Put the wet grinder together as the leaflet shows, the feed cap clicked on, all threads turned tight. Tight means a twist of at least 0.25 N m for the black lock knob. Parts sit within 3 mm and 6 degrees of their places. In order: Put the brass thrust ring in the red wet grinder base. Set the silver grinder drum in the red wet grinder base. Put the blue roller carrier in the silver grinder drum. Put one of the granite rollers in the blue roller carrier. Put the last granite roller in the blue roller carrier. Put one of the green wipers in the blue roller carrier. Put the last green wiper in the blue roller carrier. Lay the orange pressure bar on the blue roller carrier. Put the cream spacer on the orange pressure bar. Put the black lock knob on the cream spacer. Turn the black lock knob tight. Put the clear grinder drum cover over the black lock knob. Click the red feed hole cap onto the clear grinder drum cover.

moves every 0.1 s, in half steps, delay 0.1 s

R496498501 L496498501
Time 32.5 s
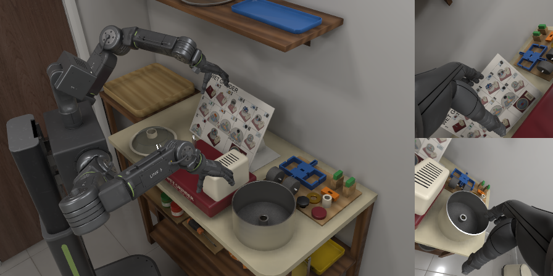C537 R486727489500600500592500540081t513490603i518589604m503590605r489590602l476588586e411682426 L490703593500600500408500460081t513510603i518411604m503410605r489410602l476412586e401662620

R511510506 L482506514501510496500
R536528515 L459518531504524489500
R564546526 L435530552505540483500
R584560534 L415540564504552479500
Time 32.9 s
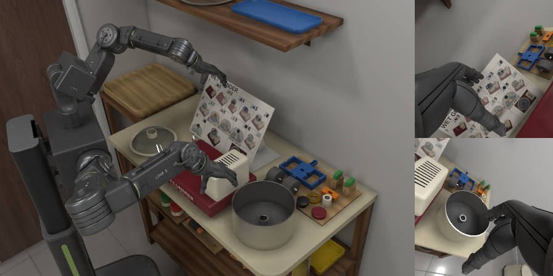C537 R490730490500600500592500540081t513490603i518589604m503590605r489590602l476588586e415682427 L487705596504600502405504468081t513510603i518411604m503410605r489410602l476412586e398662624

R595570538e606528532 L406546570502560477500e385550631
R599574535e599508546 L400548571501562475500e377574629
R590568533 L400546571499562476500e373598619
R580560531 L400548571497562476500e370622607
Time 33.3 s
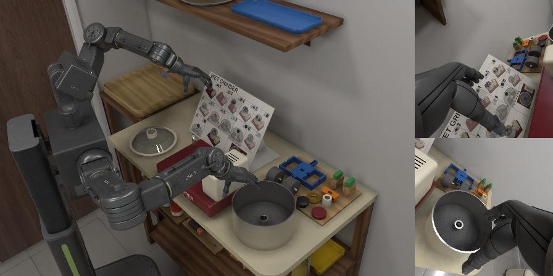C537 R507742496499600500592501540081t513490603i518589604m503590605r489590602l476588586e433686432 L471713608519598499402519503081t513510603i518411604m503410605r489410602l476412586e378669647

R556542524 L400548573493564477500e372638587
R529522515 L403550574491564477500e376644563
L410544571489558478500e389630538
L419540563488550480500
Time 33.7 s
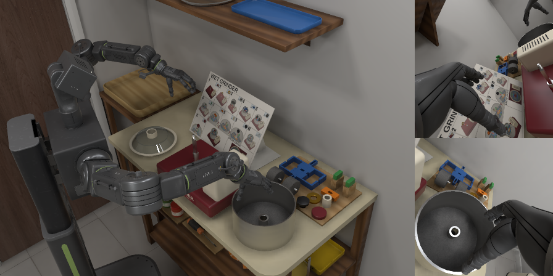C537 R517749500499600500592501540081t513490603i518589604m503590605r489590602l476588586e443684440 L454722620530594486414533539081t513510603i518411604m503410605r489410602l476412586e355692663

L442526546491536485500
L471514526495520493500
hold
hold
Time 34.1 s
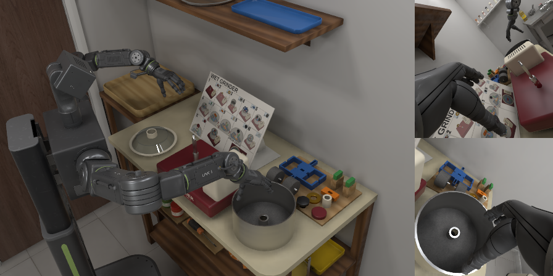C537 R517749500500600500592500540081t513490603i518589604m503590605r489590602l476588586e443684440 L445726627535590475427543553081t513510603i518411604m503410605r489410602l476412586e342707665

hold
R498498498 L496498499
hold
hold
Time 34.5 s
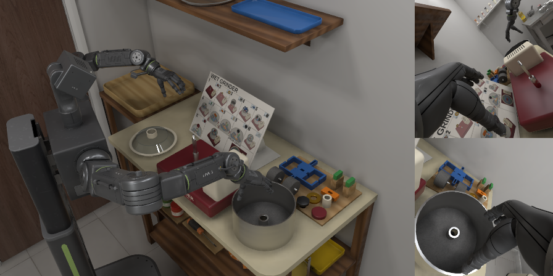C537 R517749500500600500592500540081t513490603i518589604m503590605r489590602l476588586e443684440 L445727627534591475427542553081t513510603i518411604m503410605r489410602l476412586e342707665

R496498499
hold
hold
hold
hold
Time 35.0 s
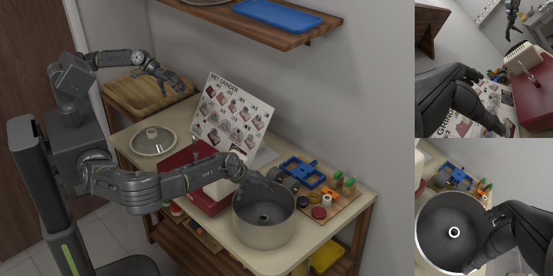C537 R517749500500600500592500540081t513490603i518589604m503590605r489590602l476588586e443684440 L445726627534591475427542553081t513510603i518411604m503410605r489410602l476412586e342707665

Rm500498500
Ri498500500m500484499r500491501l500498501
R498498498i496500500m500463488r500464495l502480506
Ri496500500m501453468r502446473l505455497
Ri497500500m502464463r502456456l506448473
Rm501484473l504467460
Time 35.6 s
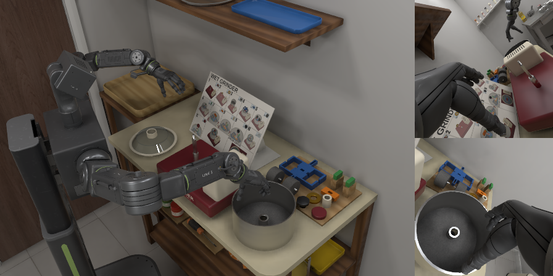C537 R517749500500600500592500540068t513490603i514589604m504552593r489554596l478566591e443684440 L445727627534591475427542553081t513510603i518411604m503410605r489410602l476412586e342707665

Rm501496488
Rm500499495l500500488
Rm500500496r500500498l501500498
Rr500501497l500500498 B500498502
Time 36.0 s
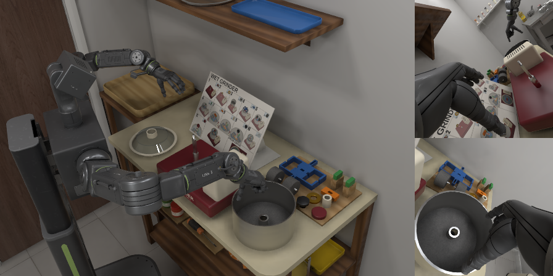C537 R517749500500600500592500540061t513489603i513589604m505536565r491533559l482533552e443684440 L445727627534591475427542553081t513510603i518411604m503410605r489410602l476412586e342707665

Rr500501497 B499493506
B497486512
B495478518
Rr500500499 B494471524
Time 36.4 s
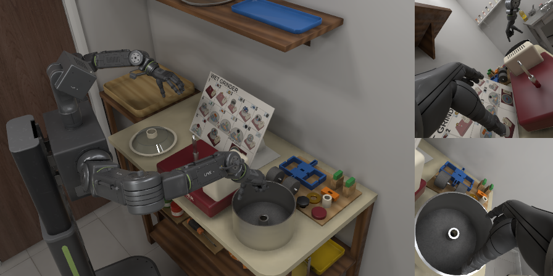C537 R518749501500600500591500542061t513489603i513589604m505537563r491534556l482533551e446684438 L444727627535591475426542552081t513510603i518411604m503410605r489410602l476412586e341707662

B494464529
B493458534
L502500498 B492453539
B491448543
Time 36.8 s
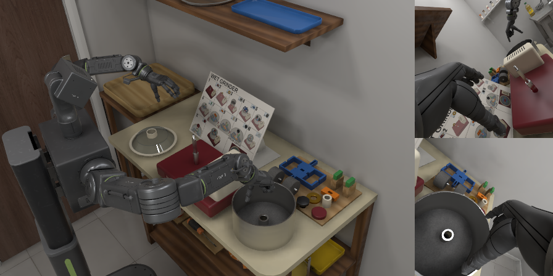C537 R524749499500600500587500550061t513489603i513589604m505537563r491534556l482533550e457684431 L440727618537591479421542545081t513510603i518411604m503410605r489410602l476412586e334707645

B491444547
B490440550
B490436552
B490434554
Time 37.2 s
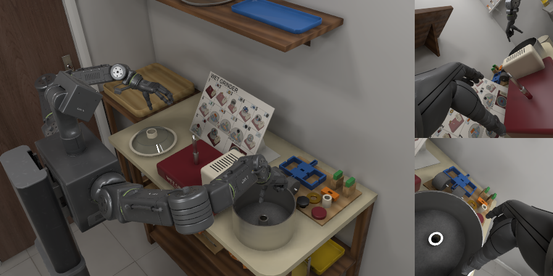C537 R534749499500600500579500561061t513489603i513589604m505537563r491534556l482533550e478684422 L434727605539591484416542533081t513510603i518411604m503410605r489410602l476412586e325707616

B490433556
B489432557
B489431557
B489432556
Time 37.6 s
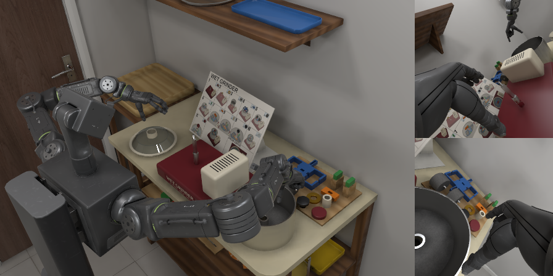C537 R547749500500600500567500574061t513489603i513589604m505537563r491534556l482533550e504684415 L430727587541591491411542519081t513510603i518411604m503410605r489410602l476412586e321707580

B490434555
B490436553
B490439550
B491444547
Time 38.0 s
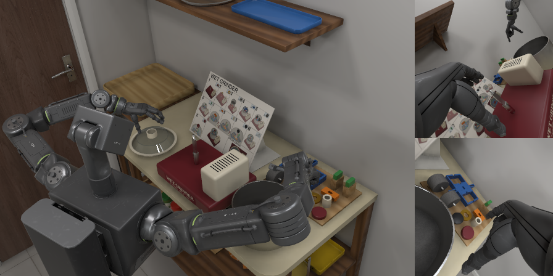C537 R559749503500600500554500584061t513489603i513589604m505537563r491534556l482533550e531684413 L429726570542591498409542503081t513510603i518411604m503410605r489410602l476412586e322707544

B492448543
B492453539
B493458535
B494464530
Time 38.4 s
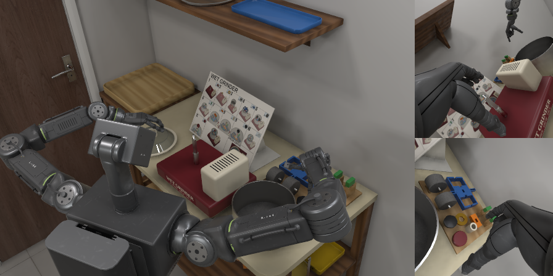C537 R568749507500600500542500591061t513489603i513589604m505537563r491534556l482533550e552684414 L430727556542591504410542491081t513510603i518411604m503410605r489410602l476412586e328707516

B494471524
B495478518
B497485513
B499492507
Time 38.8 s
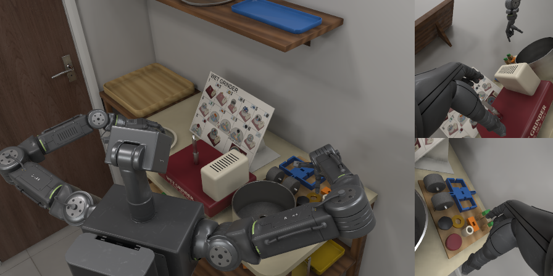C537 R573749510499600500535500594061t513489603i513589604m505537563r491534556l482533550e564684416 L432726548542591507411542484081t513510603i518411604m503410605r489410602l476412586e332707500

hold
hold
hold
hold
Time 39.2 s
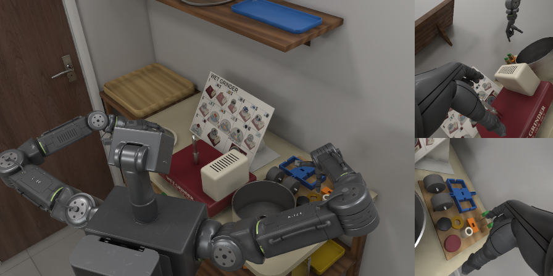C537 R573749511500600500534500594061t513489603i513589604m505537563r491534556l482533550e566684416 L432727547542591507411542483081t513510603i518411604m503410605r489410602l476412586e333707498

hold
hold
hold
hold
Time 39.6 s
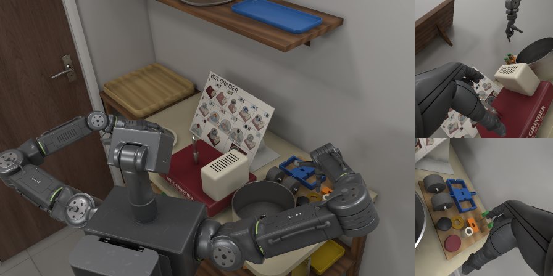C537 R573749511500600500534500594061t513489603i513589604m505537563r491534556l482533550e566684416 L432727547542591508411542483081t513510603i518411604m503410605r489410602l476412586e333707498

R476486511
R450470524
R423454532
R404442529
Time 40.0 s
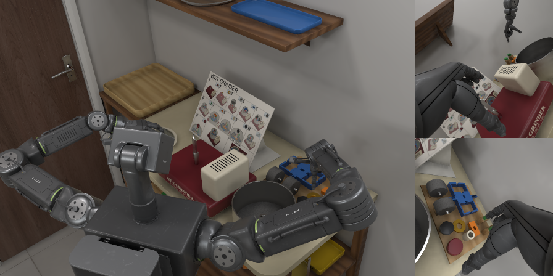C537 R568746514500600500534500594061t513489603i513589604m505537563r491534556l482533550e565682418 L432727547542591508411542483081t513510603i518411604m503410605r489410602l476412586e333707498

R396436511
R396432490
R403432462
R411436444
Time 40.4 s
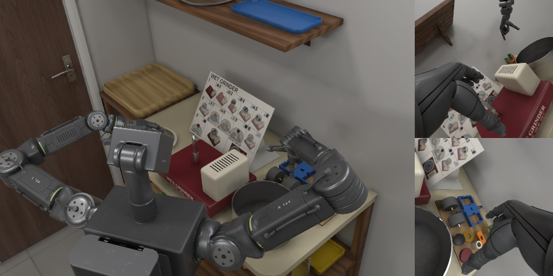C537 R550735515500600500534500594061t513489603i513589604m505537563r491534556l482533550e559672422 L432727547542591507411542483081t513510603i518411604m503410605r489410602l476412586e333707498

R428446435
R445458438
R467474458
R486488478
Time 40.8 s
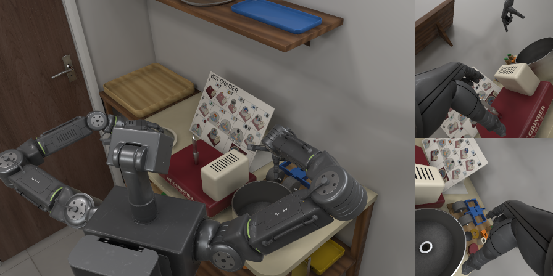C537 R538725505500600501534499594061t513489603i513589604m505537563r491534556l482533550e556668413 L432727547542591507411542483081t513510603i518411604m503410605r489410602l476412586e333707498

hold
hold
hold
hold
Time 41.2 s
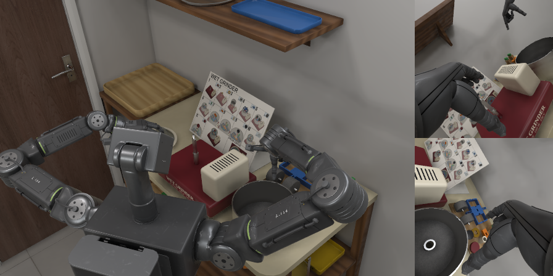C537 R537725504500600500534500594061t513489603i513589604m505537563r491534556l482533550e556668411 L432727547542591507411542483081t513510603i518411604m503410605r489410602l476412586e333707498

R503498495
R509496492502504500500
R518494488502506502500e499502484
R529490482505510503500e499506474
R538488476507514503500e501512463
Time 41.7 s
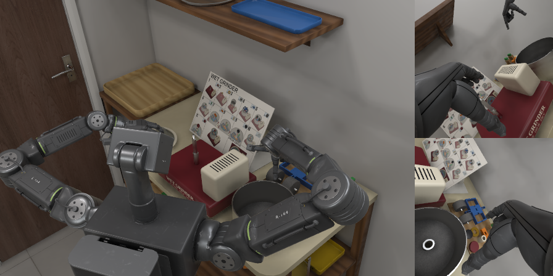C537 R538724503499600501535500593061t513489603i513589604m505537563r491534556l482533550e556668410 L432727547542591507411542483081t513510603i518411604m503410605r489410602l476412586e333707498

R545486471507518505500e504520456
R552488465507520507500e506528450
R555490460510520508500e507534444
R555494458511520512500e509544441
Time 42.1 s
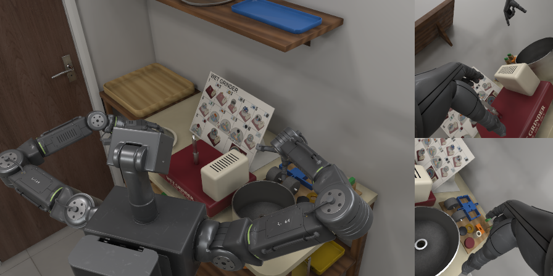C537 R546722499496600505545497589061t513489603i513589604m505537563r491534556l482533550e557672402 L432727547542591507411542483081t513510603i518411604m503410605r489410602l476412586e333707498

R553498457511520514500e509552443
R547504458512520518500e512564447
R540512464512518520500e515572450
R529520470511514522500e517578462
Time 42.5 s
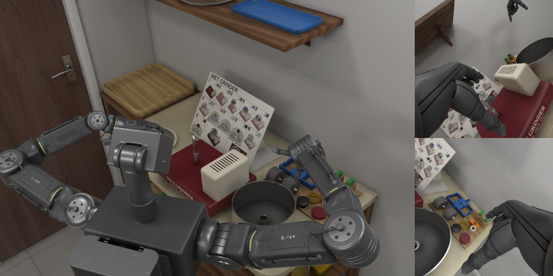C537 R555722492488598513556495583061t513489603i513589604m505537563r491534556l482533550e558681391 L432727547542591507411542483081t513510603i518411604m503410605r489410602l476412586e333707498

R516524480511510522500e520582476
R502528491509504523500e524588489
R487528505509498523500e527588505
R473528518506492521500e529580523
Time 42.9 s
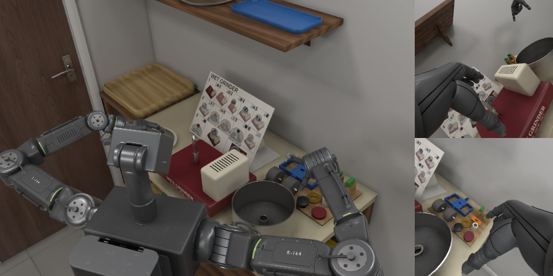C537 R559726488475595521562498579061t513489603i513589604m505537563r491534556l482533550e562696385 L432727547542591507411542483081t513510603i518411604m503410605r489410602l476412586e333707498

R463524528505488517500e530572537
R452520536503482514500e532562547
R443512540502480508500e530546559
R437506541500476502500e525530566
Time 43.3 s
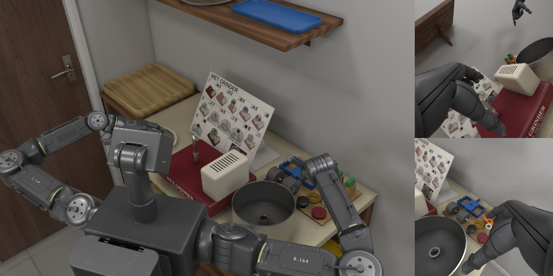C537 R552730493463590523556503583061t513489603i513589604m505537563r491534556l482533550e567709391 L432727547542591507411542483081t513510603i518411604m503410605r489410602l476412586e333707498

R436500539497476496500e522516569
R440496536496476493500e519506574
R443492532495478487500
R450492526493480483500
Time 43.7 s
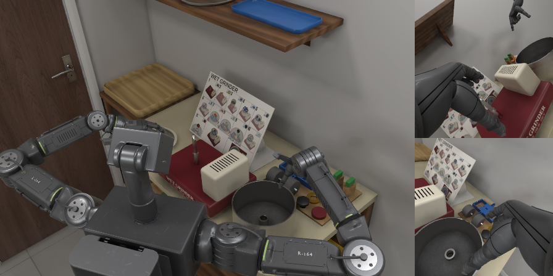C537 R541731500461591516543503590061t513489603i513589604m505537563r491534556l482533550e571713403 L432726547542591507411542483081t513510603i518411604m503410605r489410602l476412586e333706498

R459490520492484479500
R470488514493488475500
R479486508493490473500e491402518 Le502500502
R489484504493494473500e488382500
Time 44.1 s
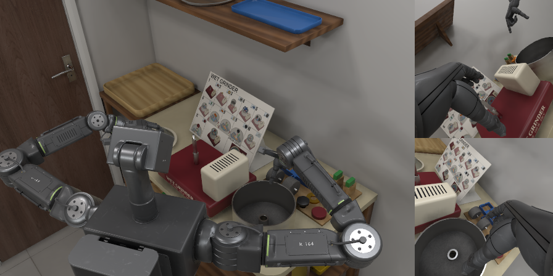C537 R534730504471595507534503594061t513489603i513589604m505537563r491534556l482533550e573714416 L432727547542591507411542483081t513510603i518411604m503410605r489410602l476412586e333706498

R502482498493498473500e482374489
R515478491492502471500e479388486
R522476487492506471500e479410488
R522480489495506476500e482438493
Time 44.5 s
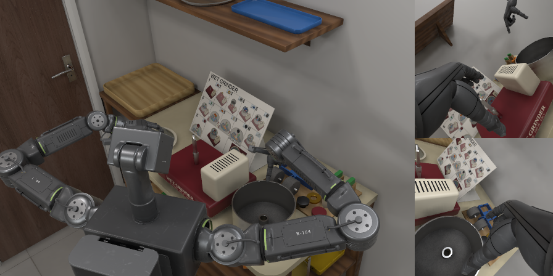C537 R532728505485599503530502595061t513489603i513589604m505537563r491534556l482533550e571699418 L432727547542591508411542483081t513510603i518411604m503410605r489410602l476412586e333707498

R517486493496504482500e487460498
R513490493497502486500e489470498
R507492495498502490500e492480500
R503494495e496488499
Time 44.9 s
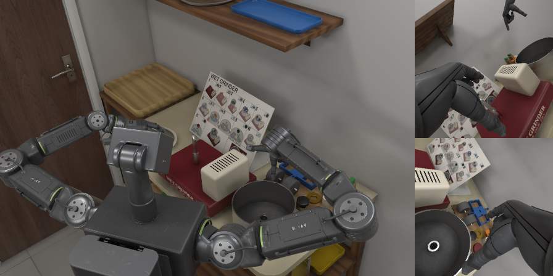C537 R536725504497600500533501594061t513489603i513589604m505537563r491534556l482533550e569690416 L432727547542591507411542483081t513510603i518411604m503410605r489410602l476412586e333707498

hold
hold
hold
R516522511501498504500t500501500i500499500
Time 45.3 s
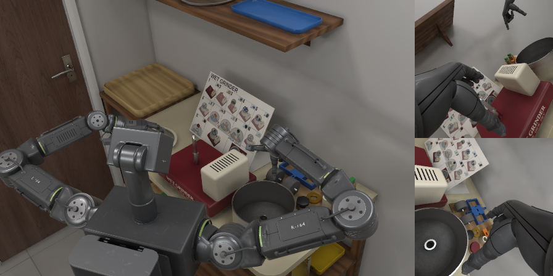C537 R537725503499600500534500594061t513489603i513589604m505537563r491534556l482533550e568689416 L432727547542591507411542483081t513510603i518411604m503410605r489410602l476412586e333707498

R533546524504496507500t500506501i500494501e513540506
R550570537504494511500t500509501i500491501e518556507
R560582543507494513500t500508501i500492501e516560509
R565588548507494513500t500503501i500497501e515560511
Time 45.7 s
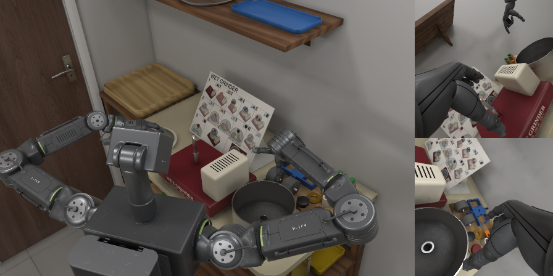C537 R541731507495600501532501595052t513495604i513583605m505537563r491534556l482533550e570694417 L432727547542591507411542483081t513510603i518411604m503410605r489410602l476412586e333707498

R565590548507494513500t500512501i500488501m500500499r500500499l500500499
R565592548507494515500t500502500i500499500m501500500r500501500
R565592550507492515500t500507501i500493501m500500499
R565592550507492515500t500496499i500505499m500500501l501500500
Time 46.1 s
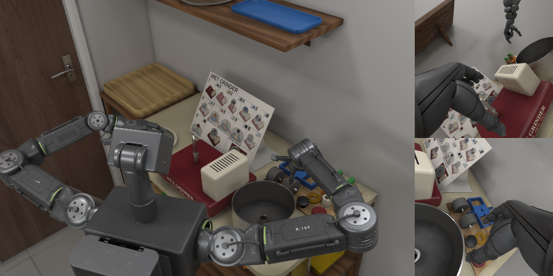C537 R552747517486599503528500596038t513504605i513573606m505537562r491534555l482533550e572703419 L432727547542591508411542483081t513510603i518411604m503410605r489410602l476412586e333707498

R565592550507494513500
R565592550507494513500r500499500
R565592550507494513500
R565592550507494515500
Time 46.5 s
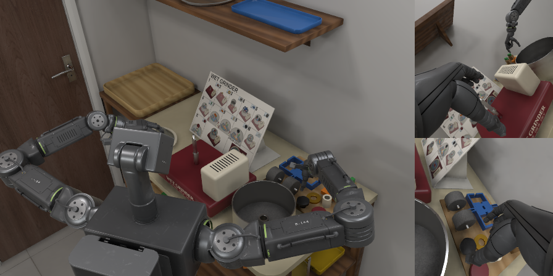C537 R563764526477597505523500597044t513501605i513578605m505537563r491534556l482533550e572707427 L432727547542591508411542483081t513510603i518411604m503410605r489410602l476412586e333707498

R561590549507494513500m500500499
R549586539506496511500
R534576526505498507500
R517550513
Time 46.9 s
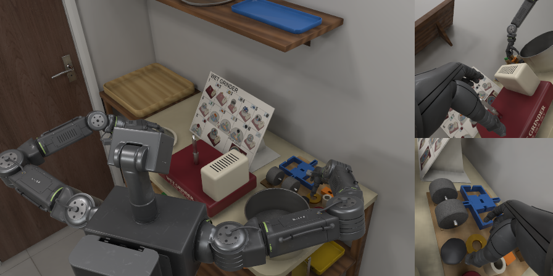C537 R574780535468595506519500598045t513500604i513578605m505537562r492533556l482533550e571716439 L432727547542591508411542483081t513510603i518411604m503410605r489410602l476412586e333707498

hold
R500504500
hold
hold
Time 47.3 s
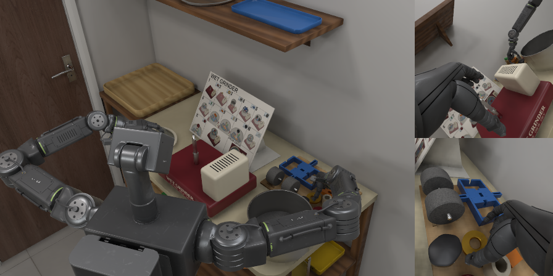C537 R576787537467594508519498598045t513500604i513578605m505537562r492533556l482533550e570721442 L432727547542591508411542483081t513510603i518411604m503410605r489410602l476412586e333707498

R500516500e496504511
R500532498
R500542498
R500540498
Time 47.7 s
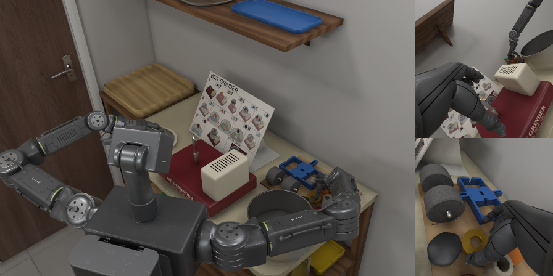C537 R576789537467594508519498598045t513500604i513578605m505537562r492533555l482533550e569722443 L432727547542591507411542483081t513510603i518411604m503410605r489410602l476412586e333707498

R500526498
hold
R499506496
Rr500501500
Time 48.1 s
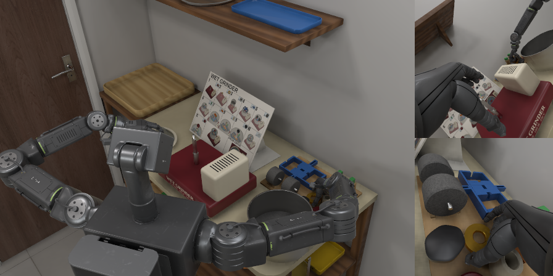C537 R576794537467594508519498598045t513500604i513578605m505537562r491533556l482533550e569725444 L431727547542591508411542483081t513510603i518411604m503410605r489410602l476412586e333707498

hold
hold
Rr501500500
R501504496498500502500t500503500i500496500
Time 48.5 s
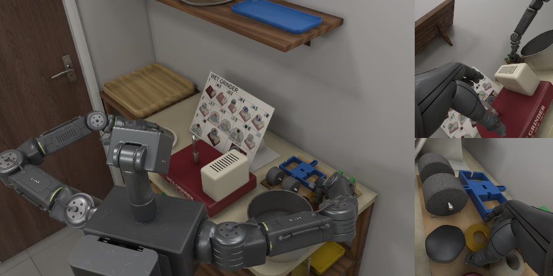C537 R576794537468594508518497598045t513500604i513578605m505537562r491534555l482533550e569725445 L431727547542591507411542483081t513510603i518411604m503410605r489410602l476412586e333707498

Rt500505500i500494500
Rt500505500i500494500
Rt500505500i500494500
Rt500504500i500494500
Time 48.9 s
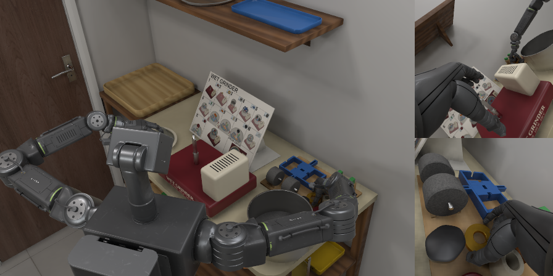C537 R576794537468594508518498598038t513504604i513573605m505537562r492534555l482533550e569725445 L431727547542591507411542483081t513510603i518411604m503410605r489410602l476412586e333707498

Rt500504500i500494500
Rt500504500i500495500
Rt500503500i500497500
Rt500507500i500493500m500500498r500500498l500501499
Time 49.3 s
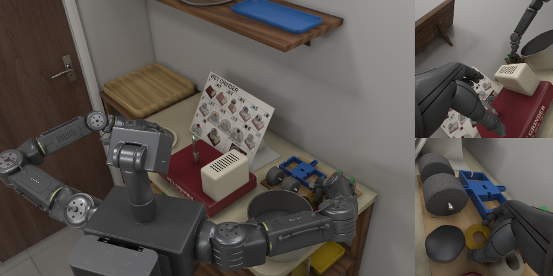C537 R576794537468594508518498598033t513507604i513568605m505537562r492534555l482533550e569725445 L431727547542591507411542483081t513510603i518411604m503410605r489410602l476412586e333707498

Rm500500497l500500498
Rt500508500i500491500r500500497
Rt500509500i501492499m500500497l500500498
Rr500500498l500500498
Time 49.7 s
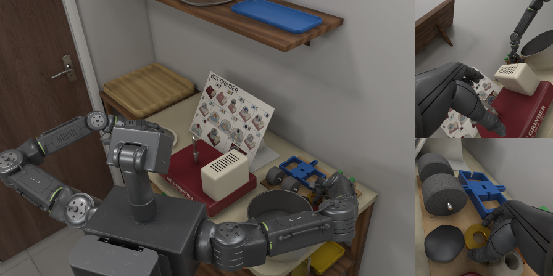C537 R576794537468594508518498598032t513508605i513567606m505537559r492534553l482533548e569725445 L432727547542591507411542483081t513510603i518411604m503410605r489410602l476412586e333707498

Rm500500497r500500498
Rr500500498l500501498
hold
hold
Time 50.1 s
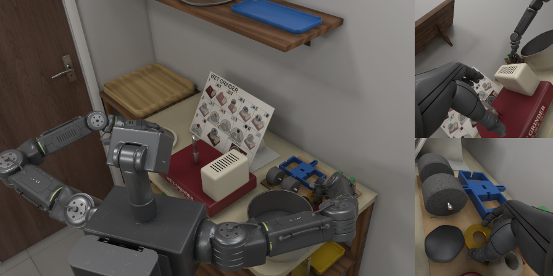C537 R576794537467594508518498598031t513508605i513567605m505537556r492534551l482534546e569725445 L431727547542591507411542483081t513510603i518411604m503410605r489410602l476412586e333707498

Rm500501499r500501498
R499500496
R499474496
R498440498
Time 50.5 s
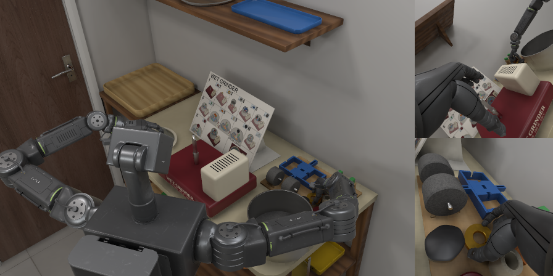C537 R576794537467594508518498598031t513508605i513567605m505538555r492535549l482534545e569725445 L432727547542591507411542483081t513510603i518411604m503410605r489410602l476412586e333707498

R490402502t500507499i500493499e509446486
R473384507t500508499i500492499m500500499r500501499l500501499e505438485
R450390516t500501500i499501501m500499507r500499506l500499505e501438496
R454430515t500503500i499499501
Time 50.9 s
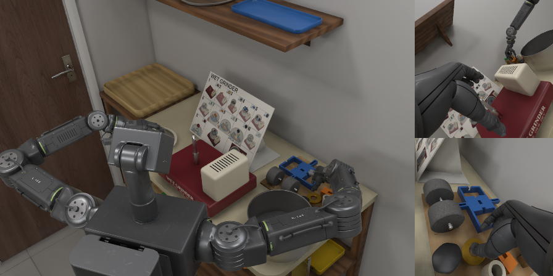C537 R574778538467594508519498598015t513519604i514556604m505538555r492535549l482534545e570717442 L432726547542591507411542483081t513510603i518411604m503410605r489410602l476412586e333707498

R471468510t499502500i499499501
Rt500504500i500496500
Rt500504500i500495500
Rt500504500i500495500
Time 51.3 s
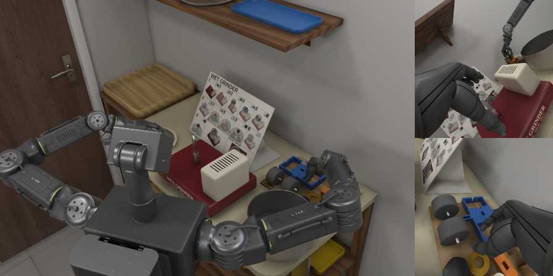C537 R569771540467594508519498598012t513522604i513555605m505536562r492534555l482533550e570712442 L432727547542591507411542483081t513510603i518411604m503410605r489410602l476412586e333707498

Rt500503500i500495500
Rt500503500i501495500
Rt500503500i501495500
Rt500503500i501495500
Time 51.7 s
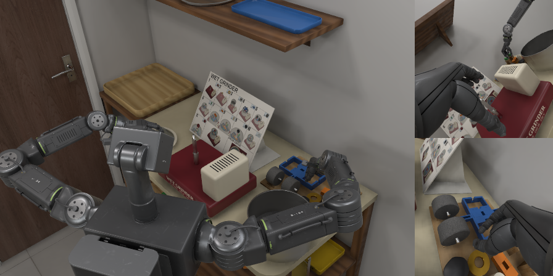C537 R569771540467594508519498598005t513526604i513549605m505537562r492534555l482533550e570712442 L432727547542591507411542483081t513510603i518411604m503410605r489410602l476412586e333707498

Rt499504500i500495500
Ri500495500
Ri500497500
R505502495499492496500t500495500i499510499
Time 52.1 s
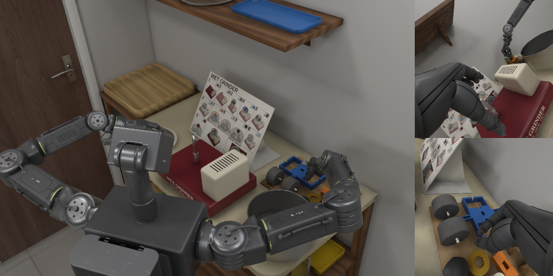C537 R569772540467594508518498598000t512529604i514544606m505537562r492534555l482533550e570712442 L432727547542591507411542483081t513510603i518411604m503410605r489410602l476412586e333707498

R513512493500480488500t501489501i499517500
R520518490499468484500t501484500i499521499
R522524487498462482500t500482500i499521500
R524526487500462480500t500481500i500519500
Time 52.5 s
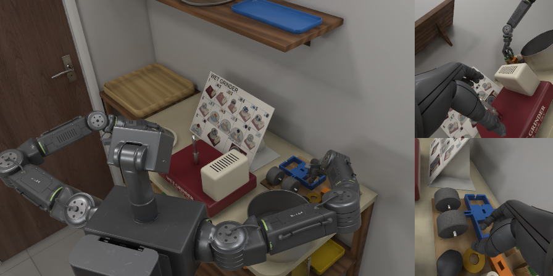C537 R572774539473596503505498600019t513518605i513561605m505537562r492534555l482533550e570714443 L432727547542591507411542483081t513510603i518411604m503410605r489410602l476412586e333707498

R524528487502462479500i500513500
R520540490503468483500
R515558491502478489500
R507556495501488494500
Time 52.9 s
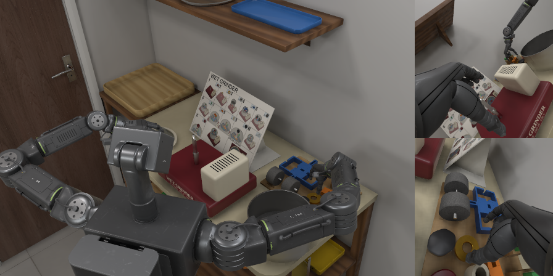C537 R576780537483599499483498599043t513502605i513577605m505537562r492534555l482533550e569718445 L432727547542591507411542483081t513510603i518411604m503410605r489410602l476412586e333707498

R503536495
R500512498
hold
hold
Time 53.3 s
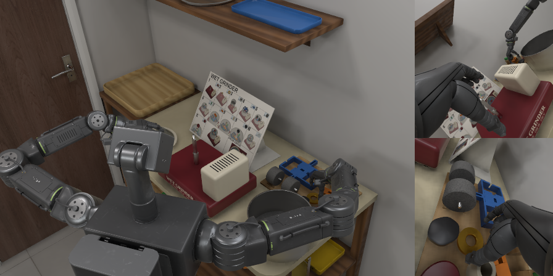C537 R577787536485599499480498598043t513501605i513577605m505537562r492534555l482533550e568722447 L432727547542591507411542483081t513510603i518411604m503410605r489410602l476412586e333707498

R498500498
R497516496
R497532496
R497542496e493514514
R498542498e491514514
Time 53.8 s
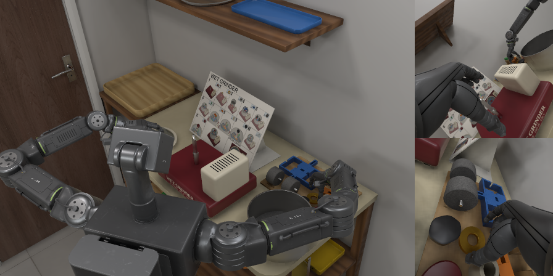C537 R577789536485599499480498598043t513501605i513577605m505537562r492534555l482533550e568724447 L432727547542591507411542483081t513510603i518411604m503410605r489410602l476412586e333707498

R498528498e494514509
Re497512505
hold
hold
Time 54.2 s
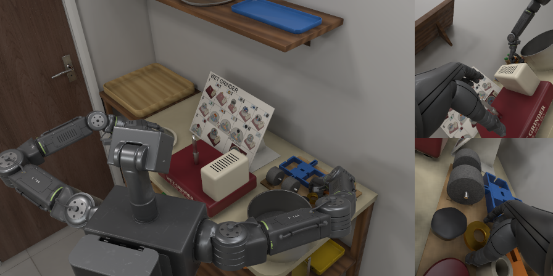C537 R576795536485599499480498598043t513501605i513577605m505537562r492534555l482533550e567726449 L432727547542591507411542483081t513510603i518411604m503410605r489410602l476412586e333707498

hold
Rt500501500i500497500
Rt500503500i500495500
Ri500495500
Rt500504500i500495500
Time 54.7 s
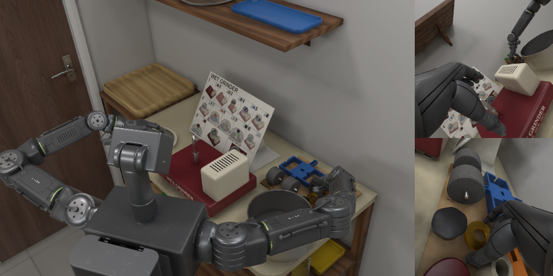C537 R576795536485599498480499598041t513501605i513574605m505537562r492534555l482533550e567726449 L432727547542591507411542483081t513510603i518411604m503410605r489410602l476412586e333707498

R500500498i500495500
Rt500504500i499500500
Rt500504500i500502500
Rt500504500
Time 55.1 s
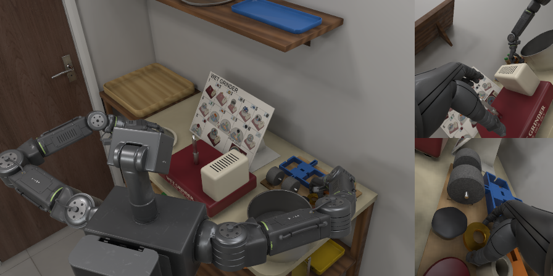C537 R576795536485599498480499598038t513504605i512571605m505537562r492534555l482533550e567726449 L432727547542591507411542483081t513510603i518411604m503410605r489410602l476412586e333707498

Rt500504500
Rt500505500
hold
Rt500505500
hold
Rt500505500
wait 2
Rt499505500
Rt499504500i500496500
Rt500508500i501491500m500500498r500500498l501500498
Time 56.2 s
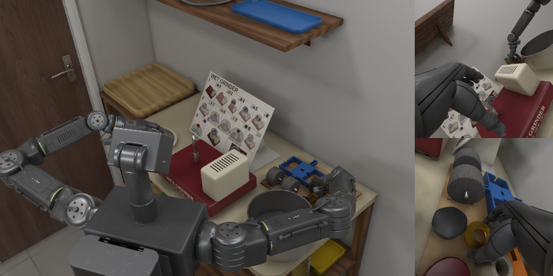C537 R576795536485599498480499598034t513508604i513572605m505537562r492534555l482533550e567726449 L432727547542591507411542483081t513510603i518411604m503410605r489410602l476412586e333707498

Rt500509500i500490500m500500497
Rt500511499r500500497
Rm500500497l501500498
Rr500500498
Ri501492499m500500497r500500498l500500498
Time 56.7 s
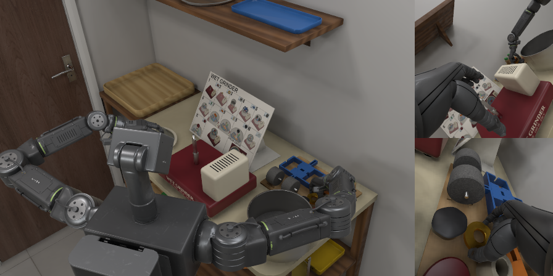C537 R576795536485599498480499598032t513509604i512570606m505537558r492534552l483533547e567726449 L432727547542591507411542483081t513510603i518411604m503410605r489410602l476412586e333707498

Rr500500498l500500498
hold
R500496498m500500498r500500498l500500498
R500468498
R498434498
R484402503i501491500m500501498r500501499l500501499
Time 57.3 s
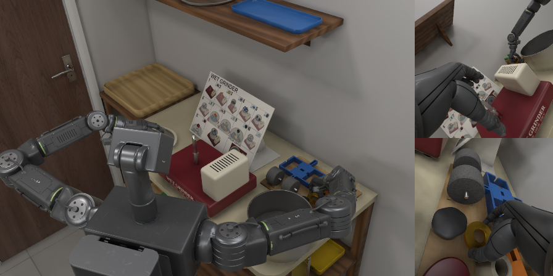C537 R577794536485599498480499598032t513509604i513570605m505537555r492533549l482533544e567725449 L432727547542591507411542483081t513510603i518411604m503410605r489410602l476412586e333707498

R469388510500502502500e508440488
R443392522
R420406530499504504500
R403420538499506506500r499501499l500501499
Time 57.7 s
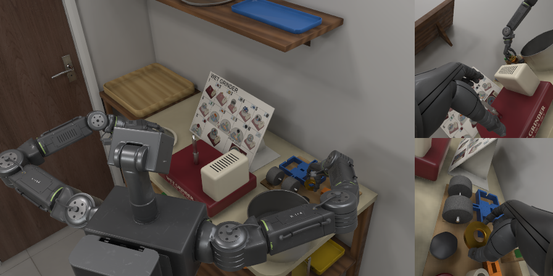C537 R572776538485599499481498598032t513509604i513570605m505538553r492534548l482534543e569716446 L432726547542591508411542483081t513510603i518411604m503410605r489410602l476412586e333707498

R398426541499506506500
R396430541499506506500e482456534
R396430539499506506500e478452541
R394430540499506506500e472448544
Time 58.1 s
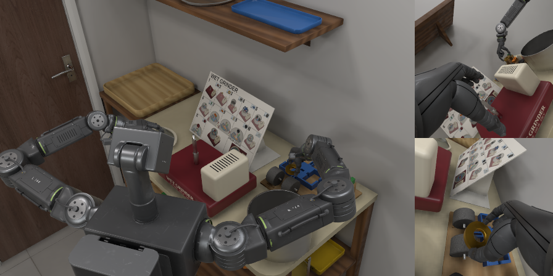C537 R554762545481598499484498599032t513509604i513570605m505538553r491535547l482535543e567708450 L432727547542591507411542483081t513510603i518411604m503410605r489410602l476412586e333707498

R394432540499506506500
R394434540499506506500
R394438541501506506500
R388450543501506506500e452460556
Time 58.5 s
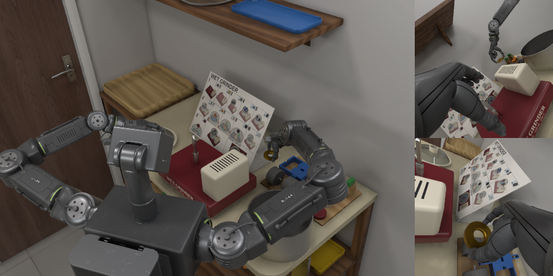C537 R535750553478598499488499599032t512509604i513570605m505538553r491535547l482535543e562699457 L432727547542591507411542483081t513510603i518411604m503410605r489410602l476412586e333707498

R385462545501506506500e445464562
R383470546499506506500e439470563
R381476546499506506500e433476564
R381478546502506508500e429480563
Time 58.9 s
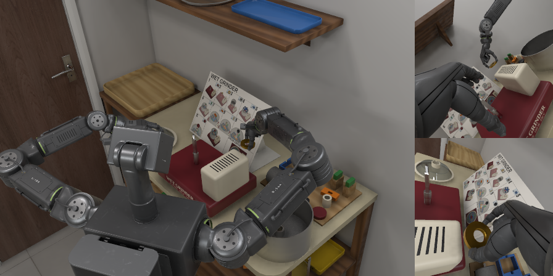C537 R515743561475597499492499600032t512509604i513570605m505538553r491535547l482535543e553692467 L432727547542591507411542483081t513510603i518411604m503410605r489410602l476412586e333707498

R381480546502506508500t502510499r500501500e423484562
R383480546502506508500e418488561
R382480544501508506500
R380480544501508506500
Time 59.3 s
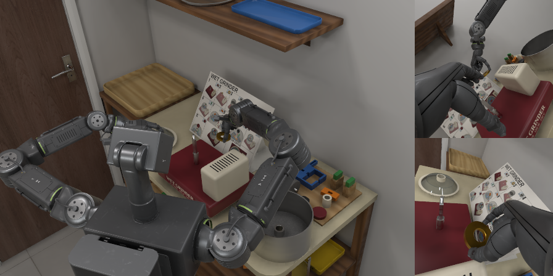C537 R493740570470596500496499600032t513509604i513570605m505538553r491536547l482535543e539689479 L431727547542591507411542483081t513510603i518411604m503410605r489410602l476412586e333707498

R384482543501506506500
R402500538501506506500
R426518527e431518534
R458520514
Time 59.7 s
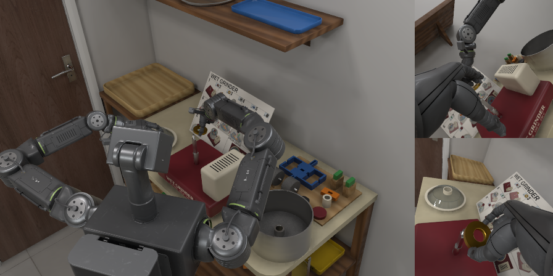C537 R472737578467595501500499600032t514510604i513570605m505538553r491536547l482535543e523689488 L431727547542591507411542483081t513510603i518411604m503410605r489410602l476412586e333706498

Rt499509499
hold
R504498497502500502500
hold
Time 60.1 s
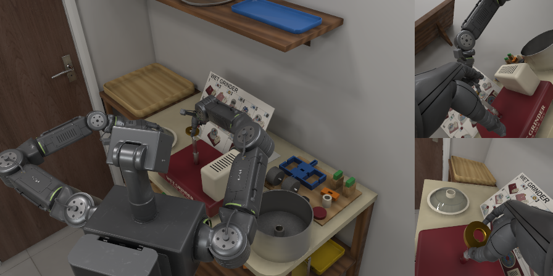C537 R466740581466594502501499600032t513509604i513570605m505538553r491536547l482535543e518690490 L431727547542591507411542483081t513510603i518411604m503410605r489410602l476412586e333707498

hold
R501502494t501509500
R503506493
R503520493
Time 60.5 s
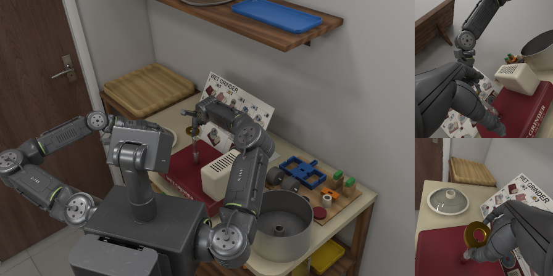C537 R467740581466594502501498600032t513509604i513570605m505538553r491536547l482535543e518691490 L431727547542591507411542483081t513510603i518411604m503410605r489410602l476412586e333707498

R503534493
R501544496
R501548496
R501562496
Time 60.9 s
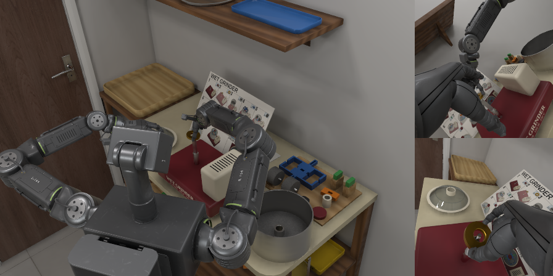C537 R467746580466594502501498600032t513509605i513570605m505538553r491536547l482535543e519693490 L431727547542591507411542483081t513510603i518411604m503410605r489410602l476412586e333707498

R501574496
R501580496
R501574496
R501564496e500550510
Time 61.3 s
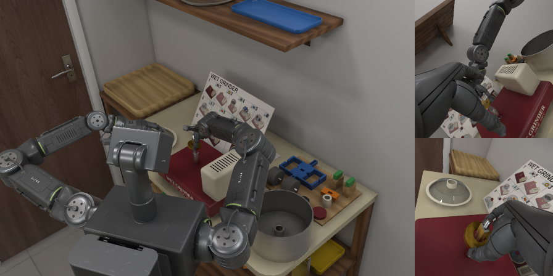C537 R467758580466594502501498600032t513509605i513570605m505538553r491536547l482535543e519699492 L431727547542591507411542483081t513510603i518411604m503410605r489410602l476412586e333707498

R501560496e502556510
R502562498
R502568498
R499558496
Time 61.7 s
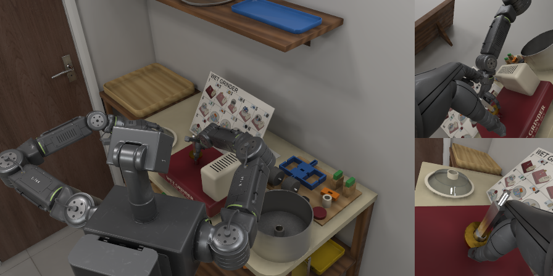C537 R467770580466594502501498600032t513509605i513570605m505538553r491536547l482535543e519707494 L431727547542591507411542483081t513510603i518411604m503410605r489410602l476412586e333707498

R499544496
R501522496
hold
hold
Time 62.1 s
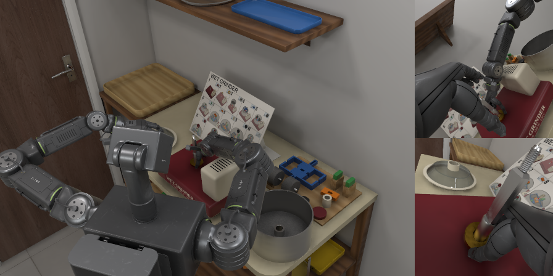C537 R467779580466594502501498600032t513509605i513570605m505538553r491536547l482535543e518713494 L431727547542591507411542483081t513510603i518411604m503410605r489410602l476412586e333707498

hold
hold
Rt500505500i500495500
Rt499500500i500500501
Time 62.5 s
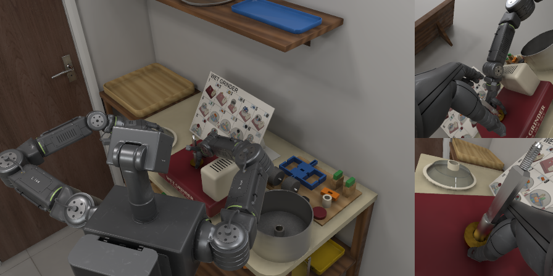C537 R467779580466594502501498600032t514509605i513570605m505538553r491536547l482535543e518713494 L431727547542591507411542483081t513510603i518411604m503410605r489410602l476412586e333707498

Rt500499500i500501500
Rt500498500i500501500
Rt500497500i500501500
Rt500496500i500502500
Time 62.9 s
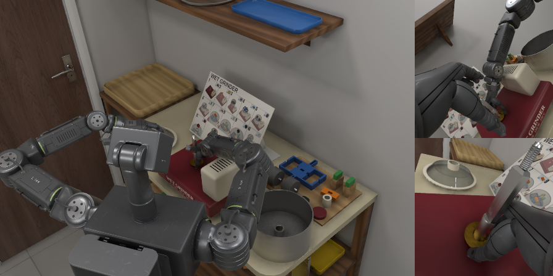C537 R467779580466594502501498600034t514509605i513573606m505538553r491536547l482535543e518713494 L431727547542591507411542483081t513510603i518411604m503410605r489410602l476412586e333707498

Rt499491500i500505500m500499503r500500501l500499503
Rt499490500i500504500m500500505r500498505
Rt498491499m500500505r500499504l501498505
Rm500500505l500499502
Rm500499504r500499503l500500501
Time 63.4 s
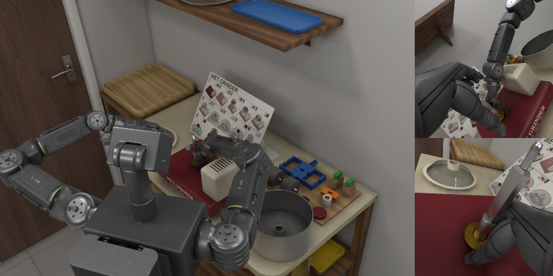C537 R467779580466594502501498600046t513499605i513578606m505537557r491534551l482534546e518713494 L431727547542591507411542483081t513510603i518411604m503410605r489410602l476412586e333707498

Rm500499504l500500501
Rt499500500r500499503
Rt499501500
Rt499502500l501500501
Rt499503500r500500501l501500501
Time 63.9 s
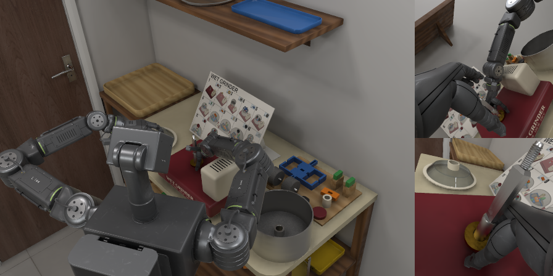C537 R467779580466594502501498600046t512499604i513578606m505536562r492533555l482533549e518713494 L431727547542591507411542483081t513510603i518411604m503410605r489410602l476412586e333707498

Rl500500501
Rt500503500l500500502
R502500498
Rt500503501
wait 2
Rt500502500
Rt500502500
R502496498
R501472496t500503500
R501442496
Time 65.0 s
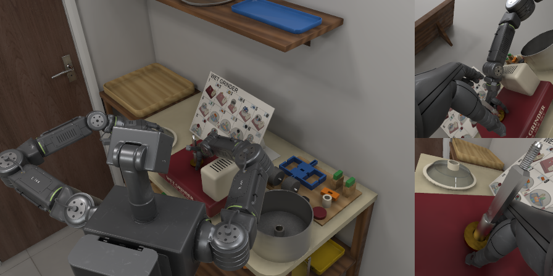C537 R467779580466594502501498600044t512501604i513578606m505536562r492533556l482533550e518713494 L431727547542591507411542483081t513510603i518411604m503410605r489410602l476412586e333707498

R501410496t500499500
R501390496
R501380496
R503382495
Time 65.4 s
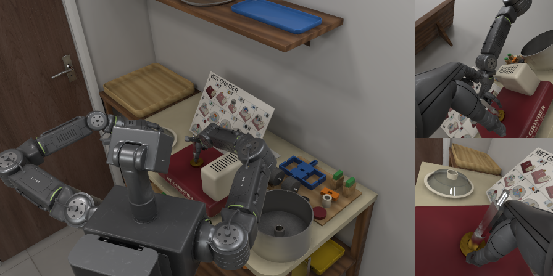C537 R467766580466594502501498600043t512502604i513578606m505536562r492533556l482533550e520706493 L431727547542591507411542483081t513510603i518411604m503410605r489410602l476412586e333707498

R522408487
R545446479e536468478
R566500471
R577544466
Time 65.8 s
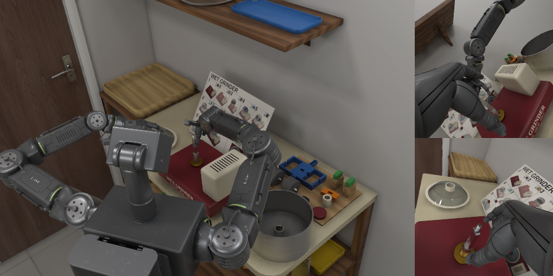C537 R470749579466594503501498600043t512501605i513578606m505536562r492533556l482533550e525698490 L431727547542591507411542483081t513510603i518411604m503410605r489410602l476412586e333707498

R571564468
R560558474
R535538483
hold
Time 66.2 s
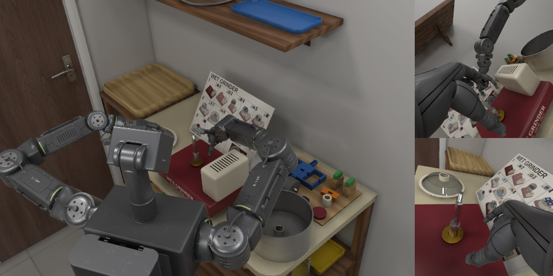C537 R483758574466594503501498600043t512501605i513578606m505536562r492533556l482533550e535701485 L432727547542591507411542483081t513510603i518411604m503410605r489410602l476412586e333707498

hold
R501500496
hold
hold
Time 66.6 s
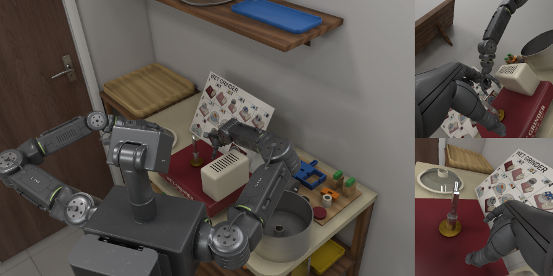C537 R485760573466594502501498600043t512501605i513578606m505536562r492533556l482533550e536702485 L431727547542591507411542483081t513510603i518411604m503410605r489410602l476412586e333707498

Rt500499500i501502499m500500503r500500501
Rt500495500i502506500m499501517r500498510l501499503
Rt500491499i504509499m498519535r499511534l501500521
Rt500490499i504509499m498547538r497535545l498520538
Rm499546525r498557533l493549533
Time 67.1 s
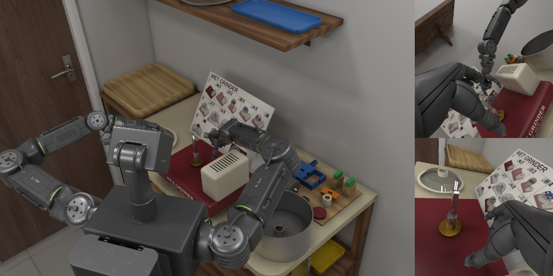C537 R485760573466594502501498600052t512497604i515585605m504538581r491532569l483531556e536702485 L431727547542591507411542483081t513510603i518411604m503410605r489410602l476412586e333707498

Rm500534508r499543514l493551516
Rm500516500r500525500l496536498
Rr500509499l500513495
Rr500505499l501506497
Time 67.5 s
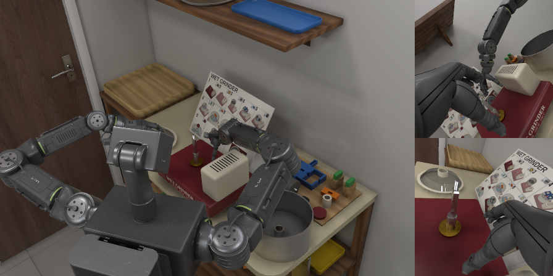C537 R485760573466594502501498600081t512490603i517587605m503586606r489585603l476582589e536702485 L431727547542591507411542483081t513510603i518411604m503410605r489410602l476412586e333707498

hold
R501490496e496490503 L502490498e503490504
R501474496e496474503 L502474498e503474504
R502456498e496458503 L501456496e503458504
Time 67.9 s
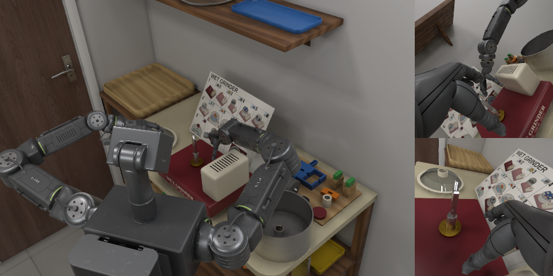C537 R485760573466594502501498600081t512490603i517588605m503589606r489590602l477587586e536701485 L431726547542591507411542483081t513510603i518411604m503410605r489410602l476412586e333706498

R502440498e498450502 L501442496e503446504
R501432496e498444500 L501432496e503440504
R501438496e498448500 L502438498e503444504
R501448496e498454502 L502448498e503450504
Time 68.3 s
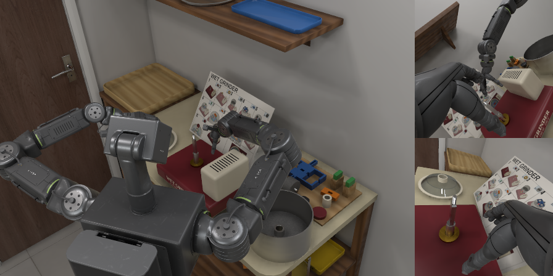C537 R485750573466594502501498600081t512490603i517588605m503589606r489590602l477588586e536692485 L431717547542591507411542483081t513510603i518411604m503410605r489410602l476412586e333698498

R502450498e498456502 L502450498e503450504
R502450498e498454502 L501450496e502450502
R502456498e496458503 L501456496e500452502
R501470496e497466505 L501470496e500460502
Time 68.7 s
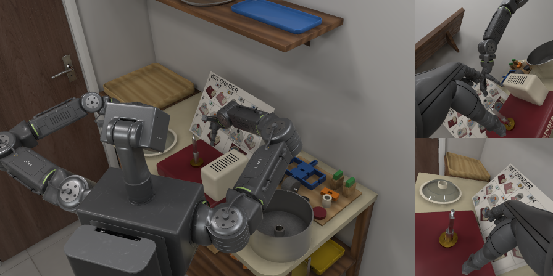C537 R485741573466594502501498600081t512490603i517588605m503589606r489590602l477588586e536683484 L431708547542591507411542483081t513510603i518411604m503410605r489410602l476412586e333689498

Re497484505
hold
hold
hold
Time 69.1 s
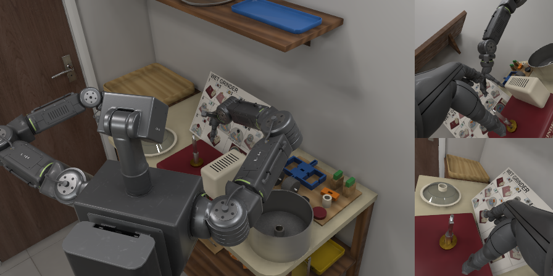C537 R485738573466594502501498600081t512490603i517588605m503589606r489590602l477588586e536679485 L431704547542591507411542483081t513510603i518411604m503410605r489410602l476412586e333684498

hold
hold
R521502473501492494500t500509501i500494501m500495500r500494500l500496502 L525514483503504504500t500495501i500505501m500506500r500506500l500504502
R541506449500482488500t500515501i500489501m500489500r500489500l500492504 L551534469506508509500t500489501i500511501m500511500r500511500l500508504
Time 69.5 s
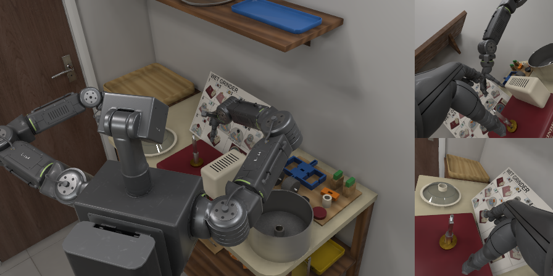C537 R485738573466594502501498600081t512490603i517587605m503589606r489590602l477588586e536678485 L432704547542591508411542483081t513510603i518411604m503411605r489410602l476412586e333684498

R565510426500472482500t500514501i500490500m500489500r500488500l500492504 L577552458511512514500t500489501i500513501m500512500r500512500l500508504
R576512411502466477500t500512500m500489500r500488500l500494503 L592560449513514516500t500488500i500511500m500512500r500512500l500506503e551460553
R581514404504462477500t500512500i500493499m500489500r500488500l500493502 L599566446515514515500t500489500i500511500m500512500r500512500l501507502
R580516402504460477500t500512500i500489500m500488500r500488500l500490502e571500425 L599566444515514515500t500488500i500511500m500512500r500512500l501510502
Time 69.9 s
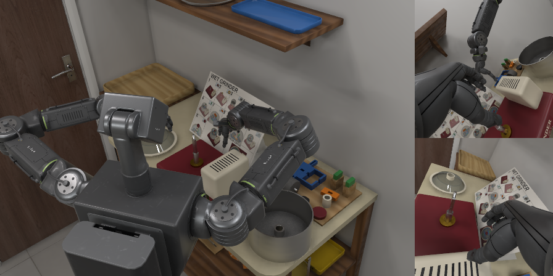C537 R496740560477597499484498599056t512507605i517576605m503576606r489575602l477579590e546678477 L445714540535593510407535492058t513496605i518426606m503425605r490425602l476421590e339680505

R580516402506460476500t500505500i500488500m500488500r500490500l500489501 L597568442515516515500t500488500i500511500m500511500r500511500l500511501e597450568
R580516402506462476500t500503500i500496500m500494500r500495500l500494500 L597568442515516513500t500489499i500504499m500502499r500505500l500508500e603466569
R580518400507462476500t500499500i500498500r500497500l500495500 L597568442515516513500t500501500i500502500m500501500l500501500e614488569
R580518400507462476500t500504499i500498499m500499499r500498500l500496500 L599568444517516513500t500499500i500501500m500502500r500502500l500503500
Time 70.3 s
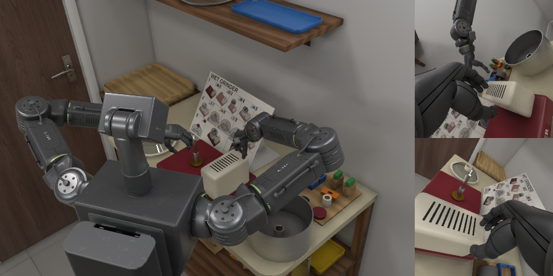C537 R511743544492600499461498592037t512515605i517565606m503564606r489564602l477567592e559678463 L462726531527595516404526504034t513483604i518437605m503435605r490436602l477434592e354671516

R580524400510462478500t500501500i500497500m500498500l500498500 L599568444517514513500t501489498i500508499m500505500
R580528400512462479500t500502500m500498500l500498500 L599570444518514511500t500499500i500502500m500501500l500501500
R580534400512462479500t501506499i500497500m500497500 L597568446518514511500t500491498i500505499m500503499l500501500
R580534400514462479500t500501500i501499500m500499500 L597568446518514509500t499505501i500497501m500500501l500501500
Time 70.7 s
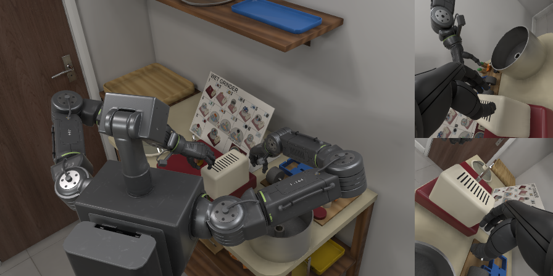C537 R527747527505600506441498580033t512517605i517562605m503562605r489562602l477564592e569682444 L479739522520595523403517516027t513479604i518441605m503438605r490438602l477435592e376675528

R580536398515462481500t500499500 L597568446518514509500m500500501e638550519
R580536398517460482500m500501500e509534382 L597570444520514508500m500499500
R580536400517460482500 L595570444520516510500i500499500
R580536400519462484500 L593568447520514508500
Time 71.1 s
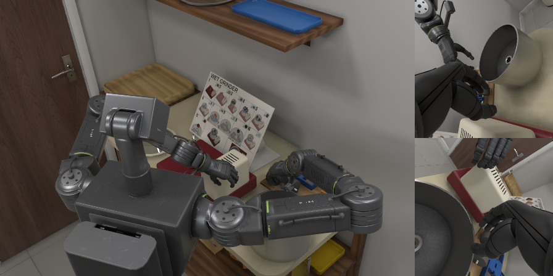C537 R542754510514597519423498564031t513517604i518561605m503561605r489562602l477563592e573690422 L497752513517593532404508526031t512482605i518439606m503438605r490438602l477436592e400684532

R580536400519462484500 L582560453518514507500
R580536402520464486500 L567550460515510505500
R572532412518466488500 L542532475
R560526425515472491500
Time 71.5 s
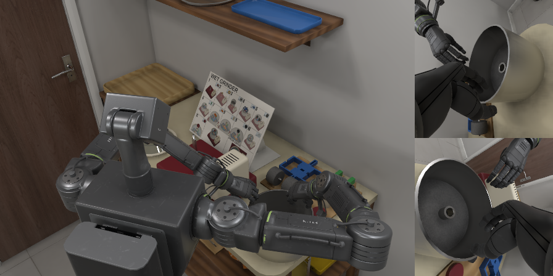C537 R557760493516593534410499545032t513517604i518561605m503562605r489562602l477563592e571695402 L511762505515590540406500534032t512483605i518439606m503438605r490438602l477436592e421692529

R537516452509482494500 L502502498502502500500
hold
hold
R498498498500500500500 L498500500
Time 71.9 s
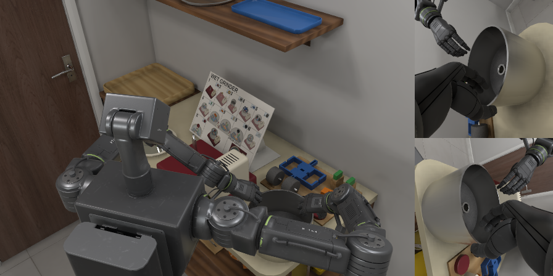C537 R563763486515590541406500535032t513517604i518561605m503562605r489562602l477563592e568697393 L513763504515590541406500535032t512483605i518439606m503438605r490438602l477436592e424693528

R498498498
hold
hold
hold
R496498501 L496498499
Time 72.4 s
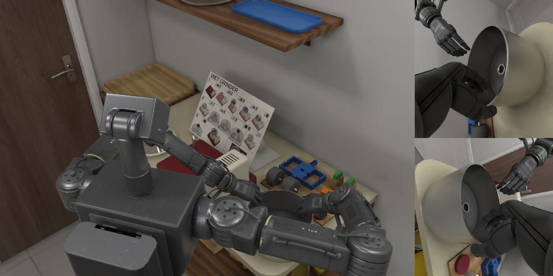C537 R563763485515590541406500535032t513517604i518561605m503562605r489562602l477563592e568697393 L513763504515590541406500535032t512483605i518439606m503438605r490438602l477436592e424694528

R494498501 L494496499
hold
hold
hold
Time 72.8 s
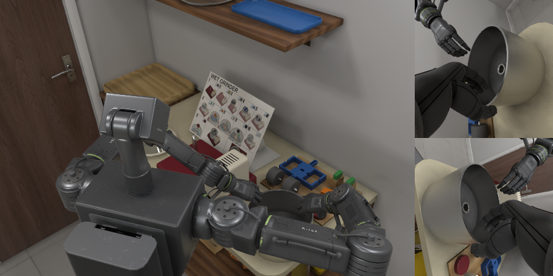C537 R563763486515590541406500535032t513517604i518561605m503562605r489562602l477563592e568697394 L513763504515590541406500535032t512483605i518439606m503438605r490438602l477436592e424693528

R498524498t500502500i500498500m500498500r500498500l500498500 L498524498t500497500i500503500m500501501r500502500l500502500
R498548498t500505500i500495500m500495500r500495500l500495500 L498550500t500494500i500506500m500504501r500505500l500505500e505534497
R498564498m500495500r500495500 L498566500m500505500r500505500
R500562500t500504500i500495500m500495500r500495500l500495500 L498564498t500495500i500506500m500506500r500505500l500505500
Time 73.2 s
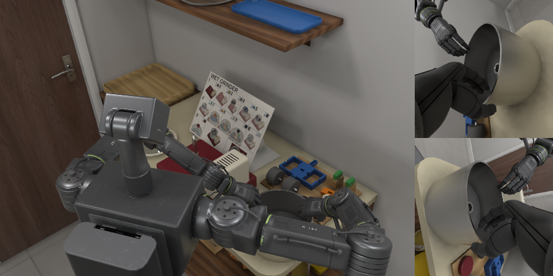C537 R563769486515590541406499535026t513520604i518558605m503559605r489559602l477560592e569697395 L513768504515590541406500535025t512479605i518443606m503440606r490441602l477439592e424696528

R498542498t500504500i500495500m500495500r500495500l500495500 L497544496t500496500m500506500r500505500l500505500
R497520496500500498500t500504500 Lt501491497i500506498m500503499
Rt500501500i500499500m500499500 Lt500498500i500501500m500502500r500502500
Rt500506498i499496499m500498499 Lm500501500
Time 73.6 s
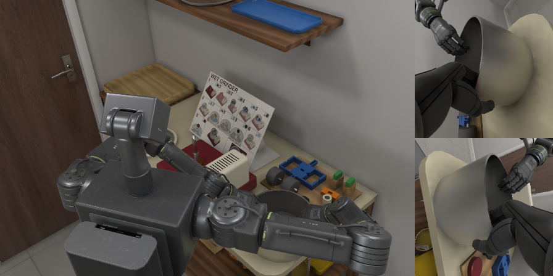C537 R563776486515590541406500535016t513524604i518553605m503553605r489553602l476555592e570697399 L513776504515590541406500535012t513472603i518449605m503446605r490447602l477444592e425703527

Rt500501500i500499500m500499500
Rt500506498i500496499m500498499r500494500l500494500 Lt500499500i500502500m500503500r500503500l500503500
Rt500501501i500497500m500496500r500495500 Lt500495500i500506500m500505500r500505500l500505500
Rt500502501i500496500m500495500r500494500l501494500 Lm500505500r500505500l500505500
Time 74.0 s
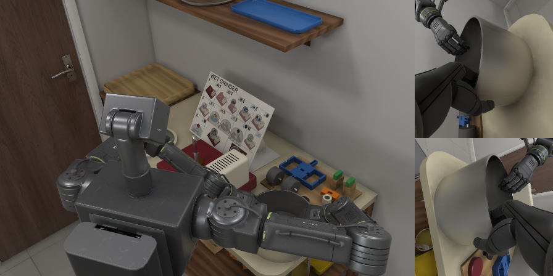C537 R563776486515590541406500535010t513528603i518550605m503552605r489550602l476552592e570697399 L513776504515590541406500535012t512473604i518449606m503448605r490448602l477446592e425703527

Rt500501501r500494500l501494500 Lt500496500i500506500m500506500r500505500l500506500
Rt500503500i500496500m500496500r500495500 Lt500495500i500506500m500506500r500501500l500506500
Rt500505500i500496500m500495500r500499499l500500499 Li500501499m500504499l501501500
Ri500496500 Lt500495500m500500499
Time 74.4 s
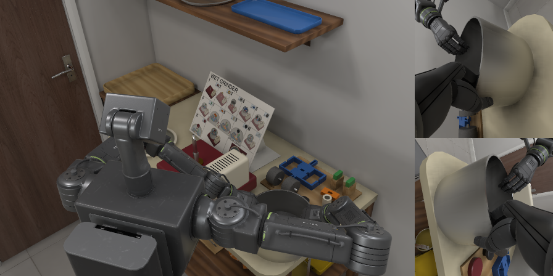C537 R563776486515590541406500535003t513530604i518546605m503547605r489546603l476547593e570697399 L513776504515590541406500535001t513467605i518453607m503454606r489452603l476452592e425703527

R500498500t500504500i500497500m501500500 Lt501493497i499508497m500504498r500502499l501503499
Rt501511496i499494498m500497498r501498499l500499500 Lt503479489i499517494m501509496r500504498l500503499
Rt503525487i499486493m501492496r501497499l500499500 Lt505467479i498525489m501514493r501506498l500504499
Rt506536476i498479487m501488493r501495498l501498500 Lt506464476i496526487m501514493r501506498l500504499
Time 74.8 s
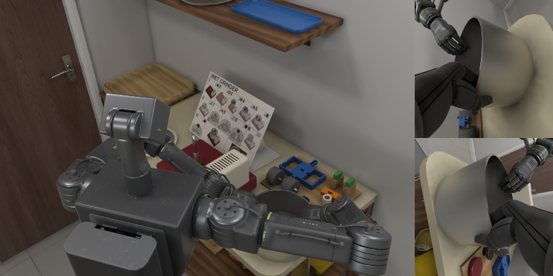C537 R563776486515590541406500535000t513534604i518545606m503546605r490546602l477548592e570697399 L513776504515590541406500535000t513465604i521455606m504455606r489453602l477452592e425703527

Ri496479487m501487493r501494498l501497499 Li495524487
Rt505535476i494479488 Lm501512493
Ll501504499
Rt506535477i497478488
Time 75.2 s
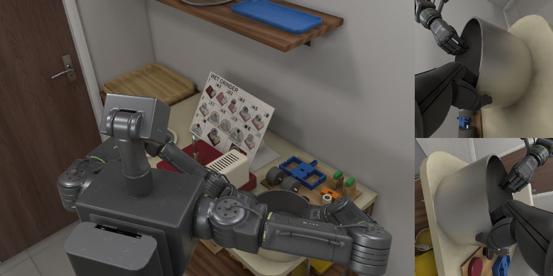C537 R563776486515590541406500534000t513535603i518544605m502545605r490546602l477547591e570697399 L513776504515590541407500535000t512465604i518456606m501456605r490454602l476453592e425703527

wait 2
R498486500 L495488503
R498474500 L495478503
R498456500 L494458501
R498438498 L496438499
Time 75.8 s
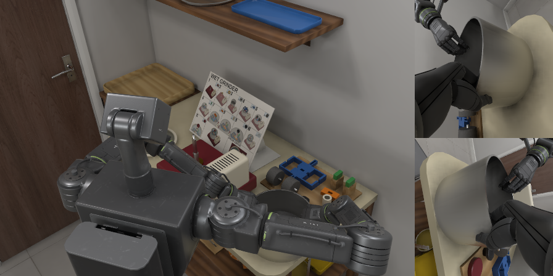C537 R563775486515590541406500534000t512535604i518544605m502545605r490546602l477547591e570697399 L513775504515590541407499536000t512465604i518456606m501456605r490454602l476453592e425702527

R497424495 L493424497i498524487m503512493l500503499
R497420495e494496481 L495422495e498438502
R499440496 L495442497
Rm503486492l500498500 L496466499m499511494l499503499
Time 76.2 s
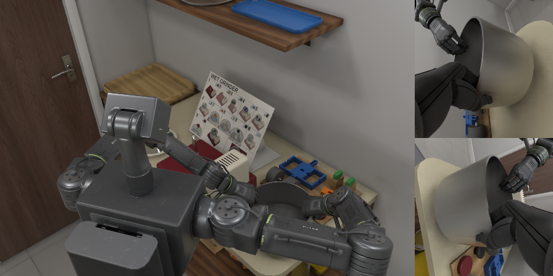C537 R563765486515590541406500534000t512535604i518544605m502545605r490546602l477548591e568697394 L513765504515590541406500535000t513465604i518456606m505456605r490454602l476453592e424694528

hold
hold
R498490498t507534477r500495498l500497499 Lm503512493l500504499
R496486499 L494488499
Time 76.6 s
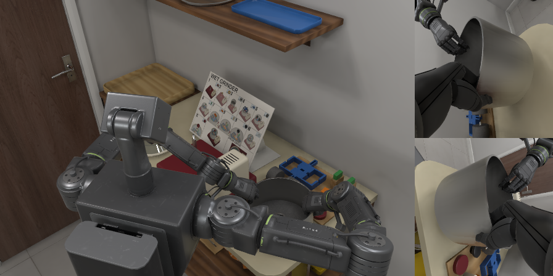C537 R563762486515590541406500534000t512535604i518544605m502545605r490546602l477548592e568696393 L513762504515590541406499535000t513465604i518456606m501456605r490454602l475453592e424691528

R491472506 L487474507
R482456514 L479456516
R474436525 L471436526
R468420533 L464420536
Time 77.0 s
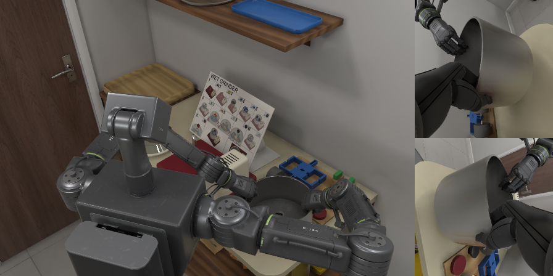C537 R562759487515590541406500534000t513535604i518544605m502545605r489546602l477547592e568696394 L512759505515590541407499536000t513465604i518456606m501456605r490454602l475453592e422689529

R465410538 L461412538
R463408538 L459408541e450418496
R463408538 L461408538
R465408538 L461408540
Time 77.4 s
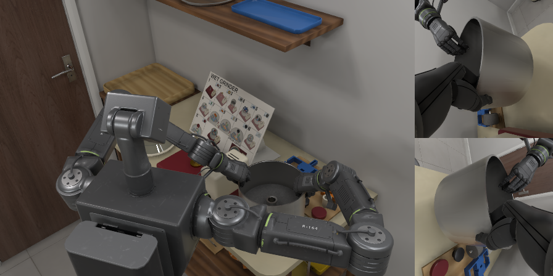C537 R556746494515590540406500534000t513535603i518544605m502545605r489546602l477547592e569695397 L506746512515590541407499536000t513465604i518456606m501456605r490454602l475453592e414677529

R463408538 L461408540
R461410540 L457410541
R456418545 L452418546
R451428553 L447428553t505464476m503513493l501504499
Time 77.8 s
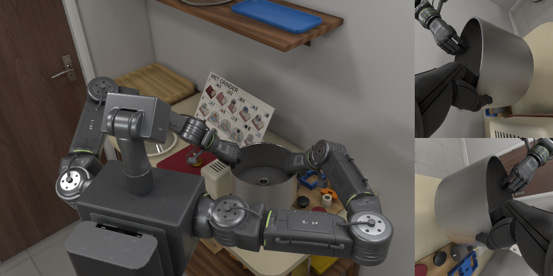C537 R550732501515590540406500534000t513535603i518544605m502545605r489546602l477547592e571692404 L500732519515590541407499536000t513465604i518456606m501456605r490454602l475453592e404665527

R445446560 L441446563
R440460567e506468580 L436460568e428496496
R436470570e500466584 L433470573m500510495l500505499e428508498
R434472570e497466586 L431474573e430516498
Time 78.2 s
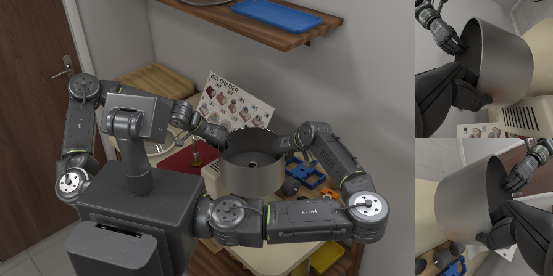C537 R541723512515590540406500534000t513535604i518544605m502545605r489546602l477547592e573688416 L491723530515590541407500536000t513465604i518456606m505456606r490454602l476454592e392661526

R434474568e491470587 L431476573
R434474568e487474588 L431476571m500511494l501506498
R434474570t507534478i498477487l501496499e481472589 L431474571
R434474570e475472591 L431474573m502512493
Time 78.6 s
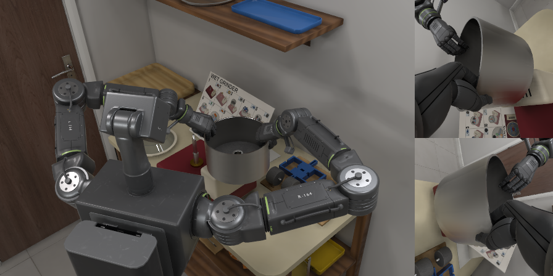C537 R530720525515590540406501534000t513535603i518544605m502545605r489546602l477547592e572682432 L480720543515590541407499536000t513465604i518456606m502456606r490454602l475454593e380665526

R436476570e471472587 L431476573m504513492
R436476570 L431476573
R436476568 L431478571m501511494r500503499
R436478568 L431478571
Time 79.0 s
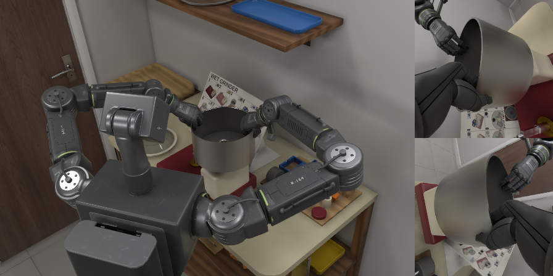C537 R519718538515590540406501534000t513535604i517544605m502545605r489546602l477547592e567678447 L469718556515590540407499536000t512465604i518456606m502456605r490455602l475454593e371671525

R436480568 L431482571m503512493
R436484570 L431484573
R436486570e442490579 L433486573e487516498
R436488570e438492576 L433488573e492512500
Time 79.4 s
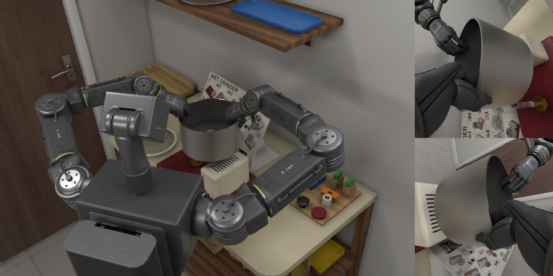C537 R507716551515590540406501534000t513535604i517544605m502545605r489546602l477547592e559676462 L457716569515590540407500536000t512465604i518456606m502456605r489454602l475454593e366676524

R438490567e435494572 L432488571
R440492565 L434492568
R449500553 L444500556
R461506540 L457506541
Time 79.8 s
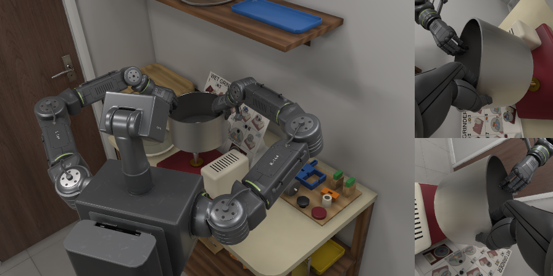C537 R496716564515590540406501534000t513535604i517544605m502545605r489546602l477547592e547675475 L446716583515590540407500536000t512465604i518456606m502456605r489454602l475454593e364678524

R480504520 L474504524
hold
hold
hold
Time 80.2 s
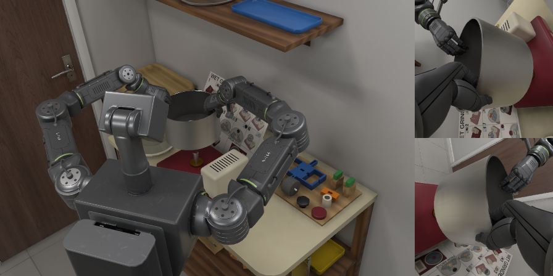C537 R490719571515590540406501534000t513535604i517544605m502545605r489546602l477547592e542677480 L441719589515590540407500536000t512465604i518456606m502456605r489455602l475454593e365681525

hold
R500494492r500496498l500496499 L495492493502496500500
R502500491504500501500 L494498491
R502512491 L496510489
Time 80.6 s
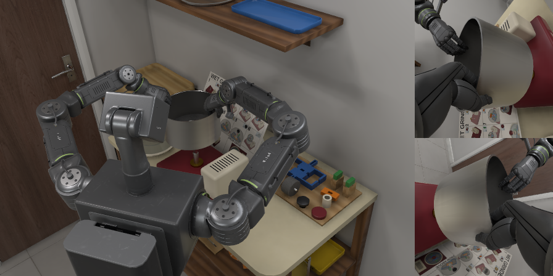C537 R490719570515590540406501534000t513535604i517544605m502545605r489546602l477547592e542677481 L441719589515590541407499536000t512465604i518456606m502456605r489455602l475454593e364681525

R504522491 L498520490502496500500
R504532491t506533479m502485492r501496499l500495498 L499530494
R503538493 L497536496
R503554493e499526506 L497552496e500522502
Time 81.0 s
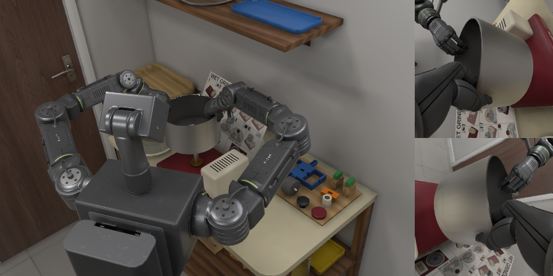C537 R490724570515590541406500533000t513535604i517544605m503545605r489546602l476547592e543680480 L441724588514590541406499535000t512465604i518456606m502456605r489455602l475454593e363683525

R503570493e499534506 L497570495e503530505
R503582493m501487492r501495498l501495499e497540507 L497582495e503536505
R505588493e498548509 L497586495t504464476l502506498e509542504
R505588493e495550507 L497586496e509540506
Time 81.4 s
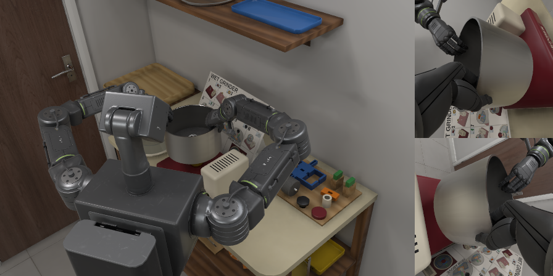C537 R490737570515590541406500533000t513535604i517544605m503545606r489546603l476547592e543685481 L440737588514590541406499535000t512465604i518456606m502456605r489455602l475454593e363688525

R505582493m503485491l501494498e493548507 L497582496e511540504
R503570493 L495566497e511532504
R501546494 L495544497
R502520491t507534478i499479488m502487492r500496499 L495518495
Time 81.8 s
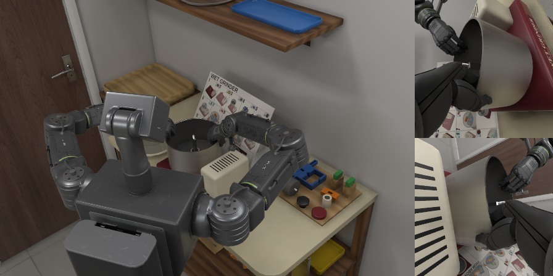C537 R491753570515590542406500533000t512534604i517543605m503544605r489545603l476546592e542693483 L441753588514590541406499535000t512465604i518456606m502456605r489455602l475454593e365695526

R502502491
hold
hold
hold
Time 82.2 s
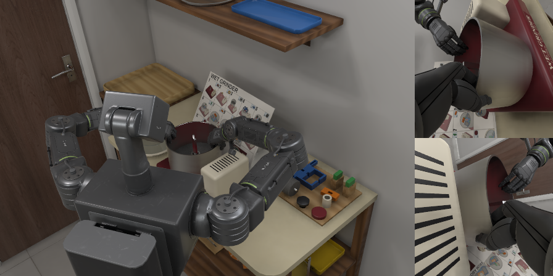C537 R491756570515589542406500533000t512534604i517543605m503544605r489545603l476546592e541695483 L441756587515590542406499535000t511465604i517456606m502456605r489455602l475454593e365696526

Rt504519492i499489495m501493497r500498499l501497499 Lt502480491i499513495m502507497r500502499l502503499
Rt500501500i500499500m500499500r501500500l501500500 Lt500501500i500501500m500501500r500501500l500500501
Rt500499500i501501500m500501500r500501500l500501500 Li500499500m500499500r500499500l500499500
Rt501499500i501501500m500502500r500502500l500502500 Lt500501500i500499500m499499500r500498500l500498500
Rt501498499i500502499m500502499r500502500l500501499 Lt500501500i500498500m500498499r500498500l500498500
Rt501498499i500502499m500502499r500503500l501501499 Lt500502500i500497499m500498499r500497500l500497499
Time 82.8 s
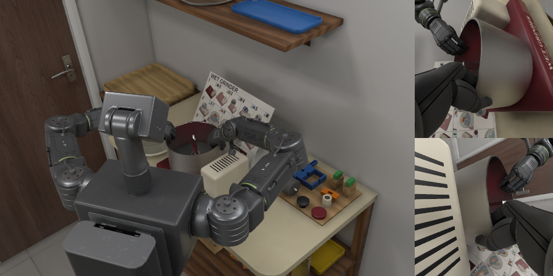C537 R491756570515589542406500534001t511532604i517546606m502546606r489547603l476548592e541695483 L441756587514590542406499535001t511467604i518454607m501454606r489453602l475452593e365696526

Rt500493500i501508499m500508499r500508499l500511500 Lt501508500i500492499m500491499r500495500l501491499
Rt500494501i501508500m501507500l500509500 Lt501507500i500491497m501491499l501494499
Ri501505501m501505500r501505499l500507500 L500498498i500491497m502494500r500496500l501495499
Rr501501500l501500500 Li500497499m502499500l501499499
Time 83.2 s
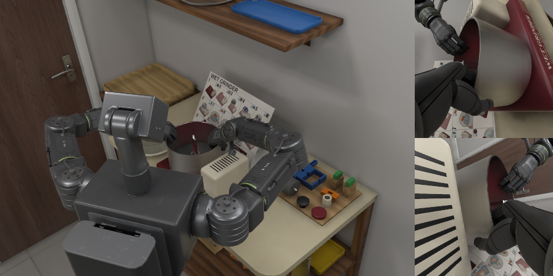C537 R491756570515590542406500534013t512527604i517552604m503553605r489553602l476556592e541695483 L440756588514590542406499534013t512473604i518448605m502447605r489448602l476445592e365696526

Li500501501
Rt501500500 Lm500502500
Li500502501
hold
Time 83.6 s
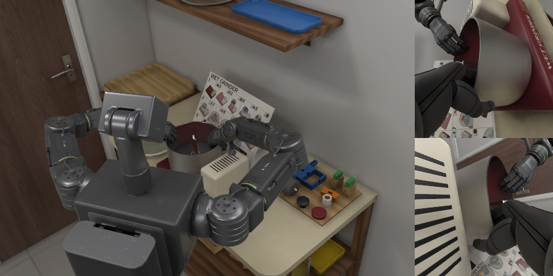C537 R491756570515590542406500534016t512525605i518554605m503554605r490554602l477556592e541695483 L440756588514590542406499534017t512475604i518445605m503446605r489446602l477444591e365696526

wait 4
R503498495 L503496495
hold
hold
L503498495
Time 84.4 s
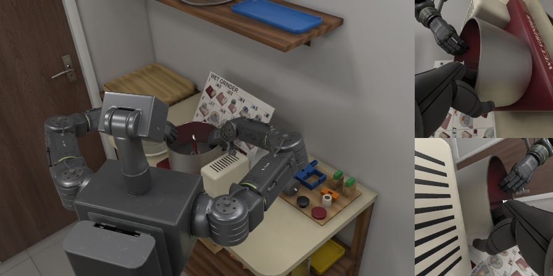C537 R491756570515590542406500534016t513525604i518553605m503554605r490554602l477556592e542695483 L440756588514590542406499534016t512475604i518446605m503447605r489446602l477444591e365696526

hold
hold
R501466496 L502468498
R503434495 L502434498
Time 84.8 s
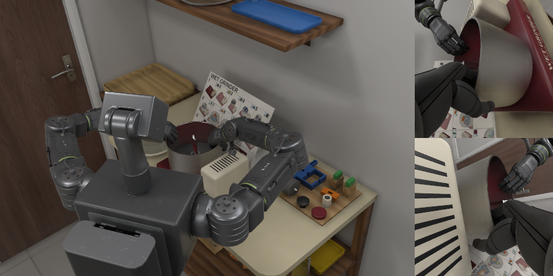C537 R491756569515590542406500534016t513525604i518553605m503554605r490554602l477556592e542695483 L441756587514590542406499534016t512475604i518446605m503447605r489446602l477444591e365696526

R520410488 L501400496
R543410479 L501384494e498450498
R575440469e547480458 L501388494e497448495
R600480462e555502448 L503404493
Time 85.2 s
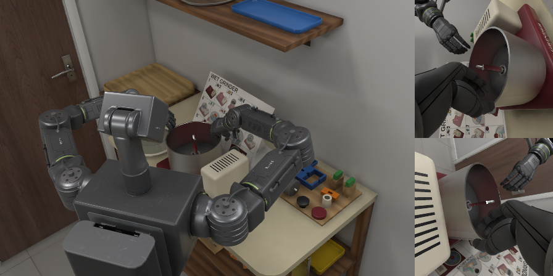C537 R495742568515589542406500534016t513525604i518553605m503554605r490554602l477556592e545689480 L441739587514590542406499534016t512475604i518446605m503447605r489446602l477444591e363690525

R616510457e558520442 L503440495
R622524455e555528438 L504470497
R619532454
R615536455
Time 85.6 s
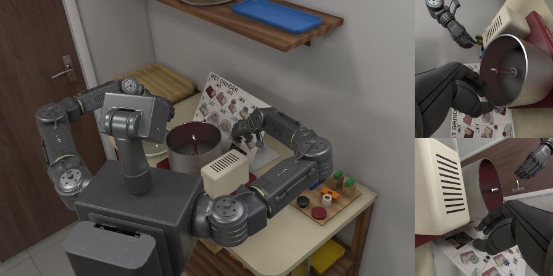C537 R516743561515589542406499534016t513525604i518553605m503554605r490554602l477556592e556690469 L441729587514590542406499534016t512475604i518446605m503447605r489446602l477444591e363684525

R613542455
R612548457
R612550457e522534455
R610550460e516528466
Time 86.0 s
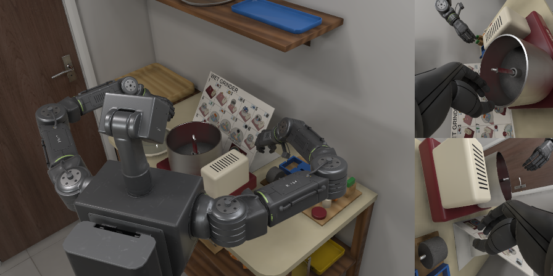C537 R536751553515589542406499534016t513525604i518553605m503554605r490554602l477556592e563697458 L441729587514590542406499534016t512475604i518446605m503447605r489446602l477444591e363684525

R598544462
R581538468
R551524478
hold
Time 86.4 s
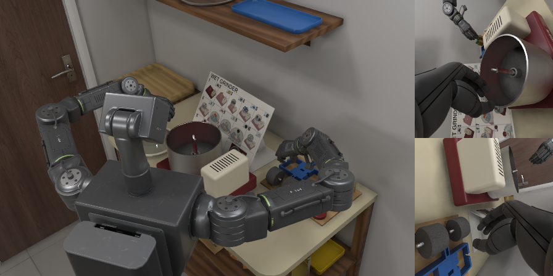C537 R553759547514590542406499534016t513525604i518553605m503554605r490554602l477556592e566702451 L441729587514590542406499534016t512475604i518446605m503447605r489446602l477444591e363684525

hold
hold
hold
hold
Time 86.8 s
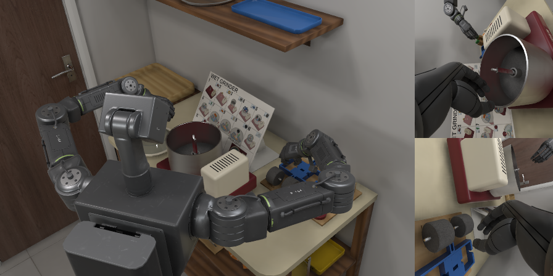C537 R555760547515590542406500534016t513525604i518553605m503554605r490554602l477556592e566703450 L441729587514590542406499534016t512475604i518446605m503447605r489446602l477444591e363684525

R498498500
R496498501 L497500496
hold
hold
hold
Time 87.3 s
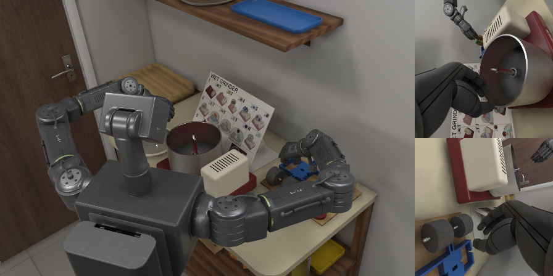C537 R555760547515590542406500534016t513525604i518553605m503554605r490554602l477556592e566703451 L441729587514590542406499534016t512475604i518446605m503447605r489446602l477444591e363684524

L500498498
hold
Rt500498500i500503500
Rt499486502i500518500m500509501r500504500l500501500
Rt499465498i500538495m500529499r499516501l498510500
Rt499455491i500544489m500546491r499535497l496526496
Rt499459484i499536486m500542488r500546489l495539486
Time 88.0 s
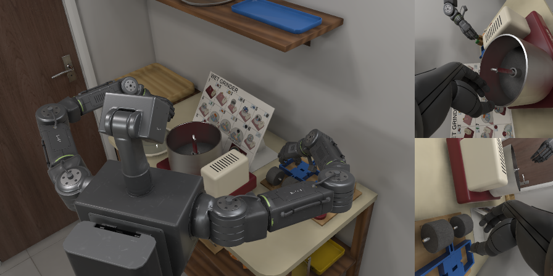C537 R555760547515590542406500534044t512511606i518571606m503565606r489559603l477558592e566703451 L441729587514590542406499534016t512475604i518446605m503447605r489446602l477444591e363684525

Rt500474486i500523488m500530487r501540485l498536480
Rt501488491i500511493l500524482
Rm500506496r500510493l502511489
Rt501498497m500502498l501504495
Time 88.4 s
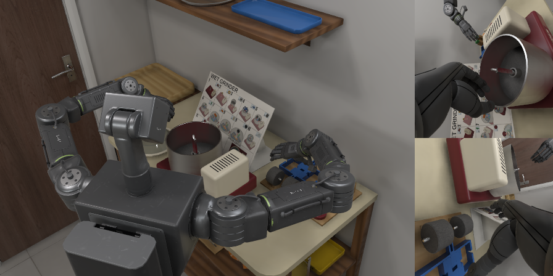C537 R555760547515590542406500534081t512471592i518609591m503609593r490608590l473601575e566703451 L441729587514590542406499534016t512475604i518446605m503447605r489446602l477444591e363684525

Rr500501499l501501498 B502499505
B507495519
B515490536
B520487549
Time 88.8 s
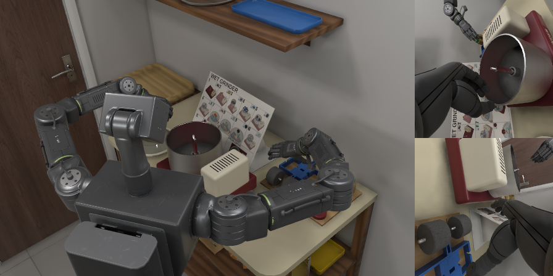C537 R553759550514589543405500532081t513469589i518610590m503611591r489611588l475604572e567703455 L438729587513590542405499532016t512475604i518446605m503447605r489446602l477444591e362684524

B522487553
B519488547
B513492533
B506497515
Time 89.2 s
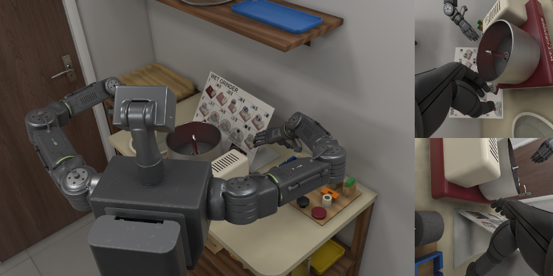C537 R541760573507590544402499517081t513469589i518610590m503611591r490611588l475604572e568703480 L422729593507590543402499517016t512475604i518446605m503447605r489446602l477444591e356684517

hold
hold
hold
hold
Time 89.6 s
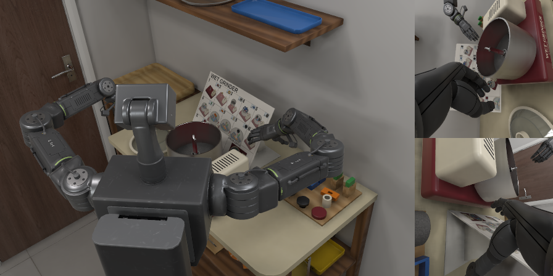C537 R538759576506589544401500515081t513469589i518610590m503611591r490611588l475604572e568703484 L418728592506590544401499515016t512475604i518446605m503447605r489446602l477444591e354684516

hold
hold
hold
hold
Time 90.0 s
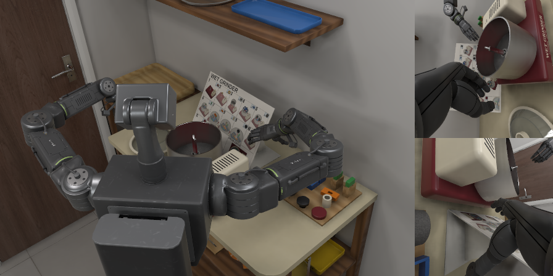C537 R538760576506590544401500515081t513469589i518610590m503611591r490611588l475604572e568703484 L418729593506590544401499515016t512475604i518446605m503447605r489446602l477444591e354684516

R509474494496520501500t500505505i500494505m500494505r500494505l501495506
R519452494490540502500t500510509i500488509m500488509r500489509
R527434493487556505500t500511509i500488509m500488509r500488509l501495505
R531430492485560507500t500508505i500494504m500494504r500494504l501495504
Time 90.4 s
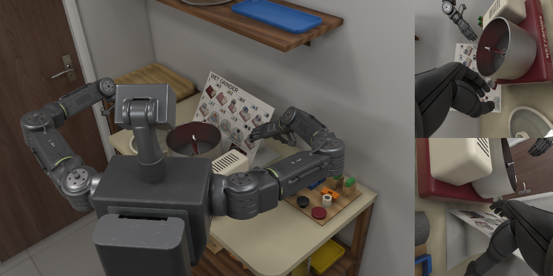C537 R539756576510591541403500525081t513473594i518605594m503606595r490606592l476600576e569700483 L418729593506590544401499515016t512475604i518446605m503447605r489446602l477444591e354684516

R531430492485562509500t500503502m500499500r500496502
R531436492485562509500t500502500i500494503m500497501r500498501e507448484
R533460491488562511500t500495496i500498501m500498501
R533488491488562511500t500499500m500498502
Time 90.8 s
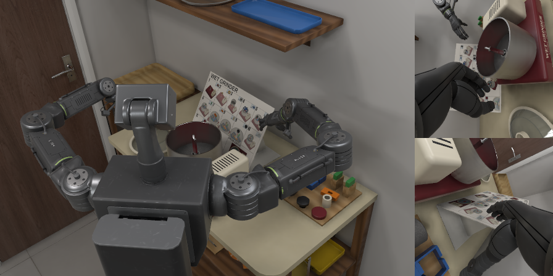C537 R545744574519594527419500559081t513481599i518597599m503599599r490598597l477593582e572691479 L418729593506590544401499515016t512475604i518446605m503447605r489446602l477444591e354684516

R533514491490562512500t500507503i500497501m500499500
R533530491491564514500t500523508i500489504m500495501
R535538491493564514500t500500499i500501499m500500501
R535542491493562516500t500501500i500501500m500499501e497502507
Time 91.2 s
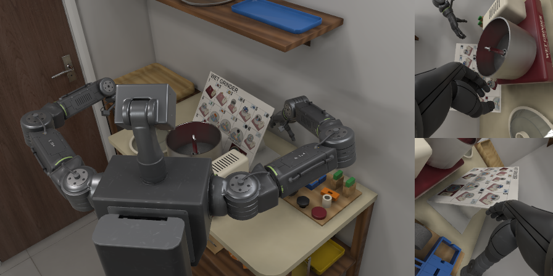C537 R552745573520597512447500585081t513487601i518592602m503596601r490598598l477592582e573688477 L418729593506590544401499515016t512475604i518446605m503447605r489446602l477444591e354684516

R535542489495562515500t500490496i500507497m500502500l499503498
R535542489497562515500
R535542489499562515500
R535542491501562516500
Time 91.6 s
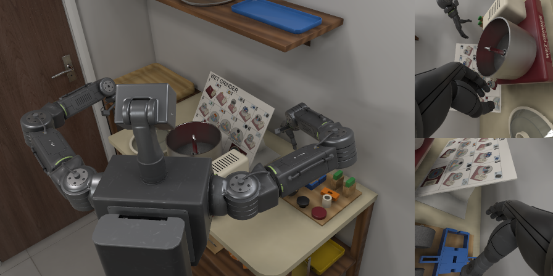C537 R558753571513599502484500599081t513484600i518595600m503596601r490598598l477594581e573689477 L418729593506590544401499515016t512475604i518446605m503447605r489446602l477444591e354684516

R535540489501564516500
R536542489503564516500
R535542489505562515500e498516509
R535542489507562515500
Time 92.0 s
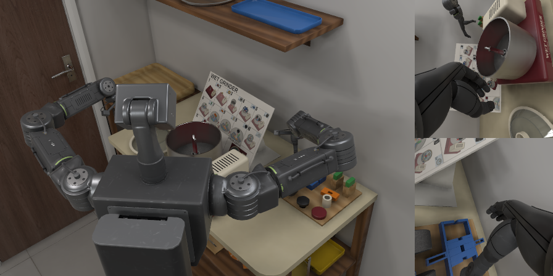C537 R564761570503600499522500597081t513482599i518596600m503597601r490598598l476595580e573692477 L418729593506590544401499515016t512475604i518446605m503447605r489446602l477444591e354684516

R534542487507562515500
R534544487509562513500
R534554487511560512500
R530564488510556510500
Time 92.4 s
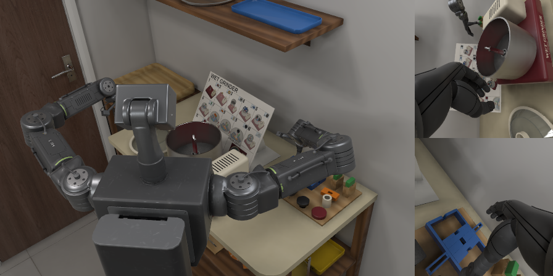C537 R570769568494600504557500582081t513482599i518596600m503597601r490598598l476595580e573696478 L418729593506590544401499515016t512475604i518446605m503447605r489446602l477444591e354684516

R520574490507540507500
R509574494e481534526
R502552498
R500524498500502500500
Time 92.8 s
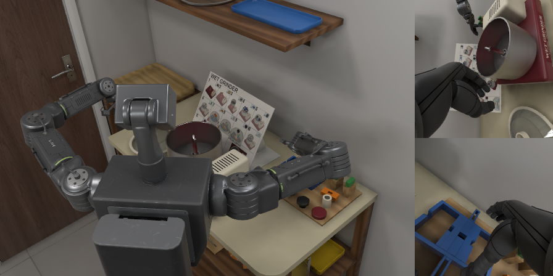C537 R574781567491599510577500564081t513482599i518596600m503597601r490598598l476595580e571702480 L418729593505590544401499515016t512475604i518446605m503447605r489446602l477444591e354684516

hold
hold
hold
R500514498t500502502i500499501m500498502r500498502l500498501
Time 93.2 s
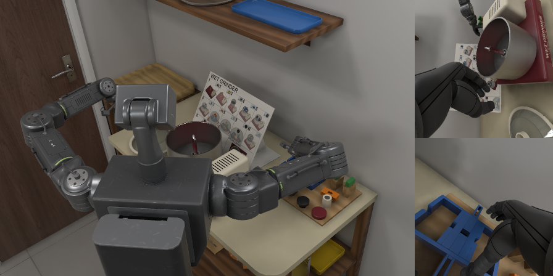C537 R575785567491599510577500563081t513482599i518596600m503597601r490598598l476595580e570703481 L418729593506590544401499515016t512475604i518446605m503447605r489446602l477444591e354684516

R500530498t500504503i500497502m500496503r500495503l500496503
R500542498l500496503
R500540498t500503501i500499501m500499500l500497502
R500526498t500502501i500497502m500499500
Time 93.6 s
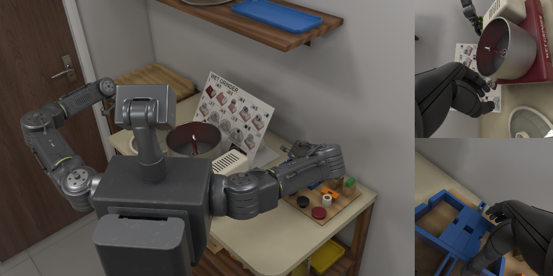C537 R575790567491599510577501563081t513485601i518594601m503593604r490593600l477591583e569706483 L418729593505590544401499515016t512475604i518446605m503447605r489446602l477444591e354684516

Rm500499500
R499502496i500498501
hold
hold
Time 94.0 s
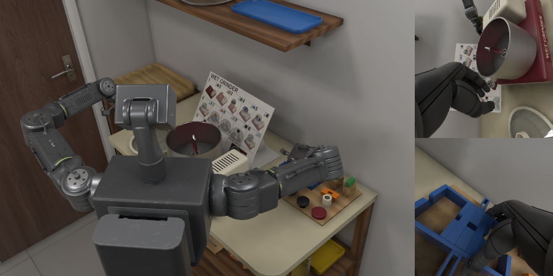C537 R575793567491599510577500563081t513486602i518592603m503592604r490593601l477590584e568708484 L418729593506590544401499515016t512475604i518446605m503447605r489446602l477444591e354684516

Rt500505502i500497502m500497502r500497501l500498502
Rt500507502i500495502m500495501r500495501l500497503
Rt500502501i500497502m500495501
R500498498i500500499m500495500r500496501l500497502
Rt500509503i500495502m500498501r500496501l500497502
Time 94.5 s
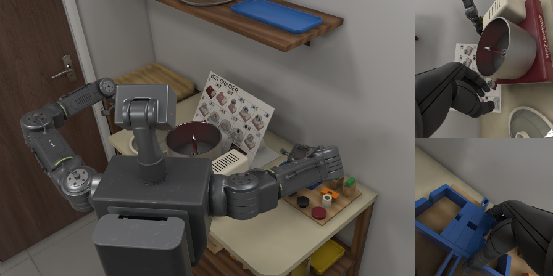C537 R575793567491599510577500563081t513488603i518591603m503589605r490589601l477588586e568708483 L418729593506590544401499515016t512475604i518446605m503447605r489446602l477444591e354684516

Rt500520504i500491503m500497501
Rt500521505
Rt500521504i500491502m500496500
Rt500521504i500490503m500495500r500496501
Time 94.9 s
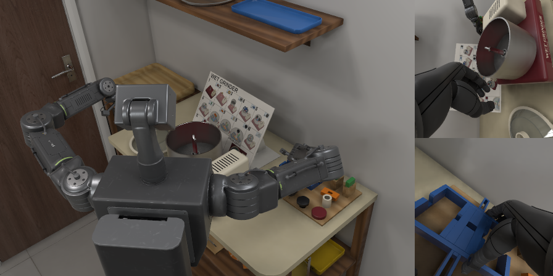C537 R575793567491599510577500563081t513489603i518590604m503588606r490588602l477586587e568708483 L418729593506590544401499515016t512475604i518446605m503447605r489446602l477444591e354684516

Rt499522504i500489503
Rt498523504m500494501
Rt498524504i500488504m500493501
R500494498t498526504i500487504
R496468499
R492434500t498528504i499485504m501492501r501495501l500498501
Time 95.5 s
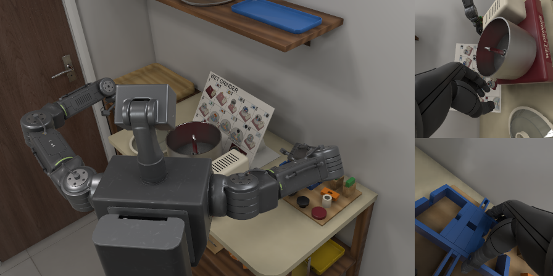C537 R575792567491599510577501563081t514490603i518590604m503588605r489588602l477586587e568708483 L418729593506590544401499515016t512475604i518446605m503447605r489446602l477444591e354684516

R482398500t498529504e519450484
R473378499t498531504i499485504e519440482
R465368499t499532503l500499500e515440485
R464368501l500501499
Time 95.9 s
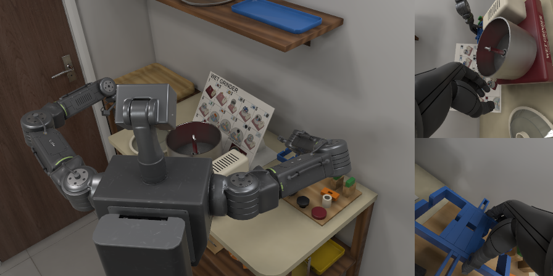C537 R572775567491599511577500563081t513490603i518590604m503588606r490588602l477586587e571700480 L418729593505590544401499515016t512475604i518446605m503447605r489446602l477444591e354684516

R462368502
R460368502t499533503i500483504m500491500r500494501l499502499
R460368502
R462368502t500535503i499482504l500502499e495448503
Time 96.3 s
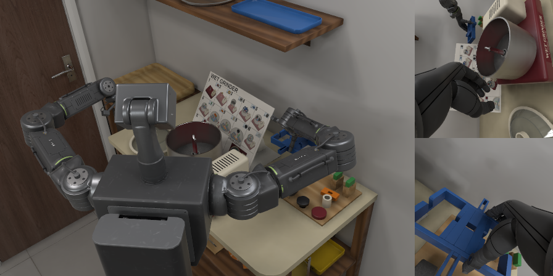C537 R565752568491599511577500563081t512490603i518590604m503588605r490588602l477588586e573691477 L418729593506590544401499515016t512475604i518446605m503447605r489446602l477444591e354684516

R460366502t501537503m501490501
R454372503t501538502i499482504r501493501e486444511
R429398504t501539502i499481504m501489501l500499501e474434524
R404430507t501540501i499480504r501492502e459424539
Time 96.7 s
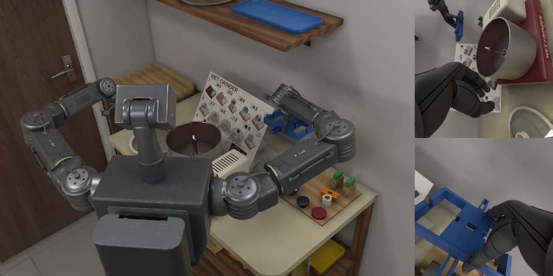C537 R558729568491599511577500563081t512491604i518590604m503588605r490588602l477589585e572682477 L418729593505590544401499515016t512475604i518446605m503447605r489446602l477444591e354684516

R383468509t500541501i499479504m500488501e447430551
R374494511t500542501i499478505m500487501r500491502l500498501e436438560
R369512510t500543500i499477504e431454565
R367516510e422456567
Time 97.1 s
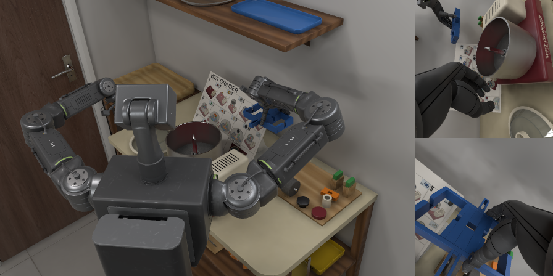C537 R537724570491599510577500563081t513491604i517590604m503588605r489588602l477587586e564670485 L418729593505590544401499515016t512475604i518446605m503447605r489446602l477444591e354684516

R367516508t501546499i500475504m501486500l500501500e417468565
R367518508e407470565
R369518508e400476563
R369516510t500546499r501491502l500498501e398484559
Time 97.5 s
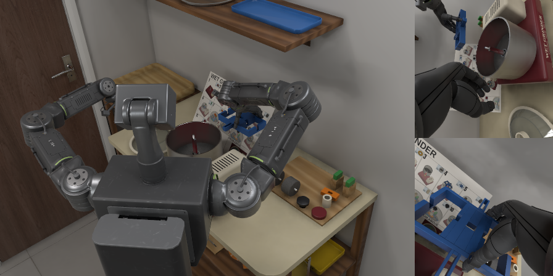C537 R513728572492599510577500563081t513491604i518589604m503588605r489588602l477588586e550663496 L418729593505590544401499515016t512475604i518446605m503447605r489446602l477444591e354684516

R369516510l500497502e388486553
R369518510e385494547
R369520510e388508543
R373522509e396524539
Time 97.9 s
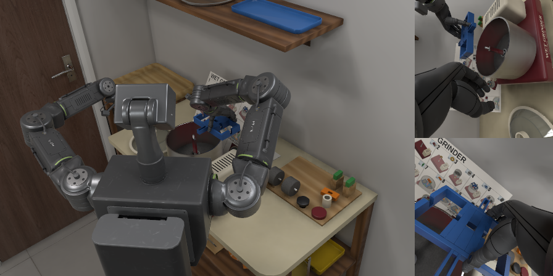C537 R489731574492599510577500563081t513491604i518589604m503588605r489588602l477586587e530660506 L418729593506590544401499515016t512475604i518446605m503447605r489446602l477444591e354684516

R393534505e411534534
R419542504502498502500
R453534501
hold
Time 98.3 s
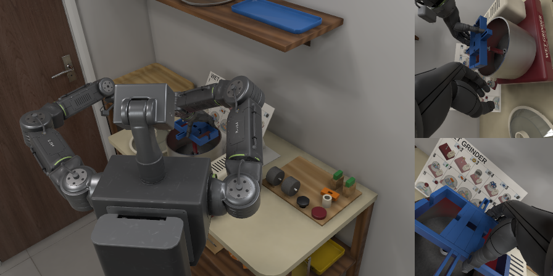C537 R471738576491599510577500564081t513491604i518589604m503588605r490588602l477586587e513664512 L418729593506590544401499515016t512475604i518446605m503447605r489446602l477444591e354684516

hold
hold
hold
hold
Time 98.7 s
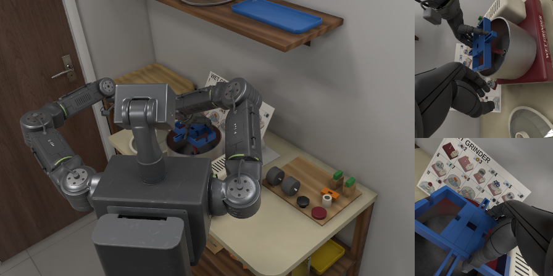C537 R470739576491599511577500564081t513491604i518589604m503588605r490588602l477586587e511666513 L418729593506590544401499515016t512475604i518446605m503447605r489446602l477444591e354684516

hold
R504498497
R505498497t499546499m501485501l499499501
hold
hold
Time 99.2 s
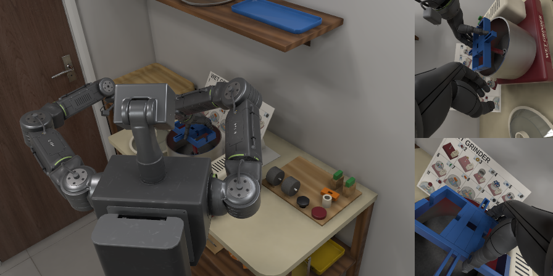C537 R470739576491599511577500564081t513491604i518589604m503588605r490588602l477586587e511666513 L418729593506590544401499515016t512475604i518446605m503447605r489446602l477444591e354684516

hold
R501500496500498502500
R501504496501498504500
R501518496501498504500
R501534496
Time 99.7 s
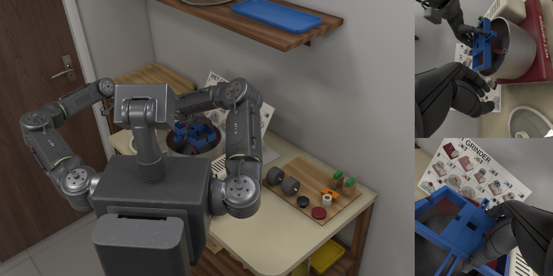C537 R470740576490599511576501564081t513491604i518589604m503588605r490588602l477586587e512666513 L418729593506590544401499515016t512475604i518446605m503447605r489446602l477444591e354684516

R502550498
R502562498
R502580498e483550516
R503592495e483558516
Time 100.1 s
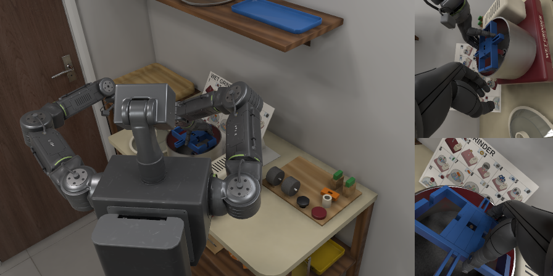C537 R470748576489599511576502565081t513491604i518589604m503588605r490588602l477586587e512671514 L418729593506590544401499515016t512475604i518446605m503447605r489446602l477444591e354684516

R503584495t498546499i500477504l500499501e489562515
R501564496e498558511
R502536498e503540505
Rl500499500
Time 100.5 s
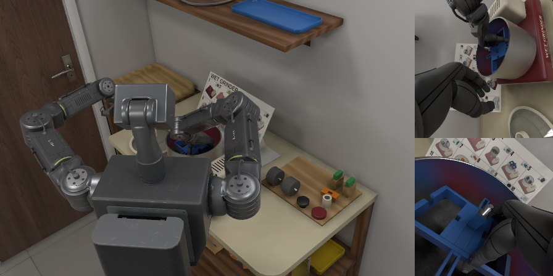C537 R470763576489599510576502565081t512491604i518589604m503588605r490588602l477586587e510681517 L418729593506590544401499515016t512475604i518446605m503447605r489446602l477444591e354684516

Rl500501499
hold
Ri499477504l500503498
Rt499535502i499483504m500489501r501493501l500501499
Rt500511503i500494502m500496501r500498501l500499500
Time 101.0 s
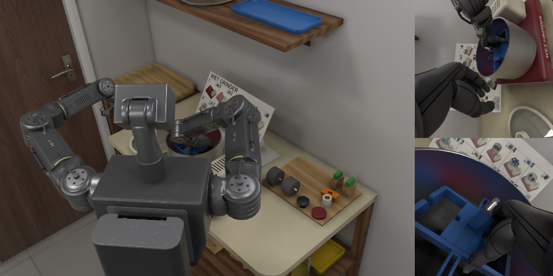C537 R470765576489599511576502565081t512491604i518589604m504588605r490588602l477588585e510683517 L418729593506590544401499515016t512475604i518446605m503447605r489446602l477444591e354684516

Rt500499500i501500500m500501500r500501500l500499501
Rt500499499i500500499r500501500l500501500
Rt500500499i500501499m500502499r500502499l500502499
Rt500499499i500502499m500503499r500503499l500503498
Rt500496498i500505498m500504498r500504498l500503498
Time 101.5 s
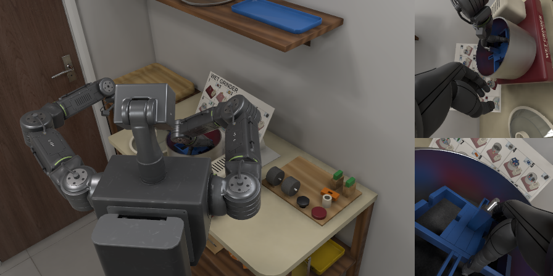C537 R470765576489599511576501565081t512489603i518591603m503590605r490590602l477589585e510683517 L418729593506590544401499515016t512475604i518446605m503447605r489446602l477444591e354684516

Ri500503498m500505497r500505497
Rt500497499
Rt501498499l500501499
hold
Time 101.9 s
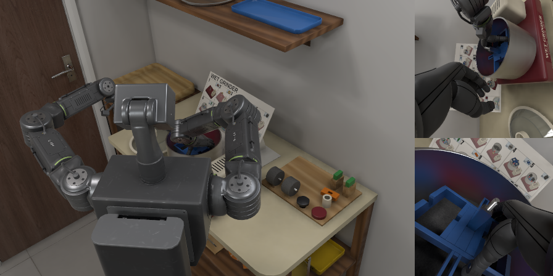C537 R470765576489599511576501565081t512485601i518594601m503595602r490595599l477592583e510683517 L418729593506590544401499515016t512475604i518446605m503447605r489446602l477444591e354684516

Rl499501499
Rl499501499
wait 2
R501468496
R503434495
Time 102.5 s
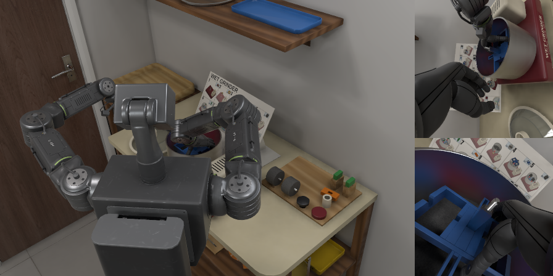C537 R470765576489599511576502565081t513484600i518594601m503596602r490596599l476593582e510683517 L418729593506590544401499515016t512475604i518446605m503447605r489446602l477444591e354684516

R509400496
R519384494e531434482
R549394488e552432473
R580418482e573442467
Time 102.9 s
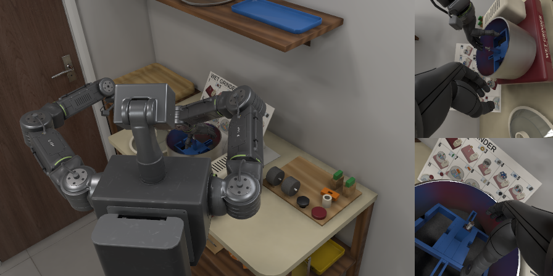C537 R472747576489599511576501565081t513484600i518594601m503596602r490596599l476593582e514674515 L418729593506590544401499515016t512475604i518446605m503447605r489446602l477444591e354684516

R607454477e593460463
R623482471e598480462
R629500470e600490458
R629508470e597498452
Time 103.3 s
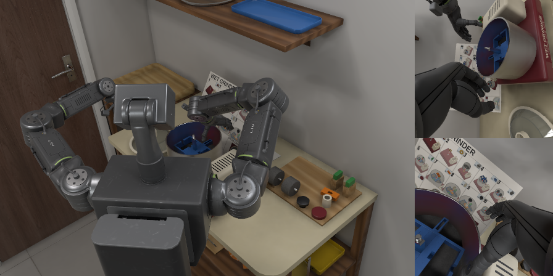C537 R490740572489599511576501565081t513484600i518594601m503596602r490596599l476593582e530666508 L418729593506590544401499515016t512475604i518446605m503447605r489446602l477444591e354684516

R629512470e592502449
R627516471e589508446
R627518471
R625524471e588536440
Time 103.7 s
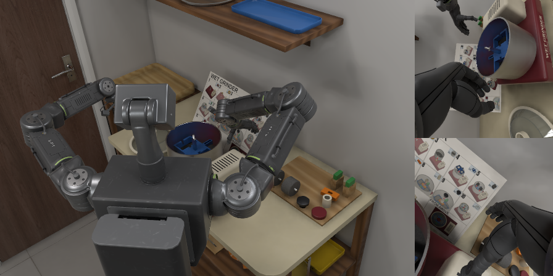C537 R513742567489599511576501565081t513484600i518594601m503596602r490596599l476593582e547665499 L418729593506590544401499515016t512475604i518446605m503447605r489446602l477444591e354684516

R611544474e581560447
R593566477e569582458
R566580483e548586474
R541580490e525570491
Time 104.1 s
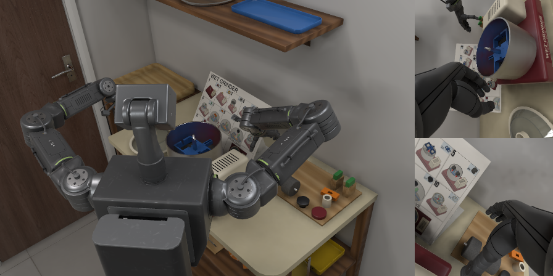C537 R532751563489599511576502565081t513484600i518594601m503596602r490596599l476593582e562674489 L418729593506590544401499515016t512475604i518446605m503447605r489446602l477444591e354684516

R519556494500500500500e508540500
hold
R499506496
hold
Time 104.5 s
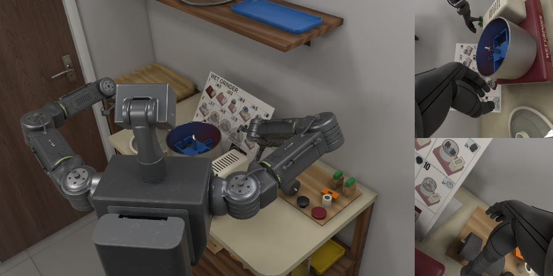C537 R536760563489599510576502565081t513484600i518594601m503596602r490596599l476593582e565683488 L418729593506590544401499515016t512475604i518446605m503447605r489446602l477444591e354684516

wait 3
R498498498
hold
R498498498
hold
hold
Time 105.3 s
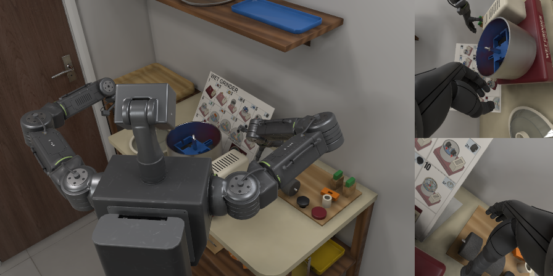C537 R536760563489599511576502565081t513484600i518594601m503596602r490596599l476593582e565683488 L418729593506590544401499515016t512475604i518446605m503447605r489446602l477444591e354684516

hold
Ri499500500m500494501r500499501
Rt500502502i497498502m500472499r499485502l501494504
Rt500504503i496496503m501452483r500452492l502470508
Rt500505503i496494503m501451466r502441467l505445493
Rm501470466r503457459l505448469
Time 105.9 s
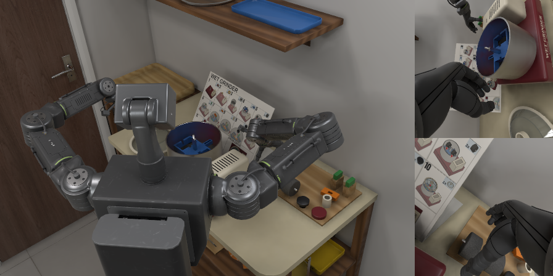C537 R536760563489599510576502565081t513485602i516594602m504567600r489576601l477584587e565683488 L418729593506590544401499515016t512475604i518446605m503447605r489446602l477444591e354684516

Rm501489480l506471464
Rl502493476
Rm500499495
R500500498500496500500t500507502i500498501r500501495l500501495
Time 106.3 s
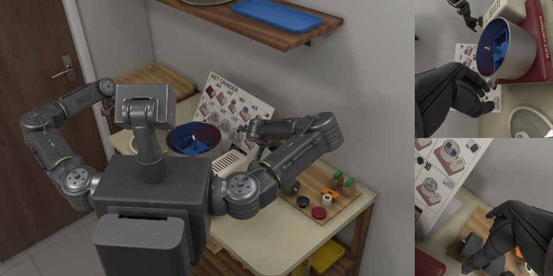C537 R536760563489599510576502565061t513489603i513589604m505538567r492533560l482532555e565683488 L418729593506590544401499515016t512475604i518446605m503447605r489446602l477444591e354684516

R504504497497478496500t500510501i500492501e512516487
R507510496495458493500i500489501
R510514498494444491500i499494500
R510516498494438491500t499502500i499498500e521526473
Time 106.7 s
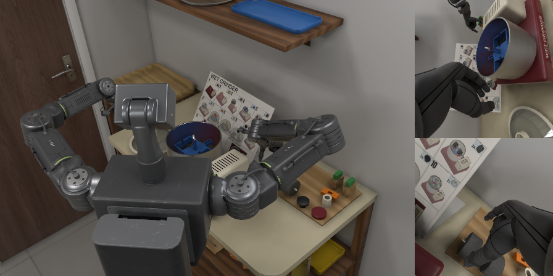C537 R536761563489599508568502573048t513498605i513581605m505537563r492534556l482533550e567685486 L418729593506590544401499515016t512475604i518446605m503447605r489446602l477444591e354684516

R510516498496438491500t500511501i500489501m500500499r500500499e519520474
R510514498498438490500t500502500i500498500r499500500
R509514496498438490500t500510500i500491500r500500499l500500499
R507514496498436490500t500497499i500504499r500500501l500499500e511514484
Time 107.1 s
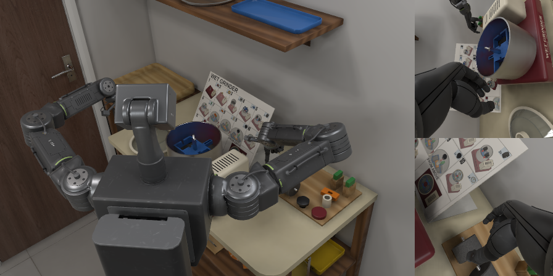C537 R538764562494600501536501593037t513505605i513573606m505537562r492534555l482533550e570688482 L418729593506590544401499515016t512475604i518446605m503447605r489446602l477444591e354684516

R509514496500438490500t500497500
R509516496502438489500i500505500m500500501
R509516496502438489500e505514493
R509516494502436489500
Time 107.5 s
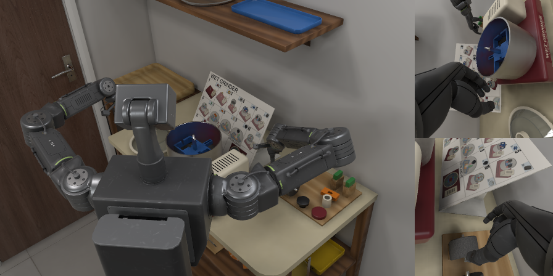C537 R540767562500600499498501600041t513503605i513576605m505537562r492534556l482532550e572690479 L418729593506590544401499515016t512475604i518446605m503447605r489446602l477444591e354684516

R509514494504436489500e503516495
R509516496506436489500e502520498
R507524496508438490500
R507530495507442493500
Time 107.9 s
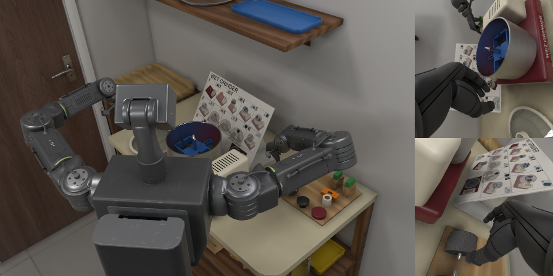C537 R542770562507600502460501592042t513502605i513577605m505537563r492534556l482532550e573692477 L418729593506590544401499515016t512475604i518446605m503447605r489446602l477444591e354684516

R505524495505460495500
hold
hold
hold
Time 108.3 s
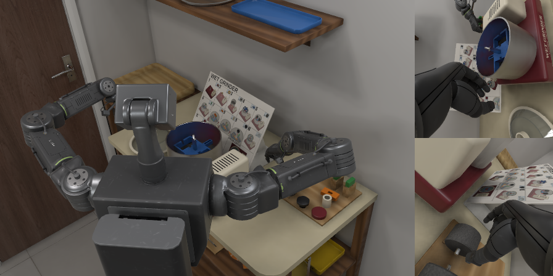C537 R543774562509599508437500578042t513502605i513577605m505537563r492534556l482532550e573697477 L418729593505590544401499515016t512475604i518446605m503447605r489446602l477444591e354684516

hold
hold
hold
R498516498t500504500i500496500
R498532498
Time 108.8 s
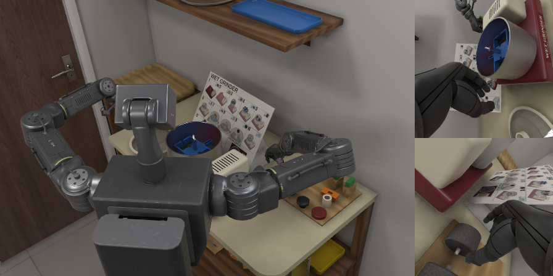C537 R543774562509599508437500577042t513502605i513577605m505537563r492534556l482532550e573697477 L418729593506590544401499515016t512475604i518446605m503447605r489446602l477444591e354684516

R498542498i500496500
R498538498t500503500i500496500
R498526498t500503500i500496500
Ri500496500
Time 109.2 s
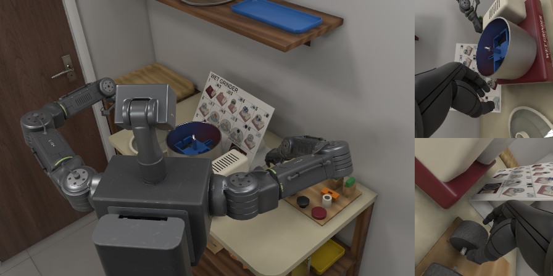C537 R543781562509599508437500577036t513506605i513572605m505537563r492534556l482532550e572701479 L418729593505590544401499515016t512475604i518446605m503447605r489446602l477444591e354684516

R500502498t500503500i500498500
Rt500503500i500496500m500500499r500500499
Rt501516498i502484497m500500498r500500498l500501499
Rt500503500i500497500m501500500r500500499l501500500
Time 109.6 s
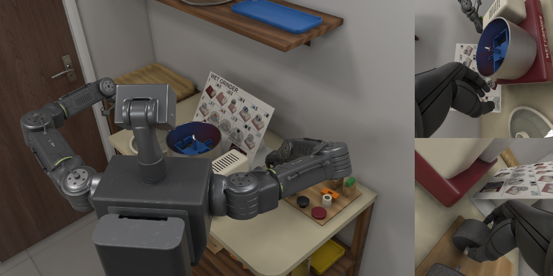C537 R543782562509599508437500577030t513509605i513568605m505537563r492534556l482532550e572702479 L418729593506590544401499515016t512475604i518446605m503447605r489446602l477444591e354684516

R498498498t500504500i500501500m500500501r500500501
R498498500t500505499i500494499m500499500r500500501
Rt500514497i501484497m500500497r500500498l500500498
Rt501520495i502478495
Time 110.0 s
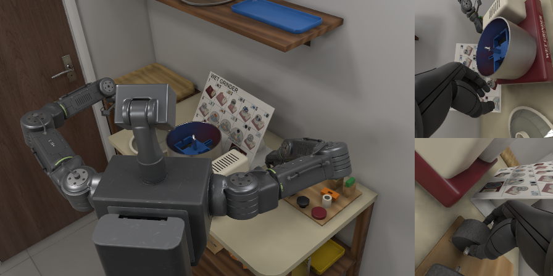C537 R543782562509599508437500577024t513515605i513564605m505537562r492534556l483532550e571702479 L418729593506590544401499515016t512475604i518446605m503447605r489446602l477444591e354684516

Ri502480495m500500497l501500498
Rt501522495i502479495m500500497r500500498l501500498
Rr500500498
Ri503480495m500500497r500500498l500500498
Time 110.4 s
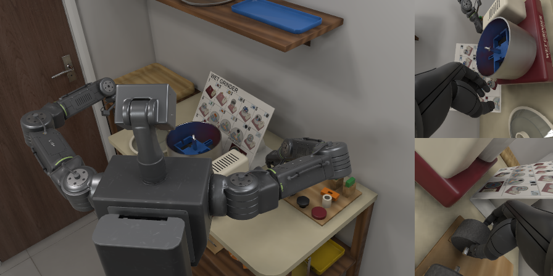C537 R543782562509599508437500577022t513515604i512562605m505537558r492534553l483533547e571702479 L418729593506590544401499515016t512475604i518446605m503447605r489446602l477444591e354684516

hold
R498480498m500500498r500500498l500500498
R494452499m500500498r500500498e504474499
R480420504e505456497
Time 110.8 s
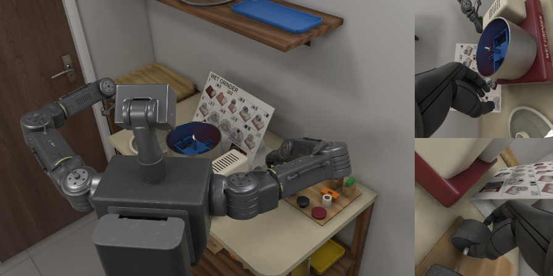C537 R543782562509599508437500577022t513515604i513562605m505537555r492534551l483533545e571702479 L418729593505590544401499515016t512475604i518446605m503447605r489446602l477444591e354684516

R463394509m500501498r500501498l500501499e501446506
R446384515498500500500e494446511
R436384519e486448523
R431388520498498502500e481452528
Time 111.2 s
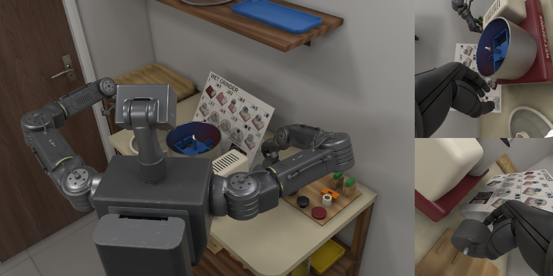C537 R537766564509599508437500577022t513515604i513562605m505538553r492534548l482533544e572693479 L418729593505590544401499515016t512475604i518446605m503447605r489446602l477444591e354684516

R429390522498498502500r499501499l500501499
R429390522498500502500
R425392521498500502500
R417402523496500503500
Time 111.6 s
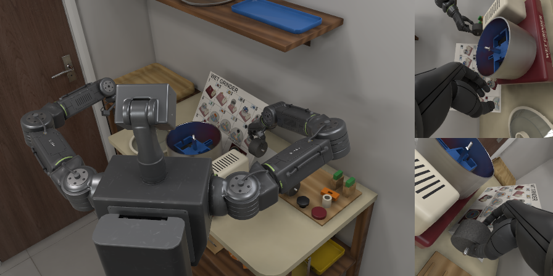C537 R525747568508599506436500577022t513515604i513562605m505538553r491535548l482534543e569684483 L418729593505590544401499515016t512475604i518446605m503447605r489446602l477444591e354684516

R406416529497498505500e449460553
R396432533e438460559
R391444536499498504500e431468563
R385456537499500504500e423476564
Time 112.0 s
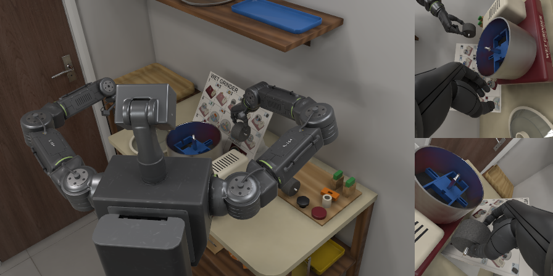C537 R509732573506600504436500577022t513515604i513562605m505538553r491535547l482535543e561676491 L418729593505590544401499515016t512475604i518446605m503447605r489446602l477444591e354684516

R383468538497500505500e415486566
R381478536e409494565
R379482536499498504500e404502562
R379486538499498504500e397506557
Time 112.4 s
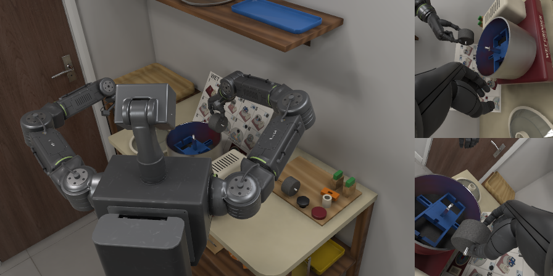C537 R488726581504600502436501577022t512515604i513562605m505538553r491535547l482535543e546673503 L418729593505590544401499515016t512475604i518446605m503447605r489446602l477444591e354684516

R379492538499498504500e391516554
R391514534499500504500e397526545
R410550528499500504500e410544538
R436584519t503521495r500501499l500501500e433558530
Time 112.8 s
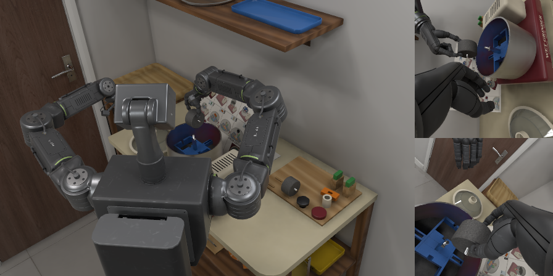C537 R466725588502600500435501576022t512515604i513562605m505538553r491535547l482535543e528675512 L418729593506590544401499515016t512475604i518446605m503447605r489446602l477444591e354684516

R465610511e457568521
R486614503e473566516
R500604498e485562509
R501576496e489546504
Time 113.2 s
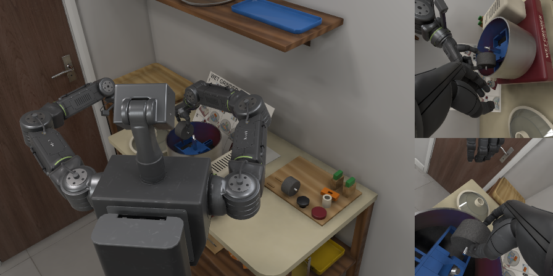C537 R457742591500600499435501576022t514515604i513562605m505538553r491536547l482535543e519685516 L418729593506590544401499515016t512475604i518446605m503447605r489446602l477444591e354684516

R503540495e493530504
Re495516503
hold
hold
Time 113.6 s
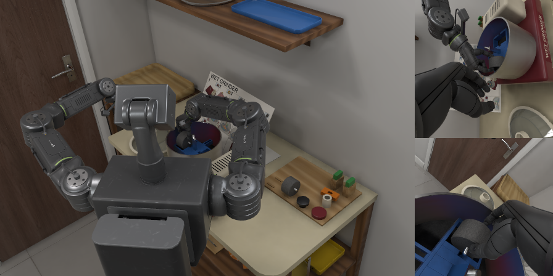C537 R457753591500600500435500576022t514515604i513562605m505538553r491536547l482536543e518690517 L418729593506590544401499515016t512475604i518446605m503447605r489446602l477444591e354684516

hold
hold
hold
R503496495
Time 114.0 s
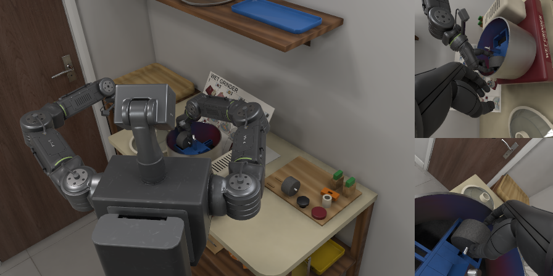C537 R457753591500600500435500576022t514515604i513562605m505538553r491536547l482536543e518690517 L418729593506590544401499515016t512475604i518446605m503447605r489446602l477444591e354684516

R505496493
hold
hold
hold
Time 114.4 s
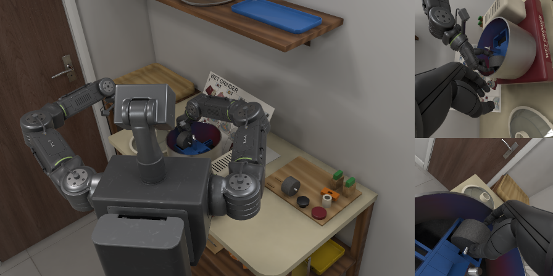C537 R457753591500600500435500576022t514515604i513562605m505538553r491536547l482536543e519690516 L418729593506590544401499515016t512475604i518446605m503447605r489446602l477444591e354684516

hold
R502498498500498502500
R502504500502498502500t500522494
R502516500
R502528498
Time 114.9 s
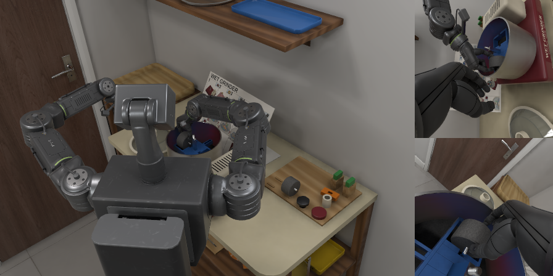C537 R457753591500600500434500575022t513515604i513562605m505538553r491536547l482536543e519691516 L418729593506590544401499515016t512475604i518446605m503447605r489446602l477444591e354684516

R501532496500502500500
R504528497t502521495i502479494e490516500
R504516497
hold
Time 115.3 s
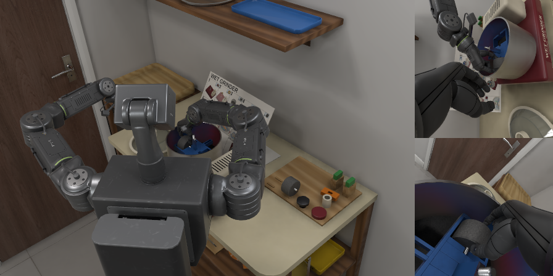C537 R457759591500600500435500576022t512516604i513562605m505538553r491536547l482536543e518694517 L418729593506590544401499515016t512475604i518446605m503447605r489446602l477444591e354684516

hold
hold
R501492496
R501488496
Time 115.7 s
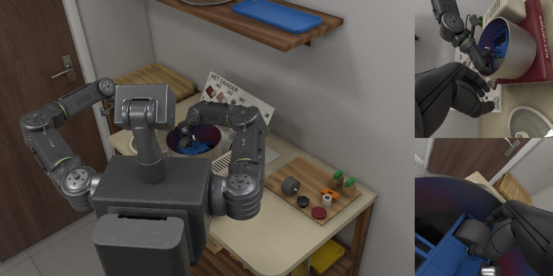C537 R458760591500600500435500576022t513515604i512562605m505538553r491536547l482536543e517694517 L418729593506590544401499515016t512475604i518446605m503447605r489446602l477444591e354684516

R501488494
hold
R502498491
R503502493
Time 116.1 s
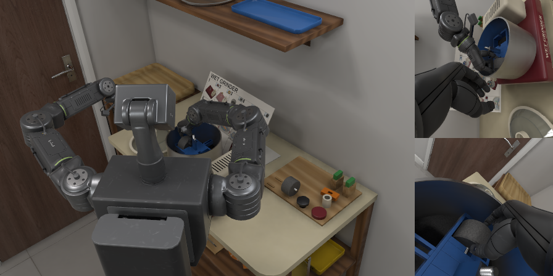C537 R457759591500600500435499576022t513515604i512562605m505538553r491536547l482536543e517694517 L418729593506590544401499515016t512475604i518446605m503447605r489446602l477444591e354684516

R503502495
hold
hold
R501496496
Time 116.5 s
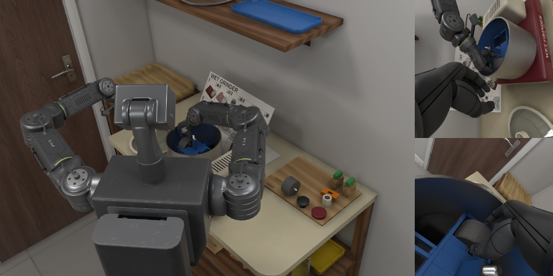C537 R458760591500600500435500576022t513515604i512562605m505538553r491536547l482536543e518694517 L418729593506590544401499515016t512475604i518446605m503447605r489446602l477444591e354684516

hold
R501498496t501516497i503484497
Rt500506499i501495499
Rt500499500i500501500
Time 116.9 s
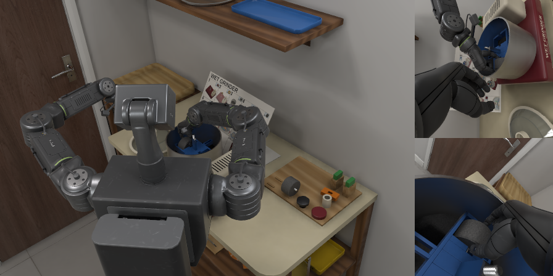C537 R458760591500600500435499576022t513515605i512562605m505538553r491536547l482536543e518694517 L418729593506590544401499515016t512475604i518446605m503447605r489446602l477444591e354684516

Rt500499500i499501500
Rt500498500i499502500
Rt500498500i500502500
Rt500495500i500505500m500500501r500499501l500499501
Rt500497500i501504500m500499505l501498504
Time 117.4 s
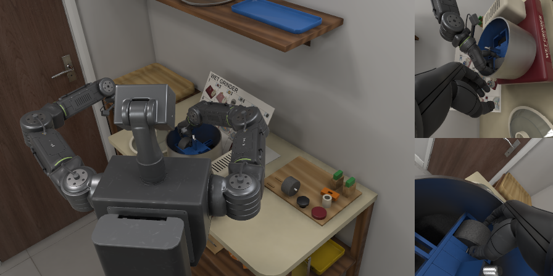C537 R458760591500600500435499576027t513512605i512565605m505538553r491536547l482536543e517694517 L418729593506590544401499515016t512475604i518446605m503447605r489446602l477444591e354684516

Rm500498506r500498505l500499503
Rm500499506r500499504l501499504
Rm500500505l500499503
Rr500500502l501499503
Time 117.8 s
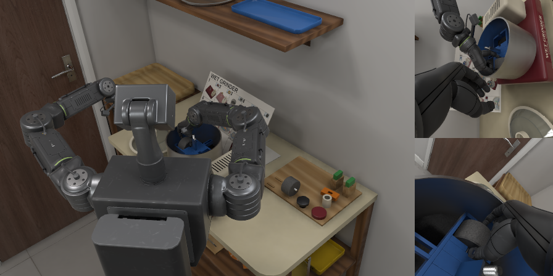C537 R458760591500600500435499576031t513509605i512569605m505536559r492534551l482534547e517694517 L418729593506590544401499515016t512475604i518446605m503447605r489446602l477444591e354684516

Rt500501500
Rr500500502
Rl500500501
Rr500500502
R501492496t500497500i500503500
R501464496t500492500i500508500
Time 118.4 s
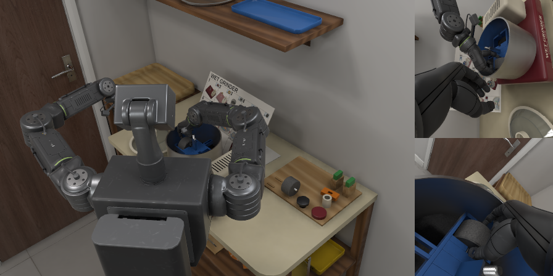C537 R458760591500600500435499576030t513510605i513569605m505536562r492534554l482533550e517694517 L418729593506590544401499515016t512475604i518446605m503447605r489446602l477444591e354684516

R503432495i500507500r500500501
R505398495
R514384489502502500500e521434492
R546404475504502497500e551432480
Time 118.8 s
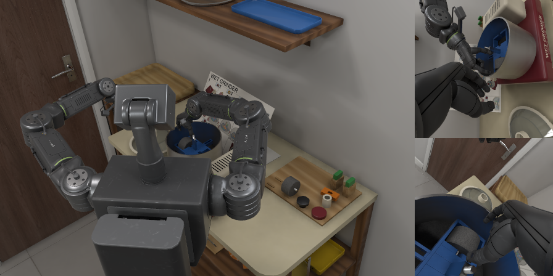C537 R458748591500600501435499576041t512503605i512576605m505536562r492534555l482533550e519689516 L418729593506590544401499515016t512475604i518446605m503447605r489446602l477444591e354684516

R581440457505502493500e579438468
R608474446506500491500e600458458
R621496441506500491500e604468449
R624506439506500491500e601478443
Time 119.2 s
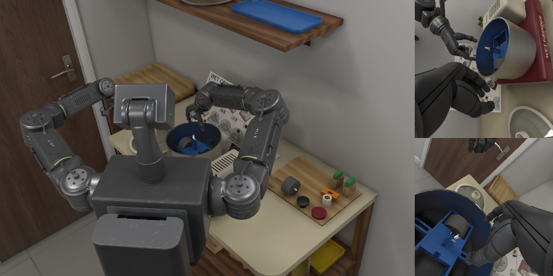C537 R472737584504600505436499577042t513502605i512576605m505536562r492534555l482533550e532677511 L418729593506590544401499515016t512475604i518446605m503447605r489446602l477444591e354684516

R622510437506500491500e596484438
R620514437506500491500e591492435
R620520437506500491500e586500432
R620532439506502491500e580510431
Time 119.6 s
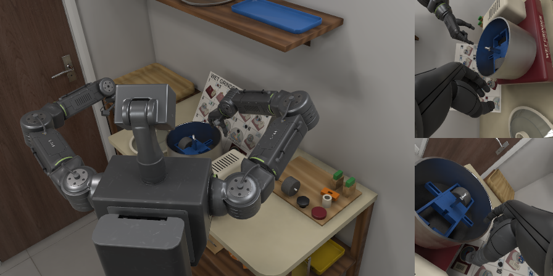C537 R494739574509599510436498577042t513502605i512576605m505536562r492534555l482533550e550673500 L418729593506590544401499515016t512475604i518446605m503447605r489446602l477444591e354684516

R617544442504502491500e578530429
R613556443504502489500e572548431
R607562444504500489500e566554430
R606564446506500491500e559560427
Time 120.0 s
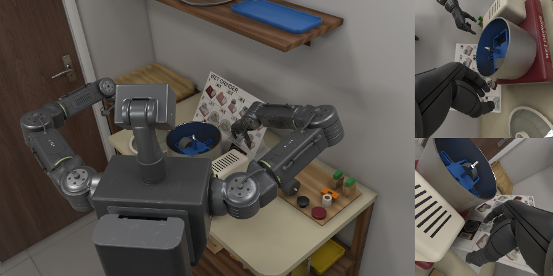C537 R515747565515598514436499577042t513502605i512576605m505536562r492534555l482533550e565677487 L418729593506590544401499515016t512475604i518446605m503447605r489446602l477444591e354684516

R606566446506500491500
R606566446506502491500
R604566447506502491500
R604566447506502491500e531544429
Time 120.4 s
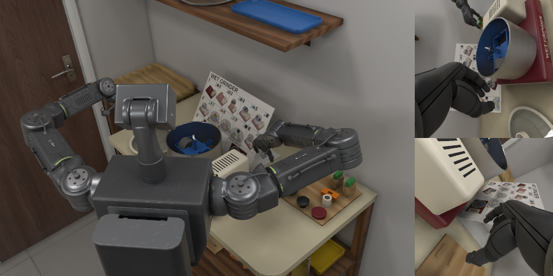C537 R534759556520596517437499577042t513502605i512576605m505536562r492534555l482533550e575687473 L418729593506590544401499515016t512475604i518446605m503447605r489446602l477444591e354684516

R602566449506500491500
R589564456505500493500
R570558464505500493500
R542540475
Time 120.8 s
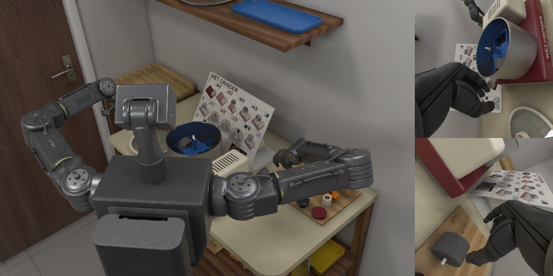C537 R552771548525595521437499577042t513502605i512576605m505536562r492534555l482533550e580693461 L418729593506590544401499515016t512475604i518446605m503447605r489446602l477444591e354684516

hold
hold
hold
hold
hold
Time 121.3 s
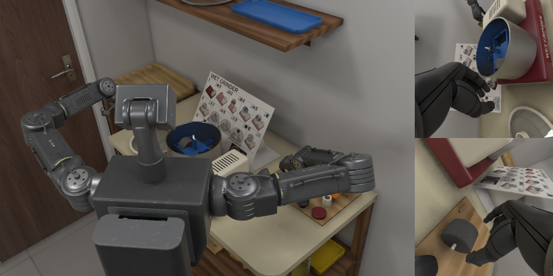C537 R555774546527594522437500578042t513502605i512576605m505536562r492534555l482533550e580695458 L418729593505590544401499515016t512475604i518446605m503447605r489446602l477444591e354684516

hold
R496498501
R494498501
hold
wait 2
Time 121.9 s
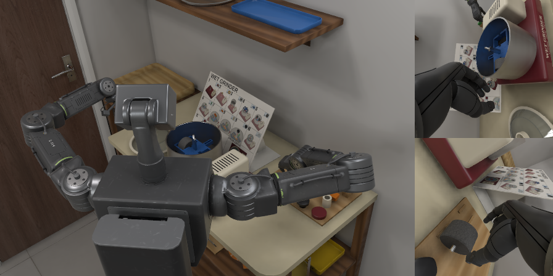C537 R555774546527594522437500577042t513502605i512576605m505536562r492534555l482533550e580695458 L418729593506590544401499515016t512475604i518446605m503447605r489446602l477444591e354684516

R500516498t500501500i500499500
R500532498t500504500i500495500
R500542498t500504500
R500540498t500504500i500495500
R498526498t500503500i500496500
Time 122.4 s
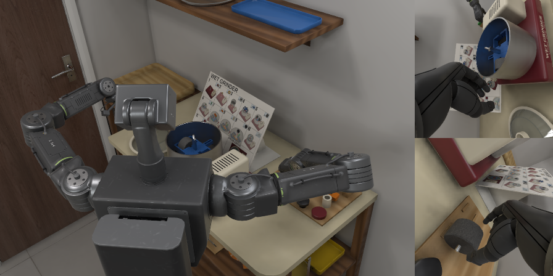C537 R555779546526594522437500578037t513505605i513573605m505536562r492534555l482533550e580697460 L418729593505590544401499515016t512475604i518446605m503447605r489446602l477444591e354684516

Rt500503500
Rt500503500i500498500
Rt500501500i500498500
Rt501508499i501491499m500500499r500500499l500500499
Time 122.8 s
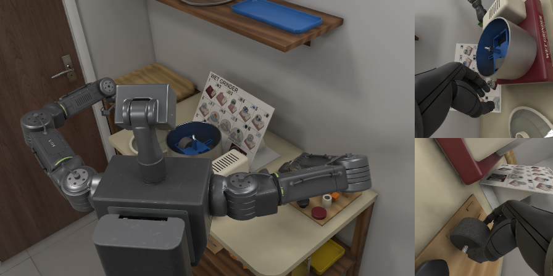C537 R555782546526594522437500578031t512509605i513569605m505536562r492534555l482533550e579698461 L418729593505590544401499515016t512475604i518446605m503447605r489446602l477444591e354684516

Rt500504500i500497500m500500501r500500501l501500500
Rt500504500i500495500r500500501
Rt500504500i500501500m500500501r500500501l500500501
hold
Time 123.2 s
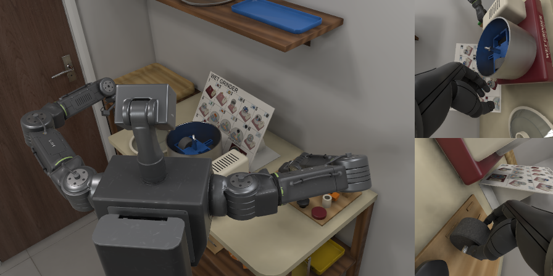C537 R555782546526594522437500577025t513513604i513564605m505536563r492534556l482533550e579698461 L418729593506590544401499515016t512475604i518446605m503447605r489446602l477444591e354684516

Rt499500500i500499500
Rt500507499i500490499m500500499r500500499l500500499
Rt501515497i502482497m500500497r500500497l501500498
Rt502521495i503478495
Rm500500497l501500498
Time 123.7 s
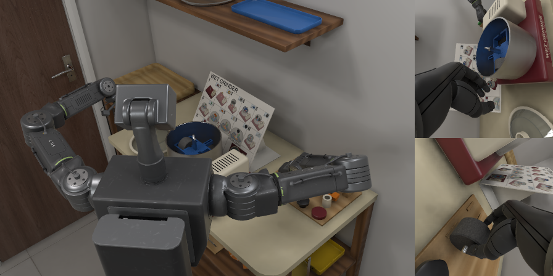C537 R555782546526594522437500577022t513515604i513563605m505536561r492534554l482533549e579698461 L418729593506590544401499515016t512475604i518446605m503447605r489446602l477444591e354684516

Rt502522495m500500497r500500498l501500498
Rr500500498
Ri501480494m500500497r500500498l500500498
hold
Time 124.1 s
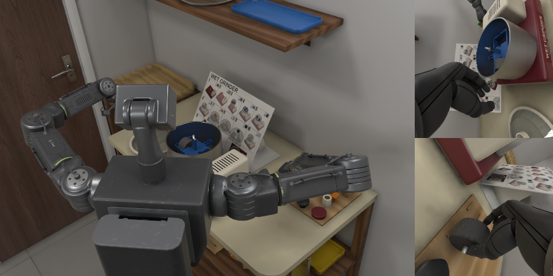C537 R555782546526594522437500578022t513515604i514562605m505537557r492534552l483533547e579698461 L418729593505590544401499515016t512475604i518446605m503447605r489446602l477444591e354684516

Rt502523494m500500497r500500498l500500498
R498494498
R494466499
R486434503m500501498r500501498l500501499
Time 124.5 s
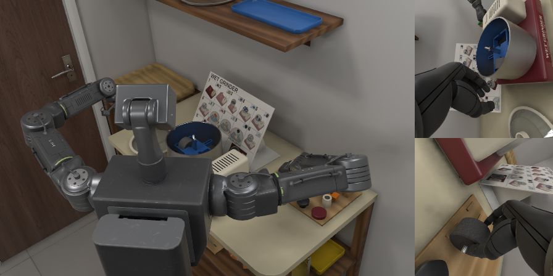C537 R555782546527594522437500577021t513516604i512562605m505537554r492533550l482533545e579698461 L418729593505590544401499515016t512475604i518446605m503447605r489446602l477444591e354684516

R467404507500500502500
R447388511498500502500
R434384515
R430384518498500502500t500522495r500501499l500501499
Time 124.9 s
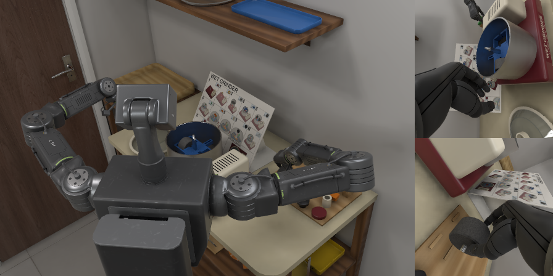C537 R549766548526594521437500578022t514516604i512562605m505538553r492534548l482534544e580694459 L418729593505590544401499515016t512475604i518446605m503447605r489446602l477444591e354684516

R431386520498500502500
R431386520498500502500e487460537
R427388521498500502500e484454542
R420394520498498502500r499501499
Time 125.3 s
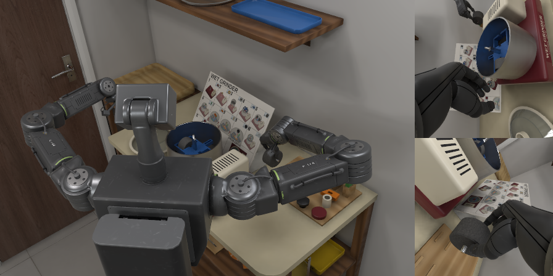C537 R537746552525595520437500578022t513515605i512562605m505538553r492535548l482535543e579689462 L418729593505590544401499515016t512475604i518446605m503447605r489446602l477444591e354684516

R407414525496498503500
R394436529497500505500
R382456534497500505500
R378466534497500505500e439464594
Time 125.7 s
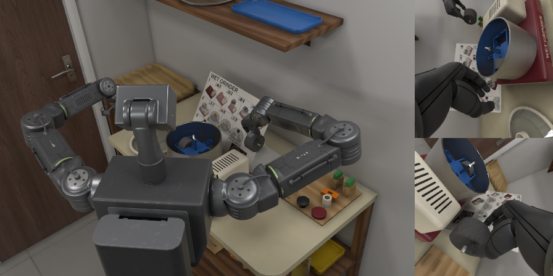C537 R520732557523596518437500577022t513515605i512562605m505538553r491536547l482535543e574681472 L418729593505590544401499515016t512475604i518446605m503447605r489446602l477444591e354684516

R376472535e434468591
R376476533499498504500e426472588
R374484533499498504500e419482585
R376494533497500507500e416488580
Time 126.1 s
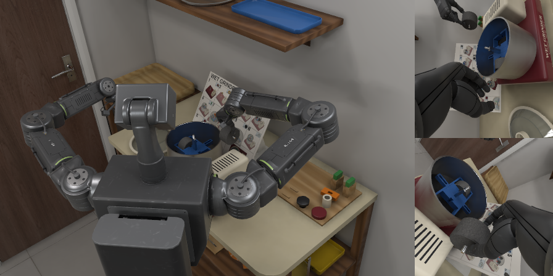C537 R498728563521597516436500577022t513515605i512562605m505538553r491536547l482535543e563675489 L418729593505590544401499515016t512475604i518446605m503447605r489446602l477444591e354684516

R384518531e415506576
R400544528499500504500e422522567
R434582517e445542550
R467604509e464556536
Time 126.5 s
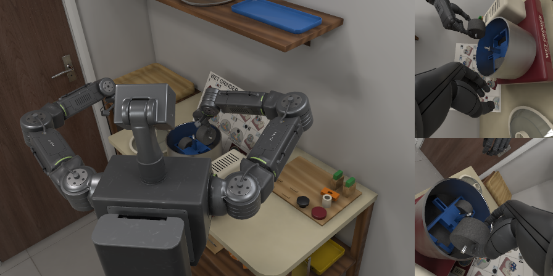C537 R477733569518597514436501577022t513516605i512562605m505538553r491536547l482535543e548675502 L418729593506590544401499515016t512475604i518446605m503447605r489446602l477444591e354684516

R490608500e484560522
R502594498e491556514
R505560495e497538507
R503528495e498516502
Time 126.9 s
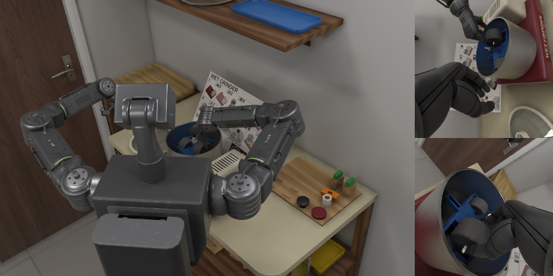C537 R474751570518597514436500577022t513515605i512562605m505538553r491536547l482535543e543684507 L418729593506590544401499515016t512475604i518446605m503447605r489446602l477444591e354684516

Rt499522494e496506503
hold
hold
hold
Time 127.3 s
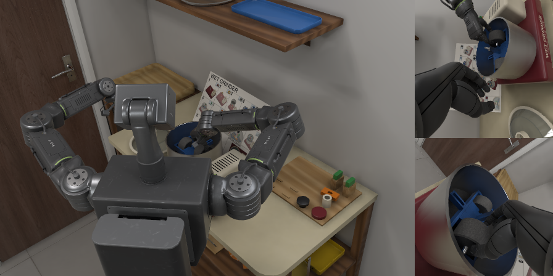C537 R474753570518597515436500577022t511516605i512562605m505538553r491536547l482535543e543687507 L418729593506590544401499515016t512475604i518446605m503447605r489446602l477444591e354684516

hold
R504496497
R505496495
R505496495
Rt502522494
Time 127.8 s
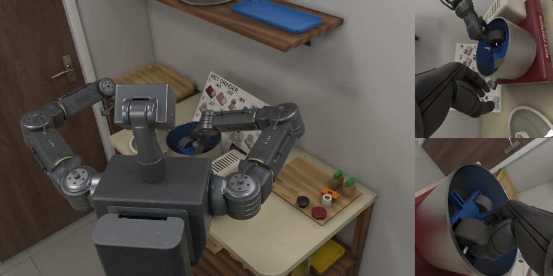C537 R475753570518597515436500577022t511516605i512562605m505538553r491536547l482535543e543687507 L418729593506590544401499515016t512475604i518446605m503447605r489446602l477444591e354684516

hold
hold
R499500496500502500500
R497504496500504500500
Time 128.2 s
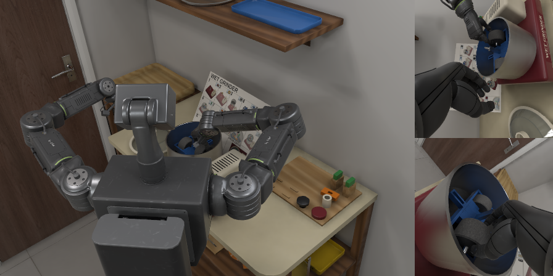C537 R475753570518597515436500577022t511516604i512562605m505538553r491536547l482535543e544687507 L418729593506590544401499515016t512475604i518446605m503447605r489446602l477444591e354684516

R497516496
R499528496
R499532496
R499530496
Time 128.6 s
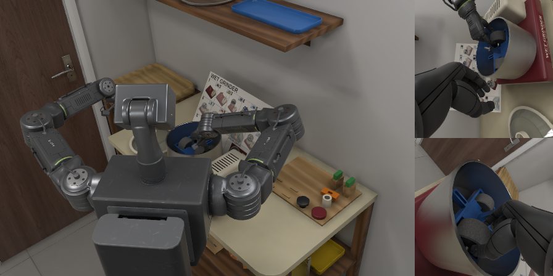C537 R475756570518597514438500578022t511516604i512562605m505538553r491536547l482535543e543689508 L418729593506590544401499515016t512475604i518446605m503447605r489446602l477444591e354684516

R500516498
hold
hold
R501498496
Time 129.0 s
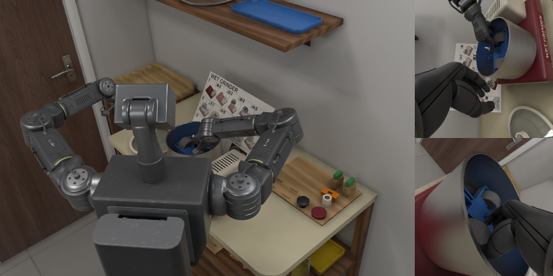C537 R474760570518597514438500578022t511516604i512562605m505538553r491536547l482535543e542692508 L418729593506590544401499515016t512475604i518446605m503447605r489446602l477444591e354684516

hold
R502500498t502516497i502484497
Rt501506499i501494499
Rt500499500i500501500
Rt500499500i500501500
Rt500498500i500502500
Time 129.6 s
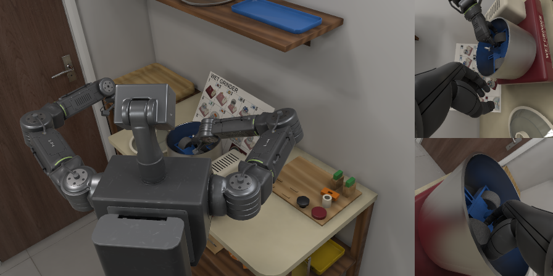C537 R474760570518597514438500578024t511514604i512564605m505538553r491536547l482535543e542692508 L418729593506590544401499515016t512475604i518446605m503447605r489446602l477444591e354684516

Rt500498500i500502500
Rt500494500i500505500m500500501r500499501l500500501
Rt500496500i500503500m500499505l500499503
Rt501498500m500500505r500499505
Rm500500505r500499504l501498504
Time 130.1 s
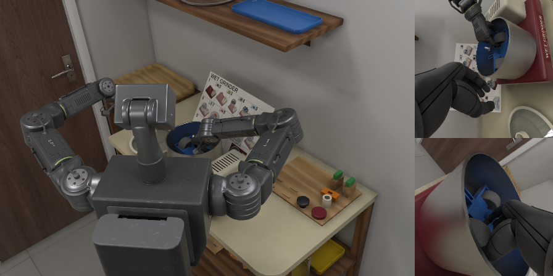C537 R474761570518597514438500578031t511509604i512568605m505537555r491535548l481534545e542692508 L418729593506590544401499515016t512475604i518446605m503447605r489446602l477444591e354684516

Ri501500500m500500505l500500503
Rr500498503
Rm500500503r500499503l500500501
Rr500500502l501500501
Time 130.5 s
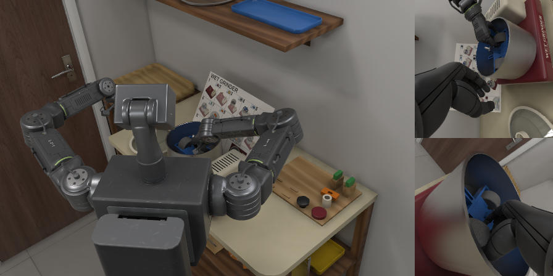C537 R474761570518597514438500578030t512509604i513568605m505537561r491533553l481534548e542692508 L418729593506590544401499515016t512475604i518446605m503447605r489446602l477444591e354684516

Rm500500501r500500501
Rr500501501l500500501
R501492496
R501466496
R502434498500502500500e503456495
R505404497
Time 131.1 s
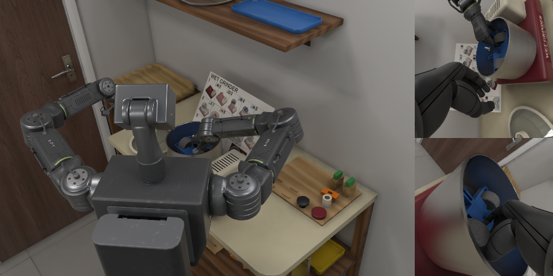C537 R474759569518597514438500578030t512509604i513568605m505537562r491534555l481533549e543691508 L418729593506590544401499515016t512475604i518446605m503447605r489446602l477444591e354684516

R517390495
R551412492
R589446486
R617480485e576492440
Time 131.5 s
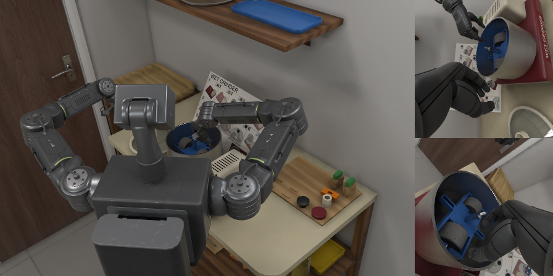C537 R478742569518597514438500579030t512509604i513568605m505537562r491534555l481533549e546681505 L418729593506590544401499515016t512475604i518446605m503447605r489446602l477444591e354684516

R627502483e575502436
R627518483e571514435
R625530481e563520437
R619544482
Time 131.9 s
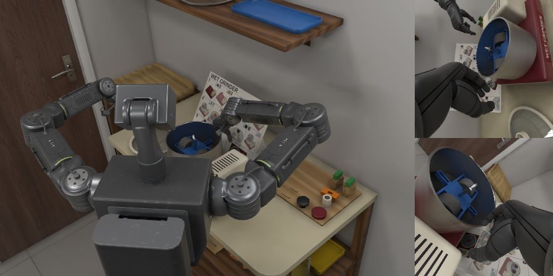C537 R499741567518597514438500579030t512509604i513568605m505537562r491534555l481533549e560681493 L418729593506590544401499515016t512475604i518446605m503447605r489446602l477444591e354684516

R615554483
R611564486
R607568485
R597562487
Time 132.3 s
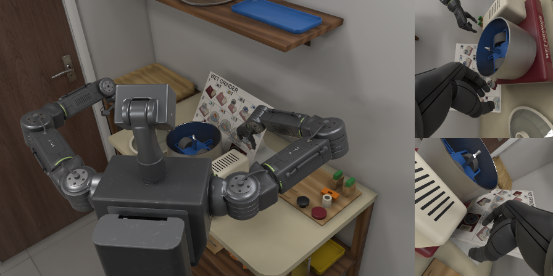C537 R520750564518597514438500579030t512509604i513568605m505537562r491534555l481533549e570686482 L418729593506590544401499515016t512475604i518446605m503447605r489446602l477444591e354684516

R579550488
R549532492e507510486
Re500500500
R505502497
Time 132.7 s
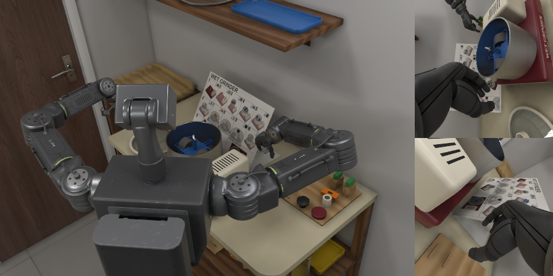C537 R535760563518597514438500579030t512509604i513568605m505537562r491534555l481533549e574691476 L418729593506590544401499515016t512475604i518446605m503447605r489446602l477444591e354684516

hold
hold
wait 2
R496498499
hold
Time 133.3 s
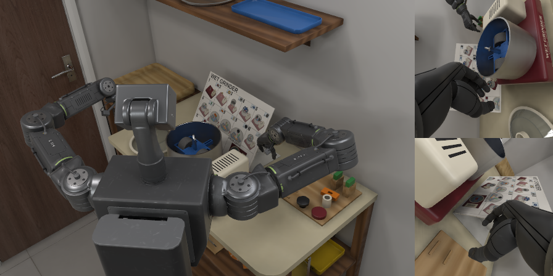C537 R536760563518597514438500579030t512509604i513568605m505537562r491534555l481533549e574690476 L418729593506590544401499515016t512475604i518446605m503447605r489446602l477444591e354684516

R495500497
R497500496
hold
R500498498
hold
Ri500501500m500500501
Rt500496501i501507501m499500510
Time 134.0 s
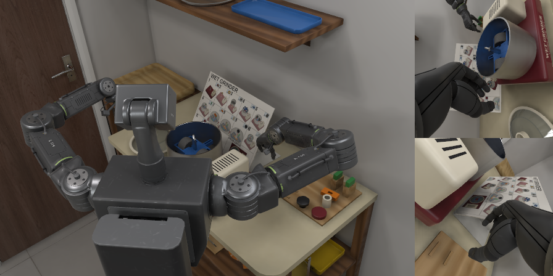C537 R535760563518597514438500579030t512509604i513568605m505537562r491534555l481533549e573690476 L418729593506590544401499515016t512475604i518446605m503447605r489446602l477444591e354684516

Rt500488501i504514501m499511529
Rt501483499i505515499m499537539
Rt501485498i505513498m501549531
Ri504508498m501540514
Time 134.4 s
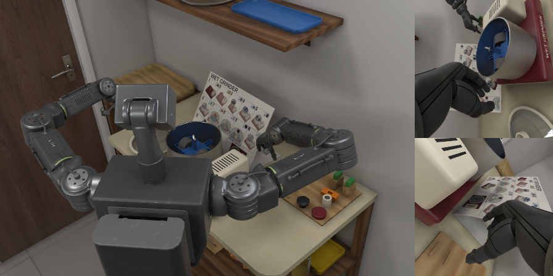C537 R535760563518597514438500579053t512499605i516581606m504547591r491534555l481533549e573690476 L418729593506590544401499515016t512475604i518446605m503447605r489446602l477444591e354684516

Rm501523502
hold
hold
R525504493500498500500t500504501i500495501m500493500l501499501
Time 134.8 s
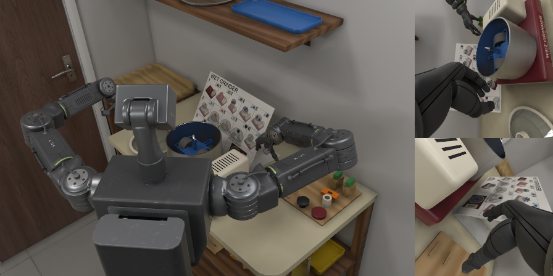C537 R535760563518597514438500579081t513490603i520588605m505589605r491534555l481533549e573690476 L418729593506590544401499515016t512475604i518446605m503447605r489446602l477444591e354684516

R555510487t500510501i500489501m500488500
R584516483498500502500t500514501i500489500m500488500
R604520479498500502500t500512500m500488500
R612520478498500502500t500511500i500494499m500488500
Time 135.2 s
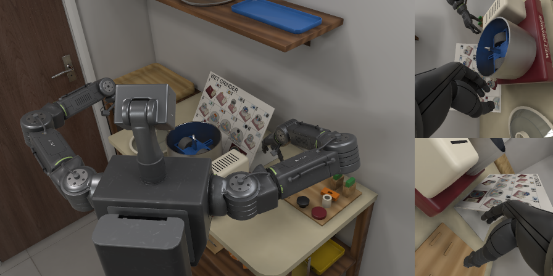C537 R543762561518597514438500578066t513499605i520577606m505579605r491534555l482533550e575692473 L418729593506590544401499515016t512475604i518446605m503447605r489446602l477444591e354684516

R616522477t499511500i500490500m500489500
R616520477498498502500t500506500i500497500m500498500l500500499
R616520479t500501500i500499500m500498500l500500499
R614520477t500502500i500497500m500498500l500501500e501518496
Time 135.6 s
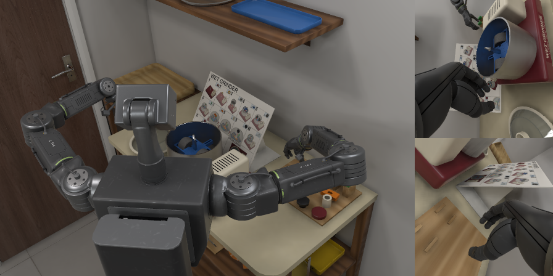C537 R564766558516598513438500578043t513512605i520568606m505567605r491534555l482533550e578696466 L418729593506590544401499515016t512475604i518446605m503447605r489446602l477444591e354684516

R614522477500500500500t500505499m500496499
R614520477498500500500t501513498i500492499m500493498r500500498l500500498
R612520480498498502500t500500499i500499500m500499500r500500501l500499500
R598518482t500497501i500499500r500500501
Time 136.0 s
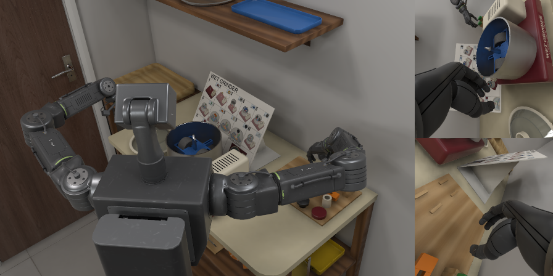C537 R584770554514598512437500578035t513517604i520565605m505563605r491534555l482533550e578700465 L418729593505590544401499515016t512475604i518446605m503447605r489446602l477444591e354684516

R578514484i500501500
R549508488
hold
hold
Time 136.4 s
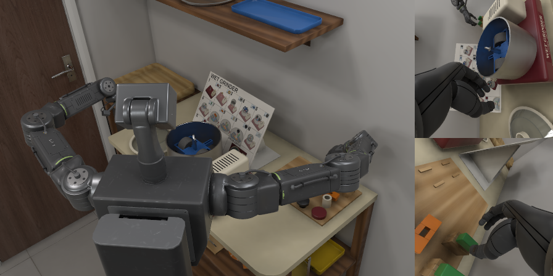C537 R600773552513599512436499577038t513514605i520564605m505564605r491534556l482532550e575705470 L419729593505590544401499515016t512475604i518446605m503447605r489446602l477444591e354684516

hold
hold
R498514498t500505499i500498500m500497500
R500530498t500507499i500495500m500495500
R500540498t500506500m500495500
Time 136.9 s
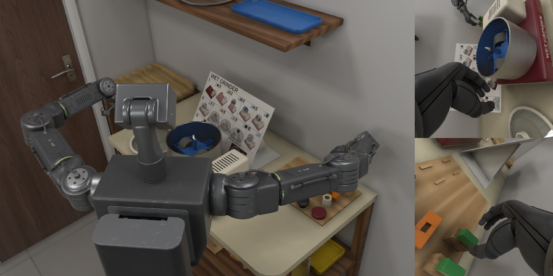C537 R600774552513598512437500577037t513515605i520564605m505564605r491534556l482532550e575706471 L418729593505590544401499515016t512475604i518446605m503447605r489446602l477444591e354684516

R500538498t500504500i500496500m500495500
R498526498t500503500i500496500m500496500
Rt500504499m500497499r500500499
Rt500501500i500499500m500499500r500499500
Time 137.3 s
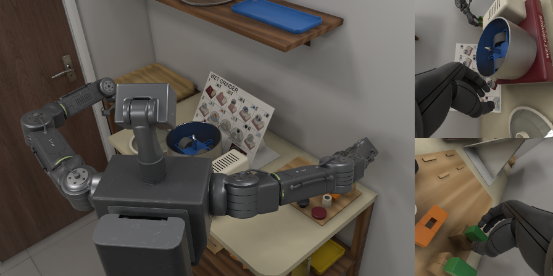C537 R601781552513598511436500577024t513521604i520558605m505557605r491534556l482532550e573710474 L418729593505590544401499515016t512475604i518446605m503447605r489446602l477444591e354684516

Rt500504499i500498499m500498499r500500499
Rt501511497i499495498m500494498r500500498l501501498
Rt500501500i500499500m500499500r500501500l500501500
Ri500501501m500500501r500500501
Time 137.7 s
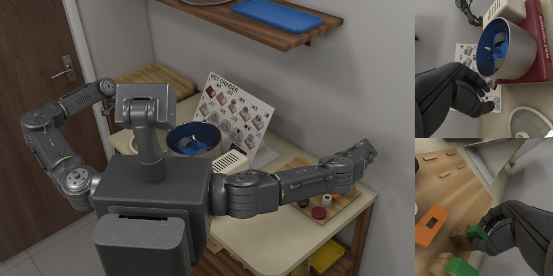C537 R601781552514598512436500577014t513527603i519554604m505553604r492534554l482533549e573710474 L418729593505590544401499515016t512475604i518446605m503447605r489446602l477444591e354684516

Rt499498501i500503501m500501501l500500501
Rt500506499i500498500m500497499r500500499l501500499
Rt501512497i500495499m500494498r500500497l501500498
Rt500500501i500499500m500499500r500500501l500500501
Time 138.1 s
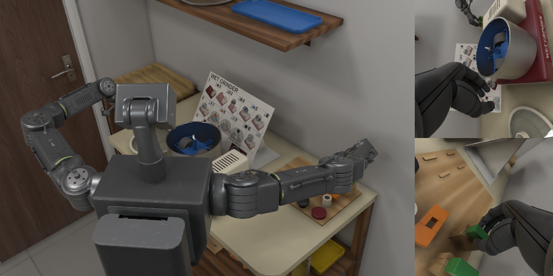C537 R601781552514598511437500577014t513527604i519555605m505553605r492534555l482533549e573710474 L418729593505590544401499515016t512475604i518446605m503447605r489446602l477444591e354684516

Rt500496501i500499501m500501501r500500501
Rt500503500i500499500m500499500l500500501
Rt501510497i500496499m500496498r500500498l500500498
Rt501516495i499493498m500492497l501500498
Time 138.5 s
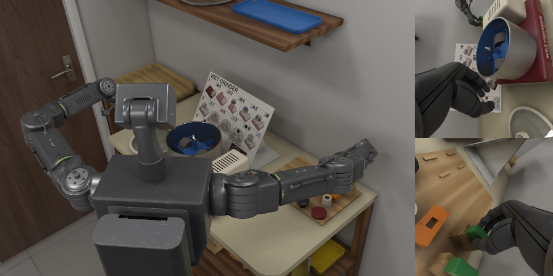C537 R601781552514598512437500577014t513527604i520553605m505553605r492534555l482533550e573710474 L418729593505590544401499515016t512475604i518446605m503447605r489446602l477444591e354684516

Rt501513495r500500497l501500498
Rl501500498
Rr500500498
Rr500500498l500500498
Rr500500498l500500498
hold
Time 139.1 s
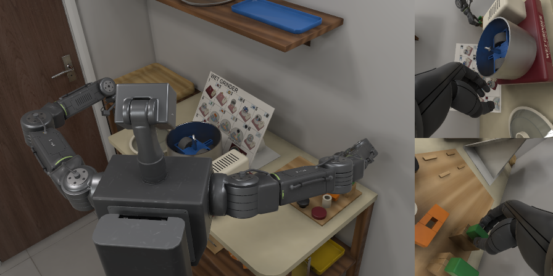C537 R601781552513598512436500577011t513528604i519552605m506552605r492534551l482533546e573710474 L418729593505590544401499515016t512475604i518446605m503447605r489446602l477444591e354684516

R497492496r500500498l500501498
R497468496
R496436499
R485408499r500501499l500501499
R467394500
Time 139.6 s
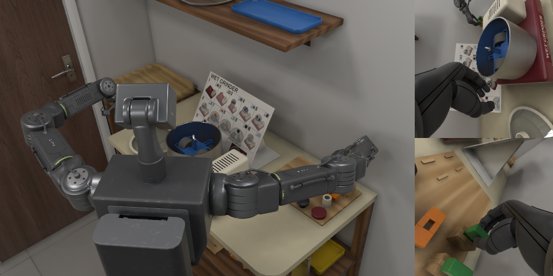C537 R601776552514598511437500577011t513528604i519552605m506552605r492534549l482534544e574707472 L418729593505590544401499515016t512475604i518446605m503447605r489446602l477444591e354684516

R436404505e522444459
R406424509
R388440512r500501499
R380448514
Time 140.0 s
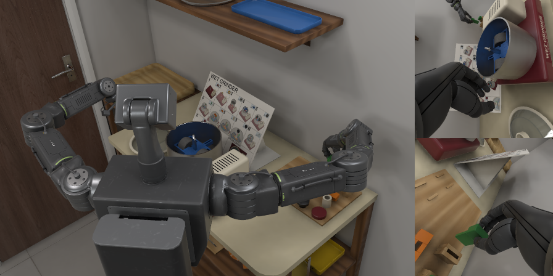C537 R591760553514598512437500577011t513528604i519553605m506552605r492534548l482535543e579698463 L418729593505590544401499515016t512475604i518446605m503447605r489446602l477444591e354684516

R378450514
R380452512
R380452514e495476515 Le502502502
R380452514
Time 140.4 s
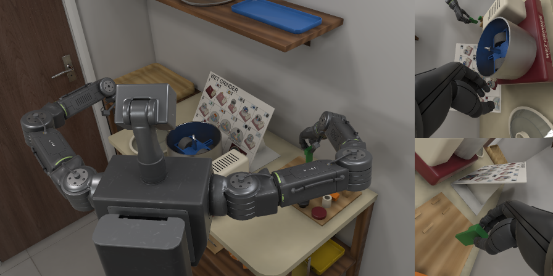C537 R570751556514598512437500577011t513528604i519553605m506552605r492535547l482535543e580694461 L418729593505590544401499515016t512475604i518446605m503447605r489446602l477444591e354684516

R380450514
R380452512
R380452512
R380452512e479470549
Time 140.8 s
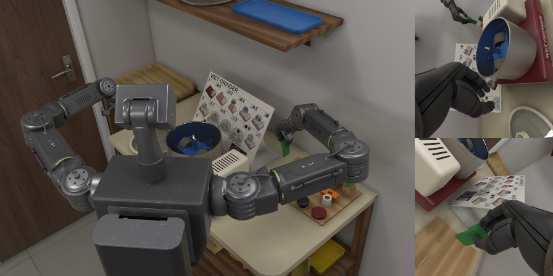C537 R549743558514598512437500577011t513528604i519553605m506552605r492535547l482535543e578690465 L418729593505590544401499515016t512475604i518446605m503447605r489446602l477444591e354684516

R380452514
R380452514
R378456512
R376462512e455468570
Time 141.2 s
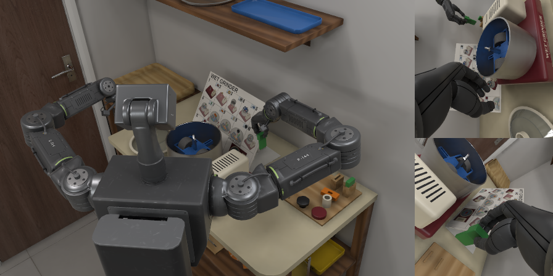C537 R528734561514598511437500577011t513528604i519553605m506552605r492535547l482535543e574684474 L418729593505590544401499515016t512475604i518446605m503447605r489446602l477444591e354684516

R376468512e449468571
R376474514e443472573
R374478513e435474574
R374484513e429478573
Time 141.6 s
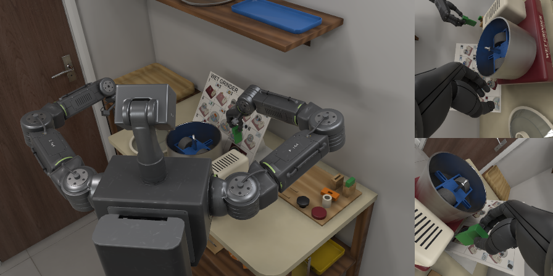C537 R505728564514598511437500577011t513528604i519553605m506552605r492535547l482535543e566679486 L418729593505590544401499515016t512475604i518446605m503447605r489446602l477444591e354684516

R374498513e423486573
R376514512e416496572
R380532512e414508568
R384546513e412516562
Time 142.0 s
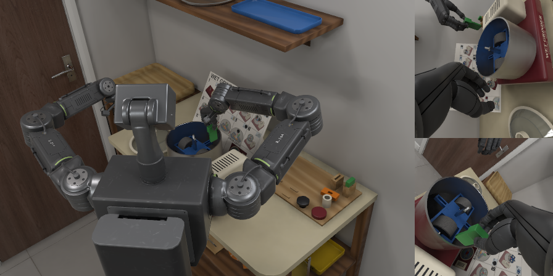C537 R483728566514598511437500577011t513528604i519553605m506552605r492535547l482535543e552675499 L418729593505590544401499515016t512475604i518446605m503447605r489446602l477444591e354684516

R388556512e408526559
R392558511e407532553
R412562507e421538542
R436560505e439540531
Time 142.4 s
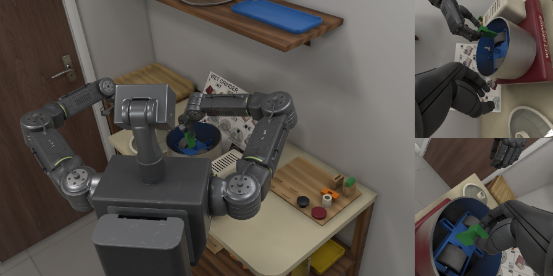C537 R462737569514598511437500577011t513528604i519553605m506552605r492535547l482535543e536679510 L418729593506590544401499515016t512475604i518446605m503447605r489446602l477444591e354684516

R467542500e465530517
R489520498e485516507
hold
hold
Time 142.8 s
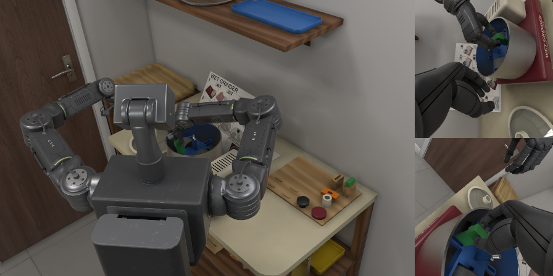C537 R453745570514598511437500577011t513528604i519553605m506552605r492535547l482535543e528683514 L418729593506590544401499515016t512475604i518446605m503447605r489446602l477444591e354684516

hold
hold
hold
hold
R505500497
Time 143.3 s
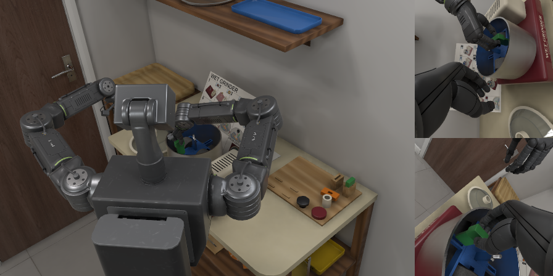C537 R453745570514598511436500577011t513528604i519553605m506552605r492535547l482535543e528683514 L418729593506590544401499515016t512475604i518446605m503447605r489446602l477444591e354684516

hold
Rt501511497i500493498m499493497r499501499
R502498498
hold
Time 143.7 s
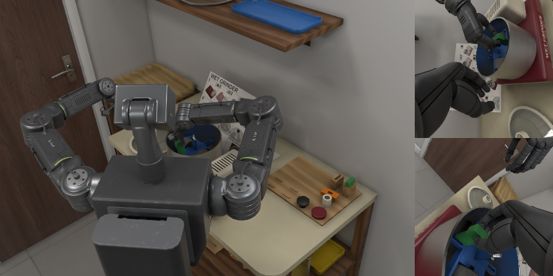C537 R454745570514598511436500577012t513528604i520552605m505552605r492536547l482535543e528684513 L418729593506590544401499515016t512475604i518446605m503447605r489446602l477444591e354684516

hold
R504502497503498504500
R505508497505498507500
R505524497505498507500
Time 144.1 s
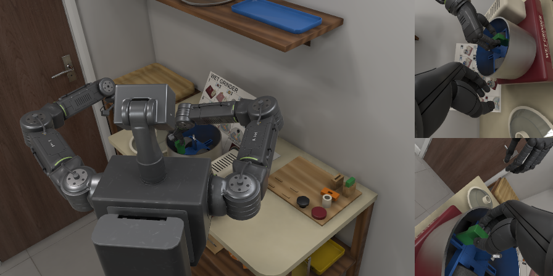C537 R454745570513598512436499577012t513528604i520552605m505552605r491536547l482535543e529684513 L418729593506590544401499515016t512475604i518446605m503447605r489446602l477444591e354684516

R504538497
R501548496
R499550496t501513496i499495498
R500546498
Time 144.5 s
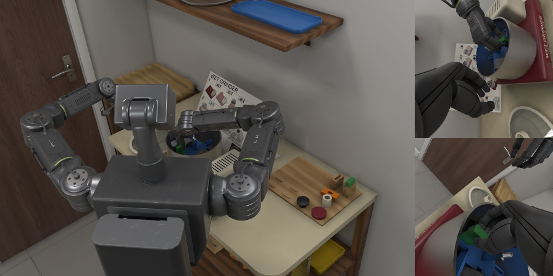C537 R454752570510599514436496576012t513528604i520552605m505552605r491536547l482535543e530688513 L418729593506590544401499515016t512475604i518446605m503447605r489446602l477444591e354684516

R502538498
R502524498
hold
hold
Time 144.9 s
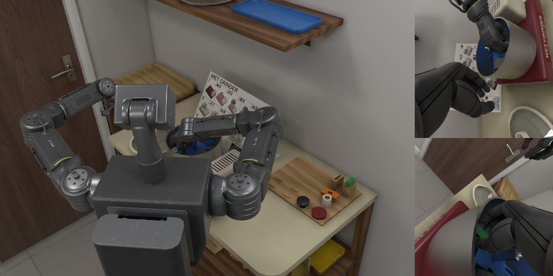C537 R454759570510598514436496576011t513528604i520552605m505552605r491536547l482535543e529693514 L418729593506590544401499515016t512475604i518446605m503447605r489446602l477444591e354684516

hold
Rt501510497i499496498m500495498
Rt500503499i500498499m500498499
Rt500499500i500501500m500501500
Rt500499500i500501500m500501500
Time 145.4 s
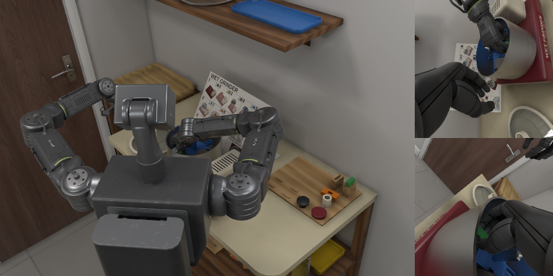C537 R454759570510598514436496576013t513527604i520552605m505552605r491536547l482535543e529693514 L418729593506590544401499515016t512475604i518446605m503447605r489446602l477444591e354684516

Rt500498500i500502500m500502500
Rt500498500i500503500m500502500
Rt500496500i500504500m500504500
Rt500496500r500499502l500500501
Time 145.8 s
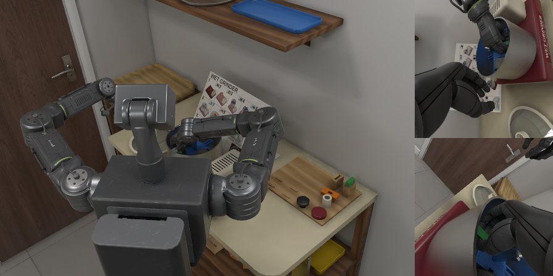C537 R454759570510598514436496576018t513525604i520555605m505555605r491536547l482535543e529693514 L418729593506590544401499515016t512475604i518446605m503447605r489446602l477444591e354684516

Rt500496500m500503500r500499503l501498503
Rr501497504l500498504
Rr500499505l500499502
Ri500501500l501499502
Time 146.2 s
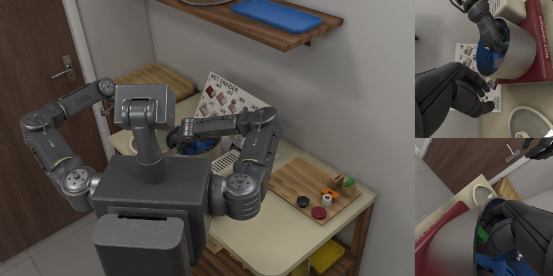C537 R454759570510598514436496576025t513521604i520558605m505558605r492534550l482533546e529693514 L418729593506590544401499515016t512475604i518446605m503447605r489446602l477444591e354684516

Rr500500503l501499502
Rl501499502
Rr500500502
Rl500500501
R504494497t500496500i500504500m500504500e496492503
R505466497t500494500i500506500m500506500e500474500
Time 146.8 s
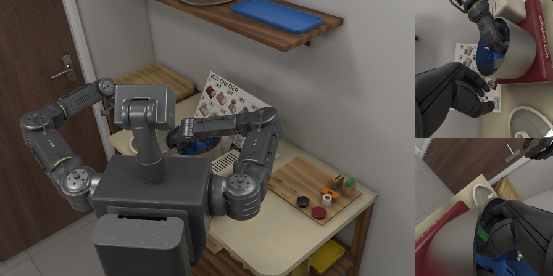C537 R454759570510598514436496576025t513520604i520559605m505558605r492534555l482532549e529693514 L418729593506590544401499515016t512475604i518446605m503447605r489446602l477444591e354684516

R511434496l500501501e513454493
R541416490502500498500
R574418483
R606432477499500496500
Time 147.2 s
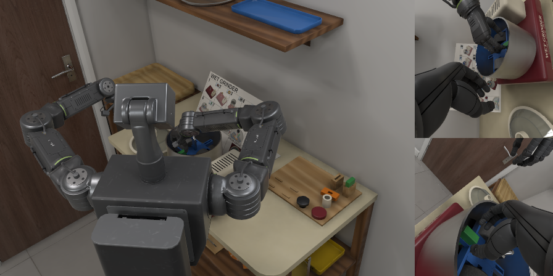C537 R456750570510598515436495576037t512515604i520564605m505564605r492534555l482533550e532687513 L418729593506590544401499515016t512475604i518446605m503447605r489446602l477444591e354684516

R621452474499500496500
R631470472499500496500e593478437
R633484471499502494500e590486431
R633494471e587496426
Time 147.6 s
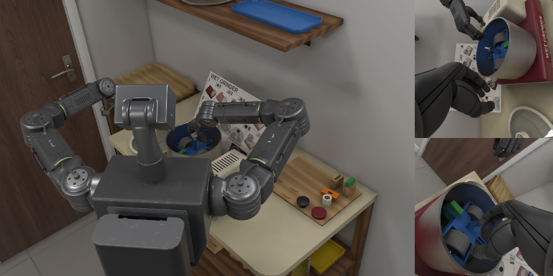C537 R476740566512598515435496576037t512515604i520564605m505564605r492534555l482533550e549681503 L418729593506590544401499515016t512475604i518446605m503447605r489446602l477444591e354684516

R633504471499502494500e580504423
R633512471e574506420
R633520471499500494500
R633524471499502494500
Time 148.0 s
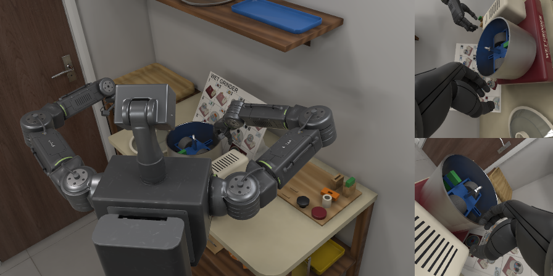C537 R500740561515598515436498577037t512515604i520564605m505564605r492534555l482533550e564681489 L418729593506590544401499515016t512475604i518446605m503447605r489446602l477444591e354684516

R631526472499502494500
R629530472
R627534473499500496500
R627536473501502494500e529520433
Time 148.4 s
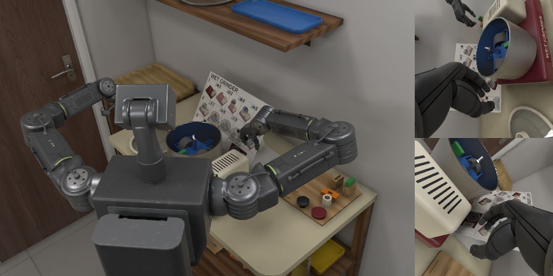C537 R523745557518597515436500577037t512515604i520564605m505564605r492534555l482533550e574685475 L418729593506590544401499515016t512475604i518446605m503447605r489446602l477444591e354684516

R627536473
R627534475501502494500
R627536473
R625536473499500494500
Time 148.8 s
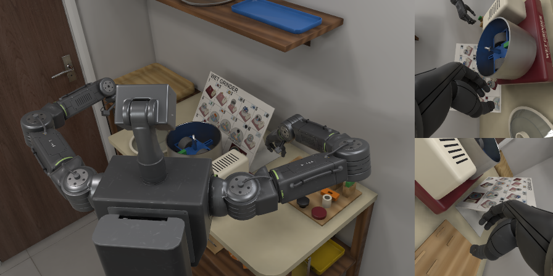C537 R546752553521597515437502578037t512515604i520564605m505564605r492534555l482533550e579689462 L418729593506590544401499515016t512475604i518446605m503447605r489446602l477444591e354684516

R625536473499500494500
R626534475499502494500
R627534475501502494500
R627536473e503512493
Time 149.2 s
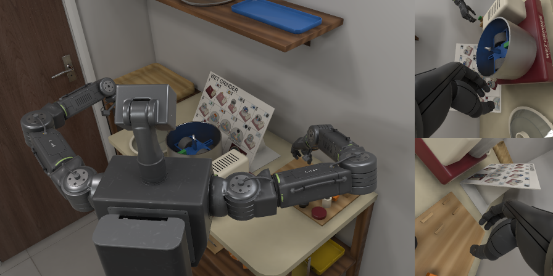C537 R569758548523596514438504578037t512515604i520564605m505564605r492534555l482533550e581693455 L418729593506590544401499515016t512475604i518446605m503447605r489446602l477444591e354684516

R627536473501500494500e498510502
R625534473501500494500
R622534476501500494500
R606540479501502494500
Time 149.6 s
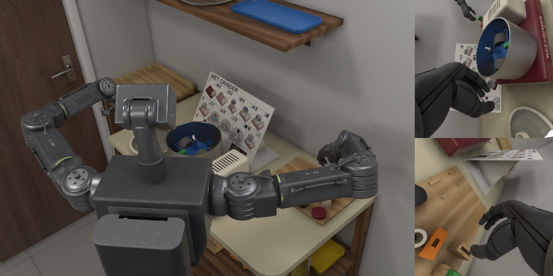C537 R593765544525596514438505578037t512515604i520564605m505564605r492534555l482533550e581695454 L418729593505590544401499515016t512475604i518446605m503447605r489446602l477444591e354684516

R582544482
R549532488
hold
R504502497
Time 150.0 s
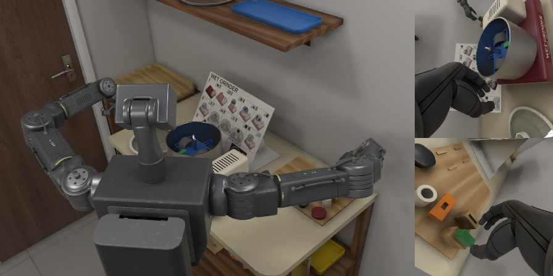C537 R609772541527595514439506579037t512515604i520564605m505564605r492534555l482533550e580700458 L419729593505590544401499515016t512475604i518446605m503447605r489446602l477444591e354684516

hold
hold
hold
hold
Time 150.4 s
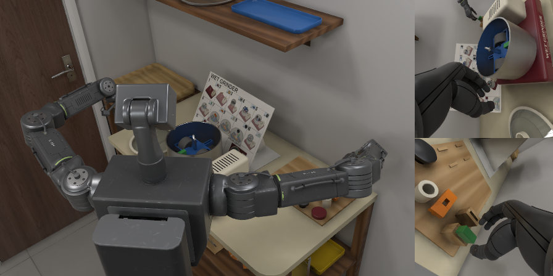C537 R610773541528595514439506579037t512515604i520564605m505564605r492534555l482533550e580700459 L418729593505590544401499515016t512475604i518446605m503447605r489446602l477444591e354684516

R496498499
R494498499
hold
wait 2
R498514498t500505500i500496500m500496500
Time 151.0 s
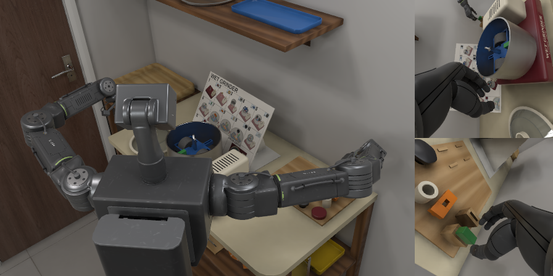C537 R609773541528595514439506579037t512515604i520564605m505564605r492534555l482533550e580700459 L418729593505590544401499515016t512475604i518446605m503447605r489446602l477444591e354684516

R498530498
R498540498t500505500m500496500
R498538498500498498500t500504500i500497500m500496500
R498524498t500503500i500497500m500496500
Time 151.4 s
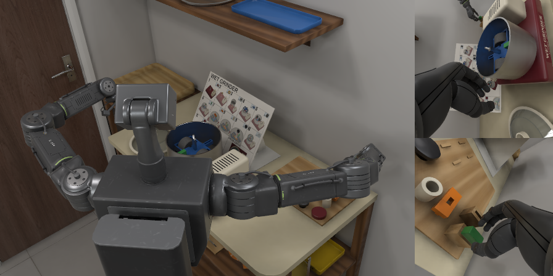C537 R609778541528595514439506579028t513519604i520561605m505560605r492534555l482533550e579702460 L418729593505590544401499515016t512475604i518446605m503447605r489446602l477444591e354684516

Ri500497500
Rt500499500i500499500m500501500
Rt500504499m500499500
Rt500501500
Rt500502500m500499500
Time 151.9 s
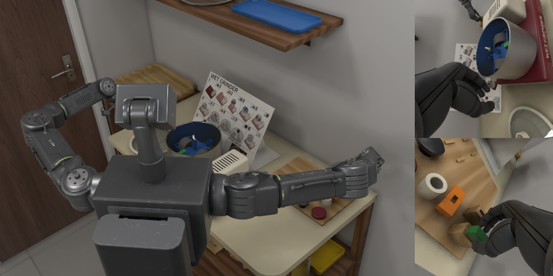C537 R609781541529595514438507578022t513523604i520558605m505557605r492534555l482533550e579704461 L418729593505590544401499515016t512475604i518446605m503447605r489446602l477444591e354684516

Rt500500501i500500501m500499501
Rt500503501i500497501m500496501
Rt500504500i500496500
Rt500505500i500494500m500494500
Rt500506500i500494500m500494500
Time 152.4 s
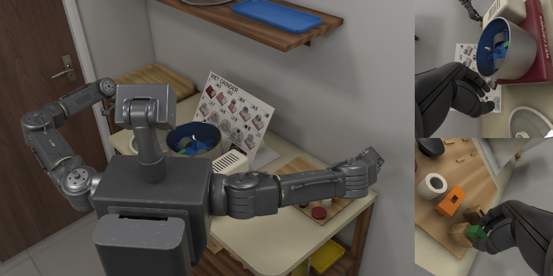C537 R609781541529595514438507578016t513525605i520555605m505553606r492534555l482533550e579704461 L418729593505590544401499515016t512475604i518446605m503447605r489446602l477444591e354684516

Rt500500499i500495500m500499499
Rt500502499i500498500m500497499
Rt501509498i499497499m500495498
Rt501515496i499495498m500493497r500500498l500500498
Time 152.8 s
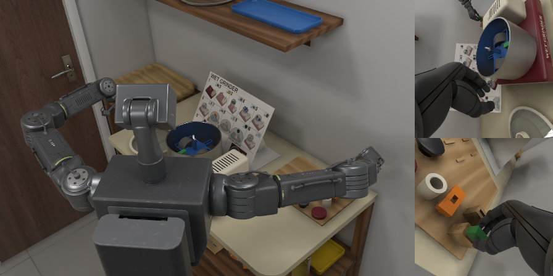C537 R609781541529595514438507578014t513525605i521551606m505551606r492534555l482533550e579704461 L418729593505590544401499515016t512475604i518446605m503447605r489446602l477444591e354684516

Rt502519494i498493497m500491496l501500498
Rt501517494r500500497
Rt501517494l501501498
Rr500500498
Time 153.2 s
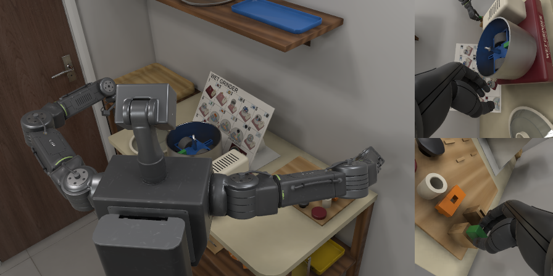C537 R609781541529595514438507578011t513527605i520551605m506551606r492534553l482533548e579704461 L418729593505590544401499515016t512475604i518446605m503447605r489446602l477444591e354684516

Rm499491496r500500498l500500498
hold
R498494498r500500498l500500498
R498466498
R496432499r500500498l500501498e509464482
R482402504e510450469
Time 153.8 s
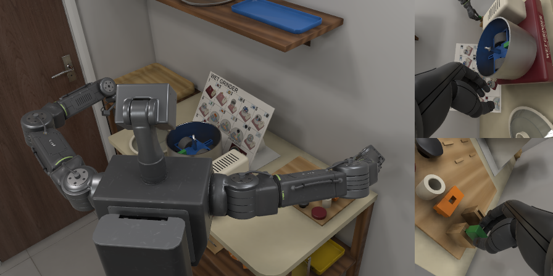C537 R609778541529595514438507578011t513527605i519551605m506551606r492534550l482534545e579703461 L419729593505590544401499515016t512475604i518446605m503447605r489446602l477444591e354684516

R461392510
R429408522r500501499l500501499
R403432534
R384448543
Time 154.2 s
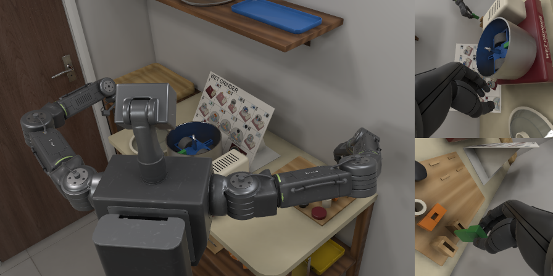C537 R601761544529595514438507578011t513527605i519551605m506551606r492534548l482535543e581695455 L418729593505590544401499515016t512475604i518446605m503447605r489446602l477444591e354684516

R379456547
R376456545r500501499e494476530 Le502500500
R376458543e491474536
R378456543e487472547
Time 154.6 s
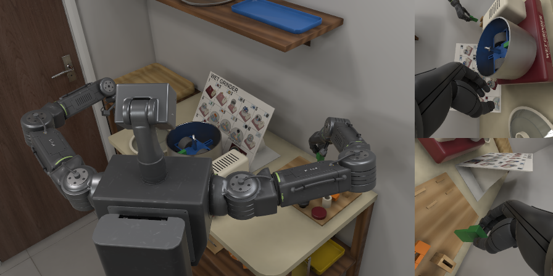C537 R580753552529595514438507578011t513527605i519551605m506551606r492535547l482535543e581691457 L418729593505590544401499515016t512475604i518446605m503447605r489446602l477444591e354684516

R378458543e484474552
R378458545e479472559
R378458545e474468564
R378458543e467466572
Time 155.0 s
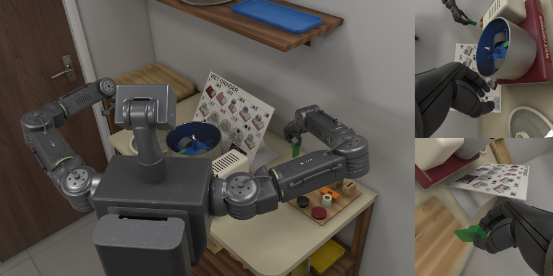C537 R558746561529595514438507578011t513527605i519551605m506551606r492535547l482535543e578686465 L418729593505590544401499515016t512475604i518446605m503447605r489446602l477444591e354684516

R378458543e462466573
R378458543e456466574
R378458543e448468578
R378458543e442468577
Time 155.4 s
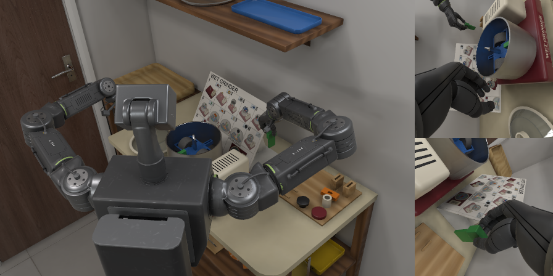C537 R536739569529595514438507578011t513527605i519551605m506551606r492535547l482535543e572680477 L418729593505590544401499515016t512475604i518446605m503447605r489446602l477444591e354684516

R378458543500502502500e434470578
R378458545e427472576
R378458545e421474573
R378460545e414478570
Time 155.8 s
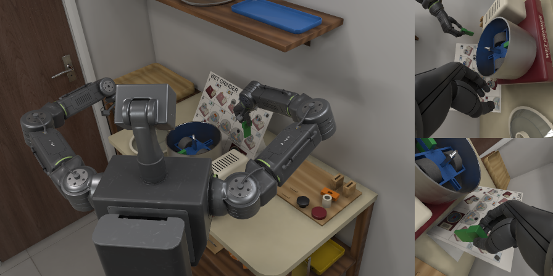C537 R515731577529595513439507579011t513527605i519551605m506551606r492535547l482535543e560674491 L418729593505590544401499515016t512475604i518446605m503447605r489446602l477444591e354684516

R378466543e409484567
R378480543e403494566
R380500542e398506563
R397538537e409524555
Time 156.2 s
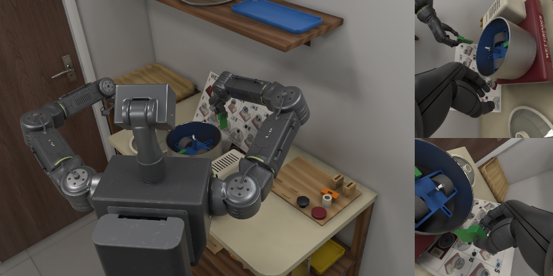C537 R492726585529595513439507579011t513527605i519551605m506551606r492535547l482535543e545671503 L418729593506590544401499515016t512475604i518446605m503447605r489446602l477444591e354684516

R422574528
R452594516
R477590507
R494562499
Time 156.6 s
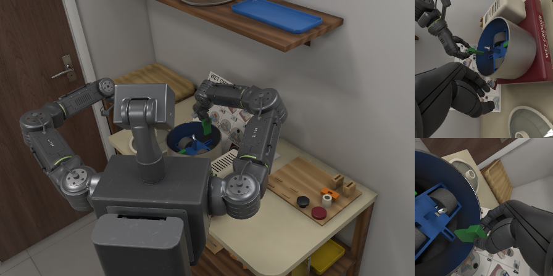C537 R479739590529595513439507579011t513527605i519551605m506551606r492535547l482535543e531676511 L418729593506590544401499515016t512475604i518446605m503447605r489446602l477444591e354684516

R502530498
hold
R501500496502500500500
hold
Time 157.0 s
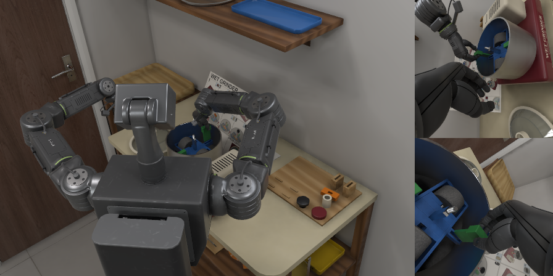C537 R478745590528595514439507579011t513527605i519551605m506551606r492535547l482535543e529681513 L418729593506590544401499515016t512475604i518446605m503447605r489446602l477444591e354684516

hold
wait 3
R504498497
R505498497
Ri500494498r499501500
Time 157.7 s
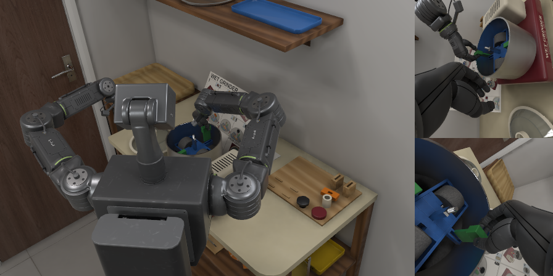C537 R478745590529595514439507579011t513527605i519551605m506551606r492535547l482535543e529681513 L418729593506590544401499515016t512475604i518446605m503447605r489446602l477444591e354684516

hold
R503498495
hold
hold
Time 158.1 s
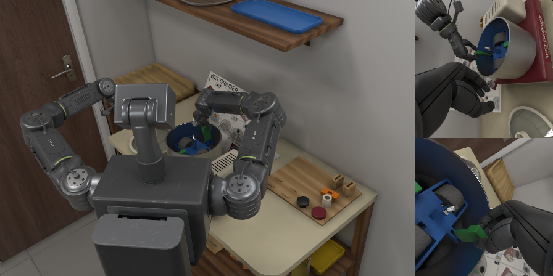C537 R479745590529595514439507579011t513528605i521551605m506551606r491536547l482535543e530681513 L418729593506590544401499515016t512475604i518446605m503447605r489446602l477444591e354684516

R502502498504496501500
R501508496507492503500
R501524496507492503500
R501538496e495518505
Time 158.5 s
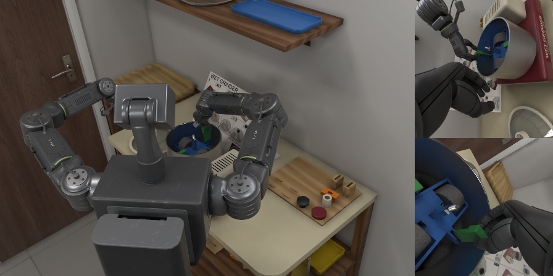C537 R479746590527595517437504577011t513528605i521551605m506551606r491536547l482535543e531681512 L418729593506590544401499515016t512475604i518446605m503447605r489446602l477444591e354684516

R501548496
R502550498
R502544498
R502538498500498500500
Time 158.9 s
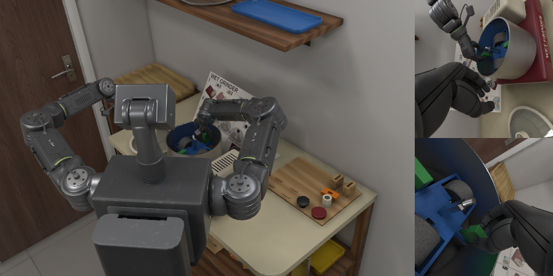C537 R479754590527595518436503577011t513528605i521551605m506551606r491536547l482535543e530684513 L418729593506590544401499515016t512475604i518446605m503447605r489446602l477444591e354684516

R502524498
hold
hold
hold
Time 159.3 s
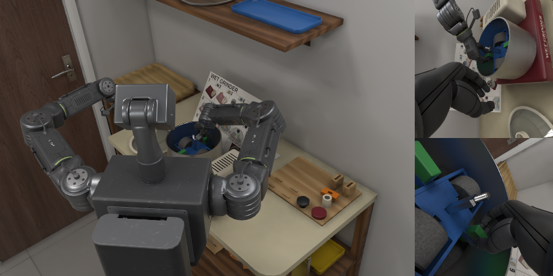C537 R479758591527595519435503576011t513528605i521551605m506551606r491536547l482535543e530688513 L418729593506590544401499515016t512475604i518446605m503447605r489446602l477444591e354684516

Rt501512496i499495499m499493497
Rt500504499i500498500m500497499
Rt500499500i500501500m500501500
Rt500499500m500501500
Rt500499500i500502500m500502500
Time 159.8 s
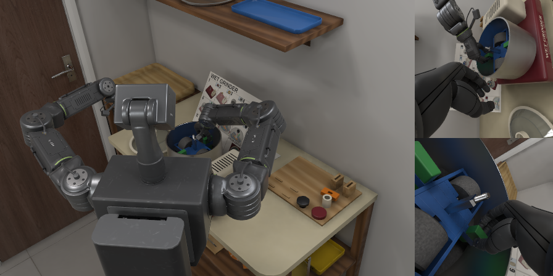C537 R478758591527595519435503576014t513526605i521552606m506552606r491536547l482535543e530688513 L418729593506590544401499515016t512475604i518446605m503447605r489446602l477444591e354684516

Rt500498500i500503500m500502500
Rt500495500i500506500m500506500r500499501l500499501
Rt500495500m500506500r500500503l500500502
Ri499503500m500504499r500498505l500499503
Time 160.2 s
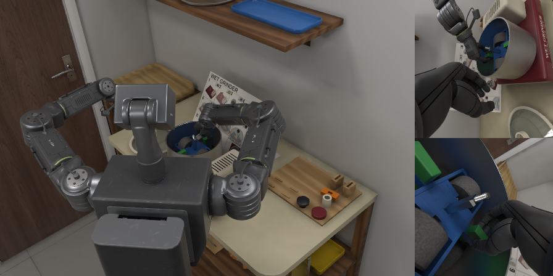C537 R478758591527595519435503576022t513523605i521557606m506556606r491536548l481535543e530688513 L418729593506590544401499515016t512475604i518446605m503447605r489446602l477444591e354684516

Rr500499503l501498503
Rr501498503l501498504
Rr501499503
Rl500500503
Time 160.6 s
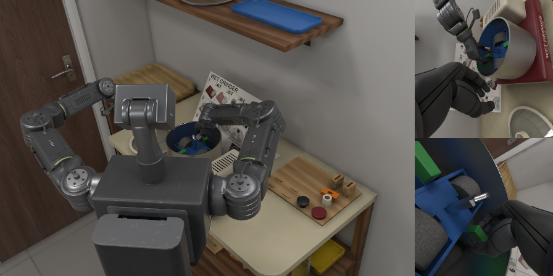C537 R479758591527595519435503576026t513520605i520559606m506559605r492534552l482533548e530688513 L418729593506590544401499515016t512475604i518446605m503447605r489446602l477444591e354684516

Rr500500502
hold
hold
R503468495r500500501
R507438495
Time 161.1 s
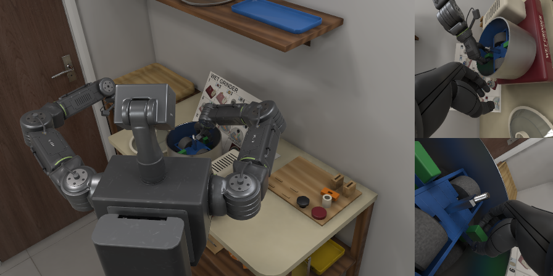C537 R478758591527595519435503576026t513520605i520559606m506559605r492533555l482533550e530688513 L418729593506590544401499515016t512475604i518446605m503447605r489446602l477444591e354684516

R524412485
R544408473e546444473
R572426461
R594452451
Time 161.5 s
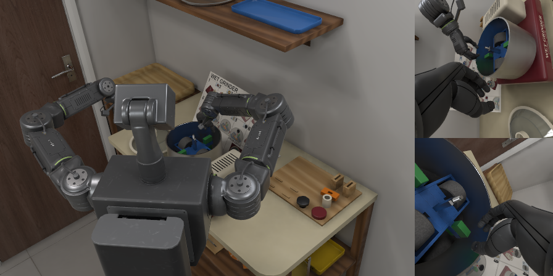C537 R483744588527594519435503576026t513520605i520559606m506559605r492533556l482533550e535680511 L418729593506590544401499515016t512475604i518446605m503447605r489446602l477444591e354684516

R605480444
R609504444e586498440
R607528444e578510442
R603544445e570520443
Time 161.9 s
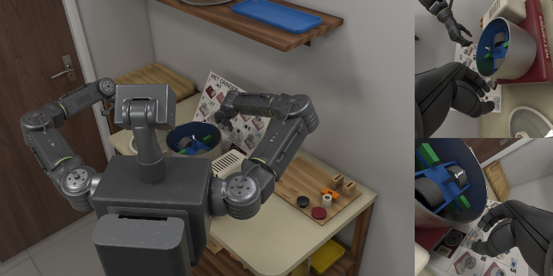C537 R501741579527594519435503576026t513520605i520559606m506559605r492533556l482533550e551676501 L418729593506590544401499515016t512475604i518446605m503447605r489446602l477444591e354684516

R600554448e566530442
R598558448e558532444
R598560448e554532442
R594560449
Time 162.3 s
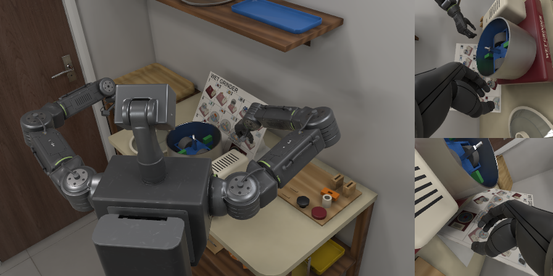C537 R519750570527594519435503576026t513520605i520559606m506559605r492533556l482533550e563680489 L418729593506590544401499515016t512475604i518446605m503447605r489446602l477444591e354684516

R584552453e544538442
R570542462e533538453
R544526475
hold
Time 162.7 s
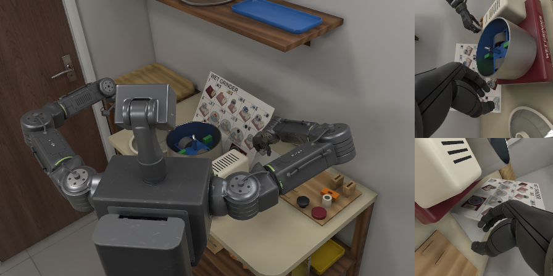C537 R534759563526595519435503576026t513520605i520559606m506559605r492533556l482533550e572687479 L418729593506590544401499515016t512475604i518446605m503447605r489446602l477444591e354684516

hold
hold
hold
hold
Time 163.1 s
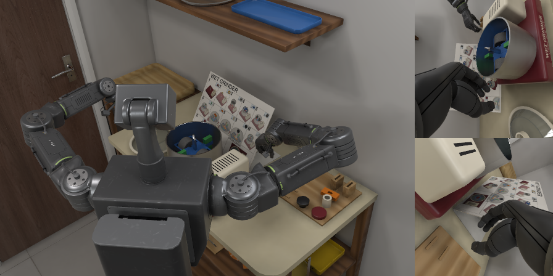C537 R535760562527595519435503576026t513520605i520559606m506559605r492533556l482533550e573688477 L418729593506590544401499515016t512475604i518446605m503447605r489446602l477444591e354684516

hold
R498498498
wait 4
Lt500504501i500495501m500498501
Lt500514502i501483502m500489502r501509494l501505499
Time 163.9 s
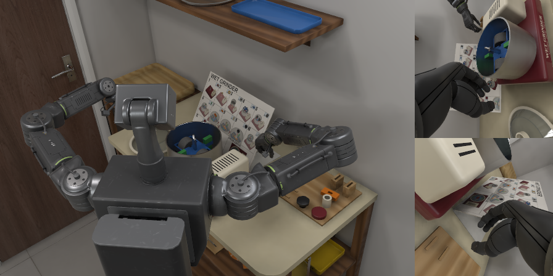C537 R535760562527595519435503576026t513520605i520559606m506559605r492533556l482533550e573688477 L418729593506590544401499515016t512475604i518446605m503447605r489446602l477444591e354684516

Lt500526501i502472501m501476502r502518479l504516490
Lt501530499i502472498m502469500r502520463l506524474
Lt501523497i501481497m502475498r502511463l504517465
Lr501503478l501507473
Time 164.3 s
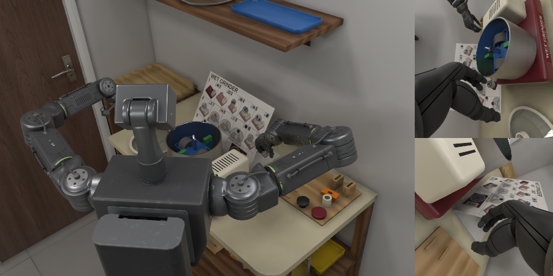C537 R535760562527595519435503576026t513520605i520559606m506559605r492533556l482533550e573688477 L418729593506590544401499515063t512498606i519419607m504425608r491465581l481461581e354684516

Lr500499492l500500484
Lr500500498l500500496
Lm500499500r500499496l500499496
Lr500500498l500500499
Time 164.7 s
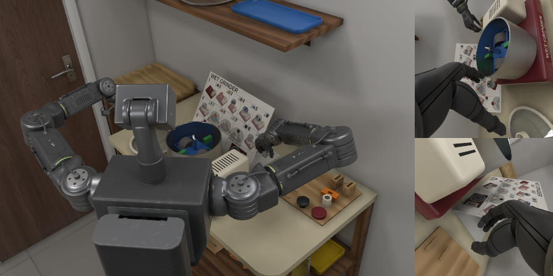C537 R535760562527595519435503576026t513520605i520559606m506559605r492533556l482533550e573688477 L418729593506590544401499515081t513510603i520411604m505411605r492467558l482468552e354684516

Ll500500499
Lr500500499l500500499
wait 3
B500499495
B501498484
B501496471
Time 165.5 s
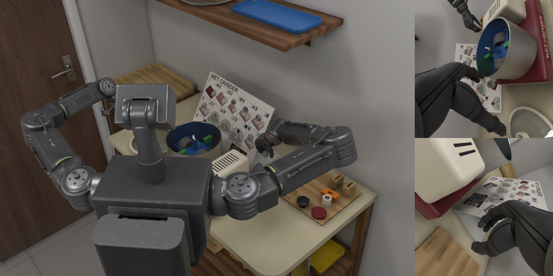C537 R536760562527595519436503576026t513520605i520559606m506559605r492533556l482533550e573688477 L419729593506590544401499515081t513511603i520411604m505410605r492467555l482467550e355684517

B502495458
B502493448
R502500498 B503492439
B503490432
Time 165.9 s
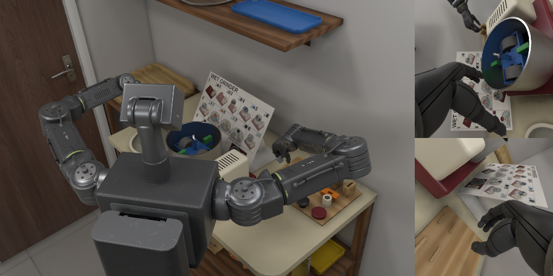C537 R553760551529595515445503584026t513520605i520559606m506559605r492533556l482533550e580688462 L441729596511590543404499527081t513511603i520411604m505410605r492467555l482467550e368684528

B503490427
B503490426
B503490426
B503490429
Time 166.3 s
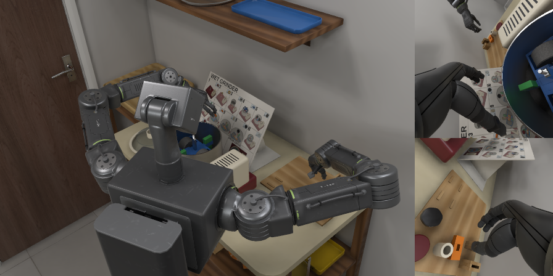C537 R581760527531595509464503593026t513520605i520559606m506559605r492533556l482533550e588688434 L482729595520590539412499547081t513511603i520411604m505410605r492467555l482467550e396684544

B502491434
B502492442
B502494451
B502495462
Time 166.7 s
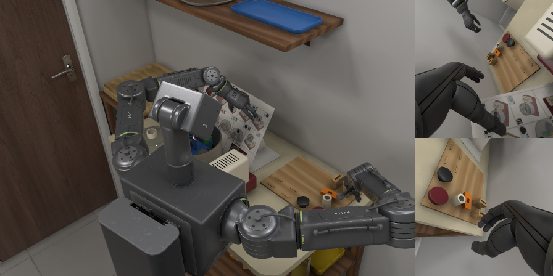C537 R602760499532595502484503599026t513520605i520559606m506559605r492533556l482533550e590688406 L518729585527590535423499564081t513511603i520411604m505410605r492467555l482467550e424684553

B501497474
B500498488
hold
hold
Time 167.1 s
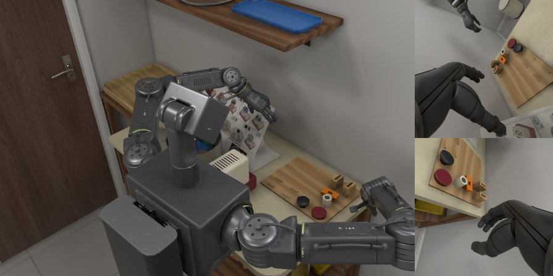C537 R609760486532595499492503600026t513520605i520559606m506559605r492533556l482533550e589688395 L533729579530590532429499570081t513511603i520411604m505410605r492467555l482467550e436684555

hold
hold
hold
hold
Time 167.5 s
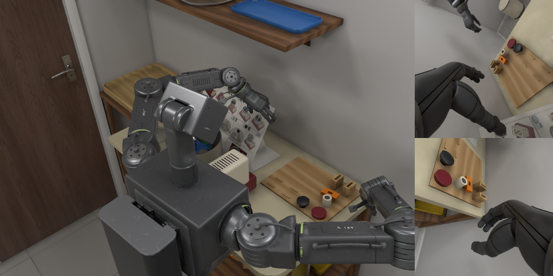C537 R609760486533595499492503600026t513520605i520559606m506559605r492533556l482533550e589688395 L532729579530590532429499570081t513511603i520411604m505410605r492467555l482467550e436684555

hold
hold
hold
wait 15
L519516484494484501500t499496501i500503501m500501500
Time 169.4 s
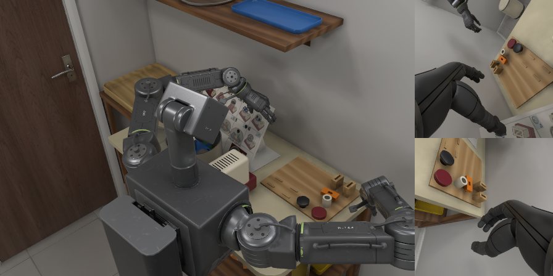C537 R609760486533595499492503600026t513520605i520559606m506559605r492533556l482533550e589688395 L532729579530590532429499570081t513511603i520411604m505410605r492467555l482467550e436684555

L541534469491466504500t499489501i500510501m500507500
L560550453485452505500t500484501i500514501m500512500
L571556447482444504500t500487500i500512500m500512500e568476493
L576562442480440502500t500489500i500511500m500512500e585464485
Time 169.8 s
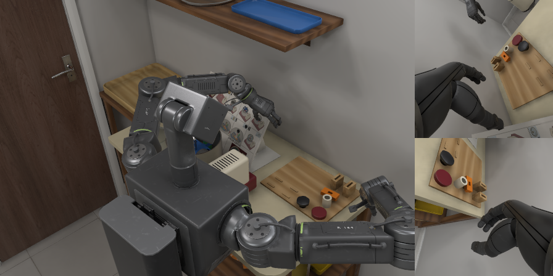C537 R609760486533595499492503600026t513520605i520559606m506559605r492533556l482533550e589688395 L538734575523592532418501557069t513501605i519421606m505417605r492467555l482467550e440683555

L576564442480438500500t500494500i500509500m500512500e596466479
L574564442481436498500t500494500i500505500m500507500e597484477
L574564442481438496500i500503500m500505500e595512477
L574564442480438494500t500495500i500502500e589540478
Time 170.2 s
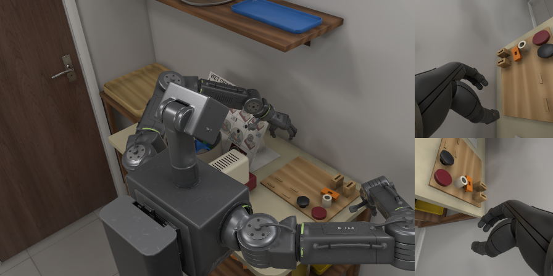C537 R609760486533595499492503600026t513520605i520559606m506559605r492533556l482533550e589688395 L551746566510596526403504522046t513490604i519432605m505431605r492467555l482467550e455678552

L576564442480436492500t501483497i500508499m500507498r500499498l500500499e585556475
L575564444482436489500t500496500i500503500m500503500r500499500l501500500
L575564444483436487500t500504500i500499500m501500500
L575564444485436485500m500498501r500500501l500500501
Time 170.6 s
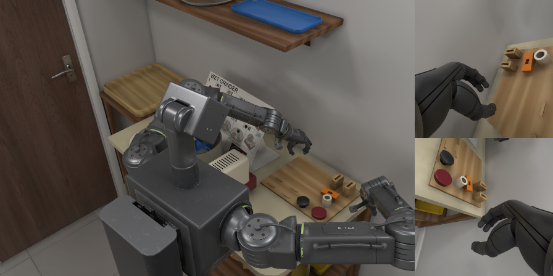C537 R609760486533595499492503600026t513520605i520559606m506559605r492533556l482533550e589688395 L565758556505598517402508483029t513478603i519438605m505436604r492466554l482467549e471686548

L575566444487436484500
L573568445488436482500m500499500e588582428
L569570446490438482500e587580413
L552574455493450485500e573576414
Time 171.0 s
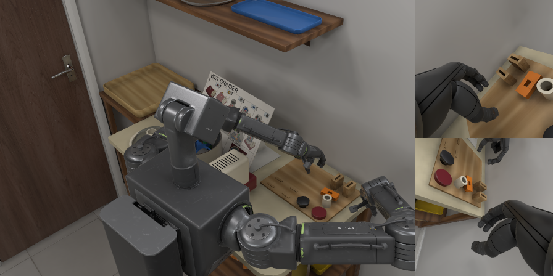C537 R609760486533595499492503600026t513520605i520559606m506559605r492533556l482533550e589688395 L579770546508599510416512447040t513487604i519434605m505434605r492466555l482467550e486699539

L535572469496466489500e550576425
L515552485499482494500e527556450
L503526495
hold
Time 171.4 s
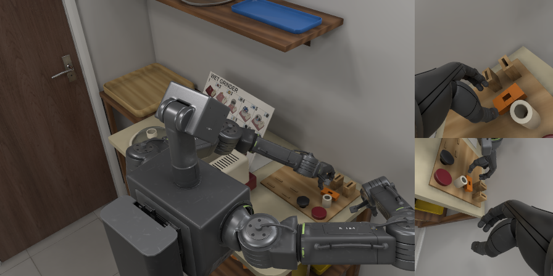C537 R609760486533595499492503600026t513520605i520559606m506559605r492533556l482533550e589688395 L587782540512599509432515428041t513487604i519434605m505434605r492466555l482467550e495711526

hold
hold
hold
hold
hold
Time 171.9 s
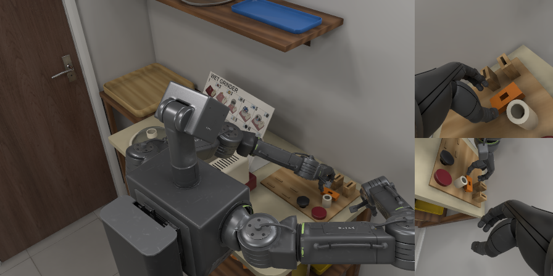C537 R609760486533595499492503600026t513520605i520559606m506559605r492533556l482533550e589688395 L587783540513599509433515427041t513487604i519434605m505434605r492466555l482467550e496713525

L496498501
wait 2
L498514498496500501500
L498532498495500503500e504536477
L498542498e504548471
L496540501498500502500e502548471
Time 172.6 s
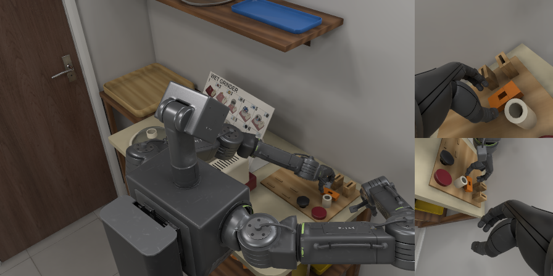C537 R609760486533595499492503600026t513520605i520559606m506559605r492533556l482533550e589688395 L587785540512599508433514427041t513487604i519434605m505434605r492466555l482467550e496715524

L494526501
L496512499
hold
hold
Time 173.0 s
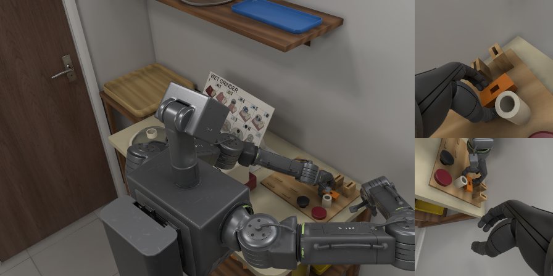C537 R609760486532595499492503600026t513520605i520559606m506559605r492533556l482533550e589688395 L587791540511599507433512427041t513487604i519434605m505434605r492466555l482467550e496721521

hold
Lt500497500i500503500m500503500
Lt500495500i500505500m500505500
Lm500505500
Lt500496500i500505500m500505500
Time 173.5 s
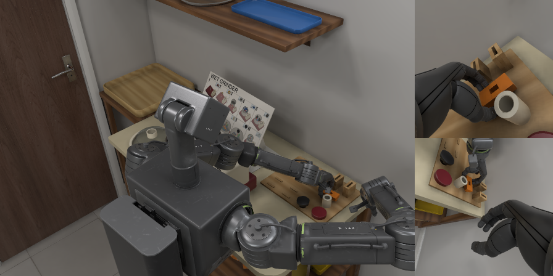C537 R609760486533595499492503600026t513520605i520559606m506559605r492533556l482533550e589688395 L587791540511599507433512427036t513485604i519437605m505436605r492466555l482467550e496721520

Lt500496500i500505500m500505500
Li500505500m500505500
Lt500501500i501500500m500505500
Lt500497499i500502499m500501499
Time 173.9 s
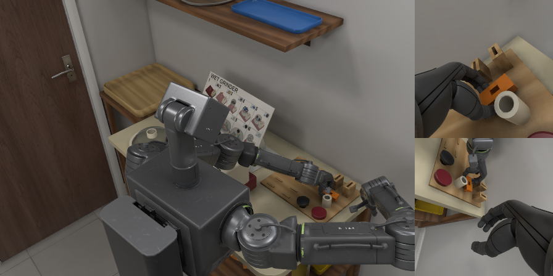C537 R609760486533595499492503600026t513520605i520559606m506559605r492533556l482533550e589688395 L587791540511599507433512427028t513482604i520442606m505442605r492466555l482467550e496721521

Lt501490498i500504499m500503499r500500498l501500498
Lt501484497i499507499m500505498
Li499507499r500500497
Lt501485497i499508498m499507498l501500498
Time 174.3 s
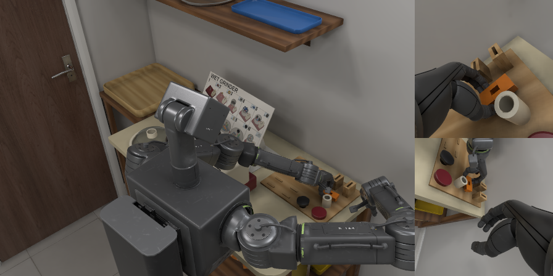C537 R609760486533595499492503600026t513520605i520559606m506559605r492533556l482533550e589688395 L587791540511599507433512427026t513481604i520442605m506442605r492466554l482467549e496721521

Li499509498m499508498r500500498
Lr500500498l500500498
Lr500500498l500500498
hold
L496494499t501485496m500507497r500500498l500500498
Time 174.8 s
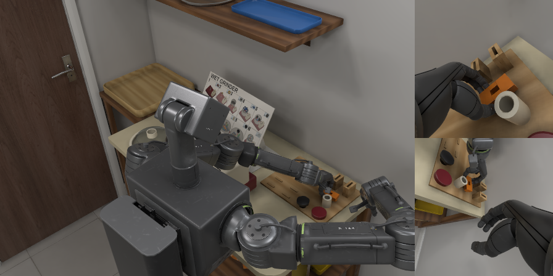C537 R609760486533595499492503600026t513520605i520559606m506559605r492533556l482533550e589688395 L587791540511599507433512427025t513481604i520443606m505443605r492466551l483467546e496721521

L494468499e493496514
L492438502e482482532
L473412509r499499498l500499499
L451402518
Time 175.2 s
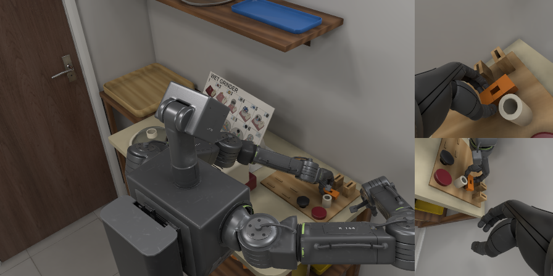C537 R609760486532595499492503600026t513520605i520559606m506559605r492533556l482533550e589688395 L587787540511599507433512427025t513481604i520443606m505443605r492466549l482467544e494720523

L422412528500502500500
L403428534498504500500
L389440536e396458584
L385444539498504500500e396460572
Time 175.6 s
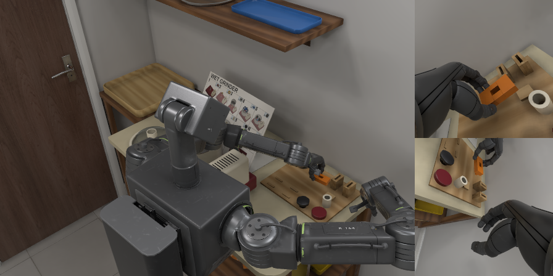C537 R609760486532595499492503600026t513520605i520559606m506559605r492533556l482533550e589688395 L576771544511599507432513428025t513481604i520443606m505443605r491465548l482466544e482712539

L385446539e390458563
L385448539500504502500
L383448540
L383446540498504502500
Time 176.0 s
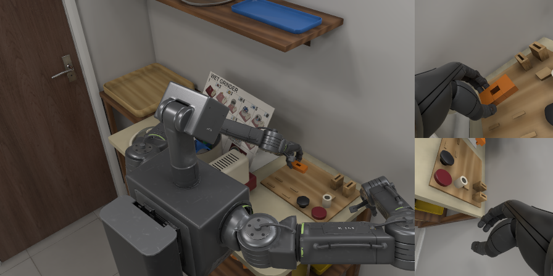C537 R609760486532595499492503600026t513520605i520559606m506559605r492533556l482533550e589688395 L556762551512599507431513429025t513481604i520443605m505443605r491465548l482466544e462705551

L383448540
L385448539498504502500e380464514
L385448539e378466504
L387446539500504500500e381464495
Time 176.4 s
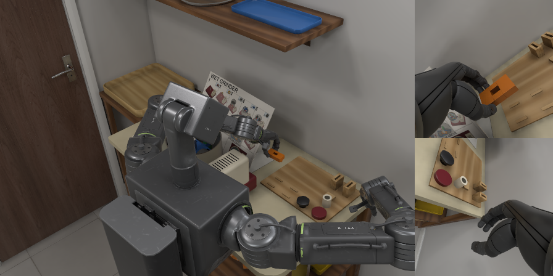C537 R609760486532595499492503600026t513520605i520559606m506559605r492533556l482533550e589688395 L536752558511599506429513431025t513481604i520443605m505443605r491465548l482466544e440700555

L387448539
L385450539498504500500
L383454540
L382458542498504502500
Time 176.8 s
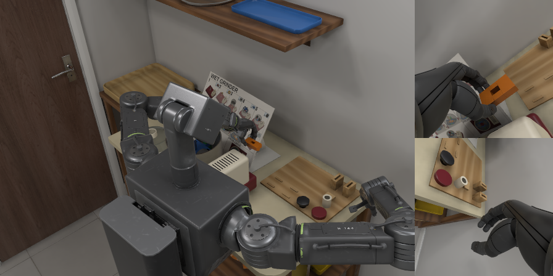C537 R609760486532595499492503600026t513520605i520559606m506559605r492533556l482533550e589688395 L516743565512599506428513432025t513481604i520443605m505443605r491465548l482466544e418694553

L380466542
L380470542500504500500
L380478540
L378480541500504500500
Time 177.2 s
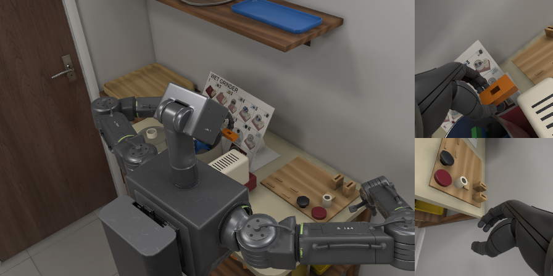C537 R609760486533595499492503600026t513520605i520559606m506559605r492533556l482533550e589688395 L495736572511599506426512434025t513481604i520443605m505443605r491465548l482466544e397693544

L378486543
L382492542500504502500
L397506535
L416518527
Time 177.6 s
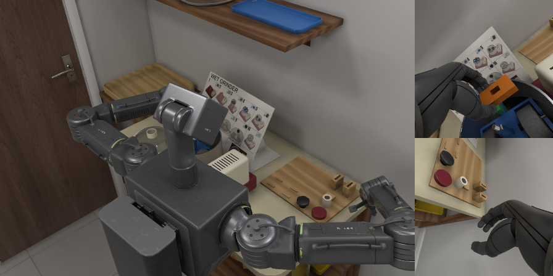C537 R609760486533595499492503600026t513520605i520559606m506559605r492533556l482533550e589688395 L474734580512599505425513436025t513481604i520443605m505443605r491465548l482466544e382694532

L448518516
hold
hold
hold
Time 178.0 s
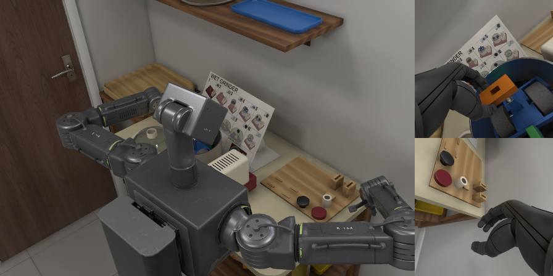C537 R609760486533595499492503600026t513520605i520559606m506559605r492533556l482533550e589688395 L463737584511599505424512436025t513481604i520443605m505443605r491465548l482466544e377694526

hold
L497498496
hold
L500500500496502499500
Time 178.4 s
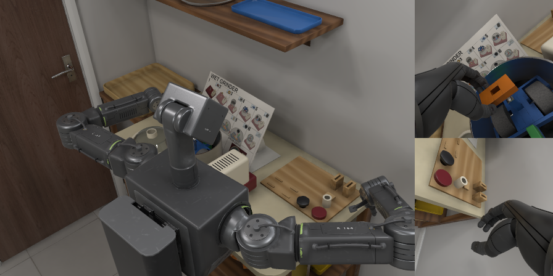C537 R609760486533595499492503600026t513520605i520559606m506559605r492533556l482533550e589688395 L462737584511599506424512436025t513481604i520443605m505443605r491465548l482466544e377694526

L507504503492506500500
L509514502490506500500
L506528501
L502540500
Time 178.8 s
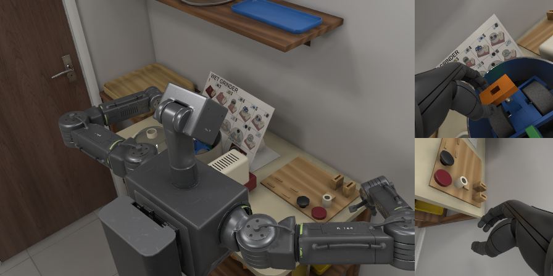C537 R609760486533595499492503600026t513520605i520559606m506559605r492533556l482533550e589688395 L463738584511599501422509438025t513481604i520443605m505443605r491465548l482466544e378694527

L498548498
L497562496m500506498r500499499l500499499
L499580496
L500582498
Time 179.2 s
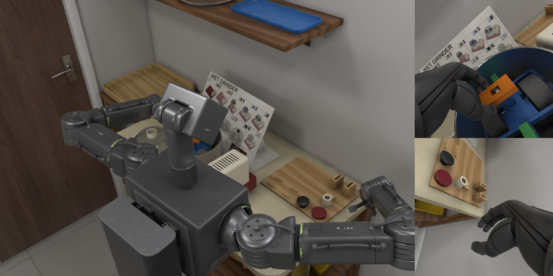C537 R609760486533595499492503600026t513520605i520559606m506559605r492533556l482533550e589688395 L464748584511599500422509438025t513481604i520443605m506443605r491465547l482466543e379694528

L500568498
L498544498
hold
hold
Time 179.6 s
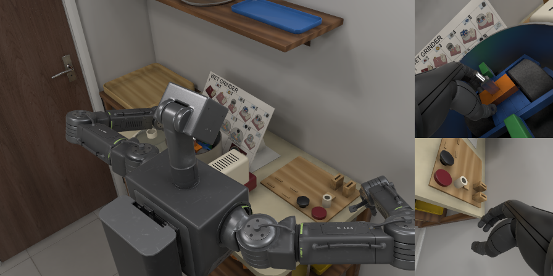C537 R609760486533595499492503600026t513520605i520559606m506559605r492533556l482533550e589688395 L464760584511599500422509438025t513481604i520443606m506443605r491465547l482465543e381695531

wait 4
L500500498
L502500498
hold
hold
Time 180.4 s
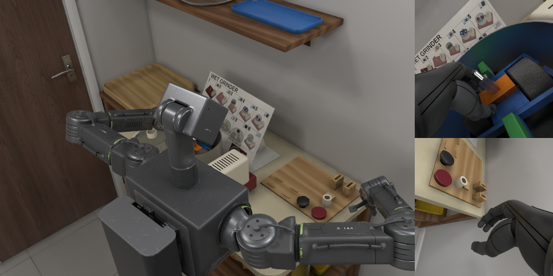C537 R609760486533595499492503600026t513520605i520559606m506559605r492533556l482533550e589688395 L464760584511599500422509438025t513481604i520443606m506443605r491465547l482465543e381695531

hold
Lt500492498i500504499m500503499
Lt501500500i500501500m500501500
Lt500501500i500499500m500499500
Lt500501500i500498500m500498500
Lt500501500i500497500m500497500
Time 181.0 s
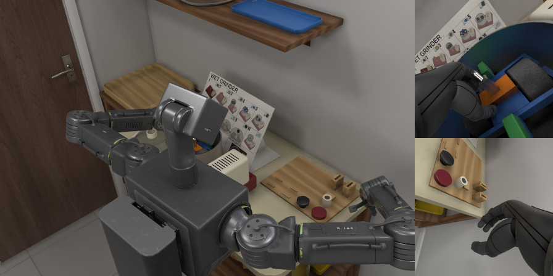C537 R609760486533595499492503600026t513520605i520559606m506559605r492533556l482533550e589688395 L464760584511599500422509438028t513483604i520442606m506442605r491465547l482465543e381695531

Lt500502500i500497500m500497500
Lt500504500i500494500m500495500r500500502l500500502
Lr500501503l500501502
Li500497500r500501506l501502505
Lt500502500m499499500r500501505l500501503
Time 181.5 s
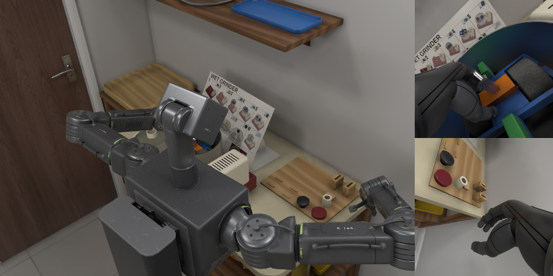C537 R609760486533595499492503600026t513520605i520559606m506559605r492533556l482533550e589688395 L464760584511599500422509438037t513486604i520436606m506437605r491465548l481466544e381695531

Lt500501500r500500503
Lr500500502l500500501
Lt500499500r500500502l501500501
Ll501500501
Ll500500501
Lr500500501l500500501
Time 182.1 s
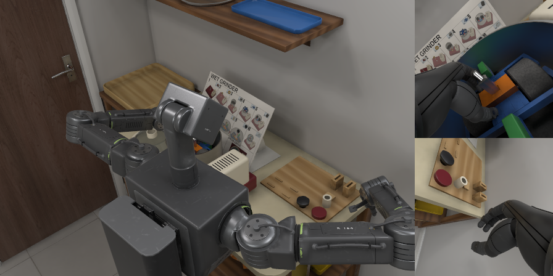C537 R609760486533595499492503600026t513520605i520559606m506559605r492533556l482533550e589688395 L464760584511599500422509438038t513486604i520435606m505436605r492466555l482467548e381695531

L499480496t500506500i500495500m500494500l500500501
L501450496500502500500t500508500i500492500m500491500
L511416492t500507500l500500501
L526390487500504500500m500496500
L550394474500506500500
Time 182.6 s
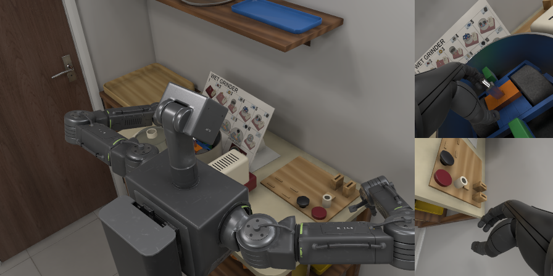C537 R609760486533595499492503600026t513520605i520559606m506559605r492533556l482533550e589688395 L464753584511599500422509438052t513493604i520429606m505428605r492466555l482467549e380694530

L578420462500510502500
L600456451500512502500l501500500
L613486445501514504500
Re498500502 L619504442500514502500e580494564
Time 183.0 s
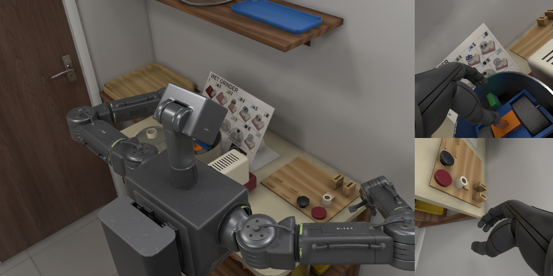C537 R609760486533595499492503600026t513520605i520559606m506559605r492533556l482533550e589688395 L477738578510599500419508442054t513494604i520427606m505427605r492466555l482467550e385694534

Re498500502 L620514439500514502500e592492563
L621516441500514502500
L621516441500514502500
L621516441500514502500
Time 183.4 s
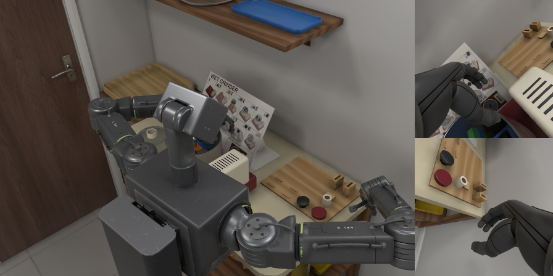C537 R609760486533595499492503600026t513520605i520559606m506559605r492533556l482533550e589688395 L498740568508600499414506450054t513494604i520427606m505427605r492466555l482467550e400693546

L620518439500514502500
L619522440500514502500
L617528442502514502500
L613540443502514502500e625516514
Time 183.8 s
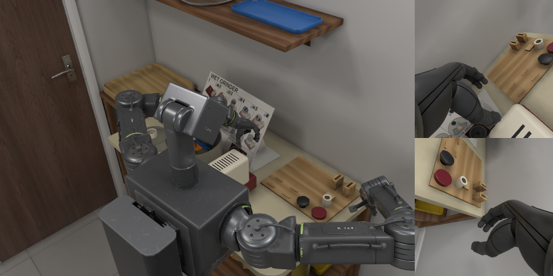C537 R609760486533595499492503600026t513520605i520559606m506559605r492533556l482533550e589688395 L520743558506600498410504457054t513494604i520427606m505427605r492466555l482467550e421693554

L611550445502514502500e623522504
L608558446500514502500e624526496
L606562448500514502500e624530486
L606564448502512502500
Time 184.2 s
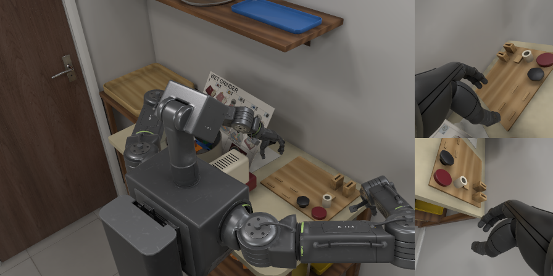C537 R609760486533594499492503600026t513520605i520559606m506559605r492533556l482533550e589687395 L541752549503600499406503465054t513494604i520427606m505427605r492466555l482467550e443696555

L606562448502512500500
L606564448502512500500
L606564448502512500500
L604564449502512502500e613540435
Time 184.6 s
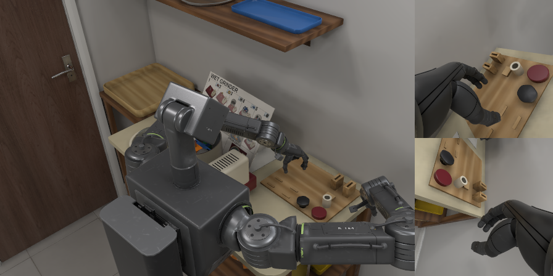C537 R609760486533595499492503600026t513520605i520559606m506559605r492533556l482533550e589688395 L560763540502600499404501473054t513494604i520427606m505427605r492466555l482467550e464703550

L604564449502512502500e613538422
L595564455502512500500
L580562462502510500500
L554550473
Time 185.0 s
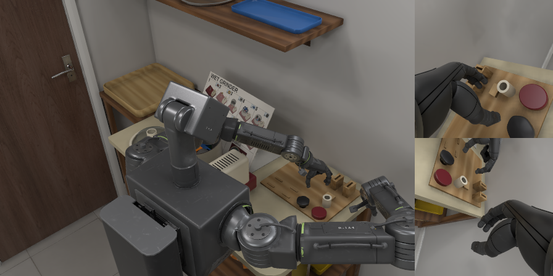C537 R609760486533595499492503600026t513520605i520559606m506559605r492533556l482533550e589688395 L579775531500600500402500481054t513494604i520427606m505427605r492466555l482467550e484709538

L526530487500504498500
hold
hold
hold
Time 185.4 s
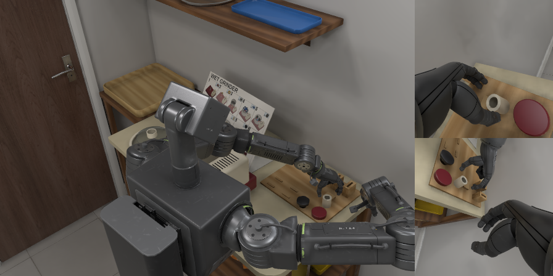C537 R609760486533595499492503600026t513520605i520559606m506559605r492533556l482533550e589688395 L587781527500600500401500484054t513494604i520427606m505427605r492466555l482467550e492714529

hold
hold
hold
L494498501
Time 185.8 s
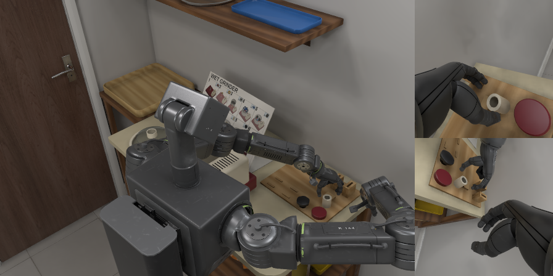C537 R609760486532595499492503600026t513520605i520559606m506559605r492533556l482533550e589688395 L587781527500600500401500484054t513494604i520427606m505427605r492466555l482467550e492715529

hold
hold
L496498501
hold
hold
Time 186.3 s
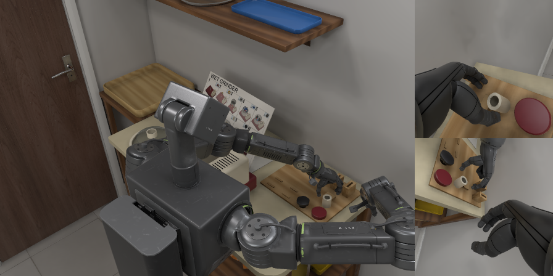C537 R609760486533595499492503600026t513520605i520559606m506559605r492533556l482533550e589688395 L586781528500600500401500484054t513494604i520427606m505427605r492466555l482467550e491715530

L496514499t500497500i500501500m500503500
L494530501t500494500i500504500m500505500
L494542501m500505500
L494540501t500495500i500504500m500505500
L496526499t500496500i500504500m500505500
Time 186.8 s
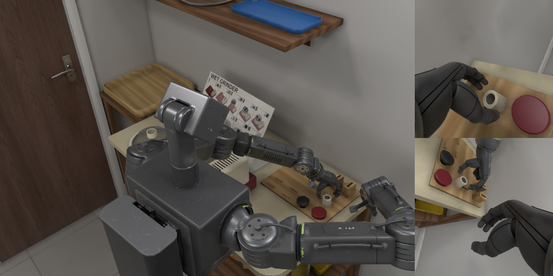C537 R609760486533595499492503600026t513520605i520559606m506559605r492533556l482533550e589688395 L586786528500600500401500484046t513490604i520430606m505431605r492466555l482467550e492717528

Lt500499500i500501500m500501500
Lt500494499i499504499m500503499r500500499
Lt500499500i500501500m500501500r500501500
Lt500494499i500504499m500504499r500500499
Lt500501500i500501500m500500501r500500501
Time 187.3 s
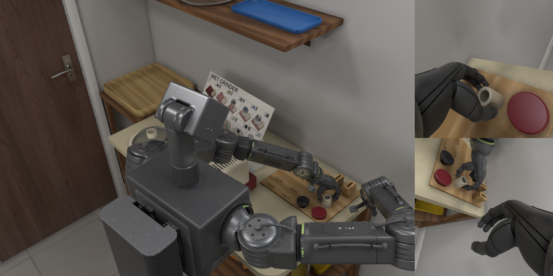C537 R609760486533595499492503600026t513520605i520559606m506559605r492533556l482533550e589688395 L586789528500600500401500484036t513484604i520435605m505437605r492466555l482467550e492719526

Lm500499500
Lt500497501i500504501m500504501
Li500504500m500505500
Li500505500
Lt500495500i500506500m500506500
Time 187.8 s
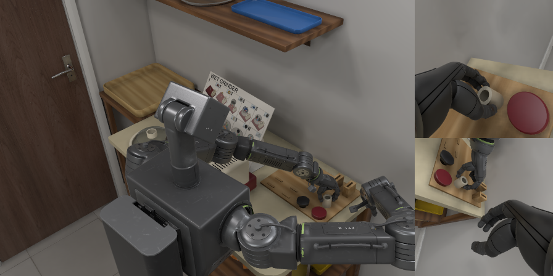C537 R609760486533595499492503600026t513520605i520559606m506559605r492533556l482533550e589688395 L586789528500600500401500484029t513481605i520440605m505440606r492466556l482467550e492719526

Lt500500499m500501500
Lt500497499i500501499m500501499r500500499
Lt501490498i499502499m500503498r500500498l500500499
Lt501484497i499504499m500506498r500500497l500500498
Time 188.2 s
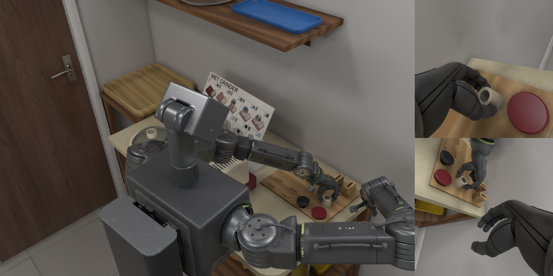C537 R609760486533595499492503600026t513520605i520559606m506559605r492533556l482533550e589688395 L586789528500600500401500484028t513482604i520442605m505441605r492466556l482467550e492719526

Lt501483496i499507499m500507498
Li499508498m500508498r500500498l501500498
Li499509498r500500498l501500498
Lr500500498
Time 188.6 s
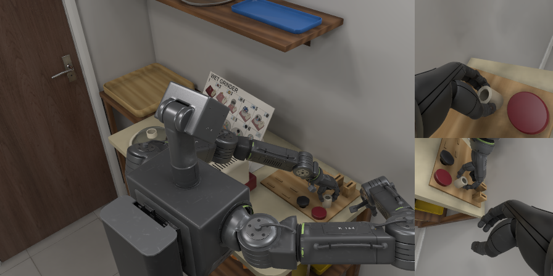C537 R609760486533595499492503600026t513520605i520559606m506559605r492533556l482533550e589688395 L586789528500600500401500484025t513479604i520442605m505441605r492466553l483467547e492719526

Li499508498m500508497r500500498l500500498
hold
Lr500500498l500500498
hold
hold
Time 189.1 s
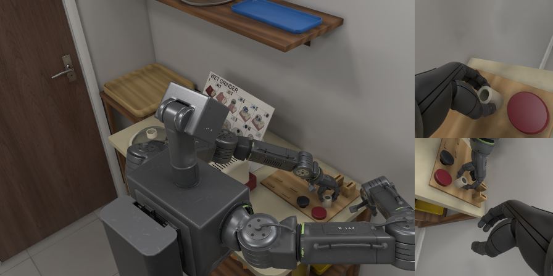C537 R609760486533595499492503600026t513520605i520559606m506559605r492533556l482533550e589688395 L586789528500600500401500484025t513479604i520442605m505442605r492467550l482467544e492719526

Lr500499498l500499499
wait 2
L492466500
L484436503e485460536
L462414514e463446560
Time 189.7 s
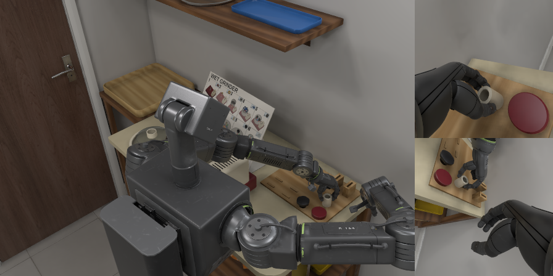C537 R609760486532595499492503600026t513520605i520559606m506559605r492533556l482533550e589688395 L586787528500600500401500484025t513479604i520442605m505442605r492466548l482466543e492719527

L436412525500502500500r499499499l500499499e440442575
L413418536500504500500e420444581
L402424542e409450575
L396430543498504502500
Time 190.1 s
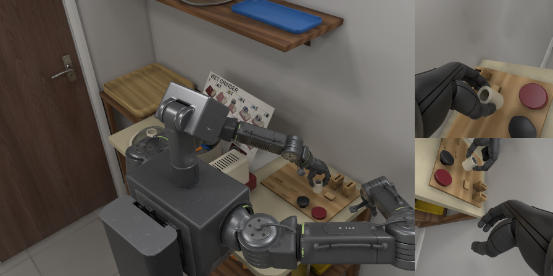C537 R609760486532595499492503600026t513520605i520559606m506559605r492533556l482533550e589688395 L575772533501600501401501485025t513479604i520442605m505442605r491465547l482465543e482708540

L396430543498504502500
L396432543498506502500
L396432543
L396432543500504502500
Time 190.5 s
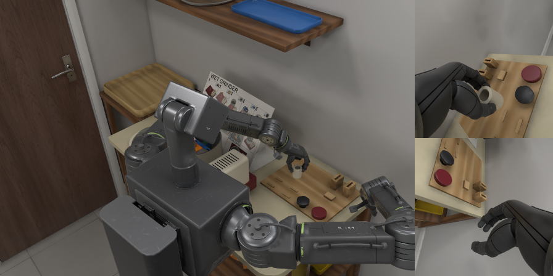C537 R609760486532595499492503600026t513520605i520559606m506559605r492533556l482533550e589688395 L557760540501600500401501488025t513479604i520442605m505442605r491465547l482465543e464701551

L396432543500504502500e394460523
L396430543498506500500e395462517
L396432543e395466507
L397436545498504500500e398474500
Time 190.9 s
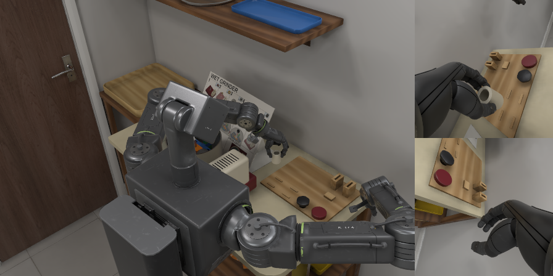C537 R609760486532595499492503600026t513520605i520559606m506559605r492533556l482533550e589688395 L539748548501600500400501490025t513479604i520442605m505442605r491465547l482465543e444694555

L393442546500504502500
L389454547500506502500
L385466549
L383476550498506502500
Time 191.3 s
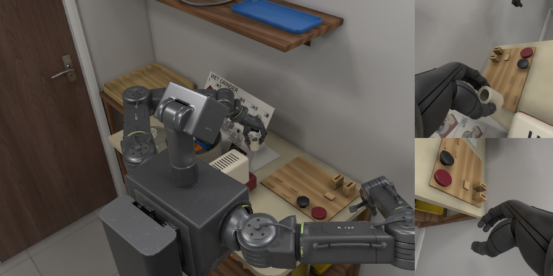C537 R609760486532595499492503600026t513520605i520559606m506559605r492533556l482533550e589688395 L521738556501600501400501493025t513479604i520442605m505442605r491465547l482465543e425690555

L382480550
L382480550498506500500
L382480550500506500500
L382482550
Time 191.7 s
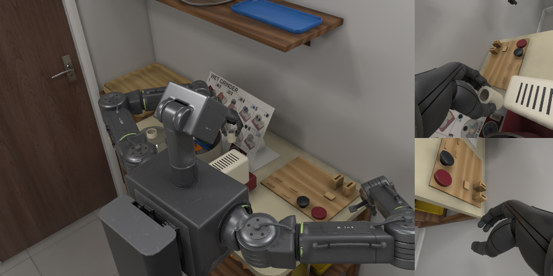C537 R609760486533595499492503600026t513520605i520559606m506559605r492533556l482533550e589688395 L500734565501600500400501496025t513479604i520442605m505442605r491465547l482465543e406691549

L382484550500506502500
L382484552
L383488550500506502500
L398502543
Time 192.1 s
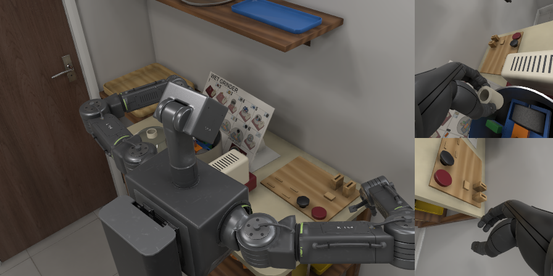C537 R609760486533595499492503600026t513520605i520559606m506559605r492533556l482533550e589688395 L479732574500600500400500499025t513479604i520442605m505442605r491465547l482465543e392692541

L419516532500504500500
L451518520
hold
hold
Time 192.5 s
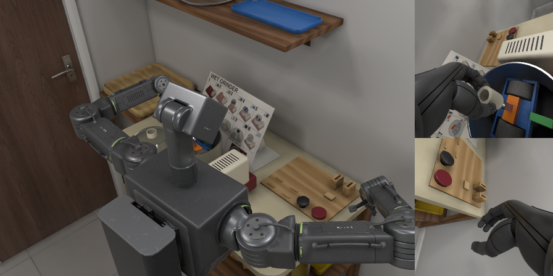C537 R609760486533595499492503600026t513520605i520559606m506559605r492533556l482533550e589688395 L466734580501600500400501501025t513479604i520442605m505442605r491465547l482465543e386693535

hold
hold
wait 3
L503498495
hold
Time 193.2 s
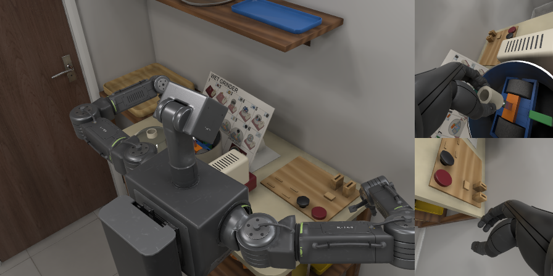C537 R609760486533595499492503600026t513520605i520559606m506559605r492533556l482533550e589688395 L466734580500600500400500501025t513479604i520442605m505442605r491465547l482465543e386693535

Lt502485496r500499500
hold
hold
L498504500498500500500
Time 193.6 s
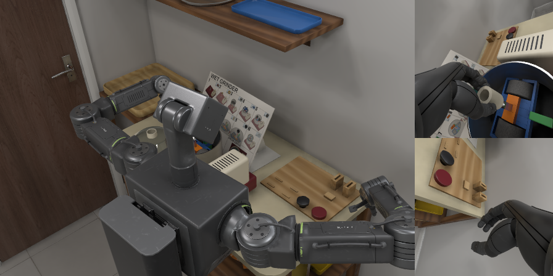C537 R609760486533595499492503600026t513520605i520559606m506559605r492533556l482533550e589688395 L466734580500600500400500501025t513479604i520442605m505442605r491464547l482465543e386693535

L500510500496500499500
L500520500
L500528498
L498534498
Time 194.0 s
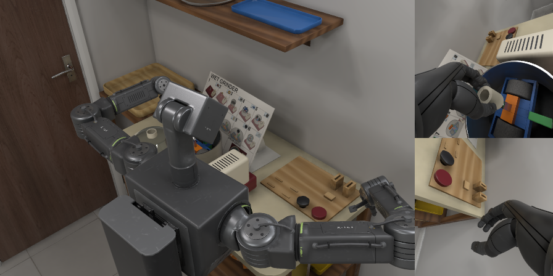C537 R609760486533595499492503600026t513520605i520559606m506559605r492533556l482533550e589688395 L467736580501600498400501501025t513479605i520442605m505442605r491464547l482465543e386693536

L498538498
L500548498
L500556498
L500554498
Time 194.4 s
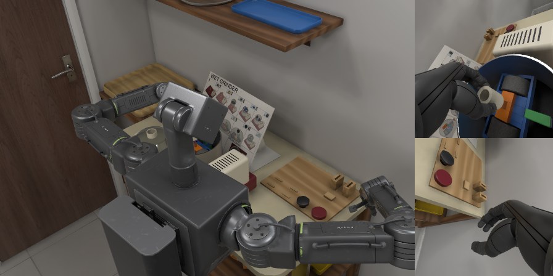C537 R609760486533595499492503600026t513520605i520559606m506559605r492533556l482533550e589688395 L466743580501600498400501501025t513479605i520442605m505442605r491464547l482465543e386693536

L499542496
L499522496
hold
hold
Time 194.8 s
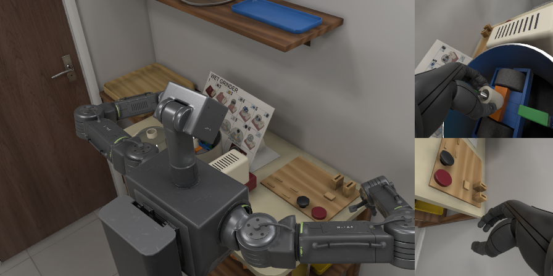C537 R609760486533595499492503600026t513520605i520559606m506559605r492533556l482533550e589688395 L467751580501600498400501501025t513479605i520442605m505442605r491464547l482465543e387694537

hold
Lt500492498i499504499m500504499
Lt501500500i500501500m500501500
Lt500501500i500499500m500499500
Lt500501500i500498500m500498500
Lt500501500i500497500m500497500
Lt500502500i500497500m500497500
Lt500508500i500493500m500492500r500500501l500501503
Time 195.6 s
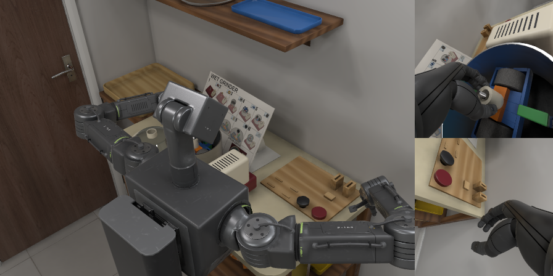C537 R609760486533595499492503600026t513520605i520559606m506559605r492533556l482533550e589688395 L466751580501600498400501501030t513482605i520439605m505439605r491464547l482465543e387694537

Lm500494500r500502505
Lt499505500r500501504l501502505
Ll500501503
Lr500500502l500500502
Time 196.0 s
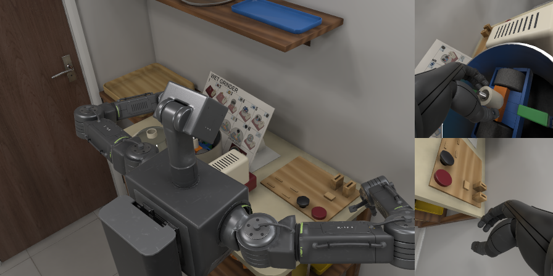C537 R609760486533595499492503600026t513520605i520559606m506559605r492533556l482533550e589688395 L467751580501600498400501501043t513489605i520433605m505433606r491465551l482467547e387694537

Ll500500501
Lr500500502l500500501
Ll500500501
Lr500500502l501500501
Ll501500501
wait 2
L505468495t500505500i500494500m500495500r500501501l500501501
L516438489t500511500i500489500m500489500
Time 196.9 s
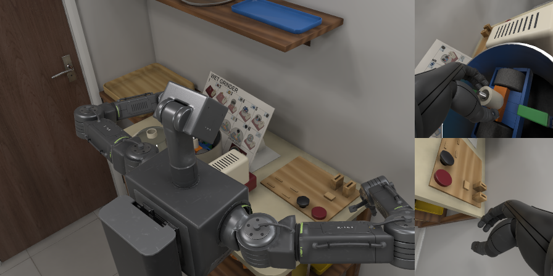C537 R609760486533595499492503600026t513520605i520559606m506559605r492533556l482533550e589688395 L467751580501600498400501501044t512489605i520433605m505433606r491466555l482467549e387694537

L542422475500498500500t500511500i500489500m500489500
L569428460500496500500
L595456446500496500500
Re498500502 L609484442502494500500e553494540
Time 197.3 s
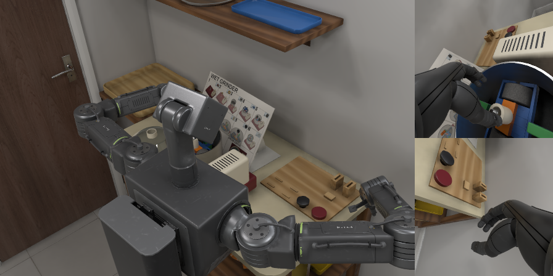C537 R609760486533595499492503600026t513520605i520559606m506559605r492533556l482533550e589688395 L473740577501600498400501500066t512500605i520421606m505422606r492466556l482468550e388693538

L614504439502494500500m500499500e564494544
Re500500500 L616510436502494500500e574492544
L613514435500494498500e582496543
L613514435500494498500e594496542
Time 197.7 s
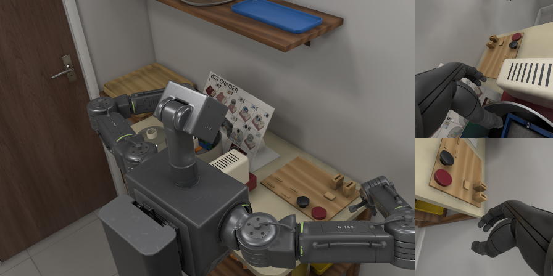C537 R609760486533595499492503600026t513520605i520559606m506559605r492533556l482533550e589688395 L493739567500600499400500496068t512501605i520421606m505421606r492466556l482468550e399692545

L614516437500494498500e598496540
L614518437502494500500e607494536
L614524437502494500500
L610532437
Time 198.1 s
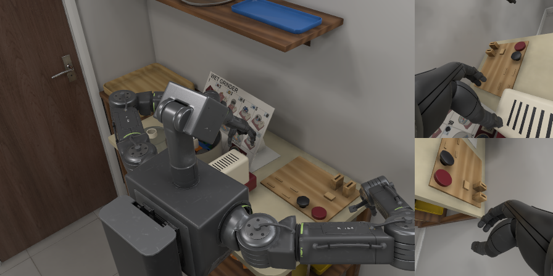C537 R609760486533595499492503600026t513520605i520559606m506559605r492533556l482533550e589688395 L514742556500600499400500493068t512501605i520421606m505420606r492466556l482468550e416691552

L602550441500494498500
L595568446
L588580452500494498500
L584586453502496500500
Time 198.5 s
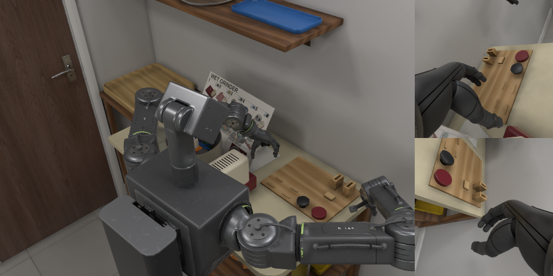C537 R609760486533595499492503600026t513520605i520559606m506559605r492533556l482533550e589688395 L533750546500600499401500489068t512501605i520421606m505420606r492466556l482468550e436694556

L582590453502496500500e604552481
L582590453502496500500e603554473
L582590453502494498500e601556466
L581590455
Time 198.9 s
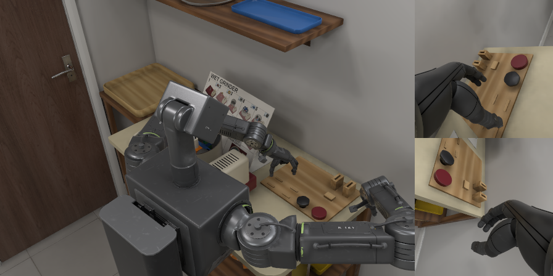C537 R609760486533595499492503600026t513520605i520559606m506559605r492533556l482533550e589688395 L549766537499600500401499487068t512501605i520421606m505420606r492466556l482468550e455702553

L572580461502496498500
L561566467500496500500
L536542478
hold
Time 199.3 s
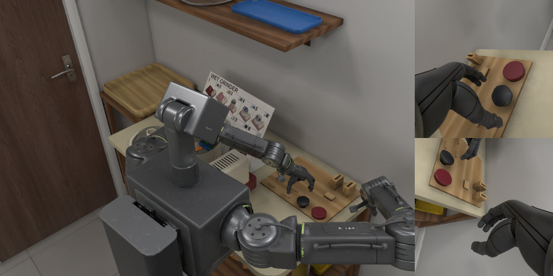C537 R609760486533595499492503600026t513520605i520559606m506559605r492533556l482533550e589688395 L562780530500600500401500484068t512501605i520421606m505420606r492466556l482468550e470712546

hold
hold
hold
hold
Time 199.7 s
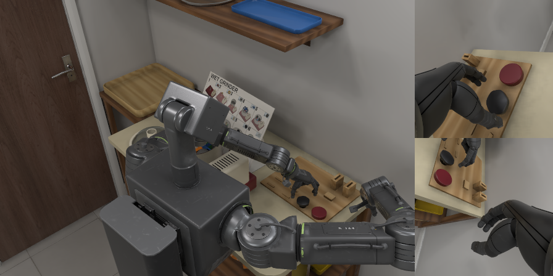C537 R609760486533595499492503600026t513520605i520559606m506559605r492533556l482533550e589688395 L565782529500600500401500484068t512501605i520421606m505420606r492466556l482468550e473714544

hold
L496500503
hold
L495500503
L496500501
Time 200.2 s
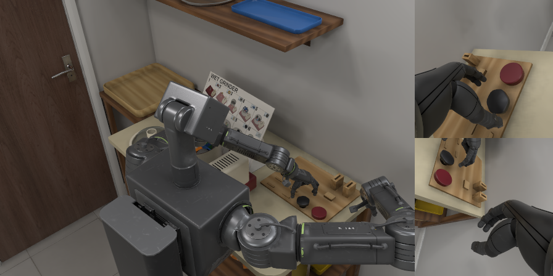C537 R609760486533595499492503600026t513520605i520559606m506559605r492533556l482533550e589688395 L565783529500600500401500484068t512501605i520421606m505420606r492466556l482468550e472714544

hold
hold
L498516498t500496500i500504500m500505500
L498532500
L496542501i500504500
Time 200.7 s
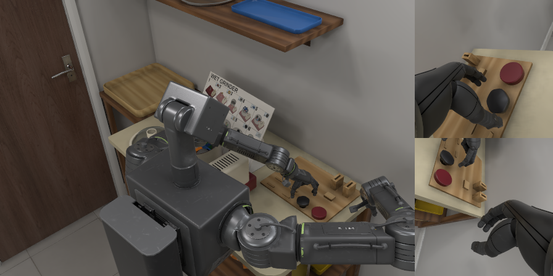C537 R609760486533595499492503600026t513520605i520559606m506559605r492533556l482533550e589688395 L565783529500600500401500484066t512500605i520421606m505421606r492466556l482468550e472714544

L496538501t500497500i500504500m500505500
L496526499t500496500i500504500
hold
L498502498t500500499i499500500
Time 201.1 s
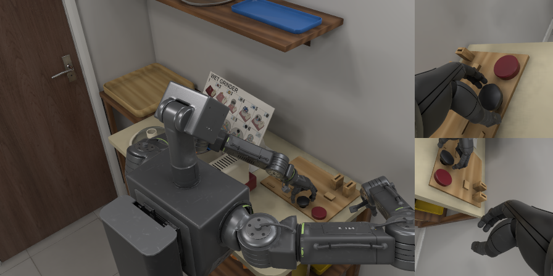C537 R609760486533595499492503600026t513520605i520559606m506559605r492533556l482533550e589688395 L564790529500600500401499484056t513496605i520427606m505428606r492466556l482468550e473718542

Lt500495500i500503500m500503499r500500499l500499499
Lt500499500i500501500m501500500r500499500l500499500
Lt500494500i500503500m500503500
Lt500498500r500500501
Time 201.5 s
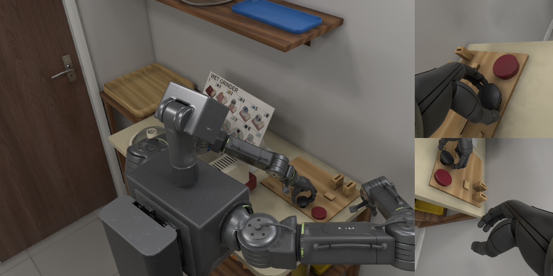C537 R609760486533595499492503600026t513520605i520559606m506559605r492533556l482533550e589688395 L564791529500600500401500484049t513492605i520430606m505430605r492466555l482467550e473719542

Lt500496500i500505500m500505500
Lt500496500m500505500
Lt500501500i500505500m500505500
Lt501489499m500505499r500500499l501500499
Lt502472494i499512498m500511497r500500497l501500498
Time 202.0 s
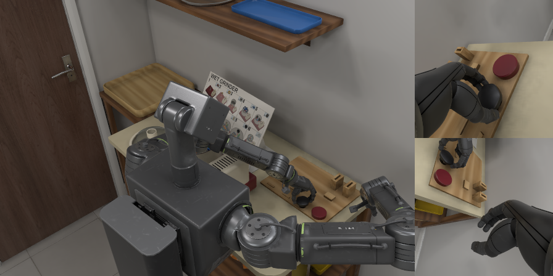C537 R609760486533595499492503600026t513520605i520559606m506559605r492533556l482533550e589688395 L564791529500600500401500484044t513491605i520434606m505435606r492466556l482467550e473719542

Lt504457485i498519496m499518494
Lt504458484i498520495m499519493l500500498
Lt504457483i498523494m500522492r500500498l500500498
Li498524494r500500498
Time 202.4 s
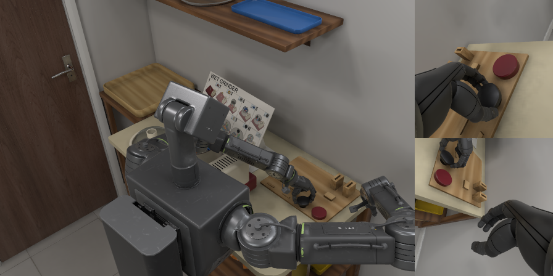C537 R609760486533595499492503600026t513520605i520559606m506559605r492533556l482533550e589688395 L564791529500600500401500484040t513487604i520434606m504435605r492466553l482467548e473719542

Lr500500498l501500498
Lr500500498
hold
L498492498r500500498l500500498
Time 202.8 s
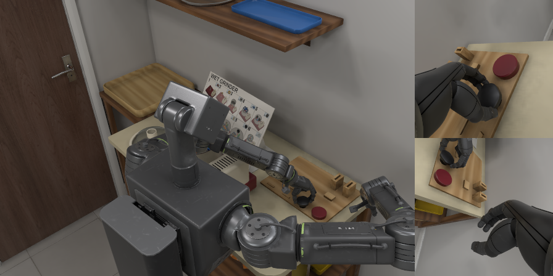C537 R609760486533595499492503600026t513520605i520559606m506559605r492533556l482533550e589688395 L564791529500600500401500484040t512487605i521434606m506435605r492466551l483467546e473719542

L500464498502494500500e501482506
L501436496502486500500t507457482r500499498e502466512
L505422493500474498500
L508426490500464500500
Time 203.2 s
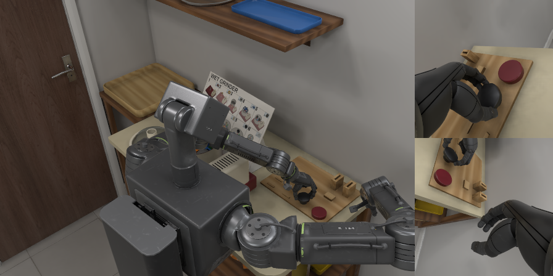C537 R609760486532595499492503600026t513520605i520559606m506559605r492533556l482533550e589688395 L565784529500600500402500478040t512487605i521434606m506435605r492466549l482467544e473716543

L510432488500456500500
L512434487500454500500r500499499l500499499
L512436487500454500500
L512436487500454500500
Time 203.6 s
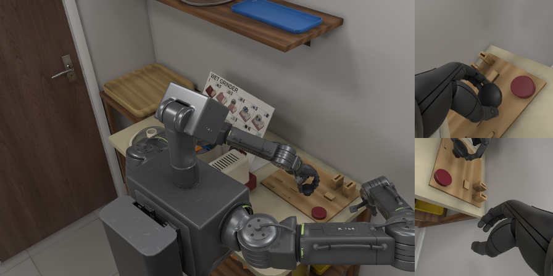C537 R609760486533595499492503600026t513520605i520559606m506559605r492533556l482533550e589688395 L567772527500600500411500454040t513487605i521434606m506435605r492465548l482466543e476712543

L512436487500454500500e539464482
L510440490500456500500r499499499l500499500e541448482
L507458493500470500500
L501478496
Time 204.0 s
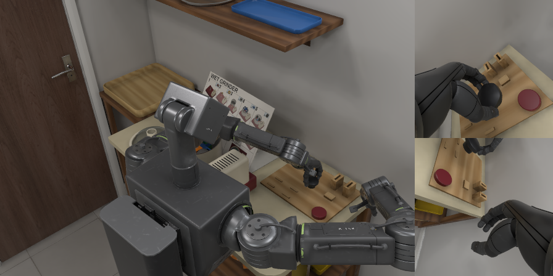C537 R609760486533595499492503600026t513520605i520559606m506559605r492533556l482533550e589688395 L570761525500600500427500431040t513487605i521434606m506435605r491464547l482465543e482706540

hold
hold
hold
B500501500
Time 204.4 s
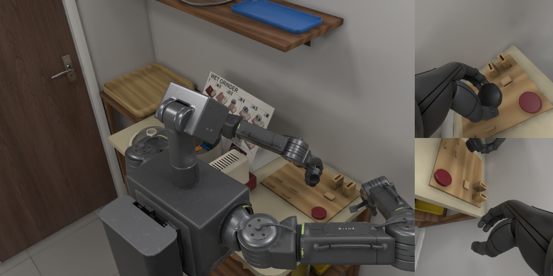C537 R609760486533595499492503600026t513520605i520559606m506559605r492533556l482533550e589688395 L570760525500600500430500429040t513487605i521434606m506435605r491464547l482465543e484704539

B501507504
B502519510
B504532516
B505543522
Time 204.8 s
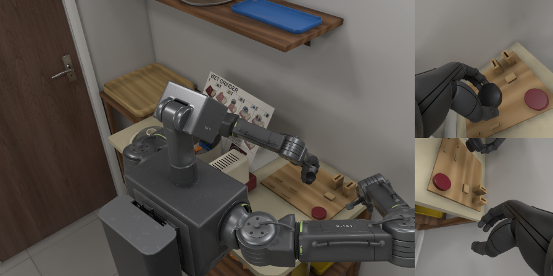C537 R605760492532595501490503600026t513520605i520559606m506559605r492533556l482533550e587688400 L566760530499600500431500427040t513487605i521434606m506435605r491464547l482465543e480704543

B505552527
B506559531
B506561532
B506560531
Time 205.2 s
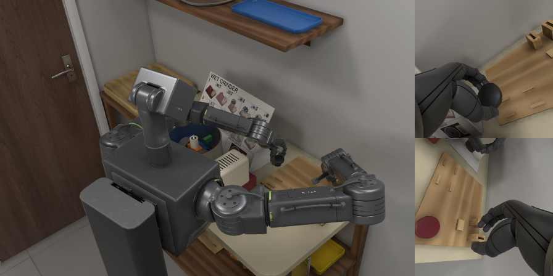C537 R583760524532595503482503598026t513520605i520559606m506559605r492533556l482533550e575688427 L540760558500600500438500422040t513487605i521434606m506435605r491464547l482465543e456704561

B505556529
B505549526
B504540521
B503528514
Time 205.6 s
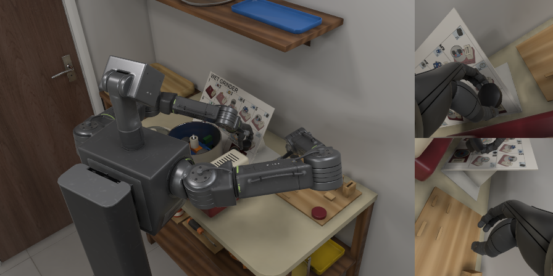C537 R558760551532594505474504596026t513520605i520559606m506559605r492533556l482533550e559688455 L513760582500600499445500417040t513487605i521434606m506435605r491464547l482465543e429704578

B502515508
hold
hold
hold
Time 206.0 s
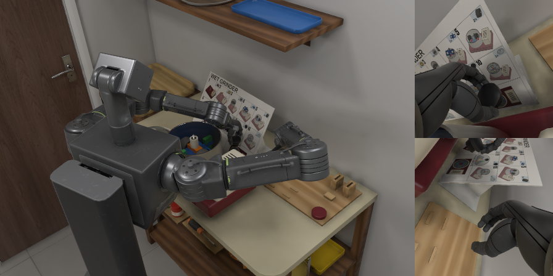C537 R553760557532595506472503596026t513520605i520559606m506559605r492533556l482533550e553688464 L506760587500600500446500416040t513487605i521434606m506435605r491464547l482465543e420704583

hold
hold
hold
hold
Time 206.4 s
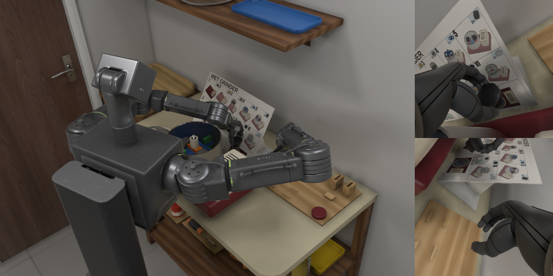C537 R553760557532595506472503596026t513520605i520559606m506559605r492533556l482533550e553688464 L507760587500600500446500416040t513487605i521434606m506435605r491464547l482465543e420704583

hold
Lt506457482i496524493
hold
hold
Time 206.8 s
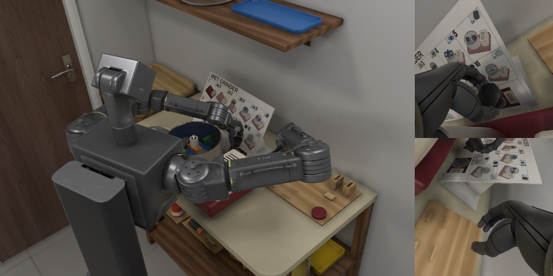C537 R553760557532595506472503596026t513520605i520559606m506559605r492533556l482533550e553688464 L507760587500600500446500416040t514487605i520434606m506435605r491464547l482465543e420704583

L489466498500496500500e501466504
L483432497500490500500e501430506
L475398495500486500500e495390505
L466386493500480500500e490376500
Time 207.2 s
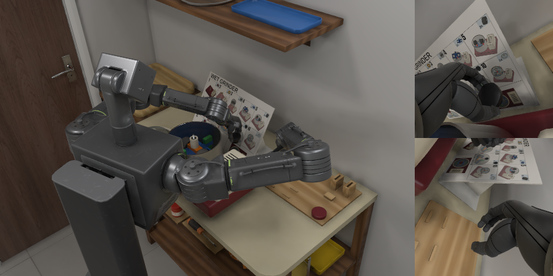C537 R553760557532595506472503596026t513520605i520559606m506559605r492533556l482533550e553688464 L505753587500600500449500414040t516487605i520434606m506436605r491464547l482465543e420698584

L451398491500472500500e486376493
L439422492500462500500e485390487
L431452491500458500500t502457482e485410485
L427474490498454500500e486424482
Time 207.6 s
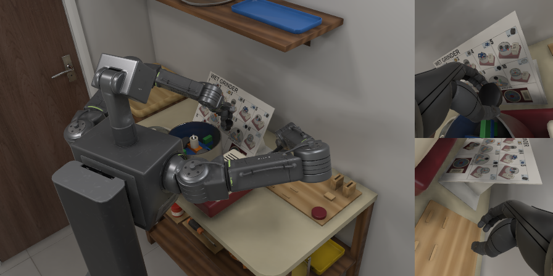C537 R553760557532595506472503596026t513520605i520559606m506559605r492533556l482533550e553688464 L497737585501600500466501406040t516487605i520434605m506436605r491464547l482465543e417677583

L427486490498454502500e489428478
L427488490498454502500e495430473
L428488488500454502500e494432471
L426490488500454502500e494438471
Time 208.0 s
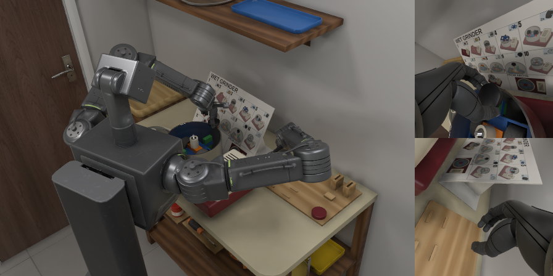C537 R553760557532595506472503596026t513520605i520559606m506559605r492533556l482533550e553688464 L485734583501600500492500400040t515487605i520434605m506436605r491464547l482465543e414663580

L426492488500454502500t501457482i498523494e494444471
L429494490500456500500e494450471
L433508489500458500500e499462474
L441520491500462500500e506474478
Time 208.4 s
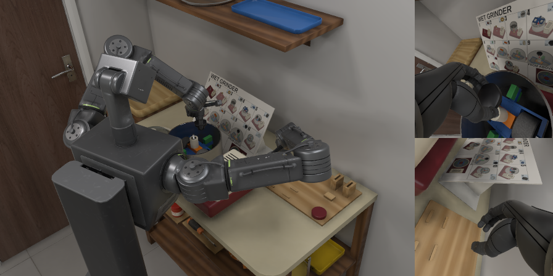C537 R553760557532595506472503596026t513520605i520559606m506559605r492533556l482533550e553688464 L473733581501600500520500402040t513487605i520434606m506435605r491464547l482465543e413653574

L458520494498474502500e509486486
hold
hold
hold
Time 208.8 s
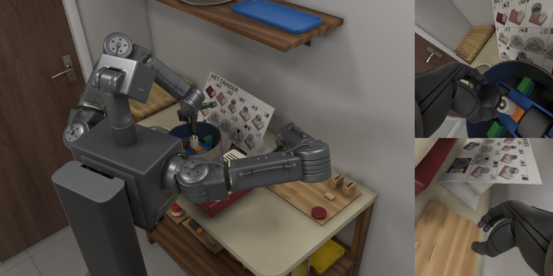C537 R553760557532595506472503596026t513520605i520559606m506559605r492533556l482533550e553688464 L466736580500600500534500406040t512487605i521434606m506435605r491464547l482465543e413649571

hold
L495504497502500500500
L495510497502500498500e511496492
L495518497e516496489
L498522498e518498488
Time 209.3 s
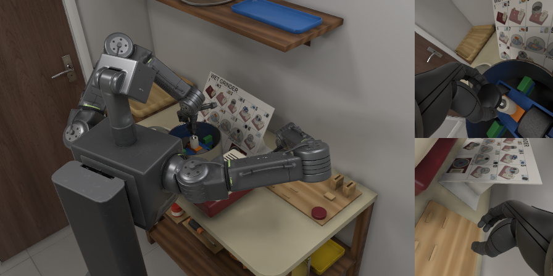C537 R553760557532595506472503596026t513520605i520559606m506559605r492533556l482533550e553688464 L466737580500600500534500406040t512487605i521434606m506435605r491464547l482465543e414649571

L498524498t506457482e517506495
L498524498
L496516499
hold
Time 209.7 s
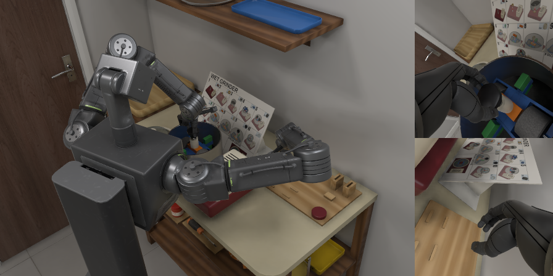C537 R553760557532595506472503596026t513520605i520559606m506559605r492533556l482533550e553688464 L466741580501600501534500406040t513487605i521434606m506435605r491464547l482465543e417649570

hold
L498502500
hold
L498502500500502500500
L498502500500516500500
L498502500500536502500
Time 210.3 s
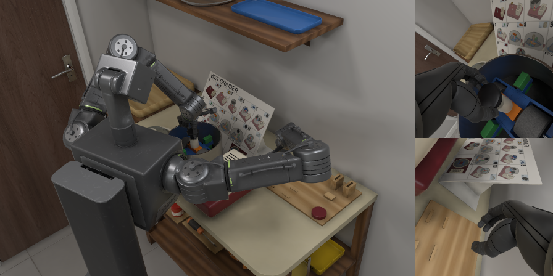C537 R553760557532595506472503596026t513520605i520559606m506559605r492533556l482533550e553688464 L466742580501600500534500406040t513487605i521434606m506435605r491464547l482465543e417649570

L498502500500568502500e453506528
L498502500500598500500e421516544
L498504500498616500500e385544568
L498502498500624500500e361580579
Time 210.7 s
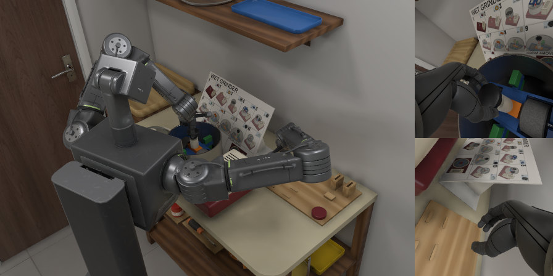C537 R553760557532595506472503596026t513520605i520559606m506559605r492533556l482533550e553688464 L466742580500600500499500400040t513487605i520434606m506435605r491464547l482465543e409650574

L498502500500626498500e351600570
L496502501502626498500e361594548
L496502499502626498500e385574525
L496504499500624500500e420544510
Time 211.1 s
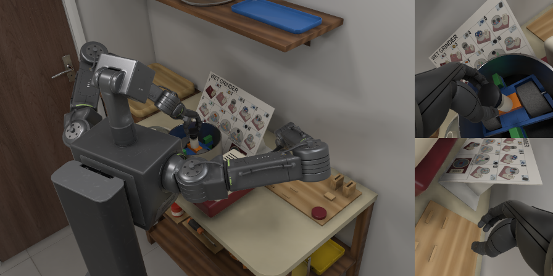C537 R553760557532595506472503596026t513520605i520559606m506559605r492533556l482533550e553688464 L466742581499600499430499429040t513487605i520434605m506435605r491464547l482465543e385663585

L496504499500616498500
L498502498499606496500e475530505
L500502498499602496500e479570516
L498502498500606498500
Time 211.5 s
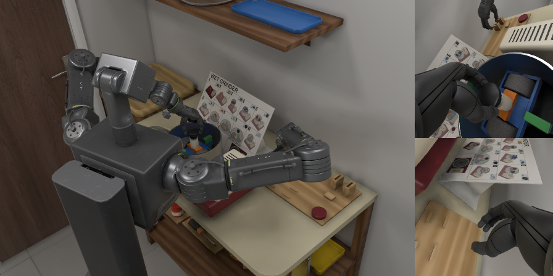C537 R553760557532595506472503596026t513520605i520559606m506559605r492533556l482533550e553688464 L466742581498600500400498492040t513486604i520433605m505434605r491464547l482465543e374669586

L498502498498616498500
L498502498498622498500
L497502496498626498500e572552514
L495502497498626498500e591528508
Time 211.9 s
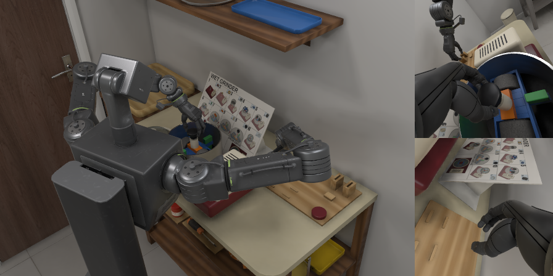C537 R553760557532595506472503596026t513520605i520559606m506559605r492533556l482533550e553688464 L467742581499600501417499556040t514486604i520433605m505434605r491464547l482465543e377684590

L495502497498624498500e606502501
L495502495498616500500e612464490
L497502495498606500500e626408469
L495502497500574500500e605402463
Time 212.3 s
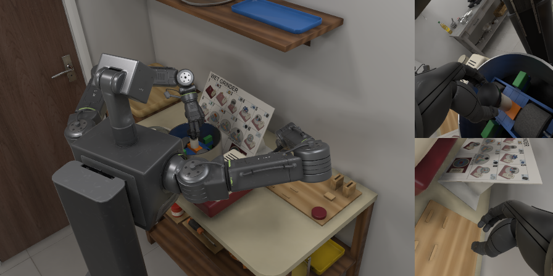C537 R553760557532595506472503596026t513520605i520559606m506559605r492533556l482533550e553688464 L467742581500600500478500598040t513486604i520434605m505434605r491464547l482465543e393684590

L494500501500538500500
hold
L494500501500504500500
hold
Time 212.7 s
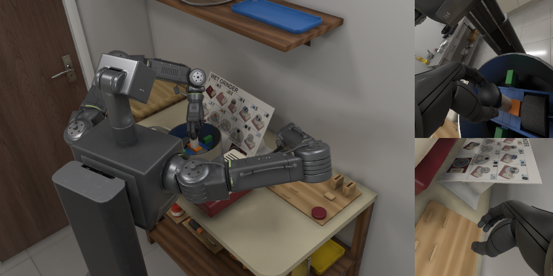C537 R553760557532595506472503596026t513520605i520559606m506559605r492533556l482533550e553688464 L467742580500600500510500599040t513487604i520434605m505435605r491464547l482465543e405672586

Lt504463487i498520496m499519494
Lt501483497i499509499m500508498
L494502501500498500500t500501500i500499500m501500500
L494502501500494500500t500501500m501499500
L494502501500490500500t500502500i500499500m500499500
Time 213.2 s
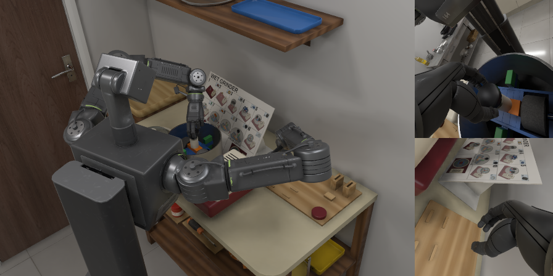C537 R553760557532595506472503596026t513520605i520559606m506559605r492533556l482533550e553688464 L467742580500600500510500599042t513488604i521433606m505434605r491464547l482465543e406672586

L494500499500486500500t501502500i500498500m500499500e487512507
L496500499500482500500t501504500i500496500m500496500
L496500501500470500500t500507500i499492500m500491500r500500501l500500502
L498498500500456500500t500505500i499495500r500502505l500502504e460516512
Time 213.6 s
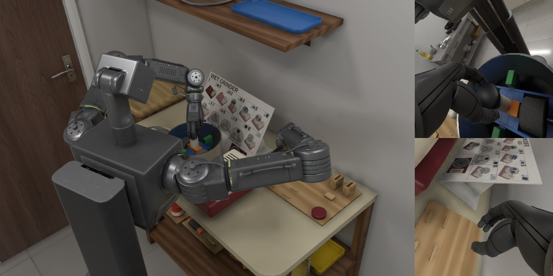C537 R553760557532595506472503596026t513520605i520559606m506559605r492533556l482533550e553688464 L467742580500600500502500600048t513491604i521430606m505431605r491464547l482465543e403673586

L496498499500426500500t500502500i500499500m500497500r500501504l501503504e426530519
L496500499500398500500i500502500m500502500r500501506l501502504e400544520
L494500501500378498500t500499500m500503500l500500502
L494496501500370498500r500501503l500500502
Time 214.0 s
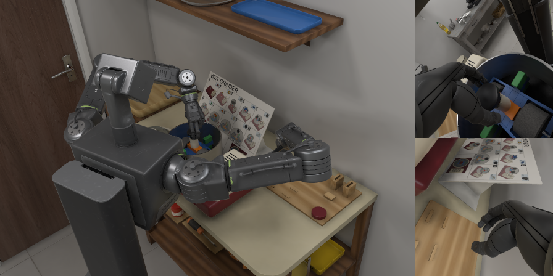C537 R553760557532595506472503596026t513520605i520559606m506559605r492533556l482533550e553688464 L467743581499600500463499593057t513495604i520426606m505425606r491466552l482467547e392677589

L496496499500370498500e422458485
L499496496502374498500r500500501
L501496494499394496500l501500501
L501496494499418496500
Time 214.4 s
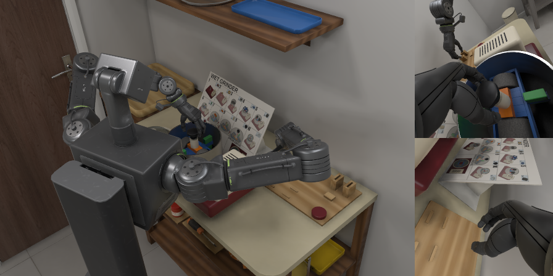C537 R553760557532595506472503596026t513520605i520559606m506559605r492533556l482533550e553688464 L466743581498600501408498538055t513495605i520427606m505427606r491466555l482467549e378670587

L497496496500436498500e546406456
L495498497500444500500e527450474
L495498497498446500500e495508503
L497500496500430500500e472564532
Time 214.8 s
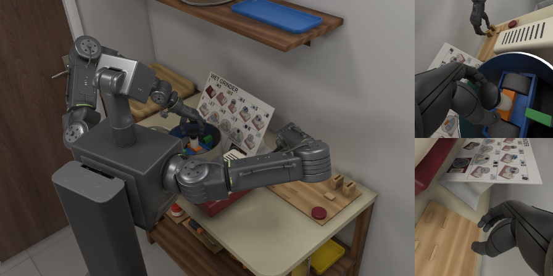C537 R553760557532595506472503596026t513520605i520559606m506559605r492533556l482533550e553688464 L466742581499600500400499494055t513495605i520427606m505427606r491466555l482467550e383653580

L498500500502404498500e482588542
L499496504504380497500
L501494504503368495500e572524512
L502496500502366498500e607488493
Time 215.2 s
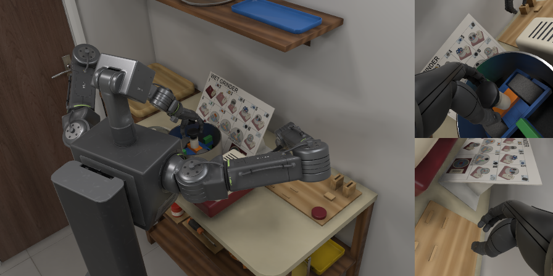C537 R553760557532595506472503596026t513520605i520559606m506559605r492533556l482533550e553688464 L465743580498600499417498444055t513495604i520427606m505427606r491466555l482467550e381664585

L501498494502368500500e634452467
L499498494502368502500e650426435
L497498496502366502500e647426420
L498498498502366502500e632444417
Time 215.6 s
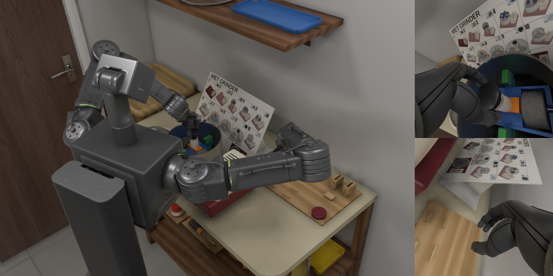C537 R553760557532595506472503596026t513520605i520559606m506559605r492533556l482533550e553688464 L466743580500600499484499401055t513495605i520427606m505427606r491466555l482467550e402658581

L498496498502366502500e616464418
L500496498500394502500e585480436
L500496498500438500500
hold
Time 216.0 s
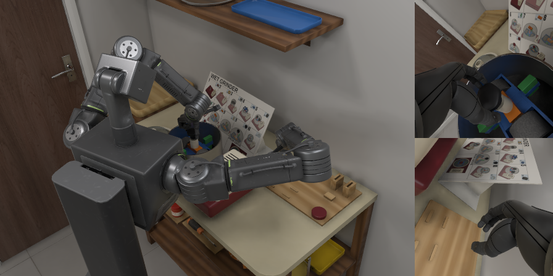C537 R553760557532595506472503596026t513520605i520559606m506559605r492533556l482533550e553688464 L466742580500600500558500419055t513495605i520427606m505427606r491466555l482467550e422650568

hold
L496500499
hold
hold
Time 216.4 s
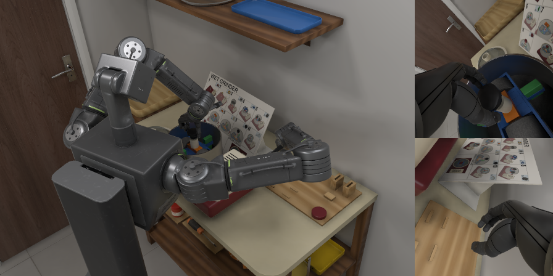C537 R553760557532595506472503596026t513520605i520559606m506559605r492533556l482533550e553688464 L466742580500600500567500425055t513495604i520427606m505427606r491466555l482467550e424650566

L498500498500504500500t500497500i500502500m500503500
L498500498500508500500t500495500i500504500m500505500
L496498499500512500500m500505500
L496498501500516500500t500495500i500504500m500505500
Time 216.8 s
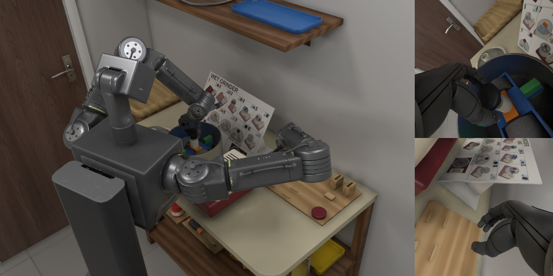C537 R553760557532595506472503596026t513520605i520559606m506559605r492533556l482533550e553688464 L466742580500600500565500424051t513492605i520429606m505429606r491466555l482467550e424650566

L496498501500524500500t500496500i500502500m500502500
L498500500500536500500t501482497i499508499m500508498r500500498l500500499
L496500501500566500500t502467491i499516497m500515495l500500498
L496500499500594500500t502463488i499518496m499518494r500500497e434502540
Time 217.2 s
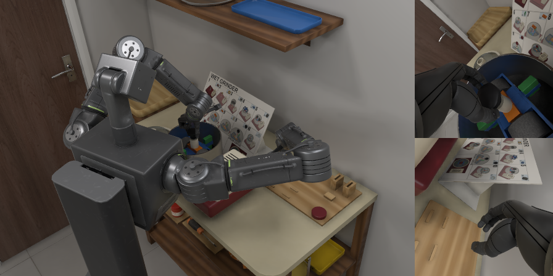C537 R553760557532595506472503596026t513520605i520559606m506559605r492533556l482533550e553688464 L466742580500600500554500416043t514489605i520432606m505433605r491466555l482467550e423649566

L494498501500614498500t501471492i499513498m500513496l501500498e409512557
L496498501500620498500t500480496i499509499m500509498r500500498l501499498e393526566
L496498501500622498500t500486498i499506500m501506499r500500498e374552574
L498500498500622498500t499490499i499503500m500504500r500500498l500500498e355588580
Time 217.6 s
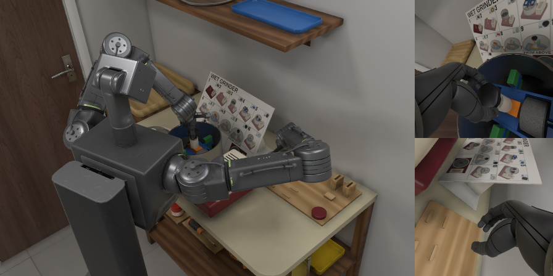C537 R553760557532595506472503596026t513520605i520559606m506559605r492533556l482533550e553688464 L466742580500600500493499400041t514487605i520433605m505434605r491466552l482467547e409649574

L496500501500622498500t499494499i499502499m500503499r500500498l500500498e349604569
L496500501502622498500t499497500i500501500m500502500r500500498e364596545
L496500501502622498500t499498500i500501500m501502500r500499498l500499499e391572524
L496500501500622498500t498497499i500502500r500499499e422548509
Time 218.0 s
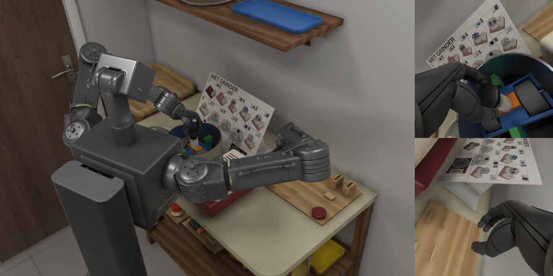C537 R553760557532595506472503596026t513520605i520559606m506559605r492533556l482533550e553688464 L466742580499600499427499432043t514488604i520432605m505433605r492466550l482467545e384664585

L496500501500616498500t499493499i500505500m500505499
L500500502499608496500t500488498i499509499m500509498r500499499e475546509
L500498502499606496500t500486498i499510499m500511497l500499499e487576517
L500498500498612498500m500509498
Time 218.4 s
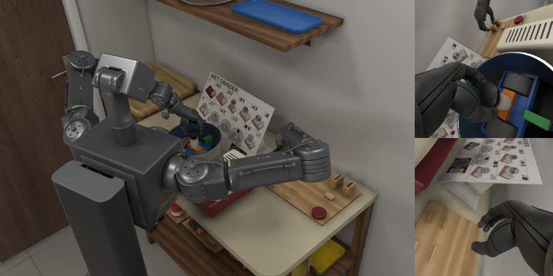C537 R553760557532595506472503596026t513520605i520559606m506559605r492533556l482533550e553688464 L466743581498600501400498497042t513487604i520431605m505432605r492465549l482466544e374671587

L498500500498618498500i499509499m500509498r500499499
L500500498496622499500t499489499i499508500m500508499r500499499l500500499
L498498498496624499500t499490499i500507500m501507499e582548512
L497500496496624499500t498492499i500506500e595520506
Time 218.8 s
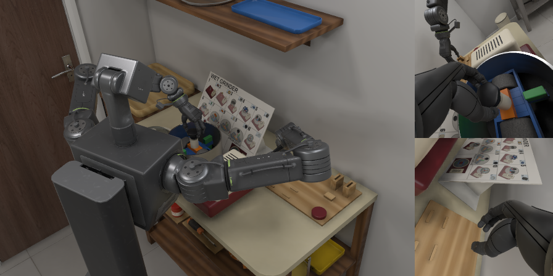C537 R553760557532595506472503596026t513520605i520559606m506559605r492533556l482533550e553688464 L466743581499600501422498562042t514486604i520432605m505433605r492464548l482465543e377685590

L497500496498620500500t498493499m501506499e607484497
L499500494498612500500t499494499i499505499e619434482
L499500496498596500500t501495499m500505499l501500501e628396464
L498498498500560500500r500501501e591412466
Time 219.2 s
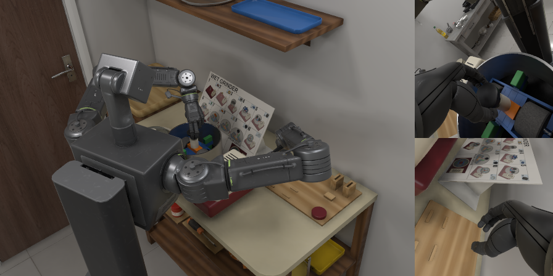C537 R553760557532595506472503596026t513520605i520559606m506559605r492533556l482533550e553688464 L467743580500600500484500599042t512488604i520433605m506433605r492464547l481465543e395684590

Lt501491499
L496498501t500487499i500505500m500506499
L494498501500502502500t500485498i499506500m500507499r500500499
L496498501l500500499
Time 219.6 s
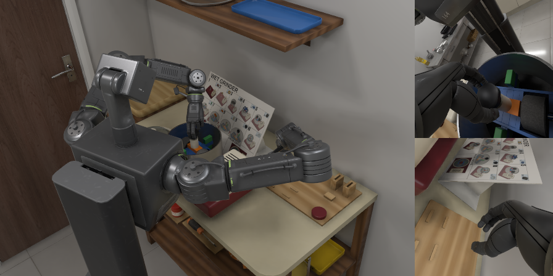C537 R553760557532595506472503596026t513520605i520559606m506559605r492533556l482533550e553688464 L467743580500600500511500599042t513488604i520433605m505434605r492465548l482465544e405672586

Lt500489499m500506499
L496498499500500500500t500492499i500505499m500505499
Lt500495500i500503500m500503500
L496498501500496498500t500498500i500501500m500501500
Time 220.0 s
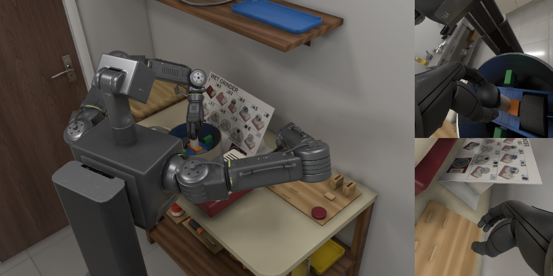C537 R553760557532595506472503596026t513520605i520559606m506559605r492533556l482533550e553688464 L467743580499600500511500599042t513488604i520433605m505433605r492464547l482465543e406672586

L496498501500490500500t500500499i500499500m500499500
L496500499500482500500t500501500i500499500m500499500
L498500498500472500500t500502500i500498500m500498500e475512509
L498500498500462500500t500503500i500497500m500498500
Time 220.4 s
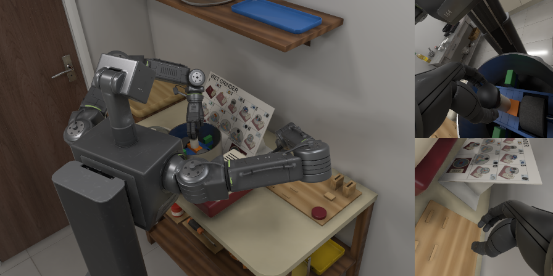C537 R553760557532595506472503596026t513520605i520559606m506559605r492533556l482533550e553688464 L467742580499600500506500600045t512489604i520431605m505432606r492464547l482465543e405672586

L496500501500444500500t501504500i500496500m500496500r500500501l500500501e442528518
L496500501500416500500r500502503l500501504e412538520
L496498501502388498500i500499500r500501505e389538516
L496496501500374498500r500501503l500501502
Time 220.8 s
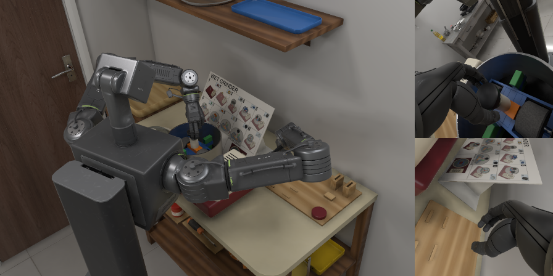C537 R553760557532595506472503596026t513520605i520559606m506559605r492533556l482533550e553688464 L467743581499600500473500596052t513493604i520427606m505428606r492465548l482465544e395676589

L496496499500368498500r500500502l501501503
L496498499500370498500r500500502l501501503
L499498496502378498500l500501503
L501496494499402496500r500500502
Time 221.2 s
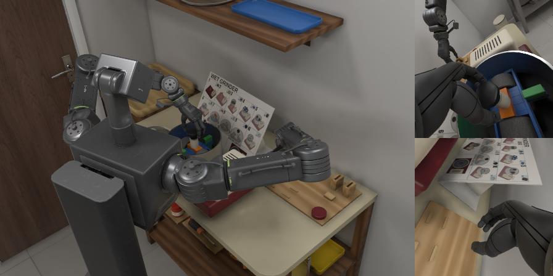C537 R553760557532595506472503596026t513520605i520559606m506559605r492533556l482533550e553688464 L466743581498600501412498548054t513494604i520427605m505428606r492466552l482467548e378673588

L499494494499426496500r500500502l500500501e544390455
L495496497498440498500e532432467
L495498495498446500500e505486493
L495500497500438500500e478544521
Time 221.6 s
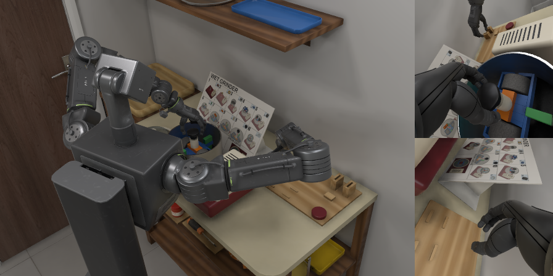C537 R553760557532595506472503596026t513520605i520559606m506559605r492533556l482533550e553688464 L466743581499600500400499498054t513494604i520427605m505428606r492466555l482467550e383654580

L498500498502412500500e472588542
L498496502502386498500
L499494504503372495500
L500496500504368497500e594502502
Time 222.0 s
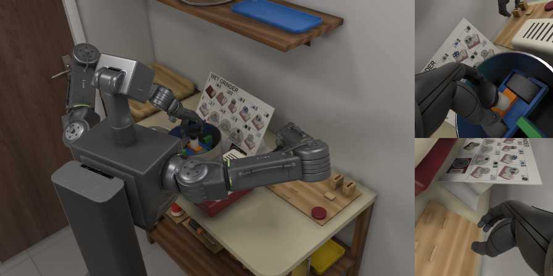C537 R553760557532595506472503596026t513520605i520559606m506559605r492533556l482533550e553688464 L466743580498600499413498450054t513494604i520427605m505428606r492466555l482467550e380664585

L503498495502368500500e626464479
L501498496502368500500e648430446
L499498496502366502500e652418423
L498498498502366502500e640432413
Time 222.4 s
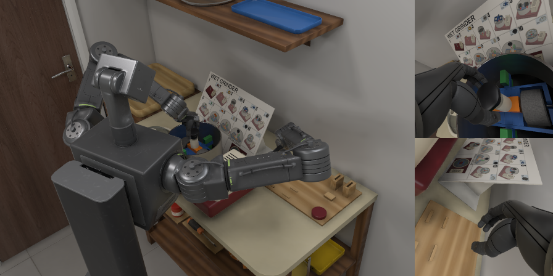C537 R553760557532595506472503596026t513520605i520559606m506559605r492533556l482533550e553688464 L466743580500600499476499403054t513494604i520427605m505428606r492466555l482467550e399660583

L498496498502366502500e624456416
L498496498500380502500e598478429
L500496498500420500500
L500498498500462500500
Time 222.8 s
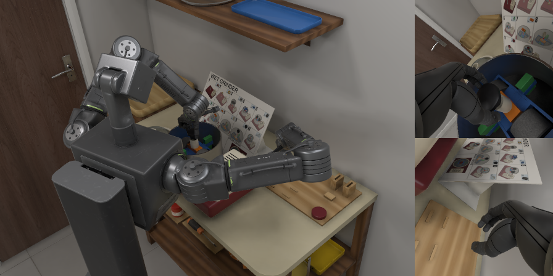C537 R553760557532595506472503596026t513520605i520559606m506559605r492533556l482533550e553688464 L466743580500600500553500415054t513494604i520427605m505428606r492466555l482467550e421651569

hold
hold
L496498499
hold
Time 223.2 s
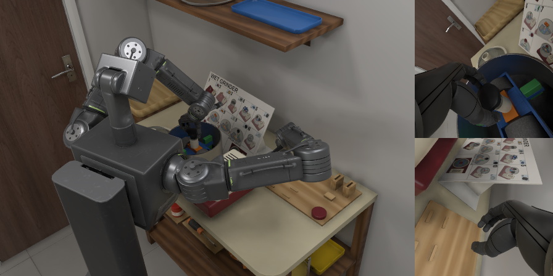C537 R553760557532595506472503596026t513520605i520559606m506559605r492533556l482533550e553688464 L466743580500600500567500426054t513494604i520427605m505428606r492466555l482467550e424650566

Lt500498501m500501500
L498500498500504500500t500494501i500504500m500505500
L496500499500506500500t500495500
L496498501500510500500i500504500m500505500
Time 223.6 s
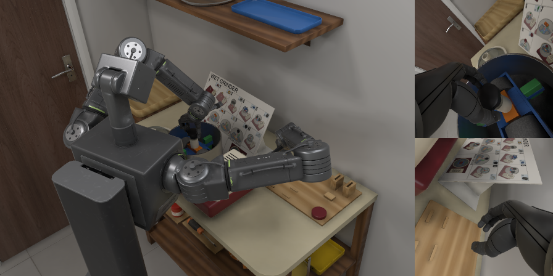C537 R553760557532595506472503596026t513520605i520559606m506559605r492533556l482533550e553688464 L466743580500600500566500425051t513492605i520428606m505429606r492466555l482467550e424650566

L496498501500514500500t500501500i500501500m500501500
L498498500500522500500t500488498i499505499m500506498r500500499l500500499
L498500498500532500500t501473494i499513498m500513496r500500498l500500498
L496500499500556500500t503462488i499518497m500518494l501500498e478482500
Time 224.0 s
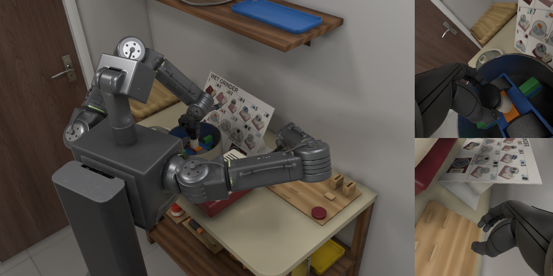C537 R553760557532595506472503596026t513520605i520559606m506559605r492533556l482533550e553688464 L466742580500600500559500420044t513490605i520432605m505433605r492466555l482467550e423650566

L496498501500586498500t502469491i499515498m500515496r500500498l501499498e449490522
L494498501500608498500t501474494i499514498m500514497r500500498l501499498e416508551
L496500501500618500500t500481496i499510499m500510498r500500498e398520563
L496500501500622500500t500486498i499507499m500508499r500500498l500500498e378548575
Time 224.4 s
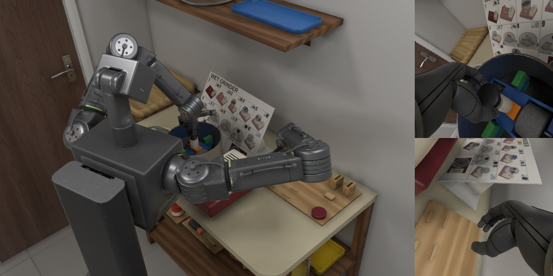C537 R553760557532595506472503596026t513520605i520559606m506559605r492533556l482533550e553688464 L466743580500600500517500402041t514487605i520433605m505434605r492466552l483467547e415648570

L498500498500622500500t499490499i499505500m500506499r500500498l500500498e359578581
L498500498500622498500t499493499i500504500m501504499r500500498e346606578
L496500501500622498500t499495499i500503500m501504499l500499498e358600553
L494500501500622498500t500496500m501504500r499499499l500499499e381578528
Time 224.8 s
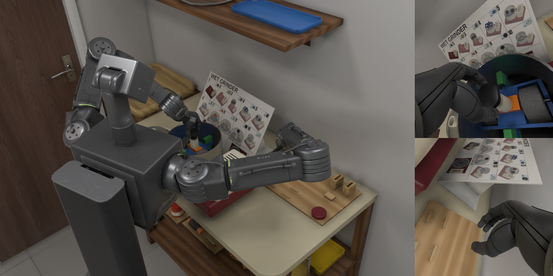C537 R553760557532595506472503596026t513520605i520559606m506559605r492533556l482533550e553688464 L466743580499600500445499416043t513488605i520433605m505434605r492466550l482466545e392659583

L494500499500622498500i500503500m500503500r499499500l500500501e413556511
L496502499498616498500t499494499i500504499m500505499r500499501e445530503
L498500500500610498500t499491499i499507499m500508498l500500501e471538506
L500500502499606496500t500490499i499509499m500510498r500499499l500499499e482564514
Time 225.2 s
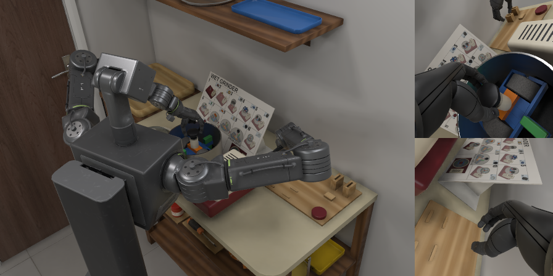C537 R553760557532595506472503596026t513520605i520559606m506559605r492533556l482533550e553688464 L466743580498600500403498476043t513487605i520431605m505432606r492465549l482466545e375670586

L498500502498610498500
L498500500496616499500m500508499r500500498l500499498
L498500498496622499500t498491499i500506500m500506499r500500498
L498500498496624499500t497493499i500506500
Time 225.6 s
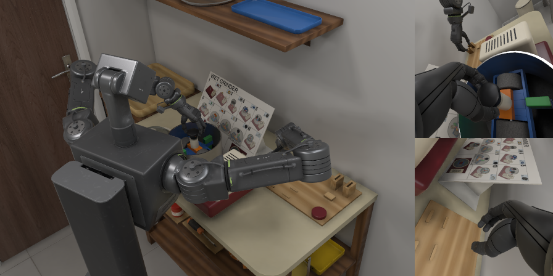C537 R553760557532595506472503596026t513520605i520559606m506559605r492533556l482533550e553688464 L467743581499600502409498542042t514487605i520432605m505433605r492464549l482465544e375681589

L498500498496624499500t497494499i500505500m500505499e593530508
L497500496496622501500t498495499r500500501l500501501e604496500
L497500496498614500500i499507499e614454490
L499500494498604500500t500492499i499508499m501508498e628400468
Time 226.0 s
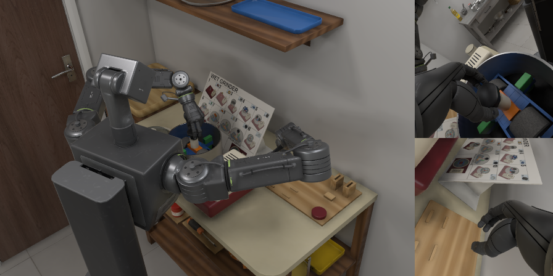C537 R553760557532595506472503596026t513520605i520559606m506559605r492533556l482533550e553688464 L467743581500600501462499593043t513487604i520432606m505433605r492464547l482465543e388687591

L498498498500572500500t501489499m501508499l501500500e601402464
Lt501487499i500505500r500499499
Ll500499499
Lt500490499m500506499
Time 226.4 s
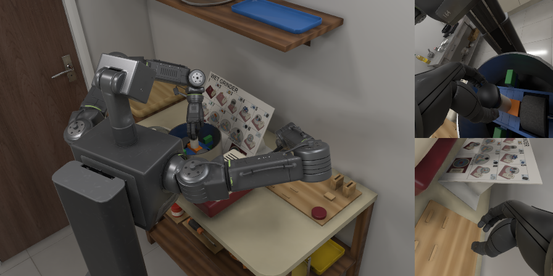C537 R553760557532595506472503596026t513520605i520559606m506559605r492533556l482533550e553688464 L467743580500600500510500599042t513489604i520433605m505434605r492464548l482465544e405673586

Lt499492499i499504499m500505499
L496500501t500495499i499503499m500504499
L496498501500496500500t500498500i500501500m500502500
L496498501500492500500t501500500i501500500m501500500
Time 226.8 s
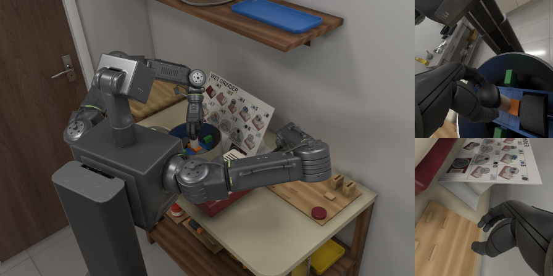C537 R553760557532595506472503596026t513520605i520559606m506559605r492533556l482533550e553688464 L467743580500600500511500599043t513488604i520433605m505434606r492464547l481465543e405672586

L496498501500484500500t500501500i500499500m500499500
L496498501500478500500t500502500i500499500m500499500e479512508
L496498499500466500500t500503500i500498500m500498500
L496500499500452500500t500505500i500495500m500495500r500500501l500501501e454522515
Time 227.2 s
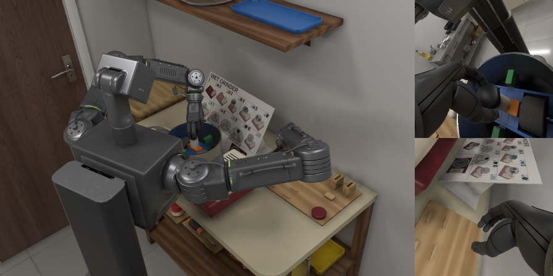C537 R553760557532595506472503596026t513520605i520559606m506559605r492533556l482533550e553688464 L467743581500600500503500600046t513490604i520431605m505431606r492464547l481465543e403673586

L496500499500424500500t500504500i500497500m500495499r500502503e424534519
L496500501500396500500t500502500m500497499r500501502l500501503e400542518
L496498501500376498500r500502505l501501505
L496496501500368498500m500501500r500500503l501501504
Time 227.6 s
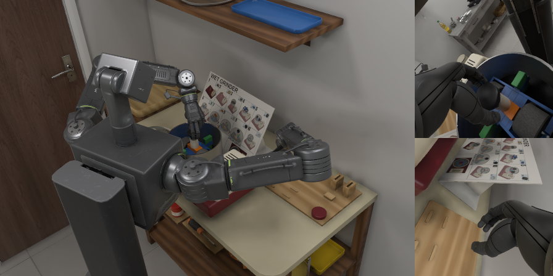C537 R553760557532595506472503596026t513520605i520559606m506559605r492533556l482533550e553688464 L467743581499600501461499592054t513494604i521427605m505426605r492465550l481466544e391677589

L496496499500368498500i499500500r500500503l500500502
L499496496500374498500r500500502l500500501e468414472
L501496494499394496500l500500501
L499496494499418496500l501501502e542382453
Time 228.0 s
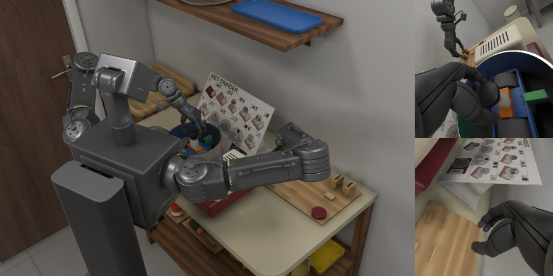C537 R553760557532595506472503596026t513520605i520559606m506559605r492533556l482533550e553688464 L466743581498600501407498536054t513494604i520427605m505427605r492465553l482466548e378670587

L497496496500434498500r500500501l500500501e545410458
L495498495498442500500l500500501e517466482
L497500495498438500500e485532515
L498500498500416500500e471582538
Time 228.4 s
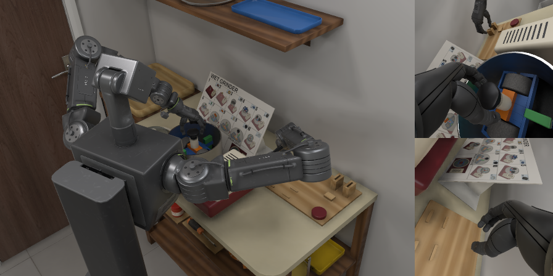C537 R553760557532595506472503596026t513520605i520559606m506559605r492533556l482533550e553688464 L466743580499600500400499491054t513494604i520427605m505427605r492466555l482467550e383654580

L499496504504390497500r500501501
L499494504504372497500
L500494500504366497500e591508504
L501498496502366498500e621474484
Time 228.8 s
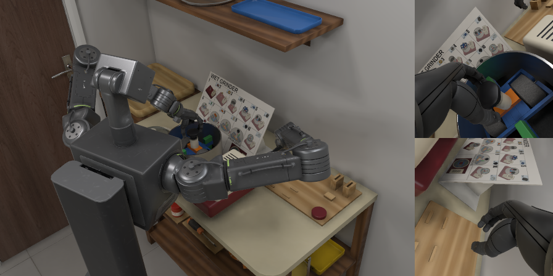C537 R553760557532595506472503596026t513520605i520559606m506559605r492533556l482533550e553688464 L465743581499600499424498436054t513494604i520427605m505427605r492466556l482467550e383665585

L501500496502368500500e644438453
L499498496502368502500e652420425
L498498498502366502500e644430412
L498496498502366502500e626452414
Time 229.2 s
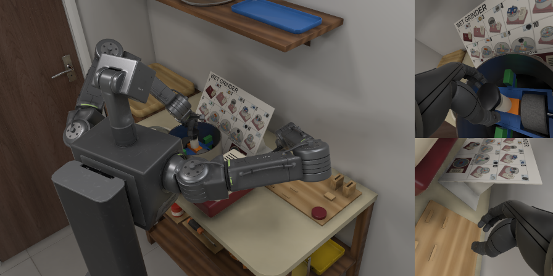C537 R553760557532595506472503596026t513520605i520559606m506559605r492533556l482533550e553688464 L466743580501600499494499400054t513494604i520427605m505427605r492467556l482467550e405657580

L498496498502376502500e602476427
L500496498500416502500
L500498498500458500500
L498498498
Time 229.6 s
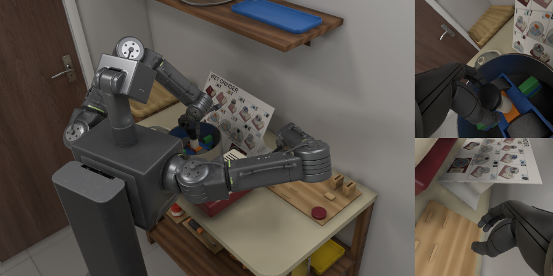C537 R553760557532595506472503596026t513520605i520559606m506559605r492533556l482533550e553688464 L466743580500600500562500422054t513494604i520427605m505427605r492467556l482467550e423651567

hold
hold
hold
L498500498500502500500t500499500i500501500
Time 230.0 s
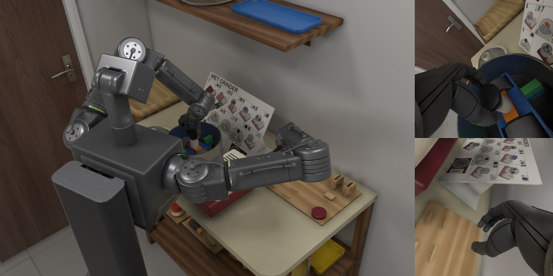C537 R553760557532595506472503596026t513520605i520559606m506559605r492533556l482533550e553688464 L466742580500600500567500426054t513494604i520427605m505427605r492467556l482467550e424651567

L498500500500504500500t500495500i500505500m500505500
L496500501500508500500
L496498499500512500500t500495500i500505500m500505500
L496498499500516500500t500495500r500500499e497492496
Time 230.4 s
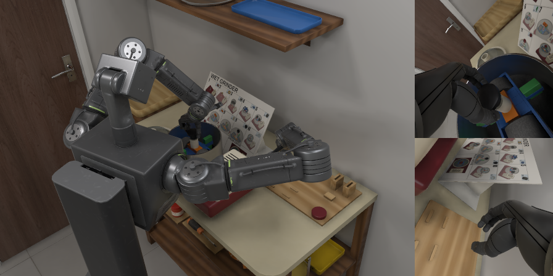C537 R553760557532595506472503596026t513520605i520559606m506559605r492533556l482533550e553688464 L466743580500600500565500424047t513491604i520431605m505431605r492467556l482467550e424651567

L498498498500524500500t501481497i500508499m500508498r500500498l500500498
L496500499500538500500t502467491i499516497m500515496r500500497
L496500501500566500500t502464489i499518497m499517495l501500498
L494500501500594500500t501471492i499515497m500513496r500500497l501499498e438498535
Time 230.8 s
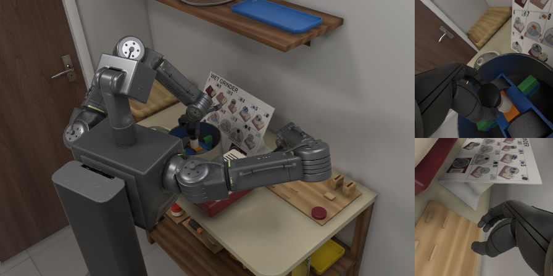C537 R553760557532595506472503596026t513520605i520559606m506559605r492533556l482533550e553688464 L466743580500600500553500415041t513487604i520433605m505433605r492467554l482467549e423649566

L494498501500612500500t501479496i499510499m500509498e409514557
L496500501500620498500t500485498i499506500m500505499r500500498l500500498e391530569
L496500501498622498500t500490499i499504500m500503500r500500498l500500498e371558579
L496500499500622498500t499493499i499503500m500502500r500500498e353588582
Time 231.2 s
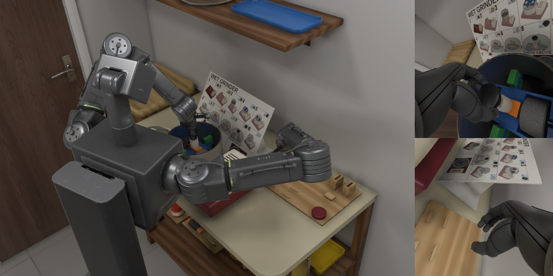C537 R553760557532595506472503596026t513520605i520559606m506559605r492533556l482533550e553688464 L466743580500600500493500400042t513488605i520433605m505434605r492467551l482466547e409650574

L496500501500622498500t499496500i500502500m501501500r500499498l500500498e349604569
L496500501500622498500t499498500i500502500m501501500l500499499e364596545
L496500501500622498500e392572521
L496502501500620498500t499493499i499504499m500504499r499499500e422548509
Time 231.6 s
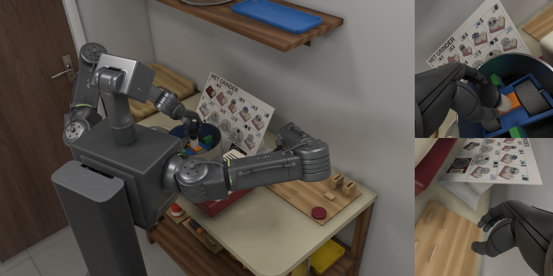C537 R553760557532595506472503596026t513520605i520559606m506559605r492533556l482533550e553688464 L466743580499600499427499432044t513488605i520432606m505432605r492466549l482466544e384665586

L496502501500614498500t500488498i499508499m500507498
L498500502499608496500t500485497i499510499m500509498r499499499l500500499e473542507
L500500502499608496500t500487498i499511499e487576517
L500500502497612496500t500488498i499510499
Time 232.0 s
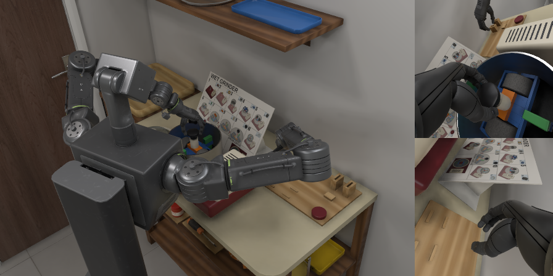C537 R553760557532595506472503596026t513520605i520559606m506559605r492533556l482533550e553688464 L466743580498600500400498497042t513486604i520432605m505432605r491465549l482465544e374671587

L498500500498618498500t500489498i499508499m500506499r500499499l500500499
L498500500498622498500t499491498i500506499
L498500498496624499500t498492499i500505500m500505499e578544511
L498500498496624499500t498493499i499507499e601520506
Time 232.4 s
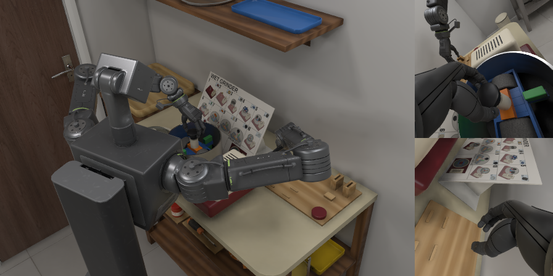C537 R553760557532595506472503596026t513520605i520559606m506559605r492533556l482533550e553688464 L466743581499600501422498562042t514487604i520432605m505432605r491464547l482465543e377685590

L499498496496620501500e607486497
L499500494498614500500t500491499i499508499m500507499e623438484
L499498496498596500500t500490499e626396465
L498498500500560500500t501488499i500506500m500505499e589412466
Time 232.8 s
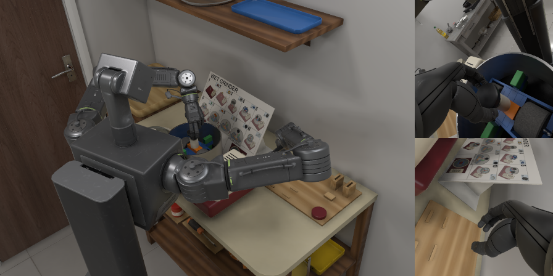C537 R553760557532595506472503596026t513520605i520559606m506559605r492533556l482533550e553688464 L467743580500600500485500599042t512488604i519433605m505433605r491464547l481465543e395684590

Lt501487498
L496498501
Lt499489498
hold
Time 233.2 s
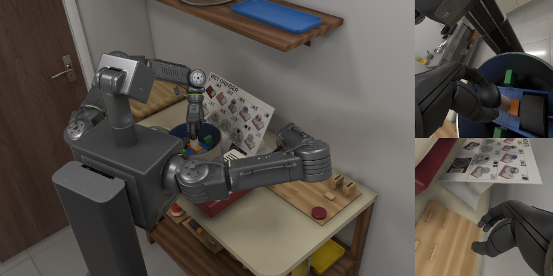C537 R553760557532595506472503596026t513520605i520559606m506559605r492533556l482533550e553688464 L467743580500600500511500599042t513488604i520433605m505433605r491464547l481465543e406673586

Lt500494500i500504500m501503500
L498498498500496500500t501499500i500501500m500501500
L498498498500490500500t501501500i500499500m500499500
L496498499500482500500t501501500i500499500e485510507
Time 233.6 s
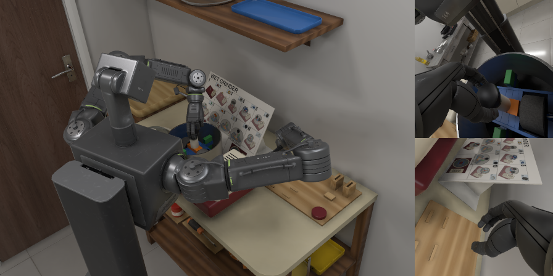C537 R553760557532595506472503596026t513520605i520559606m506559605r492533556l482533550e553688464 L467743580500600500510500599043t513488604i520432605m505432605r491464547l481465543e406672586

L496500499500474500500t500502500i500498500m500498500
L496500499500462500500t500502500i500497500m500498500e462518512
L498500498500444500500t500504500i500496500m500496500e444526515
L496500499500414500500t500504500i500498500m500497500r500500501l500501503e414536519
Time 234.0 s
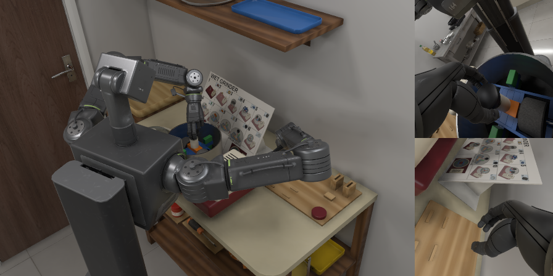C537 R553760557532595506472503596026t513520605i520559606m506559605r492533556l482533550e553688464 L467743581499600500495500600048t513490604i520430605m505430605r491464547l481465543e401674587

L496498501500388500500i500499500r500502505e395532515
L494496501502374498500r500501504l501501505
L496496501502370498500
L498498498502372498500r500501503l500500502e437448482
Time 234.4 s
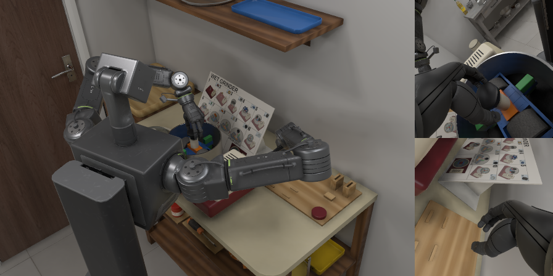C537 R553760557532595506472503596026t513520605i520559606m506559605r492533556l482533550e553688464 L466743581498600501438499579054t513494604i520428605m505427605r491465551l481466546e385678589

L499498496499380496500l500500501
L501496494499402496500r500501503l500500501e520386459
L499496496497424496500e547382452
L495496497498438498500e543416461
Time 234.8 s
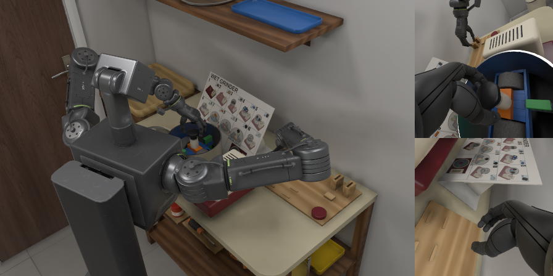C537 R553760557532595506472503596026t513520605i520559606m506559605r492533556l482533550e553688464 L466743581499600501401499517054t513494604i520427605m505427605r491466554l482466548e379664585

L495498495498444500500l500500501e512478487
L497500495500438500500e480540520
L498500498502414500500e474590542
L499496504502388498500l501501500
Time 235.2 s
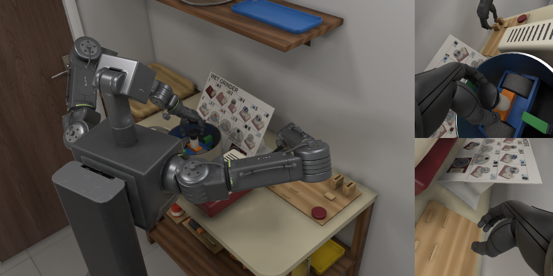C537 R553760557532595506472503596026t513520605i520559606m506559605r492533556l482533550e553688464 L466743580498600499402498480054t513494604i520427605m505427605r491466555l482466549e382656581

L499494504503370495500
L500496500504366497500l501501500e594502502
L501498496502366500500e626464479
L501498494502368500500e647430448
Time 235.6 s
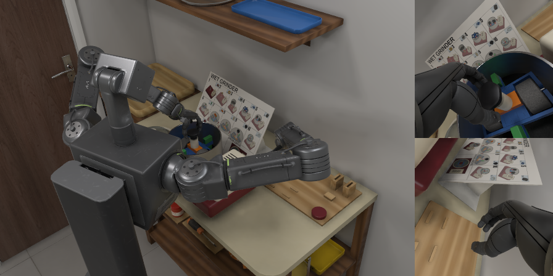C537 R553760557532595506472503596026t513520605i520559606m506559605r492533556l482533550e553688464 L466743581500600499440499420054t513494604i520427605m505427605r491467555l482467550e387666586

L499498496502368502500e650418423
L498498498502366502500e640432413
L496496499502366502500e622456417
L498496498502380502500e598476429
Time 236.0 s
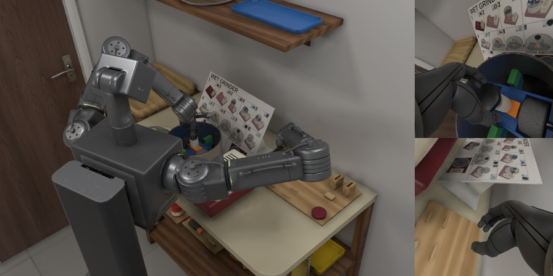C537 R553760557532595506472503596026t513520605i520559606m506559605r492533556l482533550e553688464 L466743580500600499517499401054t513494604i520427605m505427605r491467555l482467550e412654576

L500496498500420500500
L500498498
hold
hold
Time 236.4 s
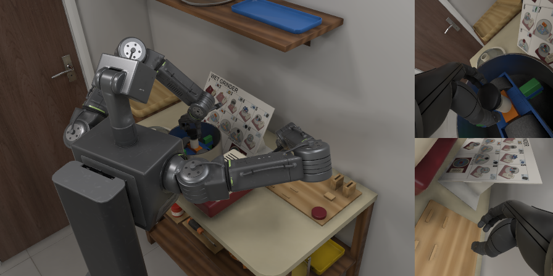C537 R553760557532595506472503596026t513520605i520559606m506559605r492533556l482533550e553688464 L466743580500600500566500425054t513494604i520427605m505427605r491467555l482467550e424651567

hold
L498498498500504500500t500495500i500504500m500504500
L498498498500508500500t500494500i500505500m500505500
L498498498500512500500i500505500m500505500
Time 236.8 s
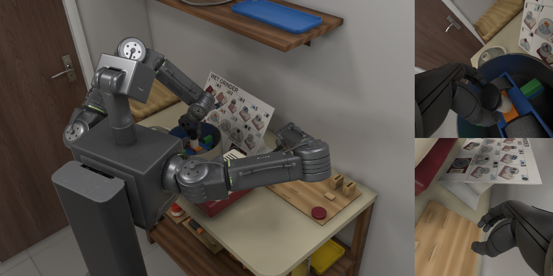C537 R553760557532595506472503596026t513520605i520559606m506559605r492533556l482533550e553688464 L466743580500600500566500425053t513493604i520428605m505428605r491467555l482467550e424651567

L498498498500516500500t500496500i500502500m500502500
L496498499500524500500t501482497i499508499m500507498r500499499l500499499
L496498499500536500500t502468491i498516497m500514496r500500497l500500498e489488496
L496498501500566500500t502464488i498518496m500516495
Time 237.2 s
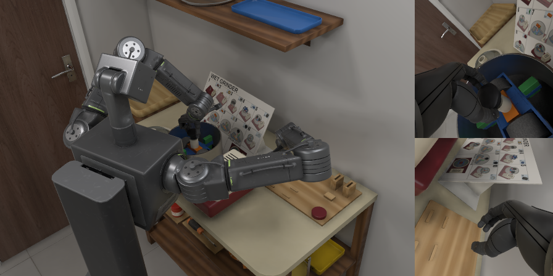C537 R553760557532595506472503596026t513520605i520559606m506559605r492533556l482533550e553688464 L466743580500600500559500419043t514488604i520432605m505433605r491466555l482467549e423650567

L494498501500594500500t501471492i499515498m500513497r500500498l501500498e439496533
L494498501500614500500t501476494i499513498m500512498r500500498l501499498e410514559
L496500501500620498500t500482497i499510499m500508499r500500498e391530569
L496500501500622498500t499487498i499507499m500506499r500500498l500500498e371558577
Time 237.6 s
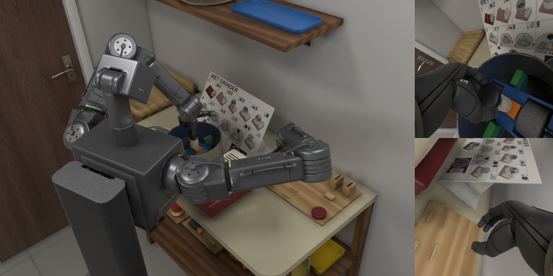C537 R553760557532595506472503596026t513520605i520559606m506559605r492533556l482533550e553688464 L466743580499600500512500401041t514487604i520433605m505434605r492466552l483467547e414649571

L498500500500622498500t498490499i499505500m500504500r500500498l500500498e355588580
L496500501500622498500t498493499i500504500m501503500r500500498e349604569
L496500501502622498500t499495500i500504500m501503500r500499499l500499499e368588543
L494500501502622498500t500496500i500503500m501502500e390572522
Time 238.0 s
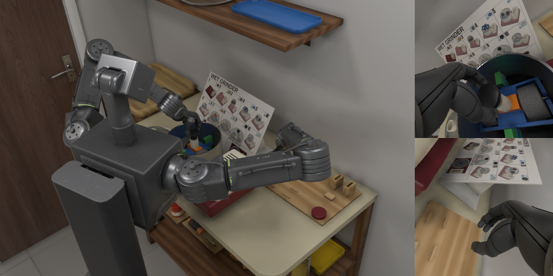C537 R553760557532595506472503596026t513520605i520559606m506559605r492533556l482533550e553688464 L466743580499600499441499419042t512488604i520432605m505433605r492467550l482466545e390661584

L496500501500620500500r500499501l500500501e420550510
L496500501498614498500t500495499i499505499m500504499
L498500502499608496500t500491499i499508499m500507499r500499500e471544508
L500500502499608496500t500490498i499509499m500508498r500499499l500499499e489576516
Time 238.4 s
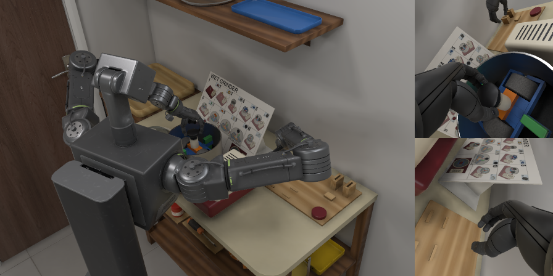C537 R553760557532595506472503596026t513520605i520559606m506559605r492533556l482533550e553688464 L466743580498600500402498480043t513487605i520431605m505432605r492465550l482466545e375670586

L498500500498612498500t500487498i499509499m500508498r500499498
L498500500496620499500t499488498l500499498
L498500498496622499500t499490499i500507500m500506499r500499498
L498500498496624499500t498491499i500507500e578544511
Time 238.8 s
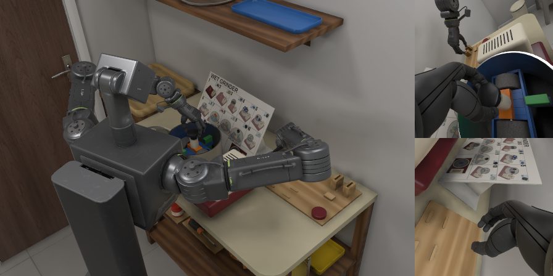C537 R553760557532595506472503596026t513520605i520559606m506559605r492533556l482533550e553688464 L466743581498600501412498547042t514487604i520432605m505433605r492464548l482465544e375683589

L497500496496624499500t498492499e597516505
L497500496498620498500e610486499
L499500494498614500500t500492499e621440484
L499500496498596500500t501493499i499506499m500505499e624398465
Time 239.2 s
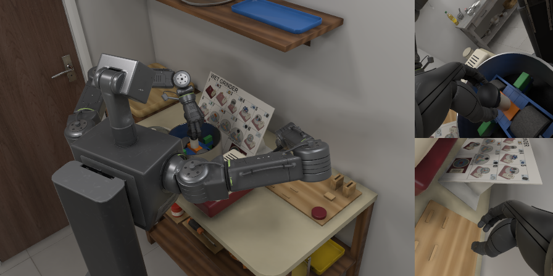C537 R553760557532595506472503596026t513520605i520559606m506559605r492533556l482533550e553688464 L467743581500600500467500595042t512487604i520432606m505433605r492464547l482465543e390687591

L498498500500560502500i499504499e591412466
Lm500502500r499500501
L496498501t500490499m501503500
Lt499487498i500506499m501505499
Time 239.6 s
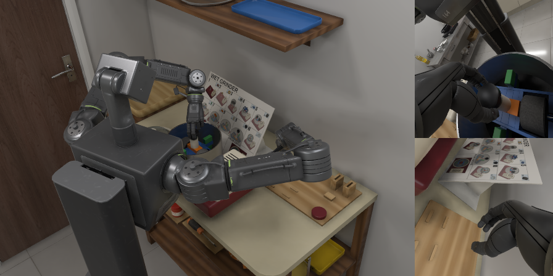C537 R553760557532595506472503596026t513520605i520559606m506559605r492533556l482533550e553688464 L467743580500600500510500599043t513488604i520433605m505434605r492464547l482465543e405673586

Li500507500r500500499
Lt500492499i500505500m500504499r500500499
L497498496500496500500t501499500i499501500m500501500r500500499
L497498496500490500500t501501500i499499500m499500500r500500501
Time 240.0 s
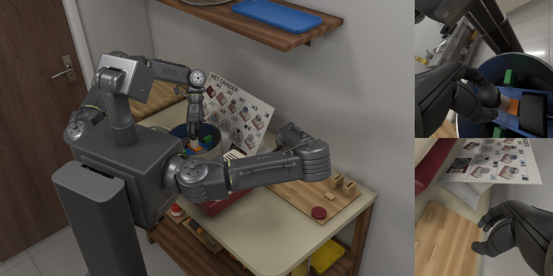C537 R553760557532595506472503596026t513520605i520559606m506559605r492533556l482533550e553688464 L467743581499600500510500599042t512487604i521433605m505433605r491464547l482465543e406673586

L497498496500482498500t501502500i499498500m500499500
L498500498500474498500t501502500i500498500m500498500e475512509
L496500499500462500500t501502500i500497500m500497500e462520514
L496500499500444500500t501504500i500497500m500496500e444528517
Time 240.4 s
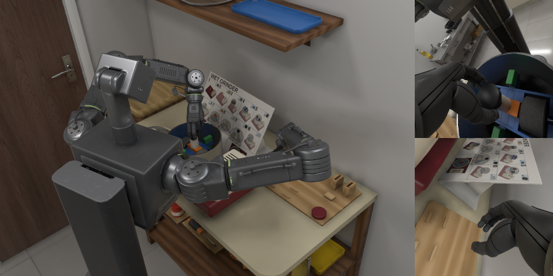C537 R553760557532595506472503596026t513520605i520559606m506559605r492533556l482533550e553688464 L467743580500600500501500600047t513491604i520431605m505432605r491464548l482465543e403673587

L496500501500414500500t500503500e416536519
L496500501500390498500m500498500r500500501l500500501e394528513
L496498501500374498500i500499500r500500503l500500503
L496496499500370498500r500502505l500501503
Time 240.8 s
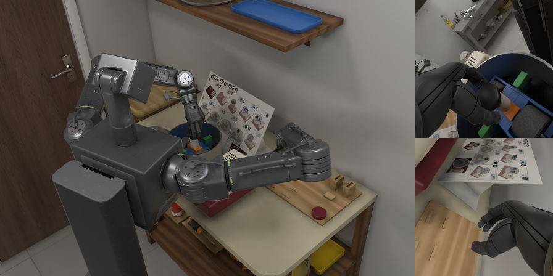C537 R553760557532595506472503596026t513520605i520559606m506559605r492533556l482533550e553688464 L467743581499600501455499589053t513494604i520428605m505428605r491464548l482465543e389678589

L498496498500372498500r500501503l501502505e437448482
L499496496500380498500l501502503
L501496494499402496500r500500502l501501502
L497496496499424496500l500500502e546384452
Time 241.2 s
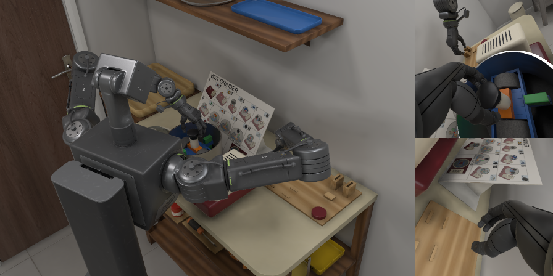C537 R553760557532595506472503596026t513520605i520559606m506559605r492533556l482533550e553688464 L466743581498600501405498531054t513494604i520428605m505428605r491465553l482467548e378669587

L495496497500440498500e541420461
L495498495498446500500e510478490
L497500495498442500500r500501501e480540520
L498500498500416500500e471586540
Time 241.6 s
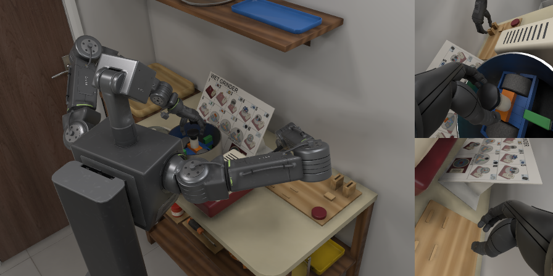C537 R553760557532595506472503596026t513520605i520559606m506559605r492533556l482533550e553688464 L466743580499600500401499490054t513494604i520427605m505428605r491465554l482467550e383654580

L496498503502390498500
L499494504504372497500
L500494500504366497500e593508504
L503496495502366500500e627472481
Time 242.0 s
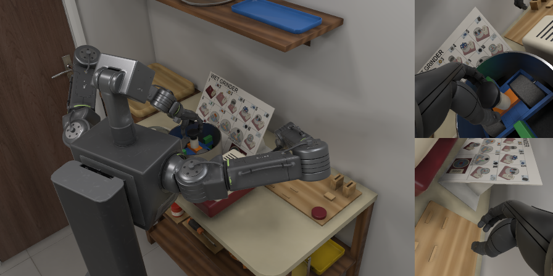C537 R553760557532595506472503596026t513520605i520559606m506559605r492533556l482533550e553688464 L466743580499600499424498435054t513494604i520427605m505428605r491466555l482467550e383665586

L501498494502368500500e647438450
L499500496502368502500e650420425
L498498498502366502500e642432415
L496496499502366502500e624454416
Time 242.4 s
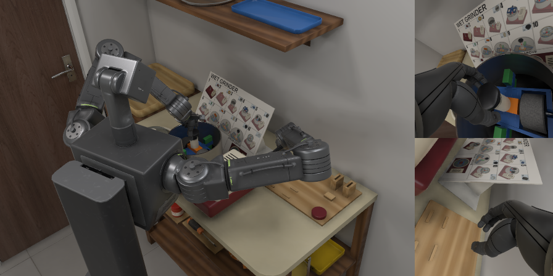C537 R553760557532595506472503596026t513520605i520559606m506559605r492533556l482533550e553688464 L466743580501600499495499400054t513494604i520427605m505428605r491466555l482467550e405657580

L498496498502376502500e600474429
L500496498500416502500
L500498498
L496500499500488500500
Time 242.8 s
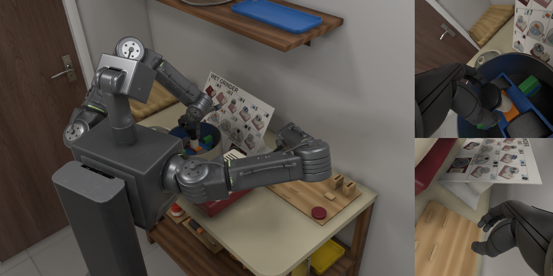C537 R553760557532595506472503596026t513520605i520559606m506559605r492533556l482533550e553688464 L466743580500600500563500422054t513494604i520427605m505428605r491466555l482467550e423651568

L496500499
hold
Lt500496500i500503500m500503500
L498498500500504500500t500494500i500505500m500505500
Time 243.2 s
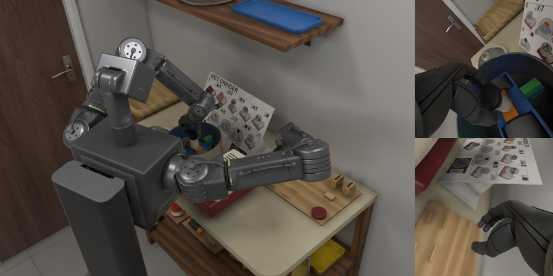C537 R553760557532595506472503596026t513520605i520559606m506559605r492533556l482533550e553688464 L466743580500600500567500426054t513494604i520427605m505428605r491466555l482467550e424651567

L496498501500508500500e499496496
L496498501500512500500t500498500i500501500m500501500e497494496
L496498499500518500500t500488499i500505500m500505499r500500499l501500499
L498500498500526500500t501474494i499512498m500511497r500500497l501500498
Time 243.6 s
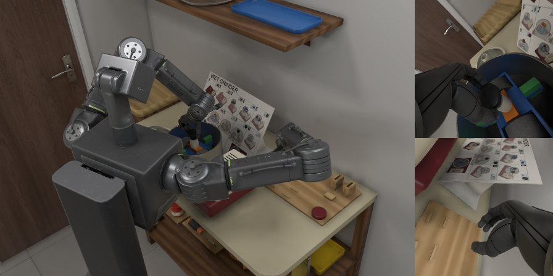C537 R553760557532595506472503596026t513520605i520559606m506559605r492533556l482533550e553688464 L466743580500600500564500423045t513489604i520431605m505432605r491466555l482467550e424650566

L496500501500540500500t502464489i499518497m500517495
L496500501500568500500t502469491i499516497m500514496l500500498
L496500501500596500500t502473493i499515498m500514497r500500498l500500498e434500538
L496500503500614498500t502480496i499511499m500510498r500500498e409514557
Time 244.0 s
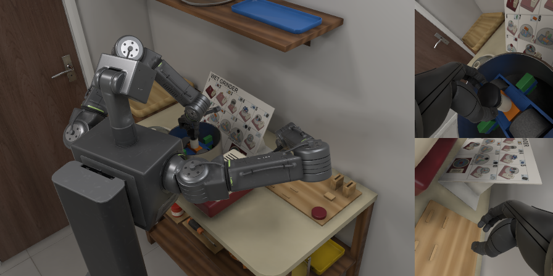C537 R553760557532595506472503596026t513520605i520559606m506559605r492533556l482533550e553688464 L466743580500600500543500410041t513486604i520433605m505433605r491466553l482467548e421648567

L496500501498620498500t501485498i499508499m500507499r500500498l501500498e389532569
L498500500500622498500t501489498i499506499m501505499r500500498e371560577
L498500498500622500500t500491499i499505500m501504500r500500498l500499498e356588578
L498500500500622498500t500494500i500504500m501503500r500499498e354600564
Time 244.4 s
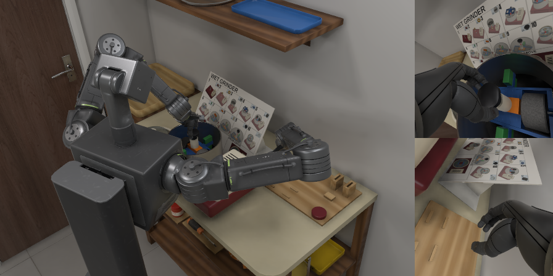C537 R553760557532595506472503596026t513520605i520559606m506559605r492533556l482533550e553688464 L466743580500600499473499404042t513487604i520432605m505433605r492466550l483467546e403653578

L498500500500622498500t501495500i500503500m501503500r500499499e369586540
L498500498500622498500r500499500e394570521
L498502498500620498500t501491499i500505499m500504499e424550509
L498502498500612498500t501489498i499507499m500506498r500499500
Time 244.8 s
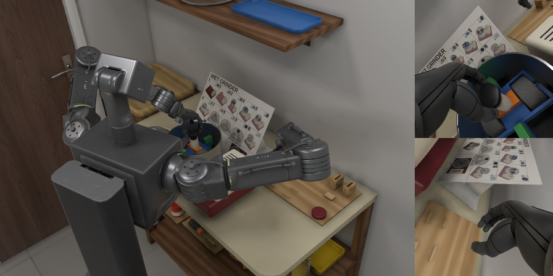C537 R553760557532595506472503596026t513520605i520559606m506559605r492533556l482533550e553688464 L466743580499600500414499449043t513488605i520432605m505432605r492466549l482466544e379667586

L500500500499604496500t502487498i499509499m500508498r500499499l500499499e479536506
L500500500499602496500
L500500500498608498500r500499498
L500500498496614499500m500507499l500500499
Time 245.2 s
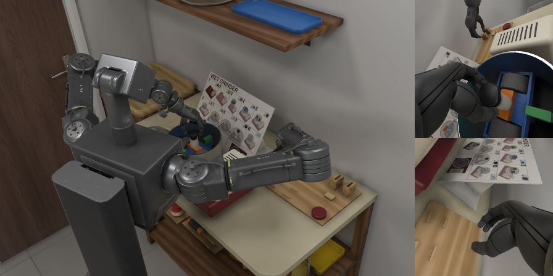C537 R553760557532595506472503596026t513520605i520559606m506559605r492533556l482533550e553688464 L466743581499600501401499513042t513487604i520432605m505433605r492465548l482465544e373674587

L499500496496620499500t500489498e556564517
L499500496496622499500i500508499m500506499
L499500494496624501500t499490499i500508500e597530507
L497500495496620501500e606502499
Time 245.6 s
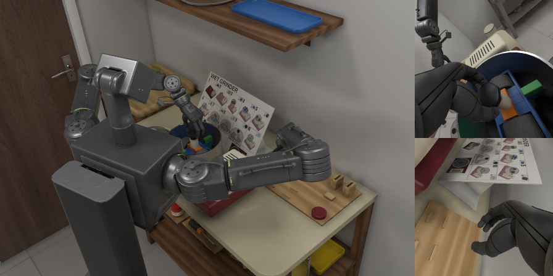C537 R553760557532595506472503596026t513520605i520559606m506559605r492533556l482533550e553688464 L467743581500600501434499575042t514487604i520432605m504433605r492464547l482465543e381686590

L498500492498614500500i499507500e618454487
L499500494498598500500e622404468
L497498496500564500500m501504500e593412467
Li500504499
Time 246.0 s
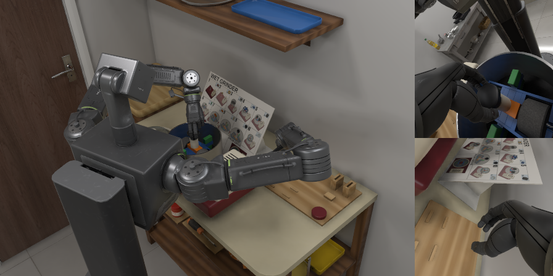C537 R553760557532595506472503596026t513520605i520559606m506559605r492533556l482533550e553688464 L467743580500600500498500600042t512489605i520434605m504434605r492464547l482465543e399680589

L496498501500508502500m501503500
Lt501489499
hold
Lt501493499i500503500m500503499
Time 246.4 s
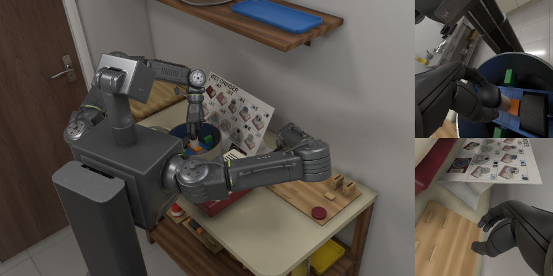C537 R553760557532595506472503596026t513520605i520559606m506559605r492533556l482533550e553688464 L467743580500600500511500599043t513488605i520433605m505433605r492464547l482465543e405673586

L496500499500496500500t500498500i500501500m500501500
L496500499500490500500t500501500i500499500m500499500
L496500499500482500500t500502500i500499500m500499500
L496500499500474500500t500502500i500498500m500498500
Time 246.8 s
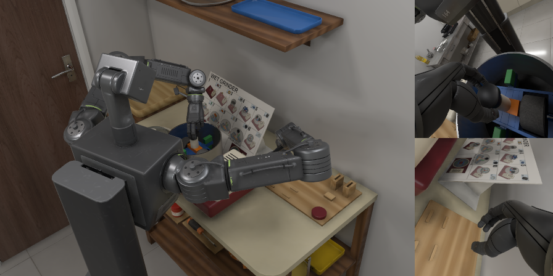C537 R553760557532595506472503596026t513520605i520559606m506559605r492533556l482533550e553688464 L467743580499600500508500600044t512489605i520432605m505433605r492464547l482465543e405673586

L496500499500464498500t501502500i500497500m500498500e466518513
L498498498500448498500t500504500i500496500m500496500e446526517
L496498499500418500500r500502502l500500501e416534519
L496500501500390500500r500502505l501502504e396524512
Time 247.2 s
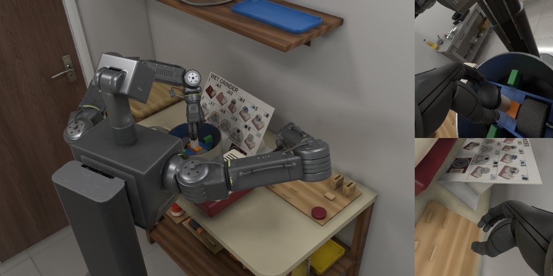C537 R553760557532595506472503596026t513520605i520559606m506559605r492533556l482533550e553688464 L467743580500600500487500599050t513492605i520429605m505430605r492464547l482465543e399675588

L494498501500374498500t500501500r500501504l500501503e395510505
L496498501500370498500r500500503l501502503
L498496498500372498500r500500502l501501502e433450483
L499498496500378498500l501501502
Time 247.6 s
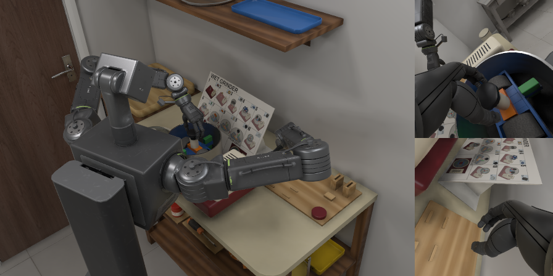C537 R553760557532595506472503596026t513520605i520559606m506559605r492533556l482533550e553688464 L466743581499600501425499566054t512494605i520427605m505428605r492466551l482467546e381676589

L501496494499400496500r500500502
L499496494499424496500l500500501e544386453
L495496497500440498500r500500502l500500501e541420461
L495498495498446500500l500500501e514476487
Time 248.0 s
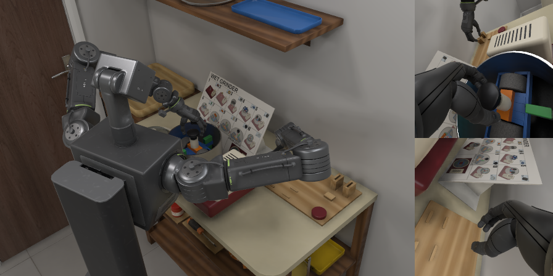C537 R553760557532595506472503596026t513520605i520559606m506559605r492533556l482533550e553688464 L466743581500600500400500508054t512494605i520427605m505428605r492466553l483468548e381658582

L497500495498442500500l500500501e483534518
L498500498500418500500r500500501e469584541
L499498504502392498500e496586540
L499494506504372497500
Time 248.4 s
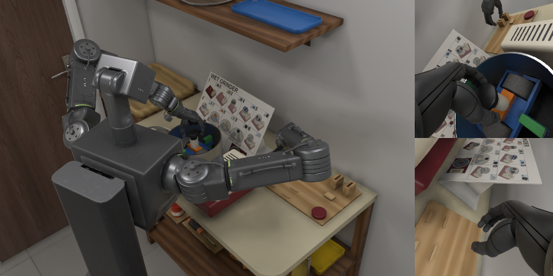C537 R553760557532595506472503596026t513520605i520559606m506559605r492533556l482533550e553688464 L466744579498600499405498470054t512494605i520427605m505428605r492466555l482468549e381660583

L500494500504366497500e589508505
L501496496502366500500e626462477
L501498494502368500500e648426446
L499498496502368502500e652416423
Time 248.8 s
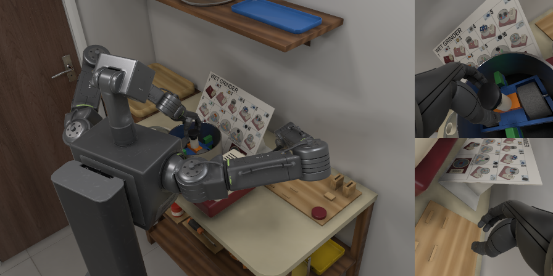C537 R553760557532595506472503596026t513520605i520559606m506559605r492533556l482533550e553688464 L466743580500600498454499411054t512494605i520427605m505428605r492466555l482468550e392664585

L498498498502366502500e641436419
L496498499502366502500e623460420
L498498498502374502500e607472424
L500496498500412502500e574484442
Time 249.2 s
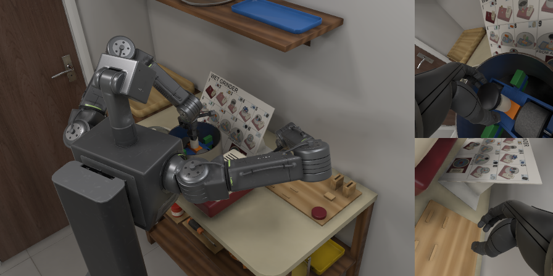C537 R553760557532595506472503596026t513520605i520559606m506559605r492533556l482533550e553688464 L466743580501600500533499406054t512494605i520427605m505428605r492466555l482468550e416652573

L500496498500454500500
hold
hold
hold
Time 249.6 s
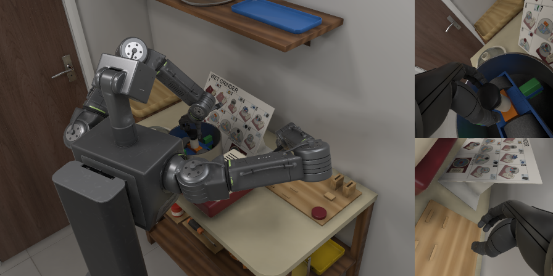C537 R553760557532595506472503596026t513520605i520559606m506559605r492533556l482533550e553688464 L466743580500600500567500426054t512494605i520427605m505428605r492466555l482468550e425650566

Lt500498500i500503500m500503500
Lt500492500i500509500m500508500
Lt500489500i500513500m500512500
Lt500489500m500507500
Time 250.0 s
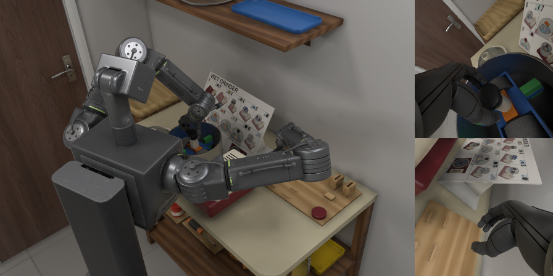C537 R553760557532595506472503596026t513520605i520559606m506559605r492533556l482533550e553688464 L466743580500600500567500426049t512492605i520431605m505431605r492466555l482468550e425650565

Lt501494499i499503500m500503499
Lt502477495i498510498m500510496r500500498l500499499
Lt504462488i498518496m500517494l501500498
Lt504460485i498522495m500520493r500500497
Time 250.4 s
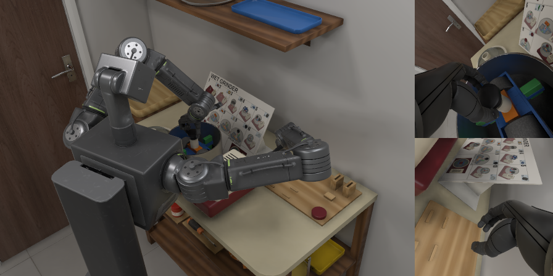C537 R553760557532595506472503596026t513520605i520559606m506559605r492533556l482533550e553688464 L466743580500600500567500426042t513488605i520433606m505434605r492466555l482468549e425650565

L498498498500508500500t504459484i497525494m500523492l501500498
L496498501500544500500r500500498l500500498
L496500501500588500500t504459483r500500498l500500498e456484517
L496500501500616500500r499500498l500500498e425498543
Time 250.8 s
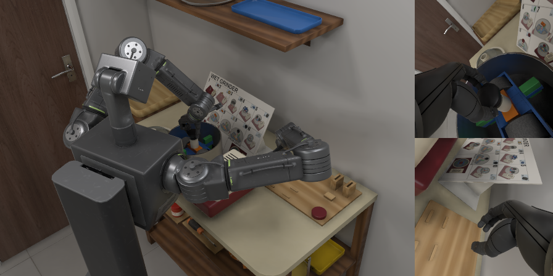C537 R553760557532595506472503596026t513520605i520559606m506559605r492533556l482533550e553688464 L466743580500600500561500420040t512487605i520434605m505435605r492466552l483467547e424649565

L496500501500628500500e405508556
L496500501500630500500r500500498l500499498e383532570
L498500498500630498500e361562583
L498500498500630498500e343596584
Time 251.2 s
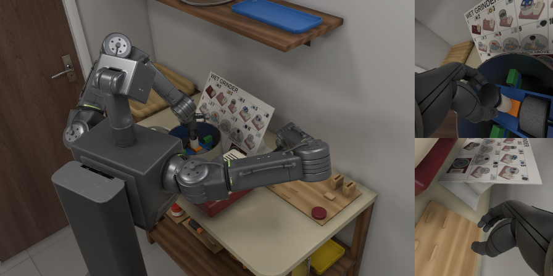C537 R553760557532595506472503596026t513520605i520559606m506559605r492533556l482533550e553688464 L466743580499600500490500401040t512487605i520434605m505435605r492466550l482467545e409650574

L498500498500630498500r500499498l500499499e344612568
L496500499500630498500e363594540
L496500499500628500500e398566518
L496500499500618498500
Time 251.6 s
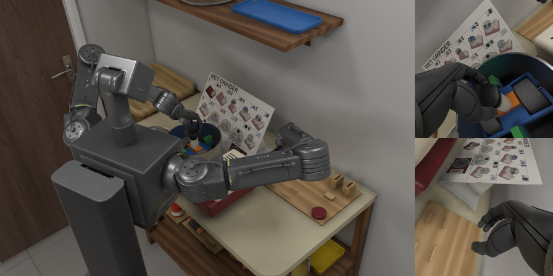C537 R553760557532595506472503596026t513520605i520559606m506559605r492533556l482533550e553688464 L466743580499600500421499438040t512487605i520434606m505434605r492465548l482466543e382666586

L498500498500606498500e472518502
L498500500500600498500t505459483i498525493r499499499l500499500
L498500500498600498500
L498500500496606499500
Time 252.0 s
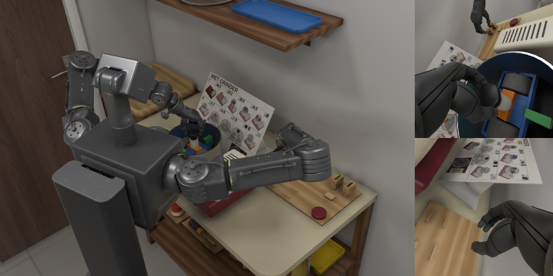C537 R553760557532595506472503596026t513520605i520559606m506559605r492533556l482533550e553688464 L466743581499600501400499503040t512486605i520434606m505434605r492465547l482465543e374671587

L498500498496616499500
L497500496496624499500e567562517
L497500496496630501500
L497500496496626501500e599528505
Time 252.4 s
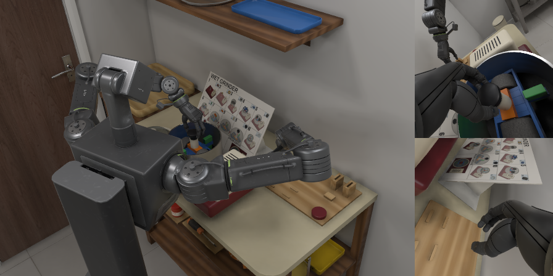C537 R553760557532595506472503596026t513520605i520559606m506559605r492533556l482533550e553688464 L467743581500600501425499566040t514486605i521433605m505434605r491464547l482465543e379684590

L495500495496592501500
Le549500498
L493500497498518500500t498459483r500499500
hold
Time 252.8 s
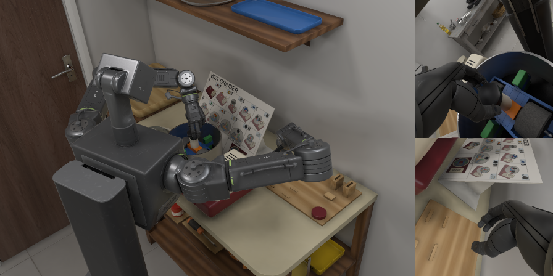C537 R553760557532595506472503596026t513520605i520559606m506559605r492533556l482533550e553688464 L467743581500600500473500596039t519487605i520433605m505436605r491464547l482465543e391687591

L491500498
L491500498500504502500t495459483m500520493
L491500498500522502500e524494497
L493500497500542502500e551472492
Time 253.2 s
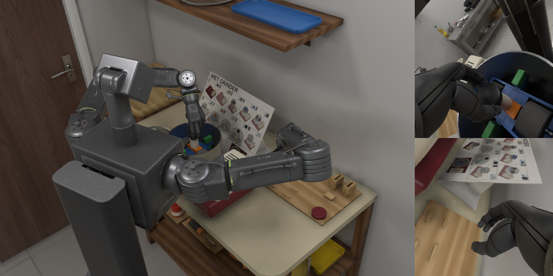C537 R553760557532595506472503596026t513520605i520559606m506559605r492533556l482533550e553688464 L467743581500600500475500597039t518487605i520433605m504436605r491464547l482465543e392687591

L493500497498540500500e549466490
L494500499498526500500t495459483
hold
Lt493459483
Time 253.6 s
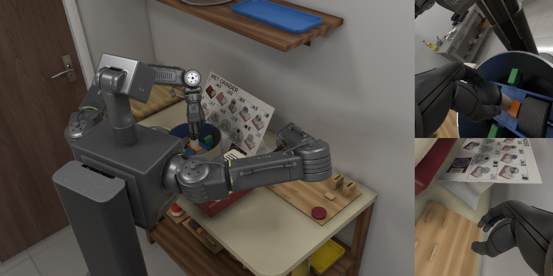C537 R553760557532595506472503596026t513520605i520559606m506559605r492533556l482533550e553688464 L467743580500600500494500600039t518487605i519433605m503436605r491464547l482465543e398682589

hold
hold
L493500497500514502500e525482493
L493500497500524502500t492459483e542462486
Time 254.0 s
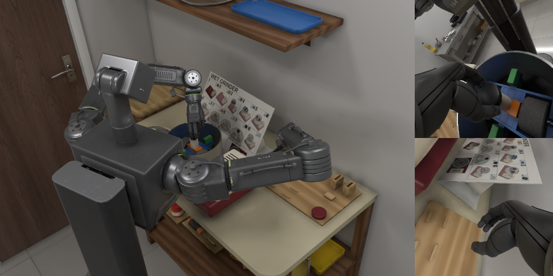C537 R553760557532595506472503596026t513520605i520559606m506559605r492533556l482533550e553688464 L467743580501600500495500600039t517487605i519433605m503436605r491464547l482465543e398682589

L494500499498522502500e540462484
hold
Lt491459483i499524494
L494500499500504500500
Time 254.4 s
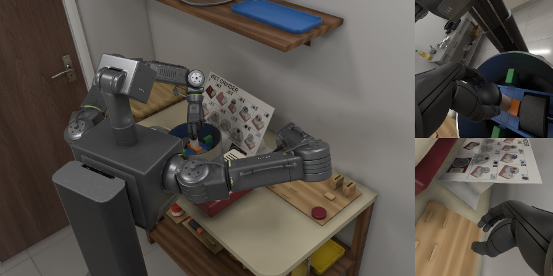C537 R553760557532595506472503596026t513520605i520559606m506559605r492533556l482533550e553688464 L467743580500600500505500600039t517487605i519434605m503436605r491464547l482465543e403676587

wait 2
Lt493465488i499520496m502518494
Lt495486497i500508499m501507498
Lt500501500i500499500m500499500
Lt500501500i500499500m500499500
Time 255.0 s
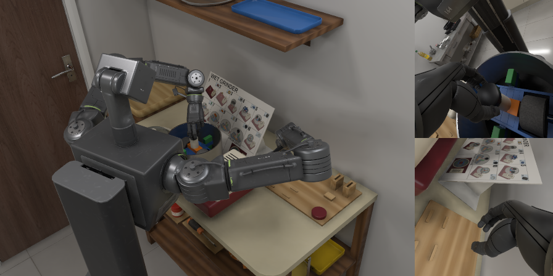C537 R553760557532595506472503596026t513520605i520559606m506559605r492533556l482533550e553688464 L467743580500600500505500600040t516487605i519433605m503436605r491464547l482465543e403675587

Lt499501500i500498500m500498500
Lt499502500i500498500m500498500
Lt499505500i500495500m500496500r500500501l500500501
Lt498508500i500492500m502492500r500502503l500502502
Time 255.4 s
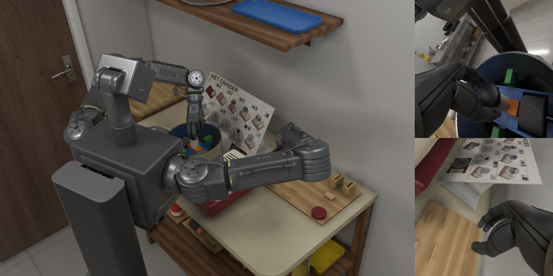C537 R553760557532595506472503596026t513520605i520559606m506559605r492533556l482533550e553688464 L467743581500600500506500600045t516489605i519430605m502432605r491464547l482465543e403675587

Lt498505500i501495500r500503504l501503503
Lt498502500i501499500m502498500r500501504l500501503
Lt498499500i501503500r500500503l500500502
Li500503500m501502500r500500502l500500501
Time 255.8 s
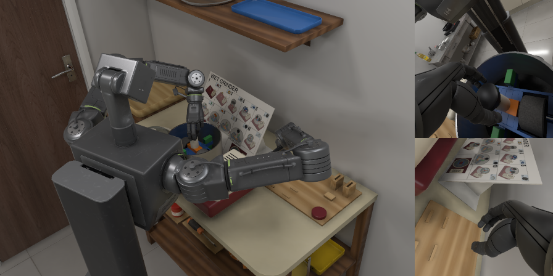C537 R553760557532595506472503596026t513520605i520559606m506559605r492533556l482533550e553688464 L467743580500600500507500600058t514496605i520424606m504425605r491466551l482467546e403676587

Lr500500502l501500501
Ll501500501
Lr500500502l500500501
Ll500500501
Ll500500501
Lr500500501l500500501
L494486501500498500500t500505500i500494500m500494500l501500501e500490498
L489458508500494500500t500506500m500493500e494464491
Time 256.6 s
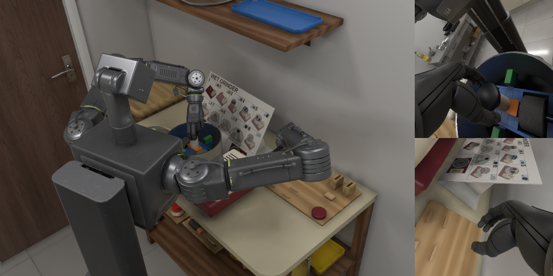C537 R553760557532595506472503596026t513520605i520559606m506559605r492533556l482533550e553688464 L467743580500600500507500600055t513495605i520427606m505427606r491466555l482467549e403675587

L474442525500482500500l501500501e472456493
L455446550500462500500i500498500e437474502
L436466570500446500500e411502512
L425490582500438500500e401524514
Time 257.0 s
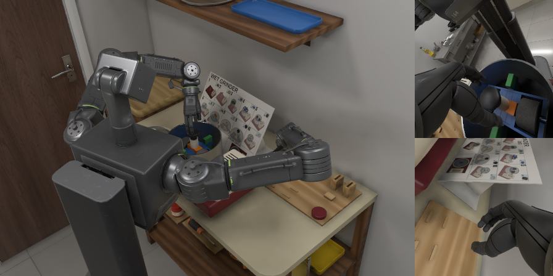C537 R553760557532595506472503596026t513520605i520559606m506559605r492533556l482533550e553687464 L463735585500600500496500600067t513500605i520421606m505421606r491466555l482467550e398669587

L421510587500436500500e404528509
L423522587500436500500e409538506
L425530586500436500500
L425538584500436500500
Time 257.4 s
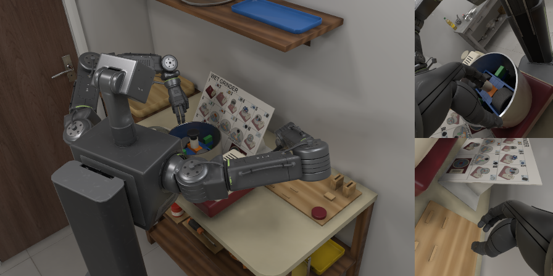C537 R553760557532595506472503596026t513520605i520559606m506559605r492533556l482533550e553688464 L450736600500600500458500591067t513501605i520421606m505420606r491466556l482467550e380674588

L427548584502436500500e432546495
L430562579502438500500e442552495
L434572576502442502500e452560495
L435578574500444502500e462558493
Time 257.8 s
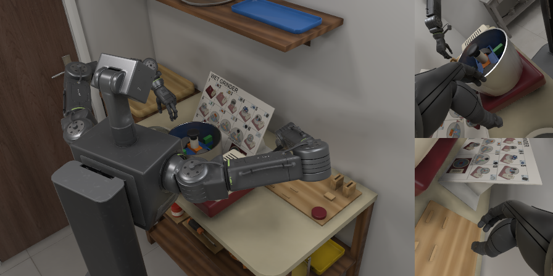C537 R553760557532595506472503596026t513520605i520559606m506559605r492533556l482533550e553688464 L437744615500600499426501567067t513501605i520421606m505420606r491466556l482467550e367682587

L435582572500444500500e471558496
L435584572502444500500
L437582572502446500500
L439582571502446502500
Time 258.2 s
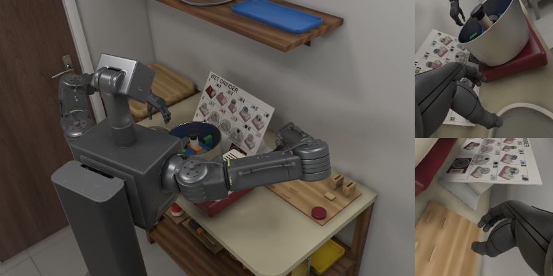C537 R553760557532595506472503596026t513520605i520559606m506559605r492533556l482533550e553688464 L426759629500600499407501538067t513501605i520421606m505420606r491466556l482467550e360692586

L444580566502450502500
L454574554502458500500
L467560537502470500500e510546498
L483534518
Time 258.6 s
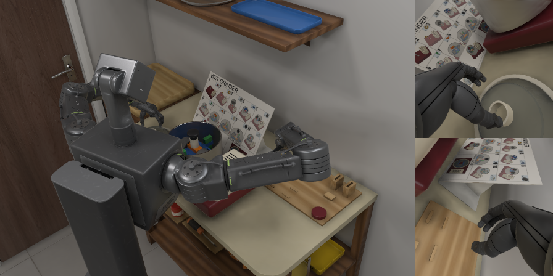C537 R553760557532595506472503596026t513520605i520559606m506559605r492533556l482533550e553688464 L415773641500600499400500508067t513501605i520421606m505420606r491466556l482467550e360700586

hold
hold
L502498498
hold
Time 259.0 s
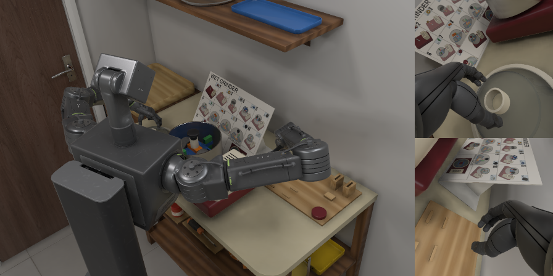C537 R553760557532595506472503596026t513520605i520559606m506559605r492533556l482533550e553688464 L413778644500600499400500501067t513501605i520421606m505420606r491466556l482467550e361704586

hold
L502514498t500496500i500504500m500505500
L504530499
L504542499t500496500m500505500
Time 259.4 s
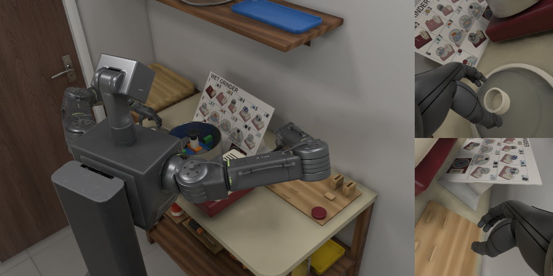C537 R553760557532595506472503596026t513520605i520559606m506559605r492533556l482533550e553688464 L413779644500600499400500501063t513499605i520423606m505423606r491466556l482467550e361704586

L502540500t500496500i500504500m500505500
L500526498t500496500i500504500
L499512496t500496500i500504500
Lt500495500i500501500m500503499
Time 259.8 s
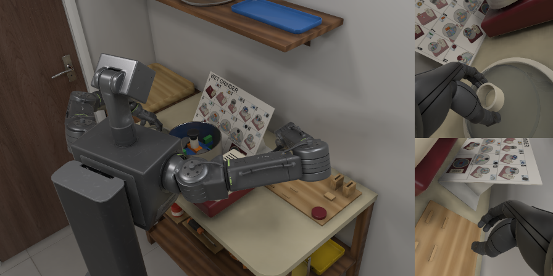C537 R553760557532595506472503596026t513520605i520559606m506559605r492533556l482533550e553688464 L414786644500600499400500501054t513494605i520427606m505428606r491466556l482467550e364709586

Lt501483498i499507499m500509498r500500498l500500498
Lt500497500i500502500m500502500r500501500l500501500
Lt500504500i500499500m500497501r500500501l500500501
Lt499507500r500500501
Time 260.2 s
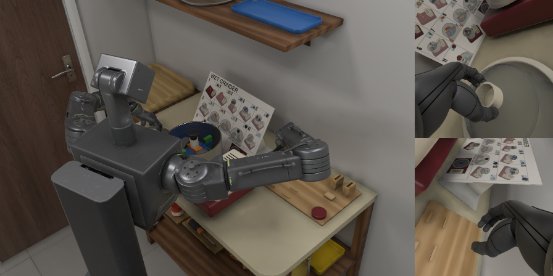C537 R553760557532595506472503596026t513520605i520559606m506559605r492533556l482533550e553688464 L414786644500600499400500501043t513487604i520431605m505432605r492467555l482467549e364709586

L501496496
Lt500501500
L501496496
hold
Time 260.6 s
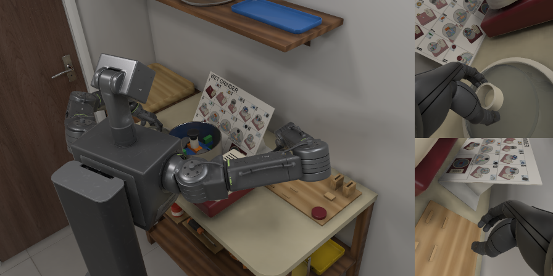C537 R553760557532595506472503596026t513520605i520559606m506559605r492533556l482533550e553688464 L414786644500600499400500501051t512493604i520429605m505429606r492466556l482467550e364709586

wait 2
Lt500495500i500505500m500505500
hold
Lt500495500i500505500m500505500
Lt500496500i500505500m500506500
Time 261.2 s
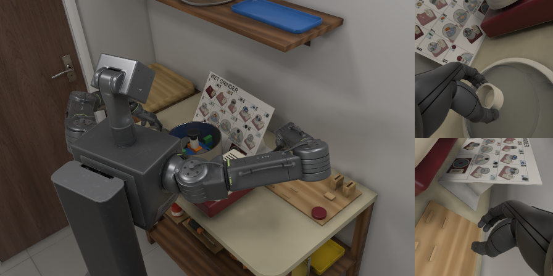C537 R553760557532595506472503596026t513520605i520559606m506559605r492533556l482533550e553688464 L414786644500600499400500501043t513489605i520433605m505433606r492466556l482467550e364709586

Lt500501500i500505500m500501500
Lt500496500i500502500m500502499
Lt501487498i500504499m500505498r500500498l500500498
Lt501478496i499508498m500509497
Lt501478495i499509498m500510497r500500497l501500498
Lt501478495i499511498m500511497l501500498
Lr500500498
Lr500500498l500500498
Lr500500498l500500498
hold
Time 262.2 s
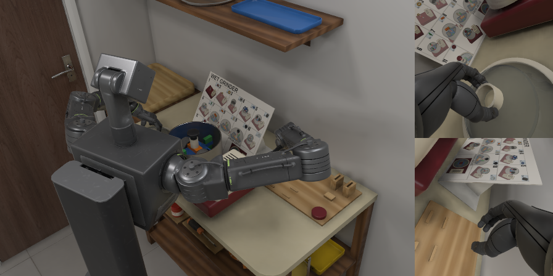C537 R553760557532595506472503596026t513520605i520559606m506559605r492533556l482533550e553688464 L414786644500600499400500501039t513487604i520435605m505435605r492466551l482467546e364709586

L501480494r500500498l500499498
L504450491
L513416481
L522392469500502500500r500499498l500499498
L531380459
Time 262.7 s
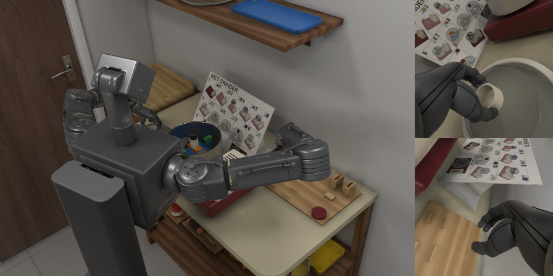C537 R553760557532595506472503596026t513520605i520559606m506559605r492533556l482533550e553688464 L415779643500600500400500501039t513487604i520435605m505435605r492466549l482466544e360704585

L536378454500504500500
L537378452500504500500
L537378452500504500500t502478495r500499499
L537378452500504500500
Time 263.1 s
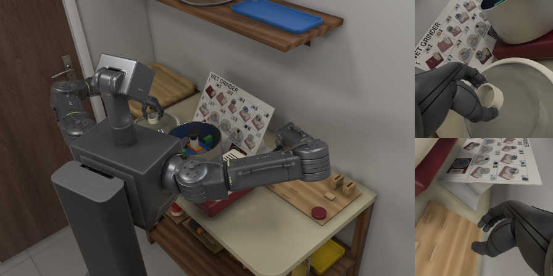C537 R553760557532595506472503596026t513520605i520559606m506559605r492533556l482533550e553688464 L421758635500600500400500503039t513487604i520435605m505435605r492466548l482465543e353694583

L537378452e493460495
L542384447498504498500e499456496
L551394437498506498500
L560414425
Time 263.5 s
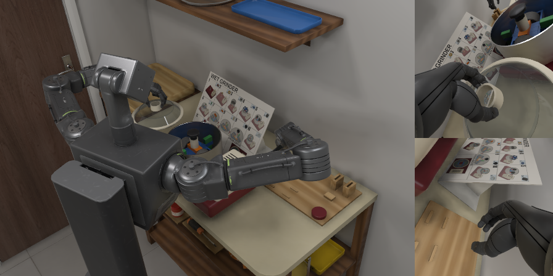C537 R553760557532595506472503596026t513520605i520559606m506559605r492533556l482533550e553687464 L428737627500600500400500505039t513487604i520435605m505435605r492465547l482465543e350687581

L568434413500508500500
L577452403500508500500
L580464398500508500500e533472512
L582476398500508500500e542470514
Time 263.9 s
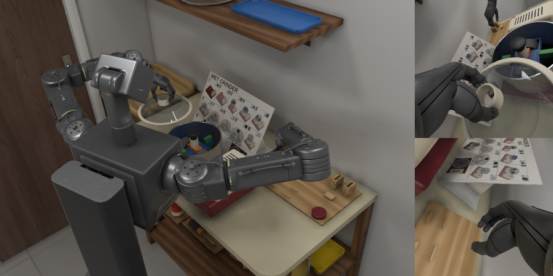C537 R553760557532595506472503596026t513520605i520559606m506559605r492533556l482533550e553688464 L440724613500600500400500509039t513487604i520435605m505435605r492465547l482465543e352682581

L581488396498508498500e550472517
L581506396498508498500e555478518
L580522398498508498500e563486520
L573536408500508498500e567490519
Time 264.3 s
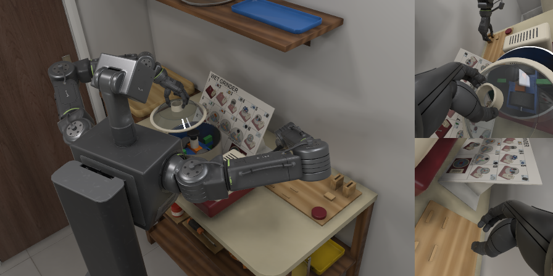C537 R553760557532595506472503596026t513520605i520559606m506559605r492533556l482533550e553688464 L455722595500600500401500514039t513487604i520435605m505435605r492465547l482465543e359677584

L560546425500506498500e560496517
L540540447500504498500
L519524472
L504510489
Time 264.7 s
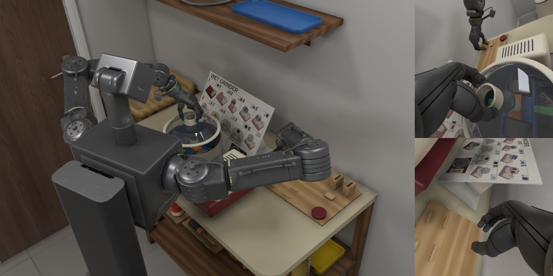C537 R553760557532595506472503596026t513520605i520559606m506559605r492533556l482533550e553688464 L466729581500600500402500517039t513487604i520435605m505435605r492465547l482465543e370675587

hold
hold
hold
hold
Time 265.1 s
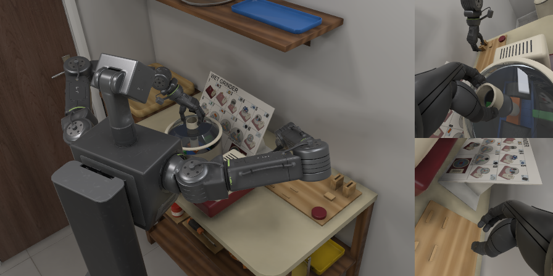C537 R553760557532595506472503596026t513520605i520559606m506559605r492533556l482533550e553688464 L467730580500600500402500518039t513487604i520435605m505435605r492465547l482465543e371675587

hold
hold
hold
L496502499
L494508501500500502500
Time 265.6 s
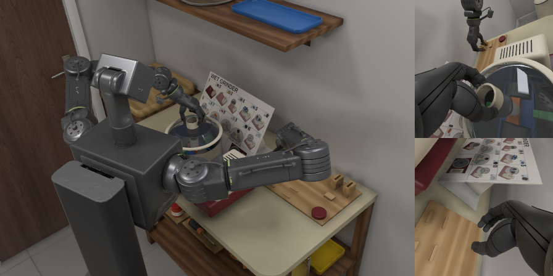C537 R553760557532595506472503596026t513520605i520559606m506559605r492533556l482533550e553688464 L467730580500600500402500518039t513487604i520435605m505435605r492465547l482465543e371675587

L496516501
L498520498
L498524498
L497524496
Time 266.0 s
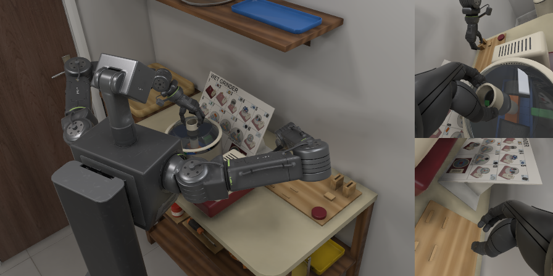C537 R553760557532595506472503596026t513520605i520559606m506559605r492533556l482533550e553688464 L467733580499600500402499518039t513487604i520435605m505435605r492465547l482465543e371676587

L497518496
hold
hold
hold
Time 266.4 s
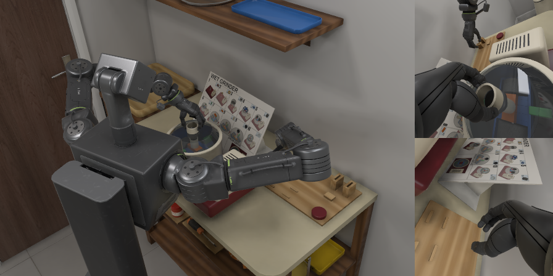C537 R553760557532595506472503596026t513520605i520559606m506559605r492533556l482533550e553688464 L467736580499600500402499518039t513487604i520435605m505435605r492465547l482465543e371678588

L498500498t501489498i499506499m500506499
Lt500501500i500501500m500501500
Li500499500m500499500
Lt500501500i500498500m500498500
Lt500501500i500497500m500497500
Lt500502500i500497500m500497500
Lt500508500i500492500m500492500r500500502l500501503
Lt500507500m500494500r500501503
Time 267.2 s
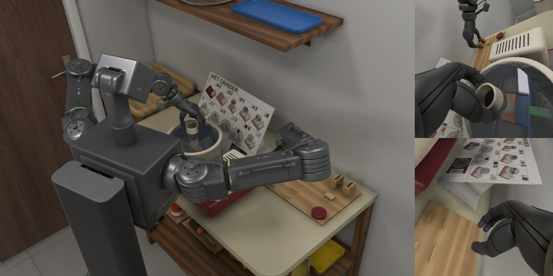C537 R553760557532595506472503596026t513520605i520559606m506559605r492533556l482533550e553688464 L466737580499600500402499518047t513491604i520432605m505431605r492465547l482465543e371678588

Lt500505500r500501506l500502505
Lt500501500l500501503
Ll500500503
Lr500500502l501500501
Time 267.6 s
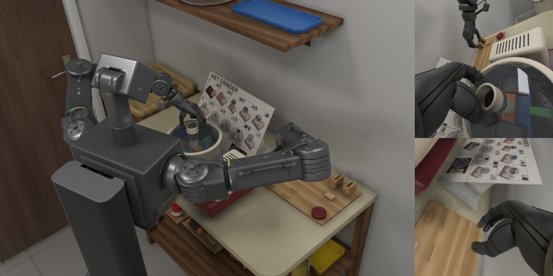C537 R553760557532595506472503596026t513520605i520559606m506559605r492533556l482533550e553688464 L466737580499600500402499518058t513496604i520425605m505426605r492466553l482467548e371678588

Lr500500502l501500502
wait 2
R513514473499496506500t500495500i500505500m500505500 L498472498
R530532447498492513500t500489500i500510500m500510500 L494442501
R547550419495488517500t500485500i500515500m500515500 L478418513e471472487
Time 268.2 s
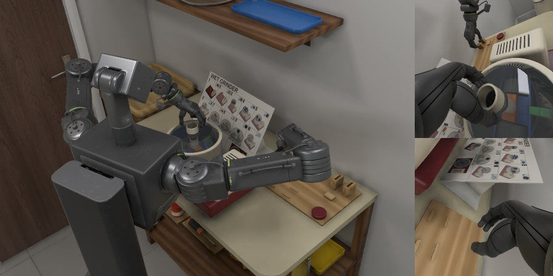C537 R554762555530595506470503595031t513518605i520561606m506561605r492533556l482533550e553688463 L466734580499600500402499518058t513496604i520425605m505426605r492466555l482467550e371678588

R556558403496486521500t500482500i500517500m500517500 L458408523
R559562398494484522500t500484500i500516500m500515500 L436412535
R561564396494484524500 L423420544
R559564398493482524500 L416426549
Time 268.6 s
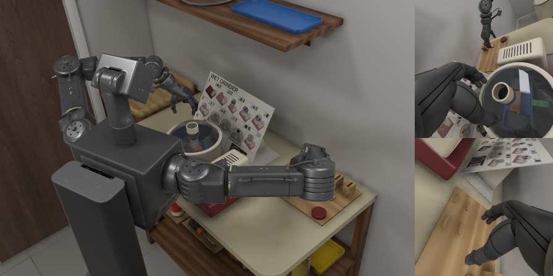C537 R564772538517598505462502592071t512497605i520582606m506581606r492533556l482533550e553694452 L459719585500600500402500518058t513496605i520425605m505426605r492466555l482467550e364674585

R560562400492482522500 L416430551
R553556410494484520500 L425436545
R544546426495488515500 L438448537e468496482
R527528454496492509500 L460468522
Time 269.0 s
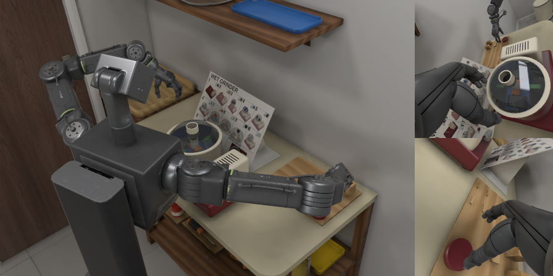C537 R574784521503600501453500588076t512495605i520584606m506583605r492533556l482533550e552702447 L445707593500600500402500518058t513496605i520425605m505426605r492466555l482467550e353675580

R512512477 L480484510
hold
R498498498500500500500
hold
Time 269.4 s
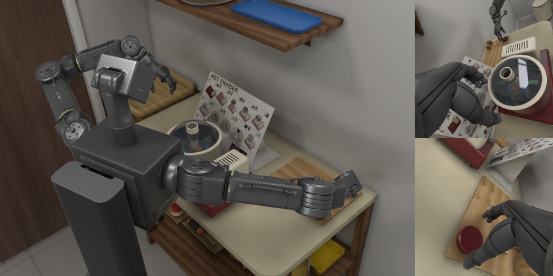C537 R577786517500600500450500587076t512495605i520584606m506583605r492533556l482533550e552705448 L441704596499600500402499518058t513496605i520425605m505426605r492466555l482467550e350674579

hold
R498516500t500501500i500498500m500497500
R500532500t500507500i500493500m500495500
R500542500t500506500i500496500
R498540498t500502500i500497500m500495500
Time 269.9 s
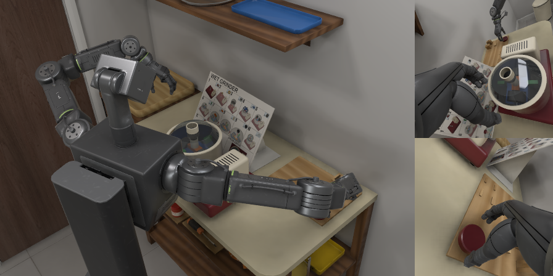C537 R577790517500600500450500587068t513499605i520579606m506580605r492533556l482533550e552706449 L441704595499600500402499518058t513496605i520425605m505426605r492466555l482467550e350674579

R498526498t500502500i500497500
hold
hold
R498498498
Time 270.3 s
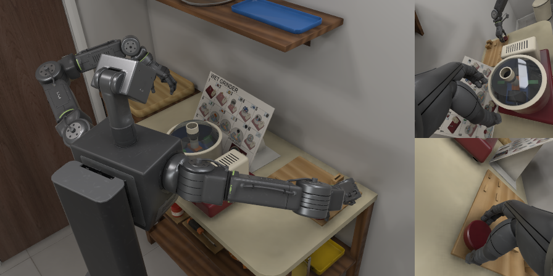C537 R577794517500600500450500587061t513502605i520576606m506576605r492533556l482533550e551709451 L442704596499600500402499518058t513496605i520425605m505426605r492466555l482467550e350674579

Rt500499500i500501500m500499500
Rt500505500i500498500m500496500r500501499l500500499
Rt500501500i500499500m500499500r499500500l501500500
Rt500503500m500498500
Rt500498500m500497500l500500501
Rt500501500i500497500m500495500
Rm500495500
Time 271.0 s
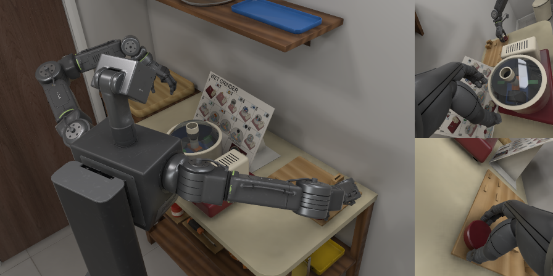C537 R577794517500600500450500587057t513504605i520575606m506573605r491533555l482533550e551709451 L442704596499600500402499518058t513496605i520425605m505426605r492466555l482467550e350674579

Rm500495500
Ri500497500m500495500
Rt500496500m499500500
Ri500497500m500501500
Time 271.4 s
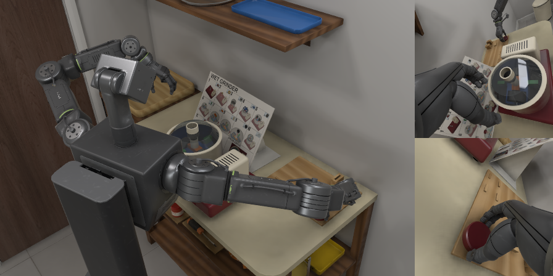C537 R577794517500600500450500587053t513504605i520572606m506568606r491533556l482533550e551709451 L442704596499600500402499518058t513496605i520425605m505426605r492466555l482467550e350674579

Rt500497499i500497499
Rt500497500i500496500
Ri500495500
Rt500498500i500495500
Rt500498500i500495500
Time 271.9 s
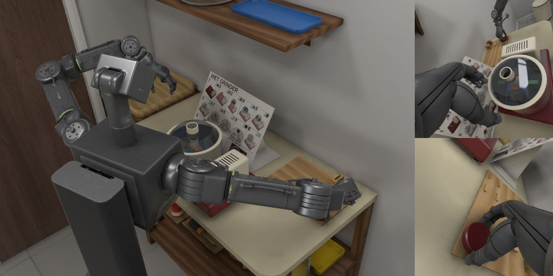C537 R577794517500600500450500587056t513499605i520566606m506568606r491533556l482533550e551709451 L441704596499600500402499518058t513496605i520425605m505426605r492466555l482467550e350674579

Ri500495500
Ri500495500
Rt500498500i500494500
Rt500501500i500499500m500499500
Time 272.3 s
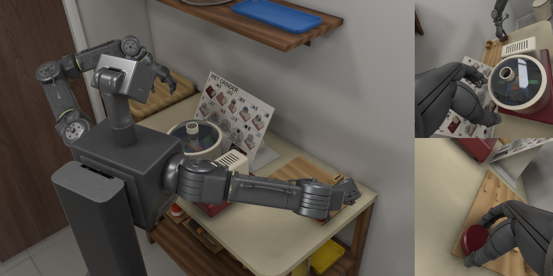C537 R577794517500600500450500587055t512497605i520560606m506568606r491533556l482533550e551709451 L441704596499600500402499518058t513496605i520425605m505426605r492466555l482467550e350674579

Rt501519502i499493498m499491498r501501499l501500499
Rt502538498i498486495m499484495r501500497l501500498
Rt503546493i498479492m499480493
Rt503542493i498476491m500485494l501500498
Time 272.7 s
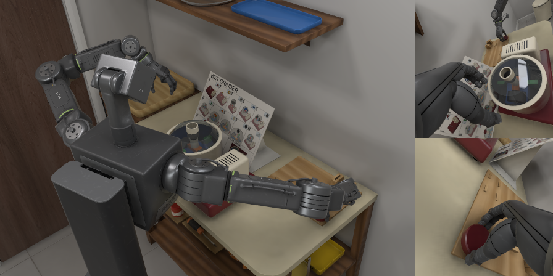C537 R577794517500600500450500587048t512501606i520561606m505562604r492534555l482533549e551709451 L441704596499600500402499518058t513496605i520425605m505426605r492466555l482467550e350674579

Rt503541492i497474491m500484494r500500498l501500498
Ri496475491r500500498
Rr500500498l500500498
Rr500500498l500500498
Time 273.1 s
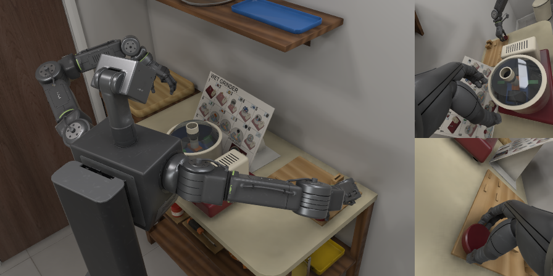C537 R577794517500600500450500587046t511502605i520560605m505562604r492533552l483533547e551709451 L442704596499600500402499518058t513496605i520425605m505426605r492466555l482467550e350674579

R498494500
R491470504t505541493r499500498l500500498
R480444510
R455424521
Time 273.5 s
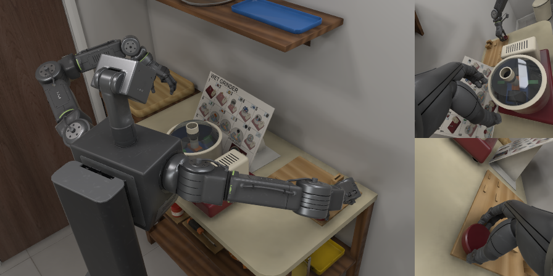C537 R577793517500600500451500587046t511502605i521560605m505562604r492533550l483533545e551708451 L442704596499600500402499518058t513496605i520425605m505426605r492466555l482467550e350674579

R435416533
R419416543m500485495r500501499l500501499e502456479
R414418548
R410420551
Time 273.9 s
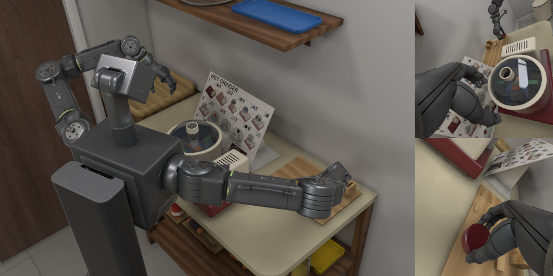C537 R567779523501600500451500587046t512502605i521560605m505562604r492533548l482533544e552701445 L441704595499600500402499518058t513496605i520425605m505426605r492466555l482467550e350674579

R410422551
R410422549
R410422549t505541493r500501499l500501499
R410420549e505470527 Le502502502
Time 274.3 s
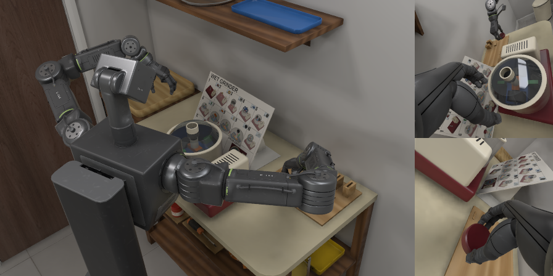C537 R551765532501600500450500587046t512502605i521560605m506562604r492534548l482534543e552696444 L441704596499600500402499518058t513496605i520425605m505426605r492466555l482467550e350674579

R412420548
R410422551
R410426551r500501500
R404434552
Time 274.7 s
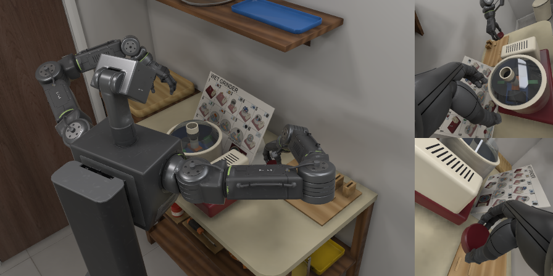C537 R536751541501600500450500587046t514502606i521560605m506561604r492535547l482535542e553690449 L441704596499600500402499518058t513496605i520425605m505426605r492466555l482467550e350674579

R401442554e500462569
R397450555e494458583
R397454557
R395456558
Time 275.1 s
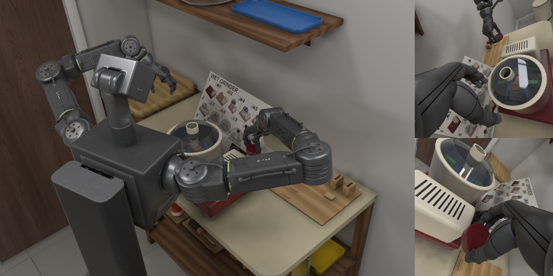C537 R518740551501600500450500587046t514502606i521560605m506561604r492536547l482535542e553684461 L441704596499600500402499518058t513496605i520425605m505426605r492466555l482467550e350674579

R395456558
R395458558
R395458558e460458598
R395458558
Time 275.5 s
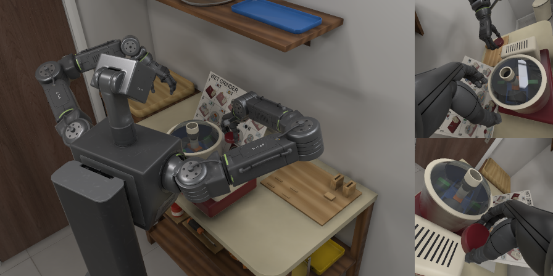C537 R500733561500600500450501587046t514502606i521560605m506561604r492536547l482535542e549677478 L441704596499600500402499518058t513496605i520425605m505426605r492466555l482467550e350674579

R393460558
R393470558 L499498496
R395484558e435478593
R408504549
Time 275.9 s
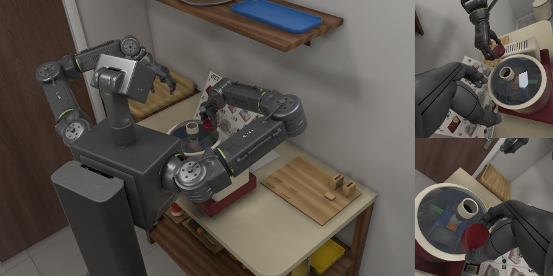C537 R480726572500600499450501587046t514502606i521560605m506561604r492536547l482535542e540671495 L441704596499600500402499518058t513496605i520425605m505426605r492466555l482467550e350675579

R428518539
R457520521
hold
hold
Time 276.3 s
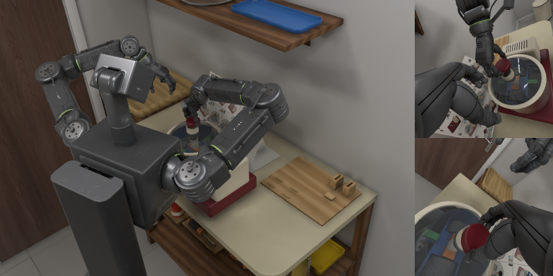C537 R466728580500600499450501587046t514502606i521560605m506561604r492536547l482535542e530669507 L441704596499600500402499518058t513496605i520425605m505426605r492466555l482467550e350675579

hold
hold
hold
hold
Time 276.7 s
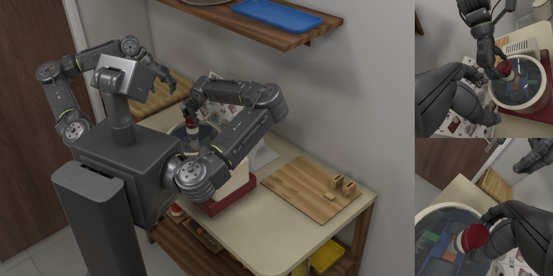C537 R466728580500600500450500587046t514502606i521560605m506561604r492536547l482535542e530670508 L441704596499600500402499518058t513496605i520425605m505426605r492466555l482467550e350674579

hold
R504500497i496475491m499486496
hold
hold
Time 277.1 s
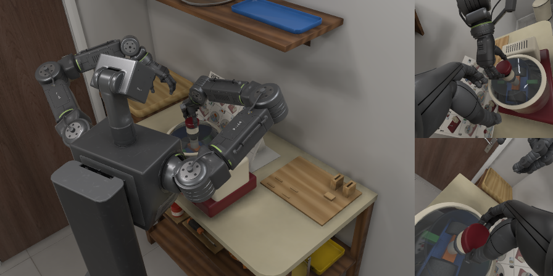C537 R466728580500600500450500587046t514502606i521560605m506561604r492536547l482535542e530670508 L441704596499600500402499518058t513496605i520425605m505426605r492466555l482467550e350675579

hold
R494500501503500495500
R491504506505500493500
R491508506
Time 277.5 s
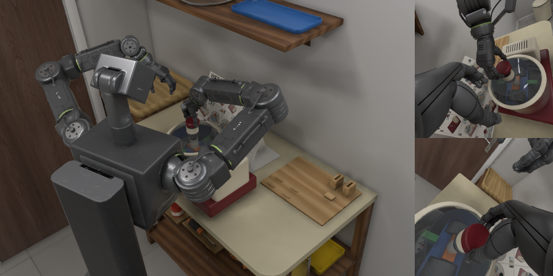C537 R466729581501600500450500587046t514502606i520560605m505561604r492536547l482535542e530670508 L441704596499600500402499518058t513496605i520425605m505426605r492466555l482467550e350675579

R496510503504500497500
R500512498t502541493
R501514496
R501516496
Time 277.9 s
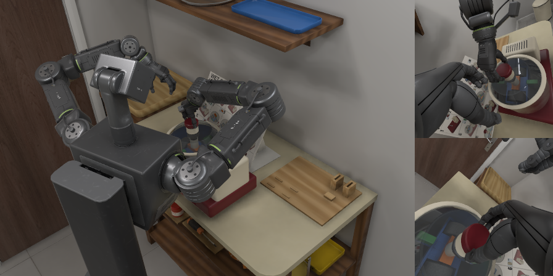C537 R465730582503600503450499587046t514502606i520560605m505561604r492536547l482535542e528670510 L441704596499600500402499518058t513496605i520425605m505426605r492466555l482467550e350675579

R499516496
R500510498
hold
hold
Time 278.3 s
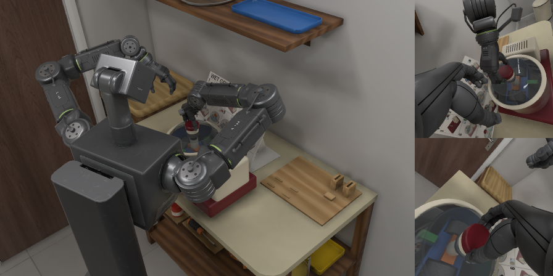C537 R465733582503600503450499587046t513502606i520560605m505561604r492536547l482535542e528671510 L441704596499600500402499518058t513496605i520425605m505426605r492466555l482467550e350675579

hold
R501502496
R501504496
R501506496
R502508498
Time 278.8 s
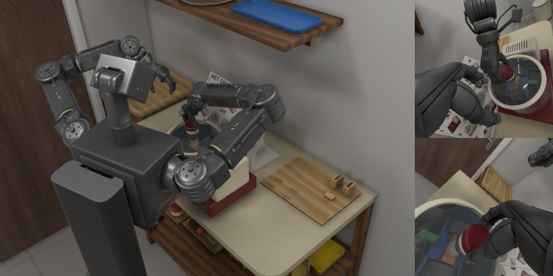C537 R465734582503600503450499587046t513502606i520560605m505561605r492536547l482535542e528672510 L441704596499600500402499518058t513496605i520425605m505426605r492466555l482467550e350675579

R502510498
R502512498
R502514498
R502516498e497502505
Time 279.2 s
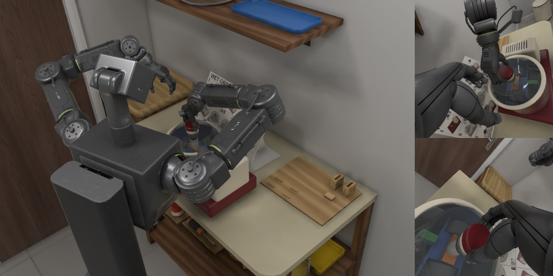C537 R465734582503600503450499587046t513502605i520560605m505561604r492536547l482535542e528672510 L441704595499600500402499518058t513496605i520425605m505426605r492466555l482467550e350674579

hold
hold
hold
R502506498
R502500498
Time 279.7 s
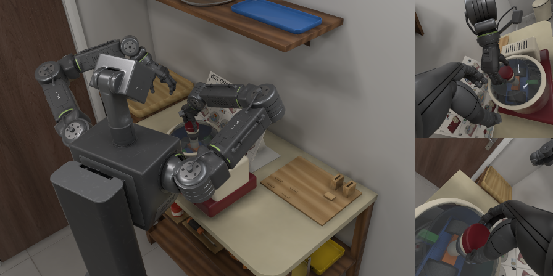C537 R465734582503600503450499587046t512502605i520560605m505561604r492536547l482535542e528671511 L441704595499600500402499518058t513496605i520425605m505426605r492466555l482467550e350674579

R502494498
R501488496
hold
hold
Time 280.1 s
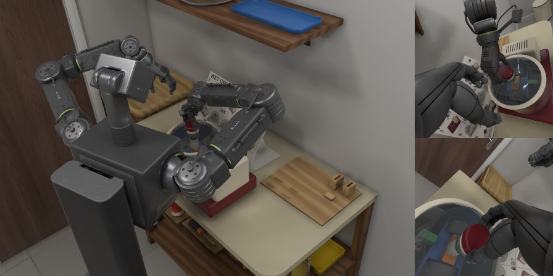C537 R465734582503600502450499587046t513502605i520560605m505561605r492536547l482535542e528671510 L441704596499600500402499518058t513496605i520425605m505426605r492466555l482467550e350674579

hold
hold
hold
R502500498
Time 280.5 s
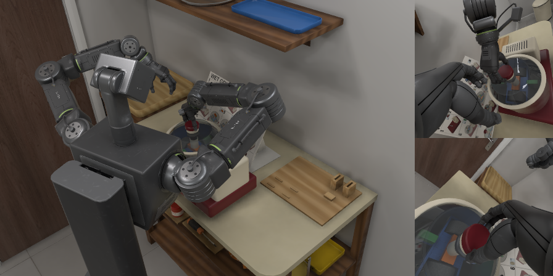C537 R465733582503600503450499587046t513502605i520560605m505561605r492536547l482535542e528671510 L441704596499600500402499518058t513496605i520425605m505426605r492466555l482467550e350674579

R502502498
R502504498
R501506496
hold
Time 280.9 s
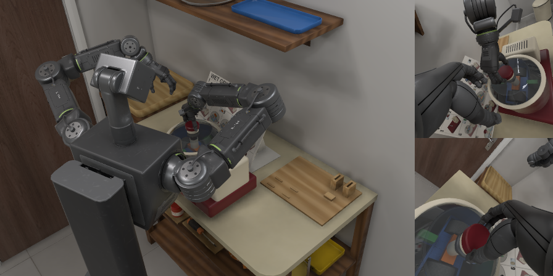C537 R465734582503600503450499587046t513502605i520560605m505561605r492536547l482535542e528671510 L441704596499600500402499518058t513496605i520425605m505426605r492466555l482467550e350674579

R499502496
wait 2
Rt502521499i498487497m500493498
Rt501500500i500499500m500499500
Rt500499500i500501500m500501500
Rt500499501i500502500m500502500
Rt500499501i500502500m500502500
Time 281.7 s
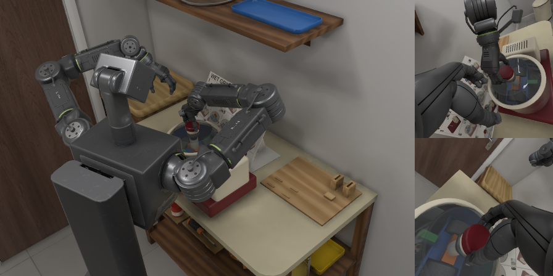C537 R465734582503600503450499587050t512499605i520561606m505563605r492536547l482535542e528671510 L441704596499600500402499518058t513496605i520425605m505426605r492466555l482467550e350674579

Rt500499500i500503500m500503500
Rt501494498i500510499m500511500r500500502l500499503
Rt501492498i500515500m500515501r500499503
Ri500515500m500513500r500499506l501498505
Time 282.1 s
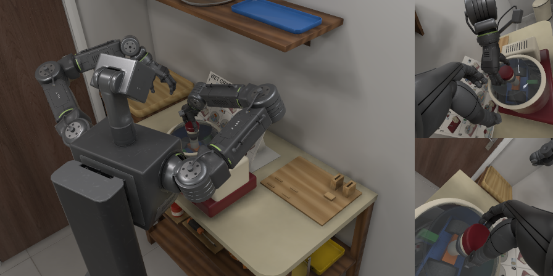C537 R465734582503600503450499587061t513495605i520568605m505570605r492536548l482534544e528671510 L441704596499600500402499518058t513496605i520425605m505426605r492466555l482467550e350674579

Rt500497499m500507500r500499505l500499503
Rt500501501
Rt500503501l500500501
Rt500504501r500500502l501500501
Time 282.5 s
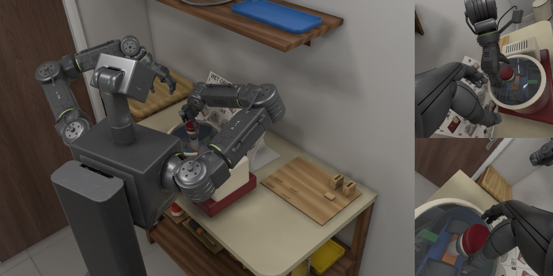C537 R465734582503600503450499587077t513491604i520580606m505580605r492534553l481533547e528671510 L441704596499600500402499518058t513496605i520425605m505426605r492466555l482467550e350674579

Rt500504501l501500502
Rt500504500
Rt500504500
R501482496l500500501
R501450496
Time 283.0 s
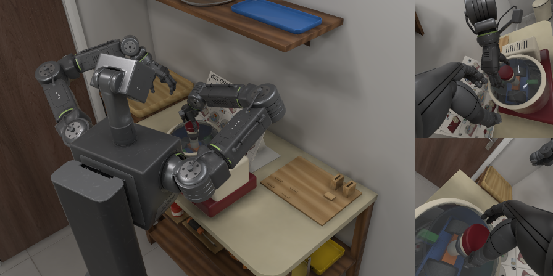C537 R465734582503600503450499587070t513497605i520580606m505580605r492534555l482533549e528671510 L441704596499600500402499518058t513496605i520425605m505426605r492466555l482467550e350674579

R502428481
R504422458e509456465
R506438429
R508456407
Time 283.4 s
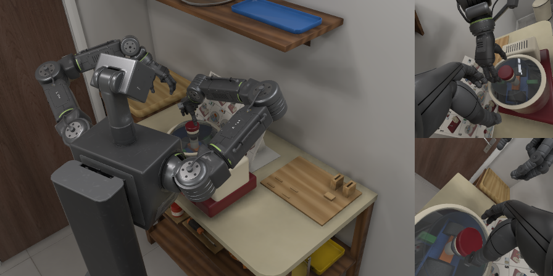C537 R465724579503600503450499587069t513499605i520580606m505580605r492534555l482533550e529666507 L441704596499600500402499518058t513496605i520425605m505426605r492466555l482467550e350674579

R511472390
R511480384
R511484382
R509484382e533486420
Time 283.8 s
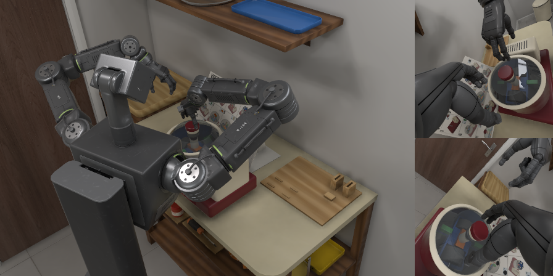C537 R467718562503600504450499587069t513499605i520580606m505580605r492534555l482533550e536661494 L441704596499600500402500518058t513496605i520425605m505426605r492466555l482467550e350674579

R507488403e523488432
R504494440
hold
hold
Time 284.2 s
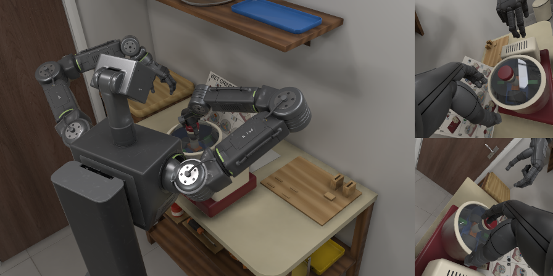C537 R469716545503600504450498587069t513499605i520580606m505580605r492534555l482533550e541659482 L441704595499600500402499518058t513496605i520425605m505426605r492466555l482467550e350675579

R500500498
hold
hold
hold
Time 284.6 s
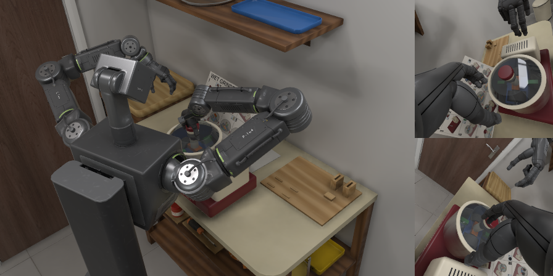C537 R469716545503600503450499587069t513499605i520580606m505580605r492534555l482533550e541659482 L441704596499600500402499518058t513496605i520425605m505426605r492466555l482467550e350674579

hold
hold
hold
hold
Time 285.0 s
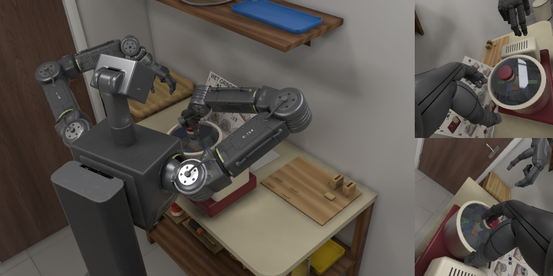C537 R469716545503600503450499587069t513499605i520580606m505580605r492534555l482533550e541659482 L441704596499600500402499518058t513496605i520425605m505426605r492466555l482467550e350674579

hold
hold
hold
hold
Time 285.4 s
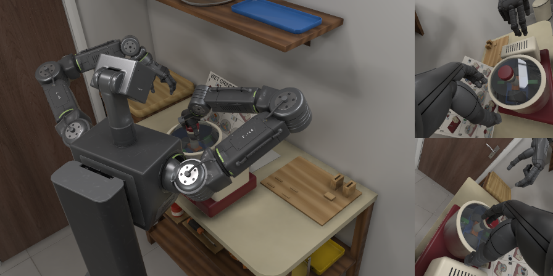C537 R469716545503600503450499587069t513499605i520580606m505580605r492534555l482533550e541659482 L441704596499600500402499518058t513496605i520425605m505426605r492466555l482467550e350674579

done
